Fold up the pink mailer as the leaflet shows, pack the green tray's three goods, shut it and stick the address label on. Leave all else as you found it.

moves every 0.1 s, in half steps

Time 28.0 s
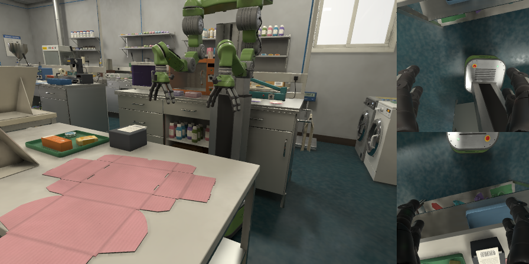C516 R452541555500600500577500436126t518426647i518574647m482574647r482426647e483493624 L532541512500600500423500564126t518574647i518426647m482426647r482574647e567498579

R501498503 L501498503
hold
Re500498500 Le497512496
hold
hold
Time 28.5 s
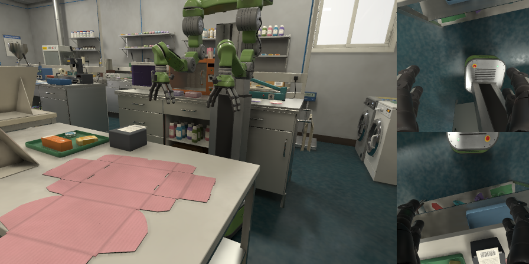C516 R452541555500600500577500436126t518426647i518574647m482574647r482426647e483493624 L532541513500600500423500564126t518574647i518426647m482426647r482574647e566499578

hold
hold
B501500501
B505500504
B514501509
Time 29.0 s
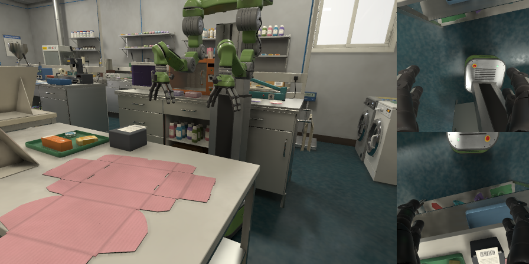C516 R452541554500600500577500437126t518426647i518574647m482574647r482426647e482493624 L532541512500600500423500563126t518574647i518426647m482426647r482574647e566499578

B524502515
R496504494 B533502521
B541503527
B547504531
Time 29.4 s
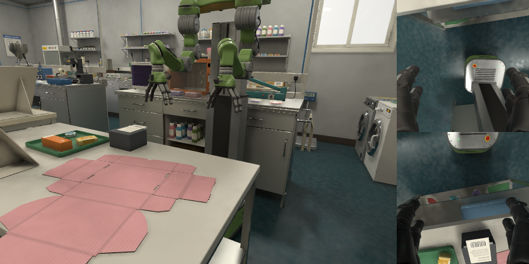C516 R449541539500600500581500441126t518426647i518574647m482574647r482426647e475493609 L532541502500600500419500559126t518574647i518426647m482426647r482574647e561499569

B552505534
B555505537
B556505538
B555505537
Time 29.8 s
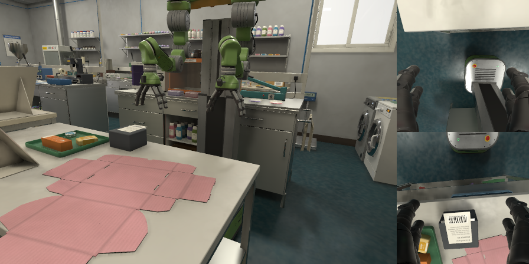C516 R446541510500600500587500450126t518426647i518574647m482574647r482426647e465493583 L532541481500600500413500550126t518574647i518426647m482426647r482574647e555499552

B554505535
B550504533
B545503530
B538503526
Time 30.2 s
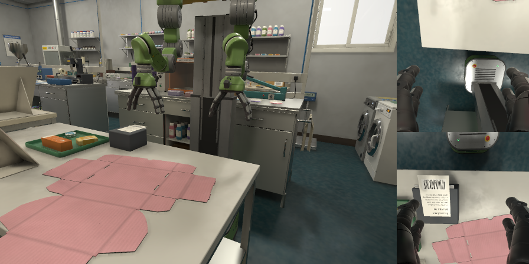C516 R446542485500600500591500458126t518426647i518574647m482574647r482426647e458493558 L534541465500600500409500542126t518574647i518426647m482426647r482574647e550499536

L502498505 B530503520
B521502514
B511500507
hold
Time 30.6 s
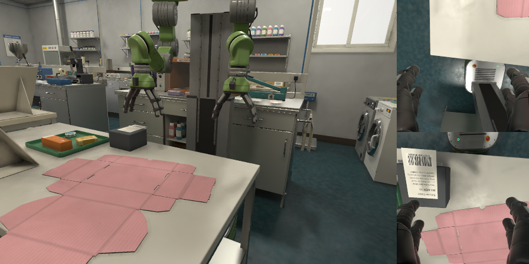C516 R448542470500600500593500463126t518426647i518574647m482574647r482426647e455493547 L537541454500600500407500537126t518574647i518426647m482426647r482574647e549499529

hold
hold
hold
hold
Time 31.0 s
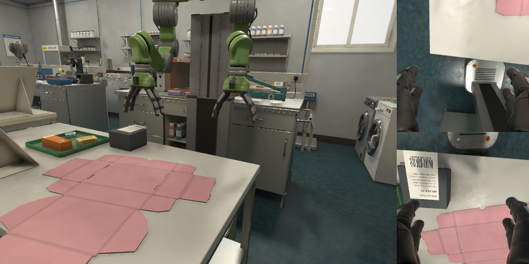C516 R447541472500600500593500463126t518426647i518574647m482574647r482426647e455493547 L536541456500600500407500537126t518574647i518426647m482426647r482574647e549499529

hold
hold
hold
hold
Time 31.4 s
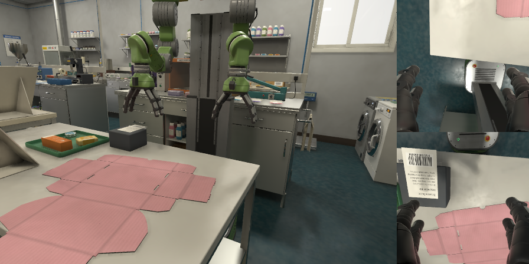C516 R447541471500600500593500463126t518426647i518574647m482574647r482426647e455493547 L536541455500600500407500537126t518574647i518426647m482426647r482574647e549499528

hold
R473476473494498504500t500503500i500498500m500498500r500502500 L489486481499532497500t500497500i500503500m500503500r500497500e495490475
R443456443489496508500t500508500i500492500m500492500r500508500 L477474457500566496500t500492500i500509500m500509500r500491500
R429446427488494512500t500512500i500488500m500488500r500512500 L470468447500580496500t500488500i500512500m500512500r500488500
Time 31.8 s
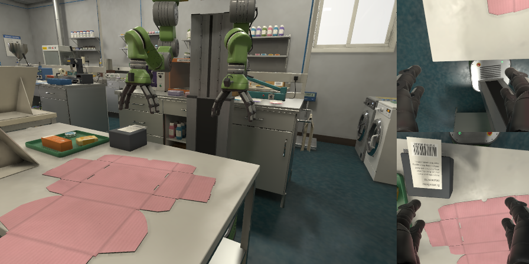C516 R442537466497600496593501464124t518430647i518570647m482570647r482430647e454492542 L534538451502600500418502557124t518570647i518430647m482430647r482570647e548498523

R428448429488494512500t500510500i500489500m500489500r500511500 L472470448500582496500t500489500i500511500m500511500r500489500
R432446430486494511500t500508500i500489500m500489500r500511500 L473468451500582496500t500492500i500511500m500511500r500489500
R433444433486494511500t500505500i500489500m500489500r500511500 L474466454500580496500t500495500i500511500m500511500r500489500
R432446435485494513500t500505500i500489500m500489500r500511500 L474466454500580496500t500495500i500511500m500511500r500489500
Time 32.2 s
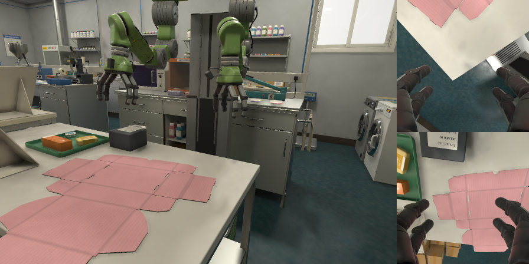C516 R427526450490599488595505469097t518442647i518556647m482556647r482445647e449487530 L528532440505600499465503594097t518558647i518445647m482445647r482555647e544495511

R428450433485496513500t500506500i500489500m500489500r500511500 L474466454500580496500t500494500i500511500m500511500r500489500
R426458428485496513500t500507500i500489500m500489500r500511500 L474468454500580496500t500493500i500511500m500511500r500489500
R426466425483494512500t500508500i500489500m500489500r500511500 L473468451500580496500t500492500i500511500m500511500r500489500
R426468425482494513500t500508500i500489500m500489500r500511500 L473468451500580496500t500491500i500512500m500512500r500488500
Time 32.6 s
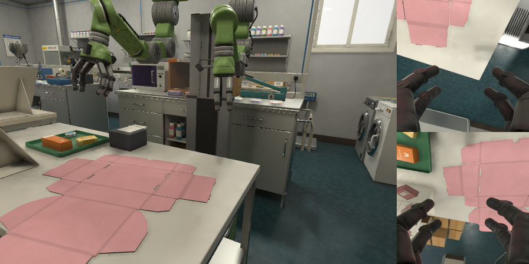C516 R411517434483596477595510471076t518450647i518542647m482542647r482458647e443482519 L523526429507600496524503597076t518550647i518458647m482458647r482542647e540492500

R426468425482494513500t500509500i500488500m500488500r500512500 L473466451498578495500t500491500i500512500m500512500r500488500
R425466427484494514500t500509500i500488500m500488500r500512500 L472468448495576493500t500491500i500512500m500512500r500488500
R431468432485494513500t500509500i500487500m500487500r500513500 L469472445490572488500t500491500i500512500m500512500r500488500
R454478457488496510500t500512499i500489499m500489499r500511499 L467476441487568485500t500488500i500511500m500511500r500489500
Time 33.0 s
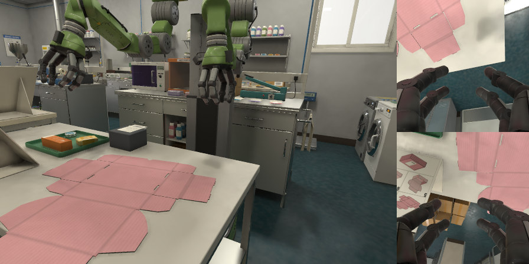C516 R397512420477592469595515474054t518460647i518530647m482530647r482470647e436476509 L517520419508599491567502574053t518540647i518470647m482470647r482530647e535491490

R481492484t500512499i500494499m500494499r500506499 L465476440484568483500t500488500i500506500m500506500r500494500
R498498499t500512500i500496500m500496500r500504500 L465476440483566485500t500487500i500504500m500504500r500496500
Rt500502500i500498500m500498500r500502500 L467476441483566485500t500496499i500507498m500507498r500493498
Rt500507498i500484496m500484496r500516496 L468476439484566483500t500486495i500522491m500522491r500478491
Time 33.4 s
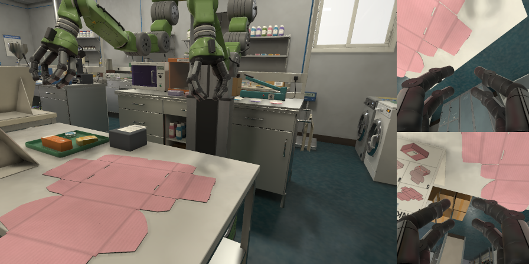C516 R393510416475590465595517475031t518474647i518521647m482521647r482479647e435475508 L509515403511596474596497528028t518524647i518480647m482480647r482520647e528493481

Rt500502500i500499500m500499500r500501500 L468476439484568483500t500498500i500501500m500501500r500499500
Rt500504501 L467478437483568485500t500489497i500510496m500510496r500490496
Rt500502501 L469480440482562487500t500503502i500488504m500488504r500512504
L480486463487540491500
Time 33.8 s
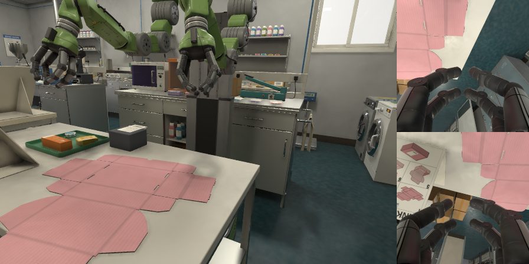C516 R393510416474590465595517474025t518478647i518519646m482519646r482481646e435475508 L501511389506591460597485481010t518516644i518490643m482490643r482510643e525491476

Re496506494 L495494488
hold
hold
hold
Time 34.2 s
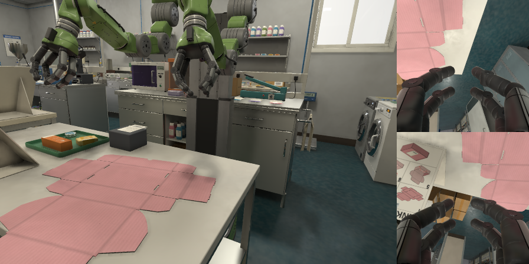C516 R393510416474590465595517474025t518479647i518520647m482520647r482480647e435476508 L500510387504590457595483475025t518520646i518480646m482480646r482520646e525492476

L501500503500500500500
hold
L501498503
hold
R502496505
hold
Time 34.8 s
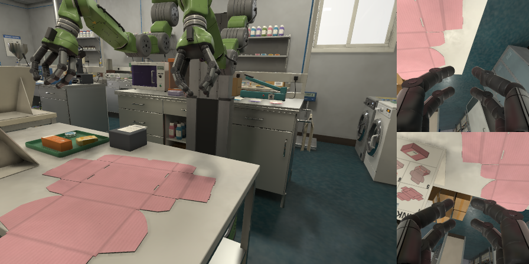C516 R393510416474590465595517474025t518479647i518520647m482520647r482480647e435476508 L500510387504590457595483475025t518521646i518480646m482480646r482520646e525492476

hold
hold
R501500503
R501506503e497504496 L501504503e499504497
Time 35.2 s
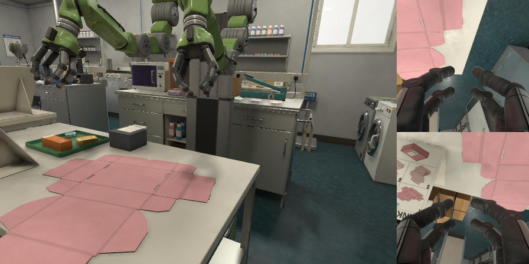C516 R393510416474590465595517474025t518479647i518520647m482520647r482480647e435476508 L500510387504590457595483475025t518521646i518480646m482480646r482520646e525492476

R501516503e497516496 L501516503e499516497
R501528503e497528496 L501530503e499528497
R501538503e497536496 L501540503e499538497
R501550503e498544499 L501548503e500544500
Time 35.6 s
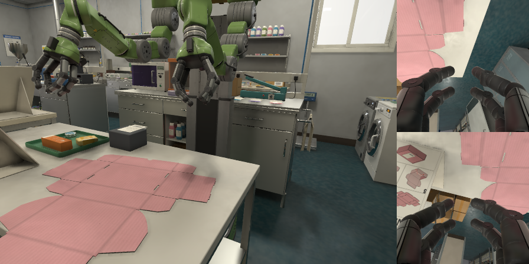C516 R393516416474590465595517474025t518479647i518520647m482520647r482480647e435482508 L500516387504590457595483475025t518521646i518480646m482480646r482520646e525498476

R501552503e498546499 L501552503e500546500
R501548503e499544497 L501548503e500544500
R501544503e499542497 L501544503e499542497
R501540503e497542496 L501540503e499540497
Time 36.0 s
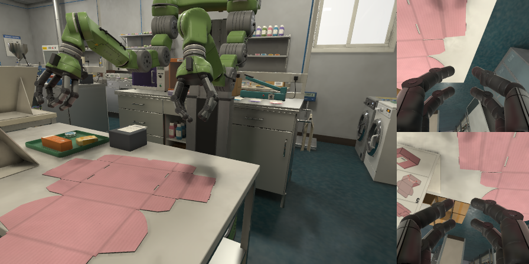C516 R393527416474590465595517474025t518479647i518520647m482520647r482480647e435492508 L500527387504590457595483475025t518521646i518480646m482480646r482520646e525508477

R501540503e497540496 L501540503e499540497
R501538503e497538496 L502538501e499538497
R501538503e499538497 L502536501e499538497
R501538503e499538497 L501538503e499540497
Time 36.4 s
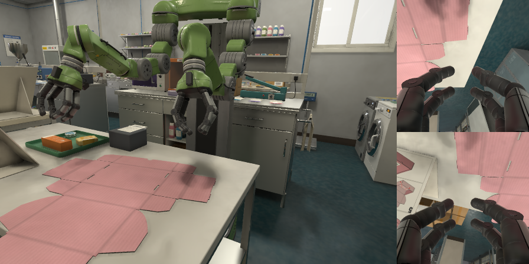C516 R393537416474590465595517474025t518479647i518520647m482520647r482480647e435501508 L500537387504590457595483475025t518521646i518480646m482480646r482520646e525516476

R501540503e499540497 L501542503e499542497
R501540503e497542496 L501542503e499542497
R501542503e497542496 L501540503e499542497
R502542501e499542497 L501542503e499542497
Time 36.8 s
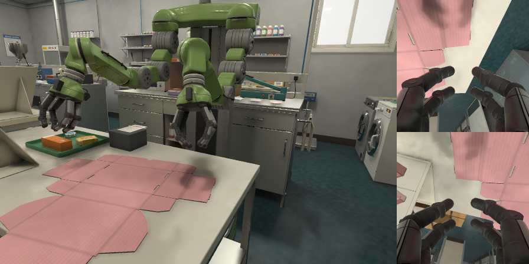C516 R393545416474590465595517474025t518479647i518520647m482520647r482480647e435510508 L500545387504590457595483475025t518521646i518480646m482480646r482520646e525526476

R502538501e497540496 L501538503e499540497
R501528503e498534495 L501528503e498536495
R501514503e497520496 L501514503e498520495
hold
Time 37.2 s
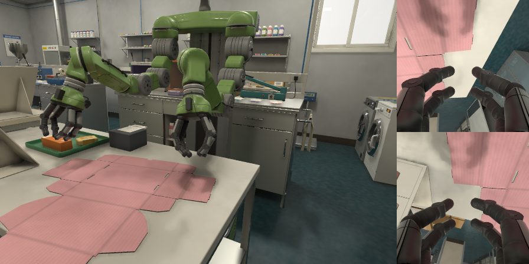C516 R393551416474590465595517474025t518479647i518520647m482520647r482480647e435518508 L500551387504590457595483475025t518521646i518480646m482480646r482520646e525533476

hold
L501500503
hold
hold
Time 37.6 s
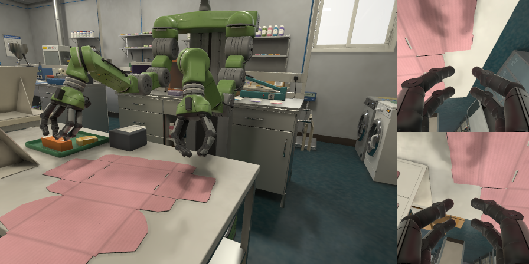C516 R393551416474590465595517474025t518479647i518520647m482520647r482480647e435518508 L500551387504590457595483475025t518521646i518480646m482480646r482520646e525533476

R495530479488498501500 L496530480487502503500
R487560458478494505500 L491562460478504505500
R485578450474494507500 L489580450472504506500
R485574450473494509500 L489576450471504505500
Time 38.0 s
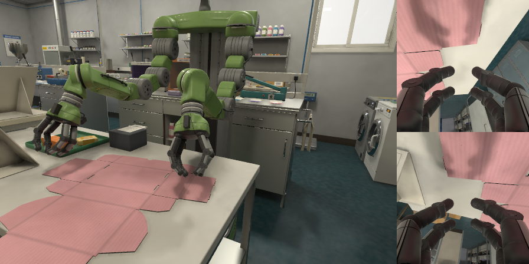C516 R390563407473583452595517475025t518479647i518520647m482520647r482480647e435523508 L498564378500583444595483475025t518521646i518480646m482480646r482520646e527538479

R486572455474494507500 L491572460473504505500
R489564463477496506500 L493562470478504505500
R495552479485498504500 L494550486485502504500
R504540497 L497540501
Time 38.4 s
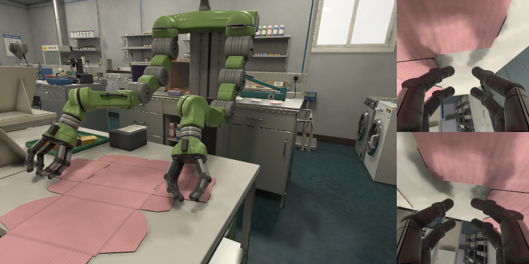C516 R388576400472576442596517476025t518479647i518520647m482520647r482480647e434527509 L496576372497576435595482476025t518521646i518480646m482480646r482520646e529542483

R511522510 L496522513
R516512517 L495508524
R517508520 L494506526
R518506518i500503501 L494506521
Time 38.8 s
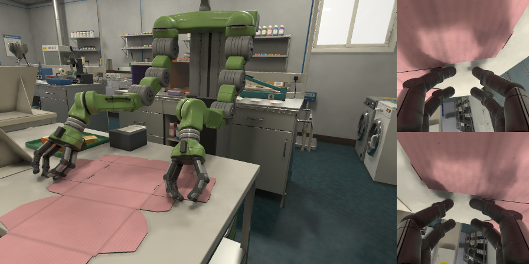C516 R391577403472575441596517476022t518479647i518518646m482520647r482480647e436530512 L495577376497575434595482476022t518521646i518482645m482480646r482520646e529544487

R512506512 L496506513i500496502
Ri500505501
Ri500505502 Li500495502
Ri500506502 Li500494502
Li500493502
Ri500507502 Li500492503 B497506499
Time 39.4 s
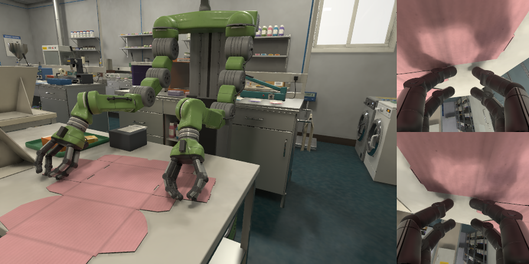C516 R392577403472575441596517476023t518479647i518518646m482520647r482480647e437532513 L495577377497575434595482476022t518521646i518483645m482480646r482520646e529545488

Li500491503 B491515497
Ri500508503 B484526494
Ri500510503 Li500493502 B479536492
R515504505 B474545491
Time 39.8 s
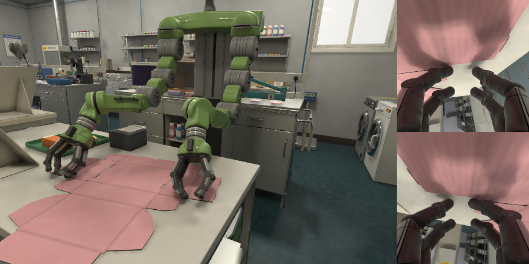C516 R399577407471575441595516474021t518479647i518516646m482520647r482480647e447532516 L501577379496575434595483474028t518521646i518477647m482480646r482520646e539545489

Ri500512503 Li500497501 B470551489
Ri500511503 Li500499501 B468556488
Li500501500 B468557488
Li500502500 B468556488
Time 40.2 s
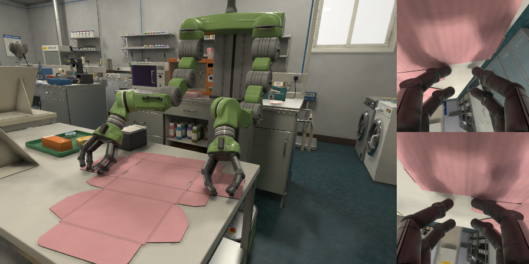C516 R419577414469575442594517471025t518479647i518521647m482520647r482480647e472532521 L520577383493575434594483472030t518521646i518475648m482480646r482520646e562545491

Li500503500 B469553488
Li500503500 B472548489
Li500503500 B476541491
B481532493
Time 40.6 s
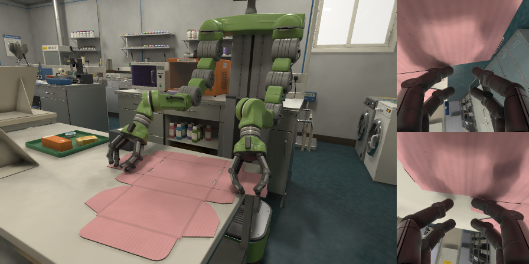C516 R441577421467575443593517468026t518479647i518521647m482520647r482480647e494531526 L541578387491575435593483468026t518521646i518478647m482480646r482520646e584545493

Li500501500 B487522495
Li500501500 B494511498
hold
hold
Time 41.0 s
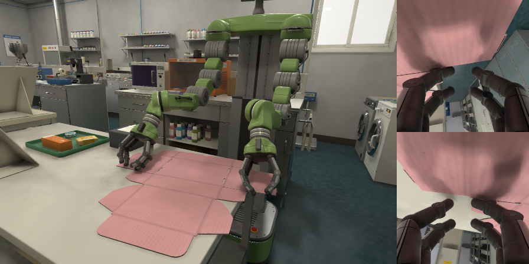C516 R446577422466575443593517467026t518479647i518521647m482520647r482480647e500531527 L546578387491575435593483467025t518521646i518480647m482480646r482520646e590544494

Ri500508502 Li500499500
Li500499500
hold
Ri500505502 Li500499500
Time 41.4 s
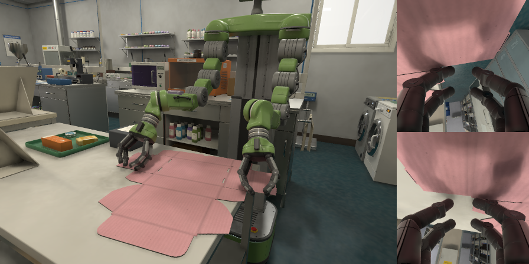C516 R446577422467575443593516467027t518479647i518522647m482520647r482480647e500531527 L546578387491575435593482467025t518521646i518480647m482480646r482520646e590545494

Ri500505502
hold
Ri500505502
hold
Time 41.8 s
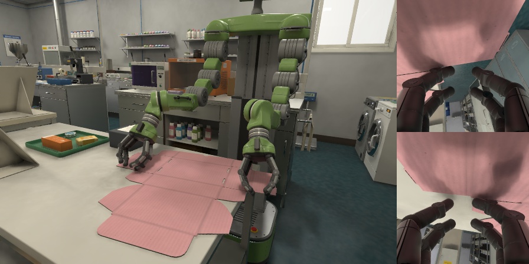C516 R446577422467575443593516467027t518479647i518522647m482520647r482480647e500531527 L546578387491575435593482467025t518521646i518480647m482480646r482520646e590545494

R502502505 L504500506503500499500
R506506519504502500500i500504502 L510500525508502497500
R514512536509504500500 L515500546513504495500
R521514557513508497500i500503501 L521498562519506494500
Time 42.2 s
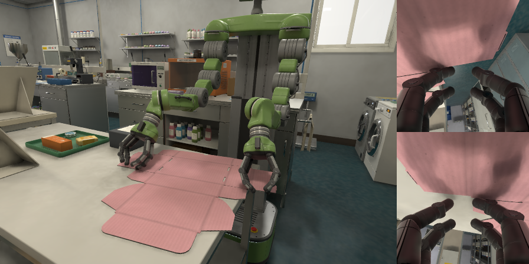C516 R447577425466577445593517466027t518479647i518522647m482520647r482480647e502533529 L547579392492579439592483465025t518521646i518480647m482480646r482520646e591546496

R524514572516510495500i500503501 L523498570522506491500
R527514576516510495500 L523500570523506489500
R526512573516510495500 L520502563522506491500
R526512573517510493500i500504501 L514502545516506495500
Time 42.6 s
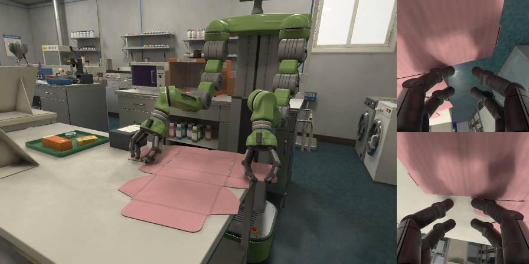C516 R452577439466583455591517461025t518479646i518521647m482520647r482480647e506537537 L552579406494587452589483458025t518521646i518480647m482480646r482520646e593548500

R524512572517510493500 L509500527511504496500
R523510567516508495500 L507502517
R520510559515508496500 L504500511505500498500
R514510543511506496500 L501500507
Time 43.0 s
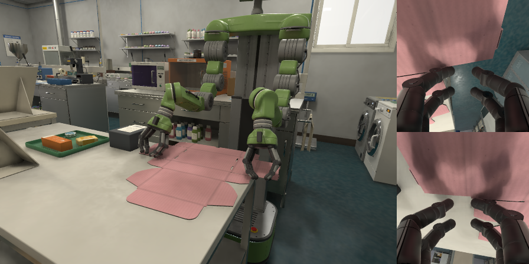C516 R457578453467588466589517457025t518479646i518520646m482520647r482480647e509539543 L554579411495590457588483456025t518521646i518480647m482480646r482520646e594549501

R511510532508504497500
R508510529506502496500
R508510524506502496500
R505510516505502498500i500505502
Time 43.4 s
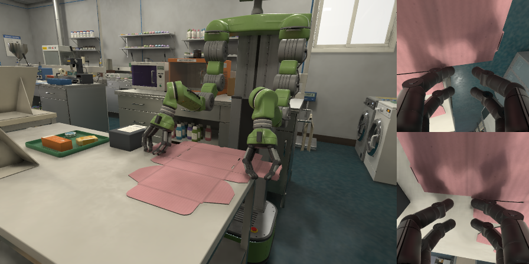C516 R459578458468590469588516455025t518479646i518520646m482520647r482480647e510540546 L554579411495590457588484456025t518521646i518480647m482480646r482520646e594548501

hold
R501510507
hold
Ri500506502
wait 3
L501498503
hold
hold
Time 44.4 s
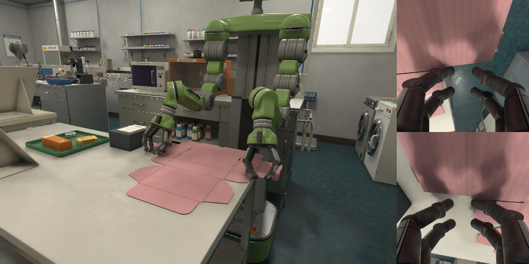C516 R459578459468590470588516455025t518479646i518520646m482520647r482480647e510540546 L554579411495590457588484456025t518521646i518480647m482480646r482520646e594549501

R494488504t500499500i500508502m500502500r500498500 L503476495t500501500i500498500m500498500r500502500
R493468501504496502500t500493500i500514502m500507500r500493500 L505458485t500507500i500493500m500493500r500507500
R514466503508476502500t500488500i500517500m500513500r500487500 L504466469501502503500t500512500i500487500m500488500r500512500
R543482508516452499500t500484500i500513499m500516500r500484500 L505490458504504504500t500516500i500484500m500484500r500516500
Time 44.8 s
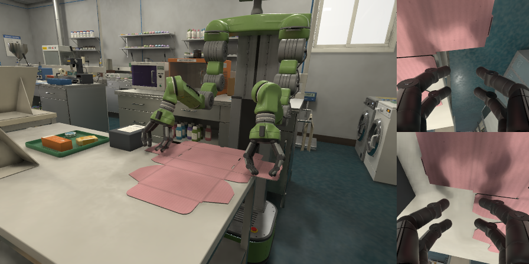C516 R461573459471591471592518466049t518470647i518535648m482529647r482471647e510538545 L554574406494591458588485454043t518530647i518471647m482471647r482529647e593546497

R562494511521438499500t500483500i500513499m500518500r500482500 L508502448506506505500t500517500i500482500m500482500r500518500
R568496511521434499500t500484500i500512499m500518500r500482500 L507506445506508505500t500518500i500482500m500481500r500519500
R570498512523432498500t500489500 L507508445504506504500t500518500i500481500m500481500r500519500
R569496510523432498500 L504508446504506504500t500518500i500481500m500481500r500519500
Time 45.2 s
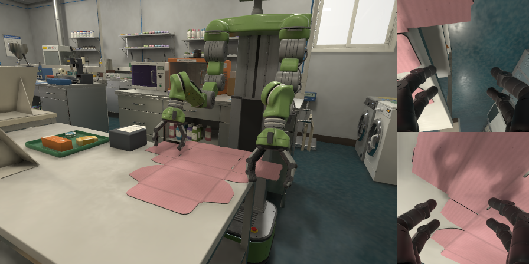C516 R475573461485596475597519516079t518452647i518547647m482548647r482452647e512537545 L555575395489592463586490450088t518552647i518449647m482449647r482551647e592540487

R568498511523432498500 L504508446506506505500t500516500i500481500m500482500r500518500
R568500511523432498500 L504508446506506505500t500517500i500482500m500482500r500518500
R571498510523432498500 L506508447506506505500t500510500i500487499m500486499r500514499
R571498510523432498500 L506508447504506504500t500508500i500493499
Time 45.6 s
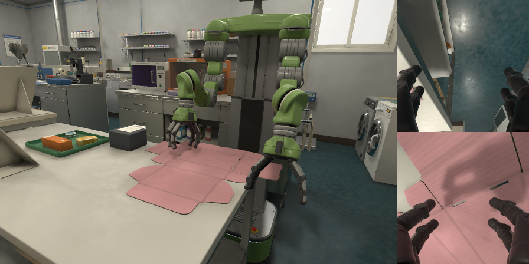C516 R490573463495599486577512563081t518451647i518548647m482549647r482451647e514535543 L556578383484594469584496446126t518571647i518428647m482427647r482573647e592531476

R571498510524432496500 L504506446504506506500
R566500511521436497500 L504506451504506506500
R553514506514454498500 L503502466503504504500
R536530500510474498500 L503500486
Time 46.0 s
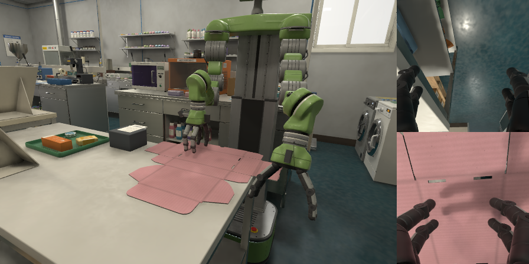C516 R503575465499600499547501588081t518451647i518548647m482549647r482451647e517532539 L557579373480594473582500443126t518574647i518426647m482426646r482574646e592519465

R521536499e505520489 Le497490496
R512534499
R504530500498500499500 L500500504500502500500
R501524503
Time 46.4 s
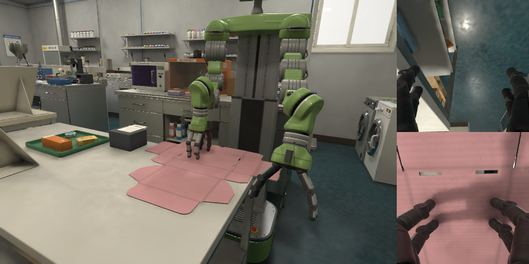C516 R505580464500600500544500590082t518451647i518549646m482550646r482452646e518535538 L557579373480594472581500442126t518574647i518426647m482426646r482574646e592518465

R502526505m500499500 L501498503500500500500
hold
Rm500498501
L498502499
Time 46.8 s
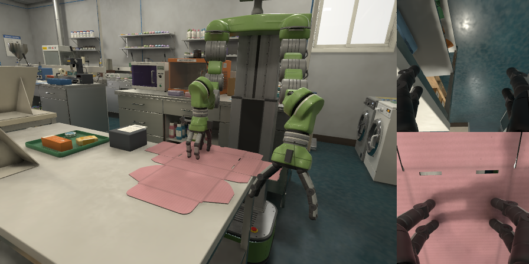C516 R505580464500600500544500590083t518451647i518550646m482551646r482452646e518535537 L557579374480594472582500442126t518574647i518426646m482426646r482574646e592517465

hold
Ri500499502m500497501r500498501
Rm500496501
Ri500498502
Rm500496501r500497501 L498500499
hold
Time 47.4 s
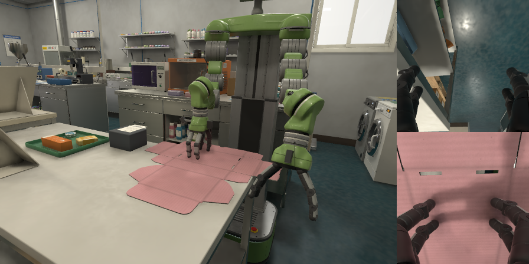C516 R505580464500600500544500590082t518451647i518550646m482550646r482452646e518535537 L557579373480594472582500442126t518574647i518426646m482426646r482574646e592517464

Rm500495502
Rm500495501
Rr500497501
Rm500495501
Ri500498501r500496501 Lt500501499i500498500m500498500r500502500
Rm500494501 Lt500509495i500490496m500491496r500509496
Lt500518488i500481489m500482489r500519489
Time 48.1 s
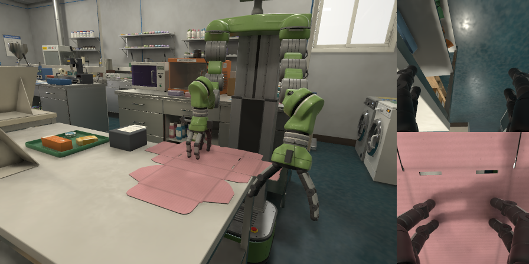C516 R505580464500600500544500590082t518451647i518549647m482550647r482452646e518535537 L557579374480594472582500442126t518580644i518421645m482421644r482579644e592517464

Rr500496501 Lt500523484i500477485m500477485r500523485
Lt500518485i500480486m500480486r500520486
hold
Rm500493500
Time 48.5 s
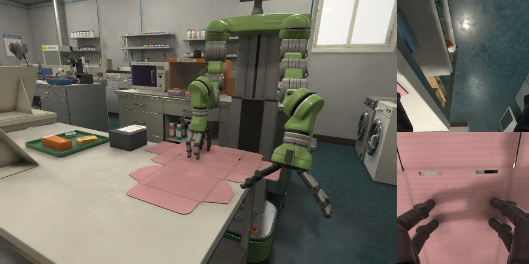C516 R505580464500600500544500590082t518451647i518549647m482550647r482452647e518535537 L557579374480594472582500442126t518601627i518398630m482399630r482601630e592517464

Rr500495501
Ri500498501
R501526507496500503500 L501502503500498500500
R503522508488500507500m500495501 L504506511500492500500
R504520511479500510500 L507508517500488500500
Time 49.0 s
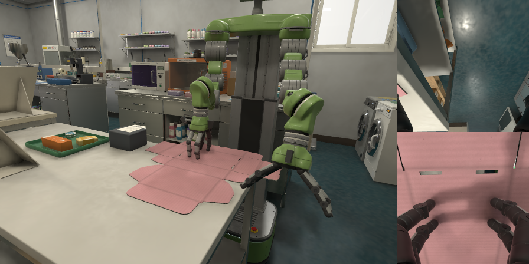C516 R505580464498600497544504590082t518451647i518549646m482548646r482450647e519536539 L557579374481594472583500444126t518601627i518398629m482398629r482602629e592519466

R504518511474500512500 L507508521500488500500
R504518511473502514500m500496501 L506506519500488500500
R502518510473502514500i500498502 L506508519500488500500
R501520507474502512500m500497501r500499499 L500508518500488500500
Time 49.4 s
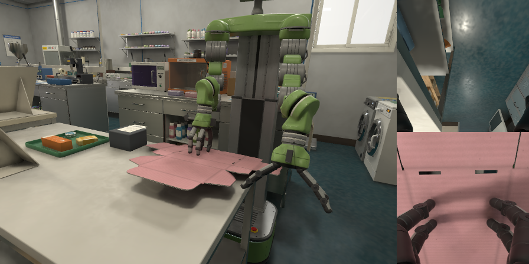C516 R505578465490598480543522588081t518451647i518548646m482547646r482448647e521543549 L559581378483594470588500452126t518601627i518398629m482398629r482602629e593526470

R501520507474502512500m500498501 L488508521501490498500
R501520507473500514500m500498501r500500499 L470504521
R500520504471500513500m500499501r500501500 L454502524
R498522504478502509500m500500501r500502500 L445502526500500500500
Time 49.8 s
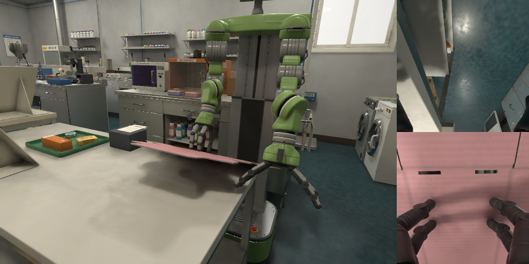C516 R506577466483593467540537584081t518451647i518548647m482547647r482448646e524548559 L555582383485594469590500456126t518601627i518398629m482398629r482602629e591529474

R497524501487502505500i500499502r500503501 L442502527
R495524497495500502500m500500501 L447500521503502504500
R496524496500500500500i500500501m500501501r500504501 L456492512504506506500
R494526495504502497500m500502501r500504501 L467482499506510510500
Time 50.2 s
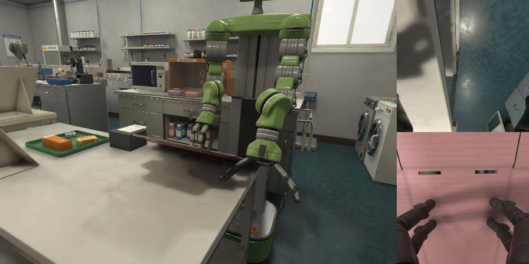C516 R506577466481590462539543581081t518451647i518548647m482547647r482448646e524548561 L543581388482594470589502454126t518601627i518398629m482398629r482602629e586529476

R495526493507502495500i500500501r500505501 L476476490511514514500
R496528496509500495500i500500501m500502500 L482468482513516520500
R496528496510500494500r500505500 L485466481513518520500
R496528496512502495500m500502500 L489468486510516516500
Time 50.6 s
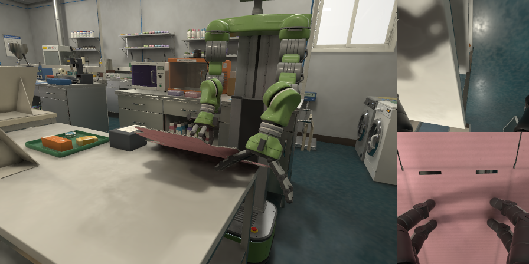C516 R506577465485594468541535584082t518451647i518549647m482548647r482449646e523546556 L539575386469593481582516446126t518601627i518398629m482398629r482602629e587521469

R496528496514500494500r500506500 L493474492509514513500
R496528498515500492500r500505501 L496482500507510508500
R496528498518500491500 L499488506505504503500i500499498
R497530501521500490500i500498501 L504494511504502500500
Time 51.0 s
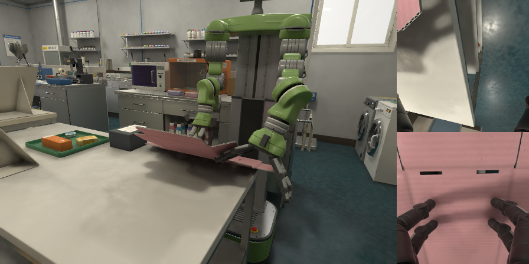C516 R505578464490597479543523587083t518451647i518550647m482549647r482450646e521543549 L538571386462592488577524441126t518601627i518400631m482398629r482602629e588516466

R497530501521500490500r500506502 L504494511503502499500i500497497
R499528502521500490500m500501500 L505492516504502497500i500495495
R499528502521500490500i500497501 L509488527507504495500
R500528504518500491500 L513482538511504492500i500493494
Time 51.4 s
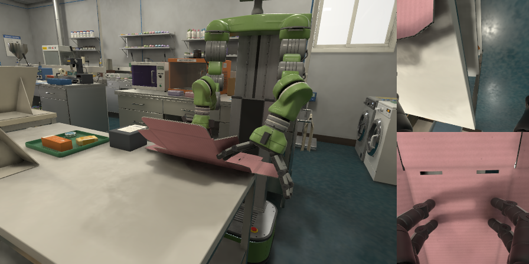C516 R505579464497600493544508590083t518451647i518550647m482549646r482450646e519538541 L540569389464593490577523440126t518601627i518402632m482398629r482602629e589518467

R500526504514500494500 L518478549515504492500i500492493
R501524507509500495500r500506501 L519476556516502490500i500491492e502514510
Ri500496501m500501501r500506501 L520480559517500488500i500491492e499516511
L519484561516498486500e497516514
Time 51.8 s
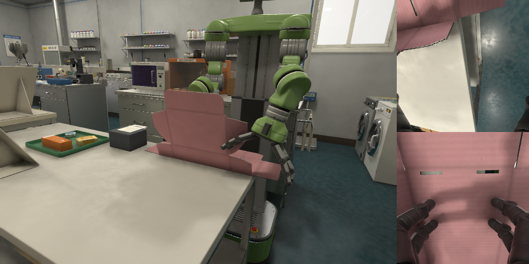C516 R505580463500600499544501590083t518451647i518550646m482549646r482450647e518535538 L544565399470596499578524442126t518601627i518399629m482398629r482602629e589523470

L520488559514494485500i500493493e496514518
Ri500496501r500507501 L515494546509492487500e496514516
L509498527
Ri500496501 L503502513504500496500i500493493
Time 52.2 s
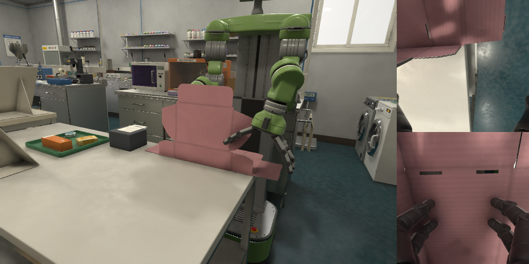C516 R505580464500600500544500590083t518451647i518550647m482548647r482450647e518535538 L548563408478597503582520447126t518601627i518399629m482398629r482602629e589526474

Ri500496501m500502500
Li500492493
Ri500495501m500502500r500508500 Li500492492
hold
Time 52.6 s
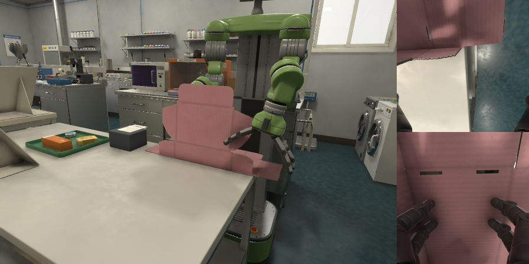C516 R505580464500600500544500590083t518451647i518550647m482549647r482450647e518535538 L548564409479598505582521447126t518601627i518396627m482398629r482602629e589526474

L491500487497504505500
L478506458492512512500i500494494
Ri500495501m500503500 L472516435488512516500
Rm500503501 L474524427482504518500
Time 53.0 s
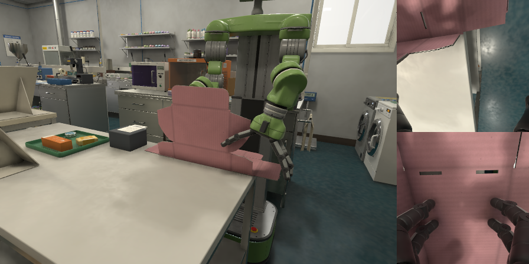C516 R505580464500600500544500590083t518451647i518550646m482548646r482452647e518535538 L544565401472596503578524442126t518601627i518396627m482398629r482602629e588522469

L476532428477498515500
Rm500503501 L477538433473496509500i500496495
R502516510i500494501 L486542442471494499500
R503508508 L501544453470492488500i500496496
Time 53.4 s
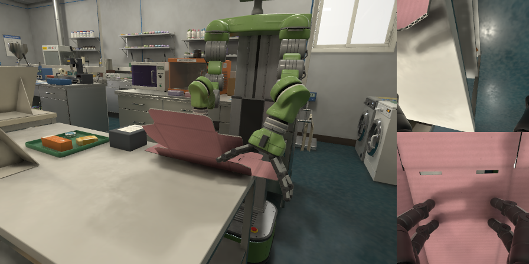C516 R505580464501600500544500590082t518451647i518549647m482548647r482452646e518535538 L539573386467594488577520440126t518601627i518399629m482398629r482602629e588518466

R484496514 L508534470475492483500i500494494
R454482526m500504500r500504501 L506518487486496488500
R423476533i500499500m500500499r500501500 L503504499493498496500i500497497
R403484534i500503499m500498499r500496500 Li500499499
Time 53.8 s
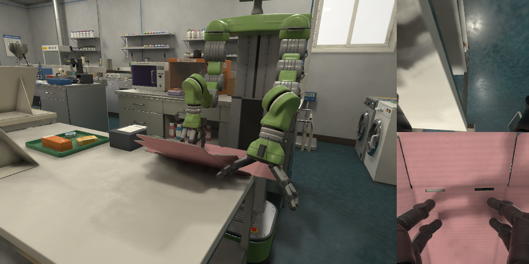C516 R499578467500600500544500590078t518451647i518545647m482551647r482457647e515535540 L540578382475594477580507441126t518601627i518398629m482398629r482602629e586520468

R394496534i500504499r500495499
R390500533r500495500
R392502533r500497500
R394500534
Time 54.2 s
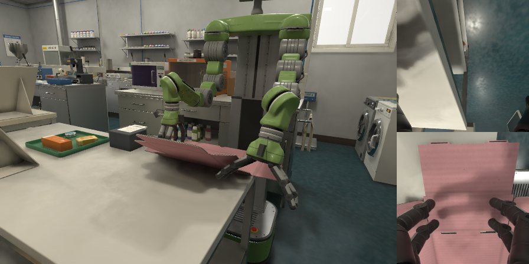C516 R476577474501600500544500590081t518451647i518548647m482549646r482452647e507534542 L540578382475594476580507441126t518601627i518398629m482398629r482602629e586520469

R410506533
R436518526
R464528518
R487530509
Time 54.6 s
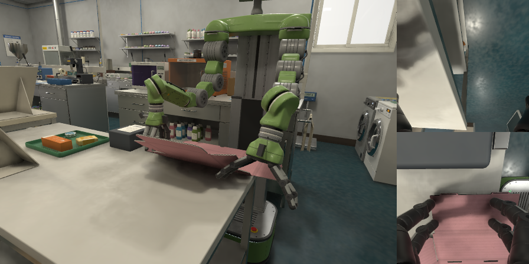C516 R458580480501600499544500590082t518451647i518549646m482549646r482451647e501535542 L540578382475594476580507441126t518601627i518398629m482398629r482602629e586520469

R499528506
R502530505i500499501
Rm500499501
Li500499500
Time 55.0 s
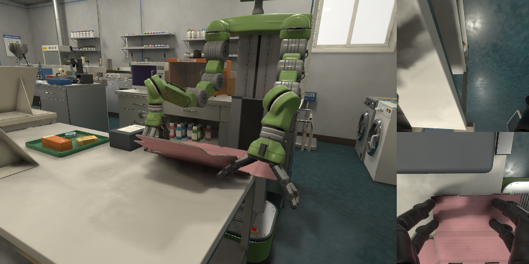C516 R458580480500600499544500590083t518451647i518550646m482550646r482452646e500535542 L541578382475594476580507441126t518601627i518398629m482398629r482602629e586520468

Ri500498502r500499501
Rm500497502r500498501
Li500501500
Ri500497502r500497501 L496498500
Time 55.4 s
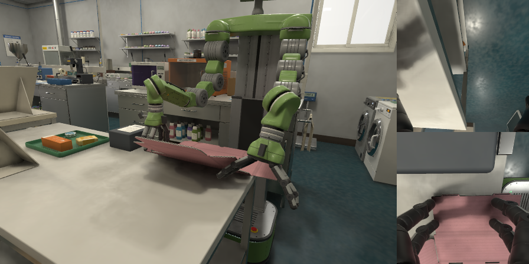C516 R458580479500600500544500590083t518451647i518550646m482551646r482452646e500535541 L541578382475594476580507441126t518601627i518397629m482398629r482602629e586520468

Rm500496502
Ri500497502m500496501 L495498502
Rm500496501r500497501
Ri500497501 Li500498499
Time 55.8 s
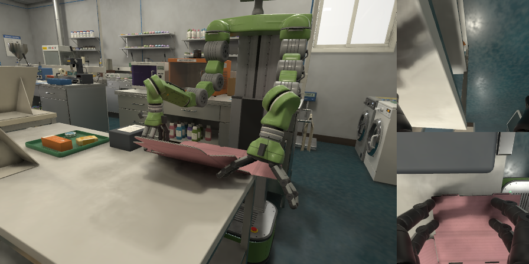C516 R458580479500600500544500590083t518451647i518550647m482550647r482452646e500535541 L541578382475594476580507441126t518601627i518399629m482398629r482602629e586520468

Ri500496501m500496501r500496501 L495498502
Rm500495501 L481496506502500501500i500499499
L470494512503502504500
Rr500496501 L471488519506504505500
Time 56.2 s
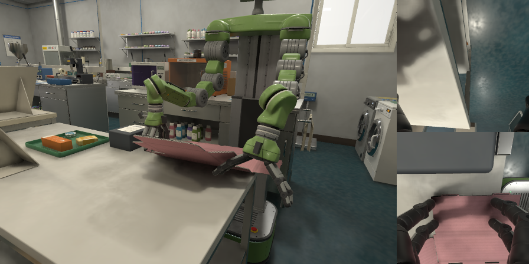C516 R458580480500600500544500590083t518451647i518550647m482550647r482452646e500535541 L537577384472593478580509440126t518601627i518398629m482398629r482602629e585519468

L479482525511504505500
Rm500495501 L493470537518504509500
L507460548524504510500
Rr500495501 L516460557523506503500
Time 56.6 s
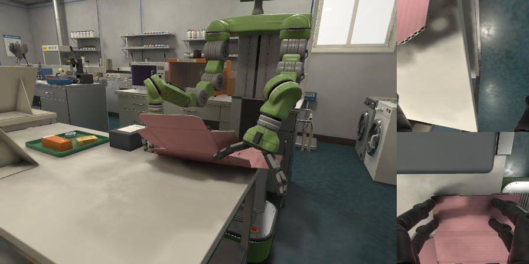C516 R458580480500600500544500590083t518451647i518550647m482550647r482452647e500535541 L537570393466594491577522440126t518601627i518398629m482398629r482602629e586521469

L516466562523506494500
Ri500496502m500494501 L517474564520502487500
L518480567517496484500
L518488571514490480500
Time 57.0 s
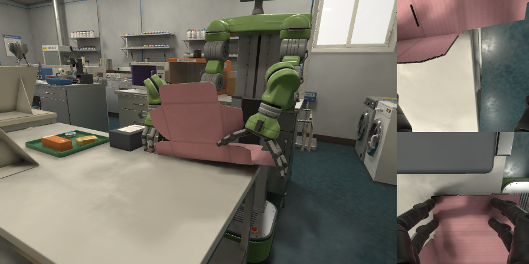C516 R458580480500600500543500590082t518451647i518549647m482550647r482452647e500535541 L542565407475597502580522444126t518601627i518399629m482398629r482602629e587524473

Ri500496501 L520490572512486477500i500498498
R502530505500502500500 L520492572507484472500i500497498
Rm500494500r500495500 L521496571503486470500
Ri500496501 L522504564498490472500
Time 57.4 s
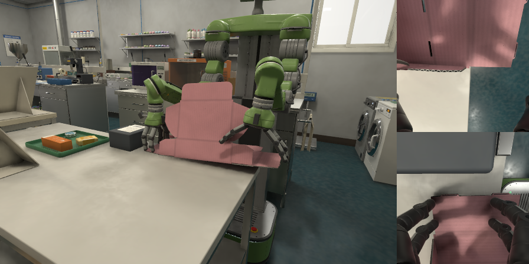C516 R458580480500600500543500590082t518451647i518549647m482549647r482451647e500535541 L548563421492600502589508454126t518601627i518397629m482398629r482602629e586529481

Rr500494500 L520508554495494478500i500498498
R502530505 L510508534
Ri500496501r500495501
L497502501
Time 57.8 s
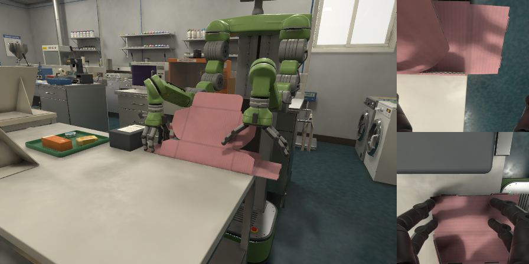C516 R458580480500600500543500590082t518451647i518548646m482549646r482450646e500535541 L550564427499600500590501456126t518601627i518397628m482398629r482602629e587530488

L496502500501500498500
Li500500499
hold
L497504501i500500499
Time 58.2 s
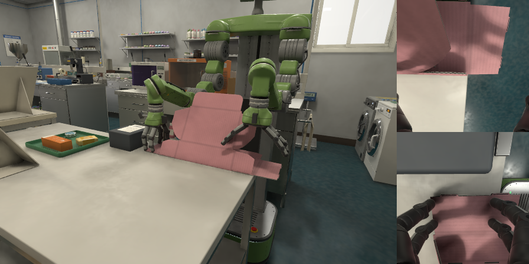C516 R458580480500600500543500590082t518451647i518549646m482549646r482451646e500535541 L550564427499600500590501457126t518601627i518399629m482398629r482602629e586529488

Rr500496501 L496524498
Rm500495501 L494546495i500497497e502520505
Ri500497502 L494554499e504520511
L498552508i500495496e506520519
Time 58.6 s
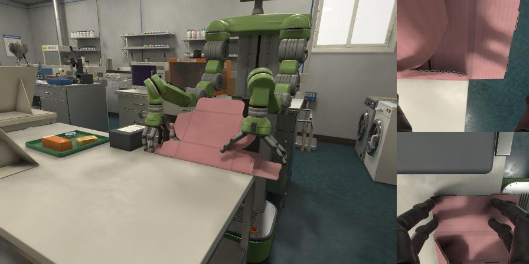C516 R458580480500600500543500590082t518451647i518549646m482549646r482451647e500535542 L550572427499600501590501457126t518601627i518399630m482398629r482602629e587532489

L502546514
L505538518
L504540520
Ri500497501 L503542517
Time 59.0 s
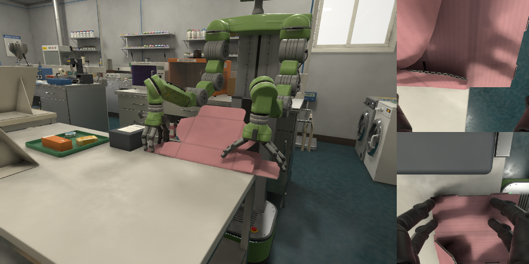C516 R458580480500600500543500590081t518451647i518548647m482549647r482450647e500535541 L551577429496600501591504458126t518601627i518393625m482398629r482602629e589536492

L502536514i500502502
Ri500498501m500495501 Li500504503
Rr500497501 Li500506505
Rr500501500 Li500508507
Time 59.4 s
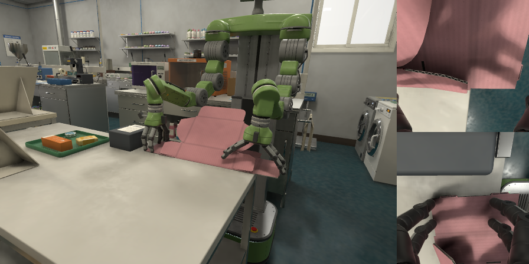C516 R458580480500600501543499590081t518451647i518548647m482549646r482448647e499535541 L551579429494600503590507458126t518601627i518392623m482398629r482602629e590537492

Ri500499501r500501500 Li500509507
Rr500502500 Li500510507
Li500511508
Rr500503500 Li500511507
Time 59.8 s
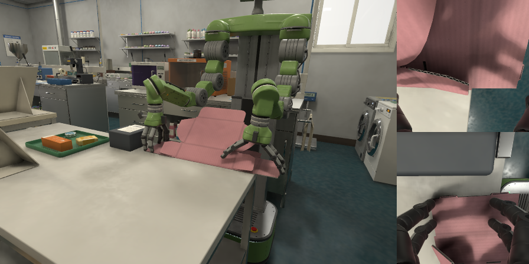C516 R458580480500600501544499590081t518451647i518548647m482549646r482448647e499534541 L551579430494600503590507457126t518601627i518394626m482398629r482602629e590537492

Li500511507
Ri500500501r500504500 Li500511507
Li500511506
Rr500504500 Li500511506
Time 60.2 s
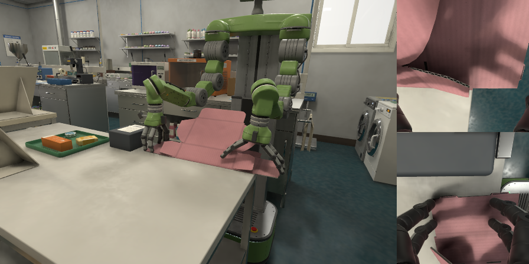C516 R458580480501600501544498590081t518451647i518548646m482549647r482449646e499534541 L550579430494600503590507457126t518601627i518396627m482398629r482602629e590537492

Rr500504500 Li500511506
Rr500504500 L504522504i500511506
Rr500504500
Ri500501501
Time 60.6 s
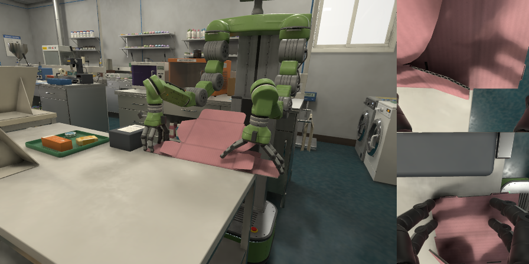C516 R458580480501600502544498590081t518451647i518548646m482549647r482450646e499534541 L550579430494600503590507457126t518601627i518398628m482398629r482602629e590537493

hold
Rr500505500
hold
Rr500505501
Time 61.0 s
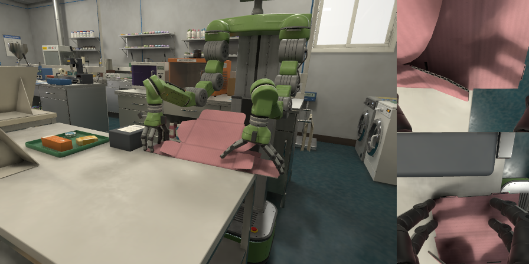C516 R458580480501600502544498590081t518451647i518548646m482549646r482450646e499534541 L550579430494600503590507457126t518601627i518398628m482398629r482602629e590537493

hold
Ri500501501
hold
hold
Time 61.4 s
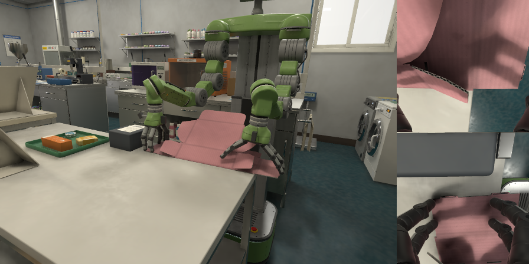C516 R458580480501600501544499590081t518451647i518549646m482550647r482451647e499534541 L550579430494600503590506457126t518601627i518398629m482398629r482602629e590537493

Li500509505
hold
Ri500502501
Rm500493501
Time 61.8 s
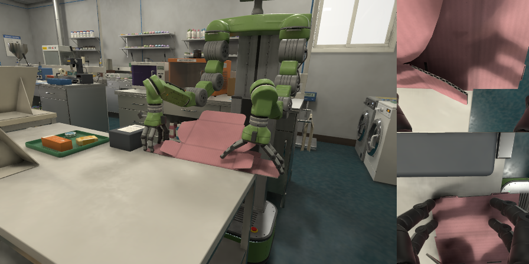C516 R458580480501600501544499590081t518451647i518549646m482550647r482451647e499534541 L550579430494600503590506457126t518601627i518398629m482398629r482602629e590537493

Rr500505500
hold
hold
Rr500506501
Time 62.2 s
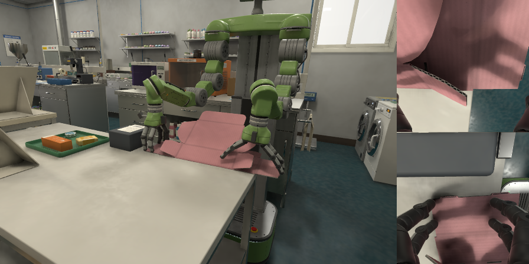C516 R458580480501600501544499590081t518451647i518549646m482550646r482451646e499534541 L550579430494600503590506457126t518601627i518398629m482398629r482602629e590537493

Li500508505
hold
hold
Rm500492501
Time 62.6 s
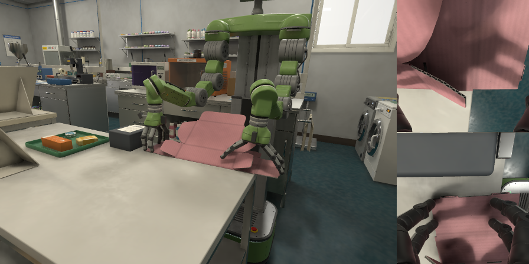C516 R458580480500600501544499590082t518451647i518549646m482550646r482451647e499534541 L550579430495600503590506457126t518601627i518398628m482398629r482602629e590537493

hold
hold
Rr500506500
hold
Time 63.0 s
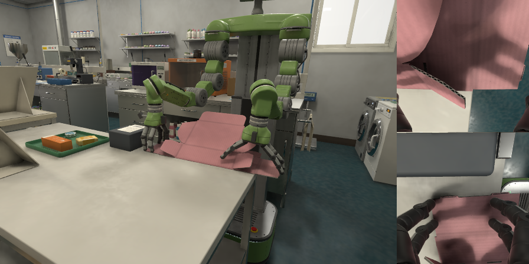C516 R458580480500600501544499590082t518451647i518549646m482550646r482451647e499534541 L550579430495600502590506457126t518601627i518397628m482398629r482602629e590537493

hold
hold
Rm500491501
L502506496
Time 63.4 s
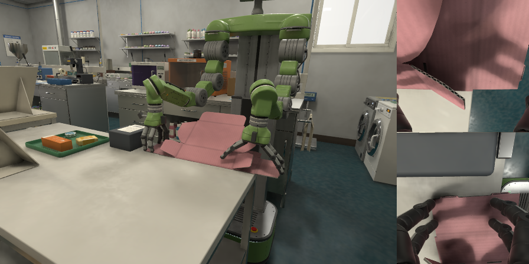C516 R458580480501600501544499590082t518451647i518549646m482550646r482451647e499534541 L550579430495600502590506457126t518601627i518398628m482398629r482602629e590537493

Ri500503501 L499486488
L492468476
L485456463496502494500
Ri500502502 L479460452496506503500i500501501
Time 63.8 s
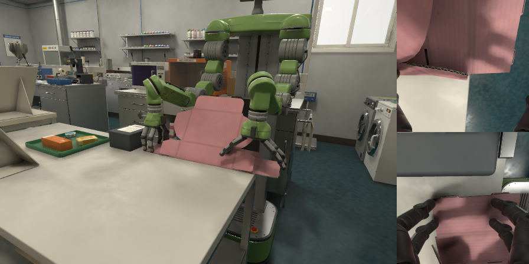C516 R457580480500600501544498590082t518451647i518550646m482551646r482451646e499534541 L549574425498600502590502457126t518601627i518405633m482398629r482602629e587532488

Rm500489502 L479476447498508513500i500497499
Rm500489501 L481494453500510518500i500495497
L484504461500510518500i500494496
L484508470501510516500
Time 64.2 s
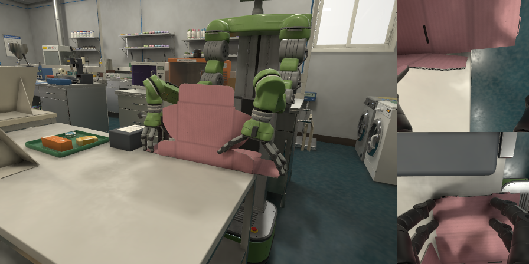C516 R457580480500600502544498590082t518451647i518550647m482550647r482452646e499534541 L545571415488599503586512451126t518601627i518401631m482398629r482602629e586527480

Ri500501501r500505501 L485508472501510516500
Rm500488501 L487508471499510515500
L489510468496510513500i500499499
Rm500488500 L490508466495510511500
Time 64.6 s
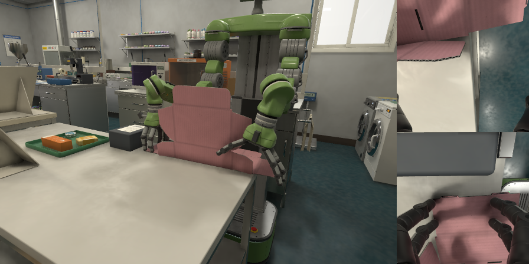C516 R458580480500600502544498590082t518451647i518549647m482550647r482451647e499534541 L542573408477597504580521443126t518601627i518398629m482398629r482602629e587525475

Ri500501500 L492506467493508505500
Rm500488500r500505500 L497502474492506503500
L499502488
hold
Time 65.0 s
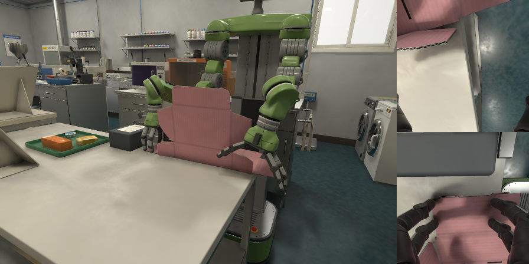C516 R458580480500600501544499590082t518451647i518549646m482548646r482451646e499534541 L542574404475597502577521440126t518601627i518398629m482398629r482602629e587523473

L497500501
Rr500505501
R506516505t500494500i500507501m500496502r500499501 L520494496501494494500t500494505i500507504m500506504r500494504
R506494505t500487499i500515500m500503502r500491501 L561486485501482480500t500489510i500513508m500512508r500488508
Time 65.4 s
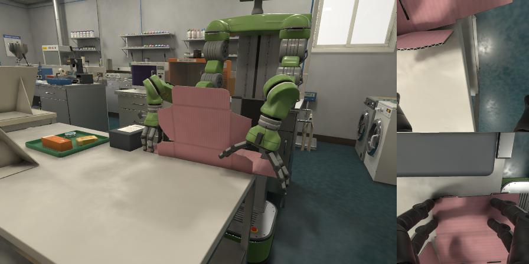C516 R458580480501600501544498590087t518448647i518551647m482547647r482450647e500534541 L545573403479598501580518442126t518598630i518402632m482401631r482599631e587523473

R513474511t500482499i500524499m500513502r500484501e509504509 L589478477503474472500t500488510i500513509m500513509r500488508
R522460518t500480499i500521498m500523500r500477499e514498516 L597474475502472470500t500488509i500512508m500512507r500489507e508484488
R543464535t500487500i500512499m500522498 L594476495502476474500t500487509i500511508m500509506r500491506
R571482555500498500500i500504500m500514498 L583490530502486483500t500488507i500514508m500510506r500490506
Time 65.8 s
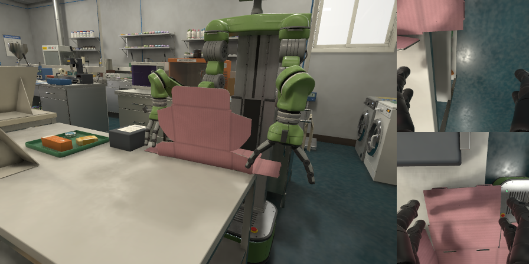C516 R464574485500600500544500590126t518426646i518575646m482570647r482427647e503534545 L565569399497600500591502458126t518582642i518417642m482415640r482586640e591521471

R586494569500496500500i500500501 L566500566500492491500t500490506i500513507m500512508r500487508
R591498574 L545504594t500491503i500513504m500512506r500487506
R589500573501498498500 L532506607i500511502m500513504r500487504
R589500573 L524510614t500494500i500505500m500513501r500488501
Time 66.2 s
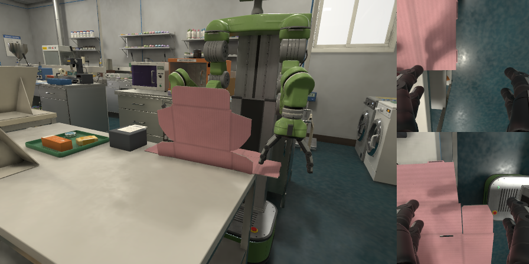C516 R480573498499600499542501591126t518425646i518575646m482574647r482426646e516537562 L574570416499600498592500460124t518571647i518432647m482428647r482572646e597532486

R590500571504498497500 L508512609i500504500m500505500r500495500
R591502569504496497500 L489512599t500496500i500504500m500503500r500496500
R596504559 L458510580m500502500r500497500
R604506543 L425512561t500497500
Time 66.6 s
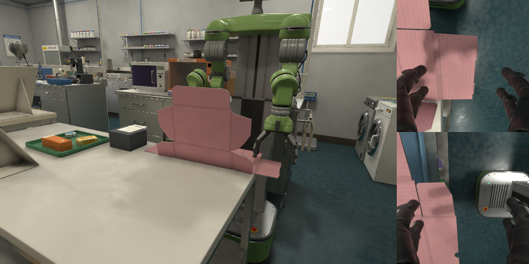C516 R502573513499600500541501591126t518426646i518574646m482574647r482426646e526536580 L570572437500600499592500460113t518566647i518437647m482436647r482564647e600537503

R609506532501500498500 L401512547t500499500i500500499m500501500r500499500
R609506527 L393512541t500492502i500513502m500512502r500487502
R608508529 L391508540t500499500i500500499m500500499r500500499
R605510532504500497500 L393508541t500494501i500509501m500509501r500491501
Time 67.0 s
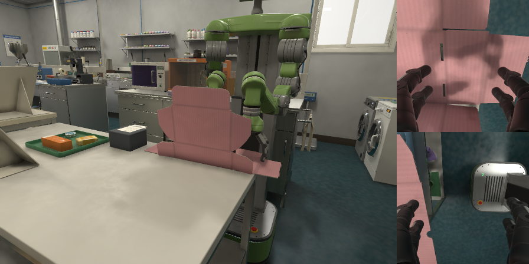C516 R525575519499600500541501591126t518426646i518574646m482574647r482426646e526535592 L547574446501600500592499460103t518561648i518442647m482441648r482558647e592536504

R601510535e476476526 L399506533t500502499i500494499m500495499r500506499
R599510534e474486512 L410508520
R579508526 L422510504m500494499
R540504513502500496500 L434514489498500504500
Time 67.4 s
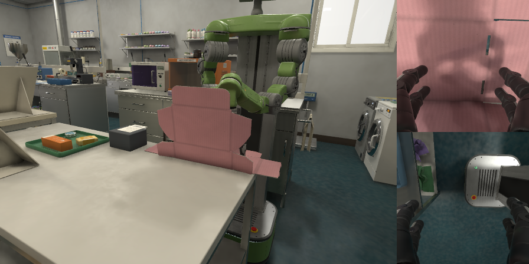C516 R542577524499600501541500591126t518426646i518574646m482574647r482426646e521532595 L529576449501600500592499460109t518563647i518438647m482438647r482562647e582534502

L446512482
L464518487
L481522493
L494526499
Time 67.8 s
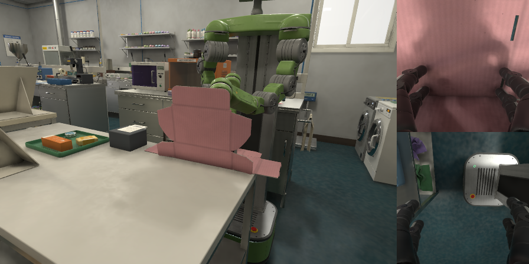C516 R543577524500600502541498591126t518426646i518574646m482574647r482426646e521532595 L521580446500600499592500460109t518563647i518437647m482437647r482562647e576533499

L500520500
L504520502498500499500i500499500
hold
hold
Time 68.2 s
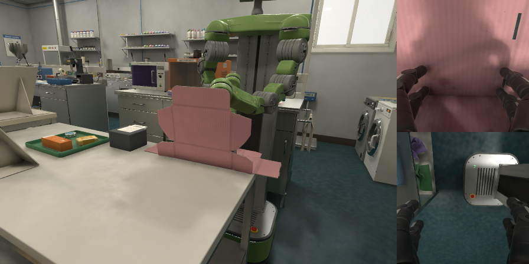C516 R543577525500600502541498591126t518426646i518574646m482574647r482426646e521532595 L521580446499600499591500460110t519563647i518438646m482437647r482563646e576533499

hold
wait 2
R500502496 Li500498501
hold
R499500497
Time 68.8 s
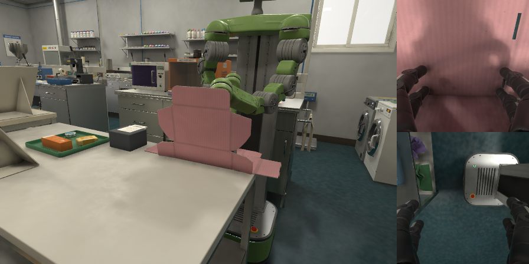C516 R543577524500600502541498591126t518426646i518574646m482574647r482426646e521532595 L521580446499600499591501460110t519563647i518438647m482437647r482563646e576533499

hold
Lt499499500
hold
Rt500496498i500504498m500505498r500495498 Li500497500
Rt500487493i500514493m500514493r500486493
Rt500479485i500523486m500523486r500477486
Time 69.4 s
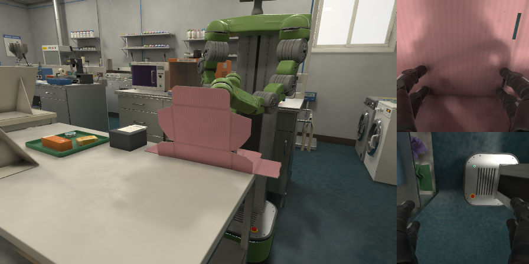C516 R543577524500600502541499591126t518417642i518583643m482582643r482418643e521532595 L521580446499600499591501460110t518563646i518438647m482437647r482563646e576533499

Rt500478483i500523484m500523484r500477484
Rt500486488i500516488m500516488
Lt500499501
hold
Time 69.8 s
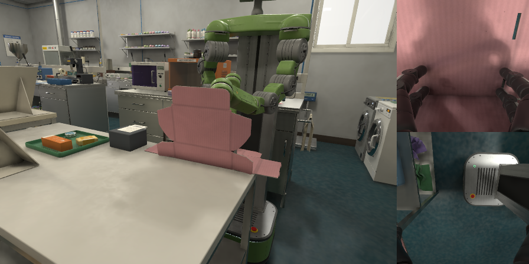C516 R543577524500600502541499591126t518399627i518602629m482602629r482400630e521532595 L521580446499600499591501460110t518563647i518438647m482437647r482563646e576533499

Lr500499501
R499506497
R499530497 Lt500498500i500496499
R501556498
R501568498500498500500
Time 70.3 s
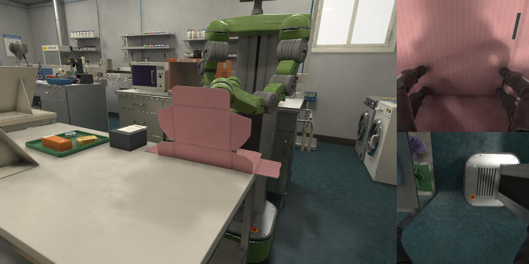C516 R543583524500600502541498591126t518399627i518602629m482602629r482400630e521535595 L521580446499600498591500459110t518563647i518437646m482437647r482563647e576533499

R499568497
R494558486497500501500
R489544472496500500500
R486524464
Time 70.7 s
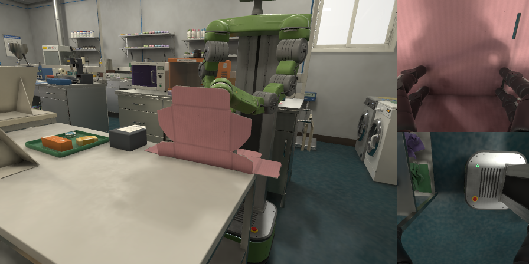C516 R542595521500600501540499592126t518399627i518602629m482602629r482400630e521541594 L521580446499600498591500459110t518563646i518437646m482437647r482563647e576533499

R485508463
R490490475 Lt500499501r500500499
R495474491
R499458497
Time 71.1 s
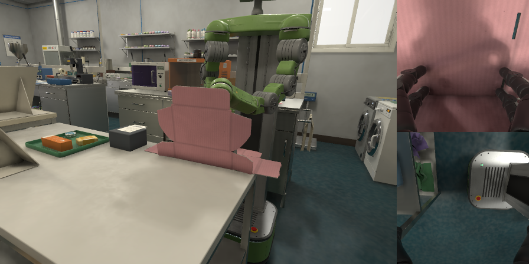C516 R540594516500600500540500592126t518400628i518602629m482602629r482400630e523541590 L521580446499600498591500459110t519563647i518437646m482437647r482562646e576533499

R499448497 Lt499499500i500497500
R496446494t500498498
R494444486 L504520502500500500500i500497501r500500501
R490446475t500495496
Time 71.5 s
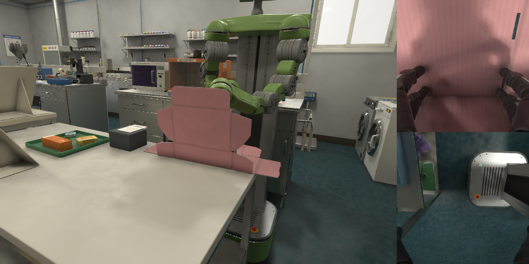C516 R539583516501600500540499592126t518403630i518602629m482602629r482400630e524537589 L521580446499600498592500460112t518563646i518435646m482437647r482563646e576533499

R487450467t500493495r500497498
R486456462t500493494 Li500499500
R482464455t500493494r500497498 Li500499500
R480474450t500494494r500498498 Li500501500
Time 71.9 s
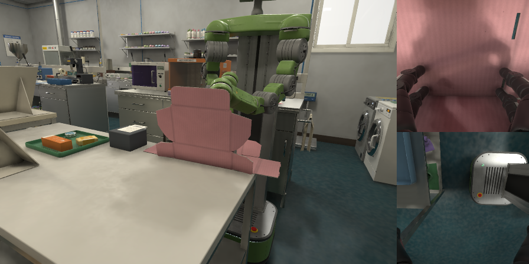C516 R536575509501600501540499592126t519401628i518602629m482602629r482398629e525533581 L521580446499600498592500460112t518563646i518435647m482437647r482563647e576533499

R479484447t500494494r500498499 Lt500499501
R479496447t500494494r500497497
R479506447r500495496
R479518452t500497497r500494494 Li500502501
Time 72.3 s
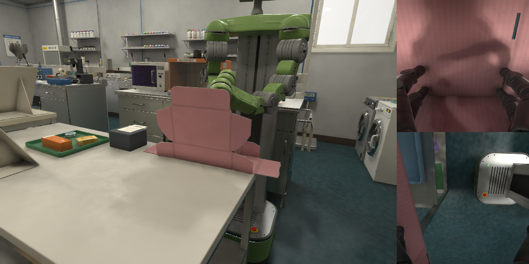C516 R532573498500600500540500592126t519400628i518602629m482602629r482402632e526532571 L521580446499600498592500460112t518563647i518435646m482437647r482563647e576533499

R482528460t500499499r500493493
R490532475r500493493
R496532489r500492493 Li500503501
R500532500r500492493
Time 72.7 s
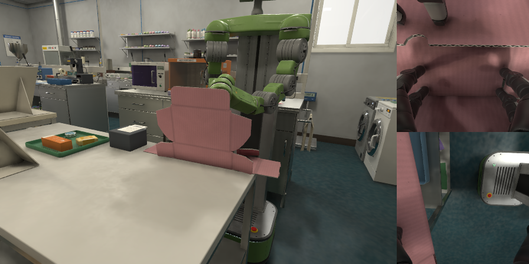C516 R530578493500600498540502592126t519399627i518602629m482602629r482400630e526536568 L521580446499600498592500460112t518563647i518435646m482437647r482563647e576533499

R501536503r500492493
Li500504501
R499522497
Rr500498497
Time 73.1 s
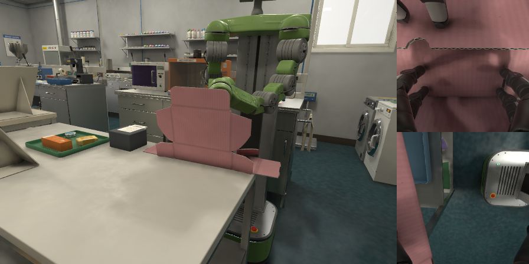C516 R530581494499600494540506592126t519399627i518602629m482602629r482395627e526538571 L521580446499600498592500460112t518564647i518435646m482437647r482563647e576533499

Li500505501
Rr500498498
Rr500498498
Li500506501
Rr500499499 Lt501497500r500499499
Rr500500499
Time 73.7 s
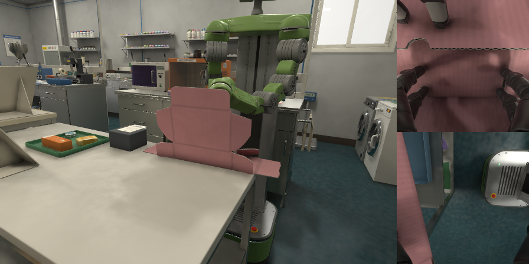C516 R530581494498600494540506592126t519399627i518602629m482602629r482395627e526538571 L521580446499600498592500460112t518564646i518435646m482437647r482563646e576533499

Lt502497501
Rr500501500 Li500507502
Lr500501501
hold
Lt501496501i500508502
Rr500501499
hold
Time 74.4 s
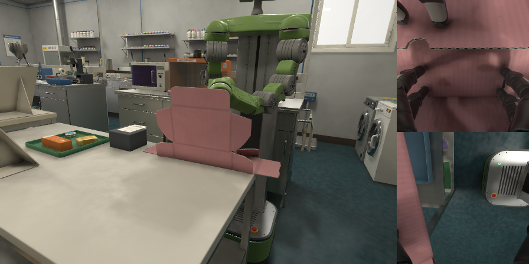C516 R530580493499600493540507592126t519399627i518602629m482602629r482397628e526538571 L521580446499600498591500459112t519564647i518436646m482437647r482563647e576533499

Li500509502
Rr500500499 Lm500501500r500499500
hold
hold
Lt501495501i500510503
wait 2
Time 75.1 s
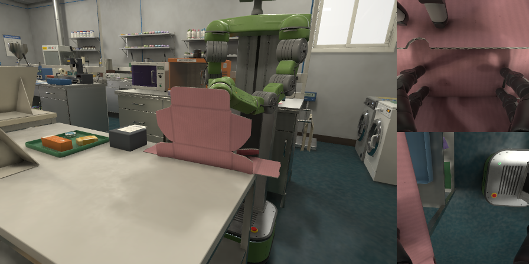C516 R530580493499600493540507591126t519399627i518602629m482602629r482398628e526538571 L521580446499600498591500459112t519564647i518436646m482437647r482563647e576533499

Lm500499500
Li500511502
hold
hold
Li500512502r500499500
Lt501494501
hold
hold
Li500513502
Lr500499500
hold
Li500513502
Lt500493501
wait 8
Lr500500501
R500514500 Li500513502
R499508502 Li500513503
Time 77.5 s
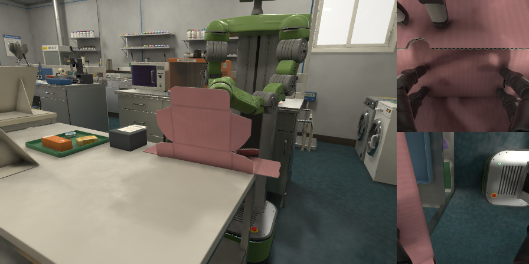C516 R530580493499600494540506591126t519399627i518602629m482602629r482398628e526538570 L521580446499600498591500459109t519563646i518437646m482437647r482563647e576533499

R500492504
R504476511
R510466525r500498498
R517468538r500495496
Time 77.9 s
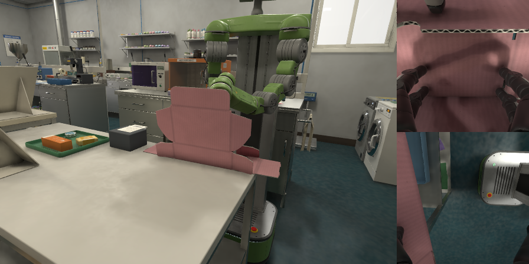C516 R531575496500600498540502592126t519399627i518602629m482602629r482402631e526534571 L520580446499600498591500459108t519562647i518438647m482437647r482563647e576533499

R518480540
R517494538r500495496 Lr500500499
R518504536r500495496
R516510535r500498498 Lt500496501i500512502
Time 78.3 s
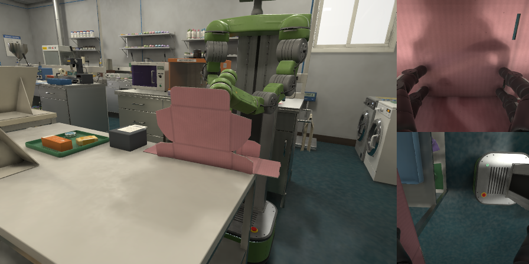C516 R534573504500600499540501592126t519399627i518602629m482602629r482397628e526532578 L521580446499600499591501459108t519562646i518437647m482437647r482563646e576533499

R513512529r500500499
R509512518r500501501
R505508509 Li500511502
Lt500496502r500500501
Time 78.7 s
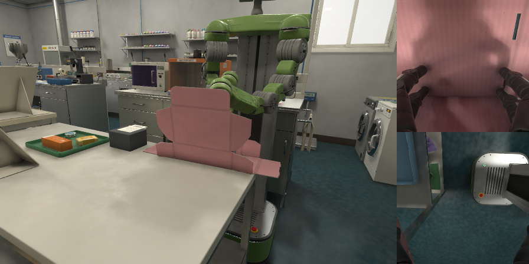C516 R536575509500600500540500592126t519399627i518602629m482602629r482398629e525532582 L520580446499600499591501459108t519562647i518438647m482437647r482563646e576533499

Lt500497502
R501500498
R493500496500506500500t500503502i500497502m500497502r500503502
R454500493500534500500t500509508i500490506m500491506r500510506 Li500510502
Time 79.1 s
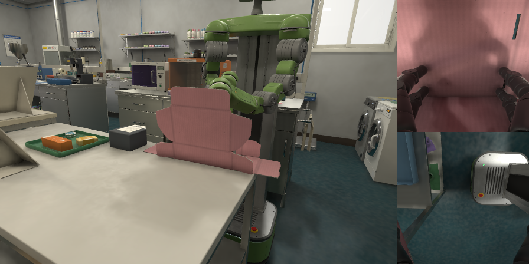C516 R536575509500600500541500591126t519399627i518602629m482601629r482398629e525532582 L520580446499600499591500459108t519562648i518438647m482437647r482563647e576533499

R411502491500564500500t500512510i500487508m500487508r500513508 Lt499497500
R394502492500578500500t500512510i500488508m500488508r500512508
R401500493502582501500t500513509i500489507m500490507r500511507 Lt499498500
R412502497501582503500t500512508i500488508m500489507r500511508e501498485 Li500509502
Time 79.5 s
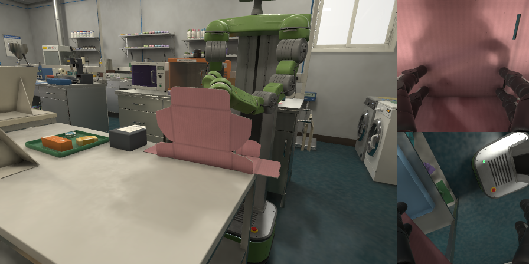C516 R516575508501600500581499558126t519414640i518587638m482588638r482413638e526530581 L520580446499600499591500459108t518562647i518438647m482437647r482563647e576533499

R421500497501580503500t500512507i500487508m500486508r500513508e497500483
R427500499504580502500t500509504i500488506m500486506r500513506e495498479
R433498500508580502500t500507502i500488503m500488504r500514503e489494472
R440500499510580503500t500505500i500489501m500490501r500512501e486486469 Lr500500499e506512505
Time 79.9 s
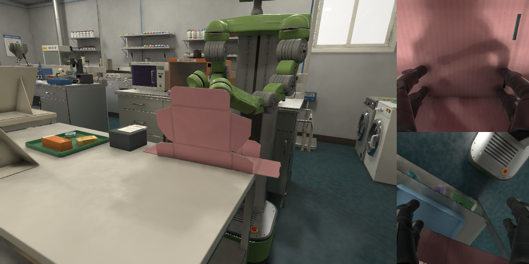C516 R500575508502600503600498503126t519427646i518572646m482572646r482429646e525530576 L520580446499600499591500460108t518562647i518438647m482437647r482563647e576533499

R443502498510574503500t500504500i500489500m500489500r500511500e484480470 Li500508502e506514505
R432508506508550502500t500504500i500490500m500489500r500505500 Lt500499500
R418512517506526501500t500506500i500495500m500495500r500505500
R414516516496512503500t500510500i500496500m500496500r500504500 Li500508502
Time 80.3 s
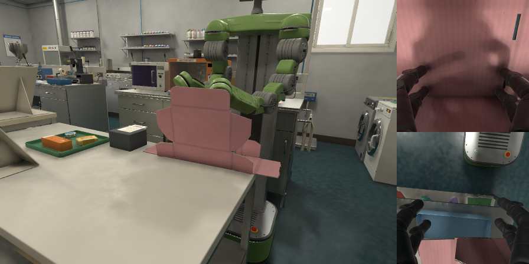C516 R485577510504600508593499464110t519434647i518560646m482560646r482439647e521527570 L520580446499600499591501459108t519562646i518438647m482437647r482563646e576533499

R420516500488506505500t500507502i500486501m500485501r500515501 Lr500500501
R436510475488502507500t500499500i500498500m500498500r500502500
R453504450490500506500t500502500i500502500m500502500 Li500507502
R470502434
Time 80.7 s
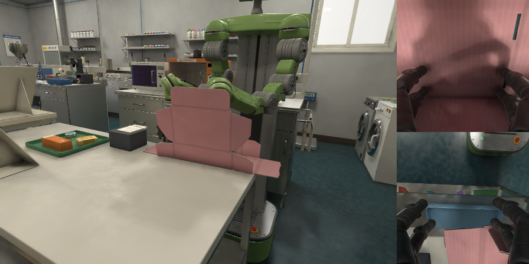C516 R471579506501600501592499461100t519439647i518555647m482555647r482445647e515531565 L520580446499600499591501459108t519562646i518438647m482437647r482563647e576533499

R485500426m500504500 Lt499500501
R502500425
R519500427
R536498435 Li500506501
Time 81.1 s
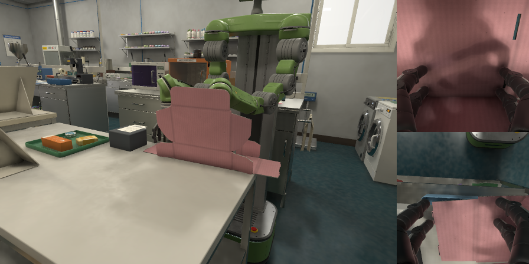C516 R470579491501600501592500462100t519442647i518558647m482558647r482443647e510529554 L520580446499600499591501459108t519563647i518438647m482437647r482563647e576533499

R550498444 Lr500499500
R560500460m500501499 Lt499500500i500505501
R564500474
R563500486
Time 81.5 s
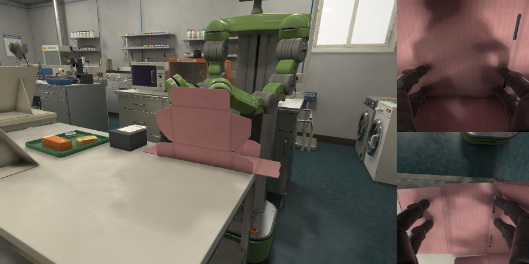C516 R481579482500600500592500462098t519442647i518556647m482559646r482443647e513528551 L520580446499600499591500459108t518563647i518438647m482437647r482563647e576533499

R553500493i500503499m500499500
R533500496 Li500505502r500499500
Ri500503499 Li500504502
Lr500499500
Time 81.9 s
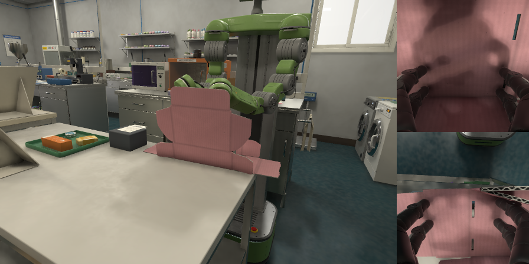C516 R489579481500600500592500461099t519442647i518557647m482558646r482443647e515528552 L520580446499600499591500460108t518562647i518438647m482437647r482563647e576533499

R500500500 Lt499501500
hold
Li500504501
hold
Ri500501500 Lt499502500
hold
Li500503501
hold
hold
hold
Lt499502500
Ri500500501 Li500502501
Lt499503500
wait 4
Lt500503500i500501501r500500501
Ri500499499 Lr500500501
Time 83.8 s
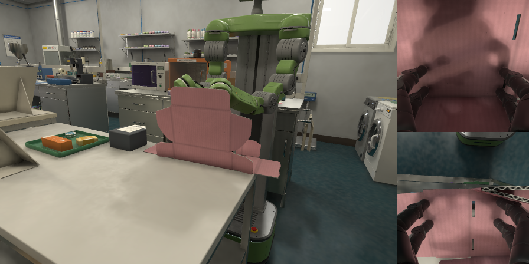C516 R489579481500600500592500461100t519442647i518559647m482558646r482443647e515528552 L520580446499600499591500460109t518563647i518438647m482437647r482563647e576533498

Lr500501500
Lr500500499
Li500501501
hold
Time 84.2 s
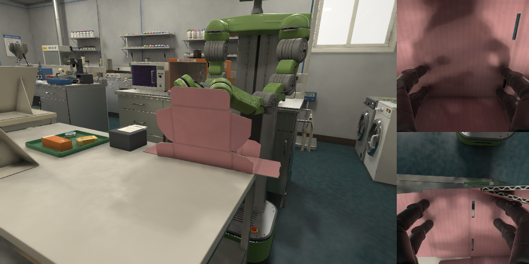C516 R489579481500600500592500461099t519442647i518557646m482558646r482443647e515528552 L521580446499600499591501459111t519565647i518437647m482437647r482563646e576533499

hold
R497500501i500501500 Lt499500500r500500501
R483500503
R464500505
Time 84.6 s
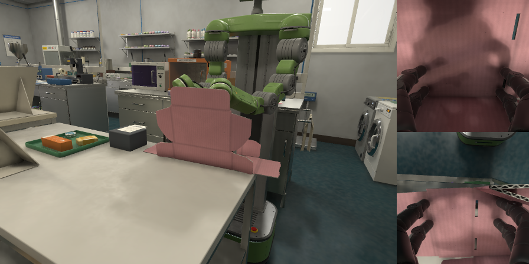C516 R486579481500600500592500461100t519442647i518558646m482558646r482443647e515528552 L521580446499600499591501459111t518564647i518437647m482437647r482563647e576533498

R445500506 Lt500499499
R435500510
R437500514 Lt500499500i500501500
R452500516
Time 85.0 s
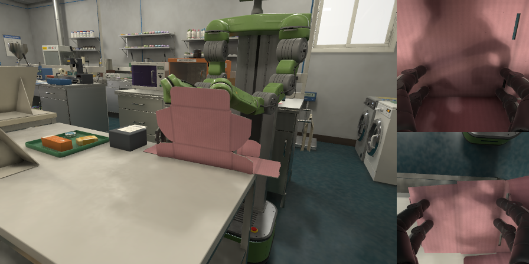C516 R473579484501600500592499461100t519442647i518558646m482558646r482443647e510528550 L521580446499600498591501459110t518563646i518437647m482437647r482563646e576533499

R472500511e491508500
hold
Li500501501
Lt500499501
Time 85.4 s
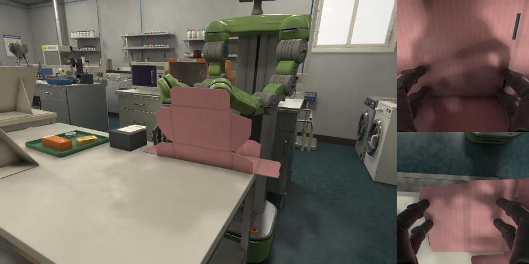C516 R471579485500600500592500462100t519442647i518558646m482558646r482443647e509529550 L521580446499600498591500459111t518564646i518437646m482437647r482563647e576534499

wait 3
Lt500499500
Lr500501500
hold
hold
R472474488493500496500t500505499i500493500m500494500r500506500 Li500502502
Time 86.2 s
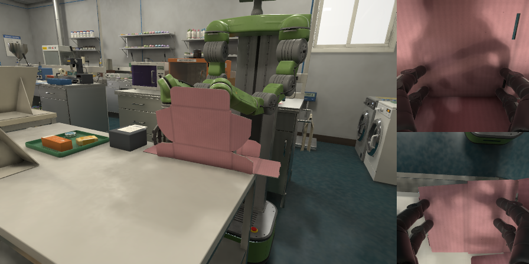C516 R471579485501600500592499462100t519442647i518558646m482558646r482443647e509529550 L521580446499600498591500459110t518563646i518437646m482437647r482563647e576534499

R444450472485500490500t500511499i500488500m500488500r500511500
R439434456482500487500t500511500i500488500m500489500r500511500
R446434447484500488500t500502501i500493501m500493501r500506501 Lt500499501
R451442433485502490500t500513500i500477499m500477499r500523499
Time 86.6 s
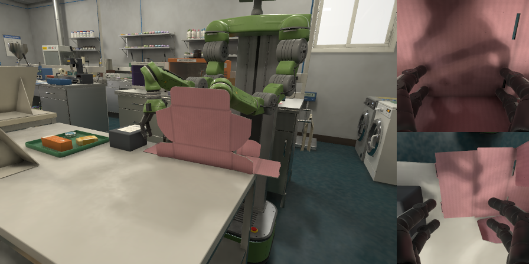C516 R458566475510599488592486462078t519452647i518546647m482546647r482454647e499521544 L521580446499600499591501459110t518563647i518437647m482437647r482563647e576534499

R451458422486502493500t500497500i500499500m500499500r500501500
R455478411489502495500t500499500 Lt500498500i500501500
R459496402492502498500t500498500i500509500m500509500r500491500
R468518402494500499500t500501500i500505500m500504500 Lr500499500
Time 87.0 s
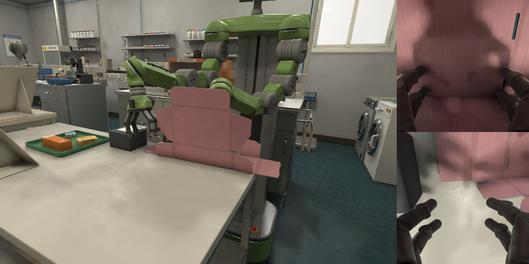C516 R449562455514597482590480462074t519454647i518544647m482544647r482456647e488511530 L521580446499600499591500459110t519563646i518437646m482437647r482564647e576534499

R478538413494500499500i500502500
R497560443m500501500r500499500 Li500502501
R512572470
R516556490 Lt500498501
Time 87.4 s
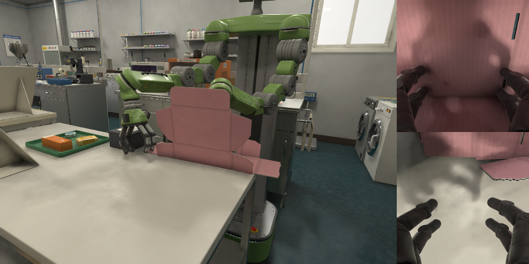C516 R448573445515597480590478463075t519454647i518545647m482545647r482455647e483508520 L521580446499600499591500459111t519563646i518436646m482437647r482564646e576534499

R513530497
hold
Lr500499500
Li500503501
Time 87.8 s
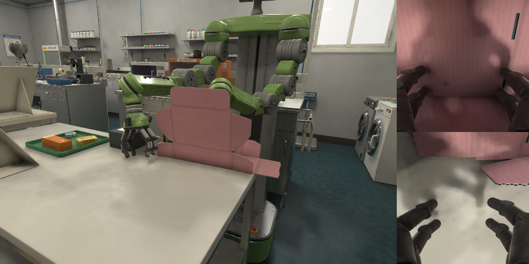C516 R449576445514597479590479463075t519454647i518545647m482545647r482455647e485511521 L521580446499600499591500459111t519563646i518436646m482437647r482563646e576534499

hold
R502502505t500497500i500503500m500504500r500497500 Lr500498501
R507504530t500492500i500509500m500509500r500491500
R513504560t500488500i500512500m500512500r500488500
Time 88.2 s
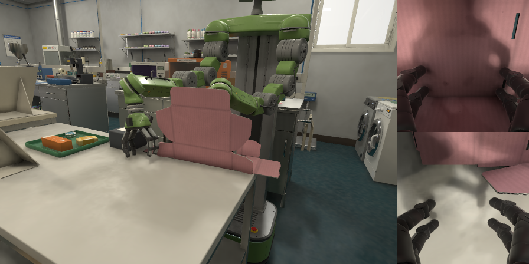C516 R450577449514597479590479463086t519449647i518551647m482551647r482450647e486513523 L521580446499600499591500459111t519563647i518437646m482437647r482563647e576534499

R517502573 Li500503502m500501500
R522502573
R532504567502500501500i500503500e535542555
R545504558504500504500e542542550
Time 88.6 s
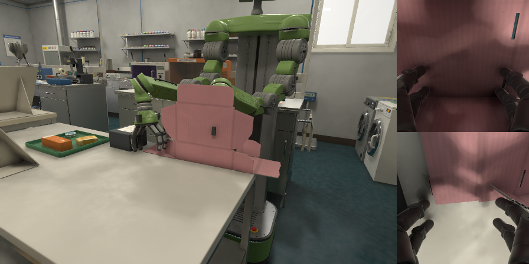C516 R455577464512597479590480462100t519442647i518558647m482557647r482443647e493523537 L521580446499600499591500459110t519563647i518437647m482437647r482563647e576534499

R557506544506498510500 Li500504501
R566508528508498515500 Lr500498500
R572510511510500521500
R576510495510500521500t500503500
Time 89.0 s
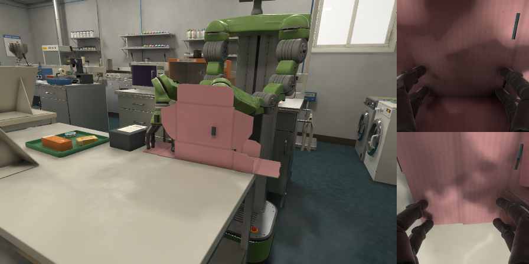C516 R469578469500599484592494461102t518441647i518558647m482557647r482443647e505530544 L521580446499600499591500459110t519563647i518437647m482437647r482563646e576534499

R568508480508500515500t500503500
R560506469505498507500t500501500i500500499
R546502467i500499500m500503500
R534500472500500500500 Lt499498501
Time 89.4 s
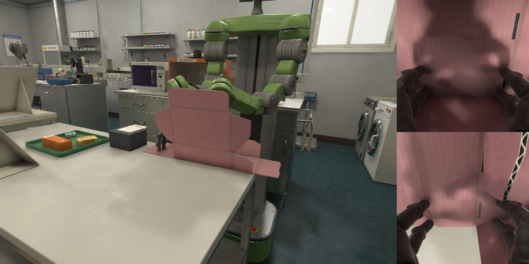C516 R480579464495599487593500462100t518442647i518558646m482557647r482443647e511531542 L521580446499600499591500459110t519563647i518437647m482437647r482563646e576534498

R519500485m500503499
Rm500503499
R501500498
Lr500499501
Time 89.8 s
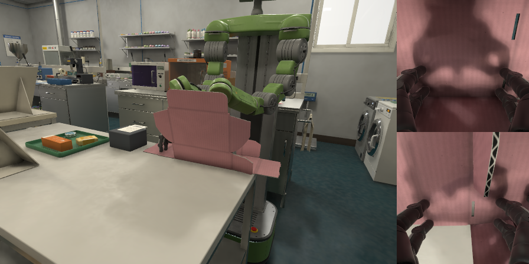C516 R481579462495599487592500462100t518442647i518558647m482558646r482443647e511530541 L521580446499600499591500459110t518563647i518437647m482437647r482562646e576533498

Li500504501
hold
Lt500498500
Rm500501500
Lr500499500
Lr500499500
Lr500500501
Lr500500501
Rm500501500 Lt500497501
Rm500499500
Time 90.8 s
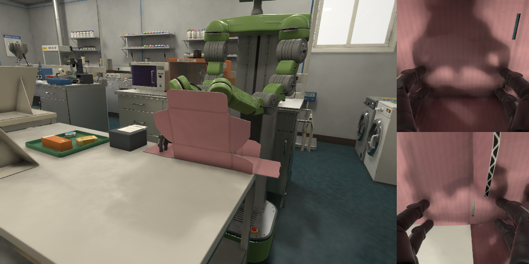C516 R481579462495599487592500462100t518442647i518558647m482558646r482443647e511530541 L521580446499600498591500459110t518563647i518437646m482437647r482563647e576534499

Li500504502
hold
Lr500500499
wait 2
Lr500501500
Lt500498500
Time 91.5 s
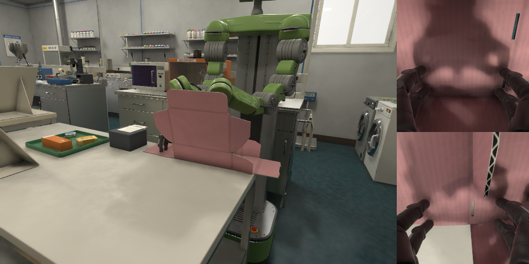C516 R481579462495599487592500462100t518442647i518558647m482558646r482443647e511530541 L521580446499600499591501459110t518563646i518437647m482437647r482563646e576533498

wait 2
Lt500499501i500505501
hold
Rm500499501
hold
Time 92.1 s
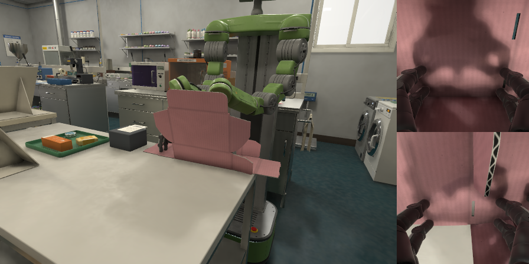C516 R481579462495599487592500462100t518442647i518558647m482558647r482443647e511530541 L520580446499600499591500459110t518563647i518437646m482437647r482564646e576534499

R499500502
R481500515
R461500530
R446500536
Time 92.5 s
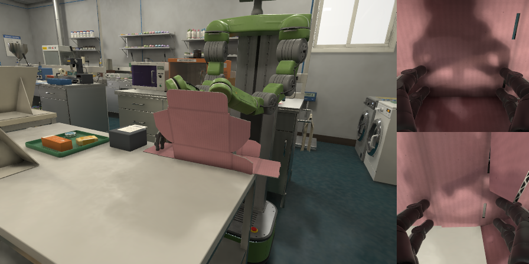C516 R476579466495599487592500462100t518442647i518558647m482557647r482443647e510531543 L521580446499600499591500459110t518563647i518437646m482437647r482564646e576533498

R442502536
R451500527
R465500516m500501499
R481500506
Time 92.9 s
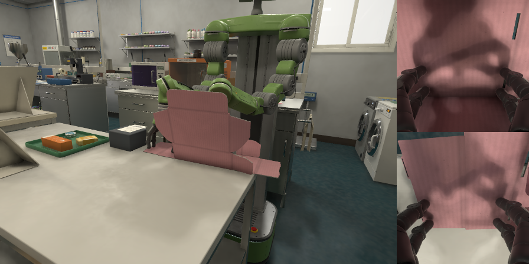C516 R466579472495599487592499462100t518442647i518558647m482558647r482443647e507531546 L520580446499600499591500459110t518563647i518437646m482437647r482564646e576533498

R495500502 Lr500499500
hold
Li500504502
hold
R502492501503500499500t500503500i500498500m500497500r500502500
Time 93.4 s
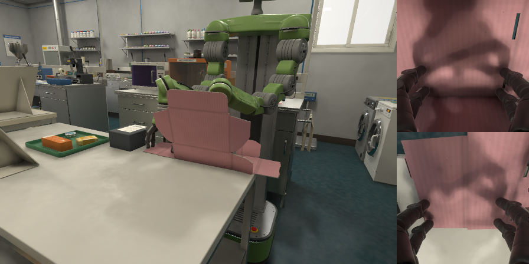C516 R466579472495599487592500462100t518442647i518558647m482558646r482443647e507531546 L521580446499600499591500459110t518563647i518437647m482437647r482563646e576533498

R508458506509500495500t500508500i500492500m500491500r500508500 Lt500498500
R517422511516500495500t500511500i500488500m500487500r500511500
R530410512519500494500t500509500i500488500m500487500r500511500
R540416509516500495500t500506500i500488500m500487500r500511500 Lt500498501
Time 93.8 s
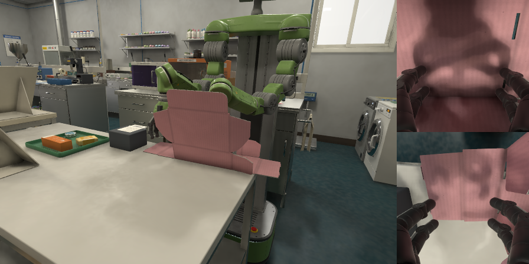C516 R469566474498600496592500462079t518453647i518547647m482546646r482453647e506522542 L521580446499600499591501459110t518563646i518437647m482437647r482563646e576534498

R559438498511500496500t500504500i500488500m500488500r500512500
R573458487t500505500i500488500m500488500r500512500
R569478483t500507500i500488500m500488500r500512500 Li500504501
R551490483t500509500i500488500m500489500r500512500
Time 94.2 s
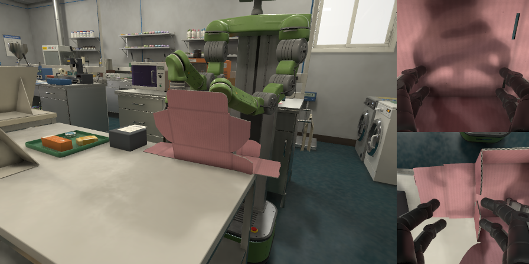C516 R482556472499600500592501461058t518459647i518533647m482532646r482466647e510515541 L521580446499600499591501459110t518563647i518437647m482437647r482563646e576533498

R526498488t500512500i500495500m500495500r500505500
R509500495t500512500i500495500m500496500r500505500
Rt500504499i500493498m500494499r500507498
Rt500514496i500476492m500477493r500524492
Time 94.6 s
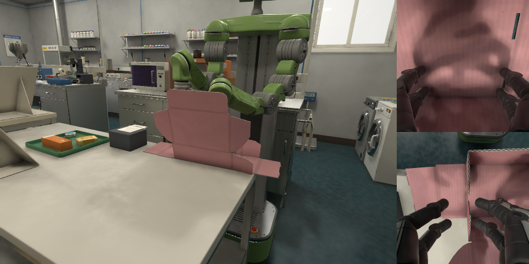C516 R486556471499600500592501462037t518472647i518525646m482525646r482474647e512514541 L521580446499600499591500459110t519563647i518437647m482437647r482563646e576533498

R503502499t500503499i500497499m500497499r500503499
R514518494497500501500t500514497i500487496m500487496r500513496 Lr500500501
R523536489493500501500t500497502i500512504m500512504r500488504
R519552494484500505500t500496502
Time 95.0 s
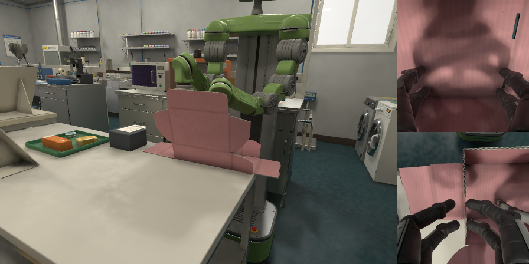C516 R488560470499600498592500462015t518482644i518513643m482513644r482486643e513517541 L521580446499600499591500459110t519563647i518437647m482437647r482563647e576534499

R509562500475500510500
R504566504472500511500e522584560 Le504508504
R503562504475500510500m500502500
R501546503482500509500i500501500
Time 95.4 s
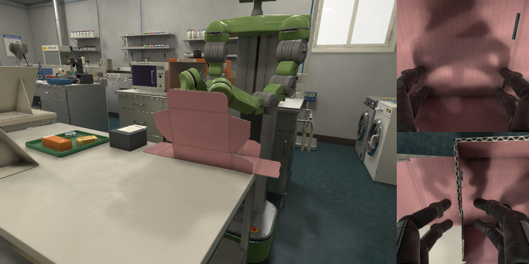C516 R489573470492598481592500462033t518475647i518524646m482525647r482475647e517532552 L521580446499600498591500459110t519563647i518437647m482437647r482563647e576533499

R500524500488500505500
R500512500 Li500504501
Lr500501500
hold
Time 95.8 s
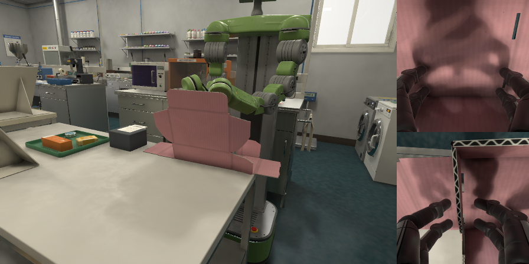C516 R489576470490596476592500462033t518475647i518525646m482525647r482475647e518536556 L520580446499600498591500459110t519563647i518437646m482437647r482563647e576533499

hold
Rt500505500i500495500m500495500r500505500
hold
Rt500505500i500495500m500495500r500505500
Rt500505500i500495500m500495500r500505500 Lr500500499
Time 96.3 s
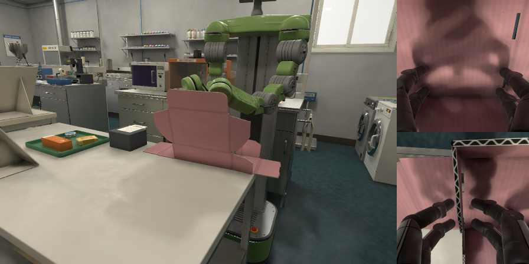C516 R489576470490596476592500462023t518481647i518520646m482520647r482480647e518536556 L520580446499600498591500459110t519563647i518437646m482437647r482563647e576533499

Rt500505500i500495500m500495500r500505500
Rt500505500i500495500m500495500r500505500
Rt500505500i500495500m500495500r500505500
Rt500505500i500495500m500495500r500505500
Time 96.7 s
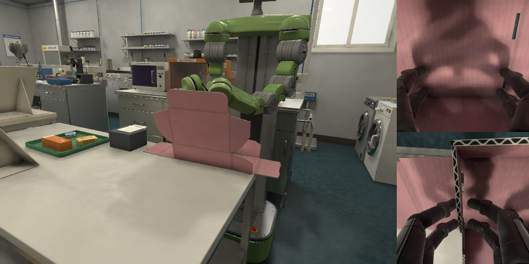C516 R489576470490596476592500462011t518487647i518514647m482514647r482486647e518536556 L521580446499600499591500459110t519563647i518437646m482437647r482563646e576533498

Rt500505500i500495500m500495500r500505500 Lr500500501
Rt500505500i500495500m500495500r500505500 Li500504502
Rt500505500i500495500m500494500r500505500
Rt500505500i500495500m500494500r500506500
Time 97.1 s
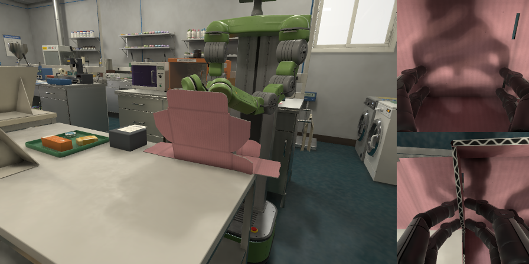C516 R489576470490596476592500462001t518493647i518509647m482509647r482491647e518536556 L521580446499600499591500459110t519563647i518437647m482437647r482563647e576533498

Rt500501499i500498499m500498499r500502499
Rt500505497i500492496m500493496r500508496
Rt500510494i500485492m500486492r500514492
Rt500513494i500482491m500482491r500518491
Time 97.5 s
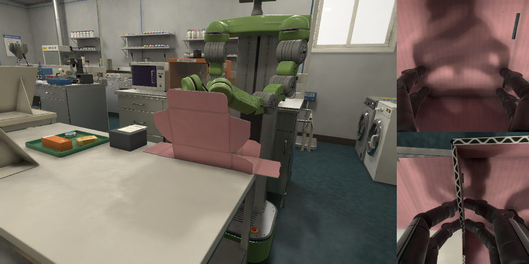C516 R489576470490596476592500462000t518494646i518508646m482507646r482493646e518536556 L521580446499600499591500459110t519563647i518437647m482437647r482563647e576533499

Rm500483492 Lt499499500
R504504497508500497500
R505512494522500491500
R511516492529498487500r500516492 Li500504501
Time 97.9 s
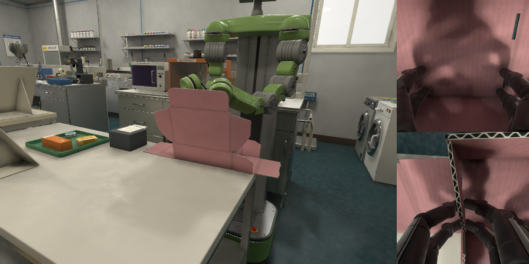C516 R490577469494599485592500462000t518494646i518508646m482507646r482493646e517533552 L521580446499600498591501459110t518563646i518437647m482437647r482563647e576533499

R514516489526500488500
R519516489521500493500
R519514489517500493500 Lr500499500
R515518492512500495500
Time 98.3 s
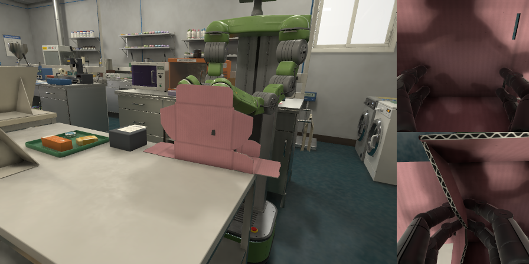C516 R493580468500600499592500462000t518494646i518508646m482507646r482493646e515528542 L521580446499600498591501459110t518563646i518437647m482437647r482563647e576533499

R510524494 Lt500499501
R508526497 Li500504501
R507528499
R505530498
Lt501498500
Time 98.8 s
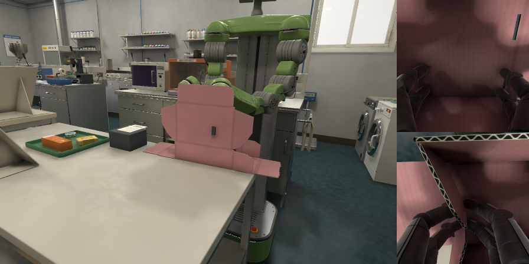C516 R493580468499600500592501462000t518493646i518508646m482507646r482493646e515527541 L521580446499600498592500460110t518563647i518437647m482437647r482563647e576533498

Lr500501500
hold
Lt501498501
R505528498t500506497i500491496m500491496r500509496 Lt501498501
R505524498t500501500i500499500m500499500r500501500 Li500503501
R505522498t500499500i500501500m500501500r500499500
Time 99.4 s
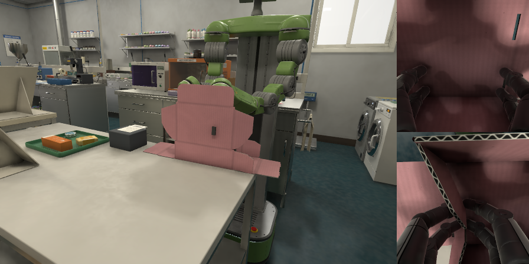C516 R494580468499600500592501462000t518493646i518508646m482507646r482492646e515527540 L521580446499600498592500460110t518563647i518437646m482437647r482563647e576533499

R505518498t500499500i500502500m500502500r500499500
R505514498t500498500i500503500m500503500r500499500
R504512500t500497500i500504500m500504500r500498500 Lr500499500
R503508499t500490501i500510501m500511501r500491501
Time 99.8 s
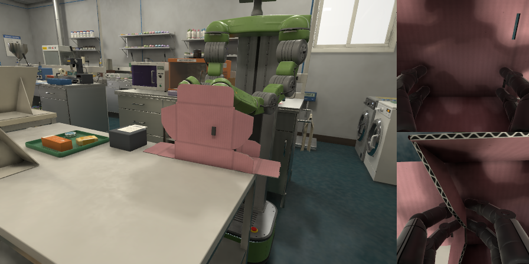C516 R494580467500600500592500462004t518490645i518510645m482510645r482490645e515527541 L521580446499600499591500459110t519563647i518437646m482437647r482563647e576533498

R503504499t500482501i500518501m500518501r500483501
R502502501t500480501i500521501m500521501r500480501
R501500503t500483500i500518500m500518500r500482500
R499496502i500512500m500512500r500487500
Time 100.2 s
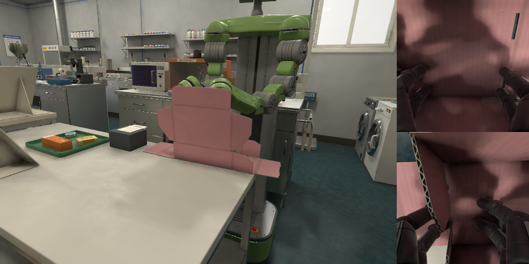C516 R494580467500600500592500462047t518468646i518531646m482529646r482470646e515527541 L521580446499600499591500459110t519563647i518437646m482437647r482563647e576533498

R502494501t500502500i500502500r500495500
R499492502497500501500t500507500i500494500m500504500r500505500
R494490504494498504500i500492500m500502500r500508500
R486486506488498505500m500500501
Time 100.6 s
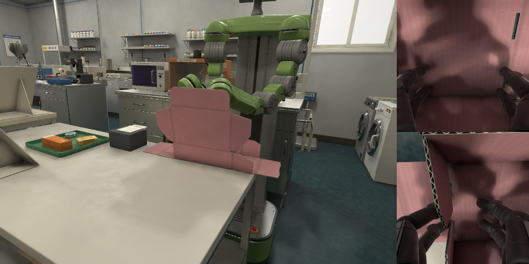C516 R493578468499600497593500462038t518474646i518527646m482533646r482472646e515527542 L521580446499600499591500459110t519563647i518437646m482437647r482563646e576533499

R482488509488500505500m500494500
R484490510489500504500m500493500 Lt499498500i500504502
R486494506492500503500t500501501m500493500
R488498505m500496500
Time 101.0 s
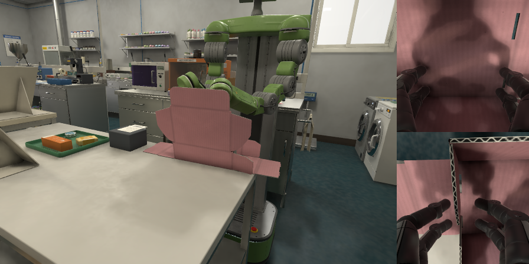C516 R489576469496599489593499462035t518475647i518526646m482526647r482474646e515530547 L521580446499600499591501459110t519563646i518437647m482437647r482563646e576533499

R495500502 Lt499499501
Li500505501
hold
hold
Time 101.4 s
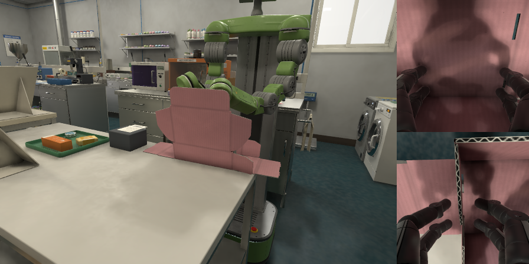C516 R489576470496599489593499462035t518475647i518526646m482525647r482474646e515530547 L521580446499600499591500460110t519563647i518437647m482437647r482563646e576533499

Rt500506500i500496501m500495500r500504501
hold
Rt500506499i500496500m500495500r500504500
Rt500506500i500494500m500495500r500506500
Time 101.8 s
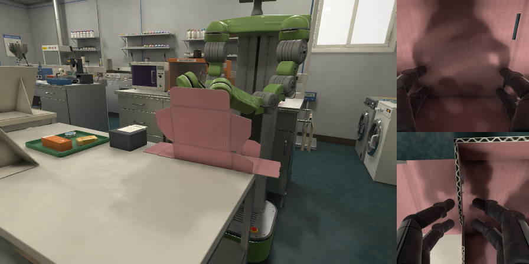C516 R489576470496599489593500462025t518481647i518522647m482521647r482478647e515530547 L521580446499600499591500460110t518563647i518437647m482437647r482563646e576533499

Rt500505500i500494500m500495500r500506500
Rt500505500i500495500m500495500r500505500
Rt500505500i500495500m500495500r500506500
Rt500505500i500495500m500495500r500506500
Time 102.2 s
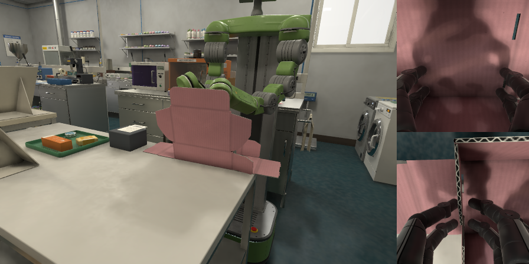C516 R489576470496599489593500462011t518488647i518515647m482514647r482485647e515530547 L521580446499600499591500460110t518563647i518437647m482437647r482563646e576533499

Rt500505500i500495500m500495500r500505500 Lt499498500i500504501r500499501
Rt500505500i500494500m500495500r500506500
Rt500505500i500494500m500495500r500506500
Rt500504500i500494500m500495500r500506500 Lt500498501
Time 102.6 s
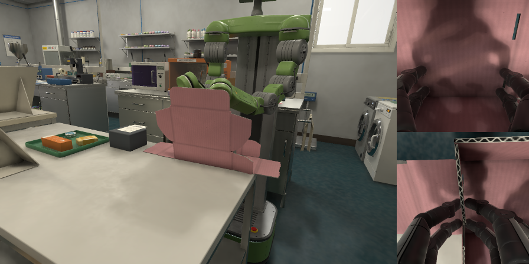C516 R489576470496599489593500462001t518493647i518510647m482509647r482491647e515530547 L521580446499600498591500460110t518563646i518437646m482437647r482563647e576533499

Rt500501500i500499500m500495500r500505500 Li500504502
Rt500505497i500492496m500494497r500507496
Rt500510495i500486493m500487493r500513493
Rt500514493i500480490m500482490r500518490
Ri500481491
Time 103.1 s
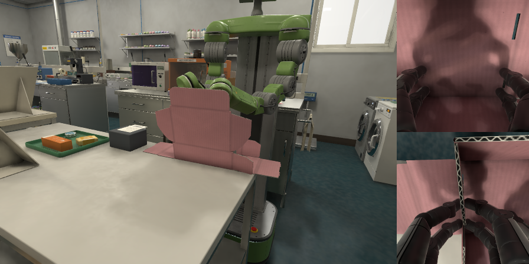C516 R489576470496599490593500462000t518494647i518509647m482507646r482493647e515530547 L521580446499600499591500459110t518563647i518437647m482437647r482563647e576533499

Lt500498500
R503506499504500500500
R506516496511500496500
R512520495513500495500 Lr500499500
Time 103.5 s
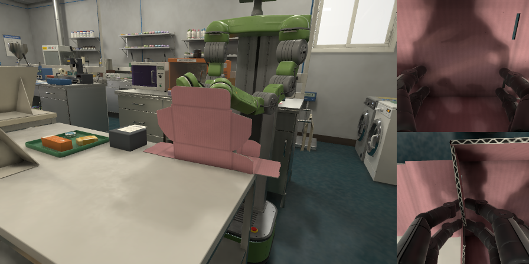C516 R490577469498600494592500462000t517495646i518508647m482507646r482494646e515529546 L521580446499600498591501459110t518563647i518437647m482437647r482563647e576533499

R518520491512500495500 Li500504501
R521518490509500495500 Li500504501
R518518491506500496500
R514520494 Lt501499501
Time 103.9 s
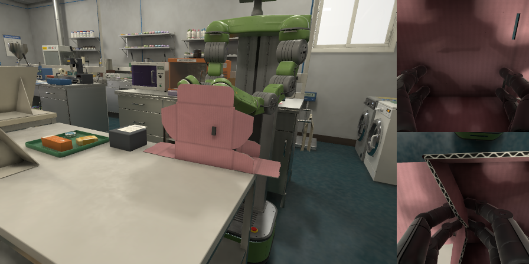C516 R493579468500600499592500462000t517495647i518508647m482507646r482493646e515527541 L521580446499600498591500459110t518563646i518437647m482437647r482563647e576533499

R509526495503500499500 Lr500499500
R506530496 Lr500499500
R505530498 Lr500499500
R505530498 Lr500501500
Lr500501500
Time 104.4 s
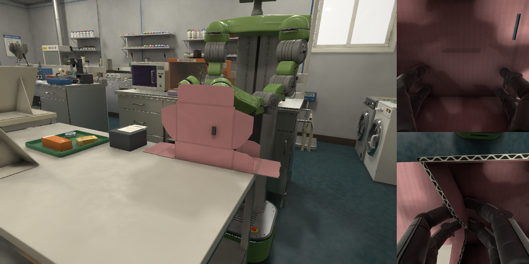C516 R493580468499600499592501462000t517494646i518508646m482506645r482492646e515527541 L521580446499600498591500460110t518563647i518437647m482437647r482563647e576533498

hold
Lt501498500
Li500503501
R505530498504500497500t501521488i500471482m500473484r500529483 L504510504496498500500t500494500i500506500m500504500r500495500
R505530498507500495500t501531479i500459468m500461471r500542469 L503486513487496505500t500484502i500522502m500522502r500478502
R505528498510500494500t501532477i500456465m500459468r500544466 L512460512481496506500t500469500i500545498m500545498r500455498
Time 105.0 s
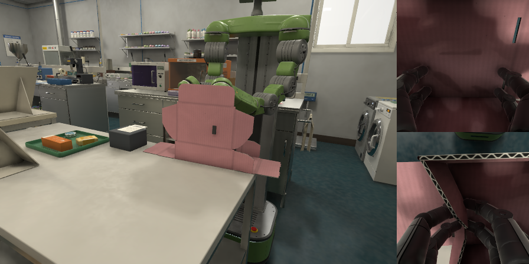C516 R494580467500600501593500462000t517495646i518508646m482506644r482493645e514527540 L521579448497600494592500461097t518557647i518444647m482444647r482556647e578535501

R506526501512500495500t501532477m500459468 L530434506486498506500t500461495i500556489m500557488r500444489
R506526501509500495500 L553422502492498503500t500512498i500484498m500484498r500516498
L553434497t500526500r500536501
L529466495501500498500
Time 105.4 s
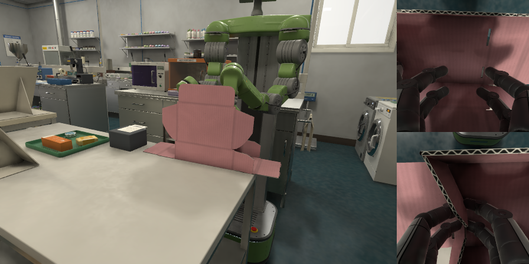C516 R494580467501600504592500462000t517495646i518507646m482506644r482493645e514525538 L529565449494599486593501462075t518549647i518458648m482459648r482542648e584534505

hold
R506526501506500496500
Li500498500m500498500
hold
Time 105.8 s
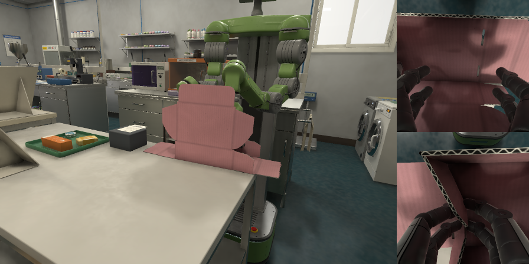C516 R494580467501600505592501462000t517495646i518507646m482506644r482493645e514525538 L530563448495599487593500462099t518558647i518442646m482443646r482558646e584533505

R501502498500500500500
hold
R501504498
hold
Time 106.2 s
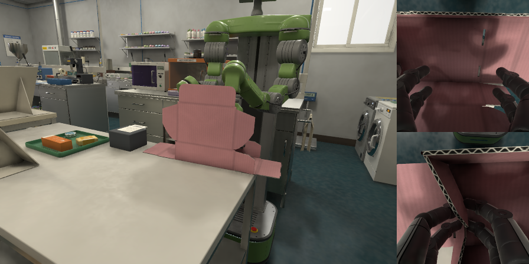C516 R493580466501600504592501462000t517495646i518508646m482506644r482493645e514525538 L530564447495599487593500462100t518558647i518442646m482442647r482558646e584533505

hold
R505516507504500497500 L516482504
R508526506507498495500 L533466501
R507526508 L553448493
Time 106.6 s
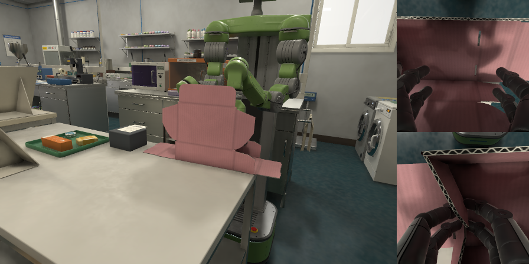C516 R494580466502600505592500462000t517496646i518508646m482505644r482493645e514525537 L533560448495599487593500462100t518558647i518442646m482442647r482558646e585532506

R507526508 L569440483500500500500
R507526508505500498500 L579442472
L583450463
L584454457
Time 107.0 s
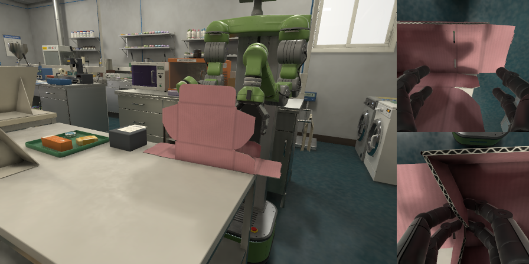C516 R494580466502600505592500462000t517496646i518508646m482505644r482493645e514525537 L547549444494599486592500462100t518558647i518442646m482442647r482558646e592524505

L578458456
L545470449
L509484437
L485498430
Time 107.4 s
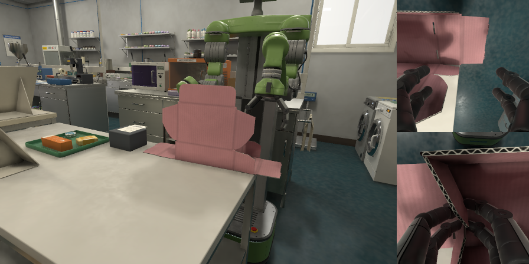C516 R494580466501600505592500462000t517496646i518508646m482505644r482493645e514525537 L559542431494599487592500462100t518558647i518442646m482442647r482558646e594517498

L477506429
L476514432
L473524433
R505526509 L472534439
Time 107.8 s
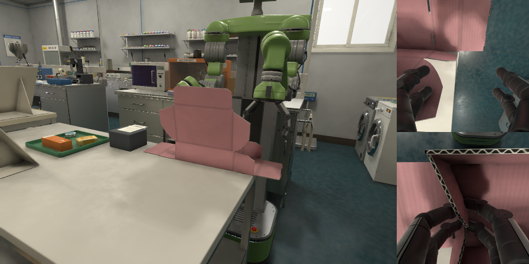C516 R494580466502600505592500461000t517496645i518508646m482505644r482493645e514525537 L554545417495599488592500462100t518558647i518442646m482442646r482558646e589517486

L472540448
L478530467
L485516486
Lm500498500
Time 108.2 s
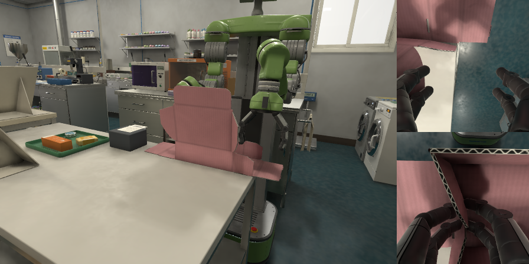C516 R494580466502600505592500461000t517496645i518508646m482505644r482493645e514525537 L550551409495599488592500462100t518558647i518442646m482444647r482558646e586518480

L498500504
L506486519m500497500
L516472535
L523464549
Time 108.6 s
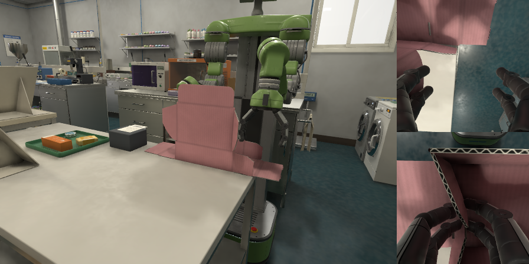C516 R494580466502600505592500461000t517496645i518508646m482506644r482493645e514524537 L552548413494599486592500462100t518558646i518442646m482443647r482558646e587519483

L526462555m500497499
L525472557
L522486555
L518494554m500501500
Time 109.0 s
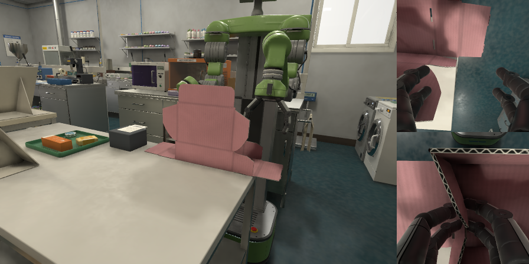C516 R494580466502600505592500461000t517496645i518508646m482506644r482493645e514524537 L557542424494599486593500462100t518558646i518442646m482440646r482558646e592518493

L517496546
L510498529
hold
L499500502
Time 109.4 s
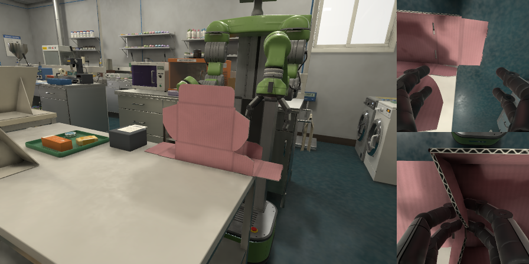C516 R494580466502600505592500461000t517496645i518508646m482506644r482493645e514524537 L560542431494599486593500462100t518558646i518442646m482441647r482558646e595517498

hold
L506504501503500499500
L536526504511504496500
Re499510497 L567552509518506491500e529494510
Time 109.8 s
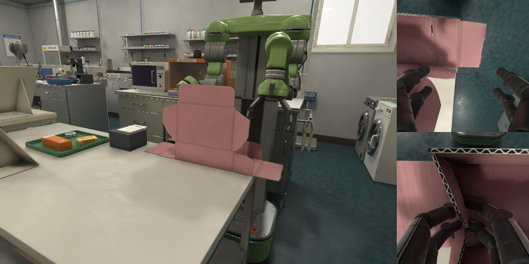C516 R494580466502600505592500461000t517496645i518508646m482506644r482493645e514524537 L563544431495599490592500461100t518558646i518442646m482441647r482558646e596517498

L577568520518506491500
L571570533512504495500
L561576548506502496500
L553576560
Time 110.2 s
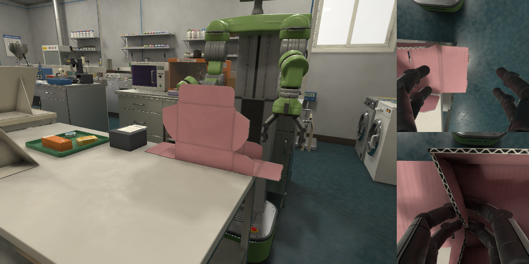C516 R494580466502600505592500461000t517496645i518508646m482506644r482493645e514525537 L578559437499600499591500458100t518558646i518442646m482441647r482558646e603523506

L546574570504500497500
L539568575505500498500e528538574
Re500510500 L522562573e524522574
L501552565e518518563
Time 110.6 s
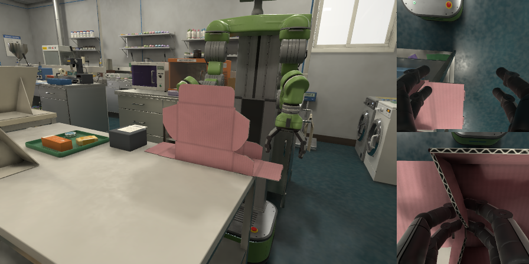C516 R494580466502600505592500461000t517496645i518508646m482506644r482493645e514525537 L587573452500600501591501458100t518558646i518442646m482441647r482558646e610532522

Re498504499 L472538544e506516537
L449524517497500501500e496510507
L446510478
L455504451
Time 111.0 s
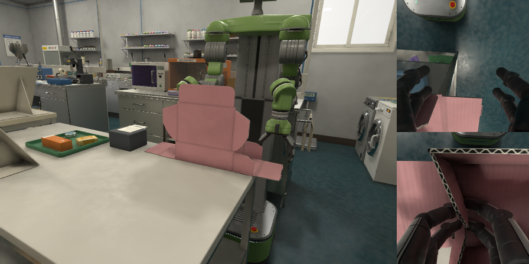C516 R494580466502600505592500461000t517496645i518508646m482506644r482493645e514525537 L579579456500600500591500458100t518558646i518442646m482441647r482558646e609534525

L455498442
L448498447
L439498461
L430498474
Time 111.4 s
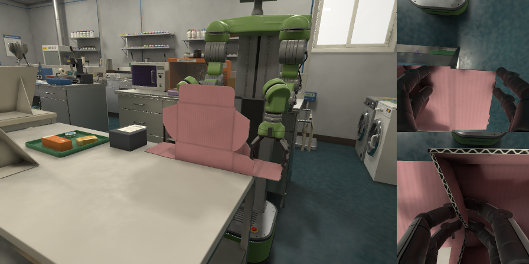C516 R494580466502600505592500461000t517496645i518508646m482506644r482493645e514525537 L570579446500600500591500458100t518558646i518442646m482442647r482558646e602532512

L427498495
L428498514
L437498529
L449500535
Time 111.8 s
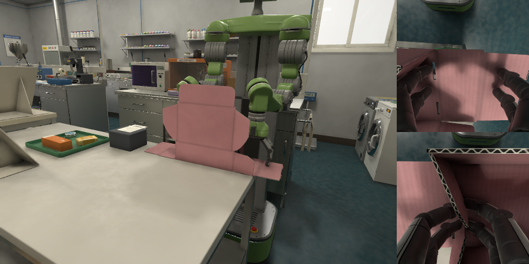C516 R494580466502600505592500461000t517496645i518508646m482506644r482493645e514525537 L555579446500600500591500458098t518558646i518444647m482442647r482558646e596530509

L463500531i500497499
L475500523i500497499
L488500512
Li500498500
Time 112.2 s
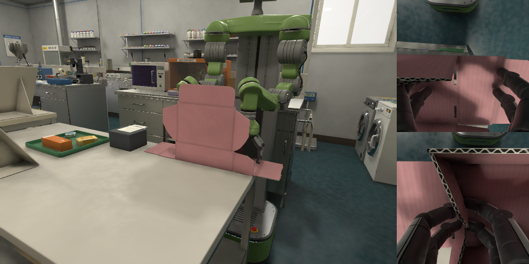C516 R494580466502600505592500461000t517496645i518508646m482506644r482493645e514525537 L548579452500600500591500458100t518558646i518442646m482442647r482558646e595530511

hold
hold
hold
L499500502
hold
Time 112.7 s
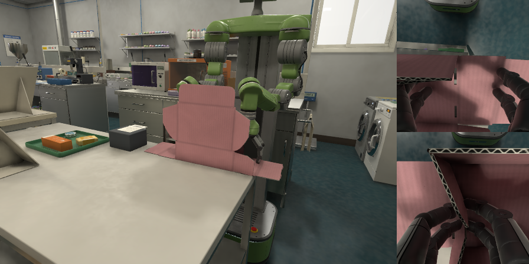C516 R494580466502600505592500461000t517496645i518508646m482506644r482493645e514525537 L548579452500600500591500458101t518558646i518441646m482442647r482558646e595530511

Li500501500
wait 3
L501500498i500501500
L515500487
L530500475
L545500464
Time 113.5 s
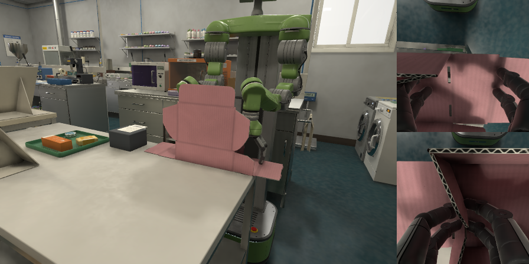C516 R494580466502600505592500461000t517496645i518508646m482506644r482493645e514525537 L550579450500600500591500458100t518558646i518442646m482442647r482558646e596530510

L554500458i500501501
Re498506499 L560500451499500502500e516510481
L555498452498500504500
L534496468496500503500i500500499
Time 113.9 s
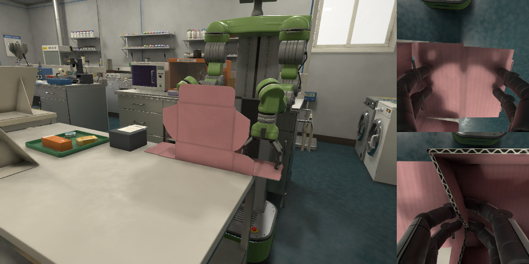C516 R494580466502600505592500461000t517496645i518508646m482506644r482493645e514525537 L563579440498600500591502458100t518558646i518443647m482442647r482558646e599532506

L511498487i500499499
hold
hold
hold
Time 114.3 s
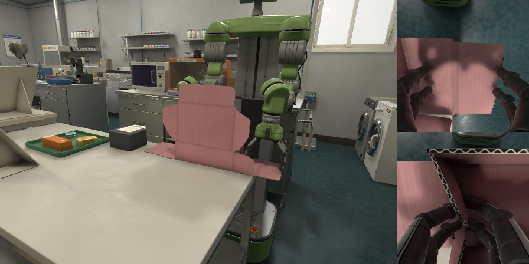C516 R494580466502600505592500461000t517496645i518508646m482506644r482493645e514525537 L564579438497600499591502458100t518558646i518442646m482442647r482558646e600532506

hold
L516496459498500508500
L533492416495500515500
L535492393493500519500
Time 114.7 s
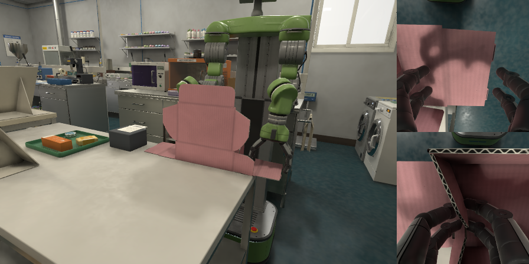C516 R494580466502600505592500461000t517496645i518508646m482506644r482493645e514525537 L567578429492600497591506458100t518558646i518442646m482442647r482558646e600531501

L523494391492498521500
L495496393492498516500
L470496398
L446496415
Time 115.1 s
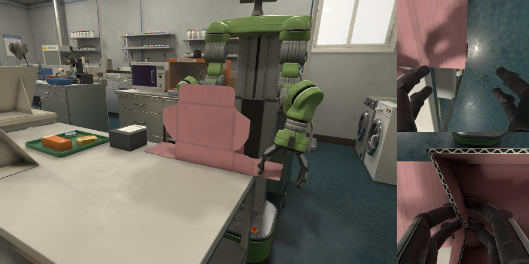C516 R494580466502600505592500461000t517496645i518508646m482506644r482493645e514525537 L567578407481598495590515458100t518558646i518442646m482442647r482558646e599526484

L431498441
L439500488
L456500530
L487502558
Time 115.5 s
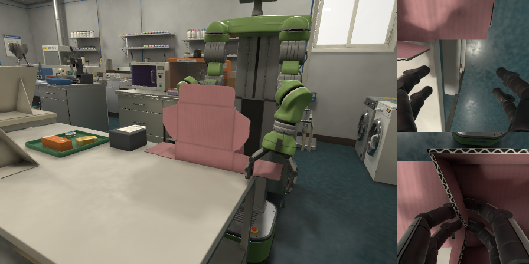C516 R494580466502600505592500461000t517496645i518508646m482506644r482493645e514525537 L556578403482598494590514458100t518558646i518442646m482442647r482558646e593522479

L512498566
L520500572
L513502573501500498500
L498504572498500495500
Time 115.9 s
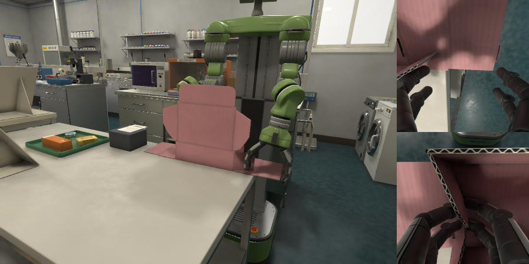C516 R494580466502600505592500461000t517496645i518508646m482506644r482493645e514525537 L558577415482598492590514459100t518558646i518442646m482442647r482558646e597529493

L479506570496502489500
L460508563496502485500i500500501
L447508552495500484500
L438506539496500489500
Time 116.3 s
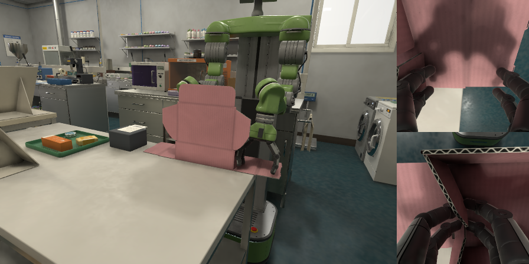C516 R494580466502600505592501462000t517495646i518507646m482505644r482493645e514525537 L554578428490599488591505458092t518558646i518450648m482444647r482558646e596532502

L429510532499502493500i500488498
L426512524i500485497m500486498
L428512520i500485496m500480496
L461502507i500494498m500481495
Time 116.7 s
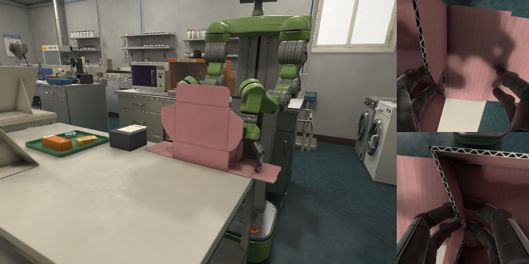C516 R493580467501600505592501461000t517495646i518507646m482504644r482491645e514525537 L541579434492599488591502458102t518558646i518440646m482445648r482558646e590531502

L488500501i500501500m500488496
Li500504501m500493498
Lm500497499
Lm500500501
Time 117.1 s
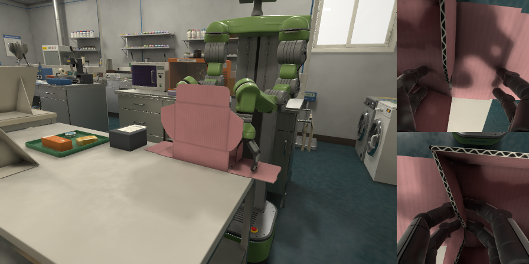C516 R493580467502600505592500461000t517495646i518507646m482504644r482491645e514525537 L539579434494599487591500458101t518558646i518441646m482434644r482558646e589531502

Lm500503501
Lm500504501
Lm500505501
Lm500505501
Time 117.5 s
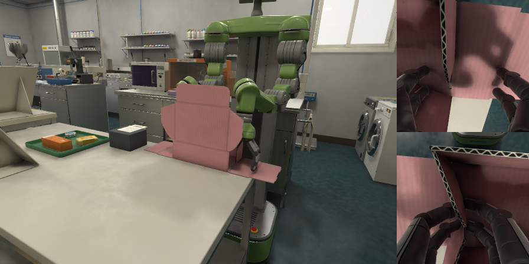C516 R493580467502600505592500461000t517495646i518507646m482504644r482491645e514525537 L539579434494599487590500457100t518558646i518442647m482437645r482558646e589531502

Lm500505501
Lm500504501
L503500499m500503501
L511500496
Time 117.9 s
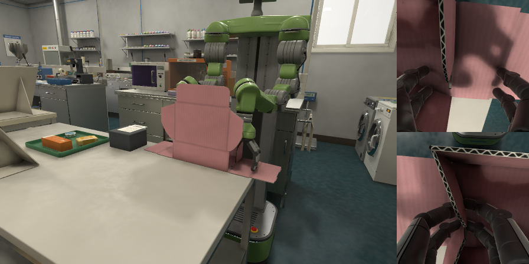C516 R493580467502600505592500461000t517495646i518507646m482504644r482491645e514525537 L539579434494599487591500457100t518558646i518442647m482442646r482558646e589531502

L523500494
L545502491
L564504487
L570502481
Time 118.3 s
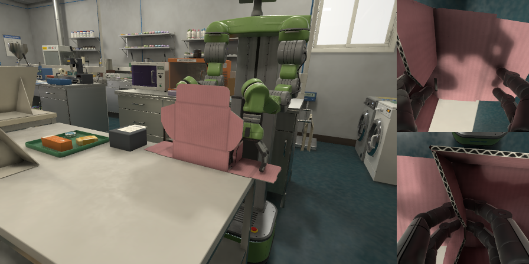C516 R493580467502600505592500461000t517495646i518507646m482504644r482491645e514525537 L548579432494599487591500458100t518558646i518442647m482443647r482558646e593532503

L564500478m500499500
L539500484
L514502494
hold
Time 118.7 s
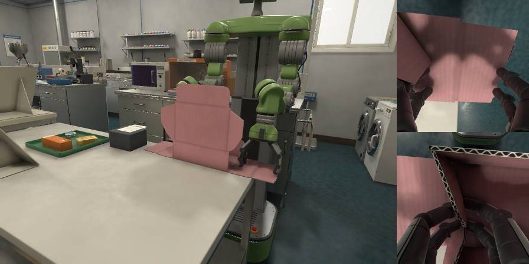C516 R493580467501600505592501461000t517495646i518507646m482504644r482491645e514525537 L557579429493599487591501458100t518558646i518442647m482443647r482558646e597532503

hold
hold
hold
L501502498
L504502497
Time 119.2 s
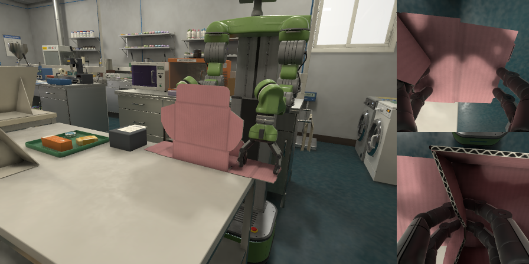C516 R493580467502600505592500461000t517495646i518507646m482504644r482491645e514525537 L557579429494599487591500458100t518558646i518442647m482443647r482558646e597532503

hold
hold
hold
R507526504507498504500t501532478i500459467m500461470r500545467 L495494487
R508526502510500512500t501530480i500460470m500463473r500543470 L493486474
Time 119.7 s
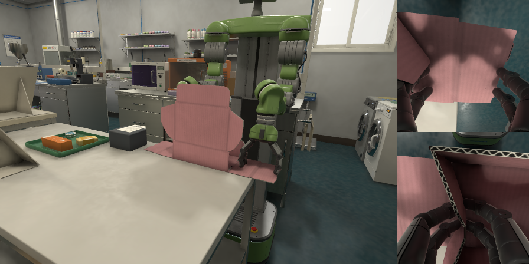C516 R493580467500600505592502461000t517495646i518507646m482504644r482491645e514525537 L557579428494599487591500458100t518558646i518442647m482443647r482558646e596532502

R508526502511502514500i500461471m500464474r500542471 L492486471
R506526501511504514500t501529481i500462472m500465475r500541472 L495490479
R505526498509504513500t501528482i500463473m500466476r500541473 L496494489
R505526498508502515500i500464474r500540473
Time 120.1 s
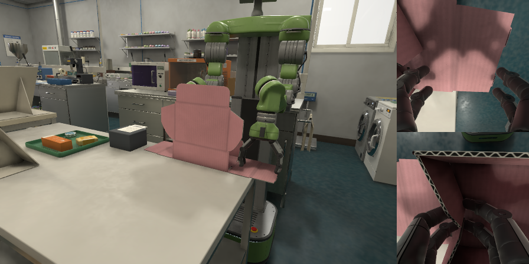C516 R494580466488599509590514458000t517494646i518506645m482504644r482490646e517525535 L556576424494599487591500458100t518558646i518442647m482443647r482558646e595530499

R503524499507502512500m500467477r500540473
R503524499506502510500
hold
Rt501529482i500465475r500540473
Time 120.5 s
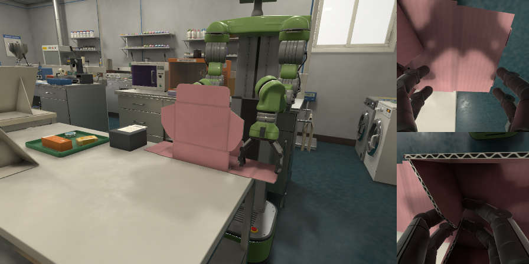C516 R494580466482598511588522457000t517493647i518506645m482504644r482490646e518525534 L556576424494599487591500458100t518558646i518442647m482443647r482558646e595530499

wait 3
L499502497
L497502496
hold
hold
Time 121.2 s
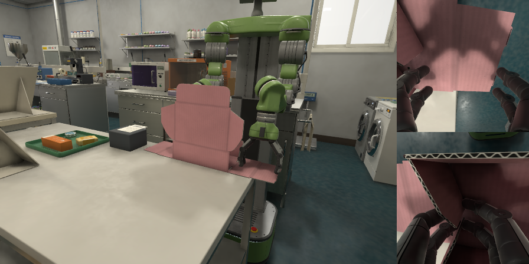C516 R494580466482598511588521457000t517493647i518506645m482504644r482490646e518525534 L556576424494599487591500458100t518558646i518442647m482443647r482558646e595530498

hold
R498502499500500500500
hold
hold
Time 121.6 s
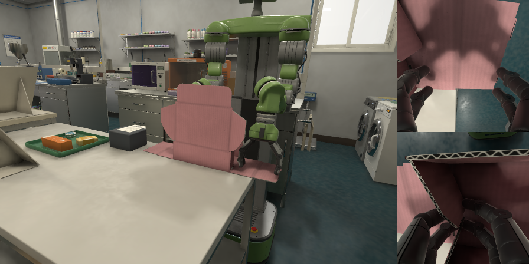C516 R494580465482598511588521457000t517493647i518506645m482505644r482491646e518525535 L555577423494599487591500458100t518558646i518442647m482443647r482558646e595530498

Rr500539475 L501498503
hold
hold
R501498503500500500500
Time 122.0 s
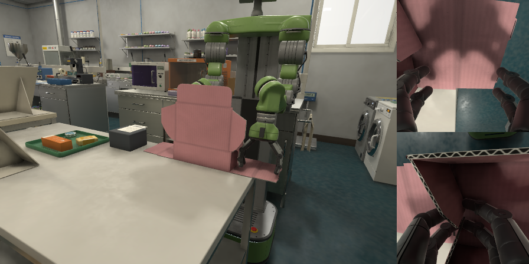C516 R494580465482598511588521457000t517493647i518506645m482505645r482491647e518525535 L555576424494599487591500458100t518558646i518442647m482443647r482558646e595530499

hold
hold
hold
R501498503500500500500
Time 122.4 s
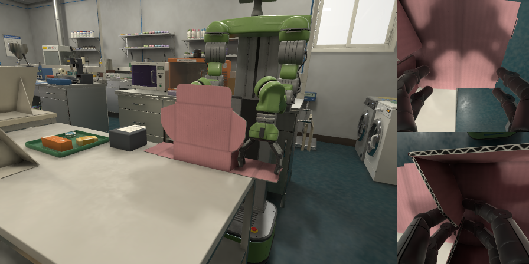C516 R494579465483598510588520456000t517493647i518506645m482505645r482491647e518524535 L555576424494599487591500458100t518558646i518442647m482443647r482558646e595530499

hold
hold
hold
hold
Rt501515493i500481490m500481490r500521490 L495506497507504486500
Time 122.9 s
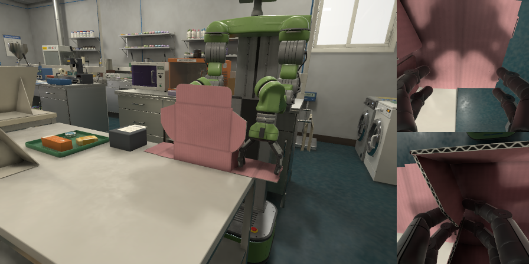C516 R494579465483598510588519456000t517493646i518506645m482505645r482492647e518524535 L555577424495599488590500457100t518558646i518442647m482443647r482558646e595530499

Rt500501500i500499500m500499500r500501500 L492514494515510474500
Rt500499500i500501500m500501500r500499500 L492518494513508478500
R499504502t500499500i500501500m500502500r500499500 L496522498505504489500
R500512504499500497500t500498499i500501499m500502499r500499499 L499524502502502496500
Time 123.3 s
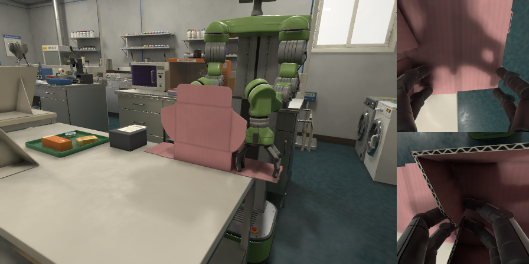C516 R494579466483598510588520456001t517491647i518508646m482507645r482489647e518524535 L554579422506600495588492452100t518558646i518442646m482443646r482558646e589525492

R501520507499502493500t500498499i500502500m500502500r500498499 L503530504
R498512504496502489500t501491499i500510500m500510501r500492499 L503530504m500499500
R496506503495502488500t502484499i500519501m500520502r500485499
R497500501494502486500t502485500i500524502m500525503r500482500
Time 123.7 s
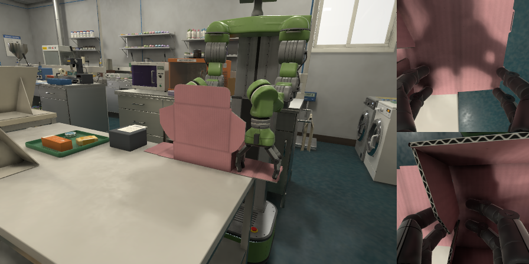C516 R494580466490599507588512454021t518478646i518515644m482514644r482479646e516525536 L554579422504600497587495452100t518558646i518442646m482443646r482558646e589525490

R498496499492502485500t501493500i500524502m500526502r500488500 Li500501502m500498501
R498496499491502487500i500518502m500521502r500497501
R496494500493504488500i500506501m500508501
R491490505492502494500t500506499i500488499m500488499r500510498
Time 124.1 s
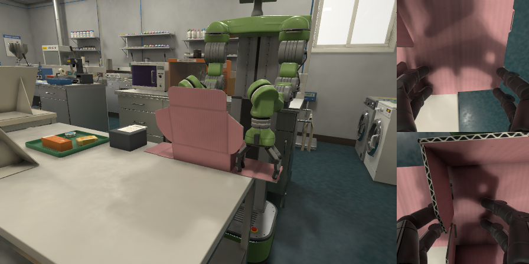C516 R493579466500600501588501452044t519475646i518534646m482535646r482473647e515525539 L554579422504600497587495452101t518558646i518442646m482443646r482558646e589525490

R485490508491500500500t500519493i500467490m500466490r500527490
R481492511492500503500t500499500i500500501m500500501r500501500 Li500501502
R479492510494500504500t500493502i500505502m500506502 Lm500497501
R482494509494500504500t500490504i500510505m500510505
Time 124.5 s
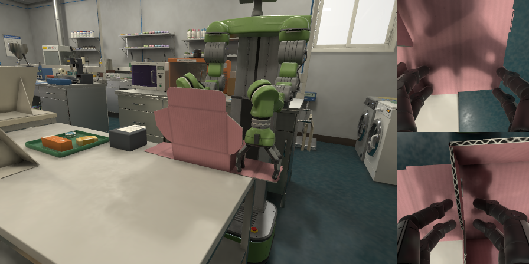C516 R490577469497600495588500453032t519477646i518525646m482525646r482479646e514527543 L554579422504600497587495451101t518558646i518442646m482443647r482558646e589525490

R488496505496500504500t500496501i500502501m500502501r500494502
R494498504
R498500499500500500500
Lm500496500
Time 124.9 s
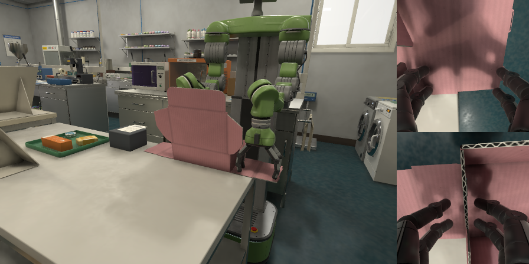C516 R489577469496600493588500452034t519475646i518525647m482525647r482476647e514528545 L554579422504600497587495452101t518558646i518442647m482443647r482558646e589525490

hold
R498500499
hold
R496500498
hold
Li500502501
hold
Lm500495499
hold
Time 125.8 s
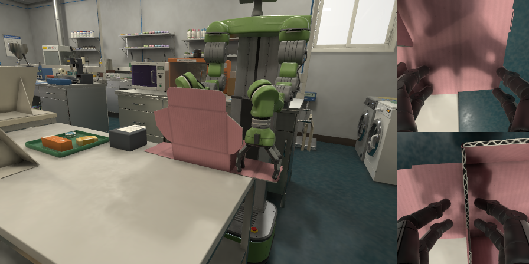C516 R488577469496600493588500452034t519475646i518525647m482525647r482475647e514528545 L554579422504600497587495452101t518558646i518442647m482443647r482558646e589525490

R498510495504498497500
R498524490512494493500
R499530488514494494500 L503524508494498495500m500495500
R499528493 L508520511491496500500i500502502
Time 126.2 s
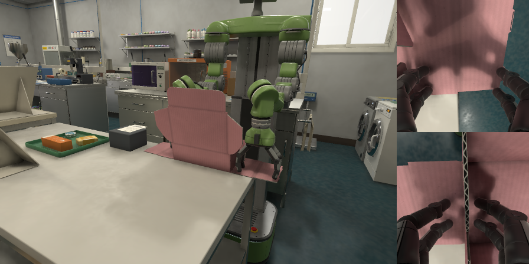C516 R488580468500600500589500455034t519475646i518525646m482525646r482476647e513526540 L554579422503600497588496452100t518558646i518442646m482441646r482558646e589525491

R500522500503500499500 L510512516488494507500m500498500
R500522504 L510504521485494513500m500502500
Rr500499501 L493500528486498511500m500504500
Rm500501501 L463500533491500505500
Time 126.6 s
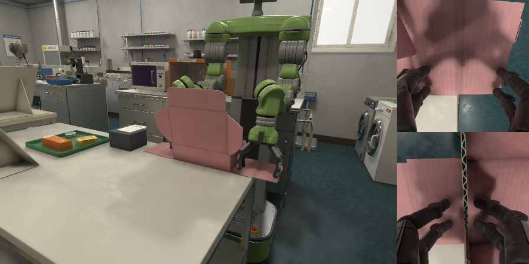C516 R488580467500600500589500455033t519475646i518524646m482524646r482476646e512526540 L555579425493599489589501455099t518558646i518443648m482440646r482558646e595530499

Rt500501501 L439502532i500501500
R500522504i500502502 L433502527
Rr500498501 L437502518i500498499
L448502510i500497499
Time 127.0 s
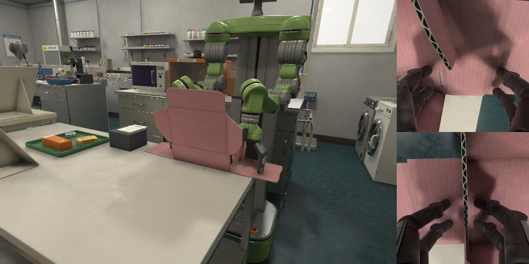C516 R488580467500600500589500455033t519475647i518524646m482524646r482476646e512526539 L542579431493599488589500455097t518558646i518445648m482444647r482558646e590530501

R503524504501500498500m500502501 L464502505i500496499m500498500
hold
Ri500503501 Lm500497500
Rm500502501
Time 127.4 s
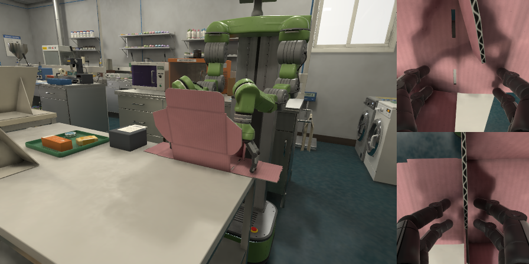C516 R488580467500600500590500455033t519475647i518524646m482524646r482476646e512526539 L538579432493599487589500455100t518558646i518442647m482442647r482558646e588529500

Rt499501500m500502502
Ri500503502r500497501
Ri500504502
Rm500503502
hold
Rm500504502 L498502499
Ri500505502 Lm500499499
hold
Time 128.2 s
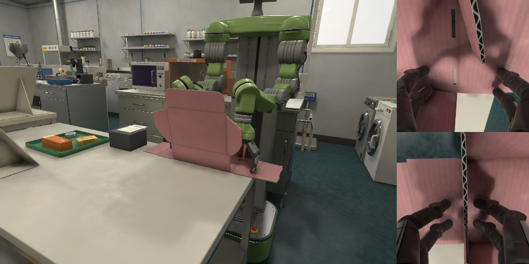C516 R488580467500600500590500455033t518475647i518524647m482524647r482475646e512526540 L538579432493599487589500455100t518558646i518442647m482441647r482558646e588529500

Ri500506502r500497502
Rt500501500m500505502 Li500501500
hold
Rm500505501 Lm500500501
Ri500507501
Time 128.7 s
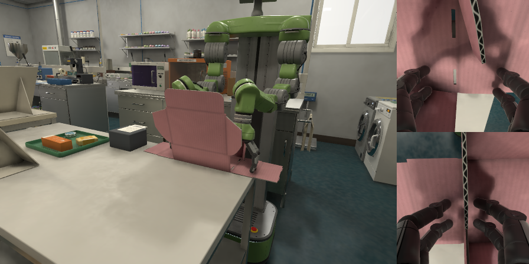C516 R488580467500600500590500455033t518475647i518524647m482524647r482476647e512526540 L538579432493599487589500455100t518558646i518442647m482441646r482558646e588529500

hold
Rm500505501r500496501
R503524504 L503500499m500501500
Rt500499500 L521500495m500501499
Rm500505502r500495502 L547502490
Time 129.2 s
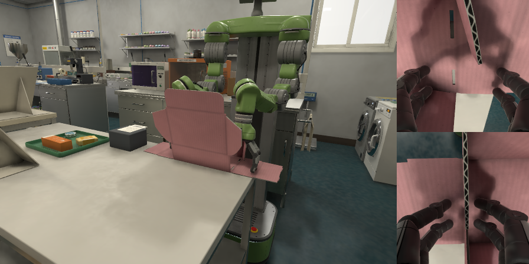C516 R488580467500600500590500456033t518476646i518525646m482525646r482476646e512526540 L540579432493599487589500455100t518558646i518442647m482442647r482558646e589530500

Ri500506502 L567502482
L574500476
Rr500494502 L575502475
Ri500507502 L573500478501500498500
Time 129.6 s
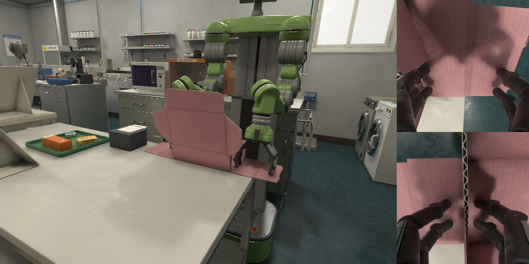C516 R488580467500600500590500455033t518475646i518525646m482525646r482476646e512526540 L555579427493599487589501455100t518558646i518442647m482442646r482558646e595531501

Rm500506502 L565502503508500493500
Rt501499500 L554500540519500489500
Ri500507503r500494502 L523502561521498490500
L483502556512498493500
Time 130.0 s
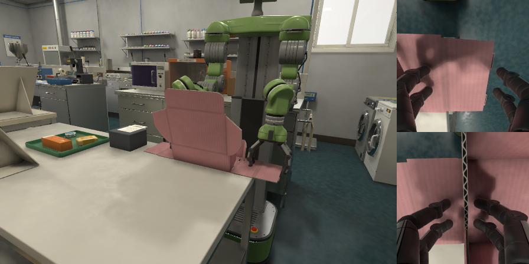C516 R488580467500600500590500455033t519475646i518524646m482524646r482476646e512526540 L566579432497600495589501455100t518558646i518442647m482442646r482558646e599530504

L465502539507500495500
Rr500494502 L478500518
Rt499500500i500508502m500507502 L493502505m500499501
hold
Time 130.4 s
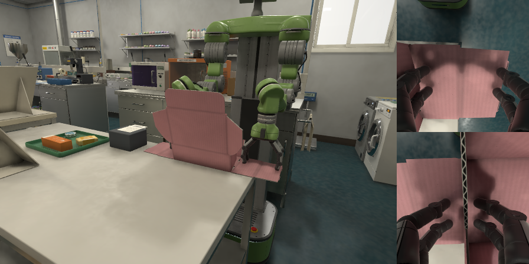C516 R488580467500600500590500456033t519475646i518524646m482525647r482475646e512526540 L562579438500600500590500456100t518558646i518442647m482442646r482558646e598529505

Ri500509502r500493502
hold
L486504511
L459504524
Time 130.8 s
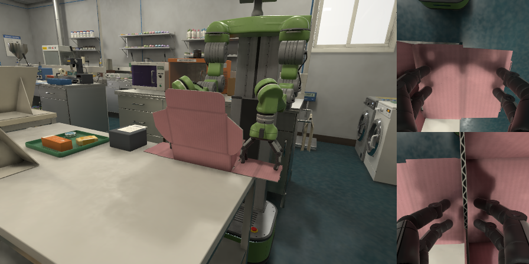C516 R488580467500600499590500456034t518475646i518524646m482525647r482475646e512526540 L560579440500600500590500456099t518558646i518443647m482442647r482558646e598529505

L444502537i500499500
Ri500510502 L442498540
Rt500501500 L452500539e488504514
Ri500510503 L464502531e492506512
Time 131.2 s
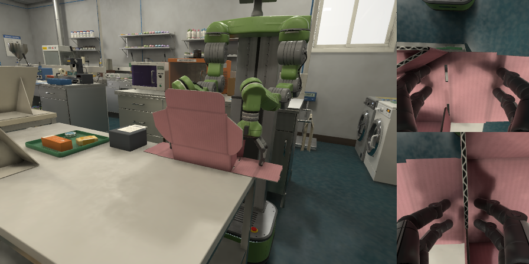C516 R488580467500600499590500456034t518475646i518525646m482525647r482476646e512526540 L550579447500600499590500455099t518558646i518443647m482442647r482558646e594529508

Rr500492502 L479502521
Rt501500501 Li500498499
hold
hold
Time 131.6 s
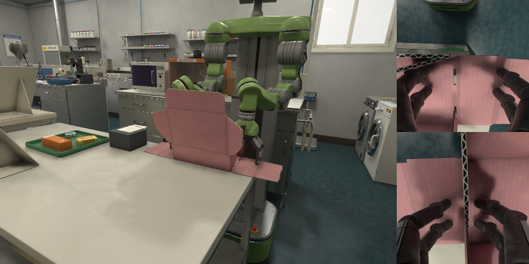C516 R488580467500600500590500456033t519476647i518525647m482525647r482475647e512526540 L547579450500600500590500455100t518558646i518442646m482442647r482558646e594529509

Rr500492502
hold
Rt500499500
Ri500510502
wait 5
Rt500498500
hold
Li500500501
hold
hold
Rt499500500 L501502498
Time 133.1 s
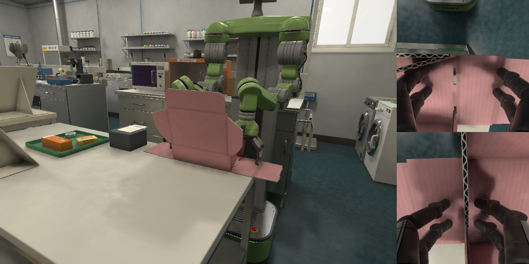C516 R488580467500600499590500456035t519474647i518525647m482525647r482475647e512526540 L547579450500600500590500455100t518558646i518442647m482442647r482558646e594529509

Rm500506501 L505502494
Ri500511502 L518500482
L539500466
L554502455i500501499
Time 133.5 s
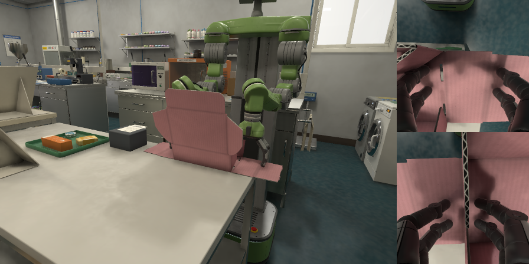C516 R488580467500600500590500456035t518474646i518525646m482526646r482475646e512526540 L553579445500600500590500455101t518558646i518442647m482442647r482558646e595529508

Rt500500501m500505502 L557502452
L546496452497500496500
Rt501501501r500491503 L527492451493500488500
L509498460492500485500
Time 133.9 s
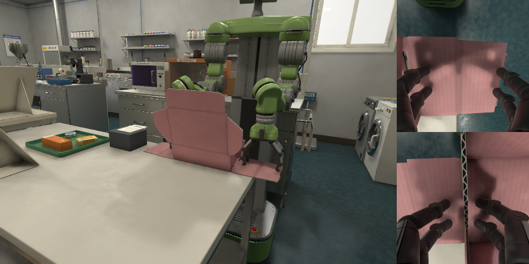C516 R488580467500600500590500456037t518474647i518527647m482526647r482475647e512526539 L561579434505600497589495455100t518558646i518442646m482442647r482558646e596529503

Ri500508502m500505501r500492502 L501510476
R502520505 L500520491497500496500
R504512506500500500500t500501499i500507502m500504501 L500526500
R504500504497500501500i500506502 L499530502i500500501m500502500
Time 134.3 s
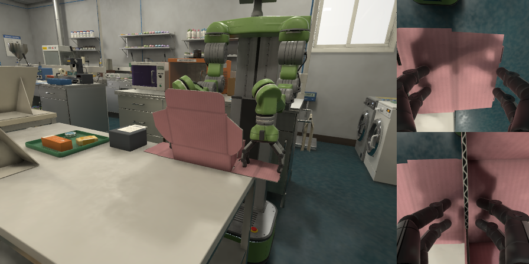C516 R488580468499600499590500456037t519476647i518529647m482529647r482472648e512526540 L561579432505600496589494454100t518558646i518442645m482440646r482558646e595529501

R503486504495502502500i500505502m500501501r500494501 Lm500503500
R500480500495502502500t500499500i500502501m500497499r500499500 Lm500503501
R499486497496500503500i500495499m500496499r500506499 Li500500502
R499496497i500493498r500507498
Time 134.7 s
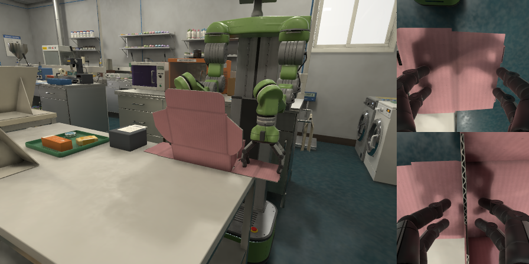C516 R488577468498600496590500456039t518475647i518530648m482526647r482471648e513526542 L561580432503600497589496454100t518558646i518442646m482441646r482558646e595529500

R499500497500500500500i500493498
Rr500503499
Li500499502m500503501
Lm500504502
hold
Li500499502
R501502498 Li500499502
Lm500504501
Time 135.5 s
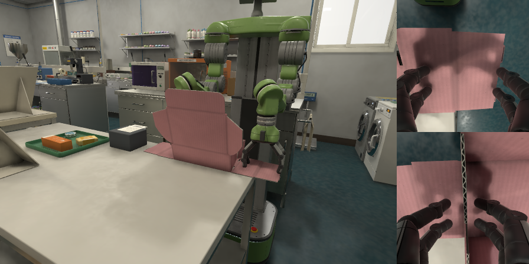C516 R488577468498600496590500455034t518475647i518525647m482526647r482475647e513526542 L561579432503600498589496454100t518558646i518442647m482441647r482558646e595528500

hold
Lm500505501
Li500498502
Rt500503500i500497500m500496500r500503500
R502498496496498503500t500505500i500495500m500494500r500505500
R504496496492498503500t500505500i500495500r500505500 Li500498501
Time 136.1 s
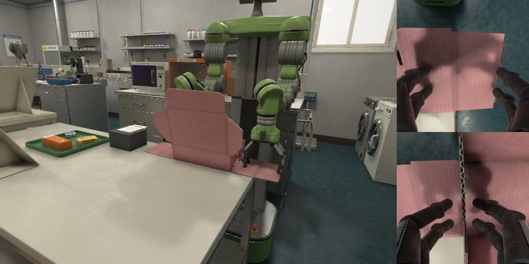C516 R489576468497600494590500456027t518479647i518522647m482522647r482478647e514527543 L561579432503600498589496454100t518558646i518442647m482442647r482558646e595528500

R504498497t500505500i500495500m500494500r500505500
Rt500505500i500495500m500494500r500505500
Rt500505500i500495500m500494500r500505500 Lm500504500
Rt500505500i500495500m500494500r500505500
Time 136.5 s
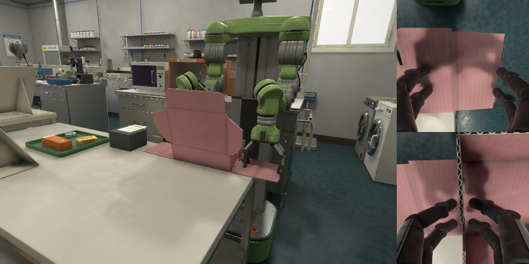C516 R489576468497600492590500456017t518484647i518517647m482516647r482483647e514527544 L561579432503600498589496454100t518558646i518442647m482442647r482558646e595528500

Rt500505500i500495500m500494500r500505500
Rt500505500i500495500m500494500r500505500
Rt500505500i500495500m500494500r500505500
Rt500505500i500494500m500494500r500505500 Li500498500
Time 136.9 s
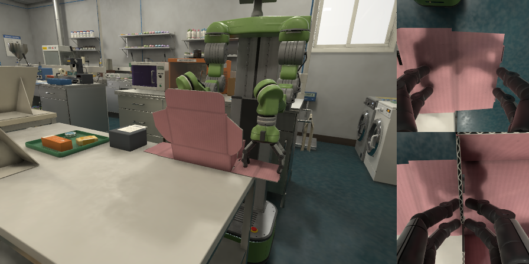C516 R489576468497600492590500456004t518491647i518510647m482508647r482489647e514527544 L561579432503600498589496454100t518558646i518442647m482443647r482558646e595528500

Rt500505500i500494500m500495500r500505500 Lm500502500
Rt500504500i500494500m500496499r500505500
Rt500504498i500494497m500493496r500506497
Rt500508495i500487492m500486492r500513493 Lm500501501
Rt500512493i500481489m500480489r500519490
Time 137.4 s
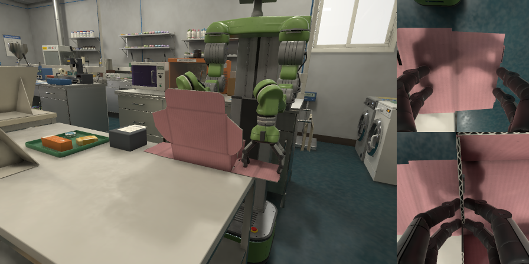C516 R489576468497600492590500456000t518493647i518508647m482506647r482491647e514527544 L561580432503600498589496454100t518558646i518442646m482443646r482558646e595529500

Ri500482491m500482491r500518491
hold
R501506498502500501500 Li500498502
R504516496508500497500 Lm500500501
R509522491512500495500
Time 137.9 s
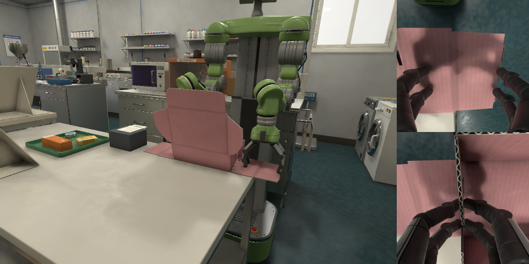C516 R490577467497600494590500456000t518494646i518507646m482505646r482492646e514527543 L561579432503600497589496454100t518558646i518442646m482443647r482558646e595529500

R517520488510500494500 Lm500500501
R520518487508500497500 Lm500500501
R517520488505500498500
R513522491504500497500 L498528504m500500501
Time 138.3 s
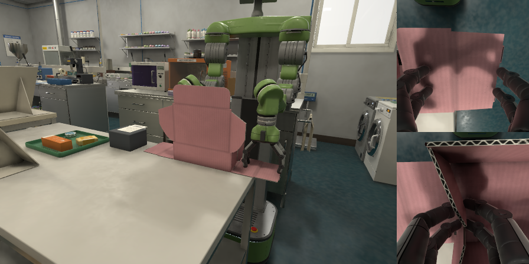C516 R493579465499600500590501456000t518493646i518507646m482506646r482492646e514526539 L561579432503600498589496454101t518558646i518442647m482443647r482558646e595528500

R507526495
R504528497
R502530496 Lm500499500
hold
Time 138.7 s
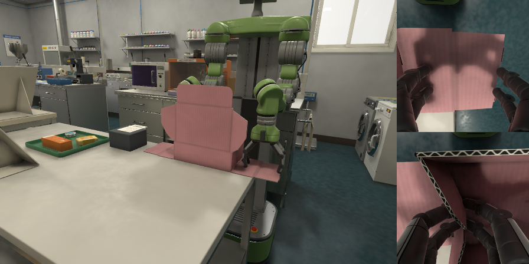C516 R494580465499600500590501456000t518493646i518507646m482505646r482491646e514526538 L561579432503600497589496455100t518558646i518442647m482443647r482558646e595529500

Lm500498499
Li500497500
hold
hold
L507498499501498498500t500504500i500493500m500495500r500504500
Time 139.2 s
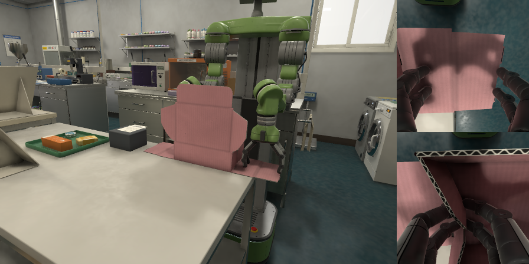C516 R494580465499600500590501456000t518493646i518507646m482505646r482491646e514526538 L561579432504600497589496455100t518558646i518442646m482442646r482558646e595528500

L521472495504496506500t500510500i500486500m500488500r500510500
L547466490501498507500t500511501i500483499m500485500r500515500
L579484494t500516497i500485497m500484497r500517497
L595502498t500517494i500487494m500485494r500517494
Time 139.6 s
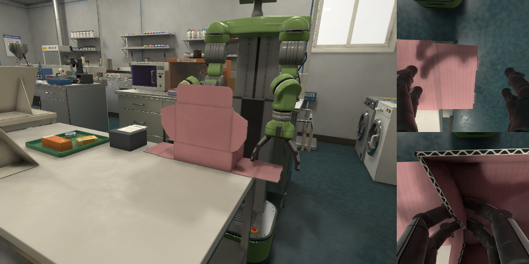C516 R494580464499600500590500456000t518493646i518507646m482505646r482491646e514526538 L572575431499600499590500456126t518572646i518423645m482425646r482573646e600527501

L596508496t500519489i500486490m500484490r500517490
L597514497t500519487i500483488m500482488r500518488
L597516497501498498500t500518486i500481487m500481487r500519487
L598518500498492499500t500511491
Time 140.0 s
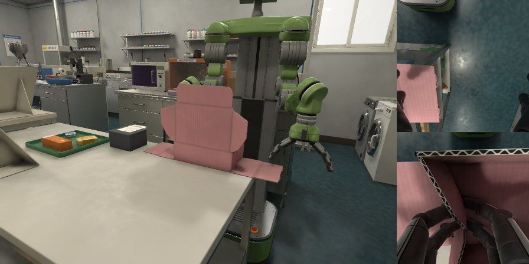C516 R494580464499600500590501456000t518493646i518507646m482505646r482491646e514526538 L593577431499600499590501456126t518596632i518405633m482405634r482595634e608530505

L597522501496486500500t500505495i500493495
L589534504495482502500
L573546505495480502500
L539558502
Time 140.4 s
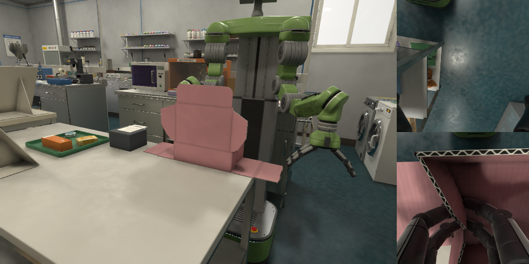C516 R494580464499600500590501456000t518493646i518507646m482505646r482491646e514526538 L613585432497600495595501469126t518601627i518399630m482399629r482601630e614535510

L508564502
L481558506
L467550513
L455534518
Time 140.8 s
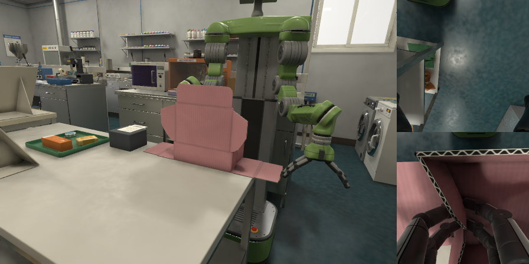C516 R494580464499600500590501456000t518493646i518507646m482505646r482491646e514526538 L609596434498600495595501469126t518601627i518399630m482399629r482601630e613539513

L450518520498498499500
L464508514
L484506505500500500500
hold
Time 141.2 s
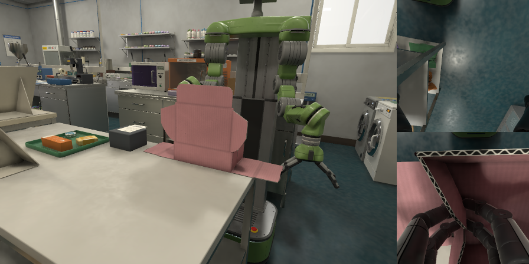C516 R494580464499600500590501456000t518493646i518507646m482505646r482491646e514526538 L603598437498600494595500470126t518601627i518399630m482399629r482601630e612540516

L498502499
hold
hold
L489470499t500497502i500503502m500503502r500497502
Re501510503 L482438500t500491508i500510506m500510506r500490506e496490494
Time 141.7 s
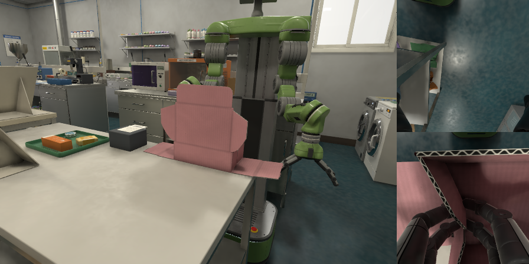C516 R494580464499600500590501456000t518493646i518507646m482505646r482491646e514526538 L603596437498600494595500469126t518600627i518400630m482399630r482600630e612540517

L477424497503502499500t500488510i500513508m500513508r500487508
L474426494505504498500t500488510i500512508m500512508r500488508
L471426490505506498500t500488509i500511507m500510507r500489507
L471426490505508498500t500489508i500512508m500512508r500488508
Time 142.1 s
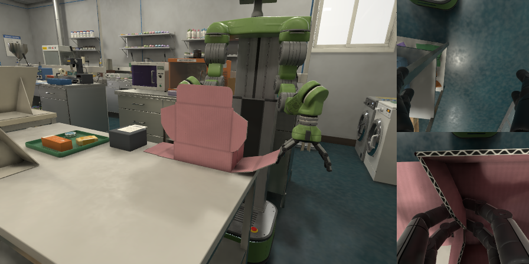C516 R494580464499600500590501456000t518493646i518507646m482505646r482491646e514525538 L598580437499600496594500467126t518586640i518414639m482415640r482586639e610534513

L467428495505508498500t500488507i500512508m500512507r500488508
L460430500505508498500t500489504i500511505m500513504r500489505
L452438503502508501500t500491502i500513503m500512502r500487503
L446444500499508502500t500494500i500513501m500512500r500487501
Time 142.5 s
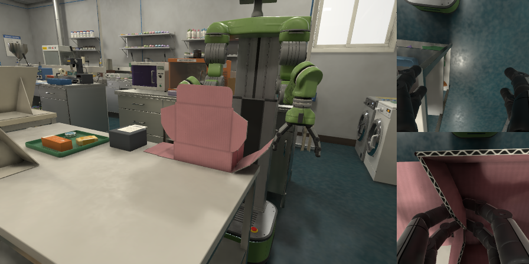C516 R494580464499600500590501456000t518493646i518507646m482505646r482491646e514525538 L589563437499600498592500461123t518570647i518431647m482434647r482569647e608525509

L442452500496506503500t500497500i500512500m500511499r500488500
L438454498494506504500t500497500i500511500m500510499r500489500
L433460500491506505500t500493500i500511500m500510500r500489500
L429464503491504505500t500490500i500511500m500512500r500489500
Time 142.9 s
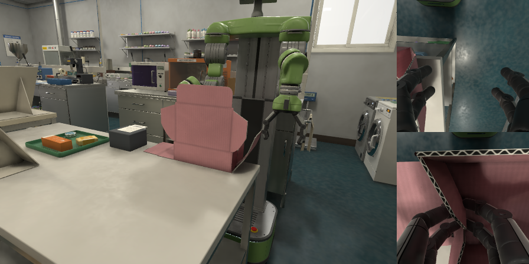C516 R494580464499600500590501456000t518493646i518507646m482505646r482491646e514525538 L576554438497600492590499457101t518563647i518447647m482448647r482555647e604519509

L427470508493502505500t500489500i500510500m500512500r500489500
L428474511493500505500t500490500i500510500m500504500r500489500
L428480515494500504500t500490500i500504500m500505500r500496500
L429488521496500503500t500490500i500504500r500495500
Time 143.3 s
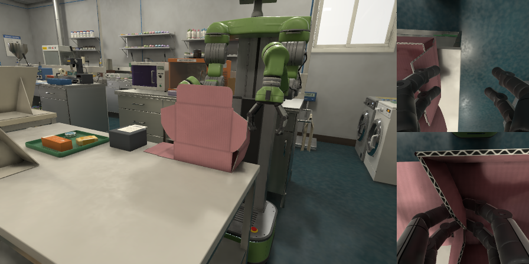C516 R494580464499600500590501456000t518493646i518507646m482505646r482491646e514525538 L560548441494599487590500456076t518550647i518458647m482457647r482544647e600518509

L437496523t500490500
L448502519503500504500t500498500i500507499m500507499r500492499
L457510514504500504500t500487498i500523495m500524495r500475495
L461516512507500504500t500473494i500538488m500539488r500460488
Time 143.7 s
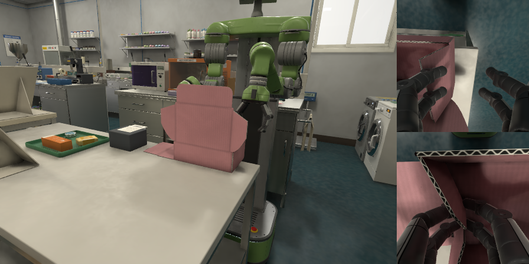C516 R494580464499600500590501456000t518493646i518507646m482505646r482491646e514525538 L551548445492599488590502456058t518542647i518468646m482466645r482534646e596517510

L465522512507500504500t500499500i500490501m500493501r500507501
L469530509510500503500i500473504
L476536508512500504500i500463505
L478538505513500504500i500473500m500489501
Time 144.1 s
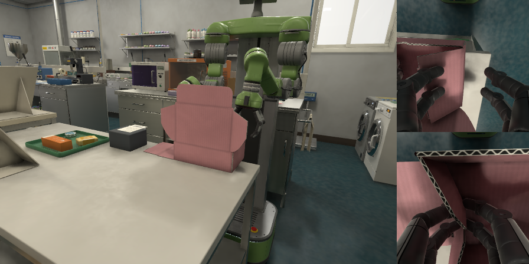C516 R494580464499600500590501456000t518493646i518507646m482505646r482491646e514525538 L544555448490599496590507457064t518540647i518461646m482462647r482539647e594517508

L482544505515502505500i500480499
L488546501513502504500i500486499
L494540499510500503500i500493500
L497530496506500501500i500499500
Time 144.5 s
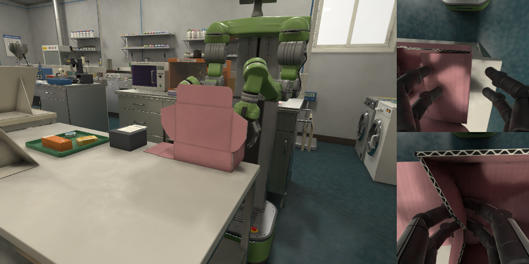C516 R494580464499600500590500456000t518493646i518507646m482505646r482491646e514525538 L542563449487599505589514457081t518541647i518444646m482460646r482541647e593519506

L499518497i500511501
L499510497500500500500i500514501m500499500
hold
Li500506500
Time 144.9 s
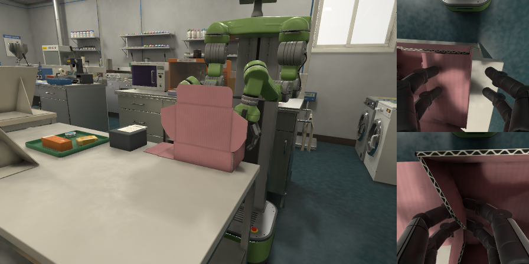C516 R494580464499600500590500456000t518493646i518507646m482505646r482491646e514525538 L542564449487599506589514457068t518541647i518457647m482459646r482541647e593520506

hold
L496504498t500497500i500503500m500503500r500497500
L494512499t500495500i500505500m500505500r500495500
L492520498t500495500i500505500
L491522500t500495500i500505500m500505500r500495500
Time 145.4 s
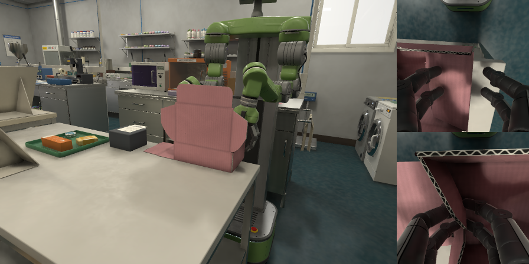C516 R494580464499600500590500456000t518493646i518507646m482505646r482491646e514525538 L541566449487599506589514457060t518537647i518461647m482463646r482537647e593521506

L491524500t500495500i500505500m500505500r500495500
L494524499497500496500t500495500i500505500m500505501r500495500
L494522499497500492500t500495500i500505500m500499501r500495500
L496522498497500492500t500495500i500499500r500495500
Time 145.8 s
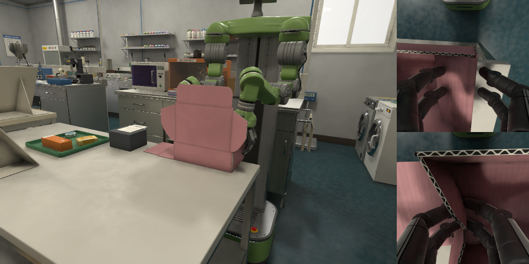C516 R494580464499600500590500456000t518493646i518507646m482505646r482491646e514525538 L540570449489599504589512457050t518532647i518466647m482467646r482532647e592523506

L499520497497500492500t500495500i500498500m500498500r500495500
L502516496495500491500t500495500r500495500
L504514496495500491500t500495500r500495500
L504514496497500492500t500495500r500495500
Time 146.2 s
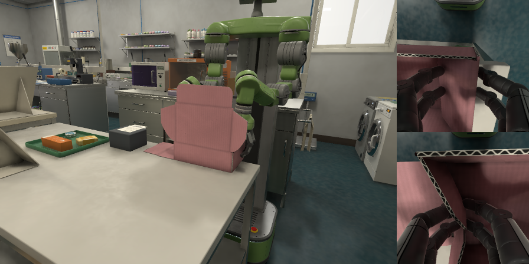C516 R494580464499600500590500456000t518493646i518507646m482505646r482491646e514525538 L541573449495600502590505456044t518525647i518464646m482464647r482526647e591524506

L505514494497500492500t500495500r500495500
L504512496t500495500r500495500
L504510496497500496500t500495500r500495500
L505508494t500499500r500495500
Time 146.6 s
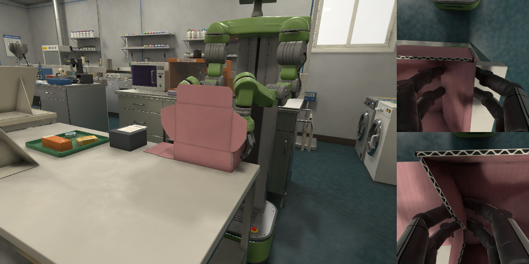C516 R494580464499600500590500456000t518493646i518507646m482505646r482491646e514525538 L542575449498600500590502456039t518519647i518464646m482464647r482520647e591525507

L505508494t500501500r500495500
L508510493499500497500r500495500
L510510494r500495500
L507506495r500495500
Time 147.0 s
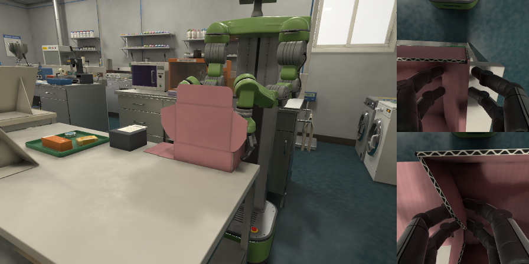C516 R494580464499600500590500456000t518493646i518507646m482505646r482491646e514525538 L543576448499600499590501456040t518520647i518464646m482464647r482515647e591526507

Lr500495500
Lr500495500
Lr500495500
Li500501500r500494500
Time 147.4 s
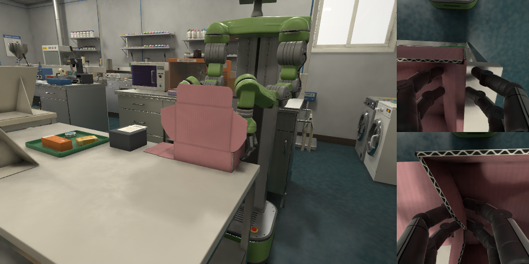C516 R494580464499600500590500456000t518493646i518507646m482505646r482491646e514525538 L544576448499600499590500456041t518520647i518463647m482463647r482509647e592526507

Lt500492497i500511498m500511498r500490495
Lt500479491i500531491m500531491r500472483
Lt500469483i500547480m500547480r500459468
Lt500475485i500545478m500545478r500458465
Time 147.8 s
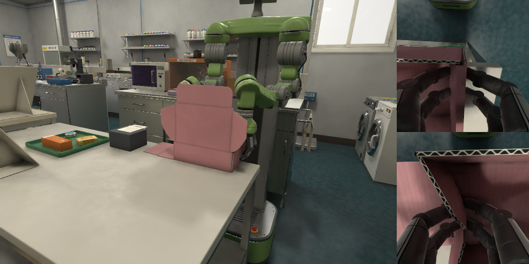C516 R494580464499600500590501456000t518493646i518507646m482505646r482491646e514525538 L545577447500600499590499457005t518503640i518483642m482483642r482503644e592526507

L496500498i500538481m500538481r500458465
Lt500479488i500531484m500531484r500458466
Lt500482491i500528487m500528487r500461471
Lt500486494i500523491m500523491r500466478
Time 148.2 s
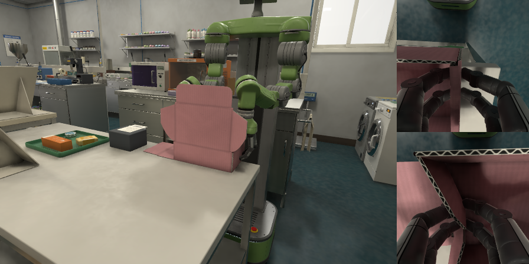C516 R494580464499600500590501456000t518493646i518507646m482505646r482491646e514525538 L545577447500600499590499457003t518502641i518483643m482483643r482501645e592526507

L493498501t500489494i500519492m500520492r500470480
Lt500491495i500516494m500517494r500472482
Li500514494m500515494r500474483
L493500501t500493496i500513495m500513495r500475484
L494502499i500512496m500512496r500476486
L494510499t500494497i500511496m500511496r500477486
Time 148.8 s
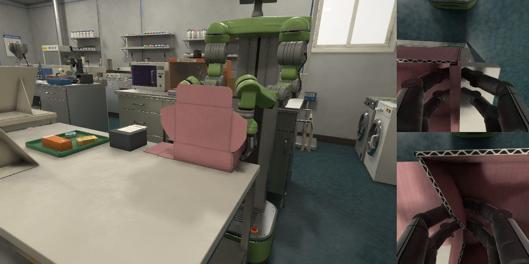C516 R494580464499600500590501456000t518493646i518507646m482505646r482491646e514525538 L545577447500600499590500457004t518503642i518482644m482482644r482502645e592526507

L493518501i500510496r500478487
L493526501m500510496
L493532501t500495498i500512496m500512496r500479488
L493532501t500496498
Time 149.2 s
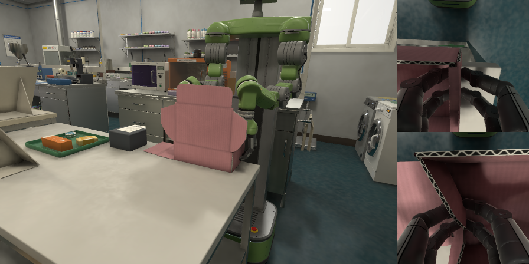C516 R494580464499600500590501456000t518493646i518507646m482505646r482491646e514525537 L545578447499600498590500457004t518502642i518482643m482482643r482501644e592527507

Li500511497
L493526501m500511497r500480489
L493522501
L495514502
L495506502
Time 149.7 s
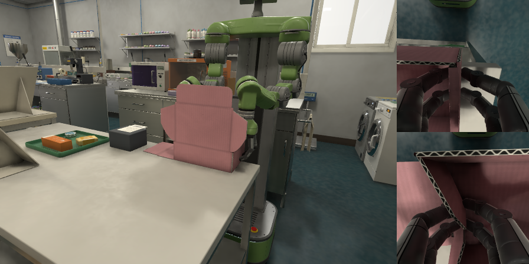C516 R494580464499600500590501456000t518493646i518507646m482505646r482491646e514525537 L545578447499600498590500457005t518503642i518482643m482482643r482502644e592527507

L493506501
hold
hold
L496502498500500500500
hold
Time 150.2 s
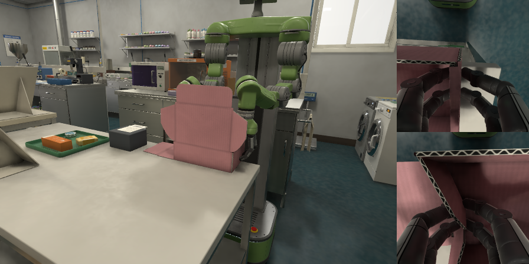C516 R494580464499600500590501456000t518493646i518507646m482505646r482491646e514525538 L545577447500600499590500457005t518503642i518482643m482482644r482502645e592527507

hold
hold
L498502499500500500500
hold
Lm500512496r500480489
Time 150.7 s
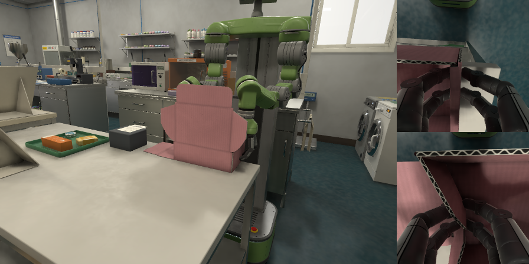C516 R494580464499600500590501456000t518493646i518507646m482505646r482491646e514525538 L545577447499600498591500458005t518503642i518482644m482481644r482501645e592527507

hold
L498502499500500500500
hold
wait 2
R497526505t501510496i500487494m500486493r500515494 L496504500503504499500t500496498i500509497m500510496r500484491
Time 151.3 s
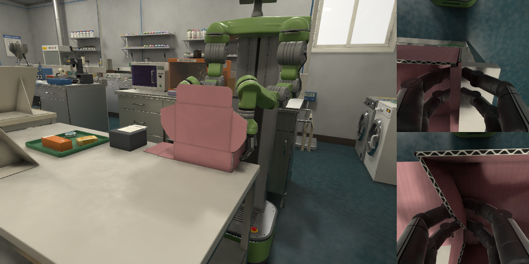C516 R494580464499600500590501456000t518493646i518507646m482505646r482491646e514525538 L545577447499600498591500458005t518503642i518482644m482481644r482501645e592527508

R495522506t500504499i500495498m500494498r500506498 L493506501t500499499i500503499m500504499r500494497
R489518508t500499500i500501500m500501500r500499500 L493506501503504499500t500501500i500499500m500499500r500501500
R487514509t500498500 Lt500501500
R484512510t500497500i500501500m500501500r500498500 Lt500502500i500498500m500498500r500501500
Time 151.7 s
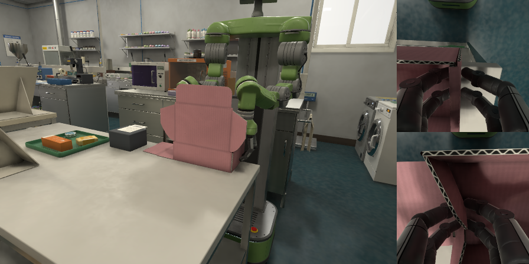C516 R493580465500600500590500456002t518491646i518509646m482508646r482490646e514525538 L545578447500600499590500456008t518505642i518480644m482480644r482504645e592527507

R482508509t500497500i500501500m500501500r500497500 L497502501t500502500i500498500m500497500r500501499
R483504512t500494500i500505500m500505500r500494500 Lt500507501i500495501m500494501r500506500
R486500511t501487500i500513500m500514500r500487500 L499498502t500517503i500485502m500487502r500520501
R488496510t501484501i500520500m500522500r500482501 L493496496t500523503i500480502m500482502r500527501
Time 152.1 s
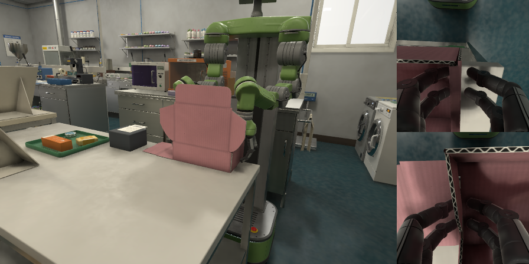C516 R489580466500600501590500456019t518481646i518517646m482516646r482482646e513525539 L544578447500600499590500456030t518517644i518471645m482471645r482515646e592527507

R489490508t501483501i500521500m500528499r500480501 L487496491499500497500t500524503i500479502m500479502r500528502
R488472507t500483500i500518500m500521500r500482500 L483498489t500522502i500480501m500480501r500524501
R487454509t500483500i500516500m500516500r500483500 L481498488499500497500t500520501i500481500m500480500r500521500
R485432513t500482500i500517501m500513501r500483500 L484500488497500496500t500519500i500481500m500481500r500520500
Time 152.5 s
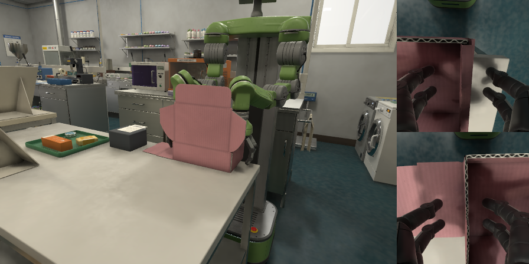C516 R487575467500600500590500456059t519462646i518537646m482540646r482462646e512523539 L540578444502600499590498456077t518542647i518449647m482449647r482542647e588525504

R485416517t500482500i500518500m500515500r500482500 L484498488t500518500i500481500m500481500r500519500
R485412517t500485500i500516500m500514500r500485500 L483498489498500499500t500515500i500486500m500486500r500515500
R488424516m500510500 L483500489498500499500i500494499m500494499r500509499
R492452512 L487506491497500496500i500501499m500500499
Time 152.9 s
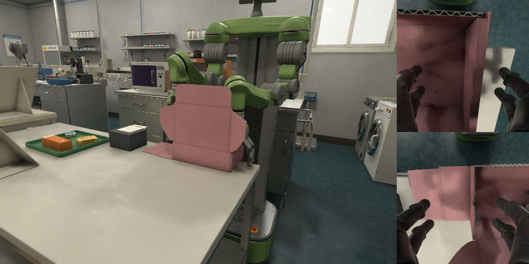C516 R483556471500600500590500456099t519442647i518557647m482557647r482443647e511514540 L536578441504600498590496456116t518563647i518430647m482430647r482562647e585524501

R496480507t500499500 L492514494i500503500m500503500
L495522497i500504500m500504500
L498528499i500504500m500504500
L504530502i500504500m500505500
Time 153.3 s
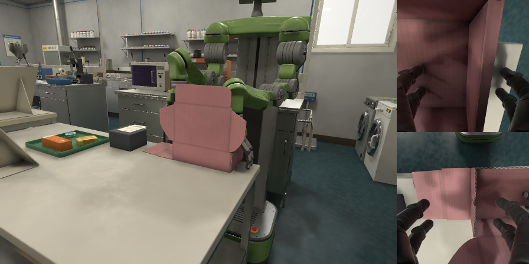C516 R483555472500600500590500456100t519442647i518558647m482558647r482442647e510512540 L535580440502600498590497456115t518563647i518432645m482432646r482563646e583524500

L504530502i500505501
Li500506502m500506501
R497502496 Lm500506502
Li500507503m500506502
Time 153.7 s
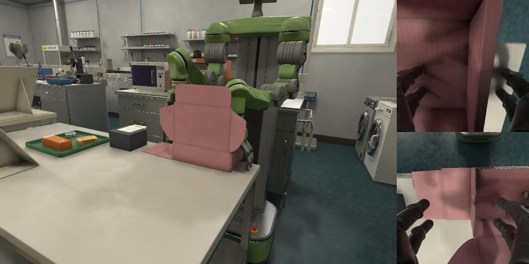C516 R483555471500600501590500456100t519442647i518558647m482558647r482442647e510512540 L535581440500600499589500455114t518563647i518433645m482433645r482563646e584525499

Lm500507502
Li500508503
Lm500508503
Li500508504
R500500500 Li500509504m500508503
Lm500508503
Li500509503m500508502
Li500509503
Li500510503m500509502
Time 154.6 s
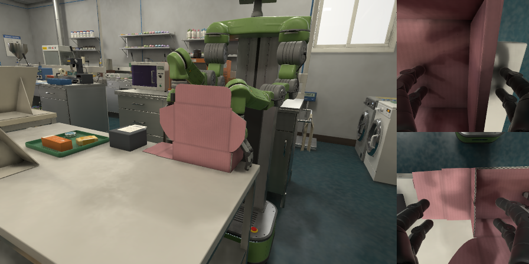C516 R483555471500600501590500456100t519442647i518558647m482558647r482442647e510512540 L535580440499600499589500455113t518563647i518435646m482435647r482563646e584525499

R479502512t500495500i500505500m500505500r500495500
R442504536t500489500i500511500m500511500r500489500
R414504551t500488501i500515500m500515500r500485500 L507526504i500510503m500509502
R406506558t500487498i500517497m500517497r500483497 L510526507i500511503
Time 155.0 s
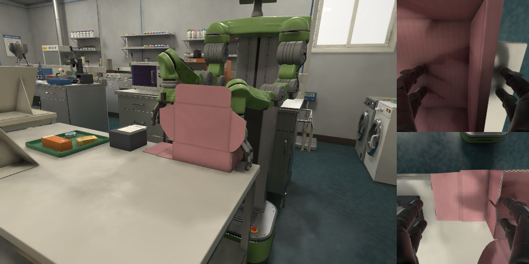C516 R470555479501600500590500456126t519430647i518572647m482571647r482429647e507513543 L535580440499600499589500455113t518563647i518435646m482435647r482563646e584525499

R422508566t500483493i500517493m500517493r500483493e478520531 L513526511e497508510
R451514585t500480488i500517489m500517489r500483489e492514521 L514526512m500510502e500514513
R473524594t500480486i500519488m500519488r500481488 L517526515i500511503
R484536595t500483486i500519487m500519487r500481487 L519526516
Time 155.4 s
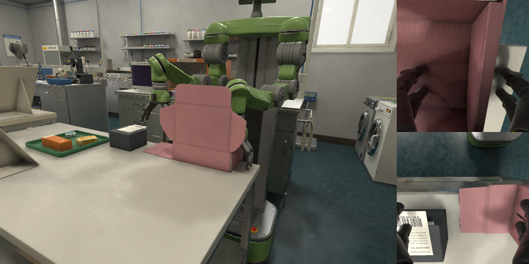C516 R460560497501600500590499456126t519406634i518593635m482593635r482407635e506517553 L535580441499600499590500457113t518563647i518434646m482436647r482563646e585525500

R485550589 L520526519i500512503
R482562581i500506495 L519526516
R466566568
R438562554m500502499 Li500513502
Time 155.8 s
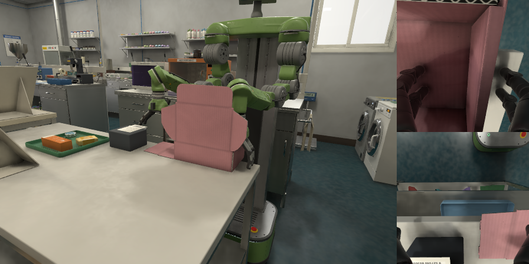C516 R454572513501600500590499456126t519399627i518600630m482601629r482399629e509527563 L536580442499600499590500457113t518563647i518434646m482436647r482563646e586526502

R418550540499504502500 L512526508
R415540527498512504500 Li500514502
R427536517496518504500 Li500514503
R443538507495518506500
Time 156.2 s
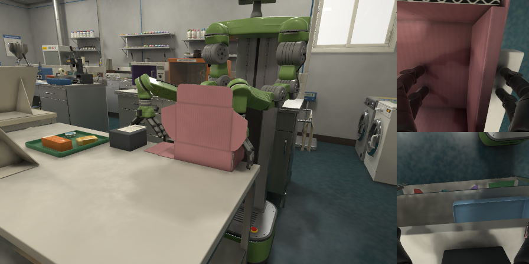C516 R437582519500600498586499448126t519399627i518600630m482603629r482399629e501532562 L536580443499600498590500457112t518563647i518435646m482437647r482563646e586526502

R466546501495514506500 Li500514503m500507501
R491554496497508505500
R513554491
R529550486
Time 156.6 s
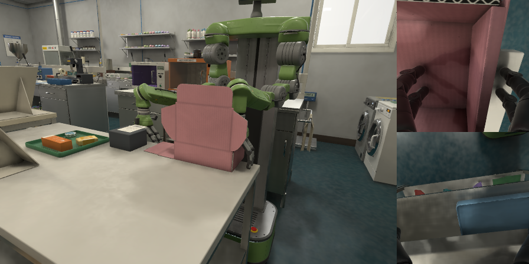C516 R435592519498600497583500445126t519399627i518600630m482603628r482399629e501536563 L536580443499600498590500457112t518563647i518435646m482437646r482563646e586526502

R541538480 Li500515504
R550524476m500499500 Lm500506502
R544510479m500499500
R524504487
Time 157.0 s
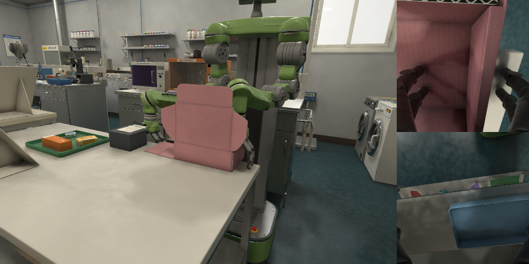C516 R444598514497600497583501445126t519399627i518600630m482601629r482399629e506539564 L536580442499600499590500457113t518563647i518434646m482436647r482563646e586526502

R509500495 Li500516503
Li500517503
Lm500506502
Li500517503
Li500517503
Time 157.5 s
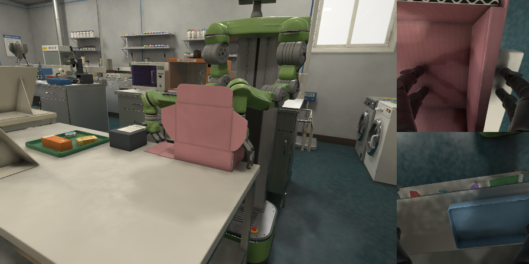C516 R445598514497600497583500444126t519399627i518600630m482601630r482399629e507539564 L536580443499600498591500457112t518563647i518435646m482437647r482563646e586526502

hold
Li500518503
R503498499 Lm500505501
hold
Li500518503m500504501
Li500518503
hold
R504492500t500503502i500497502m500497502r500503502 Li500519503m500503501
R514466498500504500500t500509508i500491506m500490506r500510506
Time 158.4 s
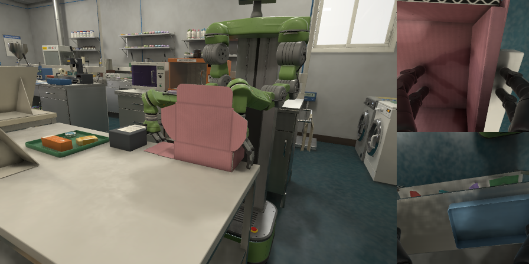C516 R445597514497600496583500444126t519400627i518599631m482600630r482399630e507539564 L536580443499600498590500457112t518563647i518435646m482437647r482563646e586526502

R522440495500506500500t500512510i500487508m500487508r500513508
R523424489501502498500t500512510i500488508m500488508r500513508 Lm500502501
R521422486504496497500t500512509i500490506m500489507r500511508
R516424481506492496500t500511507i500489507m500488507r500512508
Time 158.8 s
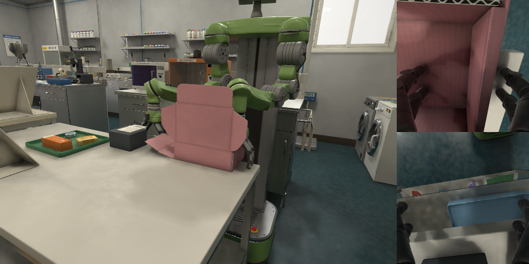C516 R449583512498600497582500443126t519415640i518586640m482584640r482414639e508534564 L536580443499600498591500458112t518563647i518435646m482437647r482563646e586526502

R516424477504490496500t500511507i500488507m500489506r500512507 Lm500502501
R521426475504490497500t500510504i500489505m500490504r500513505e488472479 Li500520503e496508504
R529428474504490497500t500508502i500489503m500491502r500512503e493474479 Lm500501501
R534434468501490498500t500507500i500490501m500489500r500510501e500466482 Le496506504
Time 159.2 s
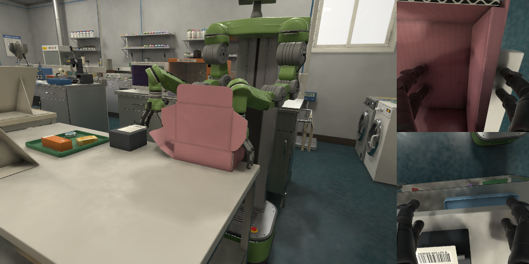C516 R452570508499600499586501448126t519427646i518574646m482571647r482427646e506527560 L536580443499600498591500457112t518563647i518435646m482437647r482563646e586526502

R537440461498490499500t500504500i500488500m500489499r500511500e504466484 Le496510504
R541450458495492502500t500504500i500488500m500490499r500512500e507480486
R541452453492492503500t500507500i500488500m500489500r500512500 Lm500500501
R545458451492494503500t500510500i500488500m500488500r500513500e508490484
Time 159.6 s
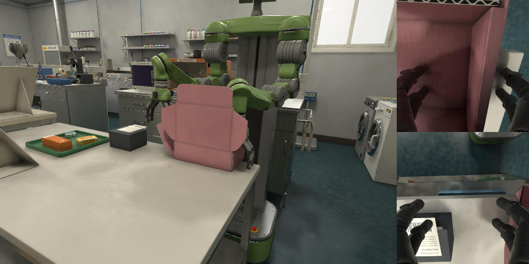C516 R461556499498600496589500455106t519435647i518557647m482554647r482443646e508521557 L536580443499600498591500458112t518563647i518435646m482437647r482563646e586526502

R549464446492496503500t500510500i500488500m500488500r500513500e509496482 Li500521503
R552468445491498505500t500510500i500488500m500495500r500512500
R553472448492498503500t500509500i500495500m500495500r500505500
R555480452495500502500t500510500i500496500r500504500 Li500521504
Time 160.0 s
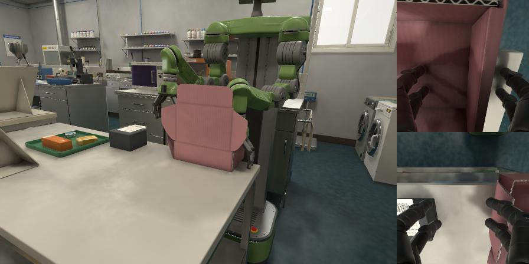C516 R471549487495599490590500457078t519448647i518542647m482544647r482457646e510520553 L536580443499600498590500457112t518563647i518436646m482437647r482563646e586526502

R559486453495500502500t500510500i500499500 Lm500499500
R554494462496500500500t500502501i500493500m500494500r500507500
R548500470497500496500t500513499i500477496m500476496r500524496
R542506478500500496500t500526495i500462488m500460488r500540488
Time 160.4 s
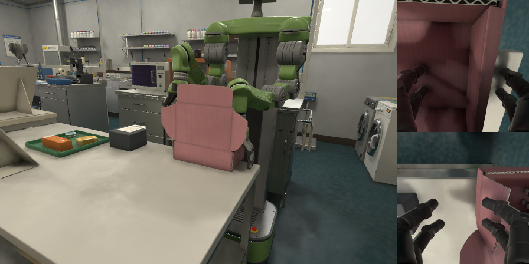C516 R482548479495599488590499457059t519457647i518533646m482535646r482466646e513519550 L537580442499600499590500457112t518563647i518435647m482436647r482563646e586526502

R538512481501500494500t500502500i500509501m500506501r500493501
R532520485502500492500i500526504
R529526486503500490500i500536505m500526505r500474505 Lm500500499
R524532487506500487500t500495500i500526500 Lm500499499
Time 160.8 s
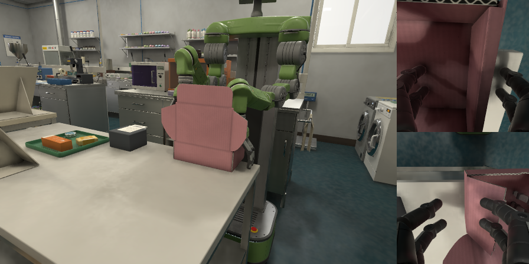C516 R489552476500599489590495457061t519460647i518537647m482537647r482462647e514519549 L536580443499600499590500457112t518563647i518436647m482436647r482563646e586526502

R521538488506498487500i500519499
R516542490504498487500 Li500521503m500501500
R513542495504500487500i500508499
R505538498503500490500i500502500
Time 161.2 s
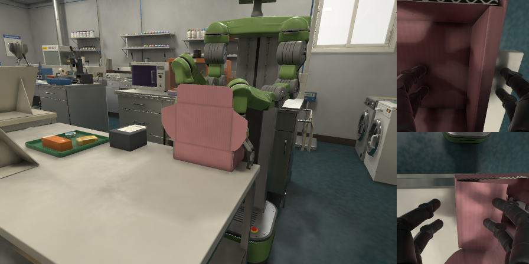C516 R493560474510599494590488457078t519459647i518553646m482541647r482459646e513520546 L536580443499600499590500457111t518563647i518436646m482437646r482563646e586526502

R503532499503500495500i500498500
R502518501i500490501
Ri500489501
Ri500491500
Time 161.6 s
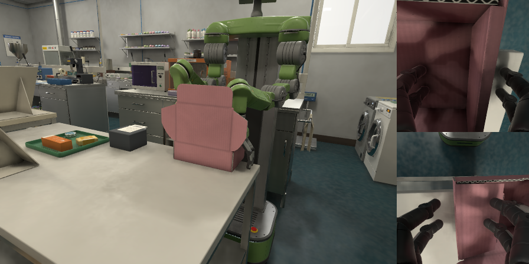C516 R493564474513599495589486457071t519459647i518546647m482541646r482459646e513522546 L536580443499600499590500457111t518563647i518436646m482437646r482563646e586526502

Ri500495500
hold
R501502498t500503500i500497500m500497500r500503500
R504510497t500505500i500495500m500495500r500505500
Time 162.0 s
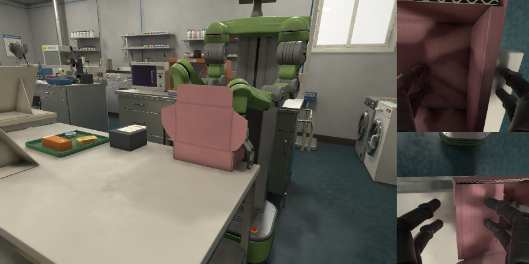C516 R493564474513599495589486457066t519459647i518541647m482541646r482459646e513522546 L536580443499600499590500457111t518563647i518436646m482437646r482563646e586526502

R506518496t500505500i500495500r500505500
R508522497t500505500i500495500m500495500r500505500 Li500521504
R508522497t500505500i500495500m500495500r500505500
R508520497503502504500t500505500i500495500m500495500r500505500
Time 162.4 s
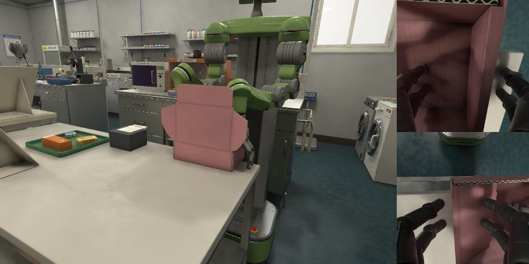C516 R494568473513599495589486457054t519466647i518536646m482536646r482465646e513524546 L536580443500600499590500457111t518563647i518436646m482437646r482563646e586526502

R506520496503500508500t500505500i500500501m500500501r500505500
R505520498503500508500t500505500i500501500m500501500r500505500
R502518501505500509500t500505500m500502500r500505500
R498514504505500509500t500505500r500505500 Li500522504
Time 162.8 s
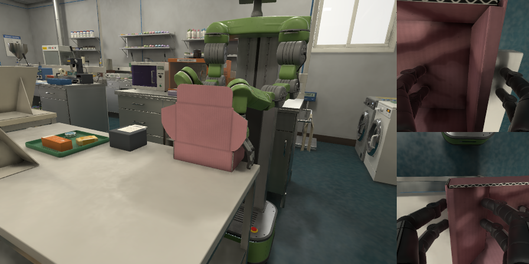C516 R495572473508600497590492457047t519472647i518535646m482535646r482471647e514526545 L536580443499600499590500457112t518563647i518436646m482437646r482563646e586526502

R496514503503500508500t500505500r500505500
R496514503503500508500t500505500r500505500
R496512503504500506500t500505500r500505500
R494510504504500506500t500500499r500505500
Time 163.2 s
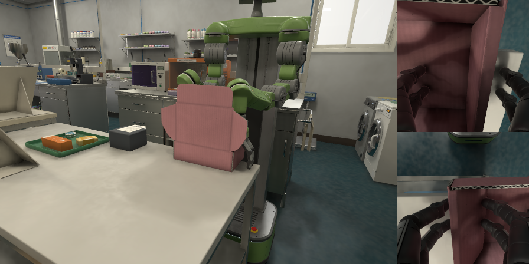C516 R494574473503600499590497456042t519478647i518536646m482536646r482477647e515527545 L536580443500600499590500457112t518563647i518436646m482437646r482563646e586526502

R494508504t500499500r500505500
R496508504r500505500
R494506504r500505500
R491506505501500503500r500505500
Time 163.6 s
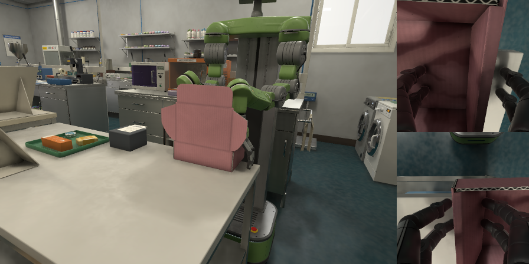C516 R493575474502600500590498456043t519477647i518536646m482536646r482482647e515528545 L536580443499600499590500457112t518563647i518436646m482437646r482563646e586526502

R491506505r500505500
R494504504i500500501r500505500
Rr500505500 Li500523504
Rr500505500
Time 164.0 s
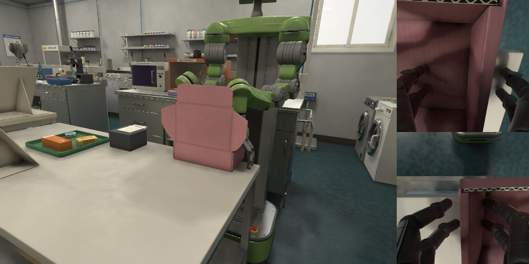C516 R491576474501600500590499456045t519477647i518538647m482537646r482488647e515529546 L536580443499600499590500457112t518563647i518436646m482437646r482563646e586526502

Ri500499500m500500501r500505500
Rt500501500m500500501r500501500
Rt500514495i500479495m500479496r500518491
R502502501t500527488i500460486m500460486r500534477
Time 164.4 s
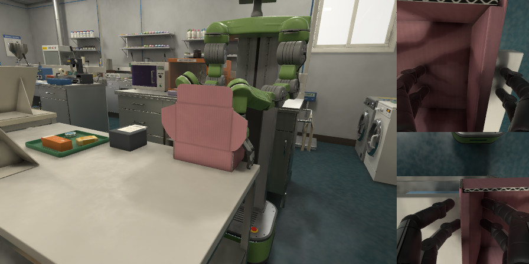C516 R491576474501600501590500456028t519485644i518530646m482530646r482492646e515529546 L536580443499600499590500457111t518563647i518436647m482437646r482563646e586526502

Rt500532482i500450476m500450476r500544465
Rt500520488i500459479m500459479r500542466
Rt500518490i500469485m500470485r500542467
Rt500517492i500472487m500472487r500540471
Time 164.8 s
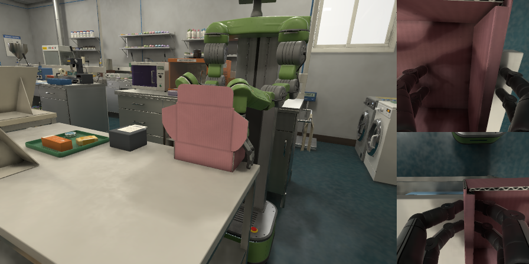C516 R491577475500600501590500456003t519497640i518516642m482516642r482497644e515529546 L536580443500600499590500457109t518563647i518439647m482437646r482563646e586526502

Rt500512495i500478491m500478491r500535477 Li500519503
R504498497t500509495i500481492m500481492r500532479
Rt500508496i500483493m500483493r500529481 Li500518503
R504500497t500506497i500485495m500485495r500527483 Li500517503
Ri500487495m500487495r500526484
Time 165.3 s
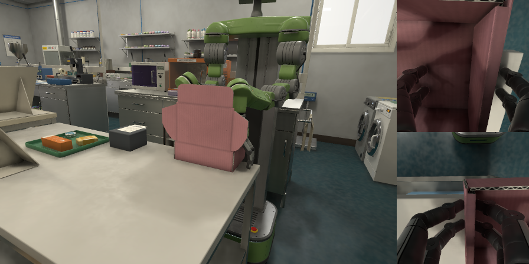C516 R491576475500600501590500456004t519497641i518517644m482517644r482498645e515529546 L536580443500600499590500457109t518563647i518438647m482437646r482563646e586526502

R502502496t500505498i500488496m500488496r500525485 Li500516503
R504510497t500504498m500489496r500524486
R503520499i500489496 Li500516503
R503528499m500490497r500523487 Li500515503
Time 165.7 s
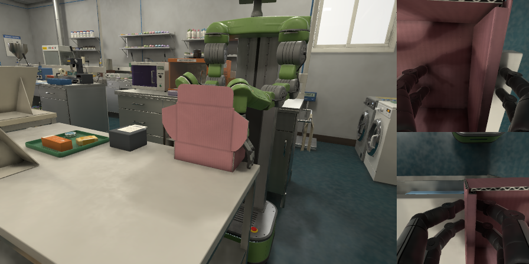C516 R491577475500600500590500456004t519497641i518518643m482518643r482498645e515529546 L537580443500600499591500458109t518563647i518438647m482437646r482563646e586526501

R503532499t500503499i500488496m500488496r500522488
R504532497m500488496
Rt500502499m500488496r500521489 Li500515503
R503526499i500489497 Li500514503
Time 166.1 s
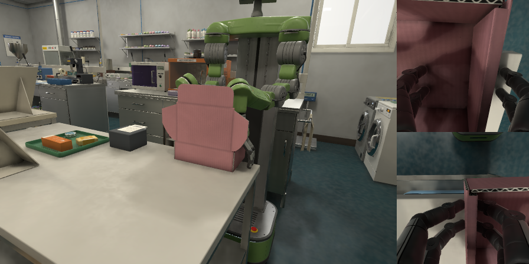C516 R491578475500600499590499456005t519497641i518518643m482518643r482498644e515530546 L537580443500600499591500458110t518563647i518438647m482437646r482563646e586526501

R504522500m500489497
R504512500
R504506497
R504504497 Li500513503
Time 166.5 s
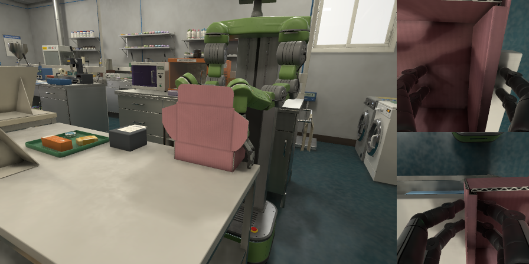C516 R491577475500600500590500456005t519497641i518518643m482518643r482498645e515530546 L537580443500600499590500457110t518563647i518438647m482437646r482563646e586526502

Rr500521489
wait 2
L510508507i500512503
L508490506
R496504494 L502478501i500511503
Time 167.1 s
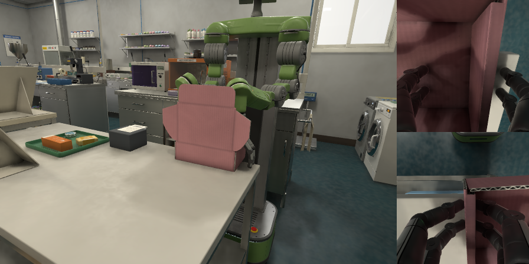C516 R491577474500600500590500456005t519496641i518518644m482519644r482499645e515529546 L538579443502600499590498457105t518563647i518442648m482437646r482563646e586525502

R487504491m500488496r500520489 L493474496i500505501
R476504486502500501500m500487495r500519489 L483478494i500493498
R469504482m500485495r500517490 L478486489i500490497
R466504479502502501500t500504498 L475492488500502500500
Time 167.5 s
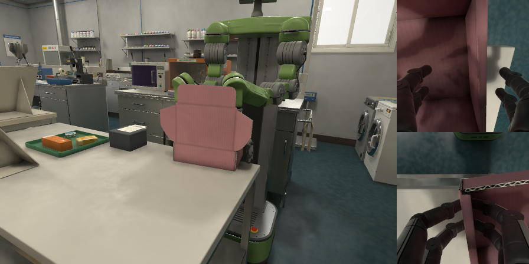C516 R487577471500600500590500456005t518495642i518517643m482520644r482500644e512528542 L535575441505600497590495456105t518563647i518442648m482437646r482563646e583522500

R465504476i500491497 L475494488500502500500i500495498
R465504476500502500500 L475492488
R466504479500502500500r500516491 L475492488i500499500
R470504483 L475492488
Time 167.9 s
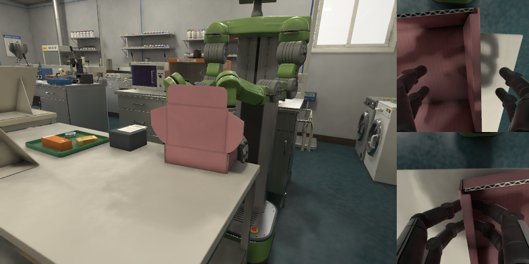C516 R479577466501600501589500455005t518495642i518517644m482520644r482500644e508526536 L529574438505600498589495456110t518563647i518437646m482437646r482563646e578519496

R476504486 L477492488500502500500
R486504493e489504486 L482492491
Rt500505498 L487496494
L495498497
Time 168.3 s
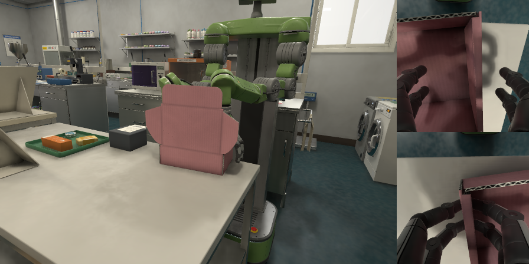C516 R476577464501600500589500455005t518496642i518517644m482520644r482500644e506526534 L525573436505600498589495455110t518563647i518437647m482437646r482563646e575517494

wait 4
L501498503
hold
L501498503
Rr500515492
hold
hold
R502498501500500500500
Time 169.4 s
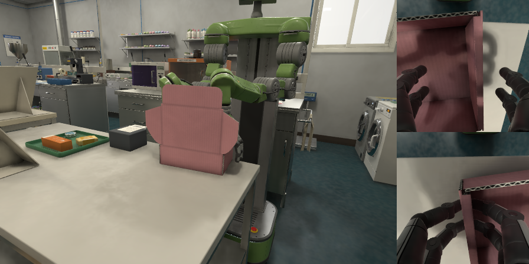C516 R476577464500600500589500455005t518496642i518517644m482520644r482500645e506526534 L525572436505600498589495455110t518563647i518437647m482437646r482563646e575517494

hold
Rt500505497
R501500503
Rt500503498i500494498m500491497r500510495
Rt500501500i500499500m500498500r500502499
Rt500499500i500501500m500501500r500499500
Rt500498500i500501500m500501500r500499500
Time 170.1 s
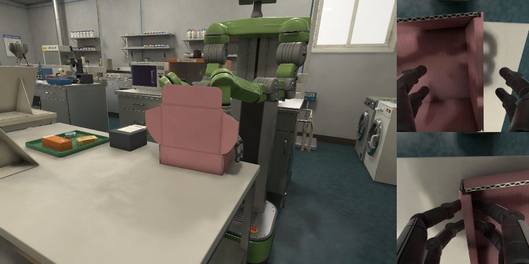C516 R476577463500600500590500455007t518495642i518518644m482522644r482499645e506526534 L525572436505600498589495455110t518563647i518437647m482437646r482563646e575517494

Rt500498500i500502500m500502500r500498500
Rt500497500i500502500m500502500r500497500
Rt500489502i500509501m500509501r500488500
Rt500481503i500515502m500516502r500477501
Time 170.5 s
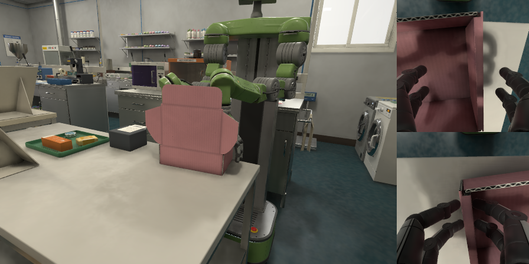C516 R476577464501600500589500455021t518487644i518524645m482527645r482492645e506526534 L524572436505600498589495455110t518563647i518437647m482437646r482563646e575517494

Rt500482503i500514502m500514502r500475501
Rt500488502i500508501m500507501r500482501
Rt500494501i500502500m500501500
Ri500499500m500498500
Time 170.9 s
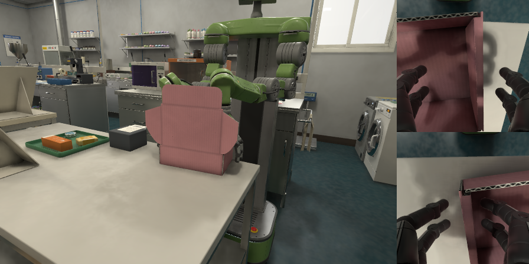C516 R476577464501600500589500455047t518471646i518534646m482537646r482471646e506526534 L524572436505600498589495455110t518563647i518437647m482437646r482563646e575517494

R502492501i500497500m500496500
R499476502502502501500t500499500m500495500
R499470502m500495500
R501480503m500496500
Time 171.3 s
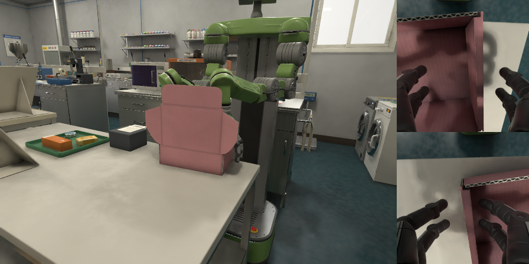C516 R476574464500600501589500455045t518470646i518531646m482533646r482470646e506524533 L524572436505600498589495455110t518563647i518437647m482437646r482563646e575517494

hold
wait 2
R502496501 L501496503
R502488501e499490497 L503488504e500490500
R502474501e499476497 L504474502e500478500
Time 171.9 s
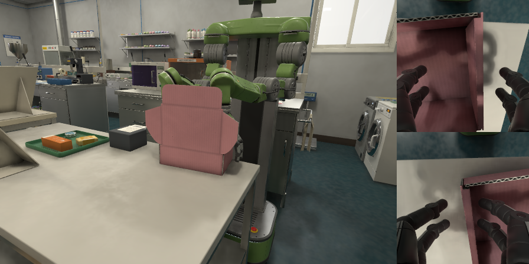C516 R476572464500600501589500454045t518470646i518531646m482531646r482470646e506523533 L524571436505600498589495455110t518563647i518437647m482437646r482563646e575516494

R501460503e499464497 L502460501e499464497
R501450503e497456496 L502450501e499456497
R501450503e497454496 L501450503e498454499
R502452501e499454497 L501452503e498454499
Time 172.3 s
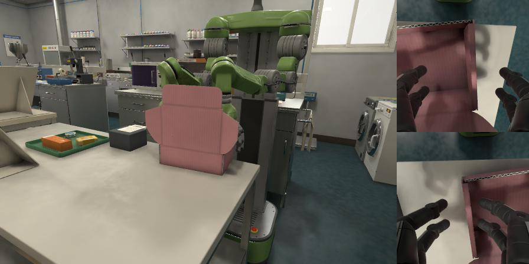C516 R476563464500600501589500455045t518470646i518531646m482531646r482470646e506514533 L525562436505600498589495455110t518563647i518437647m482437646r482563646e575508494

R502454501e499454497 L501454503e498454499
R502454501e499454497 L502456501e499454497
R501454503e499454497 L502454501e499454497
R503454504e499456497 L504454502e499454497
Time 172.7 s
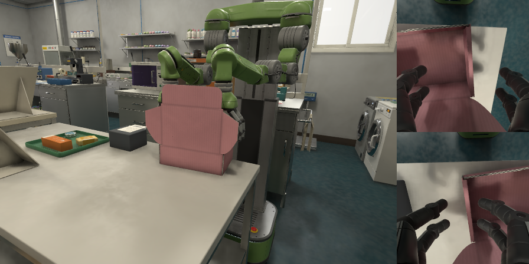C516 R476553464500600501589500455045t518470646i518531646m482531646r482470646e506504533 L525552436505600498589495455110t518563647i518437647m482437646r482563646e575498494

R504454502e499456497 L501454503e498456499
R502456501e499456497 L501456503e498458499
R502456501e497458496 L501458503e498458499
R501460503e499460497 L502462501e499460497
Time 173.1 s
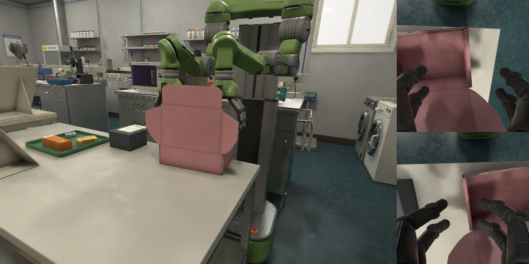C516 R476544464500600501589500455045t518470646i518531646m482531646r482470646e506495533 L524543436505600498589495455110t518563647i518437647m482437646r482563646e575489494

R501472503e498466499 L502472501e501466498
R501486503e498480499 L502484501e501480498
Le501492498
hold
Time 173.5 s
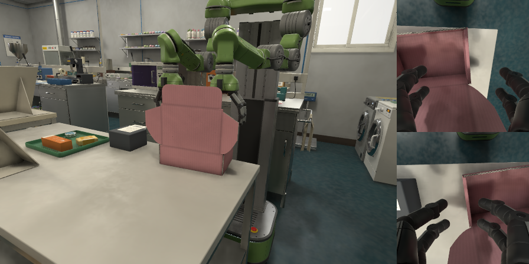C516 R476540464500600501589500455045t518470646i518531646m482531646r482470646e506491533 L524539436505600498589495455110t518563647i518437647m482437646r482563646e575484494

hold
R479530510498504499500t500495500i500504500m500505500r500494500 L517526529490488511500t500495500i500504500m500505500r500495500
R454558520498506499500t500489500i500510500m500510500r500489500 L536550554484476519500t500490500i500510500m500511500r500489500
R430542537500512500500t500486500i500513500m500513500r500486500 L569538545488482514500t500489500i500512500m500513500r500487500
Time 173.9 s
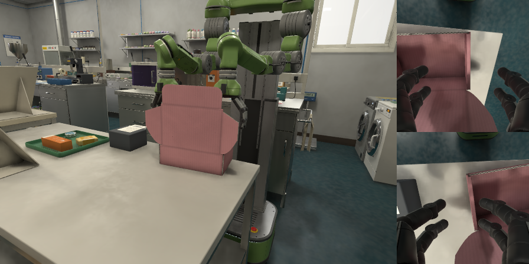C516 R473545465501600501588500453050t518467646i518533646m482533646r482468646e504494534 L526544440500600494592497460105t518561647i518439647m482440646r482560646e582492502

R413500546499518502500m500510500 L598504515495492506500t500492500i500512500m500513500r500487500
R403484548499522502500 L614492496t500495500i500512500m500513500r500487500
R402484550499522502500 L615492492t500496500i500512500m500513500r500488500
R425486557499520502500 L614492492t500494500i500512500m500512500r500488500
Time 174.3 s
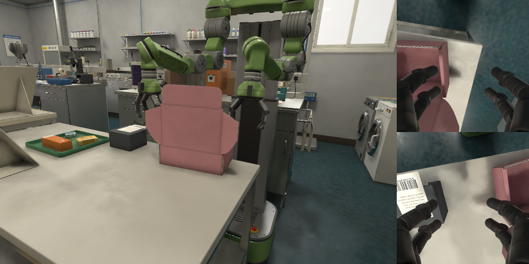C516 R451546475501600500580500440073t518455646i518544646m482544647r482456646e496493537 L549545442495599489594501466077t518550647i518456647m482458646r482542646e597497511

R457488568499520502500 L613490493t500492500i500511500m500505500r500495500
R503494584499522502500 L616490495t500491500i500505500m500505500r500495500
R536498594499522502500 L618488496t500491500i500504500r500496500
R548502584500518500500e548528566 L620488497t500498500i500504500m500504500e530510515
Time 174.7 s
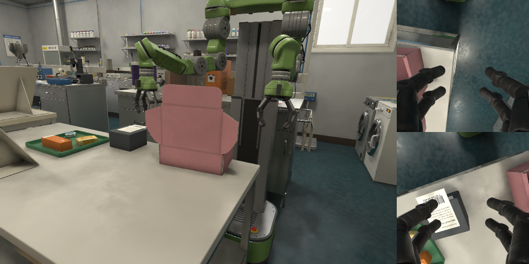C516 R449545491500600499570499429073t518455646i518544646m482544647r482456646e500496550 L573543440495599490594501466058t518539647i518465647m482465646r482535646e606498516

R540502564502514501500 L616490495t500487498i500521495m500521496r500479496
R522502536 L614492492t500496500i500501500m500501500r500499500
L613490489t500490498i500509498m500510498r500490498
L614492492t500502501i500490502m500490502r500510502
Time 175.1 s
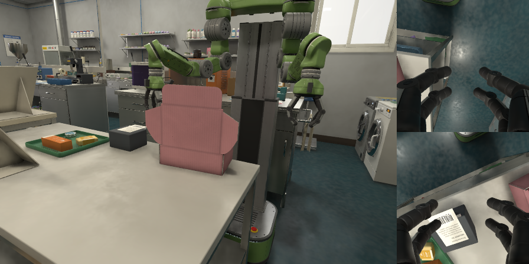C516 R455545500499600499565500424073t518455646i518544646m482544647r482456646e505499557 L597541439495599490594501466041t518531646i518474646m482474645r482526645e611499519

R500500500501500498500 L613490493m500493501r500507501
L614488496
R503498504 L615488497t500501500
L616490495
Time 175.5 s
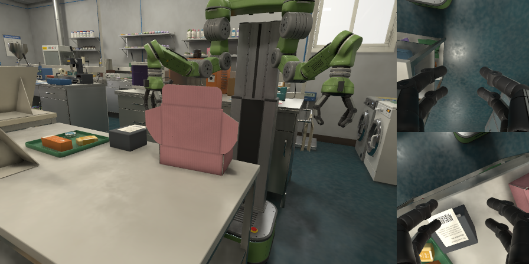C516 R454545500500600500565500424073t518455646i518544646m482544647r482456646e505498557 L621539437495599490594501466049t518533647i518468647m482468646r482532646e616499517

L613490493
L599490493
L582492496
L551494501
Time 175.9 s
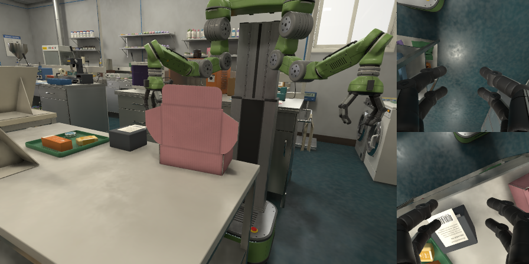C516 R455545500500600500565500424073t518455646i518544646m482544647r482456646e505498556 L642537435495599490594501466049t518533647i518467647m482467646r482533646e621498512

L519496503
hold
hold
hold
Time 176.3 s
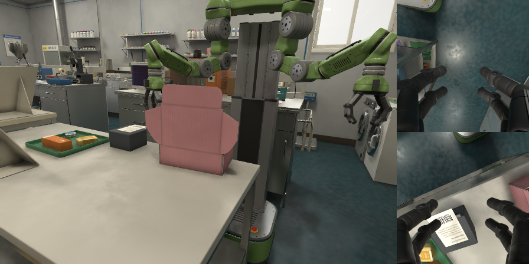C516 R455545500500600500565500424073t518455646i518544646m482544647r482456646e505498556 L644537436496599490594500466049t518533647i518467647m482467646r482533646e622498511

hold
hold
hold
R500500504
hold
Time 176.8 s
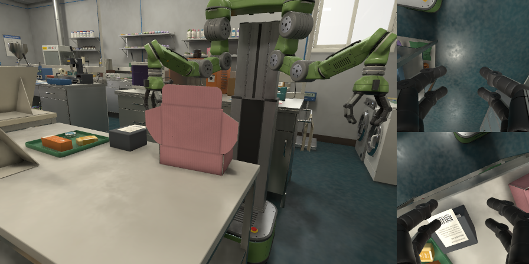C516 R454545500500600500565500424073t518455646i518544646m482544647r482456646e505498556 L644537435496599490594500466049t518533647i518467647m482467646r482533646e622498511

hold
R499498502
B501498500
B506492500
B513483500
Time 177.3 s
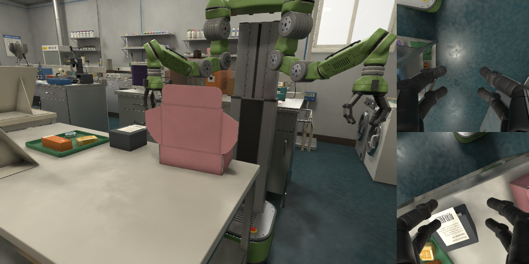C516 R453545500500600500565500424073t518455646i518544646m482544647r482456646e503498556 L643537435496599490594501466049t518533647i518467647m482467646r482533646e620498511

B520473500
B526464500
B532457500
B536452500
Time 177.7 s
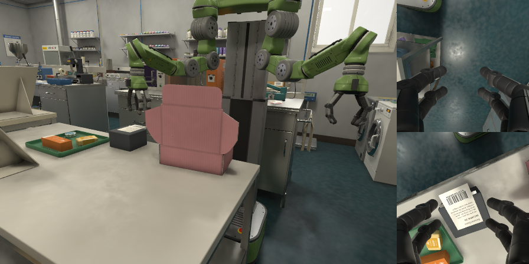C516 R432545497500600499565500424073t518455646i518544646m482544647r482456646e486498553 L622537432496599490594500466049t518533647i518467647m482467646r482533646e603498508

B538448500
B539446500
B540446500
B538449500
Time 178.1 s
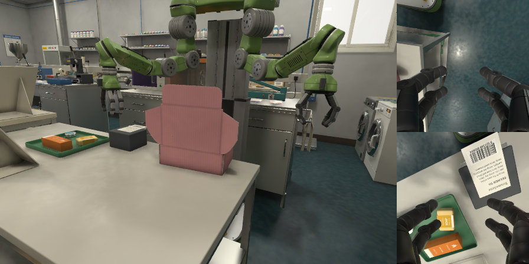C516 R404545492500600500565500424073t518455646i518544646m482544647r482456646e459498549 L594537427496599490594500466049t518533647i518467647m482467646r482533646e576498503

B535453500
B531458500
B526465500
B520473500
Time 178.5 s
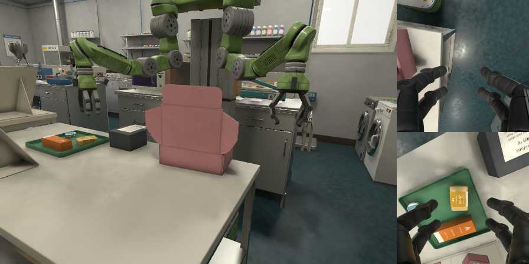C516 R383546488501600500565499424073t518455646i518544646m482544647r482456646e437498545 L573537424497599490594500466049t518533647i518467647m482467646r482533646e553498500

B513483500
B506492500
hold
L508502502
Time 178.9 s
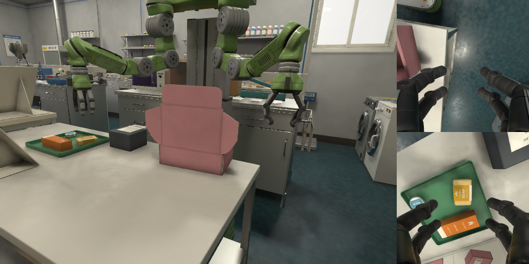C516 R380545488500600500565499424073t518455646i518544646m482544647r482456646e431498544 L569537423496599490594500466049t518533647i518467647m482467646r482533646e548498499

hold
hold
hold
hold
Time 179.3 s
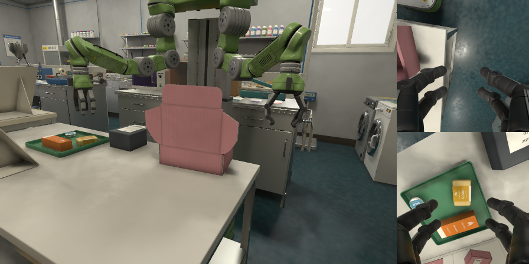C516 R380545487500600500565500424073t518455646i518544646m482544647r482456646e431498544 L570537423496599490594500466049t518533647i518467647m482467646r482533646e548498499

hold
hold
hold
R496536498t500503500i500496500m500497500r500504500
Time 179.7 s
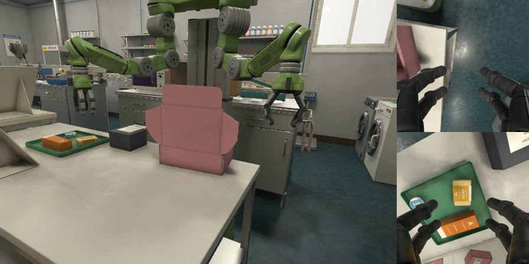C516 R380546487500600499565500424073t518455646i518544646m482544647r482456646e431498544 L570537423496599490594500466049t518533647i518467647m482467646r482533646e548498499

R487576494t500511500i500485499m500485499r500515499
R486596493t500504500i500494500m500494500r500506500
R486592493499498502500t500499500i500502500m500502500r500498500
R490586497i500507501
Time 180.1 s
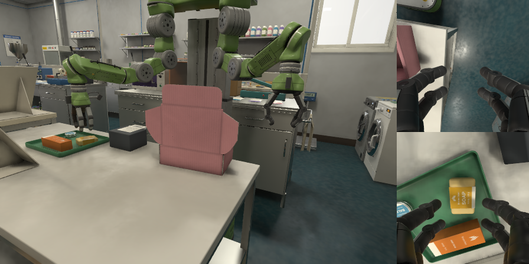C516 R378563486501600500566500425061t518460646i518537646m482537646r482463646e429505543 L570537423496599490594500466049t518533647i518467647m482467646r482533646e548498499

R496576500
R501562503
R501548503
R502530501
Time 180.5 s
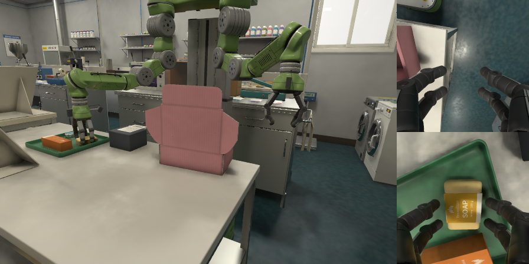C516 R377577486500600500566500425068t518458646i518542647m482542646r482459646e429510542 L570537423496599490594500466049t518533647i518467647m482467646r482533646e548498499

R500516500
hold
hold
hold
Rt500503500i500497500m500497500r500503500
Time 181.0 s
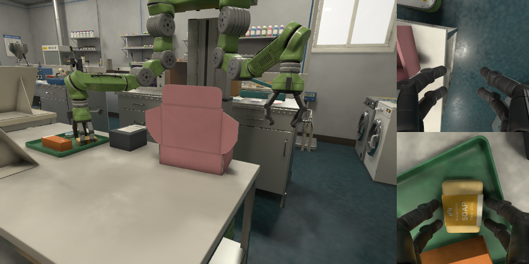C516 R377579485500600500566500425068t518458646i518542647m482542646r482459646e429511542 L570537423496599490594500466049t518533647i518467647m482467646r482533646e548498499

R501500503t500505500i500495500m500495500r500505500
Rt500505500m500495500
Rt500505500i500495500m500495500r500505500
Rt500505500i500495500m500495500r500505500
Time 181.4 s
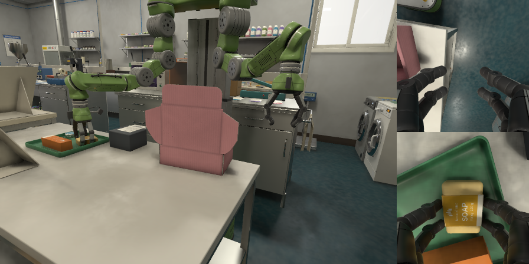C516 R377579485500600500566500425056t518464646i518536647m482536646r482464646e429511543 L570537423496599490594500466049t518533647i518467647m482467646r482533646e548498499

Rt500505500i500495500m500495500r500505500
Rt500505500i500495500m500495500r500505500
Rt500499500i500499500m500499500r500500501
Rt500504499i500493498m500494499r500506499
Rt500509498i500486497m500487497r500513497
Rt500513497i500482496m500482496r500518496
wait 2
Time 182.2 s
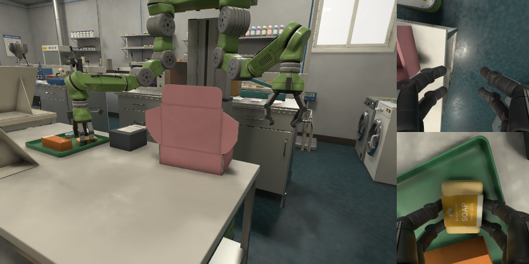C516 R377579485500600500566500425049t518468646i518533646m482532646r482467646e429511543 L570537423496599490594500466049t518533647i518467647m482467646r482533646e548498499

R499474502
R501448503
R507424499500504500500
R515410496501506498500
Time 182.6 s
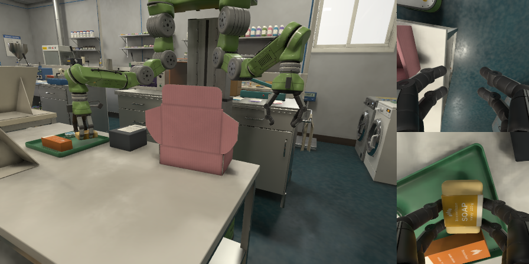C516 R377570485499600500565500424049t518468646i518533646m482532646r482467646e430508543 L570537423496599490594500466049t518533647i518467647m482467646r482533646e548498499

R526404493500508500500
R539414493500512500500
R569444487501520498500
R596476483501526498500
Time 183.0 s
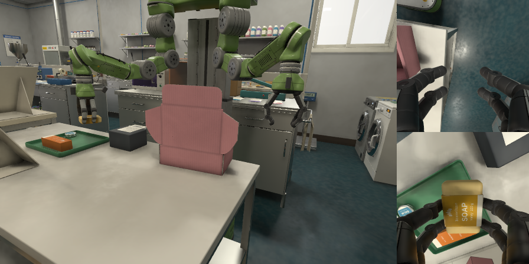C516 R386553483499600499558500418049t518468646i518532646m482532646r482467646e434502544 L570537423496599490594500466049t518533647i518467647m482467646r482533646e548498499

R610496481501528498500
R614498481501530498500
R614498481499530497500e533496514
R613496480499530497500e530498512
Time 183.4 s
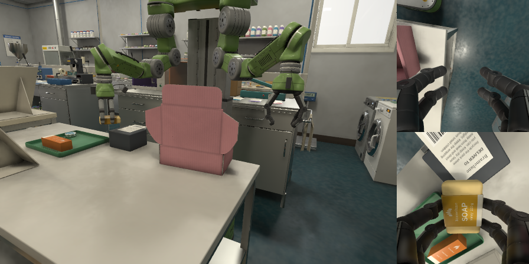C516 R410552479498600500539500408049t518468646i518532646m482532646r482467646e443500548 L570537423496599490594500466049t518533647i518467647m482467646r482533646e548498499

R612498482499530497500
R612498482499530497500e523498503
R613498480499530497500e520500496
R614496478499530497500e519496489
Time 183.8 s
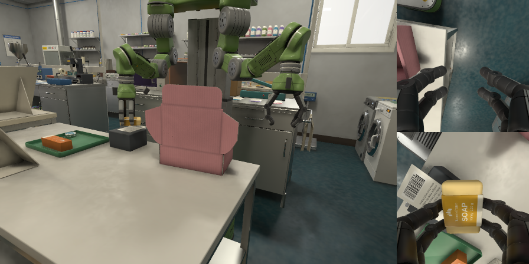C516 R433552474499600500518500402049t518468646i518532646m482532646r482467646e448500549 L570537423496599490594500466049t518533647i518467647m482467646r482533646e548498499

R612500473499530497500 L499498502
R610504467499528497500
R609504465499528497500
R607504464499530497500
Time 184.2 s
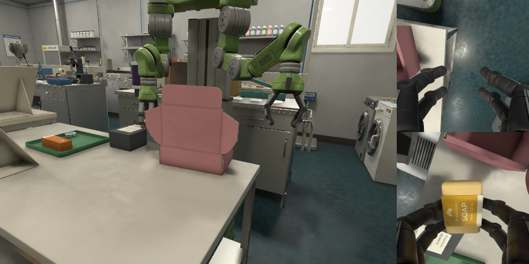C516 R456553467499600500497500400049t518468646i518532646m482532646r482467646e453498544 L570537423496599490594500466049t518533647i518467647m482467646r482533646e548498499

R607504464499530497500
R609504465499530497500
R609504465499530497500
R603502468499528497500
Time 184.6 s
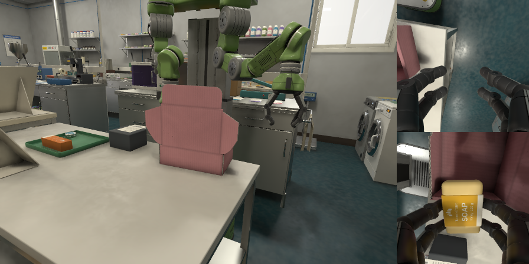C516 R479554459499600501476501403049t518468646i518532646m482532646r482467646e460494533 L570537423496599490594500466049t518533647i518467647m482467646r482533646e548498499

R571500477498520499500
R538500490498510499500
R514500498
hold
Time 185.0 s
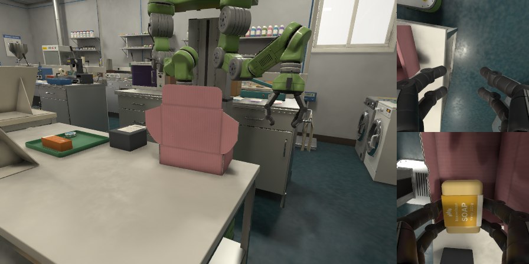C516 R489555455499600501467500406049t518468646i518532646m482532646r482467646e464492528 L570537423496599490594500466049t518533647i518467647m482467646r482533646e548498499

hold
R499498502498500499500
hold
R499502502
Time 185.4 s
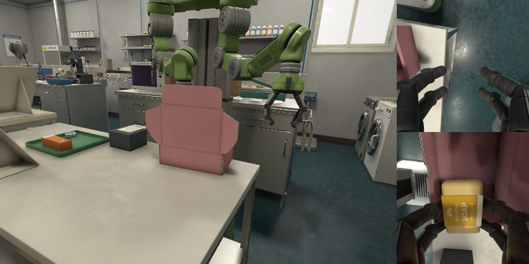C516 R489555455499600500467500406049t518468646i518532646m482532646r482467646e464492529 L570537423496599490594500466049t518533647i518467647m482467646r482533646e548498499

R499528502
R498558504
R498572504
R499572502
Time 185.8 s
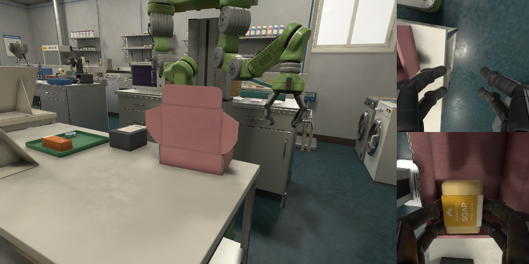C516 R489565455499600501467500406049t518468646i518532646m482532646r482467646e464496528 L570537423496599490594500466049t518533647i518467647m482467646r482533646e548498499

R499566502e500532496 Le501498498
R498560504
R499542502
R499528502
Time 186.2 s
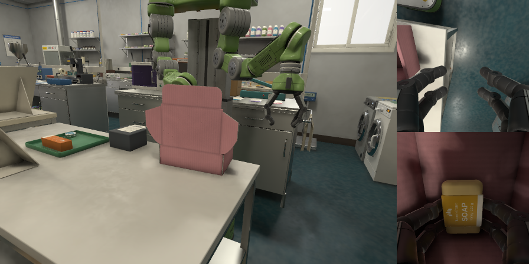C516 R489578455499600500467500406049t518468646i518532646m482532646r482467646e465502527 L570537423496599490594500466049t518533647i518467647m482467646r482533646e548497499

hold
R499502502
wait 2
Rt500506499i500492499m500492499r500509499
Rt500501500i500499500m500499500r500501500
Rt500499500i500501500m500501500r500499500
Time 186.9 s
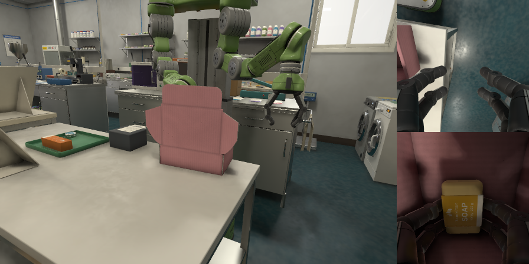C516 R489579455500600500467500406051t518466646i518534647m482534646r482466646e465502527 L570537423496599490594500466049t518533647i518467647m482467646r482533646e548497499

Rt500498500i500501500m500501500r500498500
Rt500498500i500502500m500502500r500498500
Rt500497500i500503500m500503500r500498500
R500500504t500494500i500505500m500505500r500495500
Rt500494500
Rt500494500i500503500m500503500
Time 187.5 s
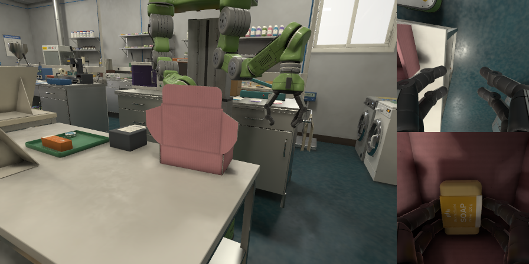C516 R489580455500600500467500406062t518461646i518538647m482538646r482461646e465502527 L570537423496599490594500466049t518533647i518467647m482467646r482533646e548497499

Rm500502500
R499486502
R499464502t501499500
R499440502t501501500
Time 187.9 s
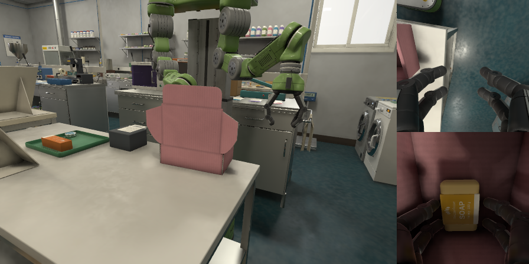C516 R489578455500600500467500406066t518457646i518539647m482540646r482460646e464501528 L570537423496599490594500466049t518533647i518467647m482467646r482533646e548497499

R498424504t500502500
R490416511t500503500
R471414522
R446426531
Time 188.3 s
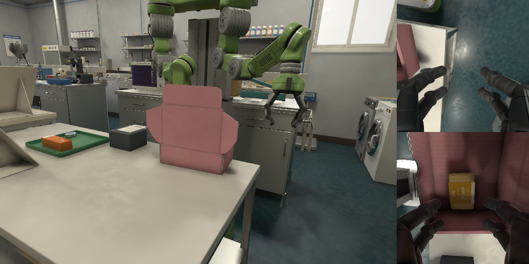C516 R487562456500600499467499406064t519459646i518539647m482540646r482460646e463496531 L570537423496599490594500466049t518533647i518467647m482467646r482533646e548497499

R422450540
R403474543
R396486544
R394492543
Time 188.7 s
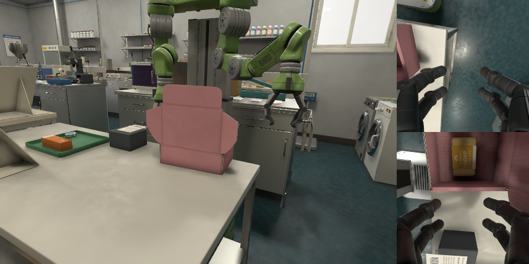C516 R471552464500600499467499406063t519460646i518539647m482540646r482460646e455494542 L570537423496599490594500466049t518533647i518467647m482467646r482533646e548497499

R394494543
R392494542
R392494542
R392496542
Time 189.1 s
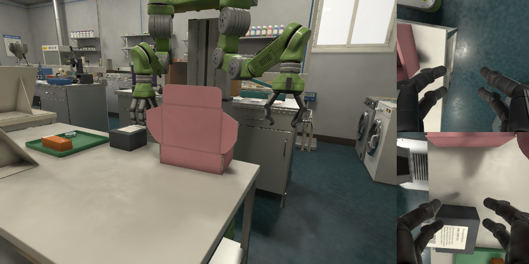C516 R446551474500600499467499406063t519460646i518539647m482540646r482460646e450495551 L570537423496599490594500466049t518533647i518467647m482467646r482533646e548497499

R392500542
R390504542
R390504542
R391504540
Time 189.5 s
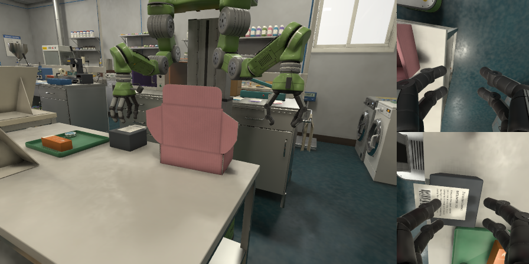C516 R423551482500600500467500406063t519460646i518539647m482540646r482460646e448496555 L570537423496599490594500466049t518533647i518467647m482467646r482533646e548497499

R390504542
R393504541
R392502542
R390502542
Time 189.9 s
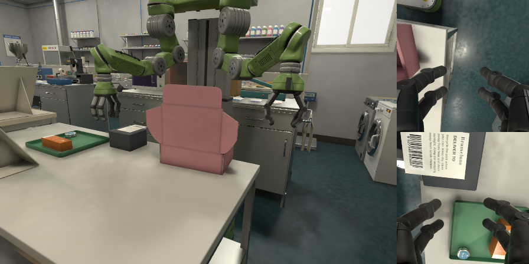C516 R401552490500600500467500406063t519460646i518539647m482540646r482460646e443497554 L570537423496599490594500466049t518533647i518467647m482467646r482533646e548497499

R391504540
R391504540
R392502542
R392502542
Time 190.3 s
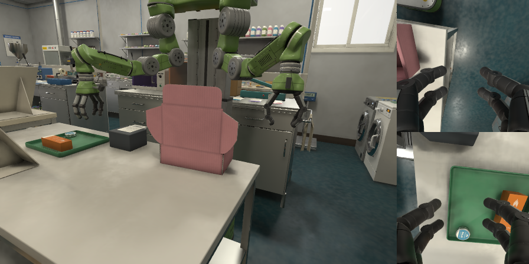C516 R378552498501600500467500406063t519460646i518539647m482540646r482460646e434497551 L570537423496599490594500466049t518533647i518467647m482467646r482533646e548497499

R391502540
R396502538
R406502536
R430502528
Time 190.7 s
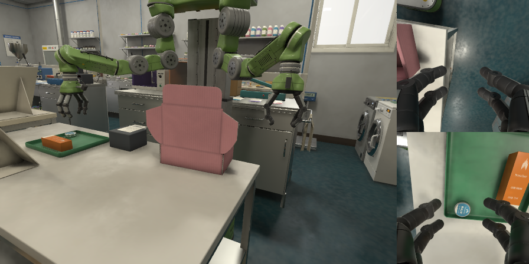C516 R357553506501600500467500406063t519460646i518539647m482540646r482460646e421496548 L570537423496599490594500466049t518533647i518467647m482467646r482533646e548497499

R465500516
hold
hold
Re493542496
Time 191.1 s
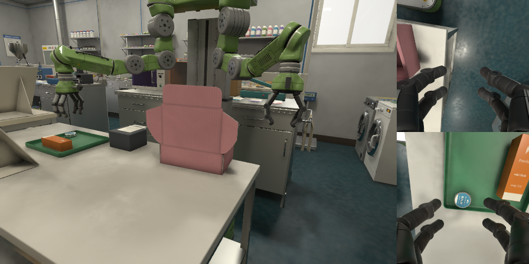C516 R352553508500600500467500406063t519460646i518539647m482540646r482460646e419496547 L570537423496599490594500466049t518533647i518467647m482467646r482533646e548497499

R500498500
R497506501t500503500i500497500m500497500r500503500
R494538504500502500500t500505500i500495500m500495500r500505500
R489570508i500495500
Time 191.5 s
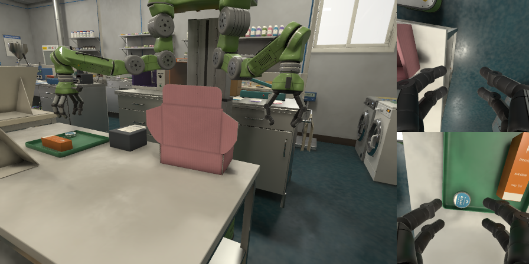C516 R352556508500600500466500406059t519463646i518537647m482538646r482462646e418497547 L570537423496599490594500466049t518533647i518467647m482467646r482533646e548497499

R489586508500502500500t500505500i500495500m500495500r500505500
R492582507t500504499i500494499m500494499r500506499
R497570505t500515497i500478495m500478495r500522495
R501556503t500503500i500495500m500496500r500504500
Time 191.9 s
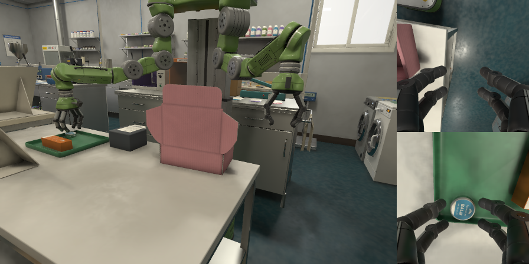C516 R350573509501600500465501406041t519471645i518528645m482528645r482472645e416503547 L570537423496599490594500466049t518533647i518467647m482467646r482533646e548497499

R501538503t500497501i500505501m500505501r500496501
R502524501r500489503
R505526503m500506501r500488504
R505524503r500487505
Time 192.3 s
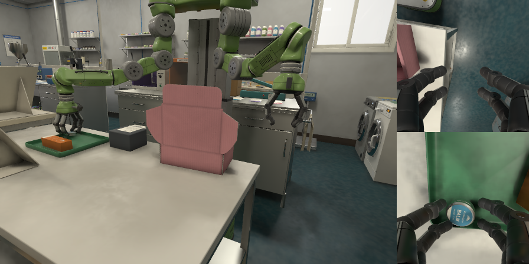C516 R349576509498600501465500406047t519468646i518531646m482532646r482474643e416504546 L570537423496599490594500466049t518533647i518467647m482467646r482533646e548497499

Rr500488505
Rr500498501
Rr500503499
Rr500505499
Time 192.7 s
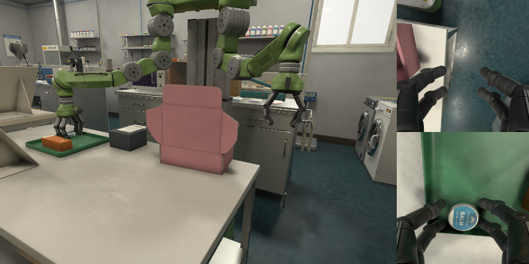C516 R350579509500600501465500406048t519468646i518532646m482532646r482464647e416505547 L569537423496599490594500466049t518533647i518467647m482467646r482533646e548497499

Rt500504500i500495500m500495500r500506499
Rr500505500
Rt500504500m500495500r500505500
Rt500504500i500496500m500495500r500505500
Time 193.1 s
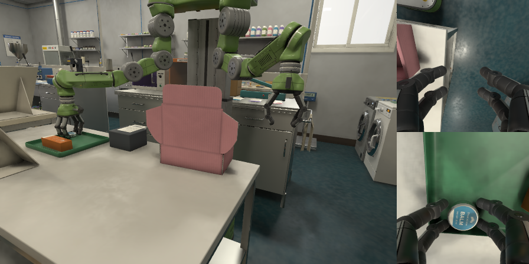C516 R350579509500600500465500406040t519472646i518528646m482528646r482471647e416505547 L570537423496599490594500466049t518533647i518467647m482467646r482533646e548497499

Rt500504500i500496500m500495500r500505500
Rt500504500i500496500m500495500r500505500
Rt500504500i500496500m500495500r500505500
Rt500499500i500496500m500501500r500501500
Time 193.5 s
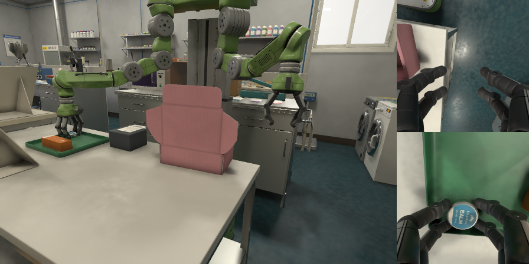C516 R350579509500600500465500406032t519476646i518524646m482524647r482475647e416505547 L570537423496599490594500466049t518533647i518467647m482467646r482533646e548497499

Rt500502499i500497499m500496499r500504499
Rt500506498i500491497m500490497r500510497
Rt500512497i500486495m500483495r500516495
Rt500511497i500485495m500483495r500517495
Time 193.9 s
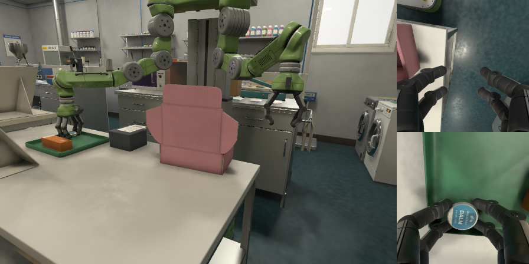C516 R350579509500600500465500406029t519477646i518522646m482522646r482477646e416505547 L570537423496599490594500466049t518533647i518467647m482467646r482533646e548497499

Rr500516495
hold
hold
R501476503m500485495
R502450501
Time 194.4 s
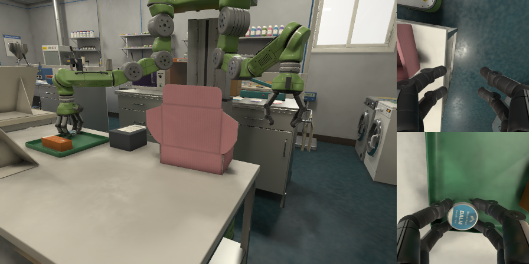C516 R350576509500600500465500406028t519478646i518522646m482522646r482477646e417505547 L570537423496599490594500466049t518533647i518467647m482467646r482533646e548497499

R507424499500498500500
R515410496500494500500
R526406493500490500500
R539414488501488498500
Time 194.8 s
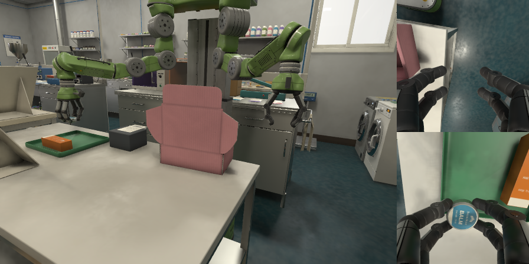C516 R354558508499600500470499405028t519478646i518522646m482522646r482477646e420499548 L570537423496599490594500466049t518533647i518467647m482467646r482533646e548497499

R567446477501482498500
R594478468501474498500
R607496464501470498500
R609498460501470498500
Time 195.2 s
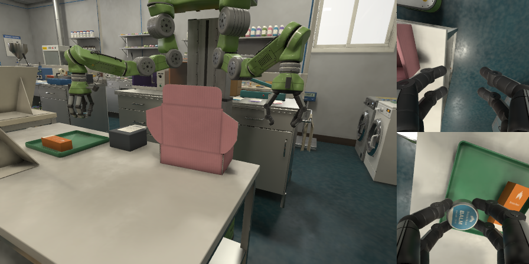C516 R373553501498600500488500401028t519478646i518522646m482522646r482477646e431498550 L570537423496599490594500466049t518533647i518467647m482467646r482533646e548497499

R608500462501472498500e549510513
R607500464499472497500
R610500463500470496500
R608500462502470496500
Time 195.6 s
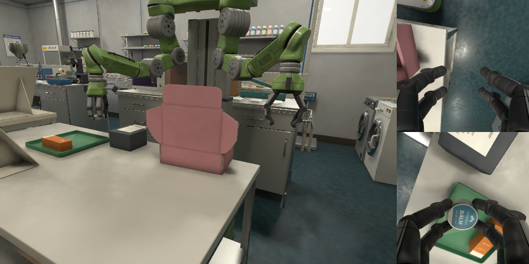C516 R395553492499600500509500400028t519478646i518522646m482522646r482477646e441499553 L570537423496599490594500466049t518533647i518467647m482467646r482533646e548498499

R608500462501470498500
R607500464499470497500
R607498464499470497500
R609500465499472497500
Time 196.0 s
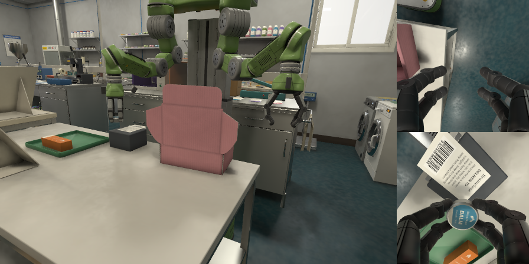C516 R418552484499600500530500405028t519478646i518522646m482522646r482477646e446498555 L570537423496599490594500466049t518533647i518467647m482467646r482533646e548498499

R608500462499472497500
R607500464501470498500
R607500464501470498500
R607500464499470497500
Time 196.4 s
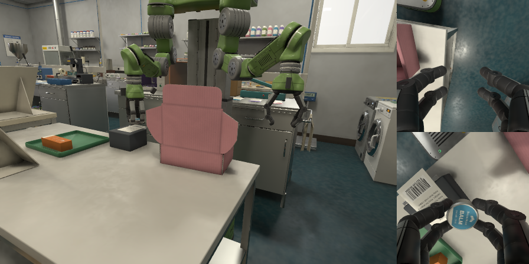C516 R440553475499600500549501413028t519478646i518522646m482522646r482477646e449498552 L570537423496599490594500466049t518533647i518467647m482467646r482533646e548498499

R609502465499470497500
R611502466499470497500
R608504467498472499500
R608504467498472499500
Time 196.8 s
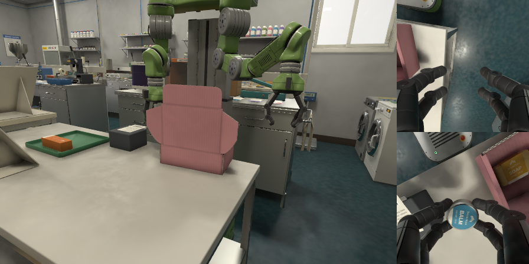C516 R463553468499600500566501425028t519478646i518522646m482522646r482477646e453497545 L570537423496599490594500466049t518533647i518467647m482467646r482533646e548498499

R608504467499470497500
R609502465499470497500
R609502465499470497500
R608502467499470497500
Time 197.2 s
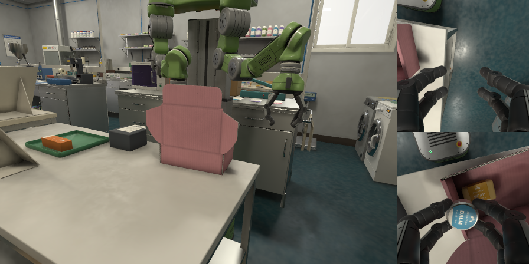C516 R486554460499600500581501441028t519478646i518522646m482522646r482477646e461496534 L570537423496599490594500466049t518533647i518467647m482467646r482533646e548498499

R608504467498472499500
R608502467498472499500
R608502467498470499500
R603502468499472497500
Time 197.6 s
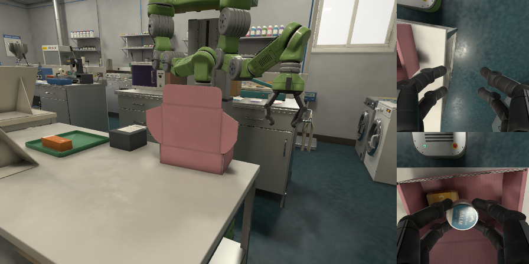C516 R508555452499600501591501459028t519478646i518522646m482522646r482477646e473492522 L570537423496599490594500466049t518533647i518467647m482467646r482533646e548498499

R571500479499480497500
R533498492
hold
hold
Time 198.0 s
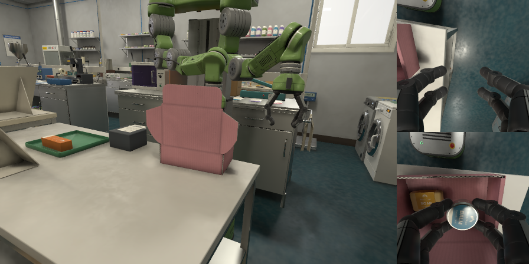C516 R515555449500600500594501465028t519478646i518522646m482522646r482477646e478489517 L570537423496599490594500466049t518533647i518467647m482467646r482533646e548498499

R498498504
hold
R502504501
R498530499
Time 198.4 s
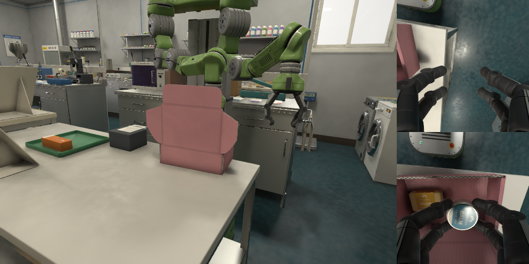C516 R515556449500600500594500465028t519478646i518522646m482522646r482477646e478490517 L570537423496599490594500466049t518533647i518467647m482467646r482533646e548498499

R496558498
R496572500
R497572501
R499566502
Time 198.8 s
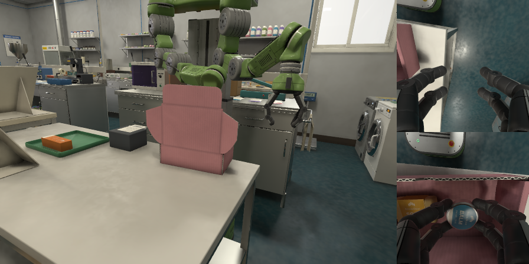C516 R515571449500600501594501465028t519478646i518522646m482522646r482477646e479494516 L570537423496599490594500466049t518533647i518467647m482467646r482533646e548498499

R499558502
R499544502
R498530504
hold
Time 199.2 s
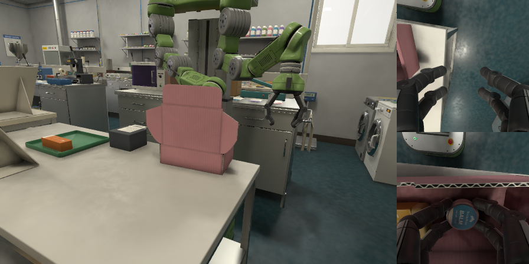C516 R515580449500600501594501465028t519478646i518522646m482522646r482477646e479497515 L570537423496599490594500466049t518533647i518467647m482467646r482533646e548498499

hold
R498500504
hold
Rt499507497i501490497m501488496r501512496
Rt500502499i500496499m500496499r500504499
Rt500499500i500501500m500501500r500499500
Rt500499500m500501500r500499500
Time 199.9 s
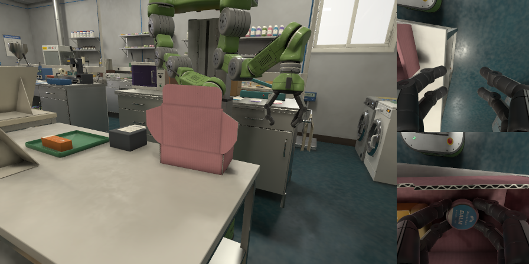C516 R515580449500600500594500465031t519476646i518523646m482523646r482476646e479498515 L570537423496599490594500466049t518533647i518467647m482467646r482533646e548498499

Rt500498500i500502500m500502500r500498500
Rt500498500i500502500m500502500r500498500
Rt500494500i500506500m500507500r500494500
Rt500492500i500509500m500511500r500491500
Rt499494501i500510501m500512501r500490501
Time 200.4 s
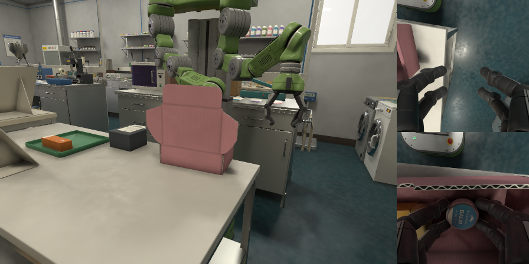C516 R515580449500600500594500465042t519470646i518528646m482528646r482472646e479498515 L570537423496599490594500466049t518533647i518467647m482467646r482533646e548498499

Ri500508501m500510501r500491501
R499496502i500506501
R499478502
R499452502i500501500m500500501
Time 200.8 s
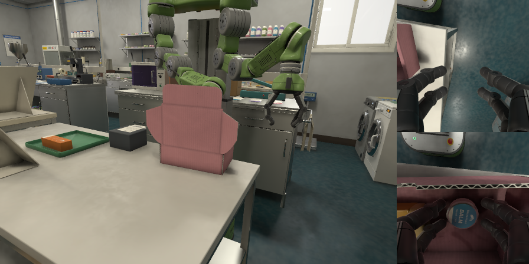C516 R515578449500600500594500465053t518467647i518536647m482537647r482464647e479497515 L570537423496599490594500466049t518533647i518467647m482467646r482533646e548498499

R501430503i500497500m500496500r500502500
R500420504i500496500r500504500
R500420504
R499430502
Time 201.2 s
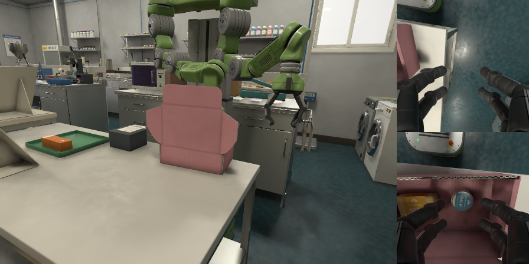C516 R515565449500600500594500465050t518467647i518534647m482534647r482466647e478493517 L570537423496599490594500466049t518533647i518467647m482467646r482533646e548498499

R499456502m500499500
hold
hold
hold
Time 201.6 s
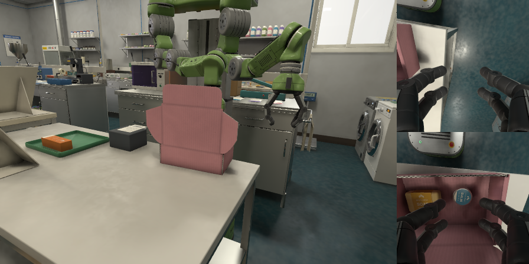C516 R515558449500600500594500465050t518467647i518533647m482533647r482467647e478490517 L570537423496599490594500466049t518533647i518467647m482467646r482533646e548498499

hold
hold
hold
R498496504
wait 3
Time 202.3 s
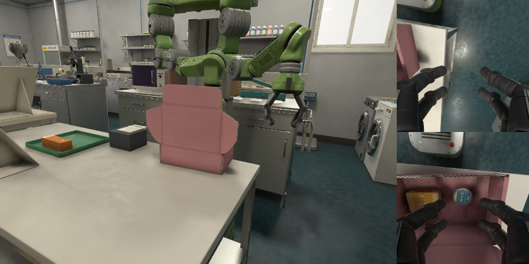C516 R515557449500600500594500465050t518467647i518533647m482533647r482467647e478490517 L570537423496599490594500466049t518533647i518467647m482467646r482533646e548498499

R461482516t500495500i500505500m500505500r500495500
R420466530t500489500i500511500m500511500r500489500
R395472540497502501500t500485500i500516500m500516500r500484500
R391486544t500483500i500518500m500518500r500482500e444524559
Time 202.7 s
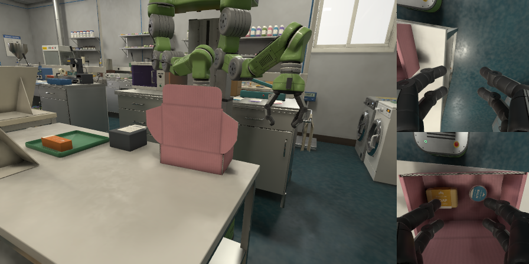C516 R502553454500600499593500464069t518457647i518542647m482542647r482458647e470492525 L570537423496599490594500466049t518533647i518467647m482467646r482533646e548498499

R390494546499504502500t500483500i500518500m500518500r500482500e447526558
R394496543t500483499i500518499m500518499r500482499
R395496542501504503500t500485500i500518499m500518499r500482499
R394496543498504504500t500486500i500518498m500518498r500482498e462516555
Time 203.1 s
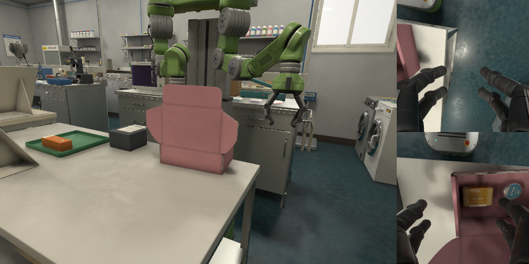C516 R479552463500600498593499462114t518435647i518565647m482565647r482435647e459497538 L570537423496599490594500466049t518533647i518467647m482467646r482533646e548498499

R391496544t500483496i500518495m500518495r500482495
R391496544499502502500t500482492i500516492m500516492r500485492
R393496545499504502500t500486492
R392496542r500494496
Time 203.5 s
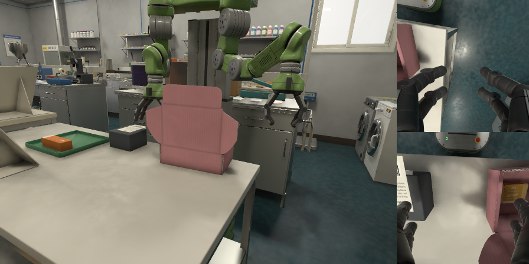C516 R457551471499600496592499461126t518414640i518585640m482585640r482416640e452499551 L570537423496599490594500466049t518533647i518467647m482467646r482533646e548498499

R390496537500504504500t500498498
R389496530498504504500t500501500
R388498518
R386500508499504502500
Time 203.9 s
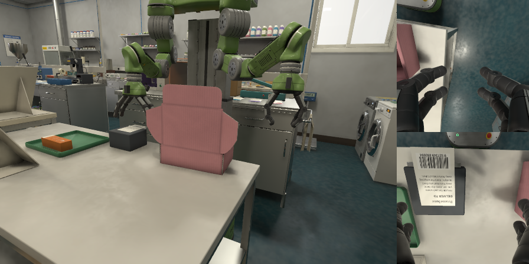C516 R434550477499600495591499459126t518413639i518587638m482587638r482413639e449500555 L570537423496599490594500466049t518533647i518467647m482467646r482533646e548498499

R385500503498504504500
R385498503498504504500
R385498503
R385498503498504504500
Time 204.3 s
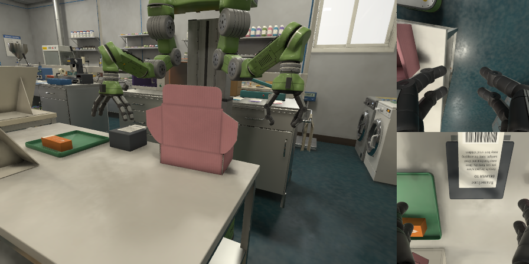C516 R410550478498600494590499457126t518413639i518587638m482587638r482413639e444501550 L570537423496599490594500466049t518533647i518467647m482467646r482533646e548498499

R385498503
R385498503498504504500
R385498503496504504500
R383498502
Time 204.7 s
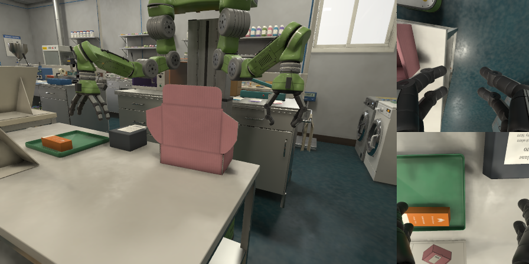C516 R386550478497600492589499454126t518413639i518587638m482587638r482413639e434500543 L570537423496599490594500466049t518533647i518467647m482467646r482533646e548498499

R385498503498502504500
R387496502498504504500
R403498503
R425498503496502503500
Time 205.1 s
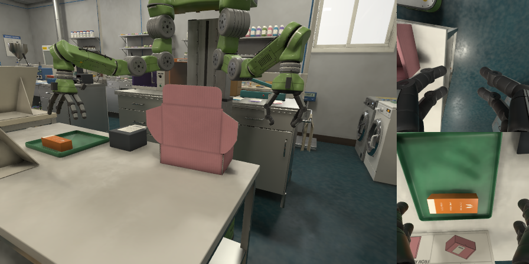C516 R363550478496600492588499453126t518413639i518587638m482587638r482413639e421497537 L570537423496599490594500466049t518533647i518467647m482467646r482533646e548498499

R458498504
R486496502498502504500
hold
hold
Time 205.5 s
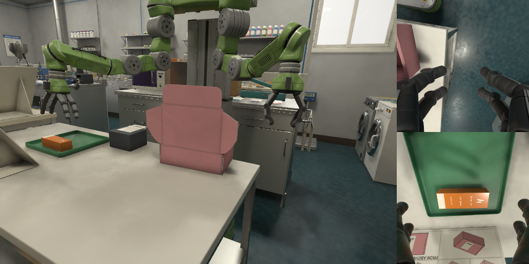C516 R358550478495599491588500452126t518413639i518587638m482587638r482413639e417497536 L570537423496599490594500466049t518533647i518467647m482467646r482533646e548498499

R501498503
hold
R496518494
R489552481
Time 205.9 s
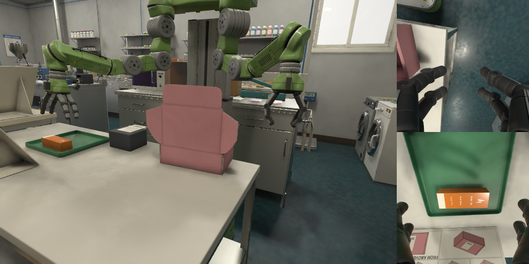C516 R358550478495599491588500452126t518413639i518587638m482587638r482413639e417497535 L570537423496599490594500466049t518533647i518467647m482467646r482533646e548498499

R486576475500502500500
R488582479
R493574488
R499564497
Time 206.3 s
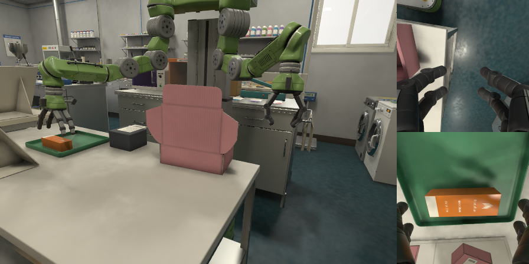C516 R355567473495600492587500451126t518413639i518587638m482587638r482413639e414501531 L570537423496599490594500466049t518533647i518467647m482467646r482533646e548498499

R502548501
R502532501
R502518501
hold
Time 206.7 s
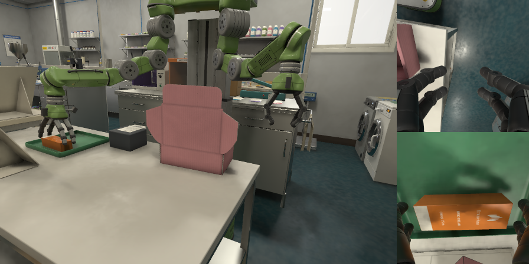C516 R355575473495599491587500451126t518413639i518587638m482587638r482413639e414503531 L570537423496599490594500466049t518533647i518467647m482467646r482533646e548498499

hold
hold
hold
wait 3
R502500501
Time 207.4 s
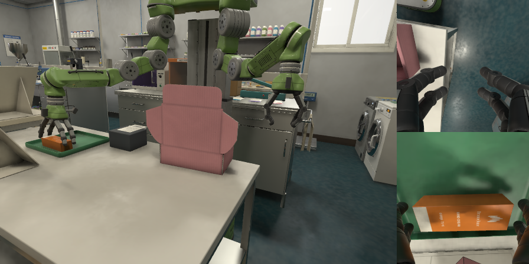C516 R355575473495599491587500451126t518413639i518587638m482587638r482413639e414503531 L570537423496599490594500466049t518533647i518467647m482467646r482533646e548498499

hold
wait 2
Rt500506504i500495504m500495504r500506504
hold
Ri500494504m500494504r500506504
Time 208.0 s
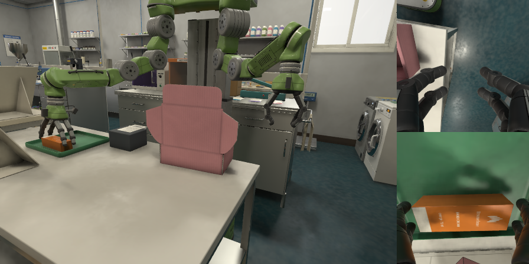C516 R355576473495599491587500451126t518418642i518584641m482584641r482417641e414503531 L570537423496599490594500466049t518533647i518467647m482467646r482533646e548498499

Rt500504502i500493504m500493504r500506503
Rt500503502i500493504m500493504r500506503
Ri500494503m500494503r500506503
Rt500502501i500499500m500494502
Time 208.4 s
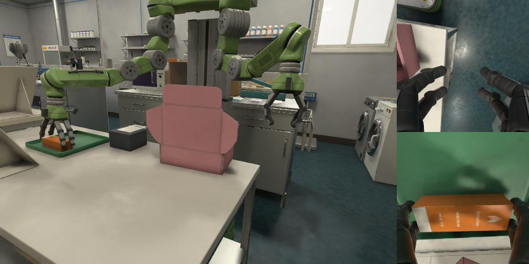C516 R355576473495599491587500451126t518421644i518578645m482577645r482422644e414503531 L570537423496599490594500466049t518533647i518467647m482467646r482533646e548498499

R501498503t500503502i500499500m500499500r500499499
Rt500500499i500497502m500498501r500502501
Rt500504501i500489504m500491503r500509503
Rt500509503i500482506m500483506r500517506
Rt500511504i500479506m500480506r500521506
Rt500511504i500482506
Ri500483505m500483505
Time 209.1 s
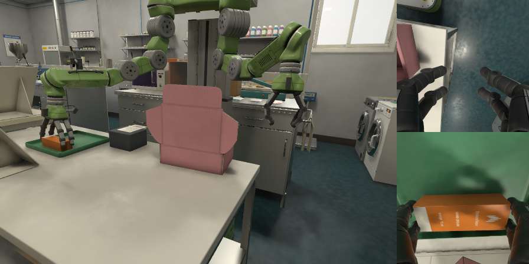C516 R355575473495599491587500451126t518424645i518574646m482574646r482425645e414503531 L570537423496599490594500466049t518533647i518467647m482467646r482533646e548498499

hold
Rr500518506
hold
R501488503
R501466503
R504438500
R511414496
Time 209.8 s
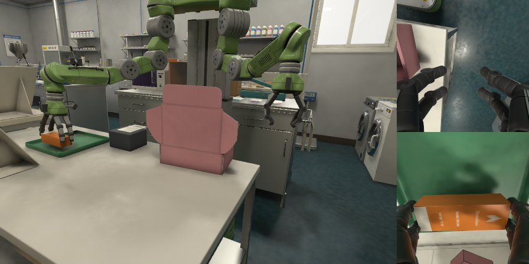C516 R355571473495599491587500451126t518424645i518574646m482574646r482424645e415502532 L570537423496599490594500466049t518533647i518467647m482467646r482533646e548498499

R521404497
R531404495
R555428498501498498500
R586462502501496498500
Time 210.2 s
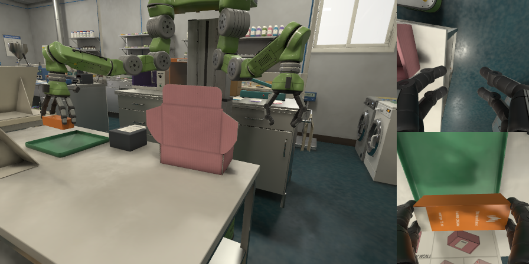C516 R362551472494599490587501451126t518424645i518574646m482574646r482424645e419497533 L570537423496599490594500466049t518533647i518467647m482467646r482533646e548498499

R607490509501496498500
R615498508501496498500
R615498508
R615498508501496498500
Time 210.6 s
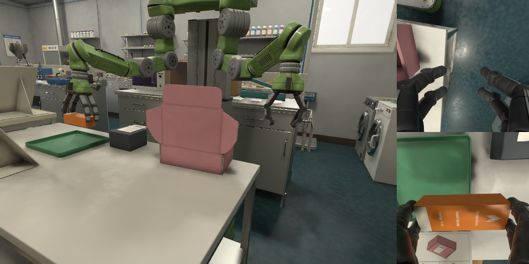C516 R385549473494599490589501454126t518424645i518574646m482574646r482424645e433500541 L570537423496599490594500466049t518533647i518467647m482467646r482533646e548498499

R615498508
R615500508501496498500e545508536
R615500508e539518533 Le501500498
R615498508502496496500i500485505r500519506e534512530
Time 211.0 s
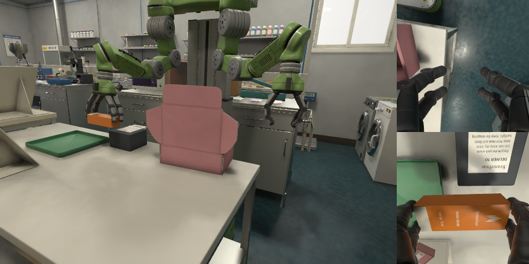C516 R409549474494599490590501456126t518424645i518574646m482574646r482424645e444502549 L570537423496599490594500466049t518533647i518467647m482467646r482533646e548498499

R615498508
R615498508499496497500
R614500505499496497500
R612500500501496498500
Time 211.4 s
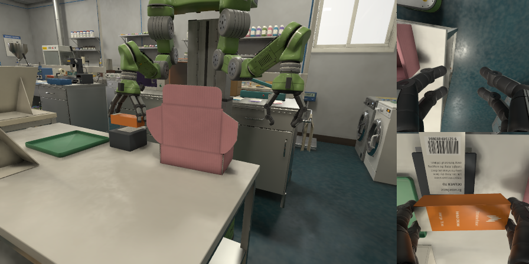C516 R433549474494599490591501458126t518424645i518574646m482574646r482425645e449502555 L570537423496599490594500466049t518533647i518467647m482467646r482533646e548498499

R610500485501496498500
R607504468
R604504456499496497500
R604504453
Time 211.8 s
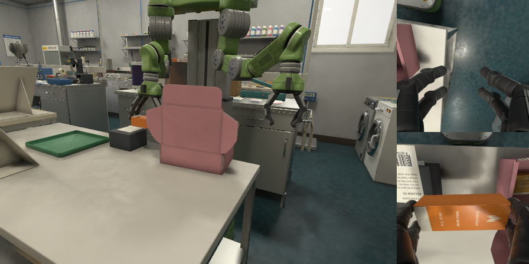C516 R456549468494599490592501460126t518424645i518574646m482574646r482425645e453500550 L570537423496599490594500466049t518533647i518467647m482467646r482533646e548498499

R604502453499496497500
R604502453499496497500
R604502456499496497500
R604502456499496497500
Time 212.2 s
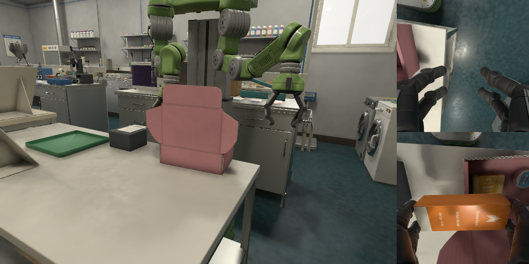C516 R477550458495599491593501462126t518424645i518574646m482574646r482425645e460498537 L570537423496599490594500466049t518533647i518467647m482467646r482533646e548498499

R604502453
R604502453498496499500
R588502461
R563500473
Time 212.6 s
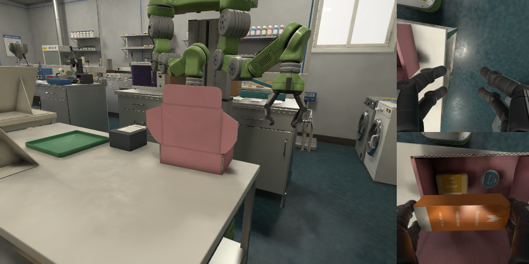C516 R498551448495599491593502464126t518424645i518574646m482574646r482425645e470493524 L570537423496599490594500466049t518533647i518467647m482467646r482533646e548498499

R536498486
hold
hold
R498498504499498497500
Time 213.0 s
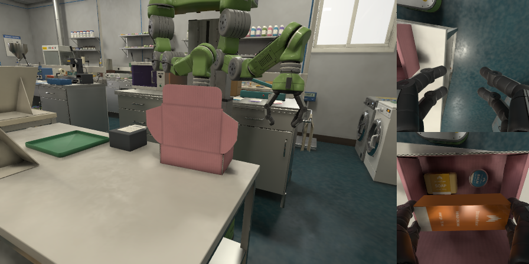C516 R502551446495599490593501464126t518424645i518574646m482574646r482425645e472492522 L570537423496599490594500466049t518533647i518467647m482467646r482533646e548498499

hold
hold
R493518479
R486540462
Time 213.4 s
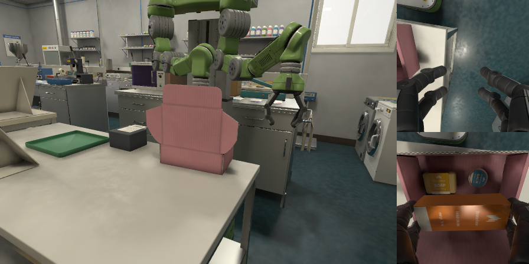C516 R502553444496599490594500465126t518424645i518574646m482574646r482425645e472493521 L570537423496599490594500466049t518533647i518467647m482467646r482533646e548498499

R483556462
R486560473
R492566489
R497568501
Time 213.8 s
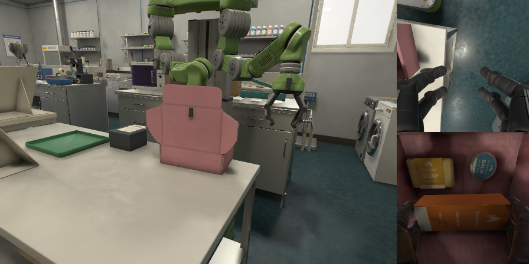C516 R499566437496600491594500465126t518424645i518574646m482574646r482425645e473495515 L570537422496599490594500466049t518533647i518467647m482467646r482533646e548498499

R497558505
R499540502
R499524502
R499512502
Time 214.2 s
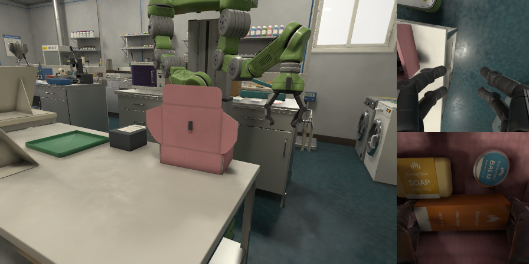C516 R499575438496599491594500465126t518424645i518574646m482574646r482425645e473498514 L570537423496599490594500466049t518533647i518467647m482467646r482533646e548498499

R498504504
hold
hold
R499498502
hold
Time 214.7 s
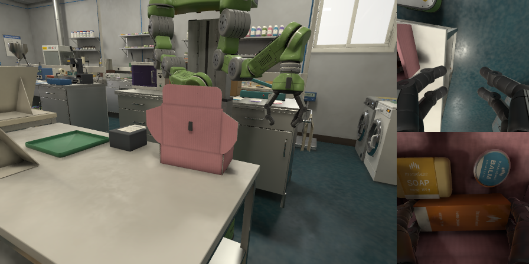C516 R499576438496599490594500465126t518424645i518574646m482574646r482425645e473498514 L570537423496599490594500466049t518533647i518467647m482467646r482533646e548498499

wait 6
Ri500486504m500484504
Rt500505502i500493502m500493503r500509503
Rt500499500i500500501m500500501r500499500
Ri500501500m500501500r500499499
Rt500499500i500501500m500501500r500499499
Rt500499499i500500499r500499499
Rt500498499i500502499m500502499r500497499
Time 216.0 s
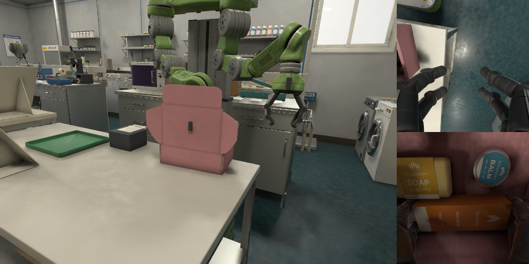C516 R499576438496599490594500465126t518421644i518578645m482578645r482421644e473498514 L570537423496599490594500466049t518533647i518467647m482467646r482533646e548498499

Rt500494496i500506496m500506496r500492495
Rt500496497i500505497
Rt500498499i500503498m500503497r500497498
Rt500501501m500501499r500501501
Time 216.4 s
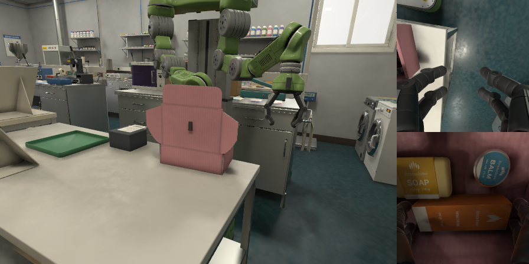C516 R499576438496599490594500465126t518417641i518583642m482582642r482415640e473498514 L570537423496599490594500466049t518533647i518467647m482467646r482533646e548498499

R498486504r500503502
R498466504
R498444504i500499500
R500426504
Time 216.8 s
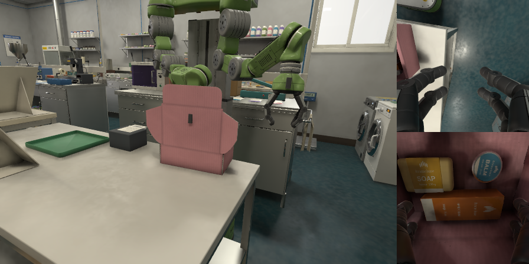C516 R499569438496599490594500465126t518418642i518582642m482583641r482418642e472497515 L570537423496599490594500466049t518533647i518467647m482467646r482533646e548498499

R502416510
R501418521
R505432549
R508448582
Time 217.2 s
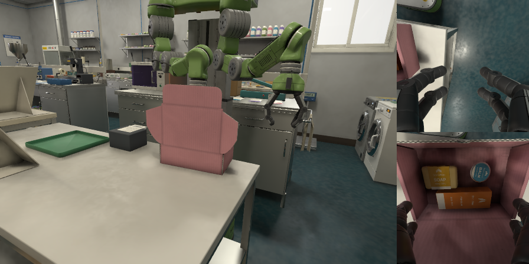C516 R500552444497599489594499465126t518418642i518581642m482583641r482418642e471493520 L570537422496599490594500466049t518533647i518467647m482467646r482533646e548498499

R511464595
R508472587
R506484559
R503494526
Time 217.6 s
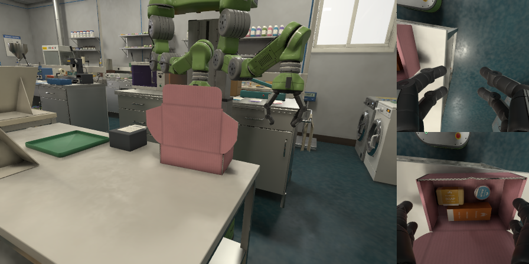C516 R502547459496599489594499465126t518418642i518581642m482583641r482418642e469493534 L570537423496599490594500466049t518533647i518467647m482467646r482533646e548498499

hold
hold
hold
hold
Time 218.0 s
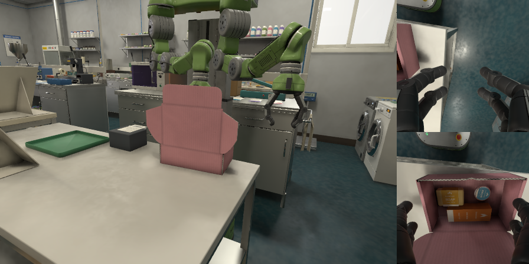C516 R502547459496599490594500465126t518418642i518581642m482583641r482418642e469493533 L570537422496599490594500466049t518533647i518467647m482467646r482533646e548498499

R498498508
R498500508
R497500505
hold
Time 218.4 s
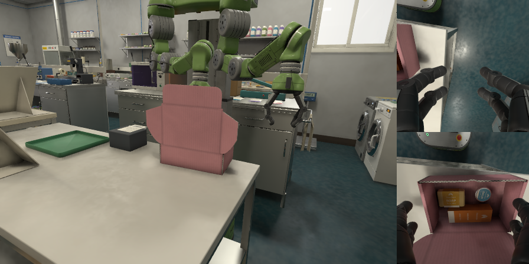C516 R502547460496599490594500465126t518418642i518581642m482583641r482418642e469493534 L570537423496599490594500466049t518533647i518467647m482467646r482533646e548498499

R499498502
hold
B499501500
B492504503
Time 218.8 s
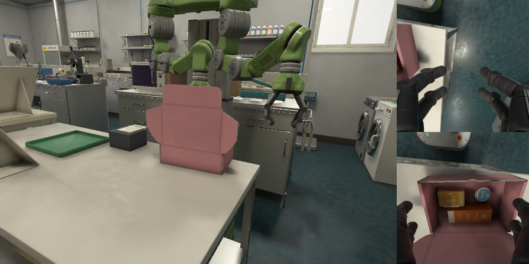C516 R502547460496599490594500465126t518418642i518581642m482583641r482418642e469493534 L570537423496599490594500466049t518533647i518467647m482467646r482533646e548498499

B479509508
B464514513
B453519516
B447522519
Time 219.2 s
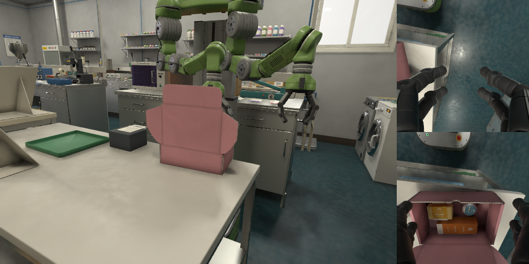C516 R519547471497599490595500469126t518418642i518581642m482583641r482418642e480493543 L588537437497599490595500470049t518533647i518467647m482467646r482533646e561498510

B446523520
B448521519
B455518516
B467514512
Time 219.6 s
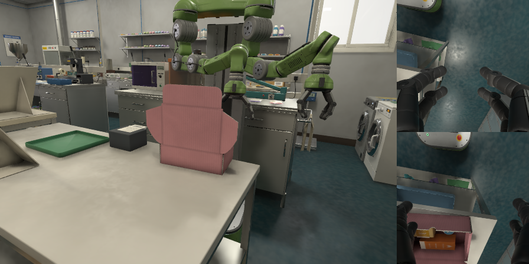C516 R540547486497599490596501473126t518418642i518581642m482583641r482418642e499493557 L611537455496599489597501474049t518533647i518467647m482467646r482533646e581498528

B480508508
hold
hold
hold
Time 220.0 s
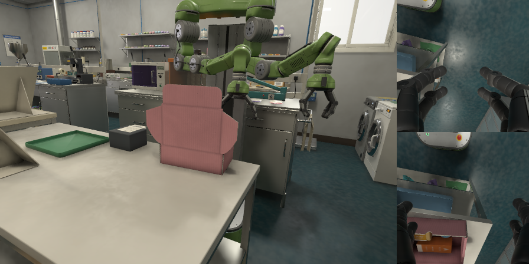C516 R544547490497599490597500475126t518418642i518581642m482583641r482418642e503493560 L615537460497599489597500476049t518533647i518467647m482467646r482533646e586498533

hold
hold
hold
hold
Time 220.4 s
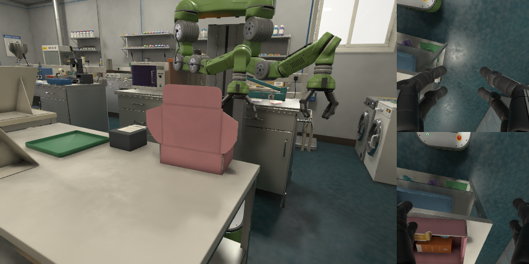C516 R544547490497599490597500475126t518418642i518581642m482583641r482418642e503493560 L616537460497599489597500476049t518533647i518467647m482467646r482533646e586498533

hold
hold
hold
R453492495494490499500t500502501m500499501r500501501e501498498 L453490490500516500500t500498500i500502500m500501500r500499500e491506496
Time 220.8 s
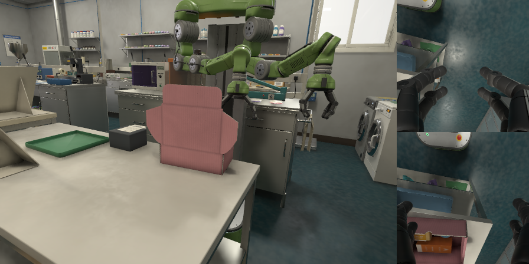C516 R543547489497599490597500476126t518418642i518581642m482583641r482418642e503493560 L615537459497599490597500475049t518533647i518467647m482467646r482533646e586498533

R411482487489478499500t500508504i500495503m500493504r500507504 L411482481501532498500t500495500i500505500m500505500r500495500e479504492
R386478486486474497500t500512504i500490505m500488505r500512505 L388478478501538498500t500495500
R385478485487474498500t500510503m500488504r500512504 L387478480501538498500t500495500i500505500m500505500r500495500
R387480484487474498500t500506501i500491502m500490502r500510502 L391478477502538501500t500496499i500505499m500504499r500496499
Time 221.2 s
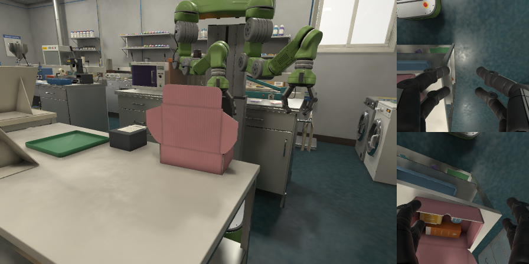C516 R520542485502598480600497494126t518430646i518573646m482571646r482429647e493496567 L592533454496600491586499449038t518527647i518473647m482472646r482528646e581497531

R391482482487474500500i500490501m500490501r500511501 L393482474502540501500t500486496i500519494m500519495r500481495
R391482482488474501500t500502500i500487500m500488500r500512500 L393480472502540501500t500497499i500504499m500504499r500496499
R391480482488476501500t500504500i500488500m500488500r500511500 L394480474500538500500t500503501i500496501m500497501r500503501
R390480483487476500500t500510500i500489500m500489500r500511500 L392480475500538500500i500491503
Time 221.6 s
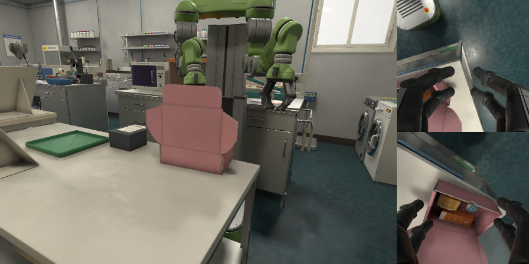C516 R500539481507596474599496511110t518433647i518559647m482558647r482442647e485499572 L572530449495600494571499429026t518522645i518480645m482479645r482521645e575493526

R390480483487474500500t500510500i500488500m500488500r500511500 L391480477500538500500
R390480483487474500500t500510500i500488500m500488500r500511500 L391478477500538500500
R388480482487474500500t500508500i500488500m500488500r500511500 L393480476500540500500
R388480482487476500500t500509500i500488500m500488500r500511500 L409484468501548498500
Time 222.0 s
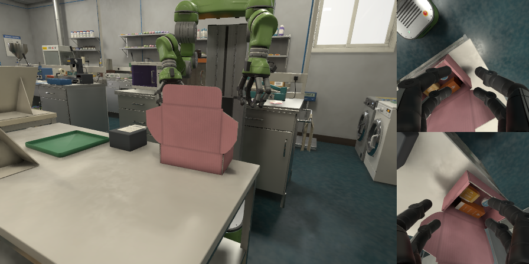C516 R474534477515593466594497533081t518447647i518544647m482543647r482457647e480500571 L546525443495600497544500410035t518525646i518475646m482475646r482525646e567489517

R393482481487474498500t500509500i500488500m500488500r500512500 L427490457501556498500e465474445
R413486473487470496500t500510500i500488500m500488500r500512500e477492480 L450494448500568500500e470476438
R435490464486466493500t500510500i500488500m500488500r500512500e478488480 L465498440498576499500e475484434
R459496453486460488500t500510500i500495500m500495500r500505500 L473502437497580496500
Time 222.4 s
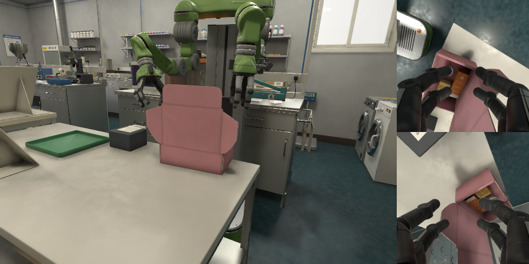C516 R457532470528588461584498554054t518460647i518530647m482529647r482470647e472497564 L535525431496600501494501400035t518525646i518475646m482474646r482525646e560484504

R474500445487456485500t500512500i500495500m500495500r500506500 L476500437497580496500
R479502443486454484500t500512500i500496500 L474502436497580496500
R483502445484454483500t500503500i500493499m500493499r500507499 L473502437496580498500
R483502445483454485500t500513496i500477492m500478492r500523492 L477500444496574498500
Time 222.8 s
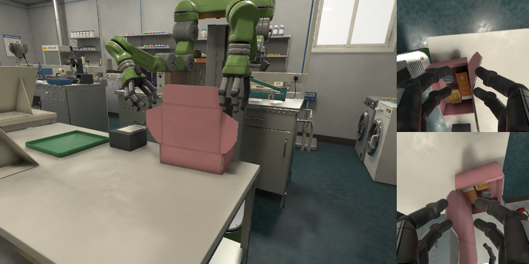C516 R453533457551579467560495580037t518470647i518524646m482523646r482477646e460492548 L529526418500600502440502420035t518525646i518475646m482474646r482525646e554480490

R485502444483456485500t500504500i500499500m500501500r500500499 L481498453496564498500
R488500452487462487500t500511498i500490497m500491497r500509497 L491498473496538498500
R492498462490470488500t500497502i500512504m500512504r500488504 L502498492497514501500
R498498481494484495500t500497501m500508502 L505498503497502501500
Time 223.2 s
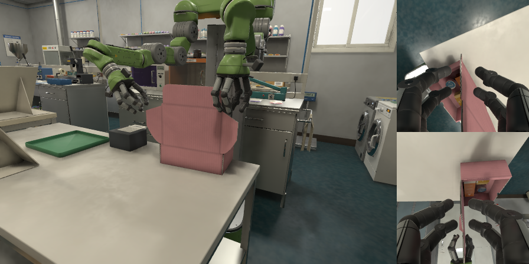C516 R450533448566571475538497592021t518479645i518516644m482516644r482484644e448482532 L526526412501600502423502437035t518525646i518475646m482474646r482525646e551477484

Rr500491502
R504500504
Ri500501500
hold
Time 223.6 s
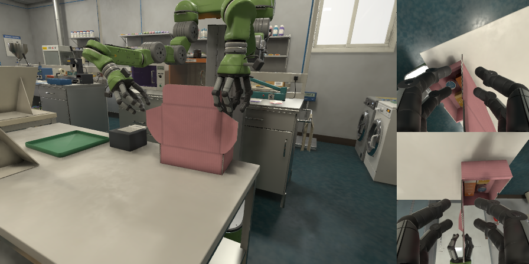C516 R450533448566571475536498593035t518475647i518525647m482525646r482475646e448482530 L527525413501600501423501437035t518525646i518475646m482474646r482525646e551478484

hold
hold
R504498502
R506498501 L504498504
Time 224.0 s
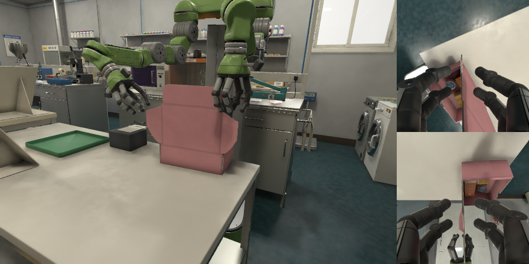C516 R450533447566571475537498593035t518475647i518525647m482525646r482475646e448482530 L527526412501600501423501437035t518525646i518475646m482474646r482525646e551478484

hold
hold
R503496504
hold
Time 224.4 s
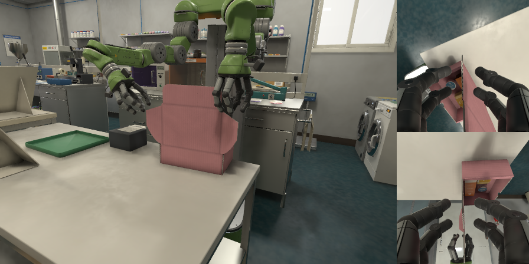C516 R451533447566571475537498593035t518475647i518525647m482525646r482475646e448482530 L527526412501600501423501437035t518525646i518475646m482474646r482525646e551478484

R506502501 L501502503
R520516496 L503522504
R533530492 L505542503500498500500
R538536490 L505550503
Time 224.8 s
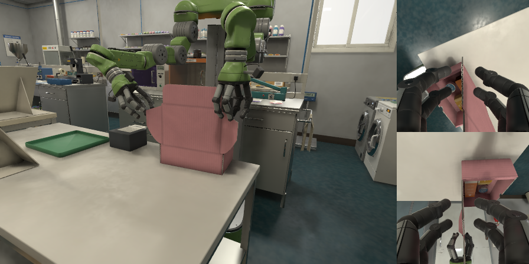C516 R455537445566571475536498593035t518475647i518525647m482525646r482475646e450484529 L528532412501600501423502436035t518525646i518475646m482474646r482525646e551480484

R539534488 L504544502500498500500
R531528491 L503528504
R521520497 L500514504500500500500
R511508501 L502504505
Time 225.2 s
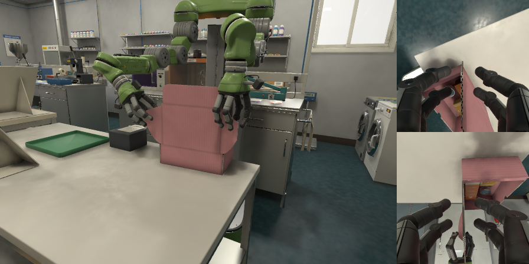C516 R461543443566571476536498593035t518475647i518525647m482525646r482475646e453487528 L528538412501600502423502436035t518525646i518475646m482474646r482525646e552483485

R504502504
hold
hold
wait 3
R500496504
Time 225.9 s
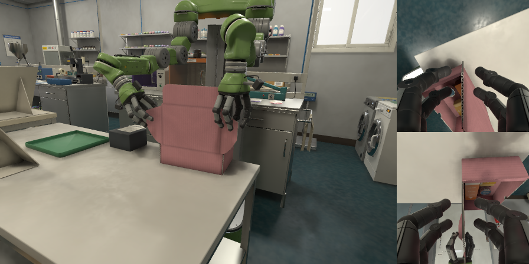C516 R461543443566571475537498593035t518475647i518525647m482525646r482475646e453487528 L528538412501600502423502436035t518525646i518475646m482474646r482525646e552483485

hold
hold
Ri500499500
Rt500505500i500495500m500495500r500504500 L500498504t500495500i500505500m500504500r500496500
hold
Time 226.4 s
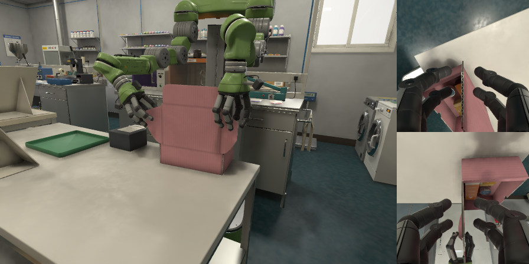C516 R461543443566571475537498593030t518477647i518523647m482523647r482476646e453487528 L528538412501600502423502436030t518523646i518477646m482476646r482524646e552483485

Rt500505500i500495500m500495500r500504500 Lt500495500
Rt500505500i500494500m500495500r500504500 Lt500495500i500505500m500504500r500496500
Rt500505500i500495500m500495500r500504500 Lt500496500i500505500m500504500r500496500
Rt500505500i500494500m500495500r500504500 Lt500495500i500505500
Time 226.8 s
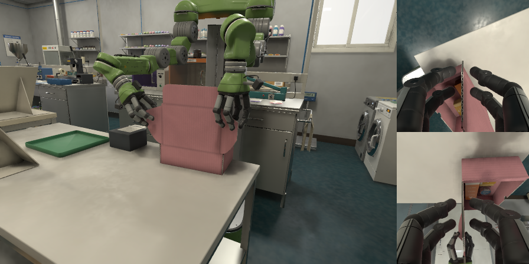C516 R461543443566571475537498593017t518484647i518517647m482517647r482481646e453487528 L528538412501600502423502436019t518517646i518482646m482481646r482519646e552483485

Rt500505500i500494500m500495500r500504500 Lt500495500i500505500m500504500r500496500
Rt500505500i500494500m500495500r500504500 Lt500496500i500505500m500504500r500496500
Rt500505500i500494500m500495500r500504500 Lt500496500i500505500
Rt500505500i500494500m500495500r500504500 Lt500496500i500505500m500504500r500496500
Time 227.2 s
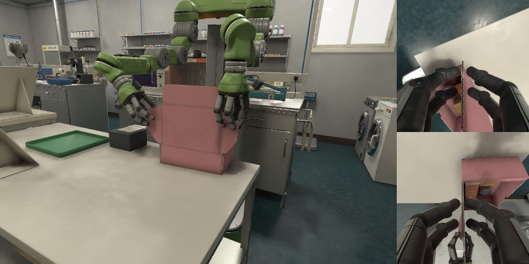C516 R461543443566571475537498593004t518490647i518510647m482512647r482486646e453487528 L528538412501600502423502436007t518512646i518488647m482485646r482515646e552483485

Rt500505500i500494500m500495500r500504500 Lt500496500i500505500m500504500r500496500
Rt500505500i500495499m500495500r500505500 Lt500496500i500505500m500504500r500496500
Rt500500499i500499499m500495500r500505500 Lt500496500i500505500m500504500r500496500
Rt500500499m500499500r500505500 Lt500498500i500500499m500504500r500496500
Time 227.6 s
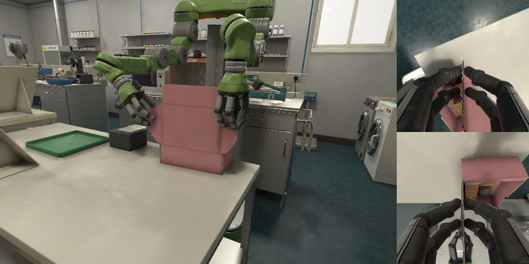C516 R461543443566571475537498593001t518491647i518508647m482508647r482491647e453487528 L528538412501600502423502436000t518508647i518492647m482489646r482511646e552483485

Rr500505500 Lt500501500m500504501r500496501
Rt500505498i500493497m500493497r500505498 Li500500499m500504500r500496500
Rt500511495i500484492m500484492r500513493 Lm500505500r500495500
Rt500516492i500476487m500475487r500521488 Lt500495498i500506498m500506497r500494497
Rt500517492i500475487m500475486r500523487 Lt500488495i500515493m500514492r500485492
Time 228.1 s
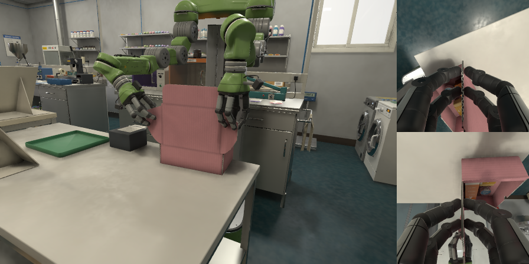C516 R461543443566571475537498593000t518493646i518506646m482506646r482493646e453487528 L528538412501600502423502436001t518508647i518491646m482492647r482508647e552483485

Ri500476487 Lt500483492i500523488m500522487r500477487
Lt500484492i500523487m500523487r500476486
Lr500477487
L502496505
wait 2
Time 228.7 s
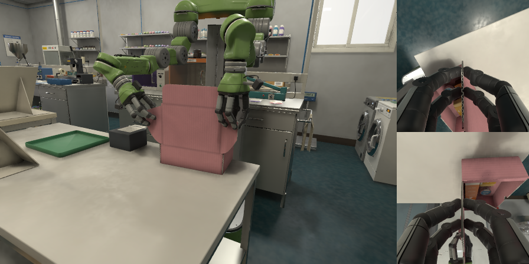C516 R461543443566571475536498593000t518493646i518506646m482506646r482493646e453487528 L528538412501600502423502436000t518505646i518492646m482494646r482507646e552483485

hold
R505498512500520500500e516550535 L506496514500466500500
R513498520500542500500e534584571 L510496525500434500500e507516512
R518498527500550500500 L512496530498420499500
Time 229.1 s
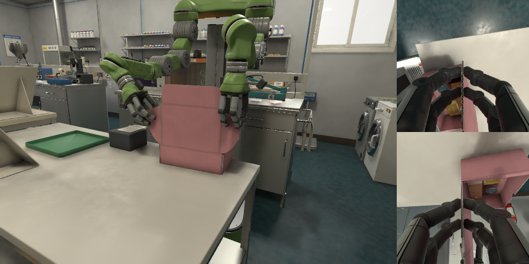C516 R461543445560572464554498584000t518493646i518506646m482506646r482493646e457496536 L529538415501600502446502416000t518506646i518492646m482493646r482507646e553485487

R521498526500550500500 L511496532498418499500
R521498521501550498500 L509496531500418500500
R522498515501550498500 L506498528500418500500
R522500513500550500500 L502500528501418498500
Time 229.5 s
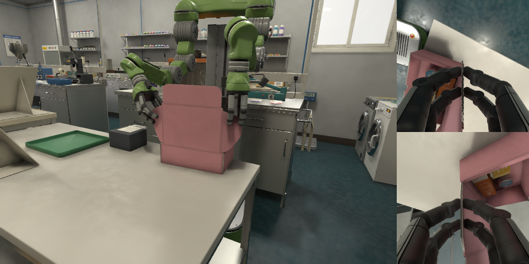C516 R465543448543572445580498560000t518493646i518506646m482506646r482493646e466508552 L531537421501600501503501400000t518506646i518492646m482493646r482507646e554488492

R523500512498550499500 L497498530500418500500
R522498513498550499500 L492498530499418502500
R524500514497550501500 L491498531496420503500
R525500512495550502500t500517490r500521488 L489500535494422504500
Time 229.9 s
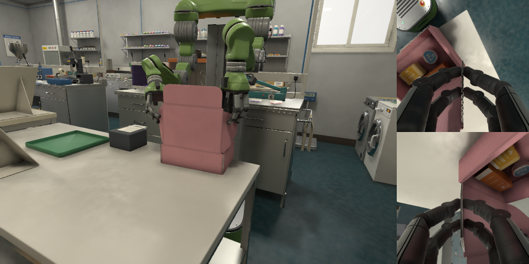C516 R468543450523572434595499532000t518493646i518506646m482506646r482493646e475513564 L530537426500600500553500415000t518506646i518493645m482493646r482507646e555489498

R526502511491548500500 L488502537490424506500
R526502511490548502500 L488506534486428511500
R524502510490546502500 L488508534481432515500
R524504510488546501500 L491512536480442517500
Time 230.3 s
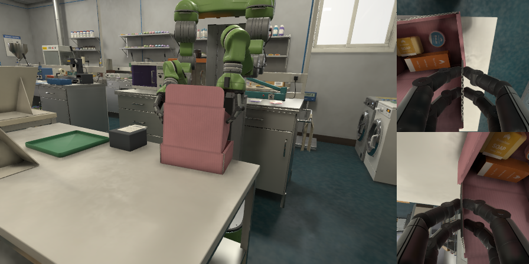C516 R473544452494567426600502494000t518492646i518505646m482506646r482493646e481516574 L527539433495599487591499459000t518506646i518493645m482493646r482507646e557494509

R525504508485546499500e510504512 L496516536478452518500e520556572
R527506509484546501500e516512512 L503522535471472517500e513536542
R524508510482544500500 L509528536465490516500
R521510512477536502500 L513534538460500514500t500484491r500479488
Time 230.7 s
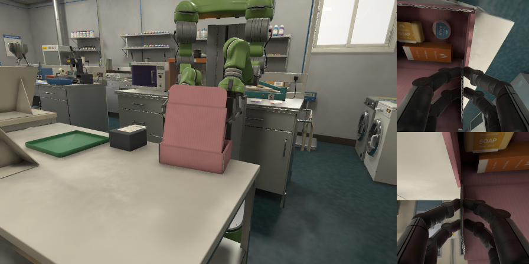C516 R477546453470557423593499463000t518492646i518505646m482506646r482493645e485519577 L528542439487593465597504475000t518506646i518493645m482493646r482506646e563504526

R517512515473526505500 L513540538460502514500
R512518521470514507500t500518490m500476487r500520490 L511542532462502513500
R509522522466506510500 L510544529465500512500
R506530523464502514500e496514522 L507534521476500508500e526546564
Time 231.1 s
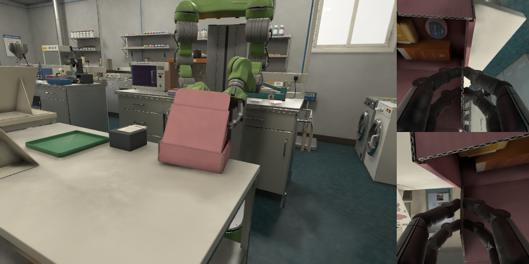C516 R480549457460535415589496455000t518492646i518505646m482506646r482493645e485524584 L530548445479579443596507474000t518506646i518493645m482493646r482506646e572515547

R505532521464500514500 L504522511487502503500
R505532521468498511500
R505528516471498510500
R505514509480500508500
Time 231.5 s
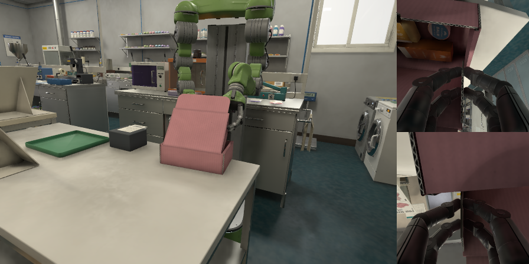C516 R480554460458514410590493457000t518493646i518505646m482506647r482492646e484528588 L530550445478578441596506472000t518506646i518493645m482493646r482506645e573519551

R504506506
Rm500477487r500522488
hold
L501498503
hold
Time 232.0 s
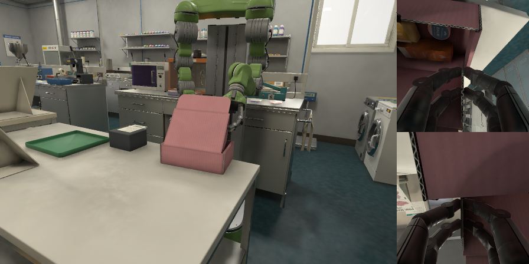C516 R481555461458510410590493457000t518493646i518505646m482506647r482492646e484528588 L530550445478577440596506472000t518506646i518493645m482493646r482506645e574519551

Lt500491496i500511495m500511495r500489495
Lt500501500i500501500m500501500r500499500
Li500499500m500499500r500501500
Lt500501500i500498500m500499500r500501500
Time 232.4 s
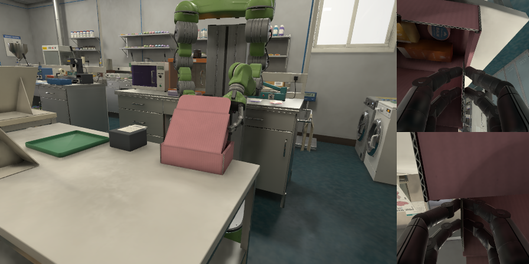C516 R481555461458511410590494457000t518493646i518505646m482506647r482492646e484528588 L530550445478577440596506472001t518509647i518492646m482492646r482509646e573519551

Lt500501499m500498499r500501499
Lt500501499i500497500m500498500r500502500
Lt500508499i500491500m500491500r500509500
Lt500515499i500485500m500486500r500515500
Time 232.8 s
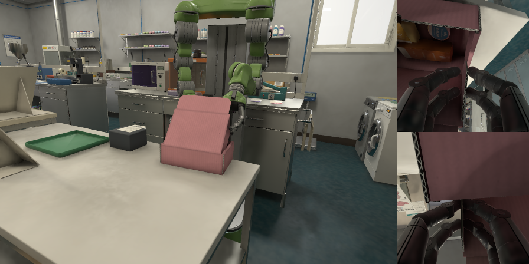C516 R481555461458511410590494457000t518493646i518505646m482506647r482492646e484528588 L530550445478577441596506472009t518513647i518488646m482489646r482512646e573519551

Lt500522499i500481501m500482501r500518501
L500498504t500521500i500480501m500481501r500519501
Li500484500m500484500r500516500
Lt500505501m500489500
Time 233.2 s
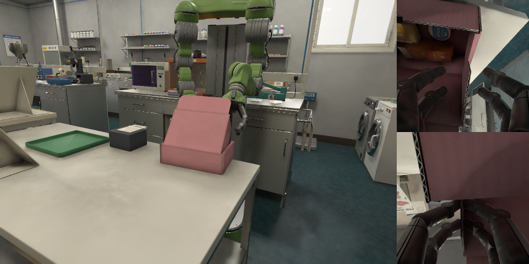C516 R481555461458510410590494457000t518493646i518505646m482506647r482493646e484528588 L530550445478577441596506472058t518539646i518465646m482466647r482535647e573519551

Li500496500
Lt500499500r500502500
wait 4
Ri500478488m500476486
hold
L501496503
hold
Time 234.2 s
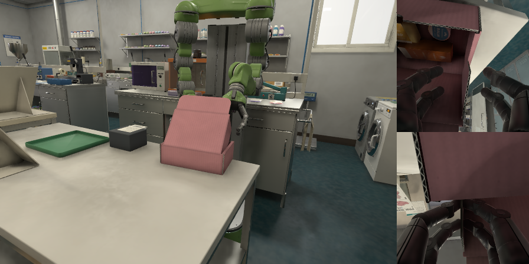C516 R481555461458510410590494457000t518493646i518505646m482506647r482493646e484528588 L530550445478578441596506472060t518538646i518462647m482462647r482538647e573519551

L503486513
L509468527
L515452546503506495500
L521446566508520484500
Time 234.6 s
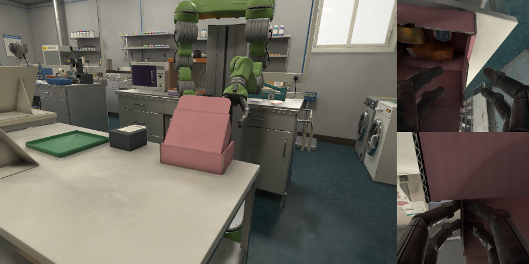C516 R481555461458510410590494457000t518493646i518505646m482506647r482493646e484528588 L532544450478578442596505471060t518538646i518462647m482462647r482538647e575518555

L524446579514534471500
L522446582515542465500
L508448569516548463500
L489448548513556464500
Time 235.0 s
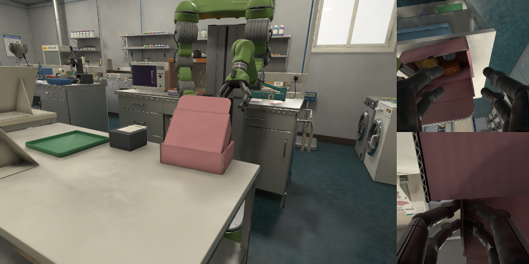C516 R481555461458510410590494457000t518493646i518505646m482506647r482493646e484528588 L536532468483588456579486441060t518538646i518462647m482462647r482538647e576512558

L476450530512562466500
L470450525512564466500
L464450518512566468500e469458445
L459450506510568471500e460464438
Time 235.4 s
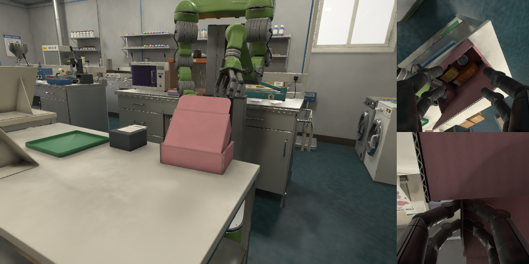C516 R481555461458510410590494457000t518493646i518505646m482506647r482493646e484528588 L529522472488595470539477411060t518538646i518462647m482462647r482538647e571504549

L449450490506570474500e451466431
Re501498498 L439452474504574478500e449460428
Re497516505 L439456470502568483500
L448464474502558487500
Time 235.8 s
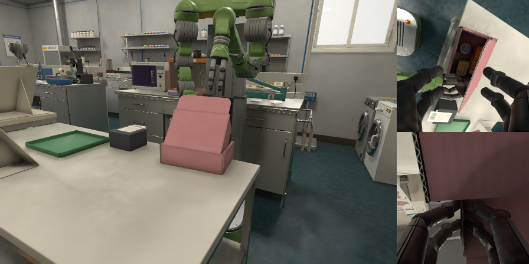C516 R481555461458510410590494457000t518493646i518505646m482506647r482493646e484528588 L518514468490597478492477403060t518538646i518462647m482462647r482538647e561496534

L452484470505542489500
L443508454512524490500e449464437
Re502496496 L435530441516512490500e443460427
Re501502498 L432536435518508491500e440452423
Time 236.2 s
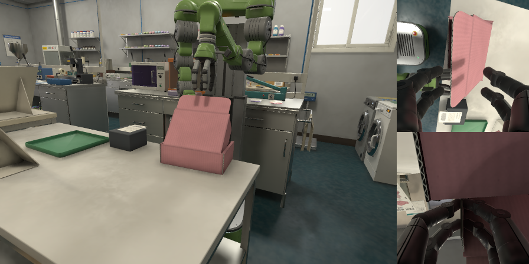C516 R481555461458510410590494457000t518492646i518505646m482506647r482493646e484528588 L505516457496600491469490406060t518538646i518462647m482462647r482538647e550487521

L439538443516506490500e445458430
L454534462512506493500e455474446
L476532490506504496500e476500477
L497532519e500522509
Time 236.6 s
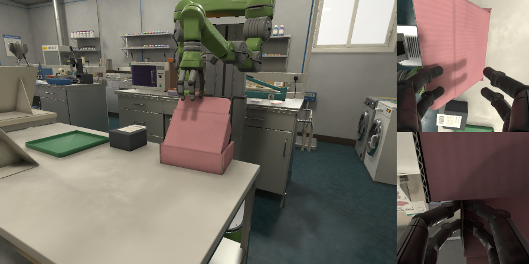C516 R481555461458511410590494457000t518492646i518505646m482506647r482493646e484529588 L496523451501600501464501407060t518538646i518462647m482462647r482538647e541480510

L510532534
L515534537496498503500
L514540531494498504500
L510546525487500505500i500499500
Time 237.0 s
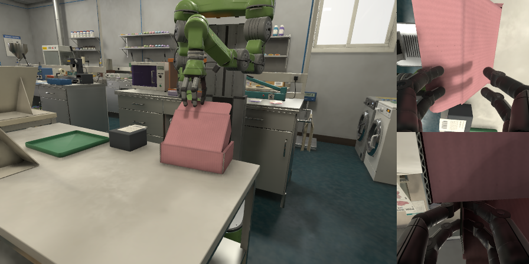C516 R481556461458510410590494457000t518492646i518505646m482506646r482493646e484529588 L499529458499600497465496406058t518538646i518464646m482464646r482538647e545488517

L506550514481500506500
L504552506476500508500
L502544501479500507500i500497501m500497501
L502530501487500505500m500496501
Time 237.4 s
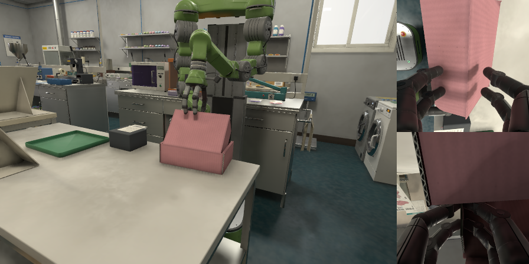C516 R481555461458510410590494457000t518492646i518505646m482506646r482493646e484529588 L499538458494598483465482408060t518538646i518462647m482464646r482538647e549500524

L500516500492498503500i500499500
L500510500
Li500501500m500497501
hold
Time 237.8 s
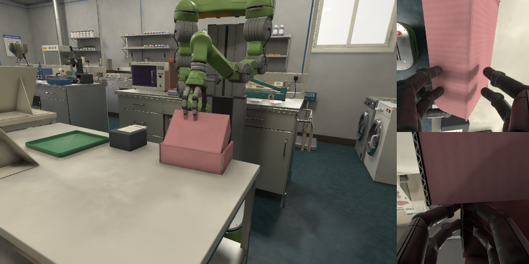C516 R481556461458510410590494457000t518492646i518505646m482506646r482493646e484529588 L499538458493598481465480408061t518538646i518461647m482462646r482538647e550502526

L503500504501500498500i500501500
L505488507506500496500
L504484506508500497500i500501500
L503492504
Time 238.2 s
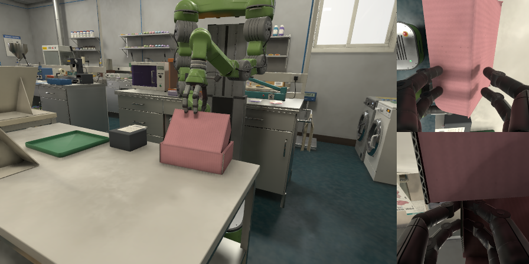C516 R481555461458510410590494457000t518492646i518505646m482506646r482493646e484529588 L499536459494599485465484408060t518538646i518462646m482460647r482538647e549499524

Lm500501500
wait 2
Rt500509496i500489495m500487494r500511495 Lm500502500
Rt500501500i500499500m500499500r500501500
R501498503t500499500i500501500m500501500r500499500 Lm500502500
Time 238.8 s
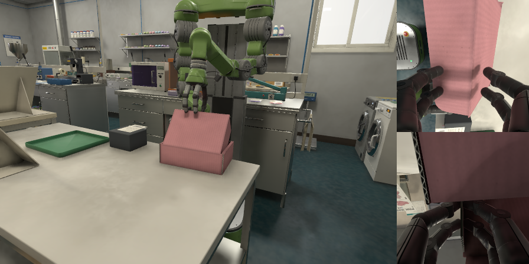C516 R481555461458510410590494457000t518491646i518506647m482507647r482492647e484529588 L499536459495599486465485408059t518538646i518463646m482461647r482538647e549499524

Rt500499500i500501500m500501500r500499500 Li500499500
Rt500499499i500502499m500501499r500499499 Lm500501500
Rt500498499i500503499m500502499r500498499
Rt500492499i500511500m500510499r500491499
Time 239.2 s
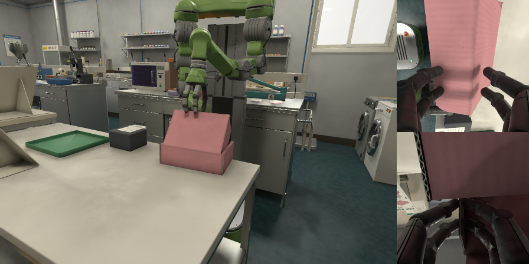C516 R481555461458510410590494457004t518488646i518508646m482508647r482489646e484529588 L499536459495599486465485408060t518538646i518462646m482462647r482538647e549499524

Rt500485500i500516501m500515500r500484500
Rt500478499i500519501m500519500r500482500
Rt500481499i500519500m500519500r500482500 Lm500501500
Rt500484500i500519500m500519500r500483500
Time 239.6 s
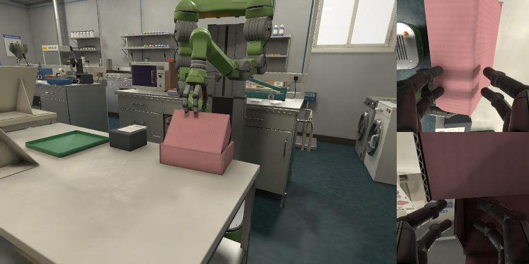C516 R481555461458510410590493457045t518466646i518527647m482527646r482471646e484529588 L499536459495599486465485408060t518538646i518462646m482462647r482538647e549499524

Rt500486501i500519500m500519500r500483500
Rt500485501i500519500m500519500r500482500
Rt500484500i500519499m500519500r500481500
Rt500483500i500518499m500519500r500481500
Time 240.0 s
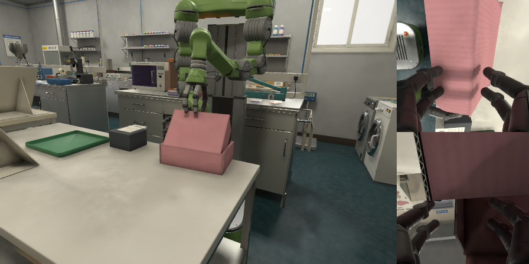C516 R481555461458510410590493457087t518447647i518550647m482550647r482450647e484529588 L499536459495599486465485408060t518538646i518462646m482462647r482538647e549499524

Rt500490500
Ri500507500
Rr500498500
hold
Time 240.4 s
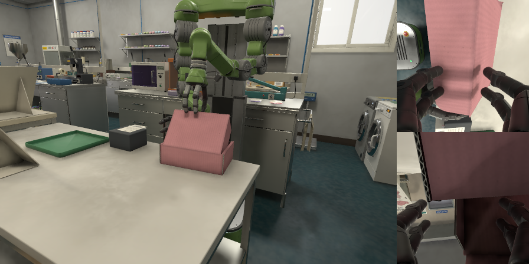C516 R481555461458510410590494457109t518438647i518563646m482563647r482437647e484529588 L499536459495599486465485408060t518538646i518462646m482462647r482538647e549499524

hold
Li500500501m500502500
hold
hold
Lm500501500
R501498503 Lm500499500
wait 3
R504498506
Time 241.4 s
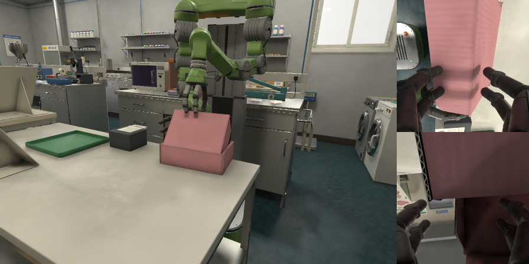C516 R481555461458510410590493457110t518437647i518563647m482563647r482437647e484529588 L499536459495599486465485408060t518538646i518462647m482462647r482538647e549499524

R506498514
R514496529
R523492549 Li500500499
R517492560505500498500
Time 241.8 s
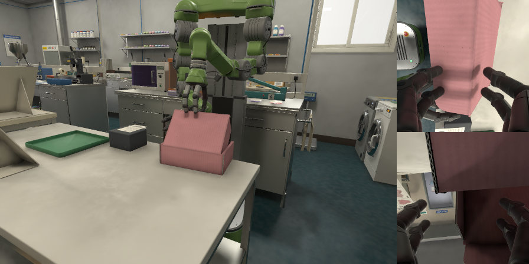C516 R483554465458510410590493457110t518437647i518563647m482563647r482437647e482529593 L499536459495599486465485408060t518538646i518462647m482462647r482538647e549499524

R499492555513502495500
R477492547521502493500
R457494537529504490500
R448494532535504488500
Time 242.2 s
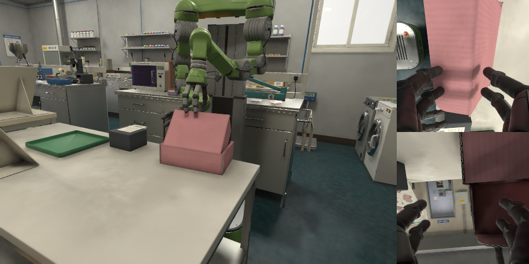C516 R480554477458526413589495455110t518437647i518563647m482563647r482437647e478525602 L499536459495599486465485408060t518538646i518462646m482462646r482538647e549499524

R446492531538504487500
R448492528538502487500
R453492519538500487500
R461494507538498487500
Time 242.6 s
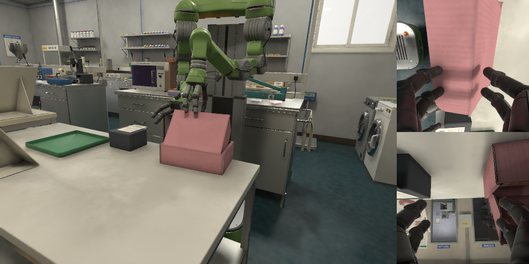C516 R469553483460552424588499453110t518437647i518563647m482563647r482437647e480520606 L499536459495599486465485408060t518538646i518462646m482462646r482538647e549499524

R471496495536494486500
R478496485535490484500
R480496481535490484500
R480496481535490484500
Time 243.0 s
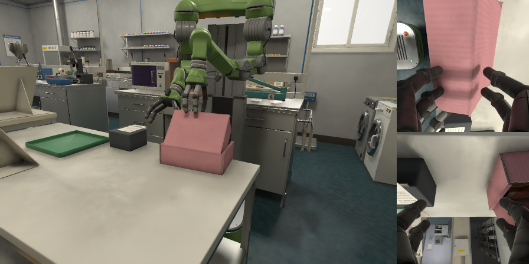C516 R463553481471573438591501459110t518437647i518563647m482563647r482437647e483517596 L499536459495599486465485408060t518538646i518462646m482462646r482538647e549499524

R480496481537490485500 Lm500500501
R483498480536490482500
R488500479534494481500
R491504478535496479500
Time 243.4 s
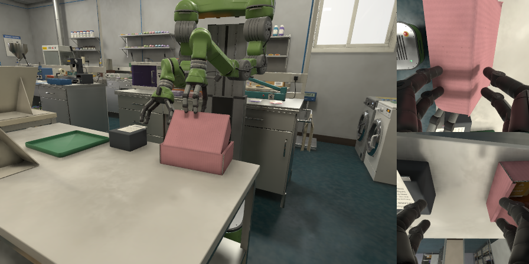C516 R460554477485589457594499465110t518437647i518563647m482563647r482437647e481513579 L499536459495599486465485408060t518538646i518462646m482461647r482538647e549499524

R493506479535498479500
R493506479535498479500
R495508479534498481500
R497508479531498482500
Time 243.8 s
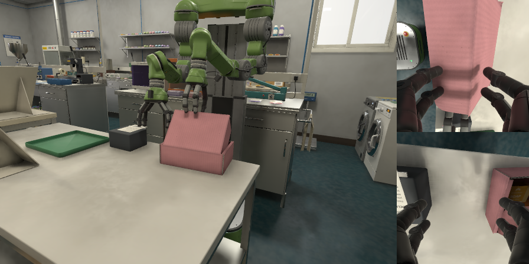C516 R459556473500598481594493466110t518437647i518563647m482563647r482437647e476505559 L499536459495599486465485408060t518538646i518462646m482461647r482538647e549499524

R501512480529498483500 Lm500501500
R509518482521500486500
R522526487510500494500
R526530493
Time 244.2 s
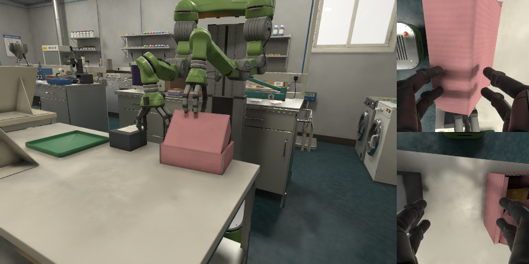C516 R460559469510599496593489465110t518437647i518563647m482563647r482437647e473499547 L499536459495599486465485408060t518538646i518462646m482461647r482538647e549499524

R517528497
R509520500 Lm500502499
R504514500
hold
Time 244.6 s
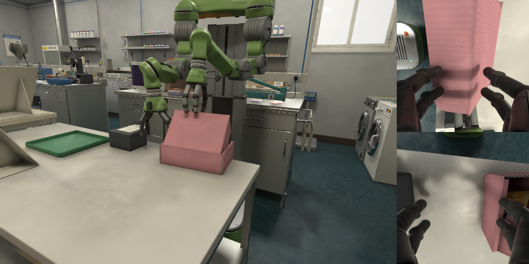C516 R463564468510599496593489465109t518437647i518563646m482563647r482437647e473501546 L499536459495599486465485408060t518538646i518462646m482462646r482538647e549499524

Lm500502500
hold
Li500500501
Li500501501
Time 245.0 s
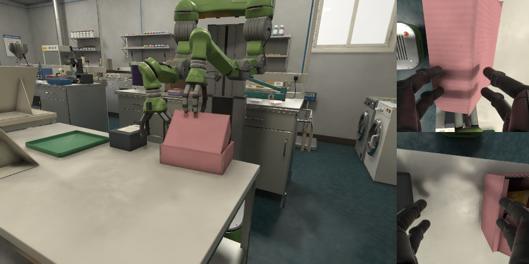C516 R463564468511599495593488465110t518437647i518563646m482563647r482437647e473501546 L499536459495599486465485408060t518538646i518461646m482462646r482538647e549499524

L503508504496498500500m500502501
L506520514489498504500m500500501
L506532514488498505500
L504540506489500504500
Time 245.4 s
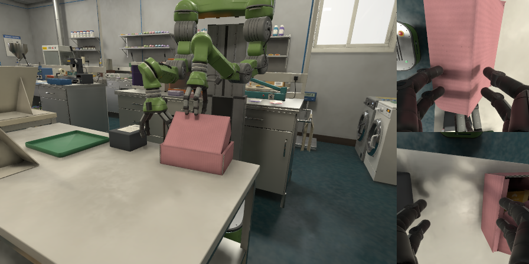C516 R463564468512599495593487466110t518437647i518563646m482563647r482437647e473501547 L500539461493598481466480408060t518538646i518462647m482463647r482538647e552503528

L502542496490500502500
L498540490489500504500
L496538485488500505500m500501500
L495534482487500505500i500501499
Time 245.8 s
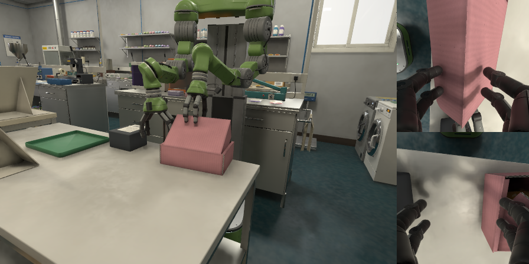C516 R463564468511599495593488465110t518437647i518563646m482563647r482437647e473501546 L499547459491596474467473410061t518538646i518461647m482461647r482538647e554509531

L497536487489500504500
R503508504 L501538503
Ri500498501m500499500 L505538512m500503499
L508532515500500500500
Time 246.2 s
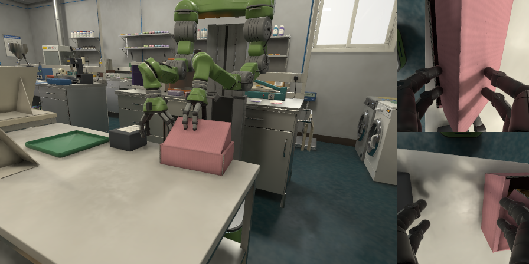C516 R463564468511599495593488465111t518437647i518564646m482564647r482437647e473501547 L499554458489595470467468411062t518539646i518461646m482460647r482539646e556512533

L506526514i500502500
Lt500495500i500507500m500506500r500493500
Ri500497501 Lt500492500i500509500m500508500r500488499
Li500508500
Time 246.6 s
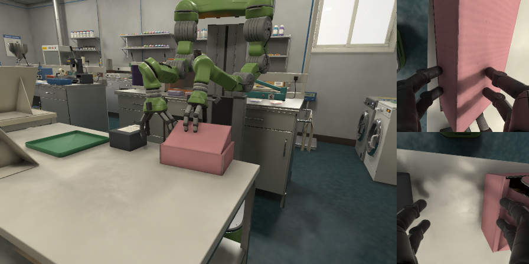C516 R463564468511599495593488465111t518437647i518564647m482563647r482437647e473501546 L499556460489595470467468411062t518540646i518462646m482461646r482540646e557513535

Lt500492499
L501504498i500507499
L500492491
Ri500496501 L498488486503502499500r500490499
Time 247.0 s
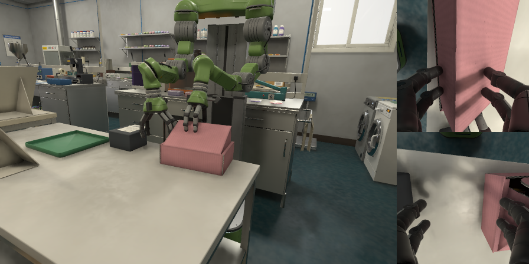C516 R463564468512599495593487465111t518437647i518564647m482563646r482437647e473501546 L499556460489595470467468411060t518538646i518462647m482461647r482538646e556513534

L498490486500502500500i500508499m500508499
L500498491497502501500t500498500r500496499
L502502496r500497500
Ri500495501 L504506502500500500500t500501501i500503500m500503500r500500501
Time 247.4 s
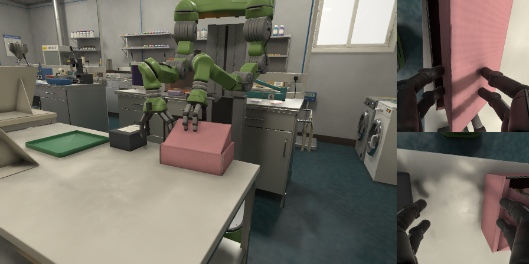C516 R463564468512599495593487465111t518437647i518564647m482563646r482437647e473501546 L499554457489595470466468412052t518533646i518465646m482465646r482533646e556512533

L504512506t500502501i500501500m500501500r500501501
L505516509503500499500t500502500i500499500m500499500r500501500
L505518507t500502500i500499500m500499500r500501500
Ri500495501 L504514504r500501500
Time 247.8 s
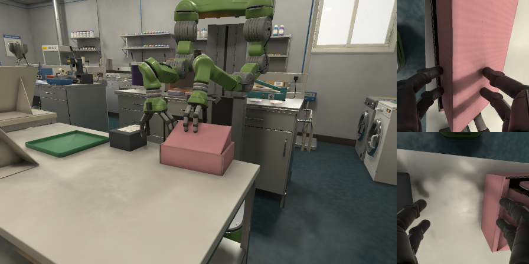C516 R463564468511599495593488465110t518437647i518564647m482563646r482437647e473501546 L499556459489595470466468412058t518536646i518463646m482462647r482536646e556513534

Lt500501500i500501500m500501500
Lm500501500
hold
Lt500499500i500505499m500505499r500498500
Lt500497500i500508499m500508499r500495500
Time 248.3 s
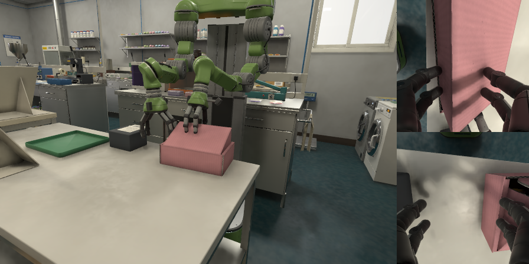C516 R463564468511599495593488465110t518437647i518564646m482563646r482437647e473501546 L500557459489595470466468412061t518537646i518461646m482460647r482537646e557513534

Rt500505500i500493500m500494500r500505500 L503506504503500499500t500498500i500504500m500504500r500498500
Rt500511500i500488500m500488500r500511500 L505508509505500498500t500501500i500499500m500499500r500500501
R497498505t500511500i500487500m500487500r500512500 L506510514509502495500i500497500m500497500r500501500
R492480507t500508500i500486501m500486501r500512500 L509512518509502495500t500501500i500496500m500496500r500501500
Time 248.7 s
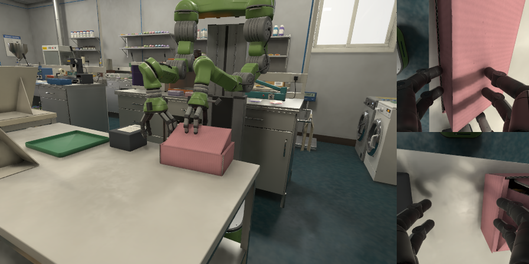C516 R463564468511599496593488465093t518447647i518555646m482554646r482446647e473501546 L500558460489596473465471411062t518539646i518461646m482461646r482540647e557513534

R488458510499488506500t500504500i500487501m500487501r500512500 L510512521511500496500t500501500i500496500m500496500r500501499
R491444518496470509500t500503500i500487500m500488500r500512500e505498513 L511514523512500495500t500502500i500496500m500496500r500501500
R496440527494450513500t500505500i500490500m500495500r500505500 L511518523512500495500t500508500i500492500m500492500r500507500
R498438530490434515500t500507500i500495500m500495500r500505500 L507528517t500515500i500487500m500487500r500514500
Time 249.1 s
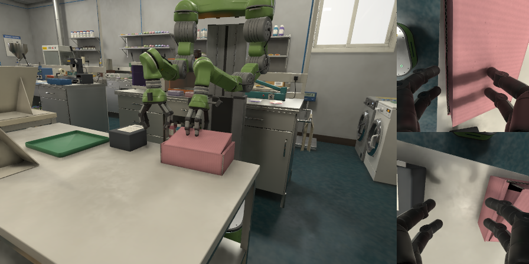C516 R461554471506600494599493485072t518452647i518540647m482541647r482459647e474500550 L502560464492598479464478409073t518545646i518456646m482455647r482545646e557513534

R500446527492426516500t500509500i500498500 L505532512t500519499i500486500m500486500r500518500
R504464520495424515500t500501500i500494499m500493499r500507499 L504532506t500516499m500491500r500516500
R505478516496422516500t500513498i500476495m500476495r500525495 L503524504t500511499r500511500
R505486513496422516500t500503500i500501500m500501500r500500501 L502516501t500505499r500504500
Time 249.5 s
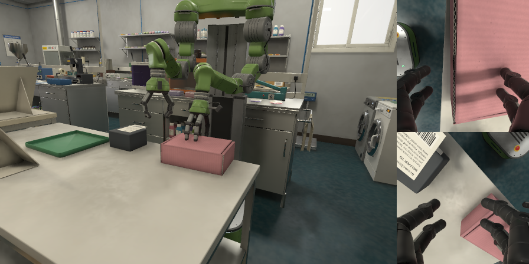C516 R461546476500600490595503532061t518458647i518536646m482536646r482464646e476502556 L502565466492598480464479409105t518563646i518443647m482443647r482564646e558515535

R505486513497422514500t500502500i500507501m500506501r500494501 L502496501t500501500r500501500
R506486514497422514500m500512502 L501474503t500499500r500498500
R506486514497426514500 L500442500506500496500t500494501i500502500m500502500r500498501
R506490514497434514500 L499414502516500495500t500485502i500513501m500512501r500486503
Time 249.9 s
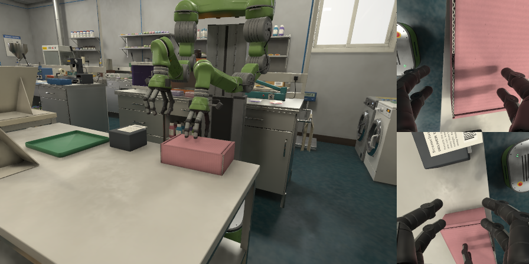C516 R462543478495599486556515582059t518462646i518537646m482537647r482463647e478505559 L502560465493598482464481409106t518564645i518442646m482443647r482565646e557512534

R505492509497452510500r500499500 L500418500519500494500t500495501i500499500m500499500r500496501
R502496505500478504500 L500446500514500494500i500498500m500498500r500499500
L502476501t500503500i500493500m500494500r500501499
L502492501i500497500m500497499r500499499
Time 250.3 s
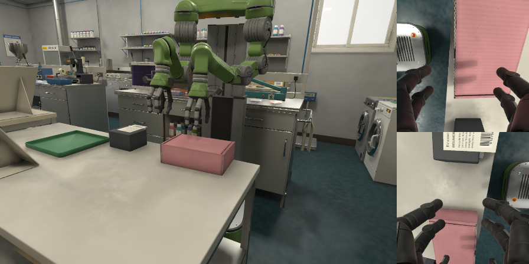C516 R462542479494598484536518592060t518462647i518538646m482538647r482463647e478507561 L502549466497600491463491407098t518559647i518444647m482444647r482560647e553504529

Lt500499500
hold
L501498503
B498497500
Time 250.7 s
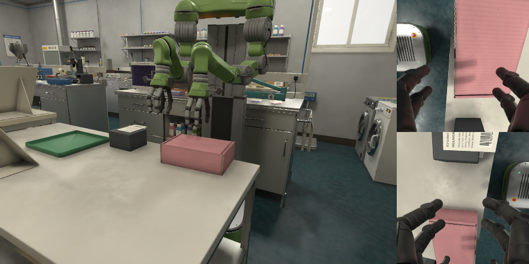C516 R462542479494598484536517592060t518462647i518538646m482538647r482462647e478507561 L502548466497600492463491407099t518558647i518442647m482442646r482558647e553504528

B492489499
B484476497
B477465496
B472456495
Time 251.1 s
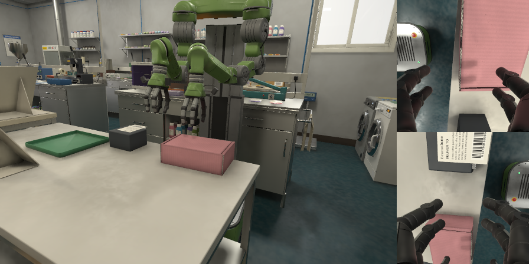C516 R457542487493599485537517591060t518462647i518538646m482538647r482462647e472507570 L497549473496600492463491408099t518558647i518442647m482442646r482558647e546504537

B468450494
B466448494
B468452495
B472457495
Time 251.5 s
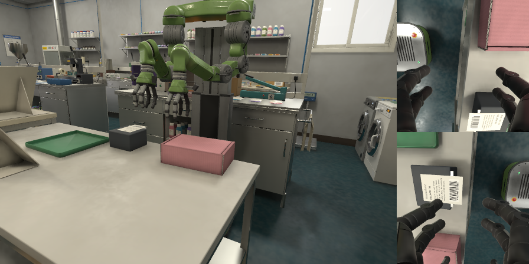C516 R438541511494598484539518591060t518462647i518538646m482538647r482462647e457507591 L478548496497600491461491408099t518558647i518442647m482442646r482558647e531504557

B478466496
B486478498
B493490499
hold
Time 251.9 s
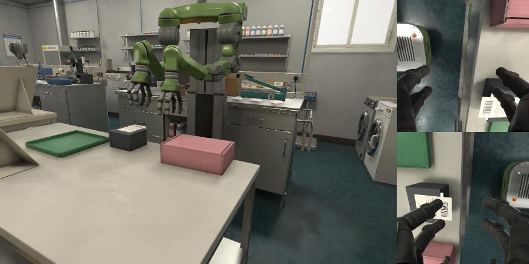C516 R430541522493598484539518590060t518462647i518538646m482538647r482462647e449507602 L470548507497600491461491409099t518558647i518442647m482442646r482558647e523504567

hold
hold
hold
hold
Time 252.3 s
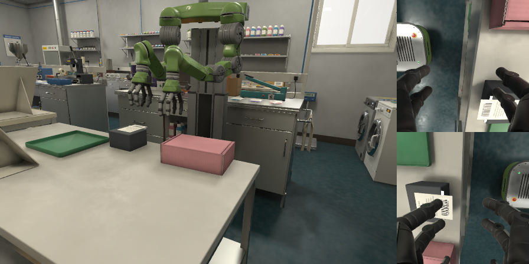C516 R432542520493599484539517590060t518462647i518538646m482538647r482462647e450507602 L471549505497600492461491408099t518558647i518442647m482442646r482558647e523504567

hold
hold
hold
hold
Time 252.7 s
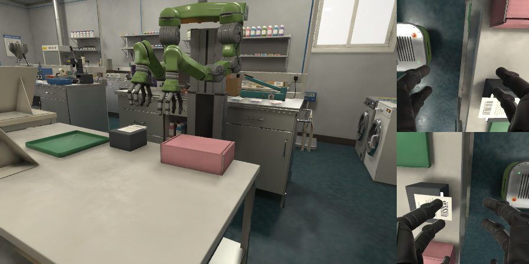C516 R431542521493598484539517590060t518462647i518538646m482538647r482462647e450507602 L471548506497600492461491409099t518558647i518442647m482442646r482558647e523504567

R509508500486500506500t500505500i500495500m500495500r500505500 L545492482504500500500t500495500i500504500m500506500r500495500
R514514503471502513500t500511500i500489500m500489500r500511500 L580484470507498499500t500489500i500510500m500511500r500489500
R518516504464502518500t500512500i500488500m500488500r500512500 L564488478505498498500t500489500i500511500m500513500r500488500
R519516503462502517500t500512500i500488500m500488500r500512500 L525494495t500492500i500511500m500513500r500488500
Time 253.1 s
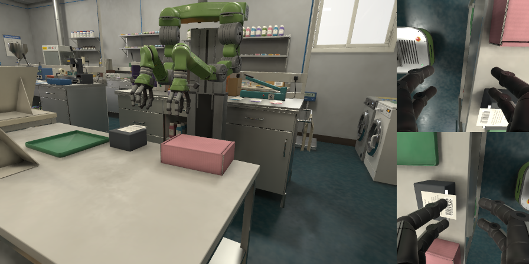C516 R433544520485594469538535586042t518472647i518529647m482529647r482471647e452514611 L482547501497600495461494408082t518548647i518450647m482451646r482549646e527503566

R517518502462502517500t500502500i500498500m500498500r500502500 Lt500496500i500511500m500513500r500488500
R513520500463502515500t500510497i500486496m500485496r500514496 Lt500496500i500511500m500512500r500488500
R513520500463502515500t500502500i500498500m500497500r500502500 Lt500495500i500512500m500512500r500488500
R513520500462502517500t500504501i500497501m500496501r500504501 Lt500493500i500512500m500512500r500488500
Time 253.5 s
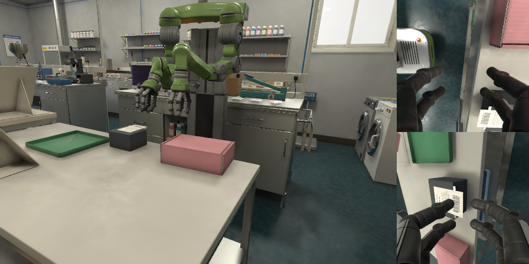C516 R436548519474580446534560573022t518481645i518519645m482518645r482482645e455522626 L482546501498600495461495408063t518543647i518463647m482466646r482535647e527503565

R515520501464502518500t500506498i500490497m500490497r500510497 Lt500490500i500512500m500512500r500488500
R517520502464502518500t500521491i500470486m500470486r500530486 Lt500488500i500513500m500512500r500488500
R518520500462502517500t500502499i500497499m500497499r500503499 Lt500488500i500513500m500512500r500488500
R516520499463502515500t500492504i500511505m500512505r500489505 Lt500488500i500512500m500505500r500490500
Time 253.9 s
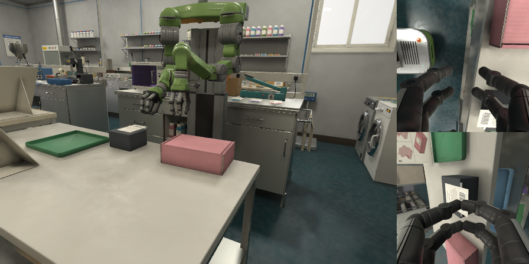C516 R439551519464560428525580554000t518491642i518504640m482506642r482494641e455526639 L482546502498600495461495408035t518529647i518478647m482480647r482521647e526503565

R514522498463502515500m500513505 Lt500488500i500506500m500505500r500495500
R514520498463500515500t500495502i500508503 Lt500493500i500502499m500501500
R512514499472500511500 Lt500496498i500509496m500510497r500491497
R509508500483500507500 Lt500498500i500502500m500502500r500498500
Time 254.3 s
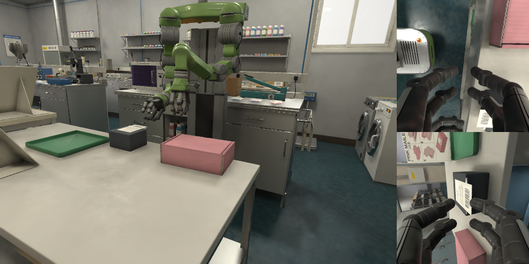C516 R441555518459538417517593534021t518481647i518519646m482518646r482482647e453528645 L482546501498600495461495408016t518518646i518486646m482485646r482514646e526503565

Lt500497499i500502499m500502499r500498499
Lt500492498i500508497m500508497r500492497
Lt500499501i500498501m500499501r500502501
Lt500499500i500502500m500502500r500498500
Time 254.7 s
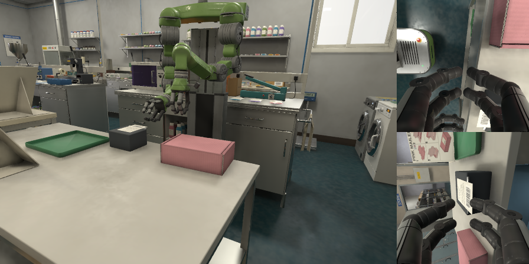C516 R442555517458534416515594531021t518481647i518519647m482519646r482481647e452528646 L482546501498600495461495408005t518513645i518492644m482491644r482508644e526503565

Lt500494498i500509497m500509497r500491497
Lt500500501i500496501m500496501r500504501
R499500502 Li500494502m500494502r500506502
L500500500t500504502
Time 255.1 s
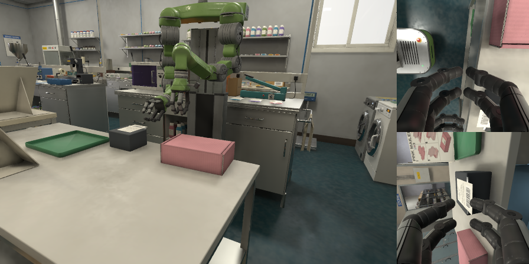C516 R442555517458534416515594531021t518481647i518519646m482519646r482481647e452528646 L482546501498600495461495408007t518513646i518490645m482489645r482511646e526503565

hold
hold
hold
R492524485
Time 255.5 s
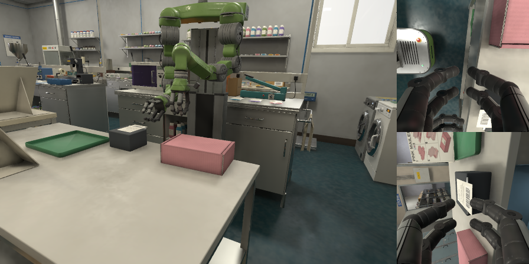C516 R441556517458534416515594531021t518481647i518519647m482519646r482481647e452528646 L482547501498600495461495408012t518514647i518486646m482486646r482514647e526503565

R485546468
R481548457
R481536457
R481518462
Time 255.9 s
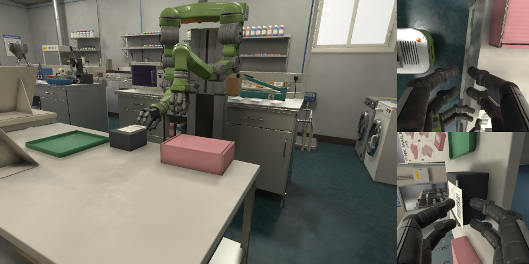C516 R437564509458534416515594531021t518481647i518519647m482519646r482481647e455530637 L482547501498600495461495408012t518514647i518486646m482486646r482514647e526503565

R483504467
R489498481
R495498491
hold
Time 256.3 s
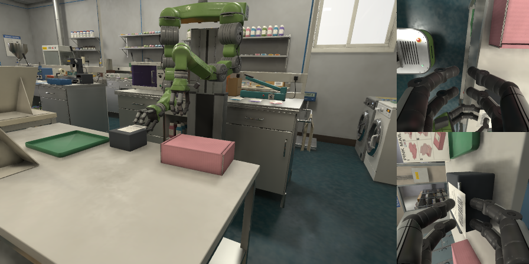C516 R435565504458534416515594531021t518481647i518519647m482519646r482481647e455531633 L482547501498600495461495408012t518514647i518486646m482486646r482514647e526503565

hold
hold
Rt500505500i500495500m500495500r500505500
hold
Rt500505500i500495500m500495500r500506500
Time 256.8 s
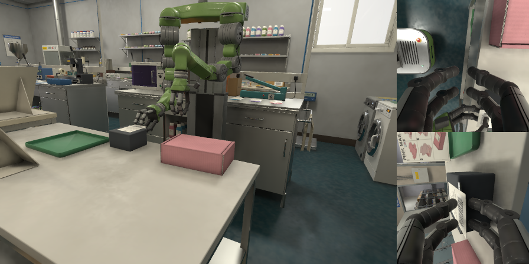C516 R435565504458534416515594531015t518485647i518516647m482516647r482484647e455531632 L482547501498600495461495408012t518514647i518486646m482486646r482514647e526503565

Rt500505500i500495500m500495500r500506500
Rt500505500i500495500m500495500r500506500
Rt500505500i500495500m500495500r500506500
Rt500505500i500495500m500495500r500506500
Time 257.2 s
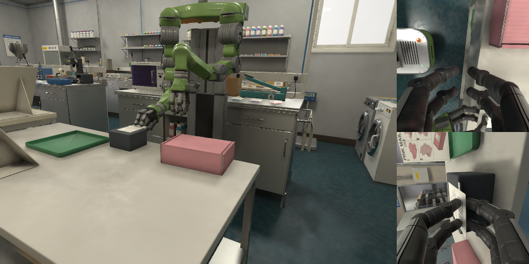C516 R435565504458534416515594531002t518492647i518509647m482509647r482492647e455531632 L482547501498600495461495408012t518514647i518486646m482486646r482514647e526503565

Rt500505500i500495500m500495500r500505500
Rt500501499i500498499m500499499r500503498
Rt500504498i500494497m500494497r500508496
Rt500507496i500489494m500489494r500512493
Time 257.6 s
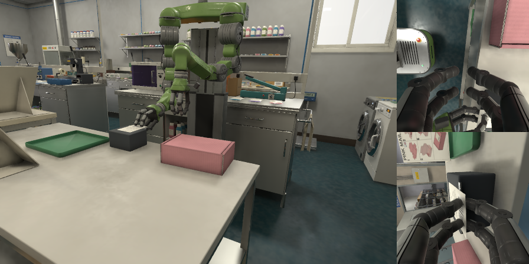C516 R435565504458534416515594531000t518493646i518507646m482508646r482493647e455531632 L482547501498600495461495408012t518514647i518486646m482486646r482514647e526503565

R501500503t500509496i500487494m500487494r500514493
Rt500508496
R505494509i500489495m500489495r500513494
R508480520
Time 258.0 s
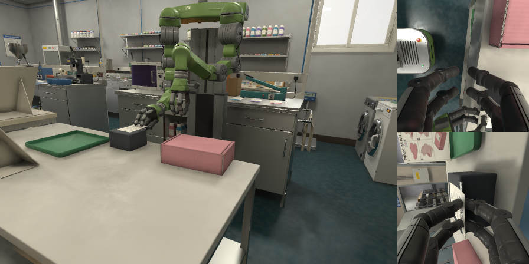C516 R435564504458534416515594531000t518494646i518506646m482506646r482494646e455530633 L482547501498600495461495408012t518514647i518486646m482486646r482514647e526503565

R513470529
R516462530
R511450519
R504438506
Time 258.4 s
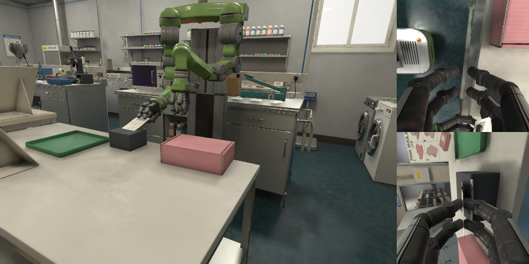C516 R437555509458535416515594531000t518494646i518506646m482506646r482495646e455529638 L482546502498600495461495408012t518514647i518486646m482486646r482514647e526503565

R499438497
R499452497
R500470500
R502486501
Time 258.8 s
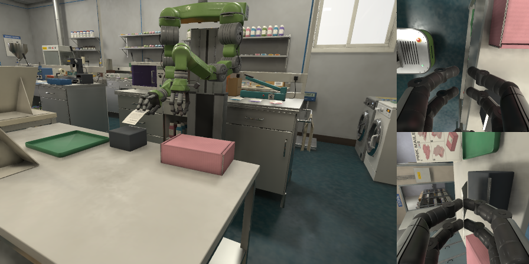C516 R437547508458535416515594531000t518494646i518506646m482506646r482495646e455528638 L482547501498600495461495408012t518514647i518486646m482486646r482514647e526503565

hold
R501498503
hold
B501503500
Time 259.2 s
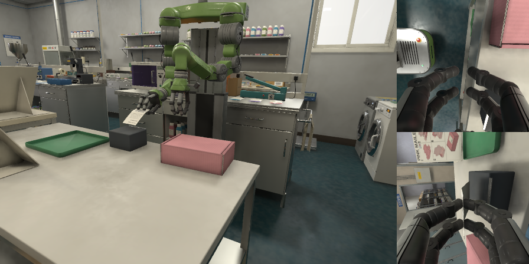C516 R437546508458534416515594531000t518494646i518506646m482506646r482495646e455528638 L482547501498600495461495408012t518514647i518486646m482486646r482514647e526503565

B505512500
B512525500
B517538500
B521548500
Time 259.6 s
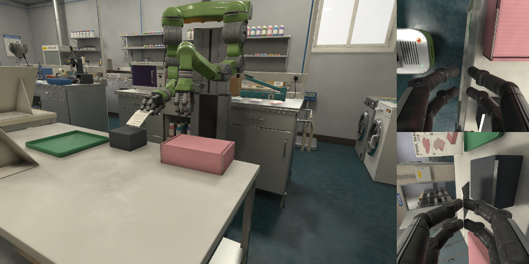C516 R445546500458534416516594530000t518494646i518506646m482506646r482495646e462528630 L490546493499600495461495408012t518514647i518486646m482486646r482514647e533503558

B524554500
B526556500
B524554500
B521548500
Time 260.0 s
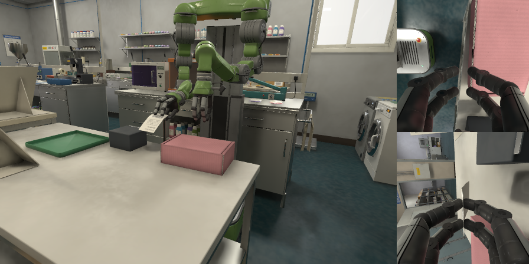C516 R464547480458535416515594531000t518494646i518506646m482506646r482495646e479528612 L509547472498600496461495408012t518514647i518486646m482486646r482514647e551503539

B517539500
B512527500
B506513500
hold
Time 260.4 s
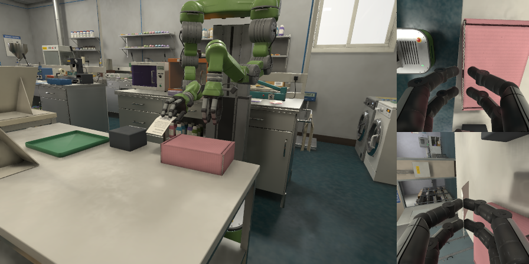C516 R471546472458535416515594531000t518494646i518506646m482506646r482495646e488528602 L516547465498600496461495408012t518514647i518486646m482486646r482514647e560503530

hold
hold
hold
hold
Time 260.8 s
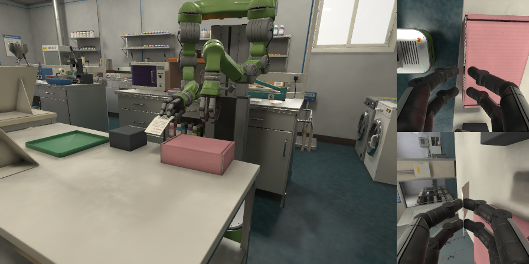C516 R470546473458534416516594531000t518494646i518506646m482506646r482495646e488528602 L514546466498600495461495408012t518514647i518486646m482486646r482514647e560503530

hold
hold
hold
hold
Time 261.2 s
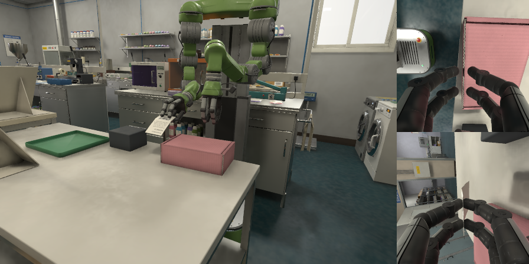C516 R471546473458534416515594531000t518494646i518506646m482506646r482495646e488528602 L515547465498600495461495408012t518514647i518486646m482486646r482514647e560503530

R541500485500498500500 L469494467501500498500
R585500464500494500500 L444490428503500499500
R604502451500494500500r500511495 L433488406505500498500
R603504450500494500500 L432490408
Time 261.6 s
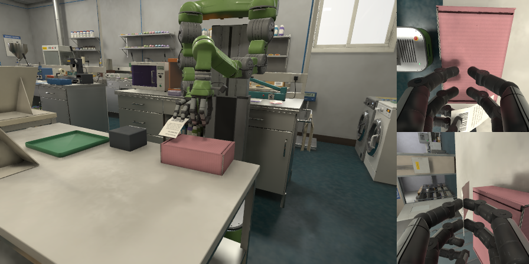C516 R487547465460534415514594531000t518494646i518506646m482506646r482495646e489528594 L504545451500600499461499408012t518514647i518486646m482486646r482514647e550496516

R601500454500494500500 L436488417503500499500
R591498465498494499500 L444486432
R560498483 L468488462
R521498497501496498500 L489492490
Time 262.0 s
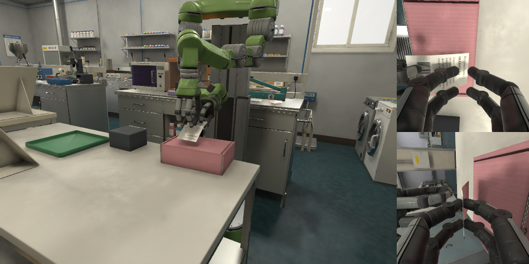C516 R502547458463534414513594531000t518494646i518506646m482506646r482495646e494528583 L494544439501600501461501408012t518514647i518486646m482486646r482514647e539484502

R503496504
L499496502
hold
hold
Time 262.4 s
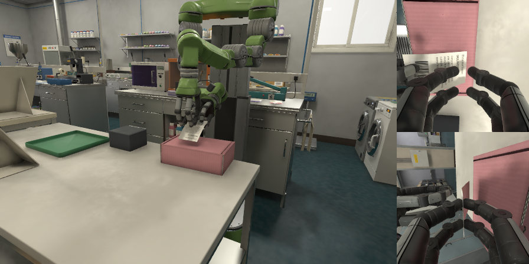C516 R502547459464534413514594532000t518494646i518506646m482506646r482495646e494528584 L494543439500600500461500408012t518514647i518486646m482486646r482514647e539484502

R500500500 L502500501
hold
R501504503 L503508504
R500514504 L500524504
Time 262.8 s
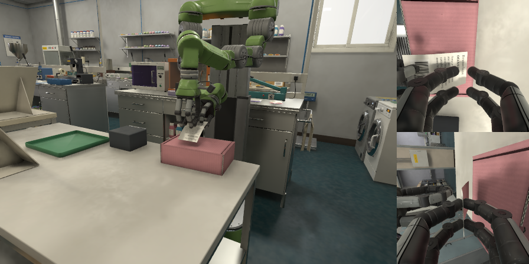C516 R502548458464534413513594532000t518494646i518506646m482506646r482495646e494528584 L494545439500600500461500408012t518514647i518486646m482486646r482514647e539485502

R499524502 L501536503
R497526501 L499540502
R497524501500498500500 L499542502500498500500
R499520502 L499542502
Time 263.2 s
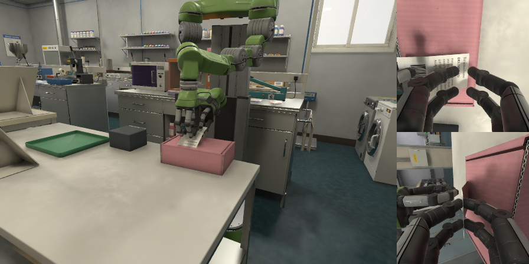C516 R502553458464534413513594532000t518494646i518506646m482506646r482495646e494528584 L494554439500600500462500408012t518514647i518486646m482486646r482514647e539488502

R498512499 L501540503
R499506497 L501538503
R497504496 L501532503
R497504496 L501526503
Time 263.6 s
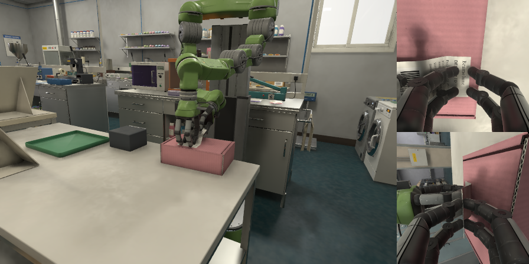C516 R501555457464534413513594532000t518494646i518506646m482506646r482495646e494528583 L494562439500600500462500408012t518514647i518487646m482486646r482514647e539490501

R499502497 L503518504
hold
hold
Li500499501
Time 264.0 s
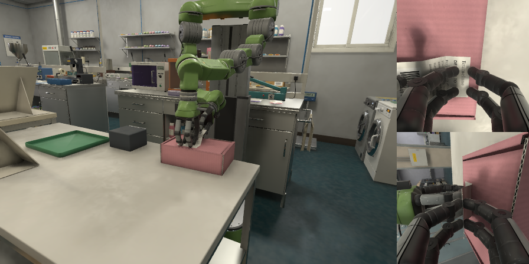C516 R501555457464534413513594532000t518494646i518506646m482506646r482495646e494528583 L494562439500600499462499408012t518514647i518486646m482486646r482514646e539490501

Lm500499501
Lr500501500
hold
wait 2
R501500498
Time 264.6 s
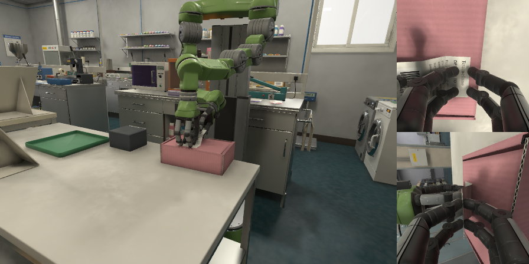C516 R501555457464534413513594532000t518494646i518506646m482506646r482495646e494528583 L494562439500600499462499408012t518514647i518486646m482486646r482514646e539490501

Li500499502m500499502
R501500498
R501500498
Li500498501
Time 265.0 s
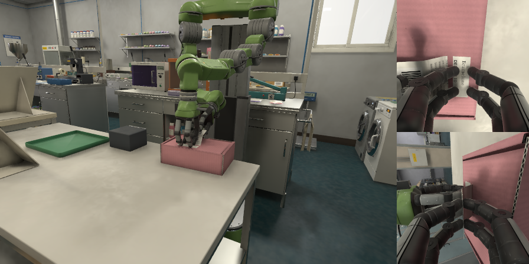C516 R501555457464534413513594532000t518494646i518506646m482506646r482495646e494528582 L494562439500600499462499408011t518514647i518487647m482486647r482514646e539490501

Rt500505498i500491496m500492496r500508497
Rt500502499i500497499m500497499r500503499
R499500497t500499500i500501500m500501500r500499500
Rt500499500i500501500m500501500r500499500 Lm500498501
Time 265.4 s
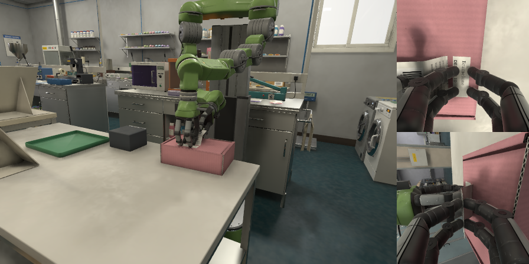C516 R501555456464534413513594531000t518493646i518508646m482507646r482493646e494528582 L494562439500600499462499408011t518514647i518487647m482486647r482514646e539490501

R499500497t500498500i500502500m500502500r500498500 Li500497501
Rt500498500i500502500m500503500r500497500
R499500497t500494500i500506500m500507500r500493500
Rt500489500i500511500m500514500r500488500
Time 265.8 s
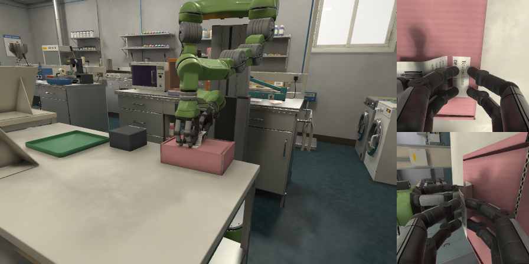C516 R501555456464534413513594532007t518489646i518511646m482512646r482489646e494528582 L494562439500600499462499408011t518514646i518486647m482486647r482514646e539490501

R499500497t500487500i500512500m500518500r500487500
Ri500509500m500516500 Lt500501500i500497501
R501500498m500512500
R501500498 Lm500498501r500500501
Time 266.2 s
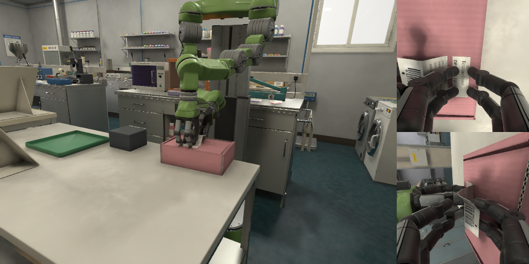C516 R501555456464534413513594531028t518478646i518522646m482526646r482478646e494528581 L494562439500600499462499408011t518514646i518486646m482486647r482514646e539490501

R501502503i500501500m500505500r500499500 Lt500501501
R507502517m500503501
R514502536 Li500497501
R518500545m500502501 Lt500502501
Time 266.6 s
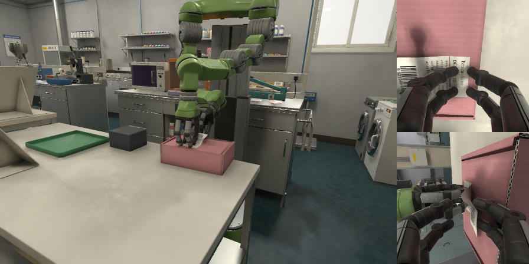C516 R503555460464534413513594532029t518477646i518523646m482528646r482477646e494529584 L494562438500600499462499408012t518513647i518485647m482485647r482513647e539490501

R514500547m500501501
R491498554t500500501m500499501
R462496555502500501500m500496500
R430494546511500496500m500495500 Lm500499501
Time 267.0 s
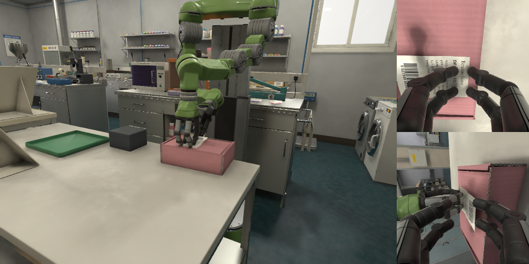C516 R499555471465536414513593533030t518477647i518523646m482526647r482477646e490529594 L494562438500600499462499408012t518513647i518485647m482485647r482513647e539490501

R409494535521500493500 Li500498501
R401494529526502488500 Lt500503501
R403494525528502489500 Lr500502501
R417490524530500488500
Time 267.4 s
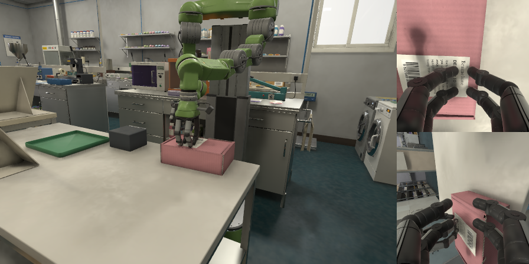C516 R478554478468554422521584550029t518477647i518523646m482523647r482477646e488526602 L494562439500600499462499408012t518514647i518486647m482486647r482514647e539490501

R432484520533500487500 Lm500499501
R445482517536500486500 Li500498501
R453480514536502486500
R461480512533502487500 Lr500502500
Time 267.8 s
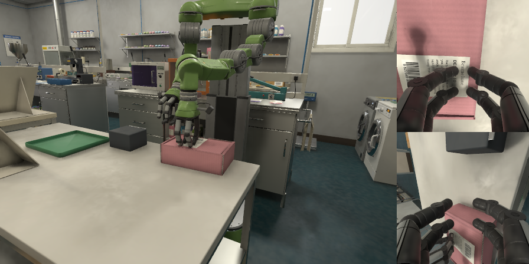C516 R467551482475575438529567569029t518477647i518523646m482523647r482477646e489523597 L494562439500600499462499408012t518514647i518486647m482486647r482514647e539490501

R468482511529500490500 Lt500503500
R481490506519500494500
Li500498501m500499501
R500500500
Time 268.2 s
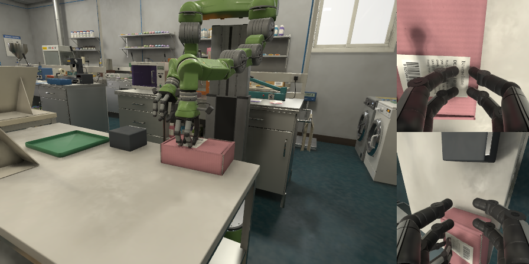C516 R464549483478582447531558575029t518477647i518523646m482523647r482477646e488520590 L494562439500600499462499408013t518516646i518486647m482486647r482514646e539490501

Lt500501500i500501500m500502500r500499500
Lt500495498i500508497m500508497r500492497
L503500508t500490496i500515494m500515494r500485494
L506488514t500486495i500520491m500520491r500481492
L514484534t500503502i500493502m500493502r500505502
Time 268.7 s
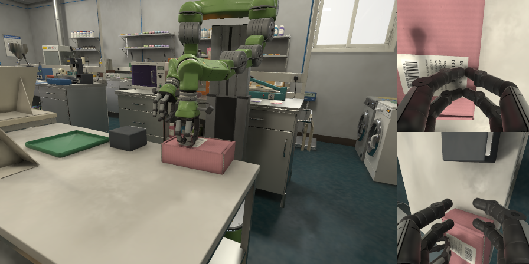C516 R463550483478582447531558576029t518477647i518523646m482523647r482477646e488520590 L494561440500600500462500408000t518508644i518496643m482495643r482506643e539491502

L522492551i500490504m500491503
L518500540
hold
hold
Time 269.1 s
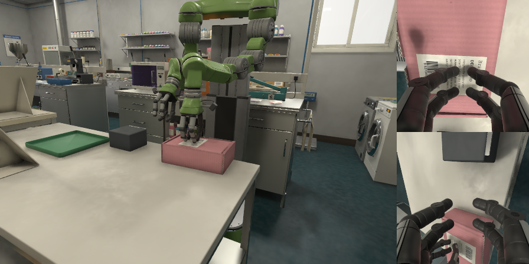C516 R464549483478582447531558575029t518477647i518523646m482523647r482477646e488520590 L497560447500600499462499408011t518514646i518487646m482486646r482513646e543497509

Li500499500
R500500500 L500502500500500500500
L503510504
L504518506
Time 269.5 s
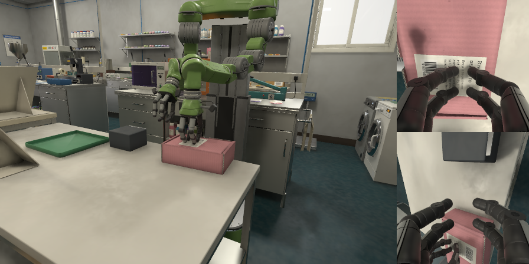C516 R463549483478582447531558576029t518477647i518523646m482523647r482477646e488520590 L497562446500600500462500408012t518514646i518486646m482486646r482514646e543497509

L504516504
L504518506r500501501
L504514504503500499500t500501501r500501501
L504508506
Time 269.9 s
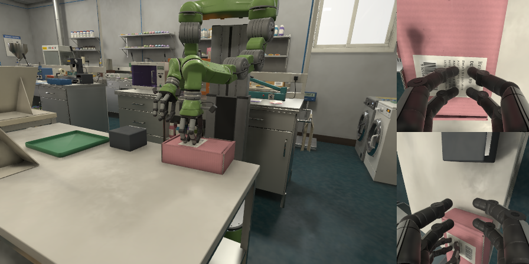C516 R464549484478582447531558575029t518477647i518523646m482523647r482477646e488520590 L497562446500600498462498408011t518514646i518486646m482486646r482513646e543497509

L505498512
L511488523r500502501
L519488543
L523494556r500500501
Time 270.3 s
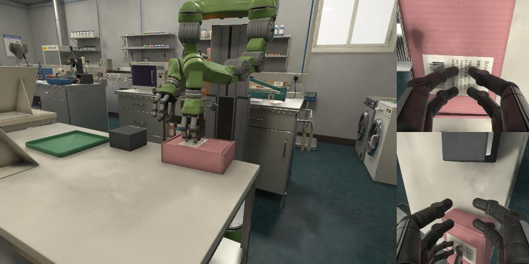C516 R463549483478582447531558576029t518477647i518523646m482523647r482477646e488520590 L499561450500600499462499408012t518515647i518486646m482486646r482515647e546499513

L521508548r500499500
L513514529
L505520512
L501518503
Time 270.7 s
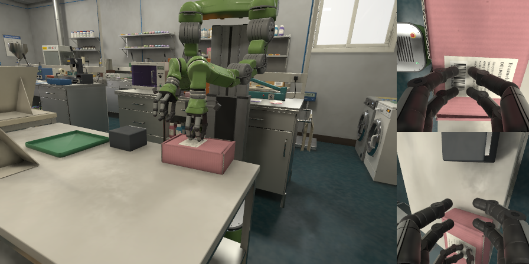C516 R464549483478582447531558575029t518477647i518523646m482523647r482477646e488520590 L501562457500600499462499408012t518514647i518486646m482486646r482513646e549503518

L503516504r500501500
hold
Lr500503501
Lt500502501
Lm500500501r500503501
hold
Lt500503502r500504502
Lm500499501
R502492505505500498500t500496499i500504500m500503499r500496500 L503508504t500508502i500495501m500494501r500509502
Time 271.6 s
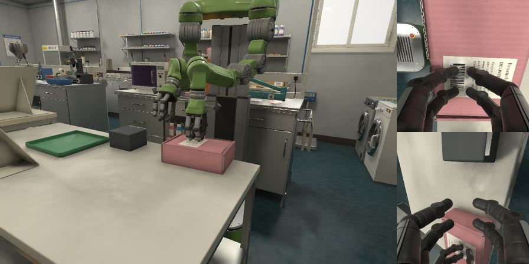C516 R464549483478582447531558575029t518477647i518523646m482523647r482477646e488520590 L501562457500600499462499408011t518513646i518486646m482487646r482513646e549503518

R505468522517500493500t500491499i500509500m500509499r500491500 L503488504t500515501i500490500m500487500r500516501
R506446537529500487500t500486500i500514500m500514500r500486500 L507466504t500523500i500485500m500479500r500524500
R506440541534500486500t500483500i500517500m500517500r500483500 L517448502t500520499i500483500m500481499r500521499
R506446537529500490500t500483500i500517500m500517500r500482500 L537448503497500501500t500515499i500482500m500483500r500516499
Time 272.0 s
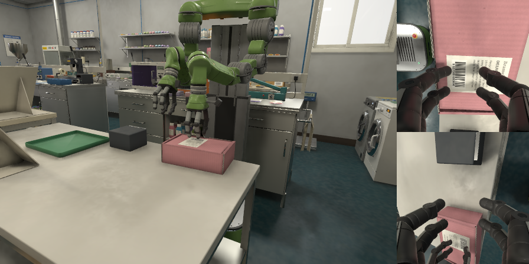C516 R464542488483589458535545582051t518466647i518533646m482533646r482467647e487514584 L502558457500600500462500408040t518531647i518475647m482472647r482530647e550501519

R504468524518500495500t500489500i500512500m500512500 L566454502494500504500t500512500i500481500m500485500r500513500
Rr500493500 L589460501491500505500t500509500i500485500m500488500r500510500
R503498504 L597462501492500503500
L600462501492500503500
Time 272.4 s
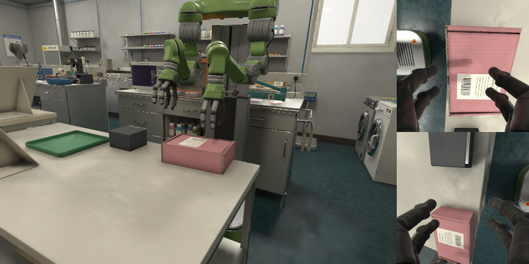C516 R465537493486594468536535587079t518452647i518547646m482547647r482452647e486511581 L519548457497600493462493408077t518547647i518454647m482454647r482547647e560503525

L599462498492500503500
L598464500492502503500
L598464500490502502500
L587466501490500502500
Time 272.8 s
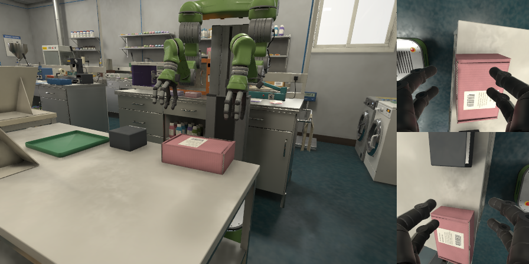C516 R465537492487594468536534587079t518452647i518547646m482548647r482452647e486511581 L540540456494599486462485409079t518547647i518452647m482453647r482548646e570504532

L557476502
L526490502
L509498500
hold
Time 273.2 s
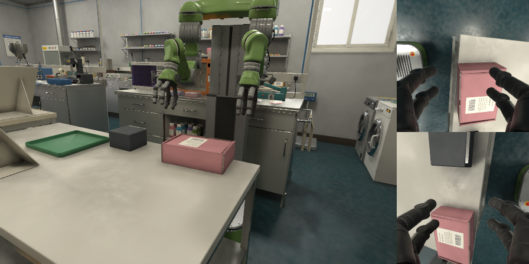C516 R465537493486594468536534587079t518452647i518547646m482548647r482452647e486511581 L548537456493598484462483409079t518547647i518452647m482453647r482548646e572504534

hold
hold
hold
hold
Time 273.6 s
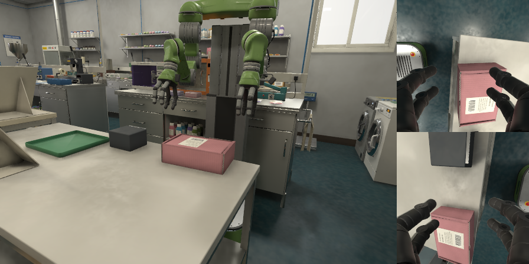C516 R465537492486594468536534587079t518452647i518547646m482548647r482452647e486511581 L548537456494599484462483409079t518547647i518452647m482453647r482548646e572504534

R500498504
R500498504
hold
hold
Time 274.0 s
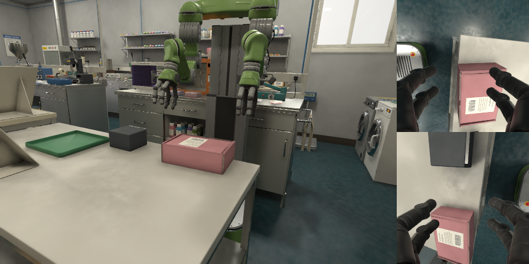C516 R465537493486594468536534587079t518452647i518547646m482548647r482452647e486511581 L547537456494599484462483409079t518547647i518452647m482453647r482548646e572504534

hold
hold
hold
hold
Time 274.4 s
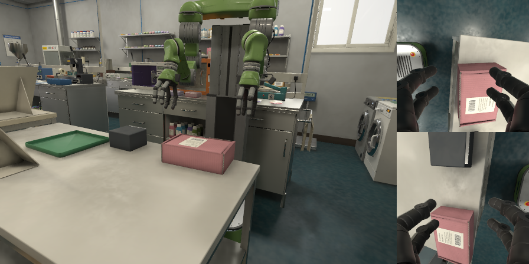C516 R465537493486594468536534587079t518452647i518547646m482548647r482452647e486511581 L548537456494599484462483409079t518547647i518452647m482453647r482548646e572504534

hold
hold
hold
hold
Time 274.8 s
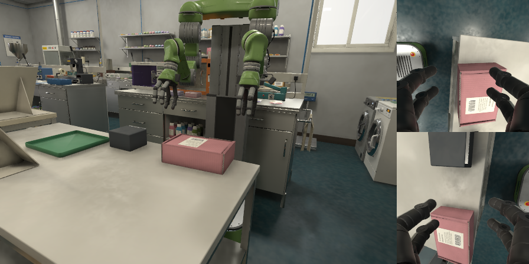C516 R465537493486594468536534587079t518452647i518547646m482548647r482452647e486511581 L548537456494599484462483409079t518547647i518452647m482453647r482548646e572504534

done
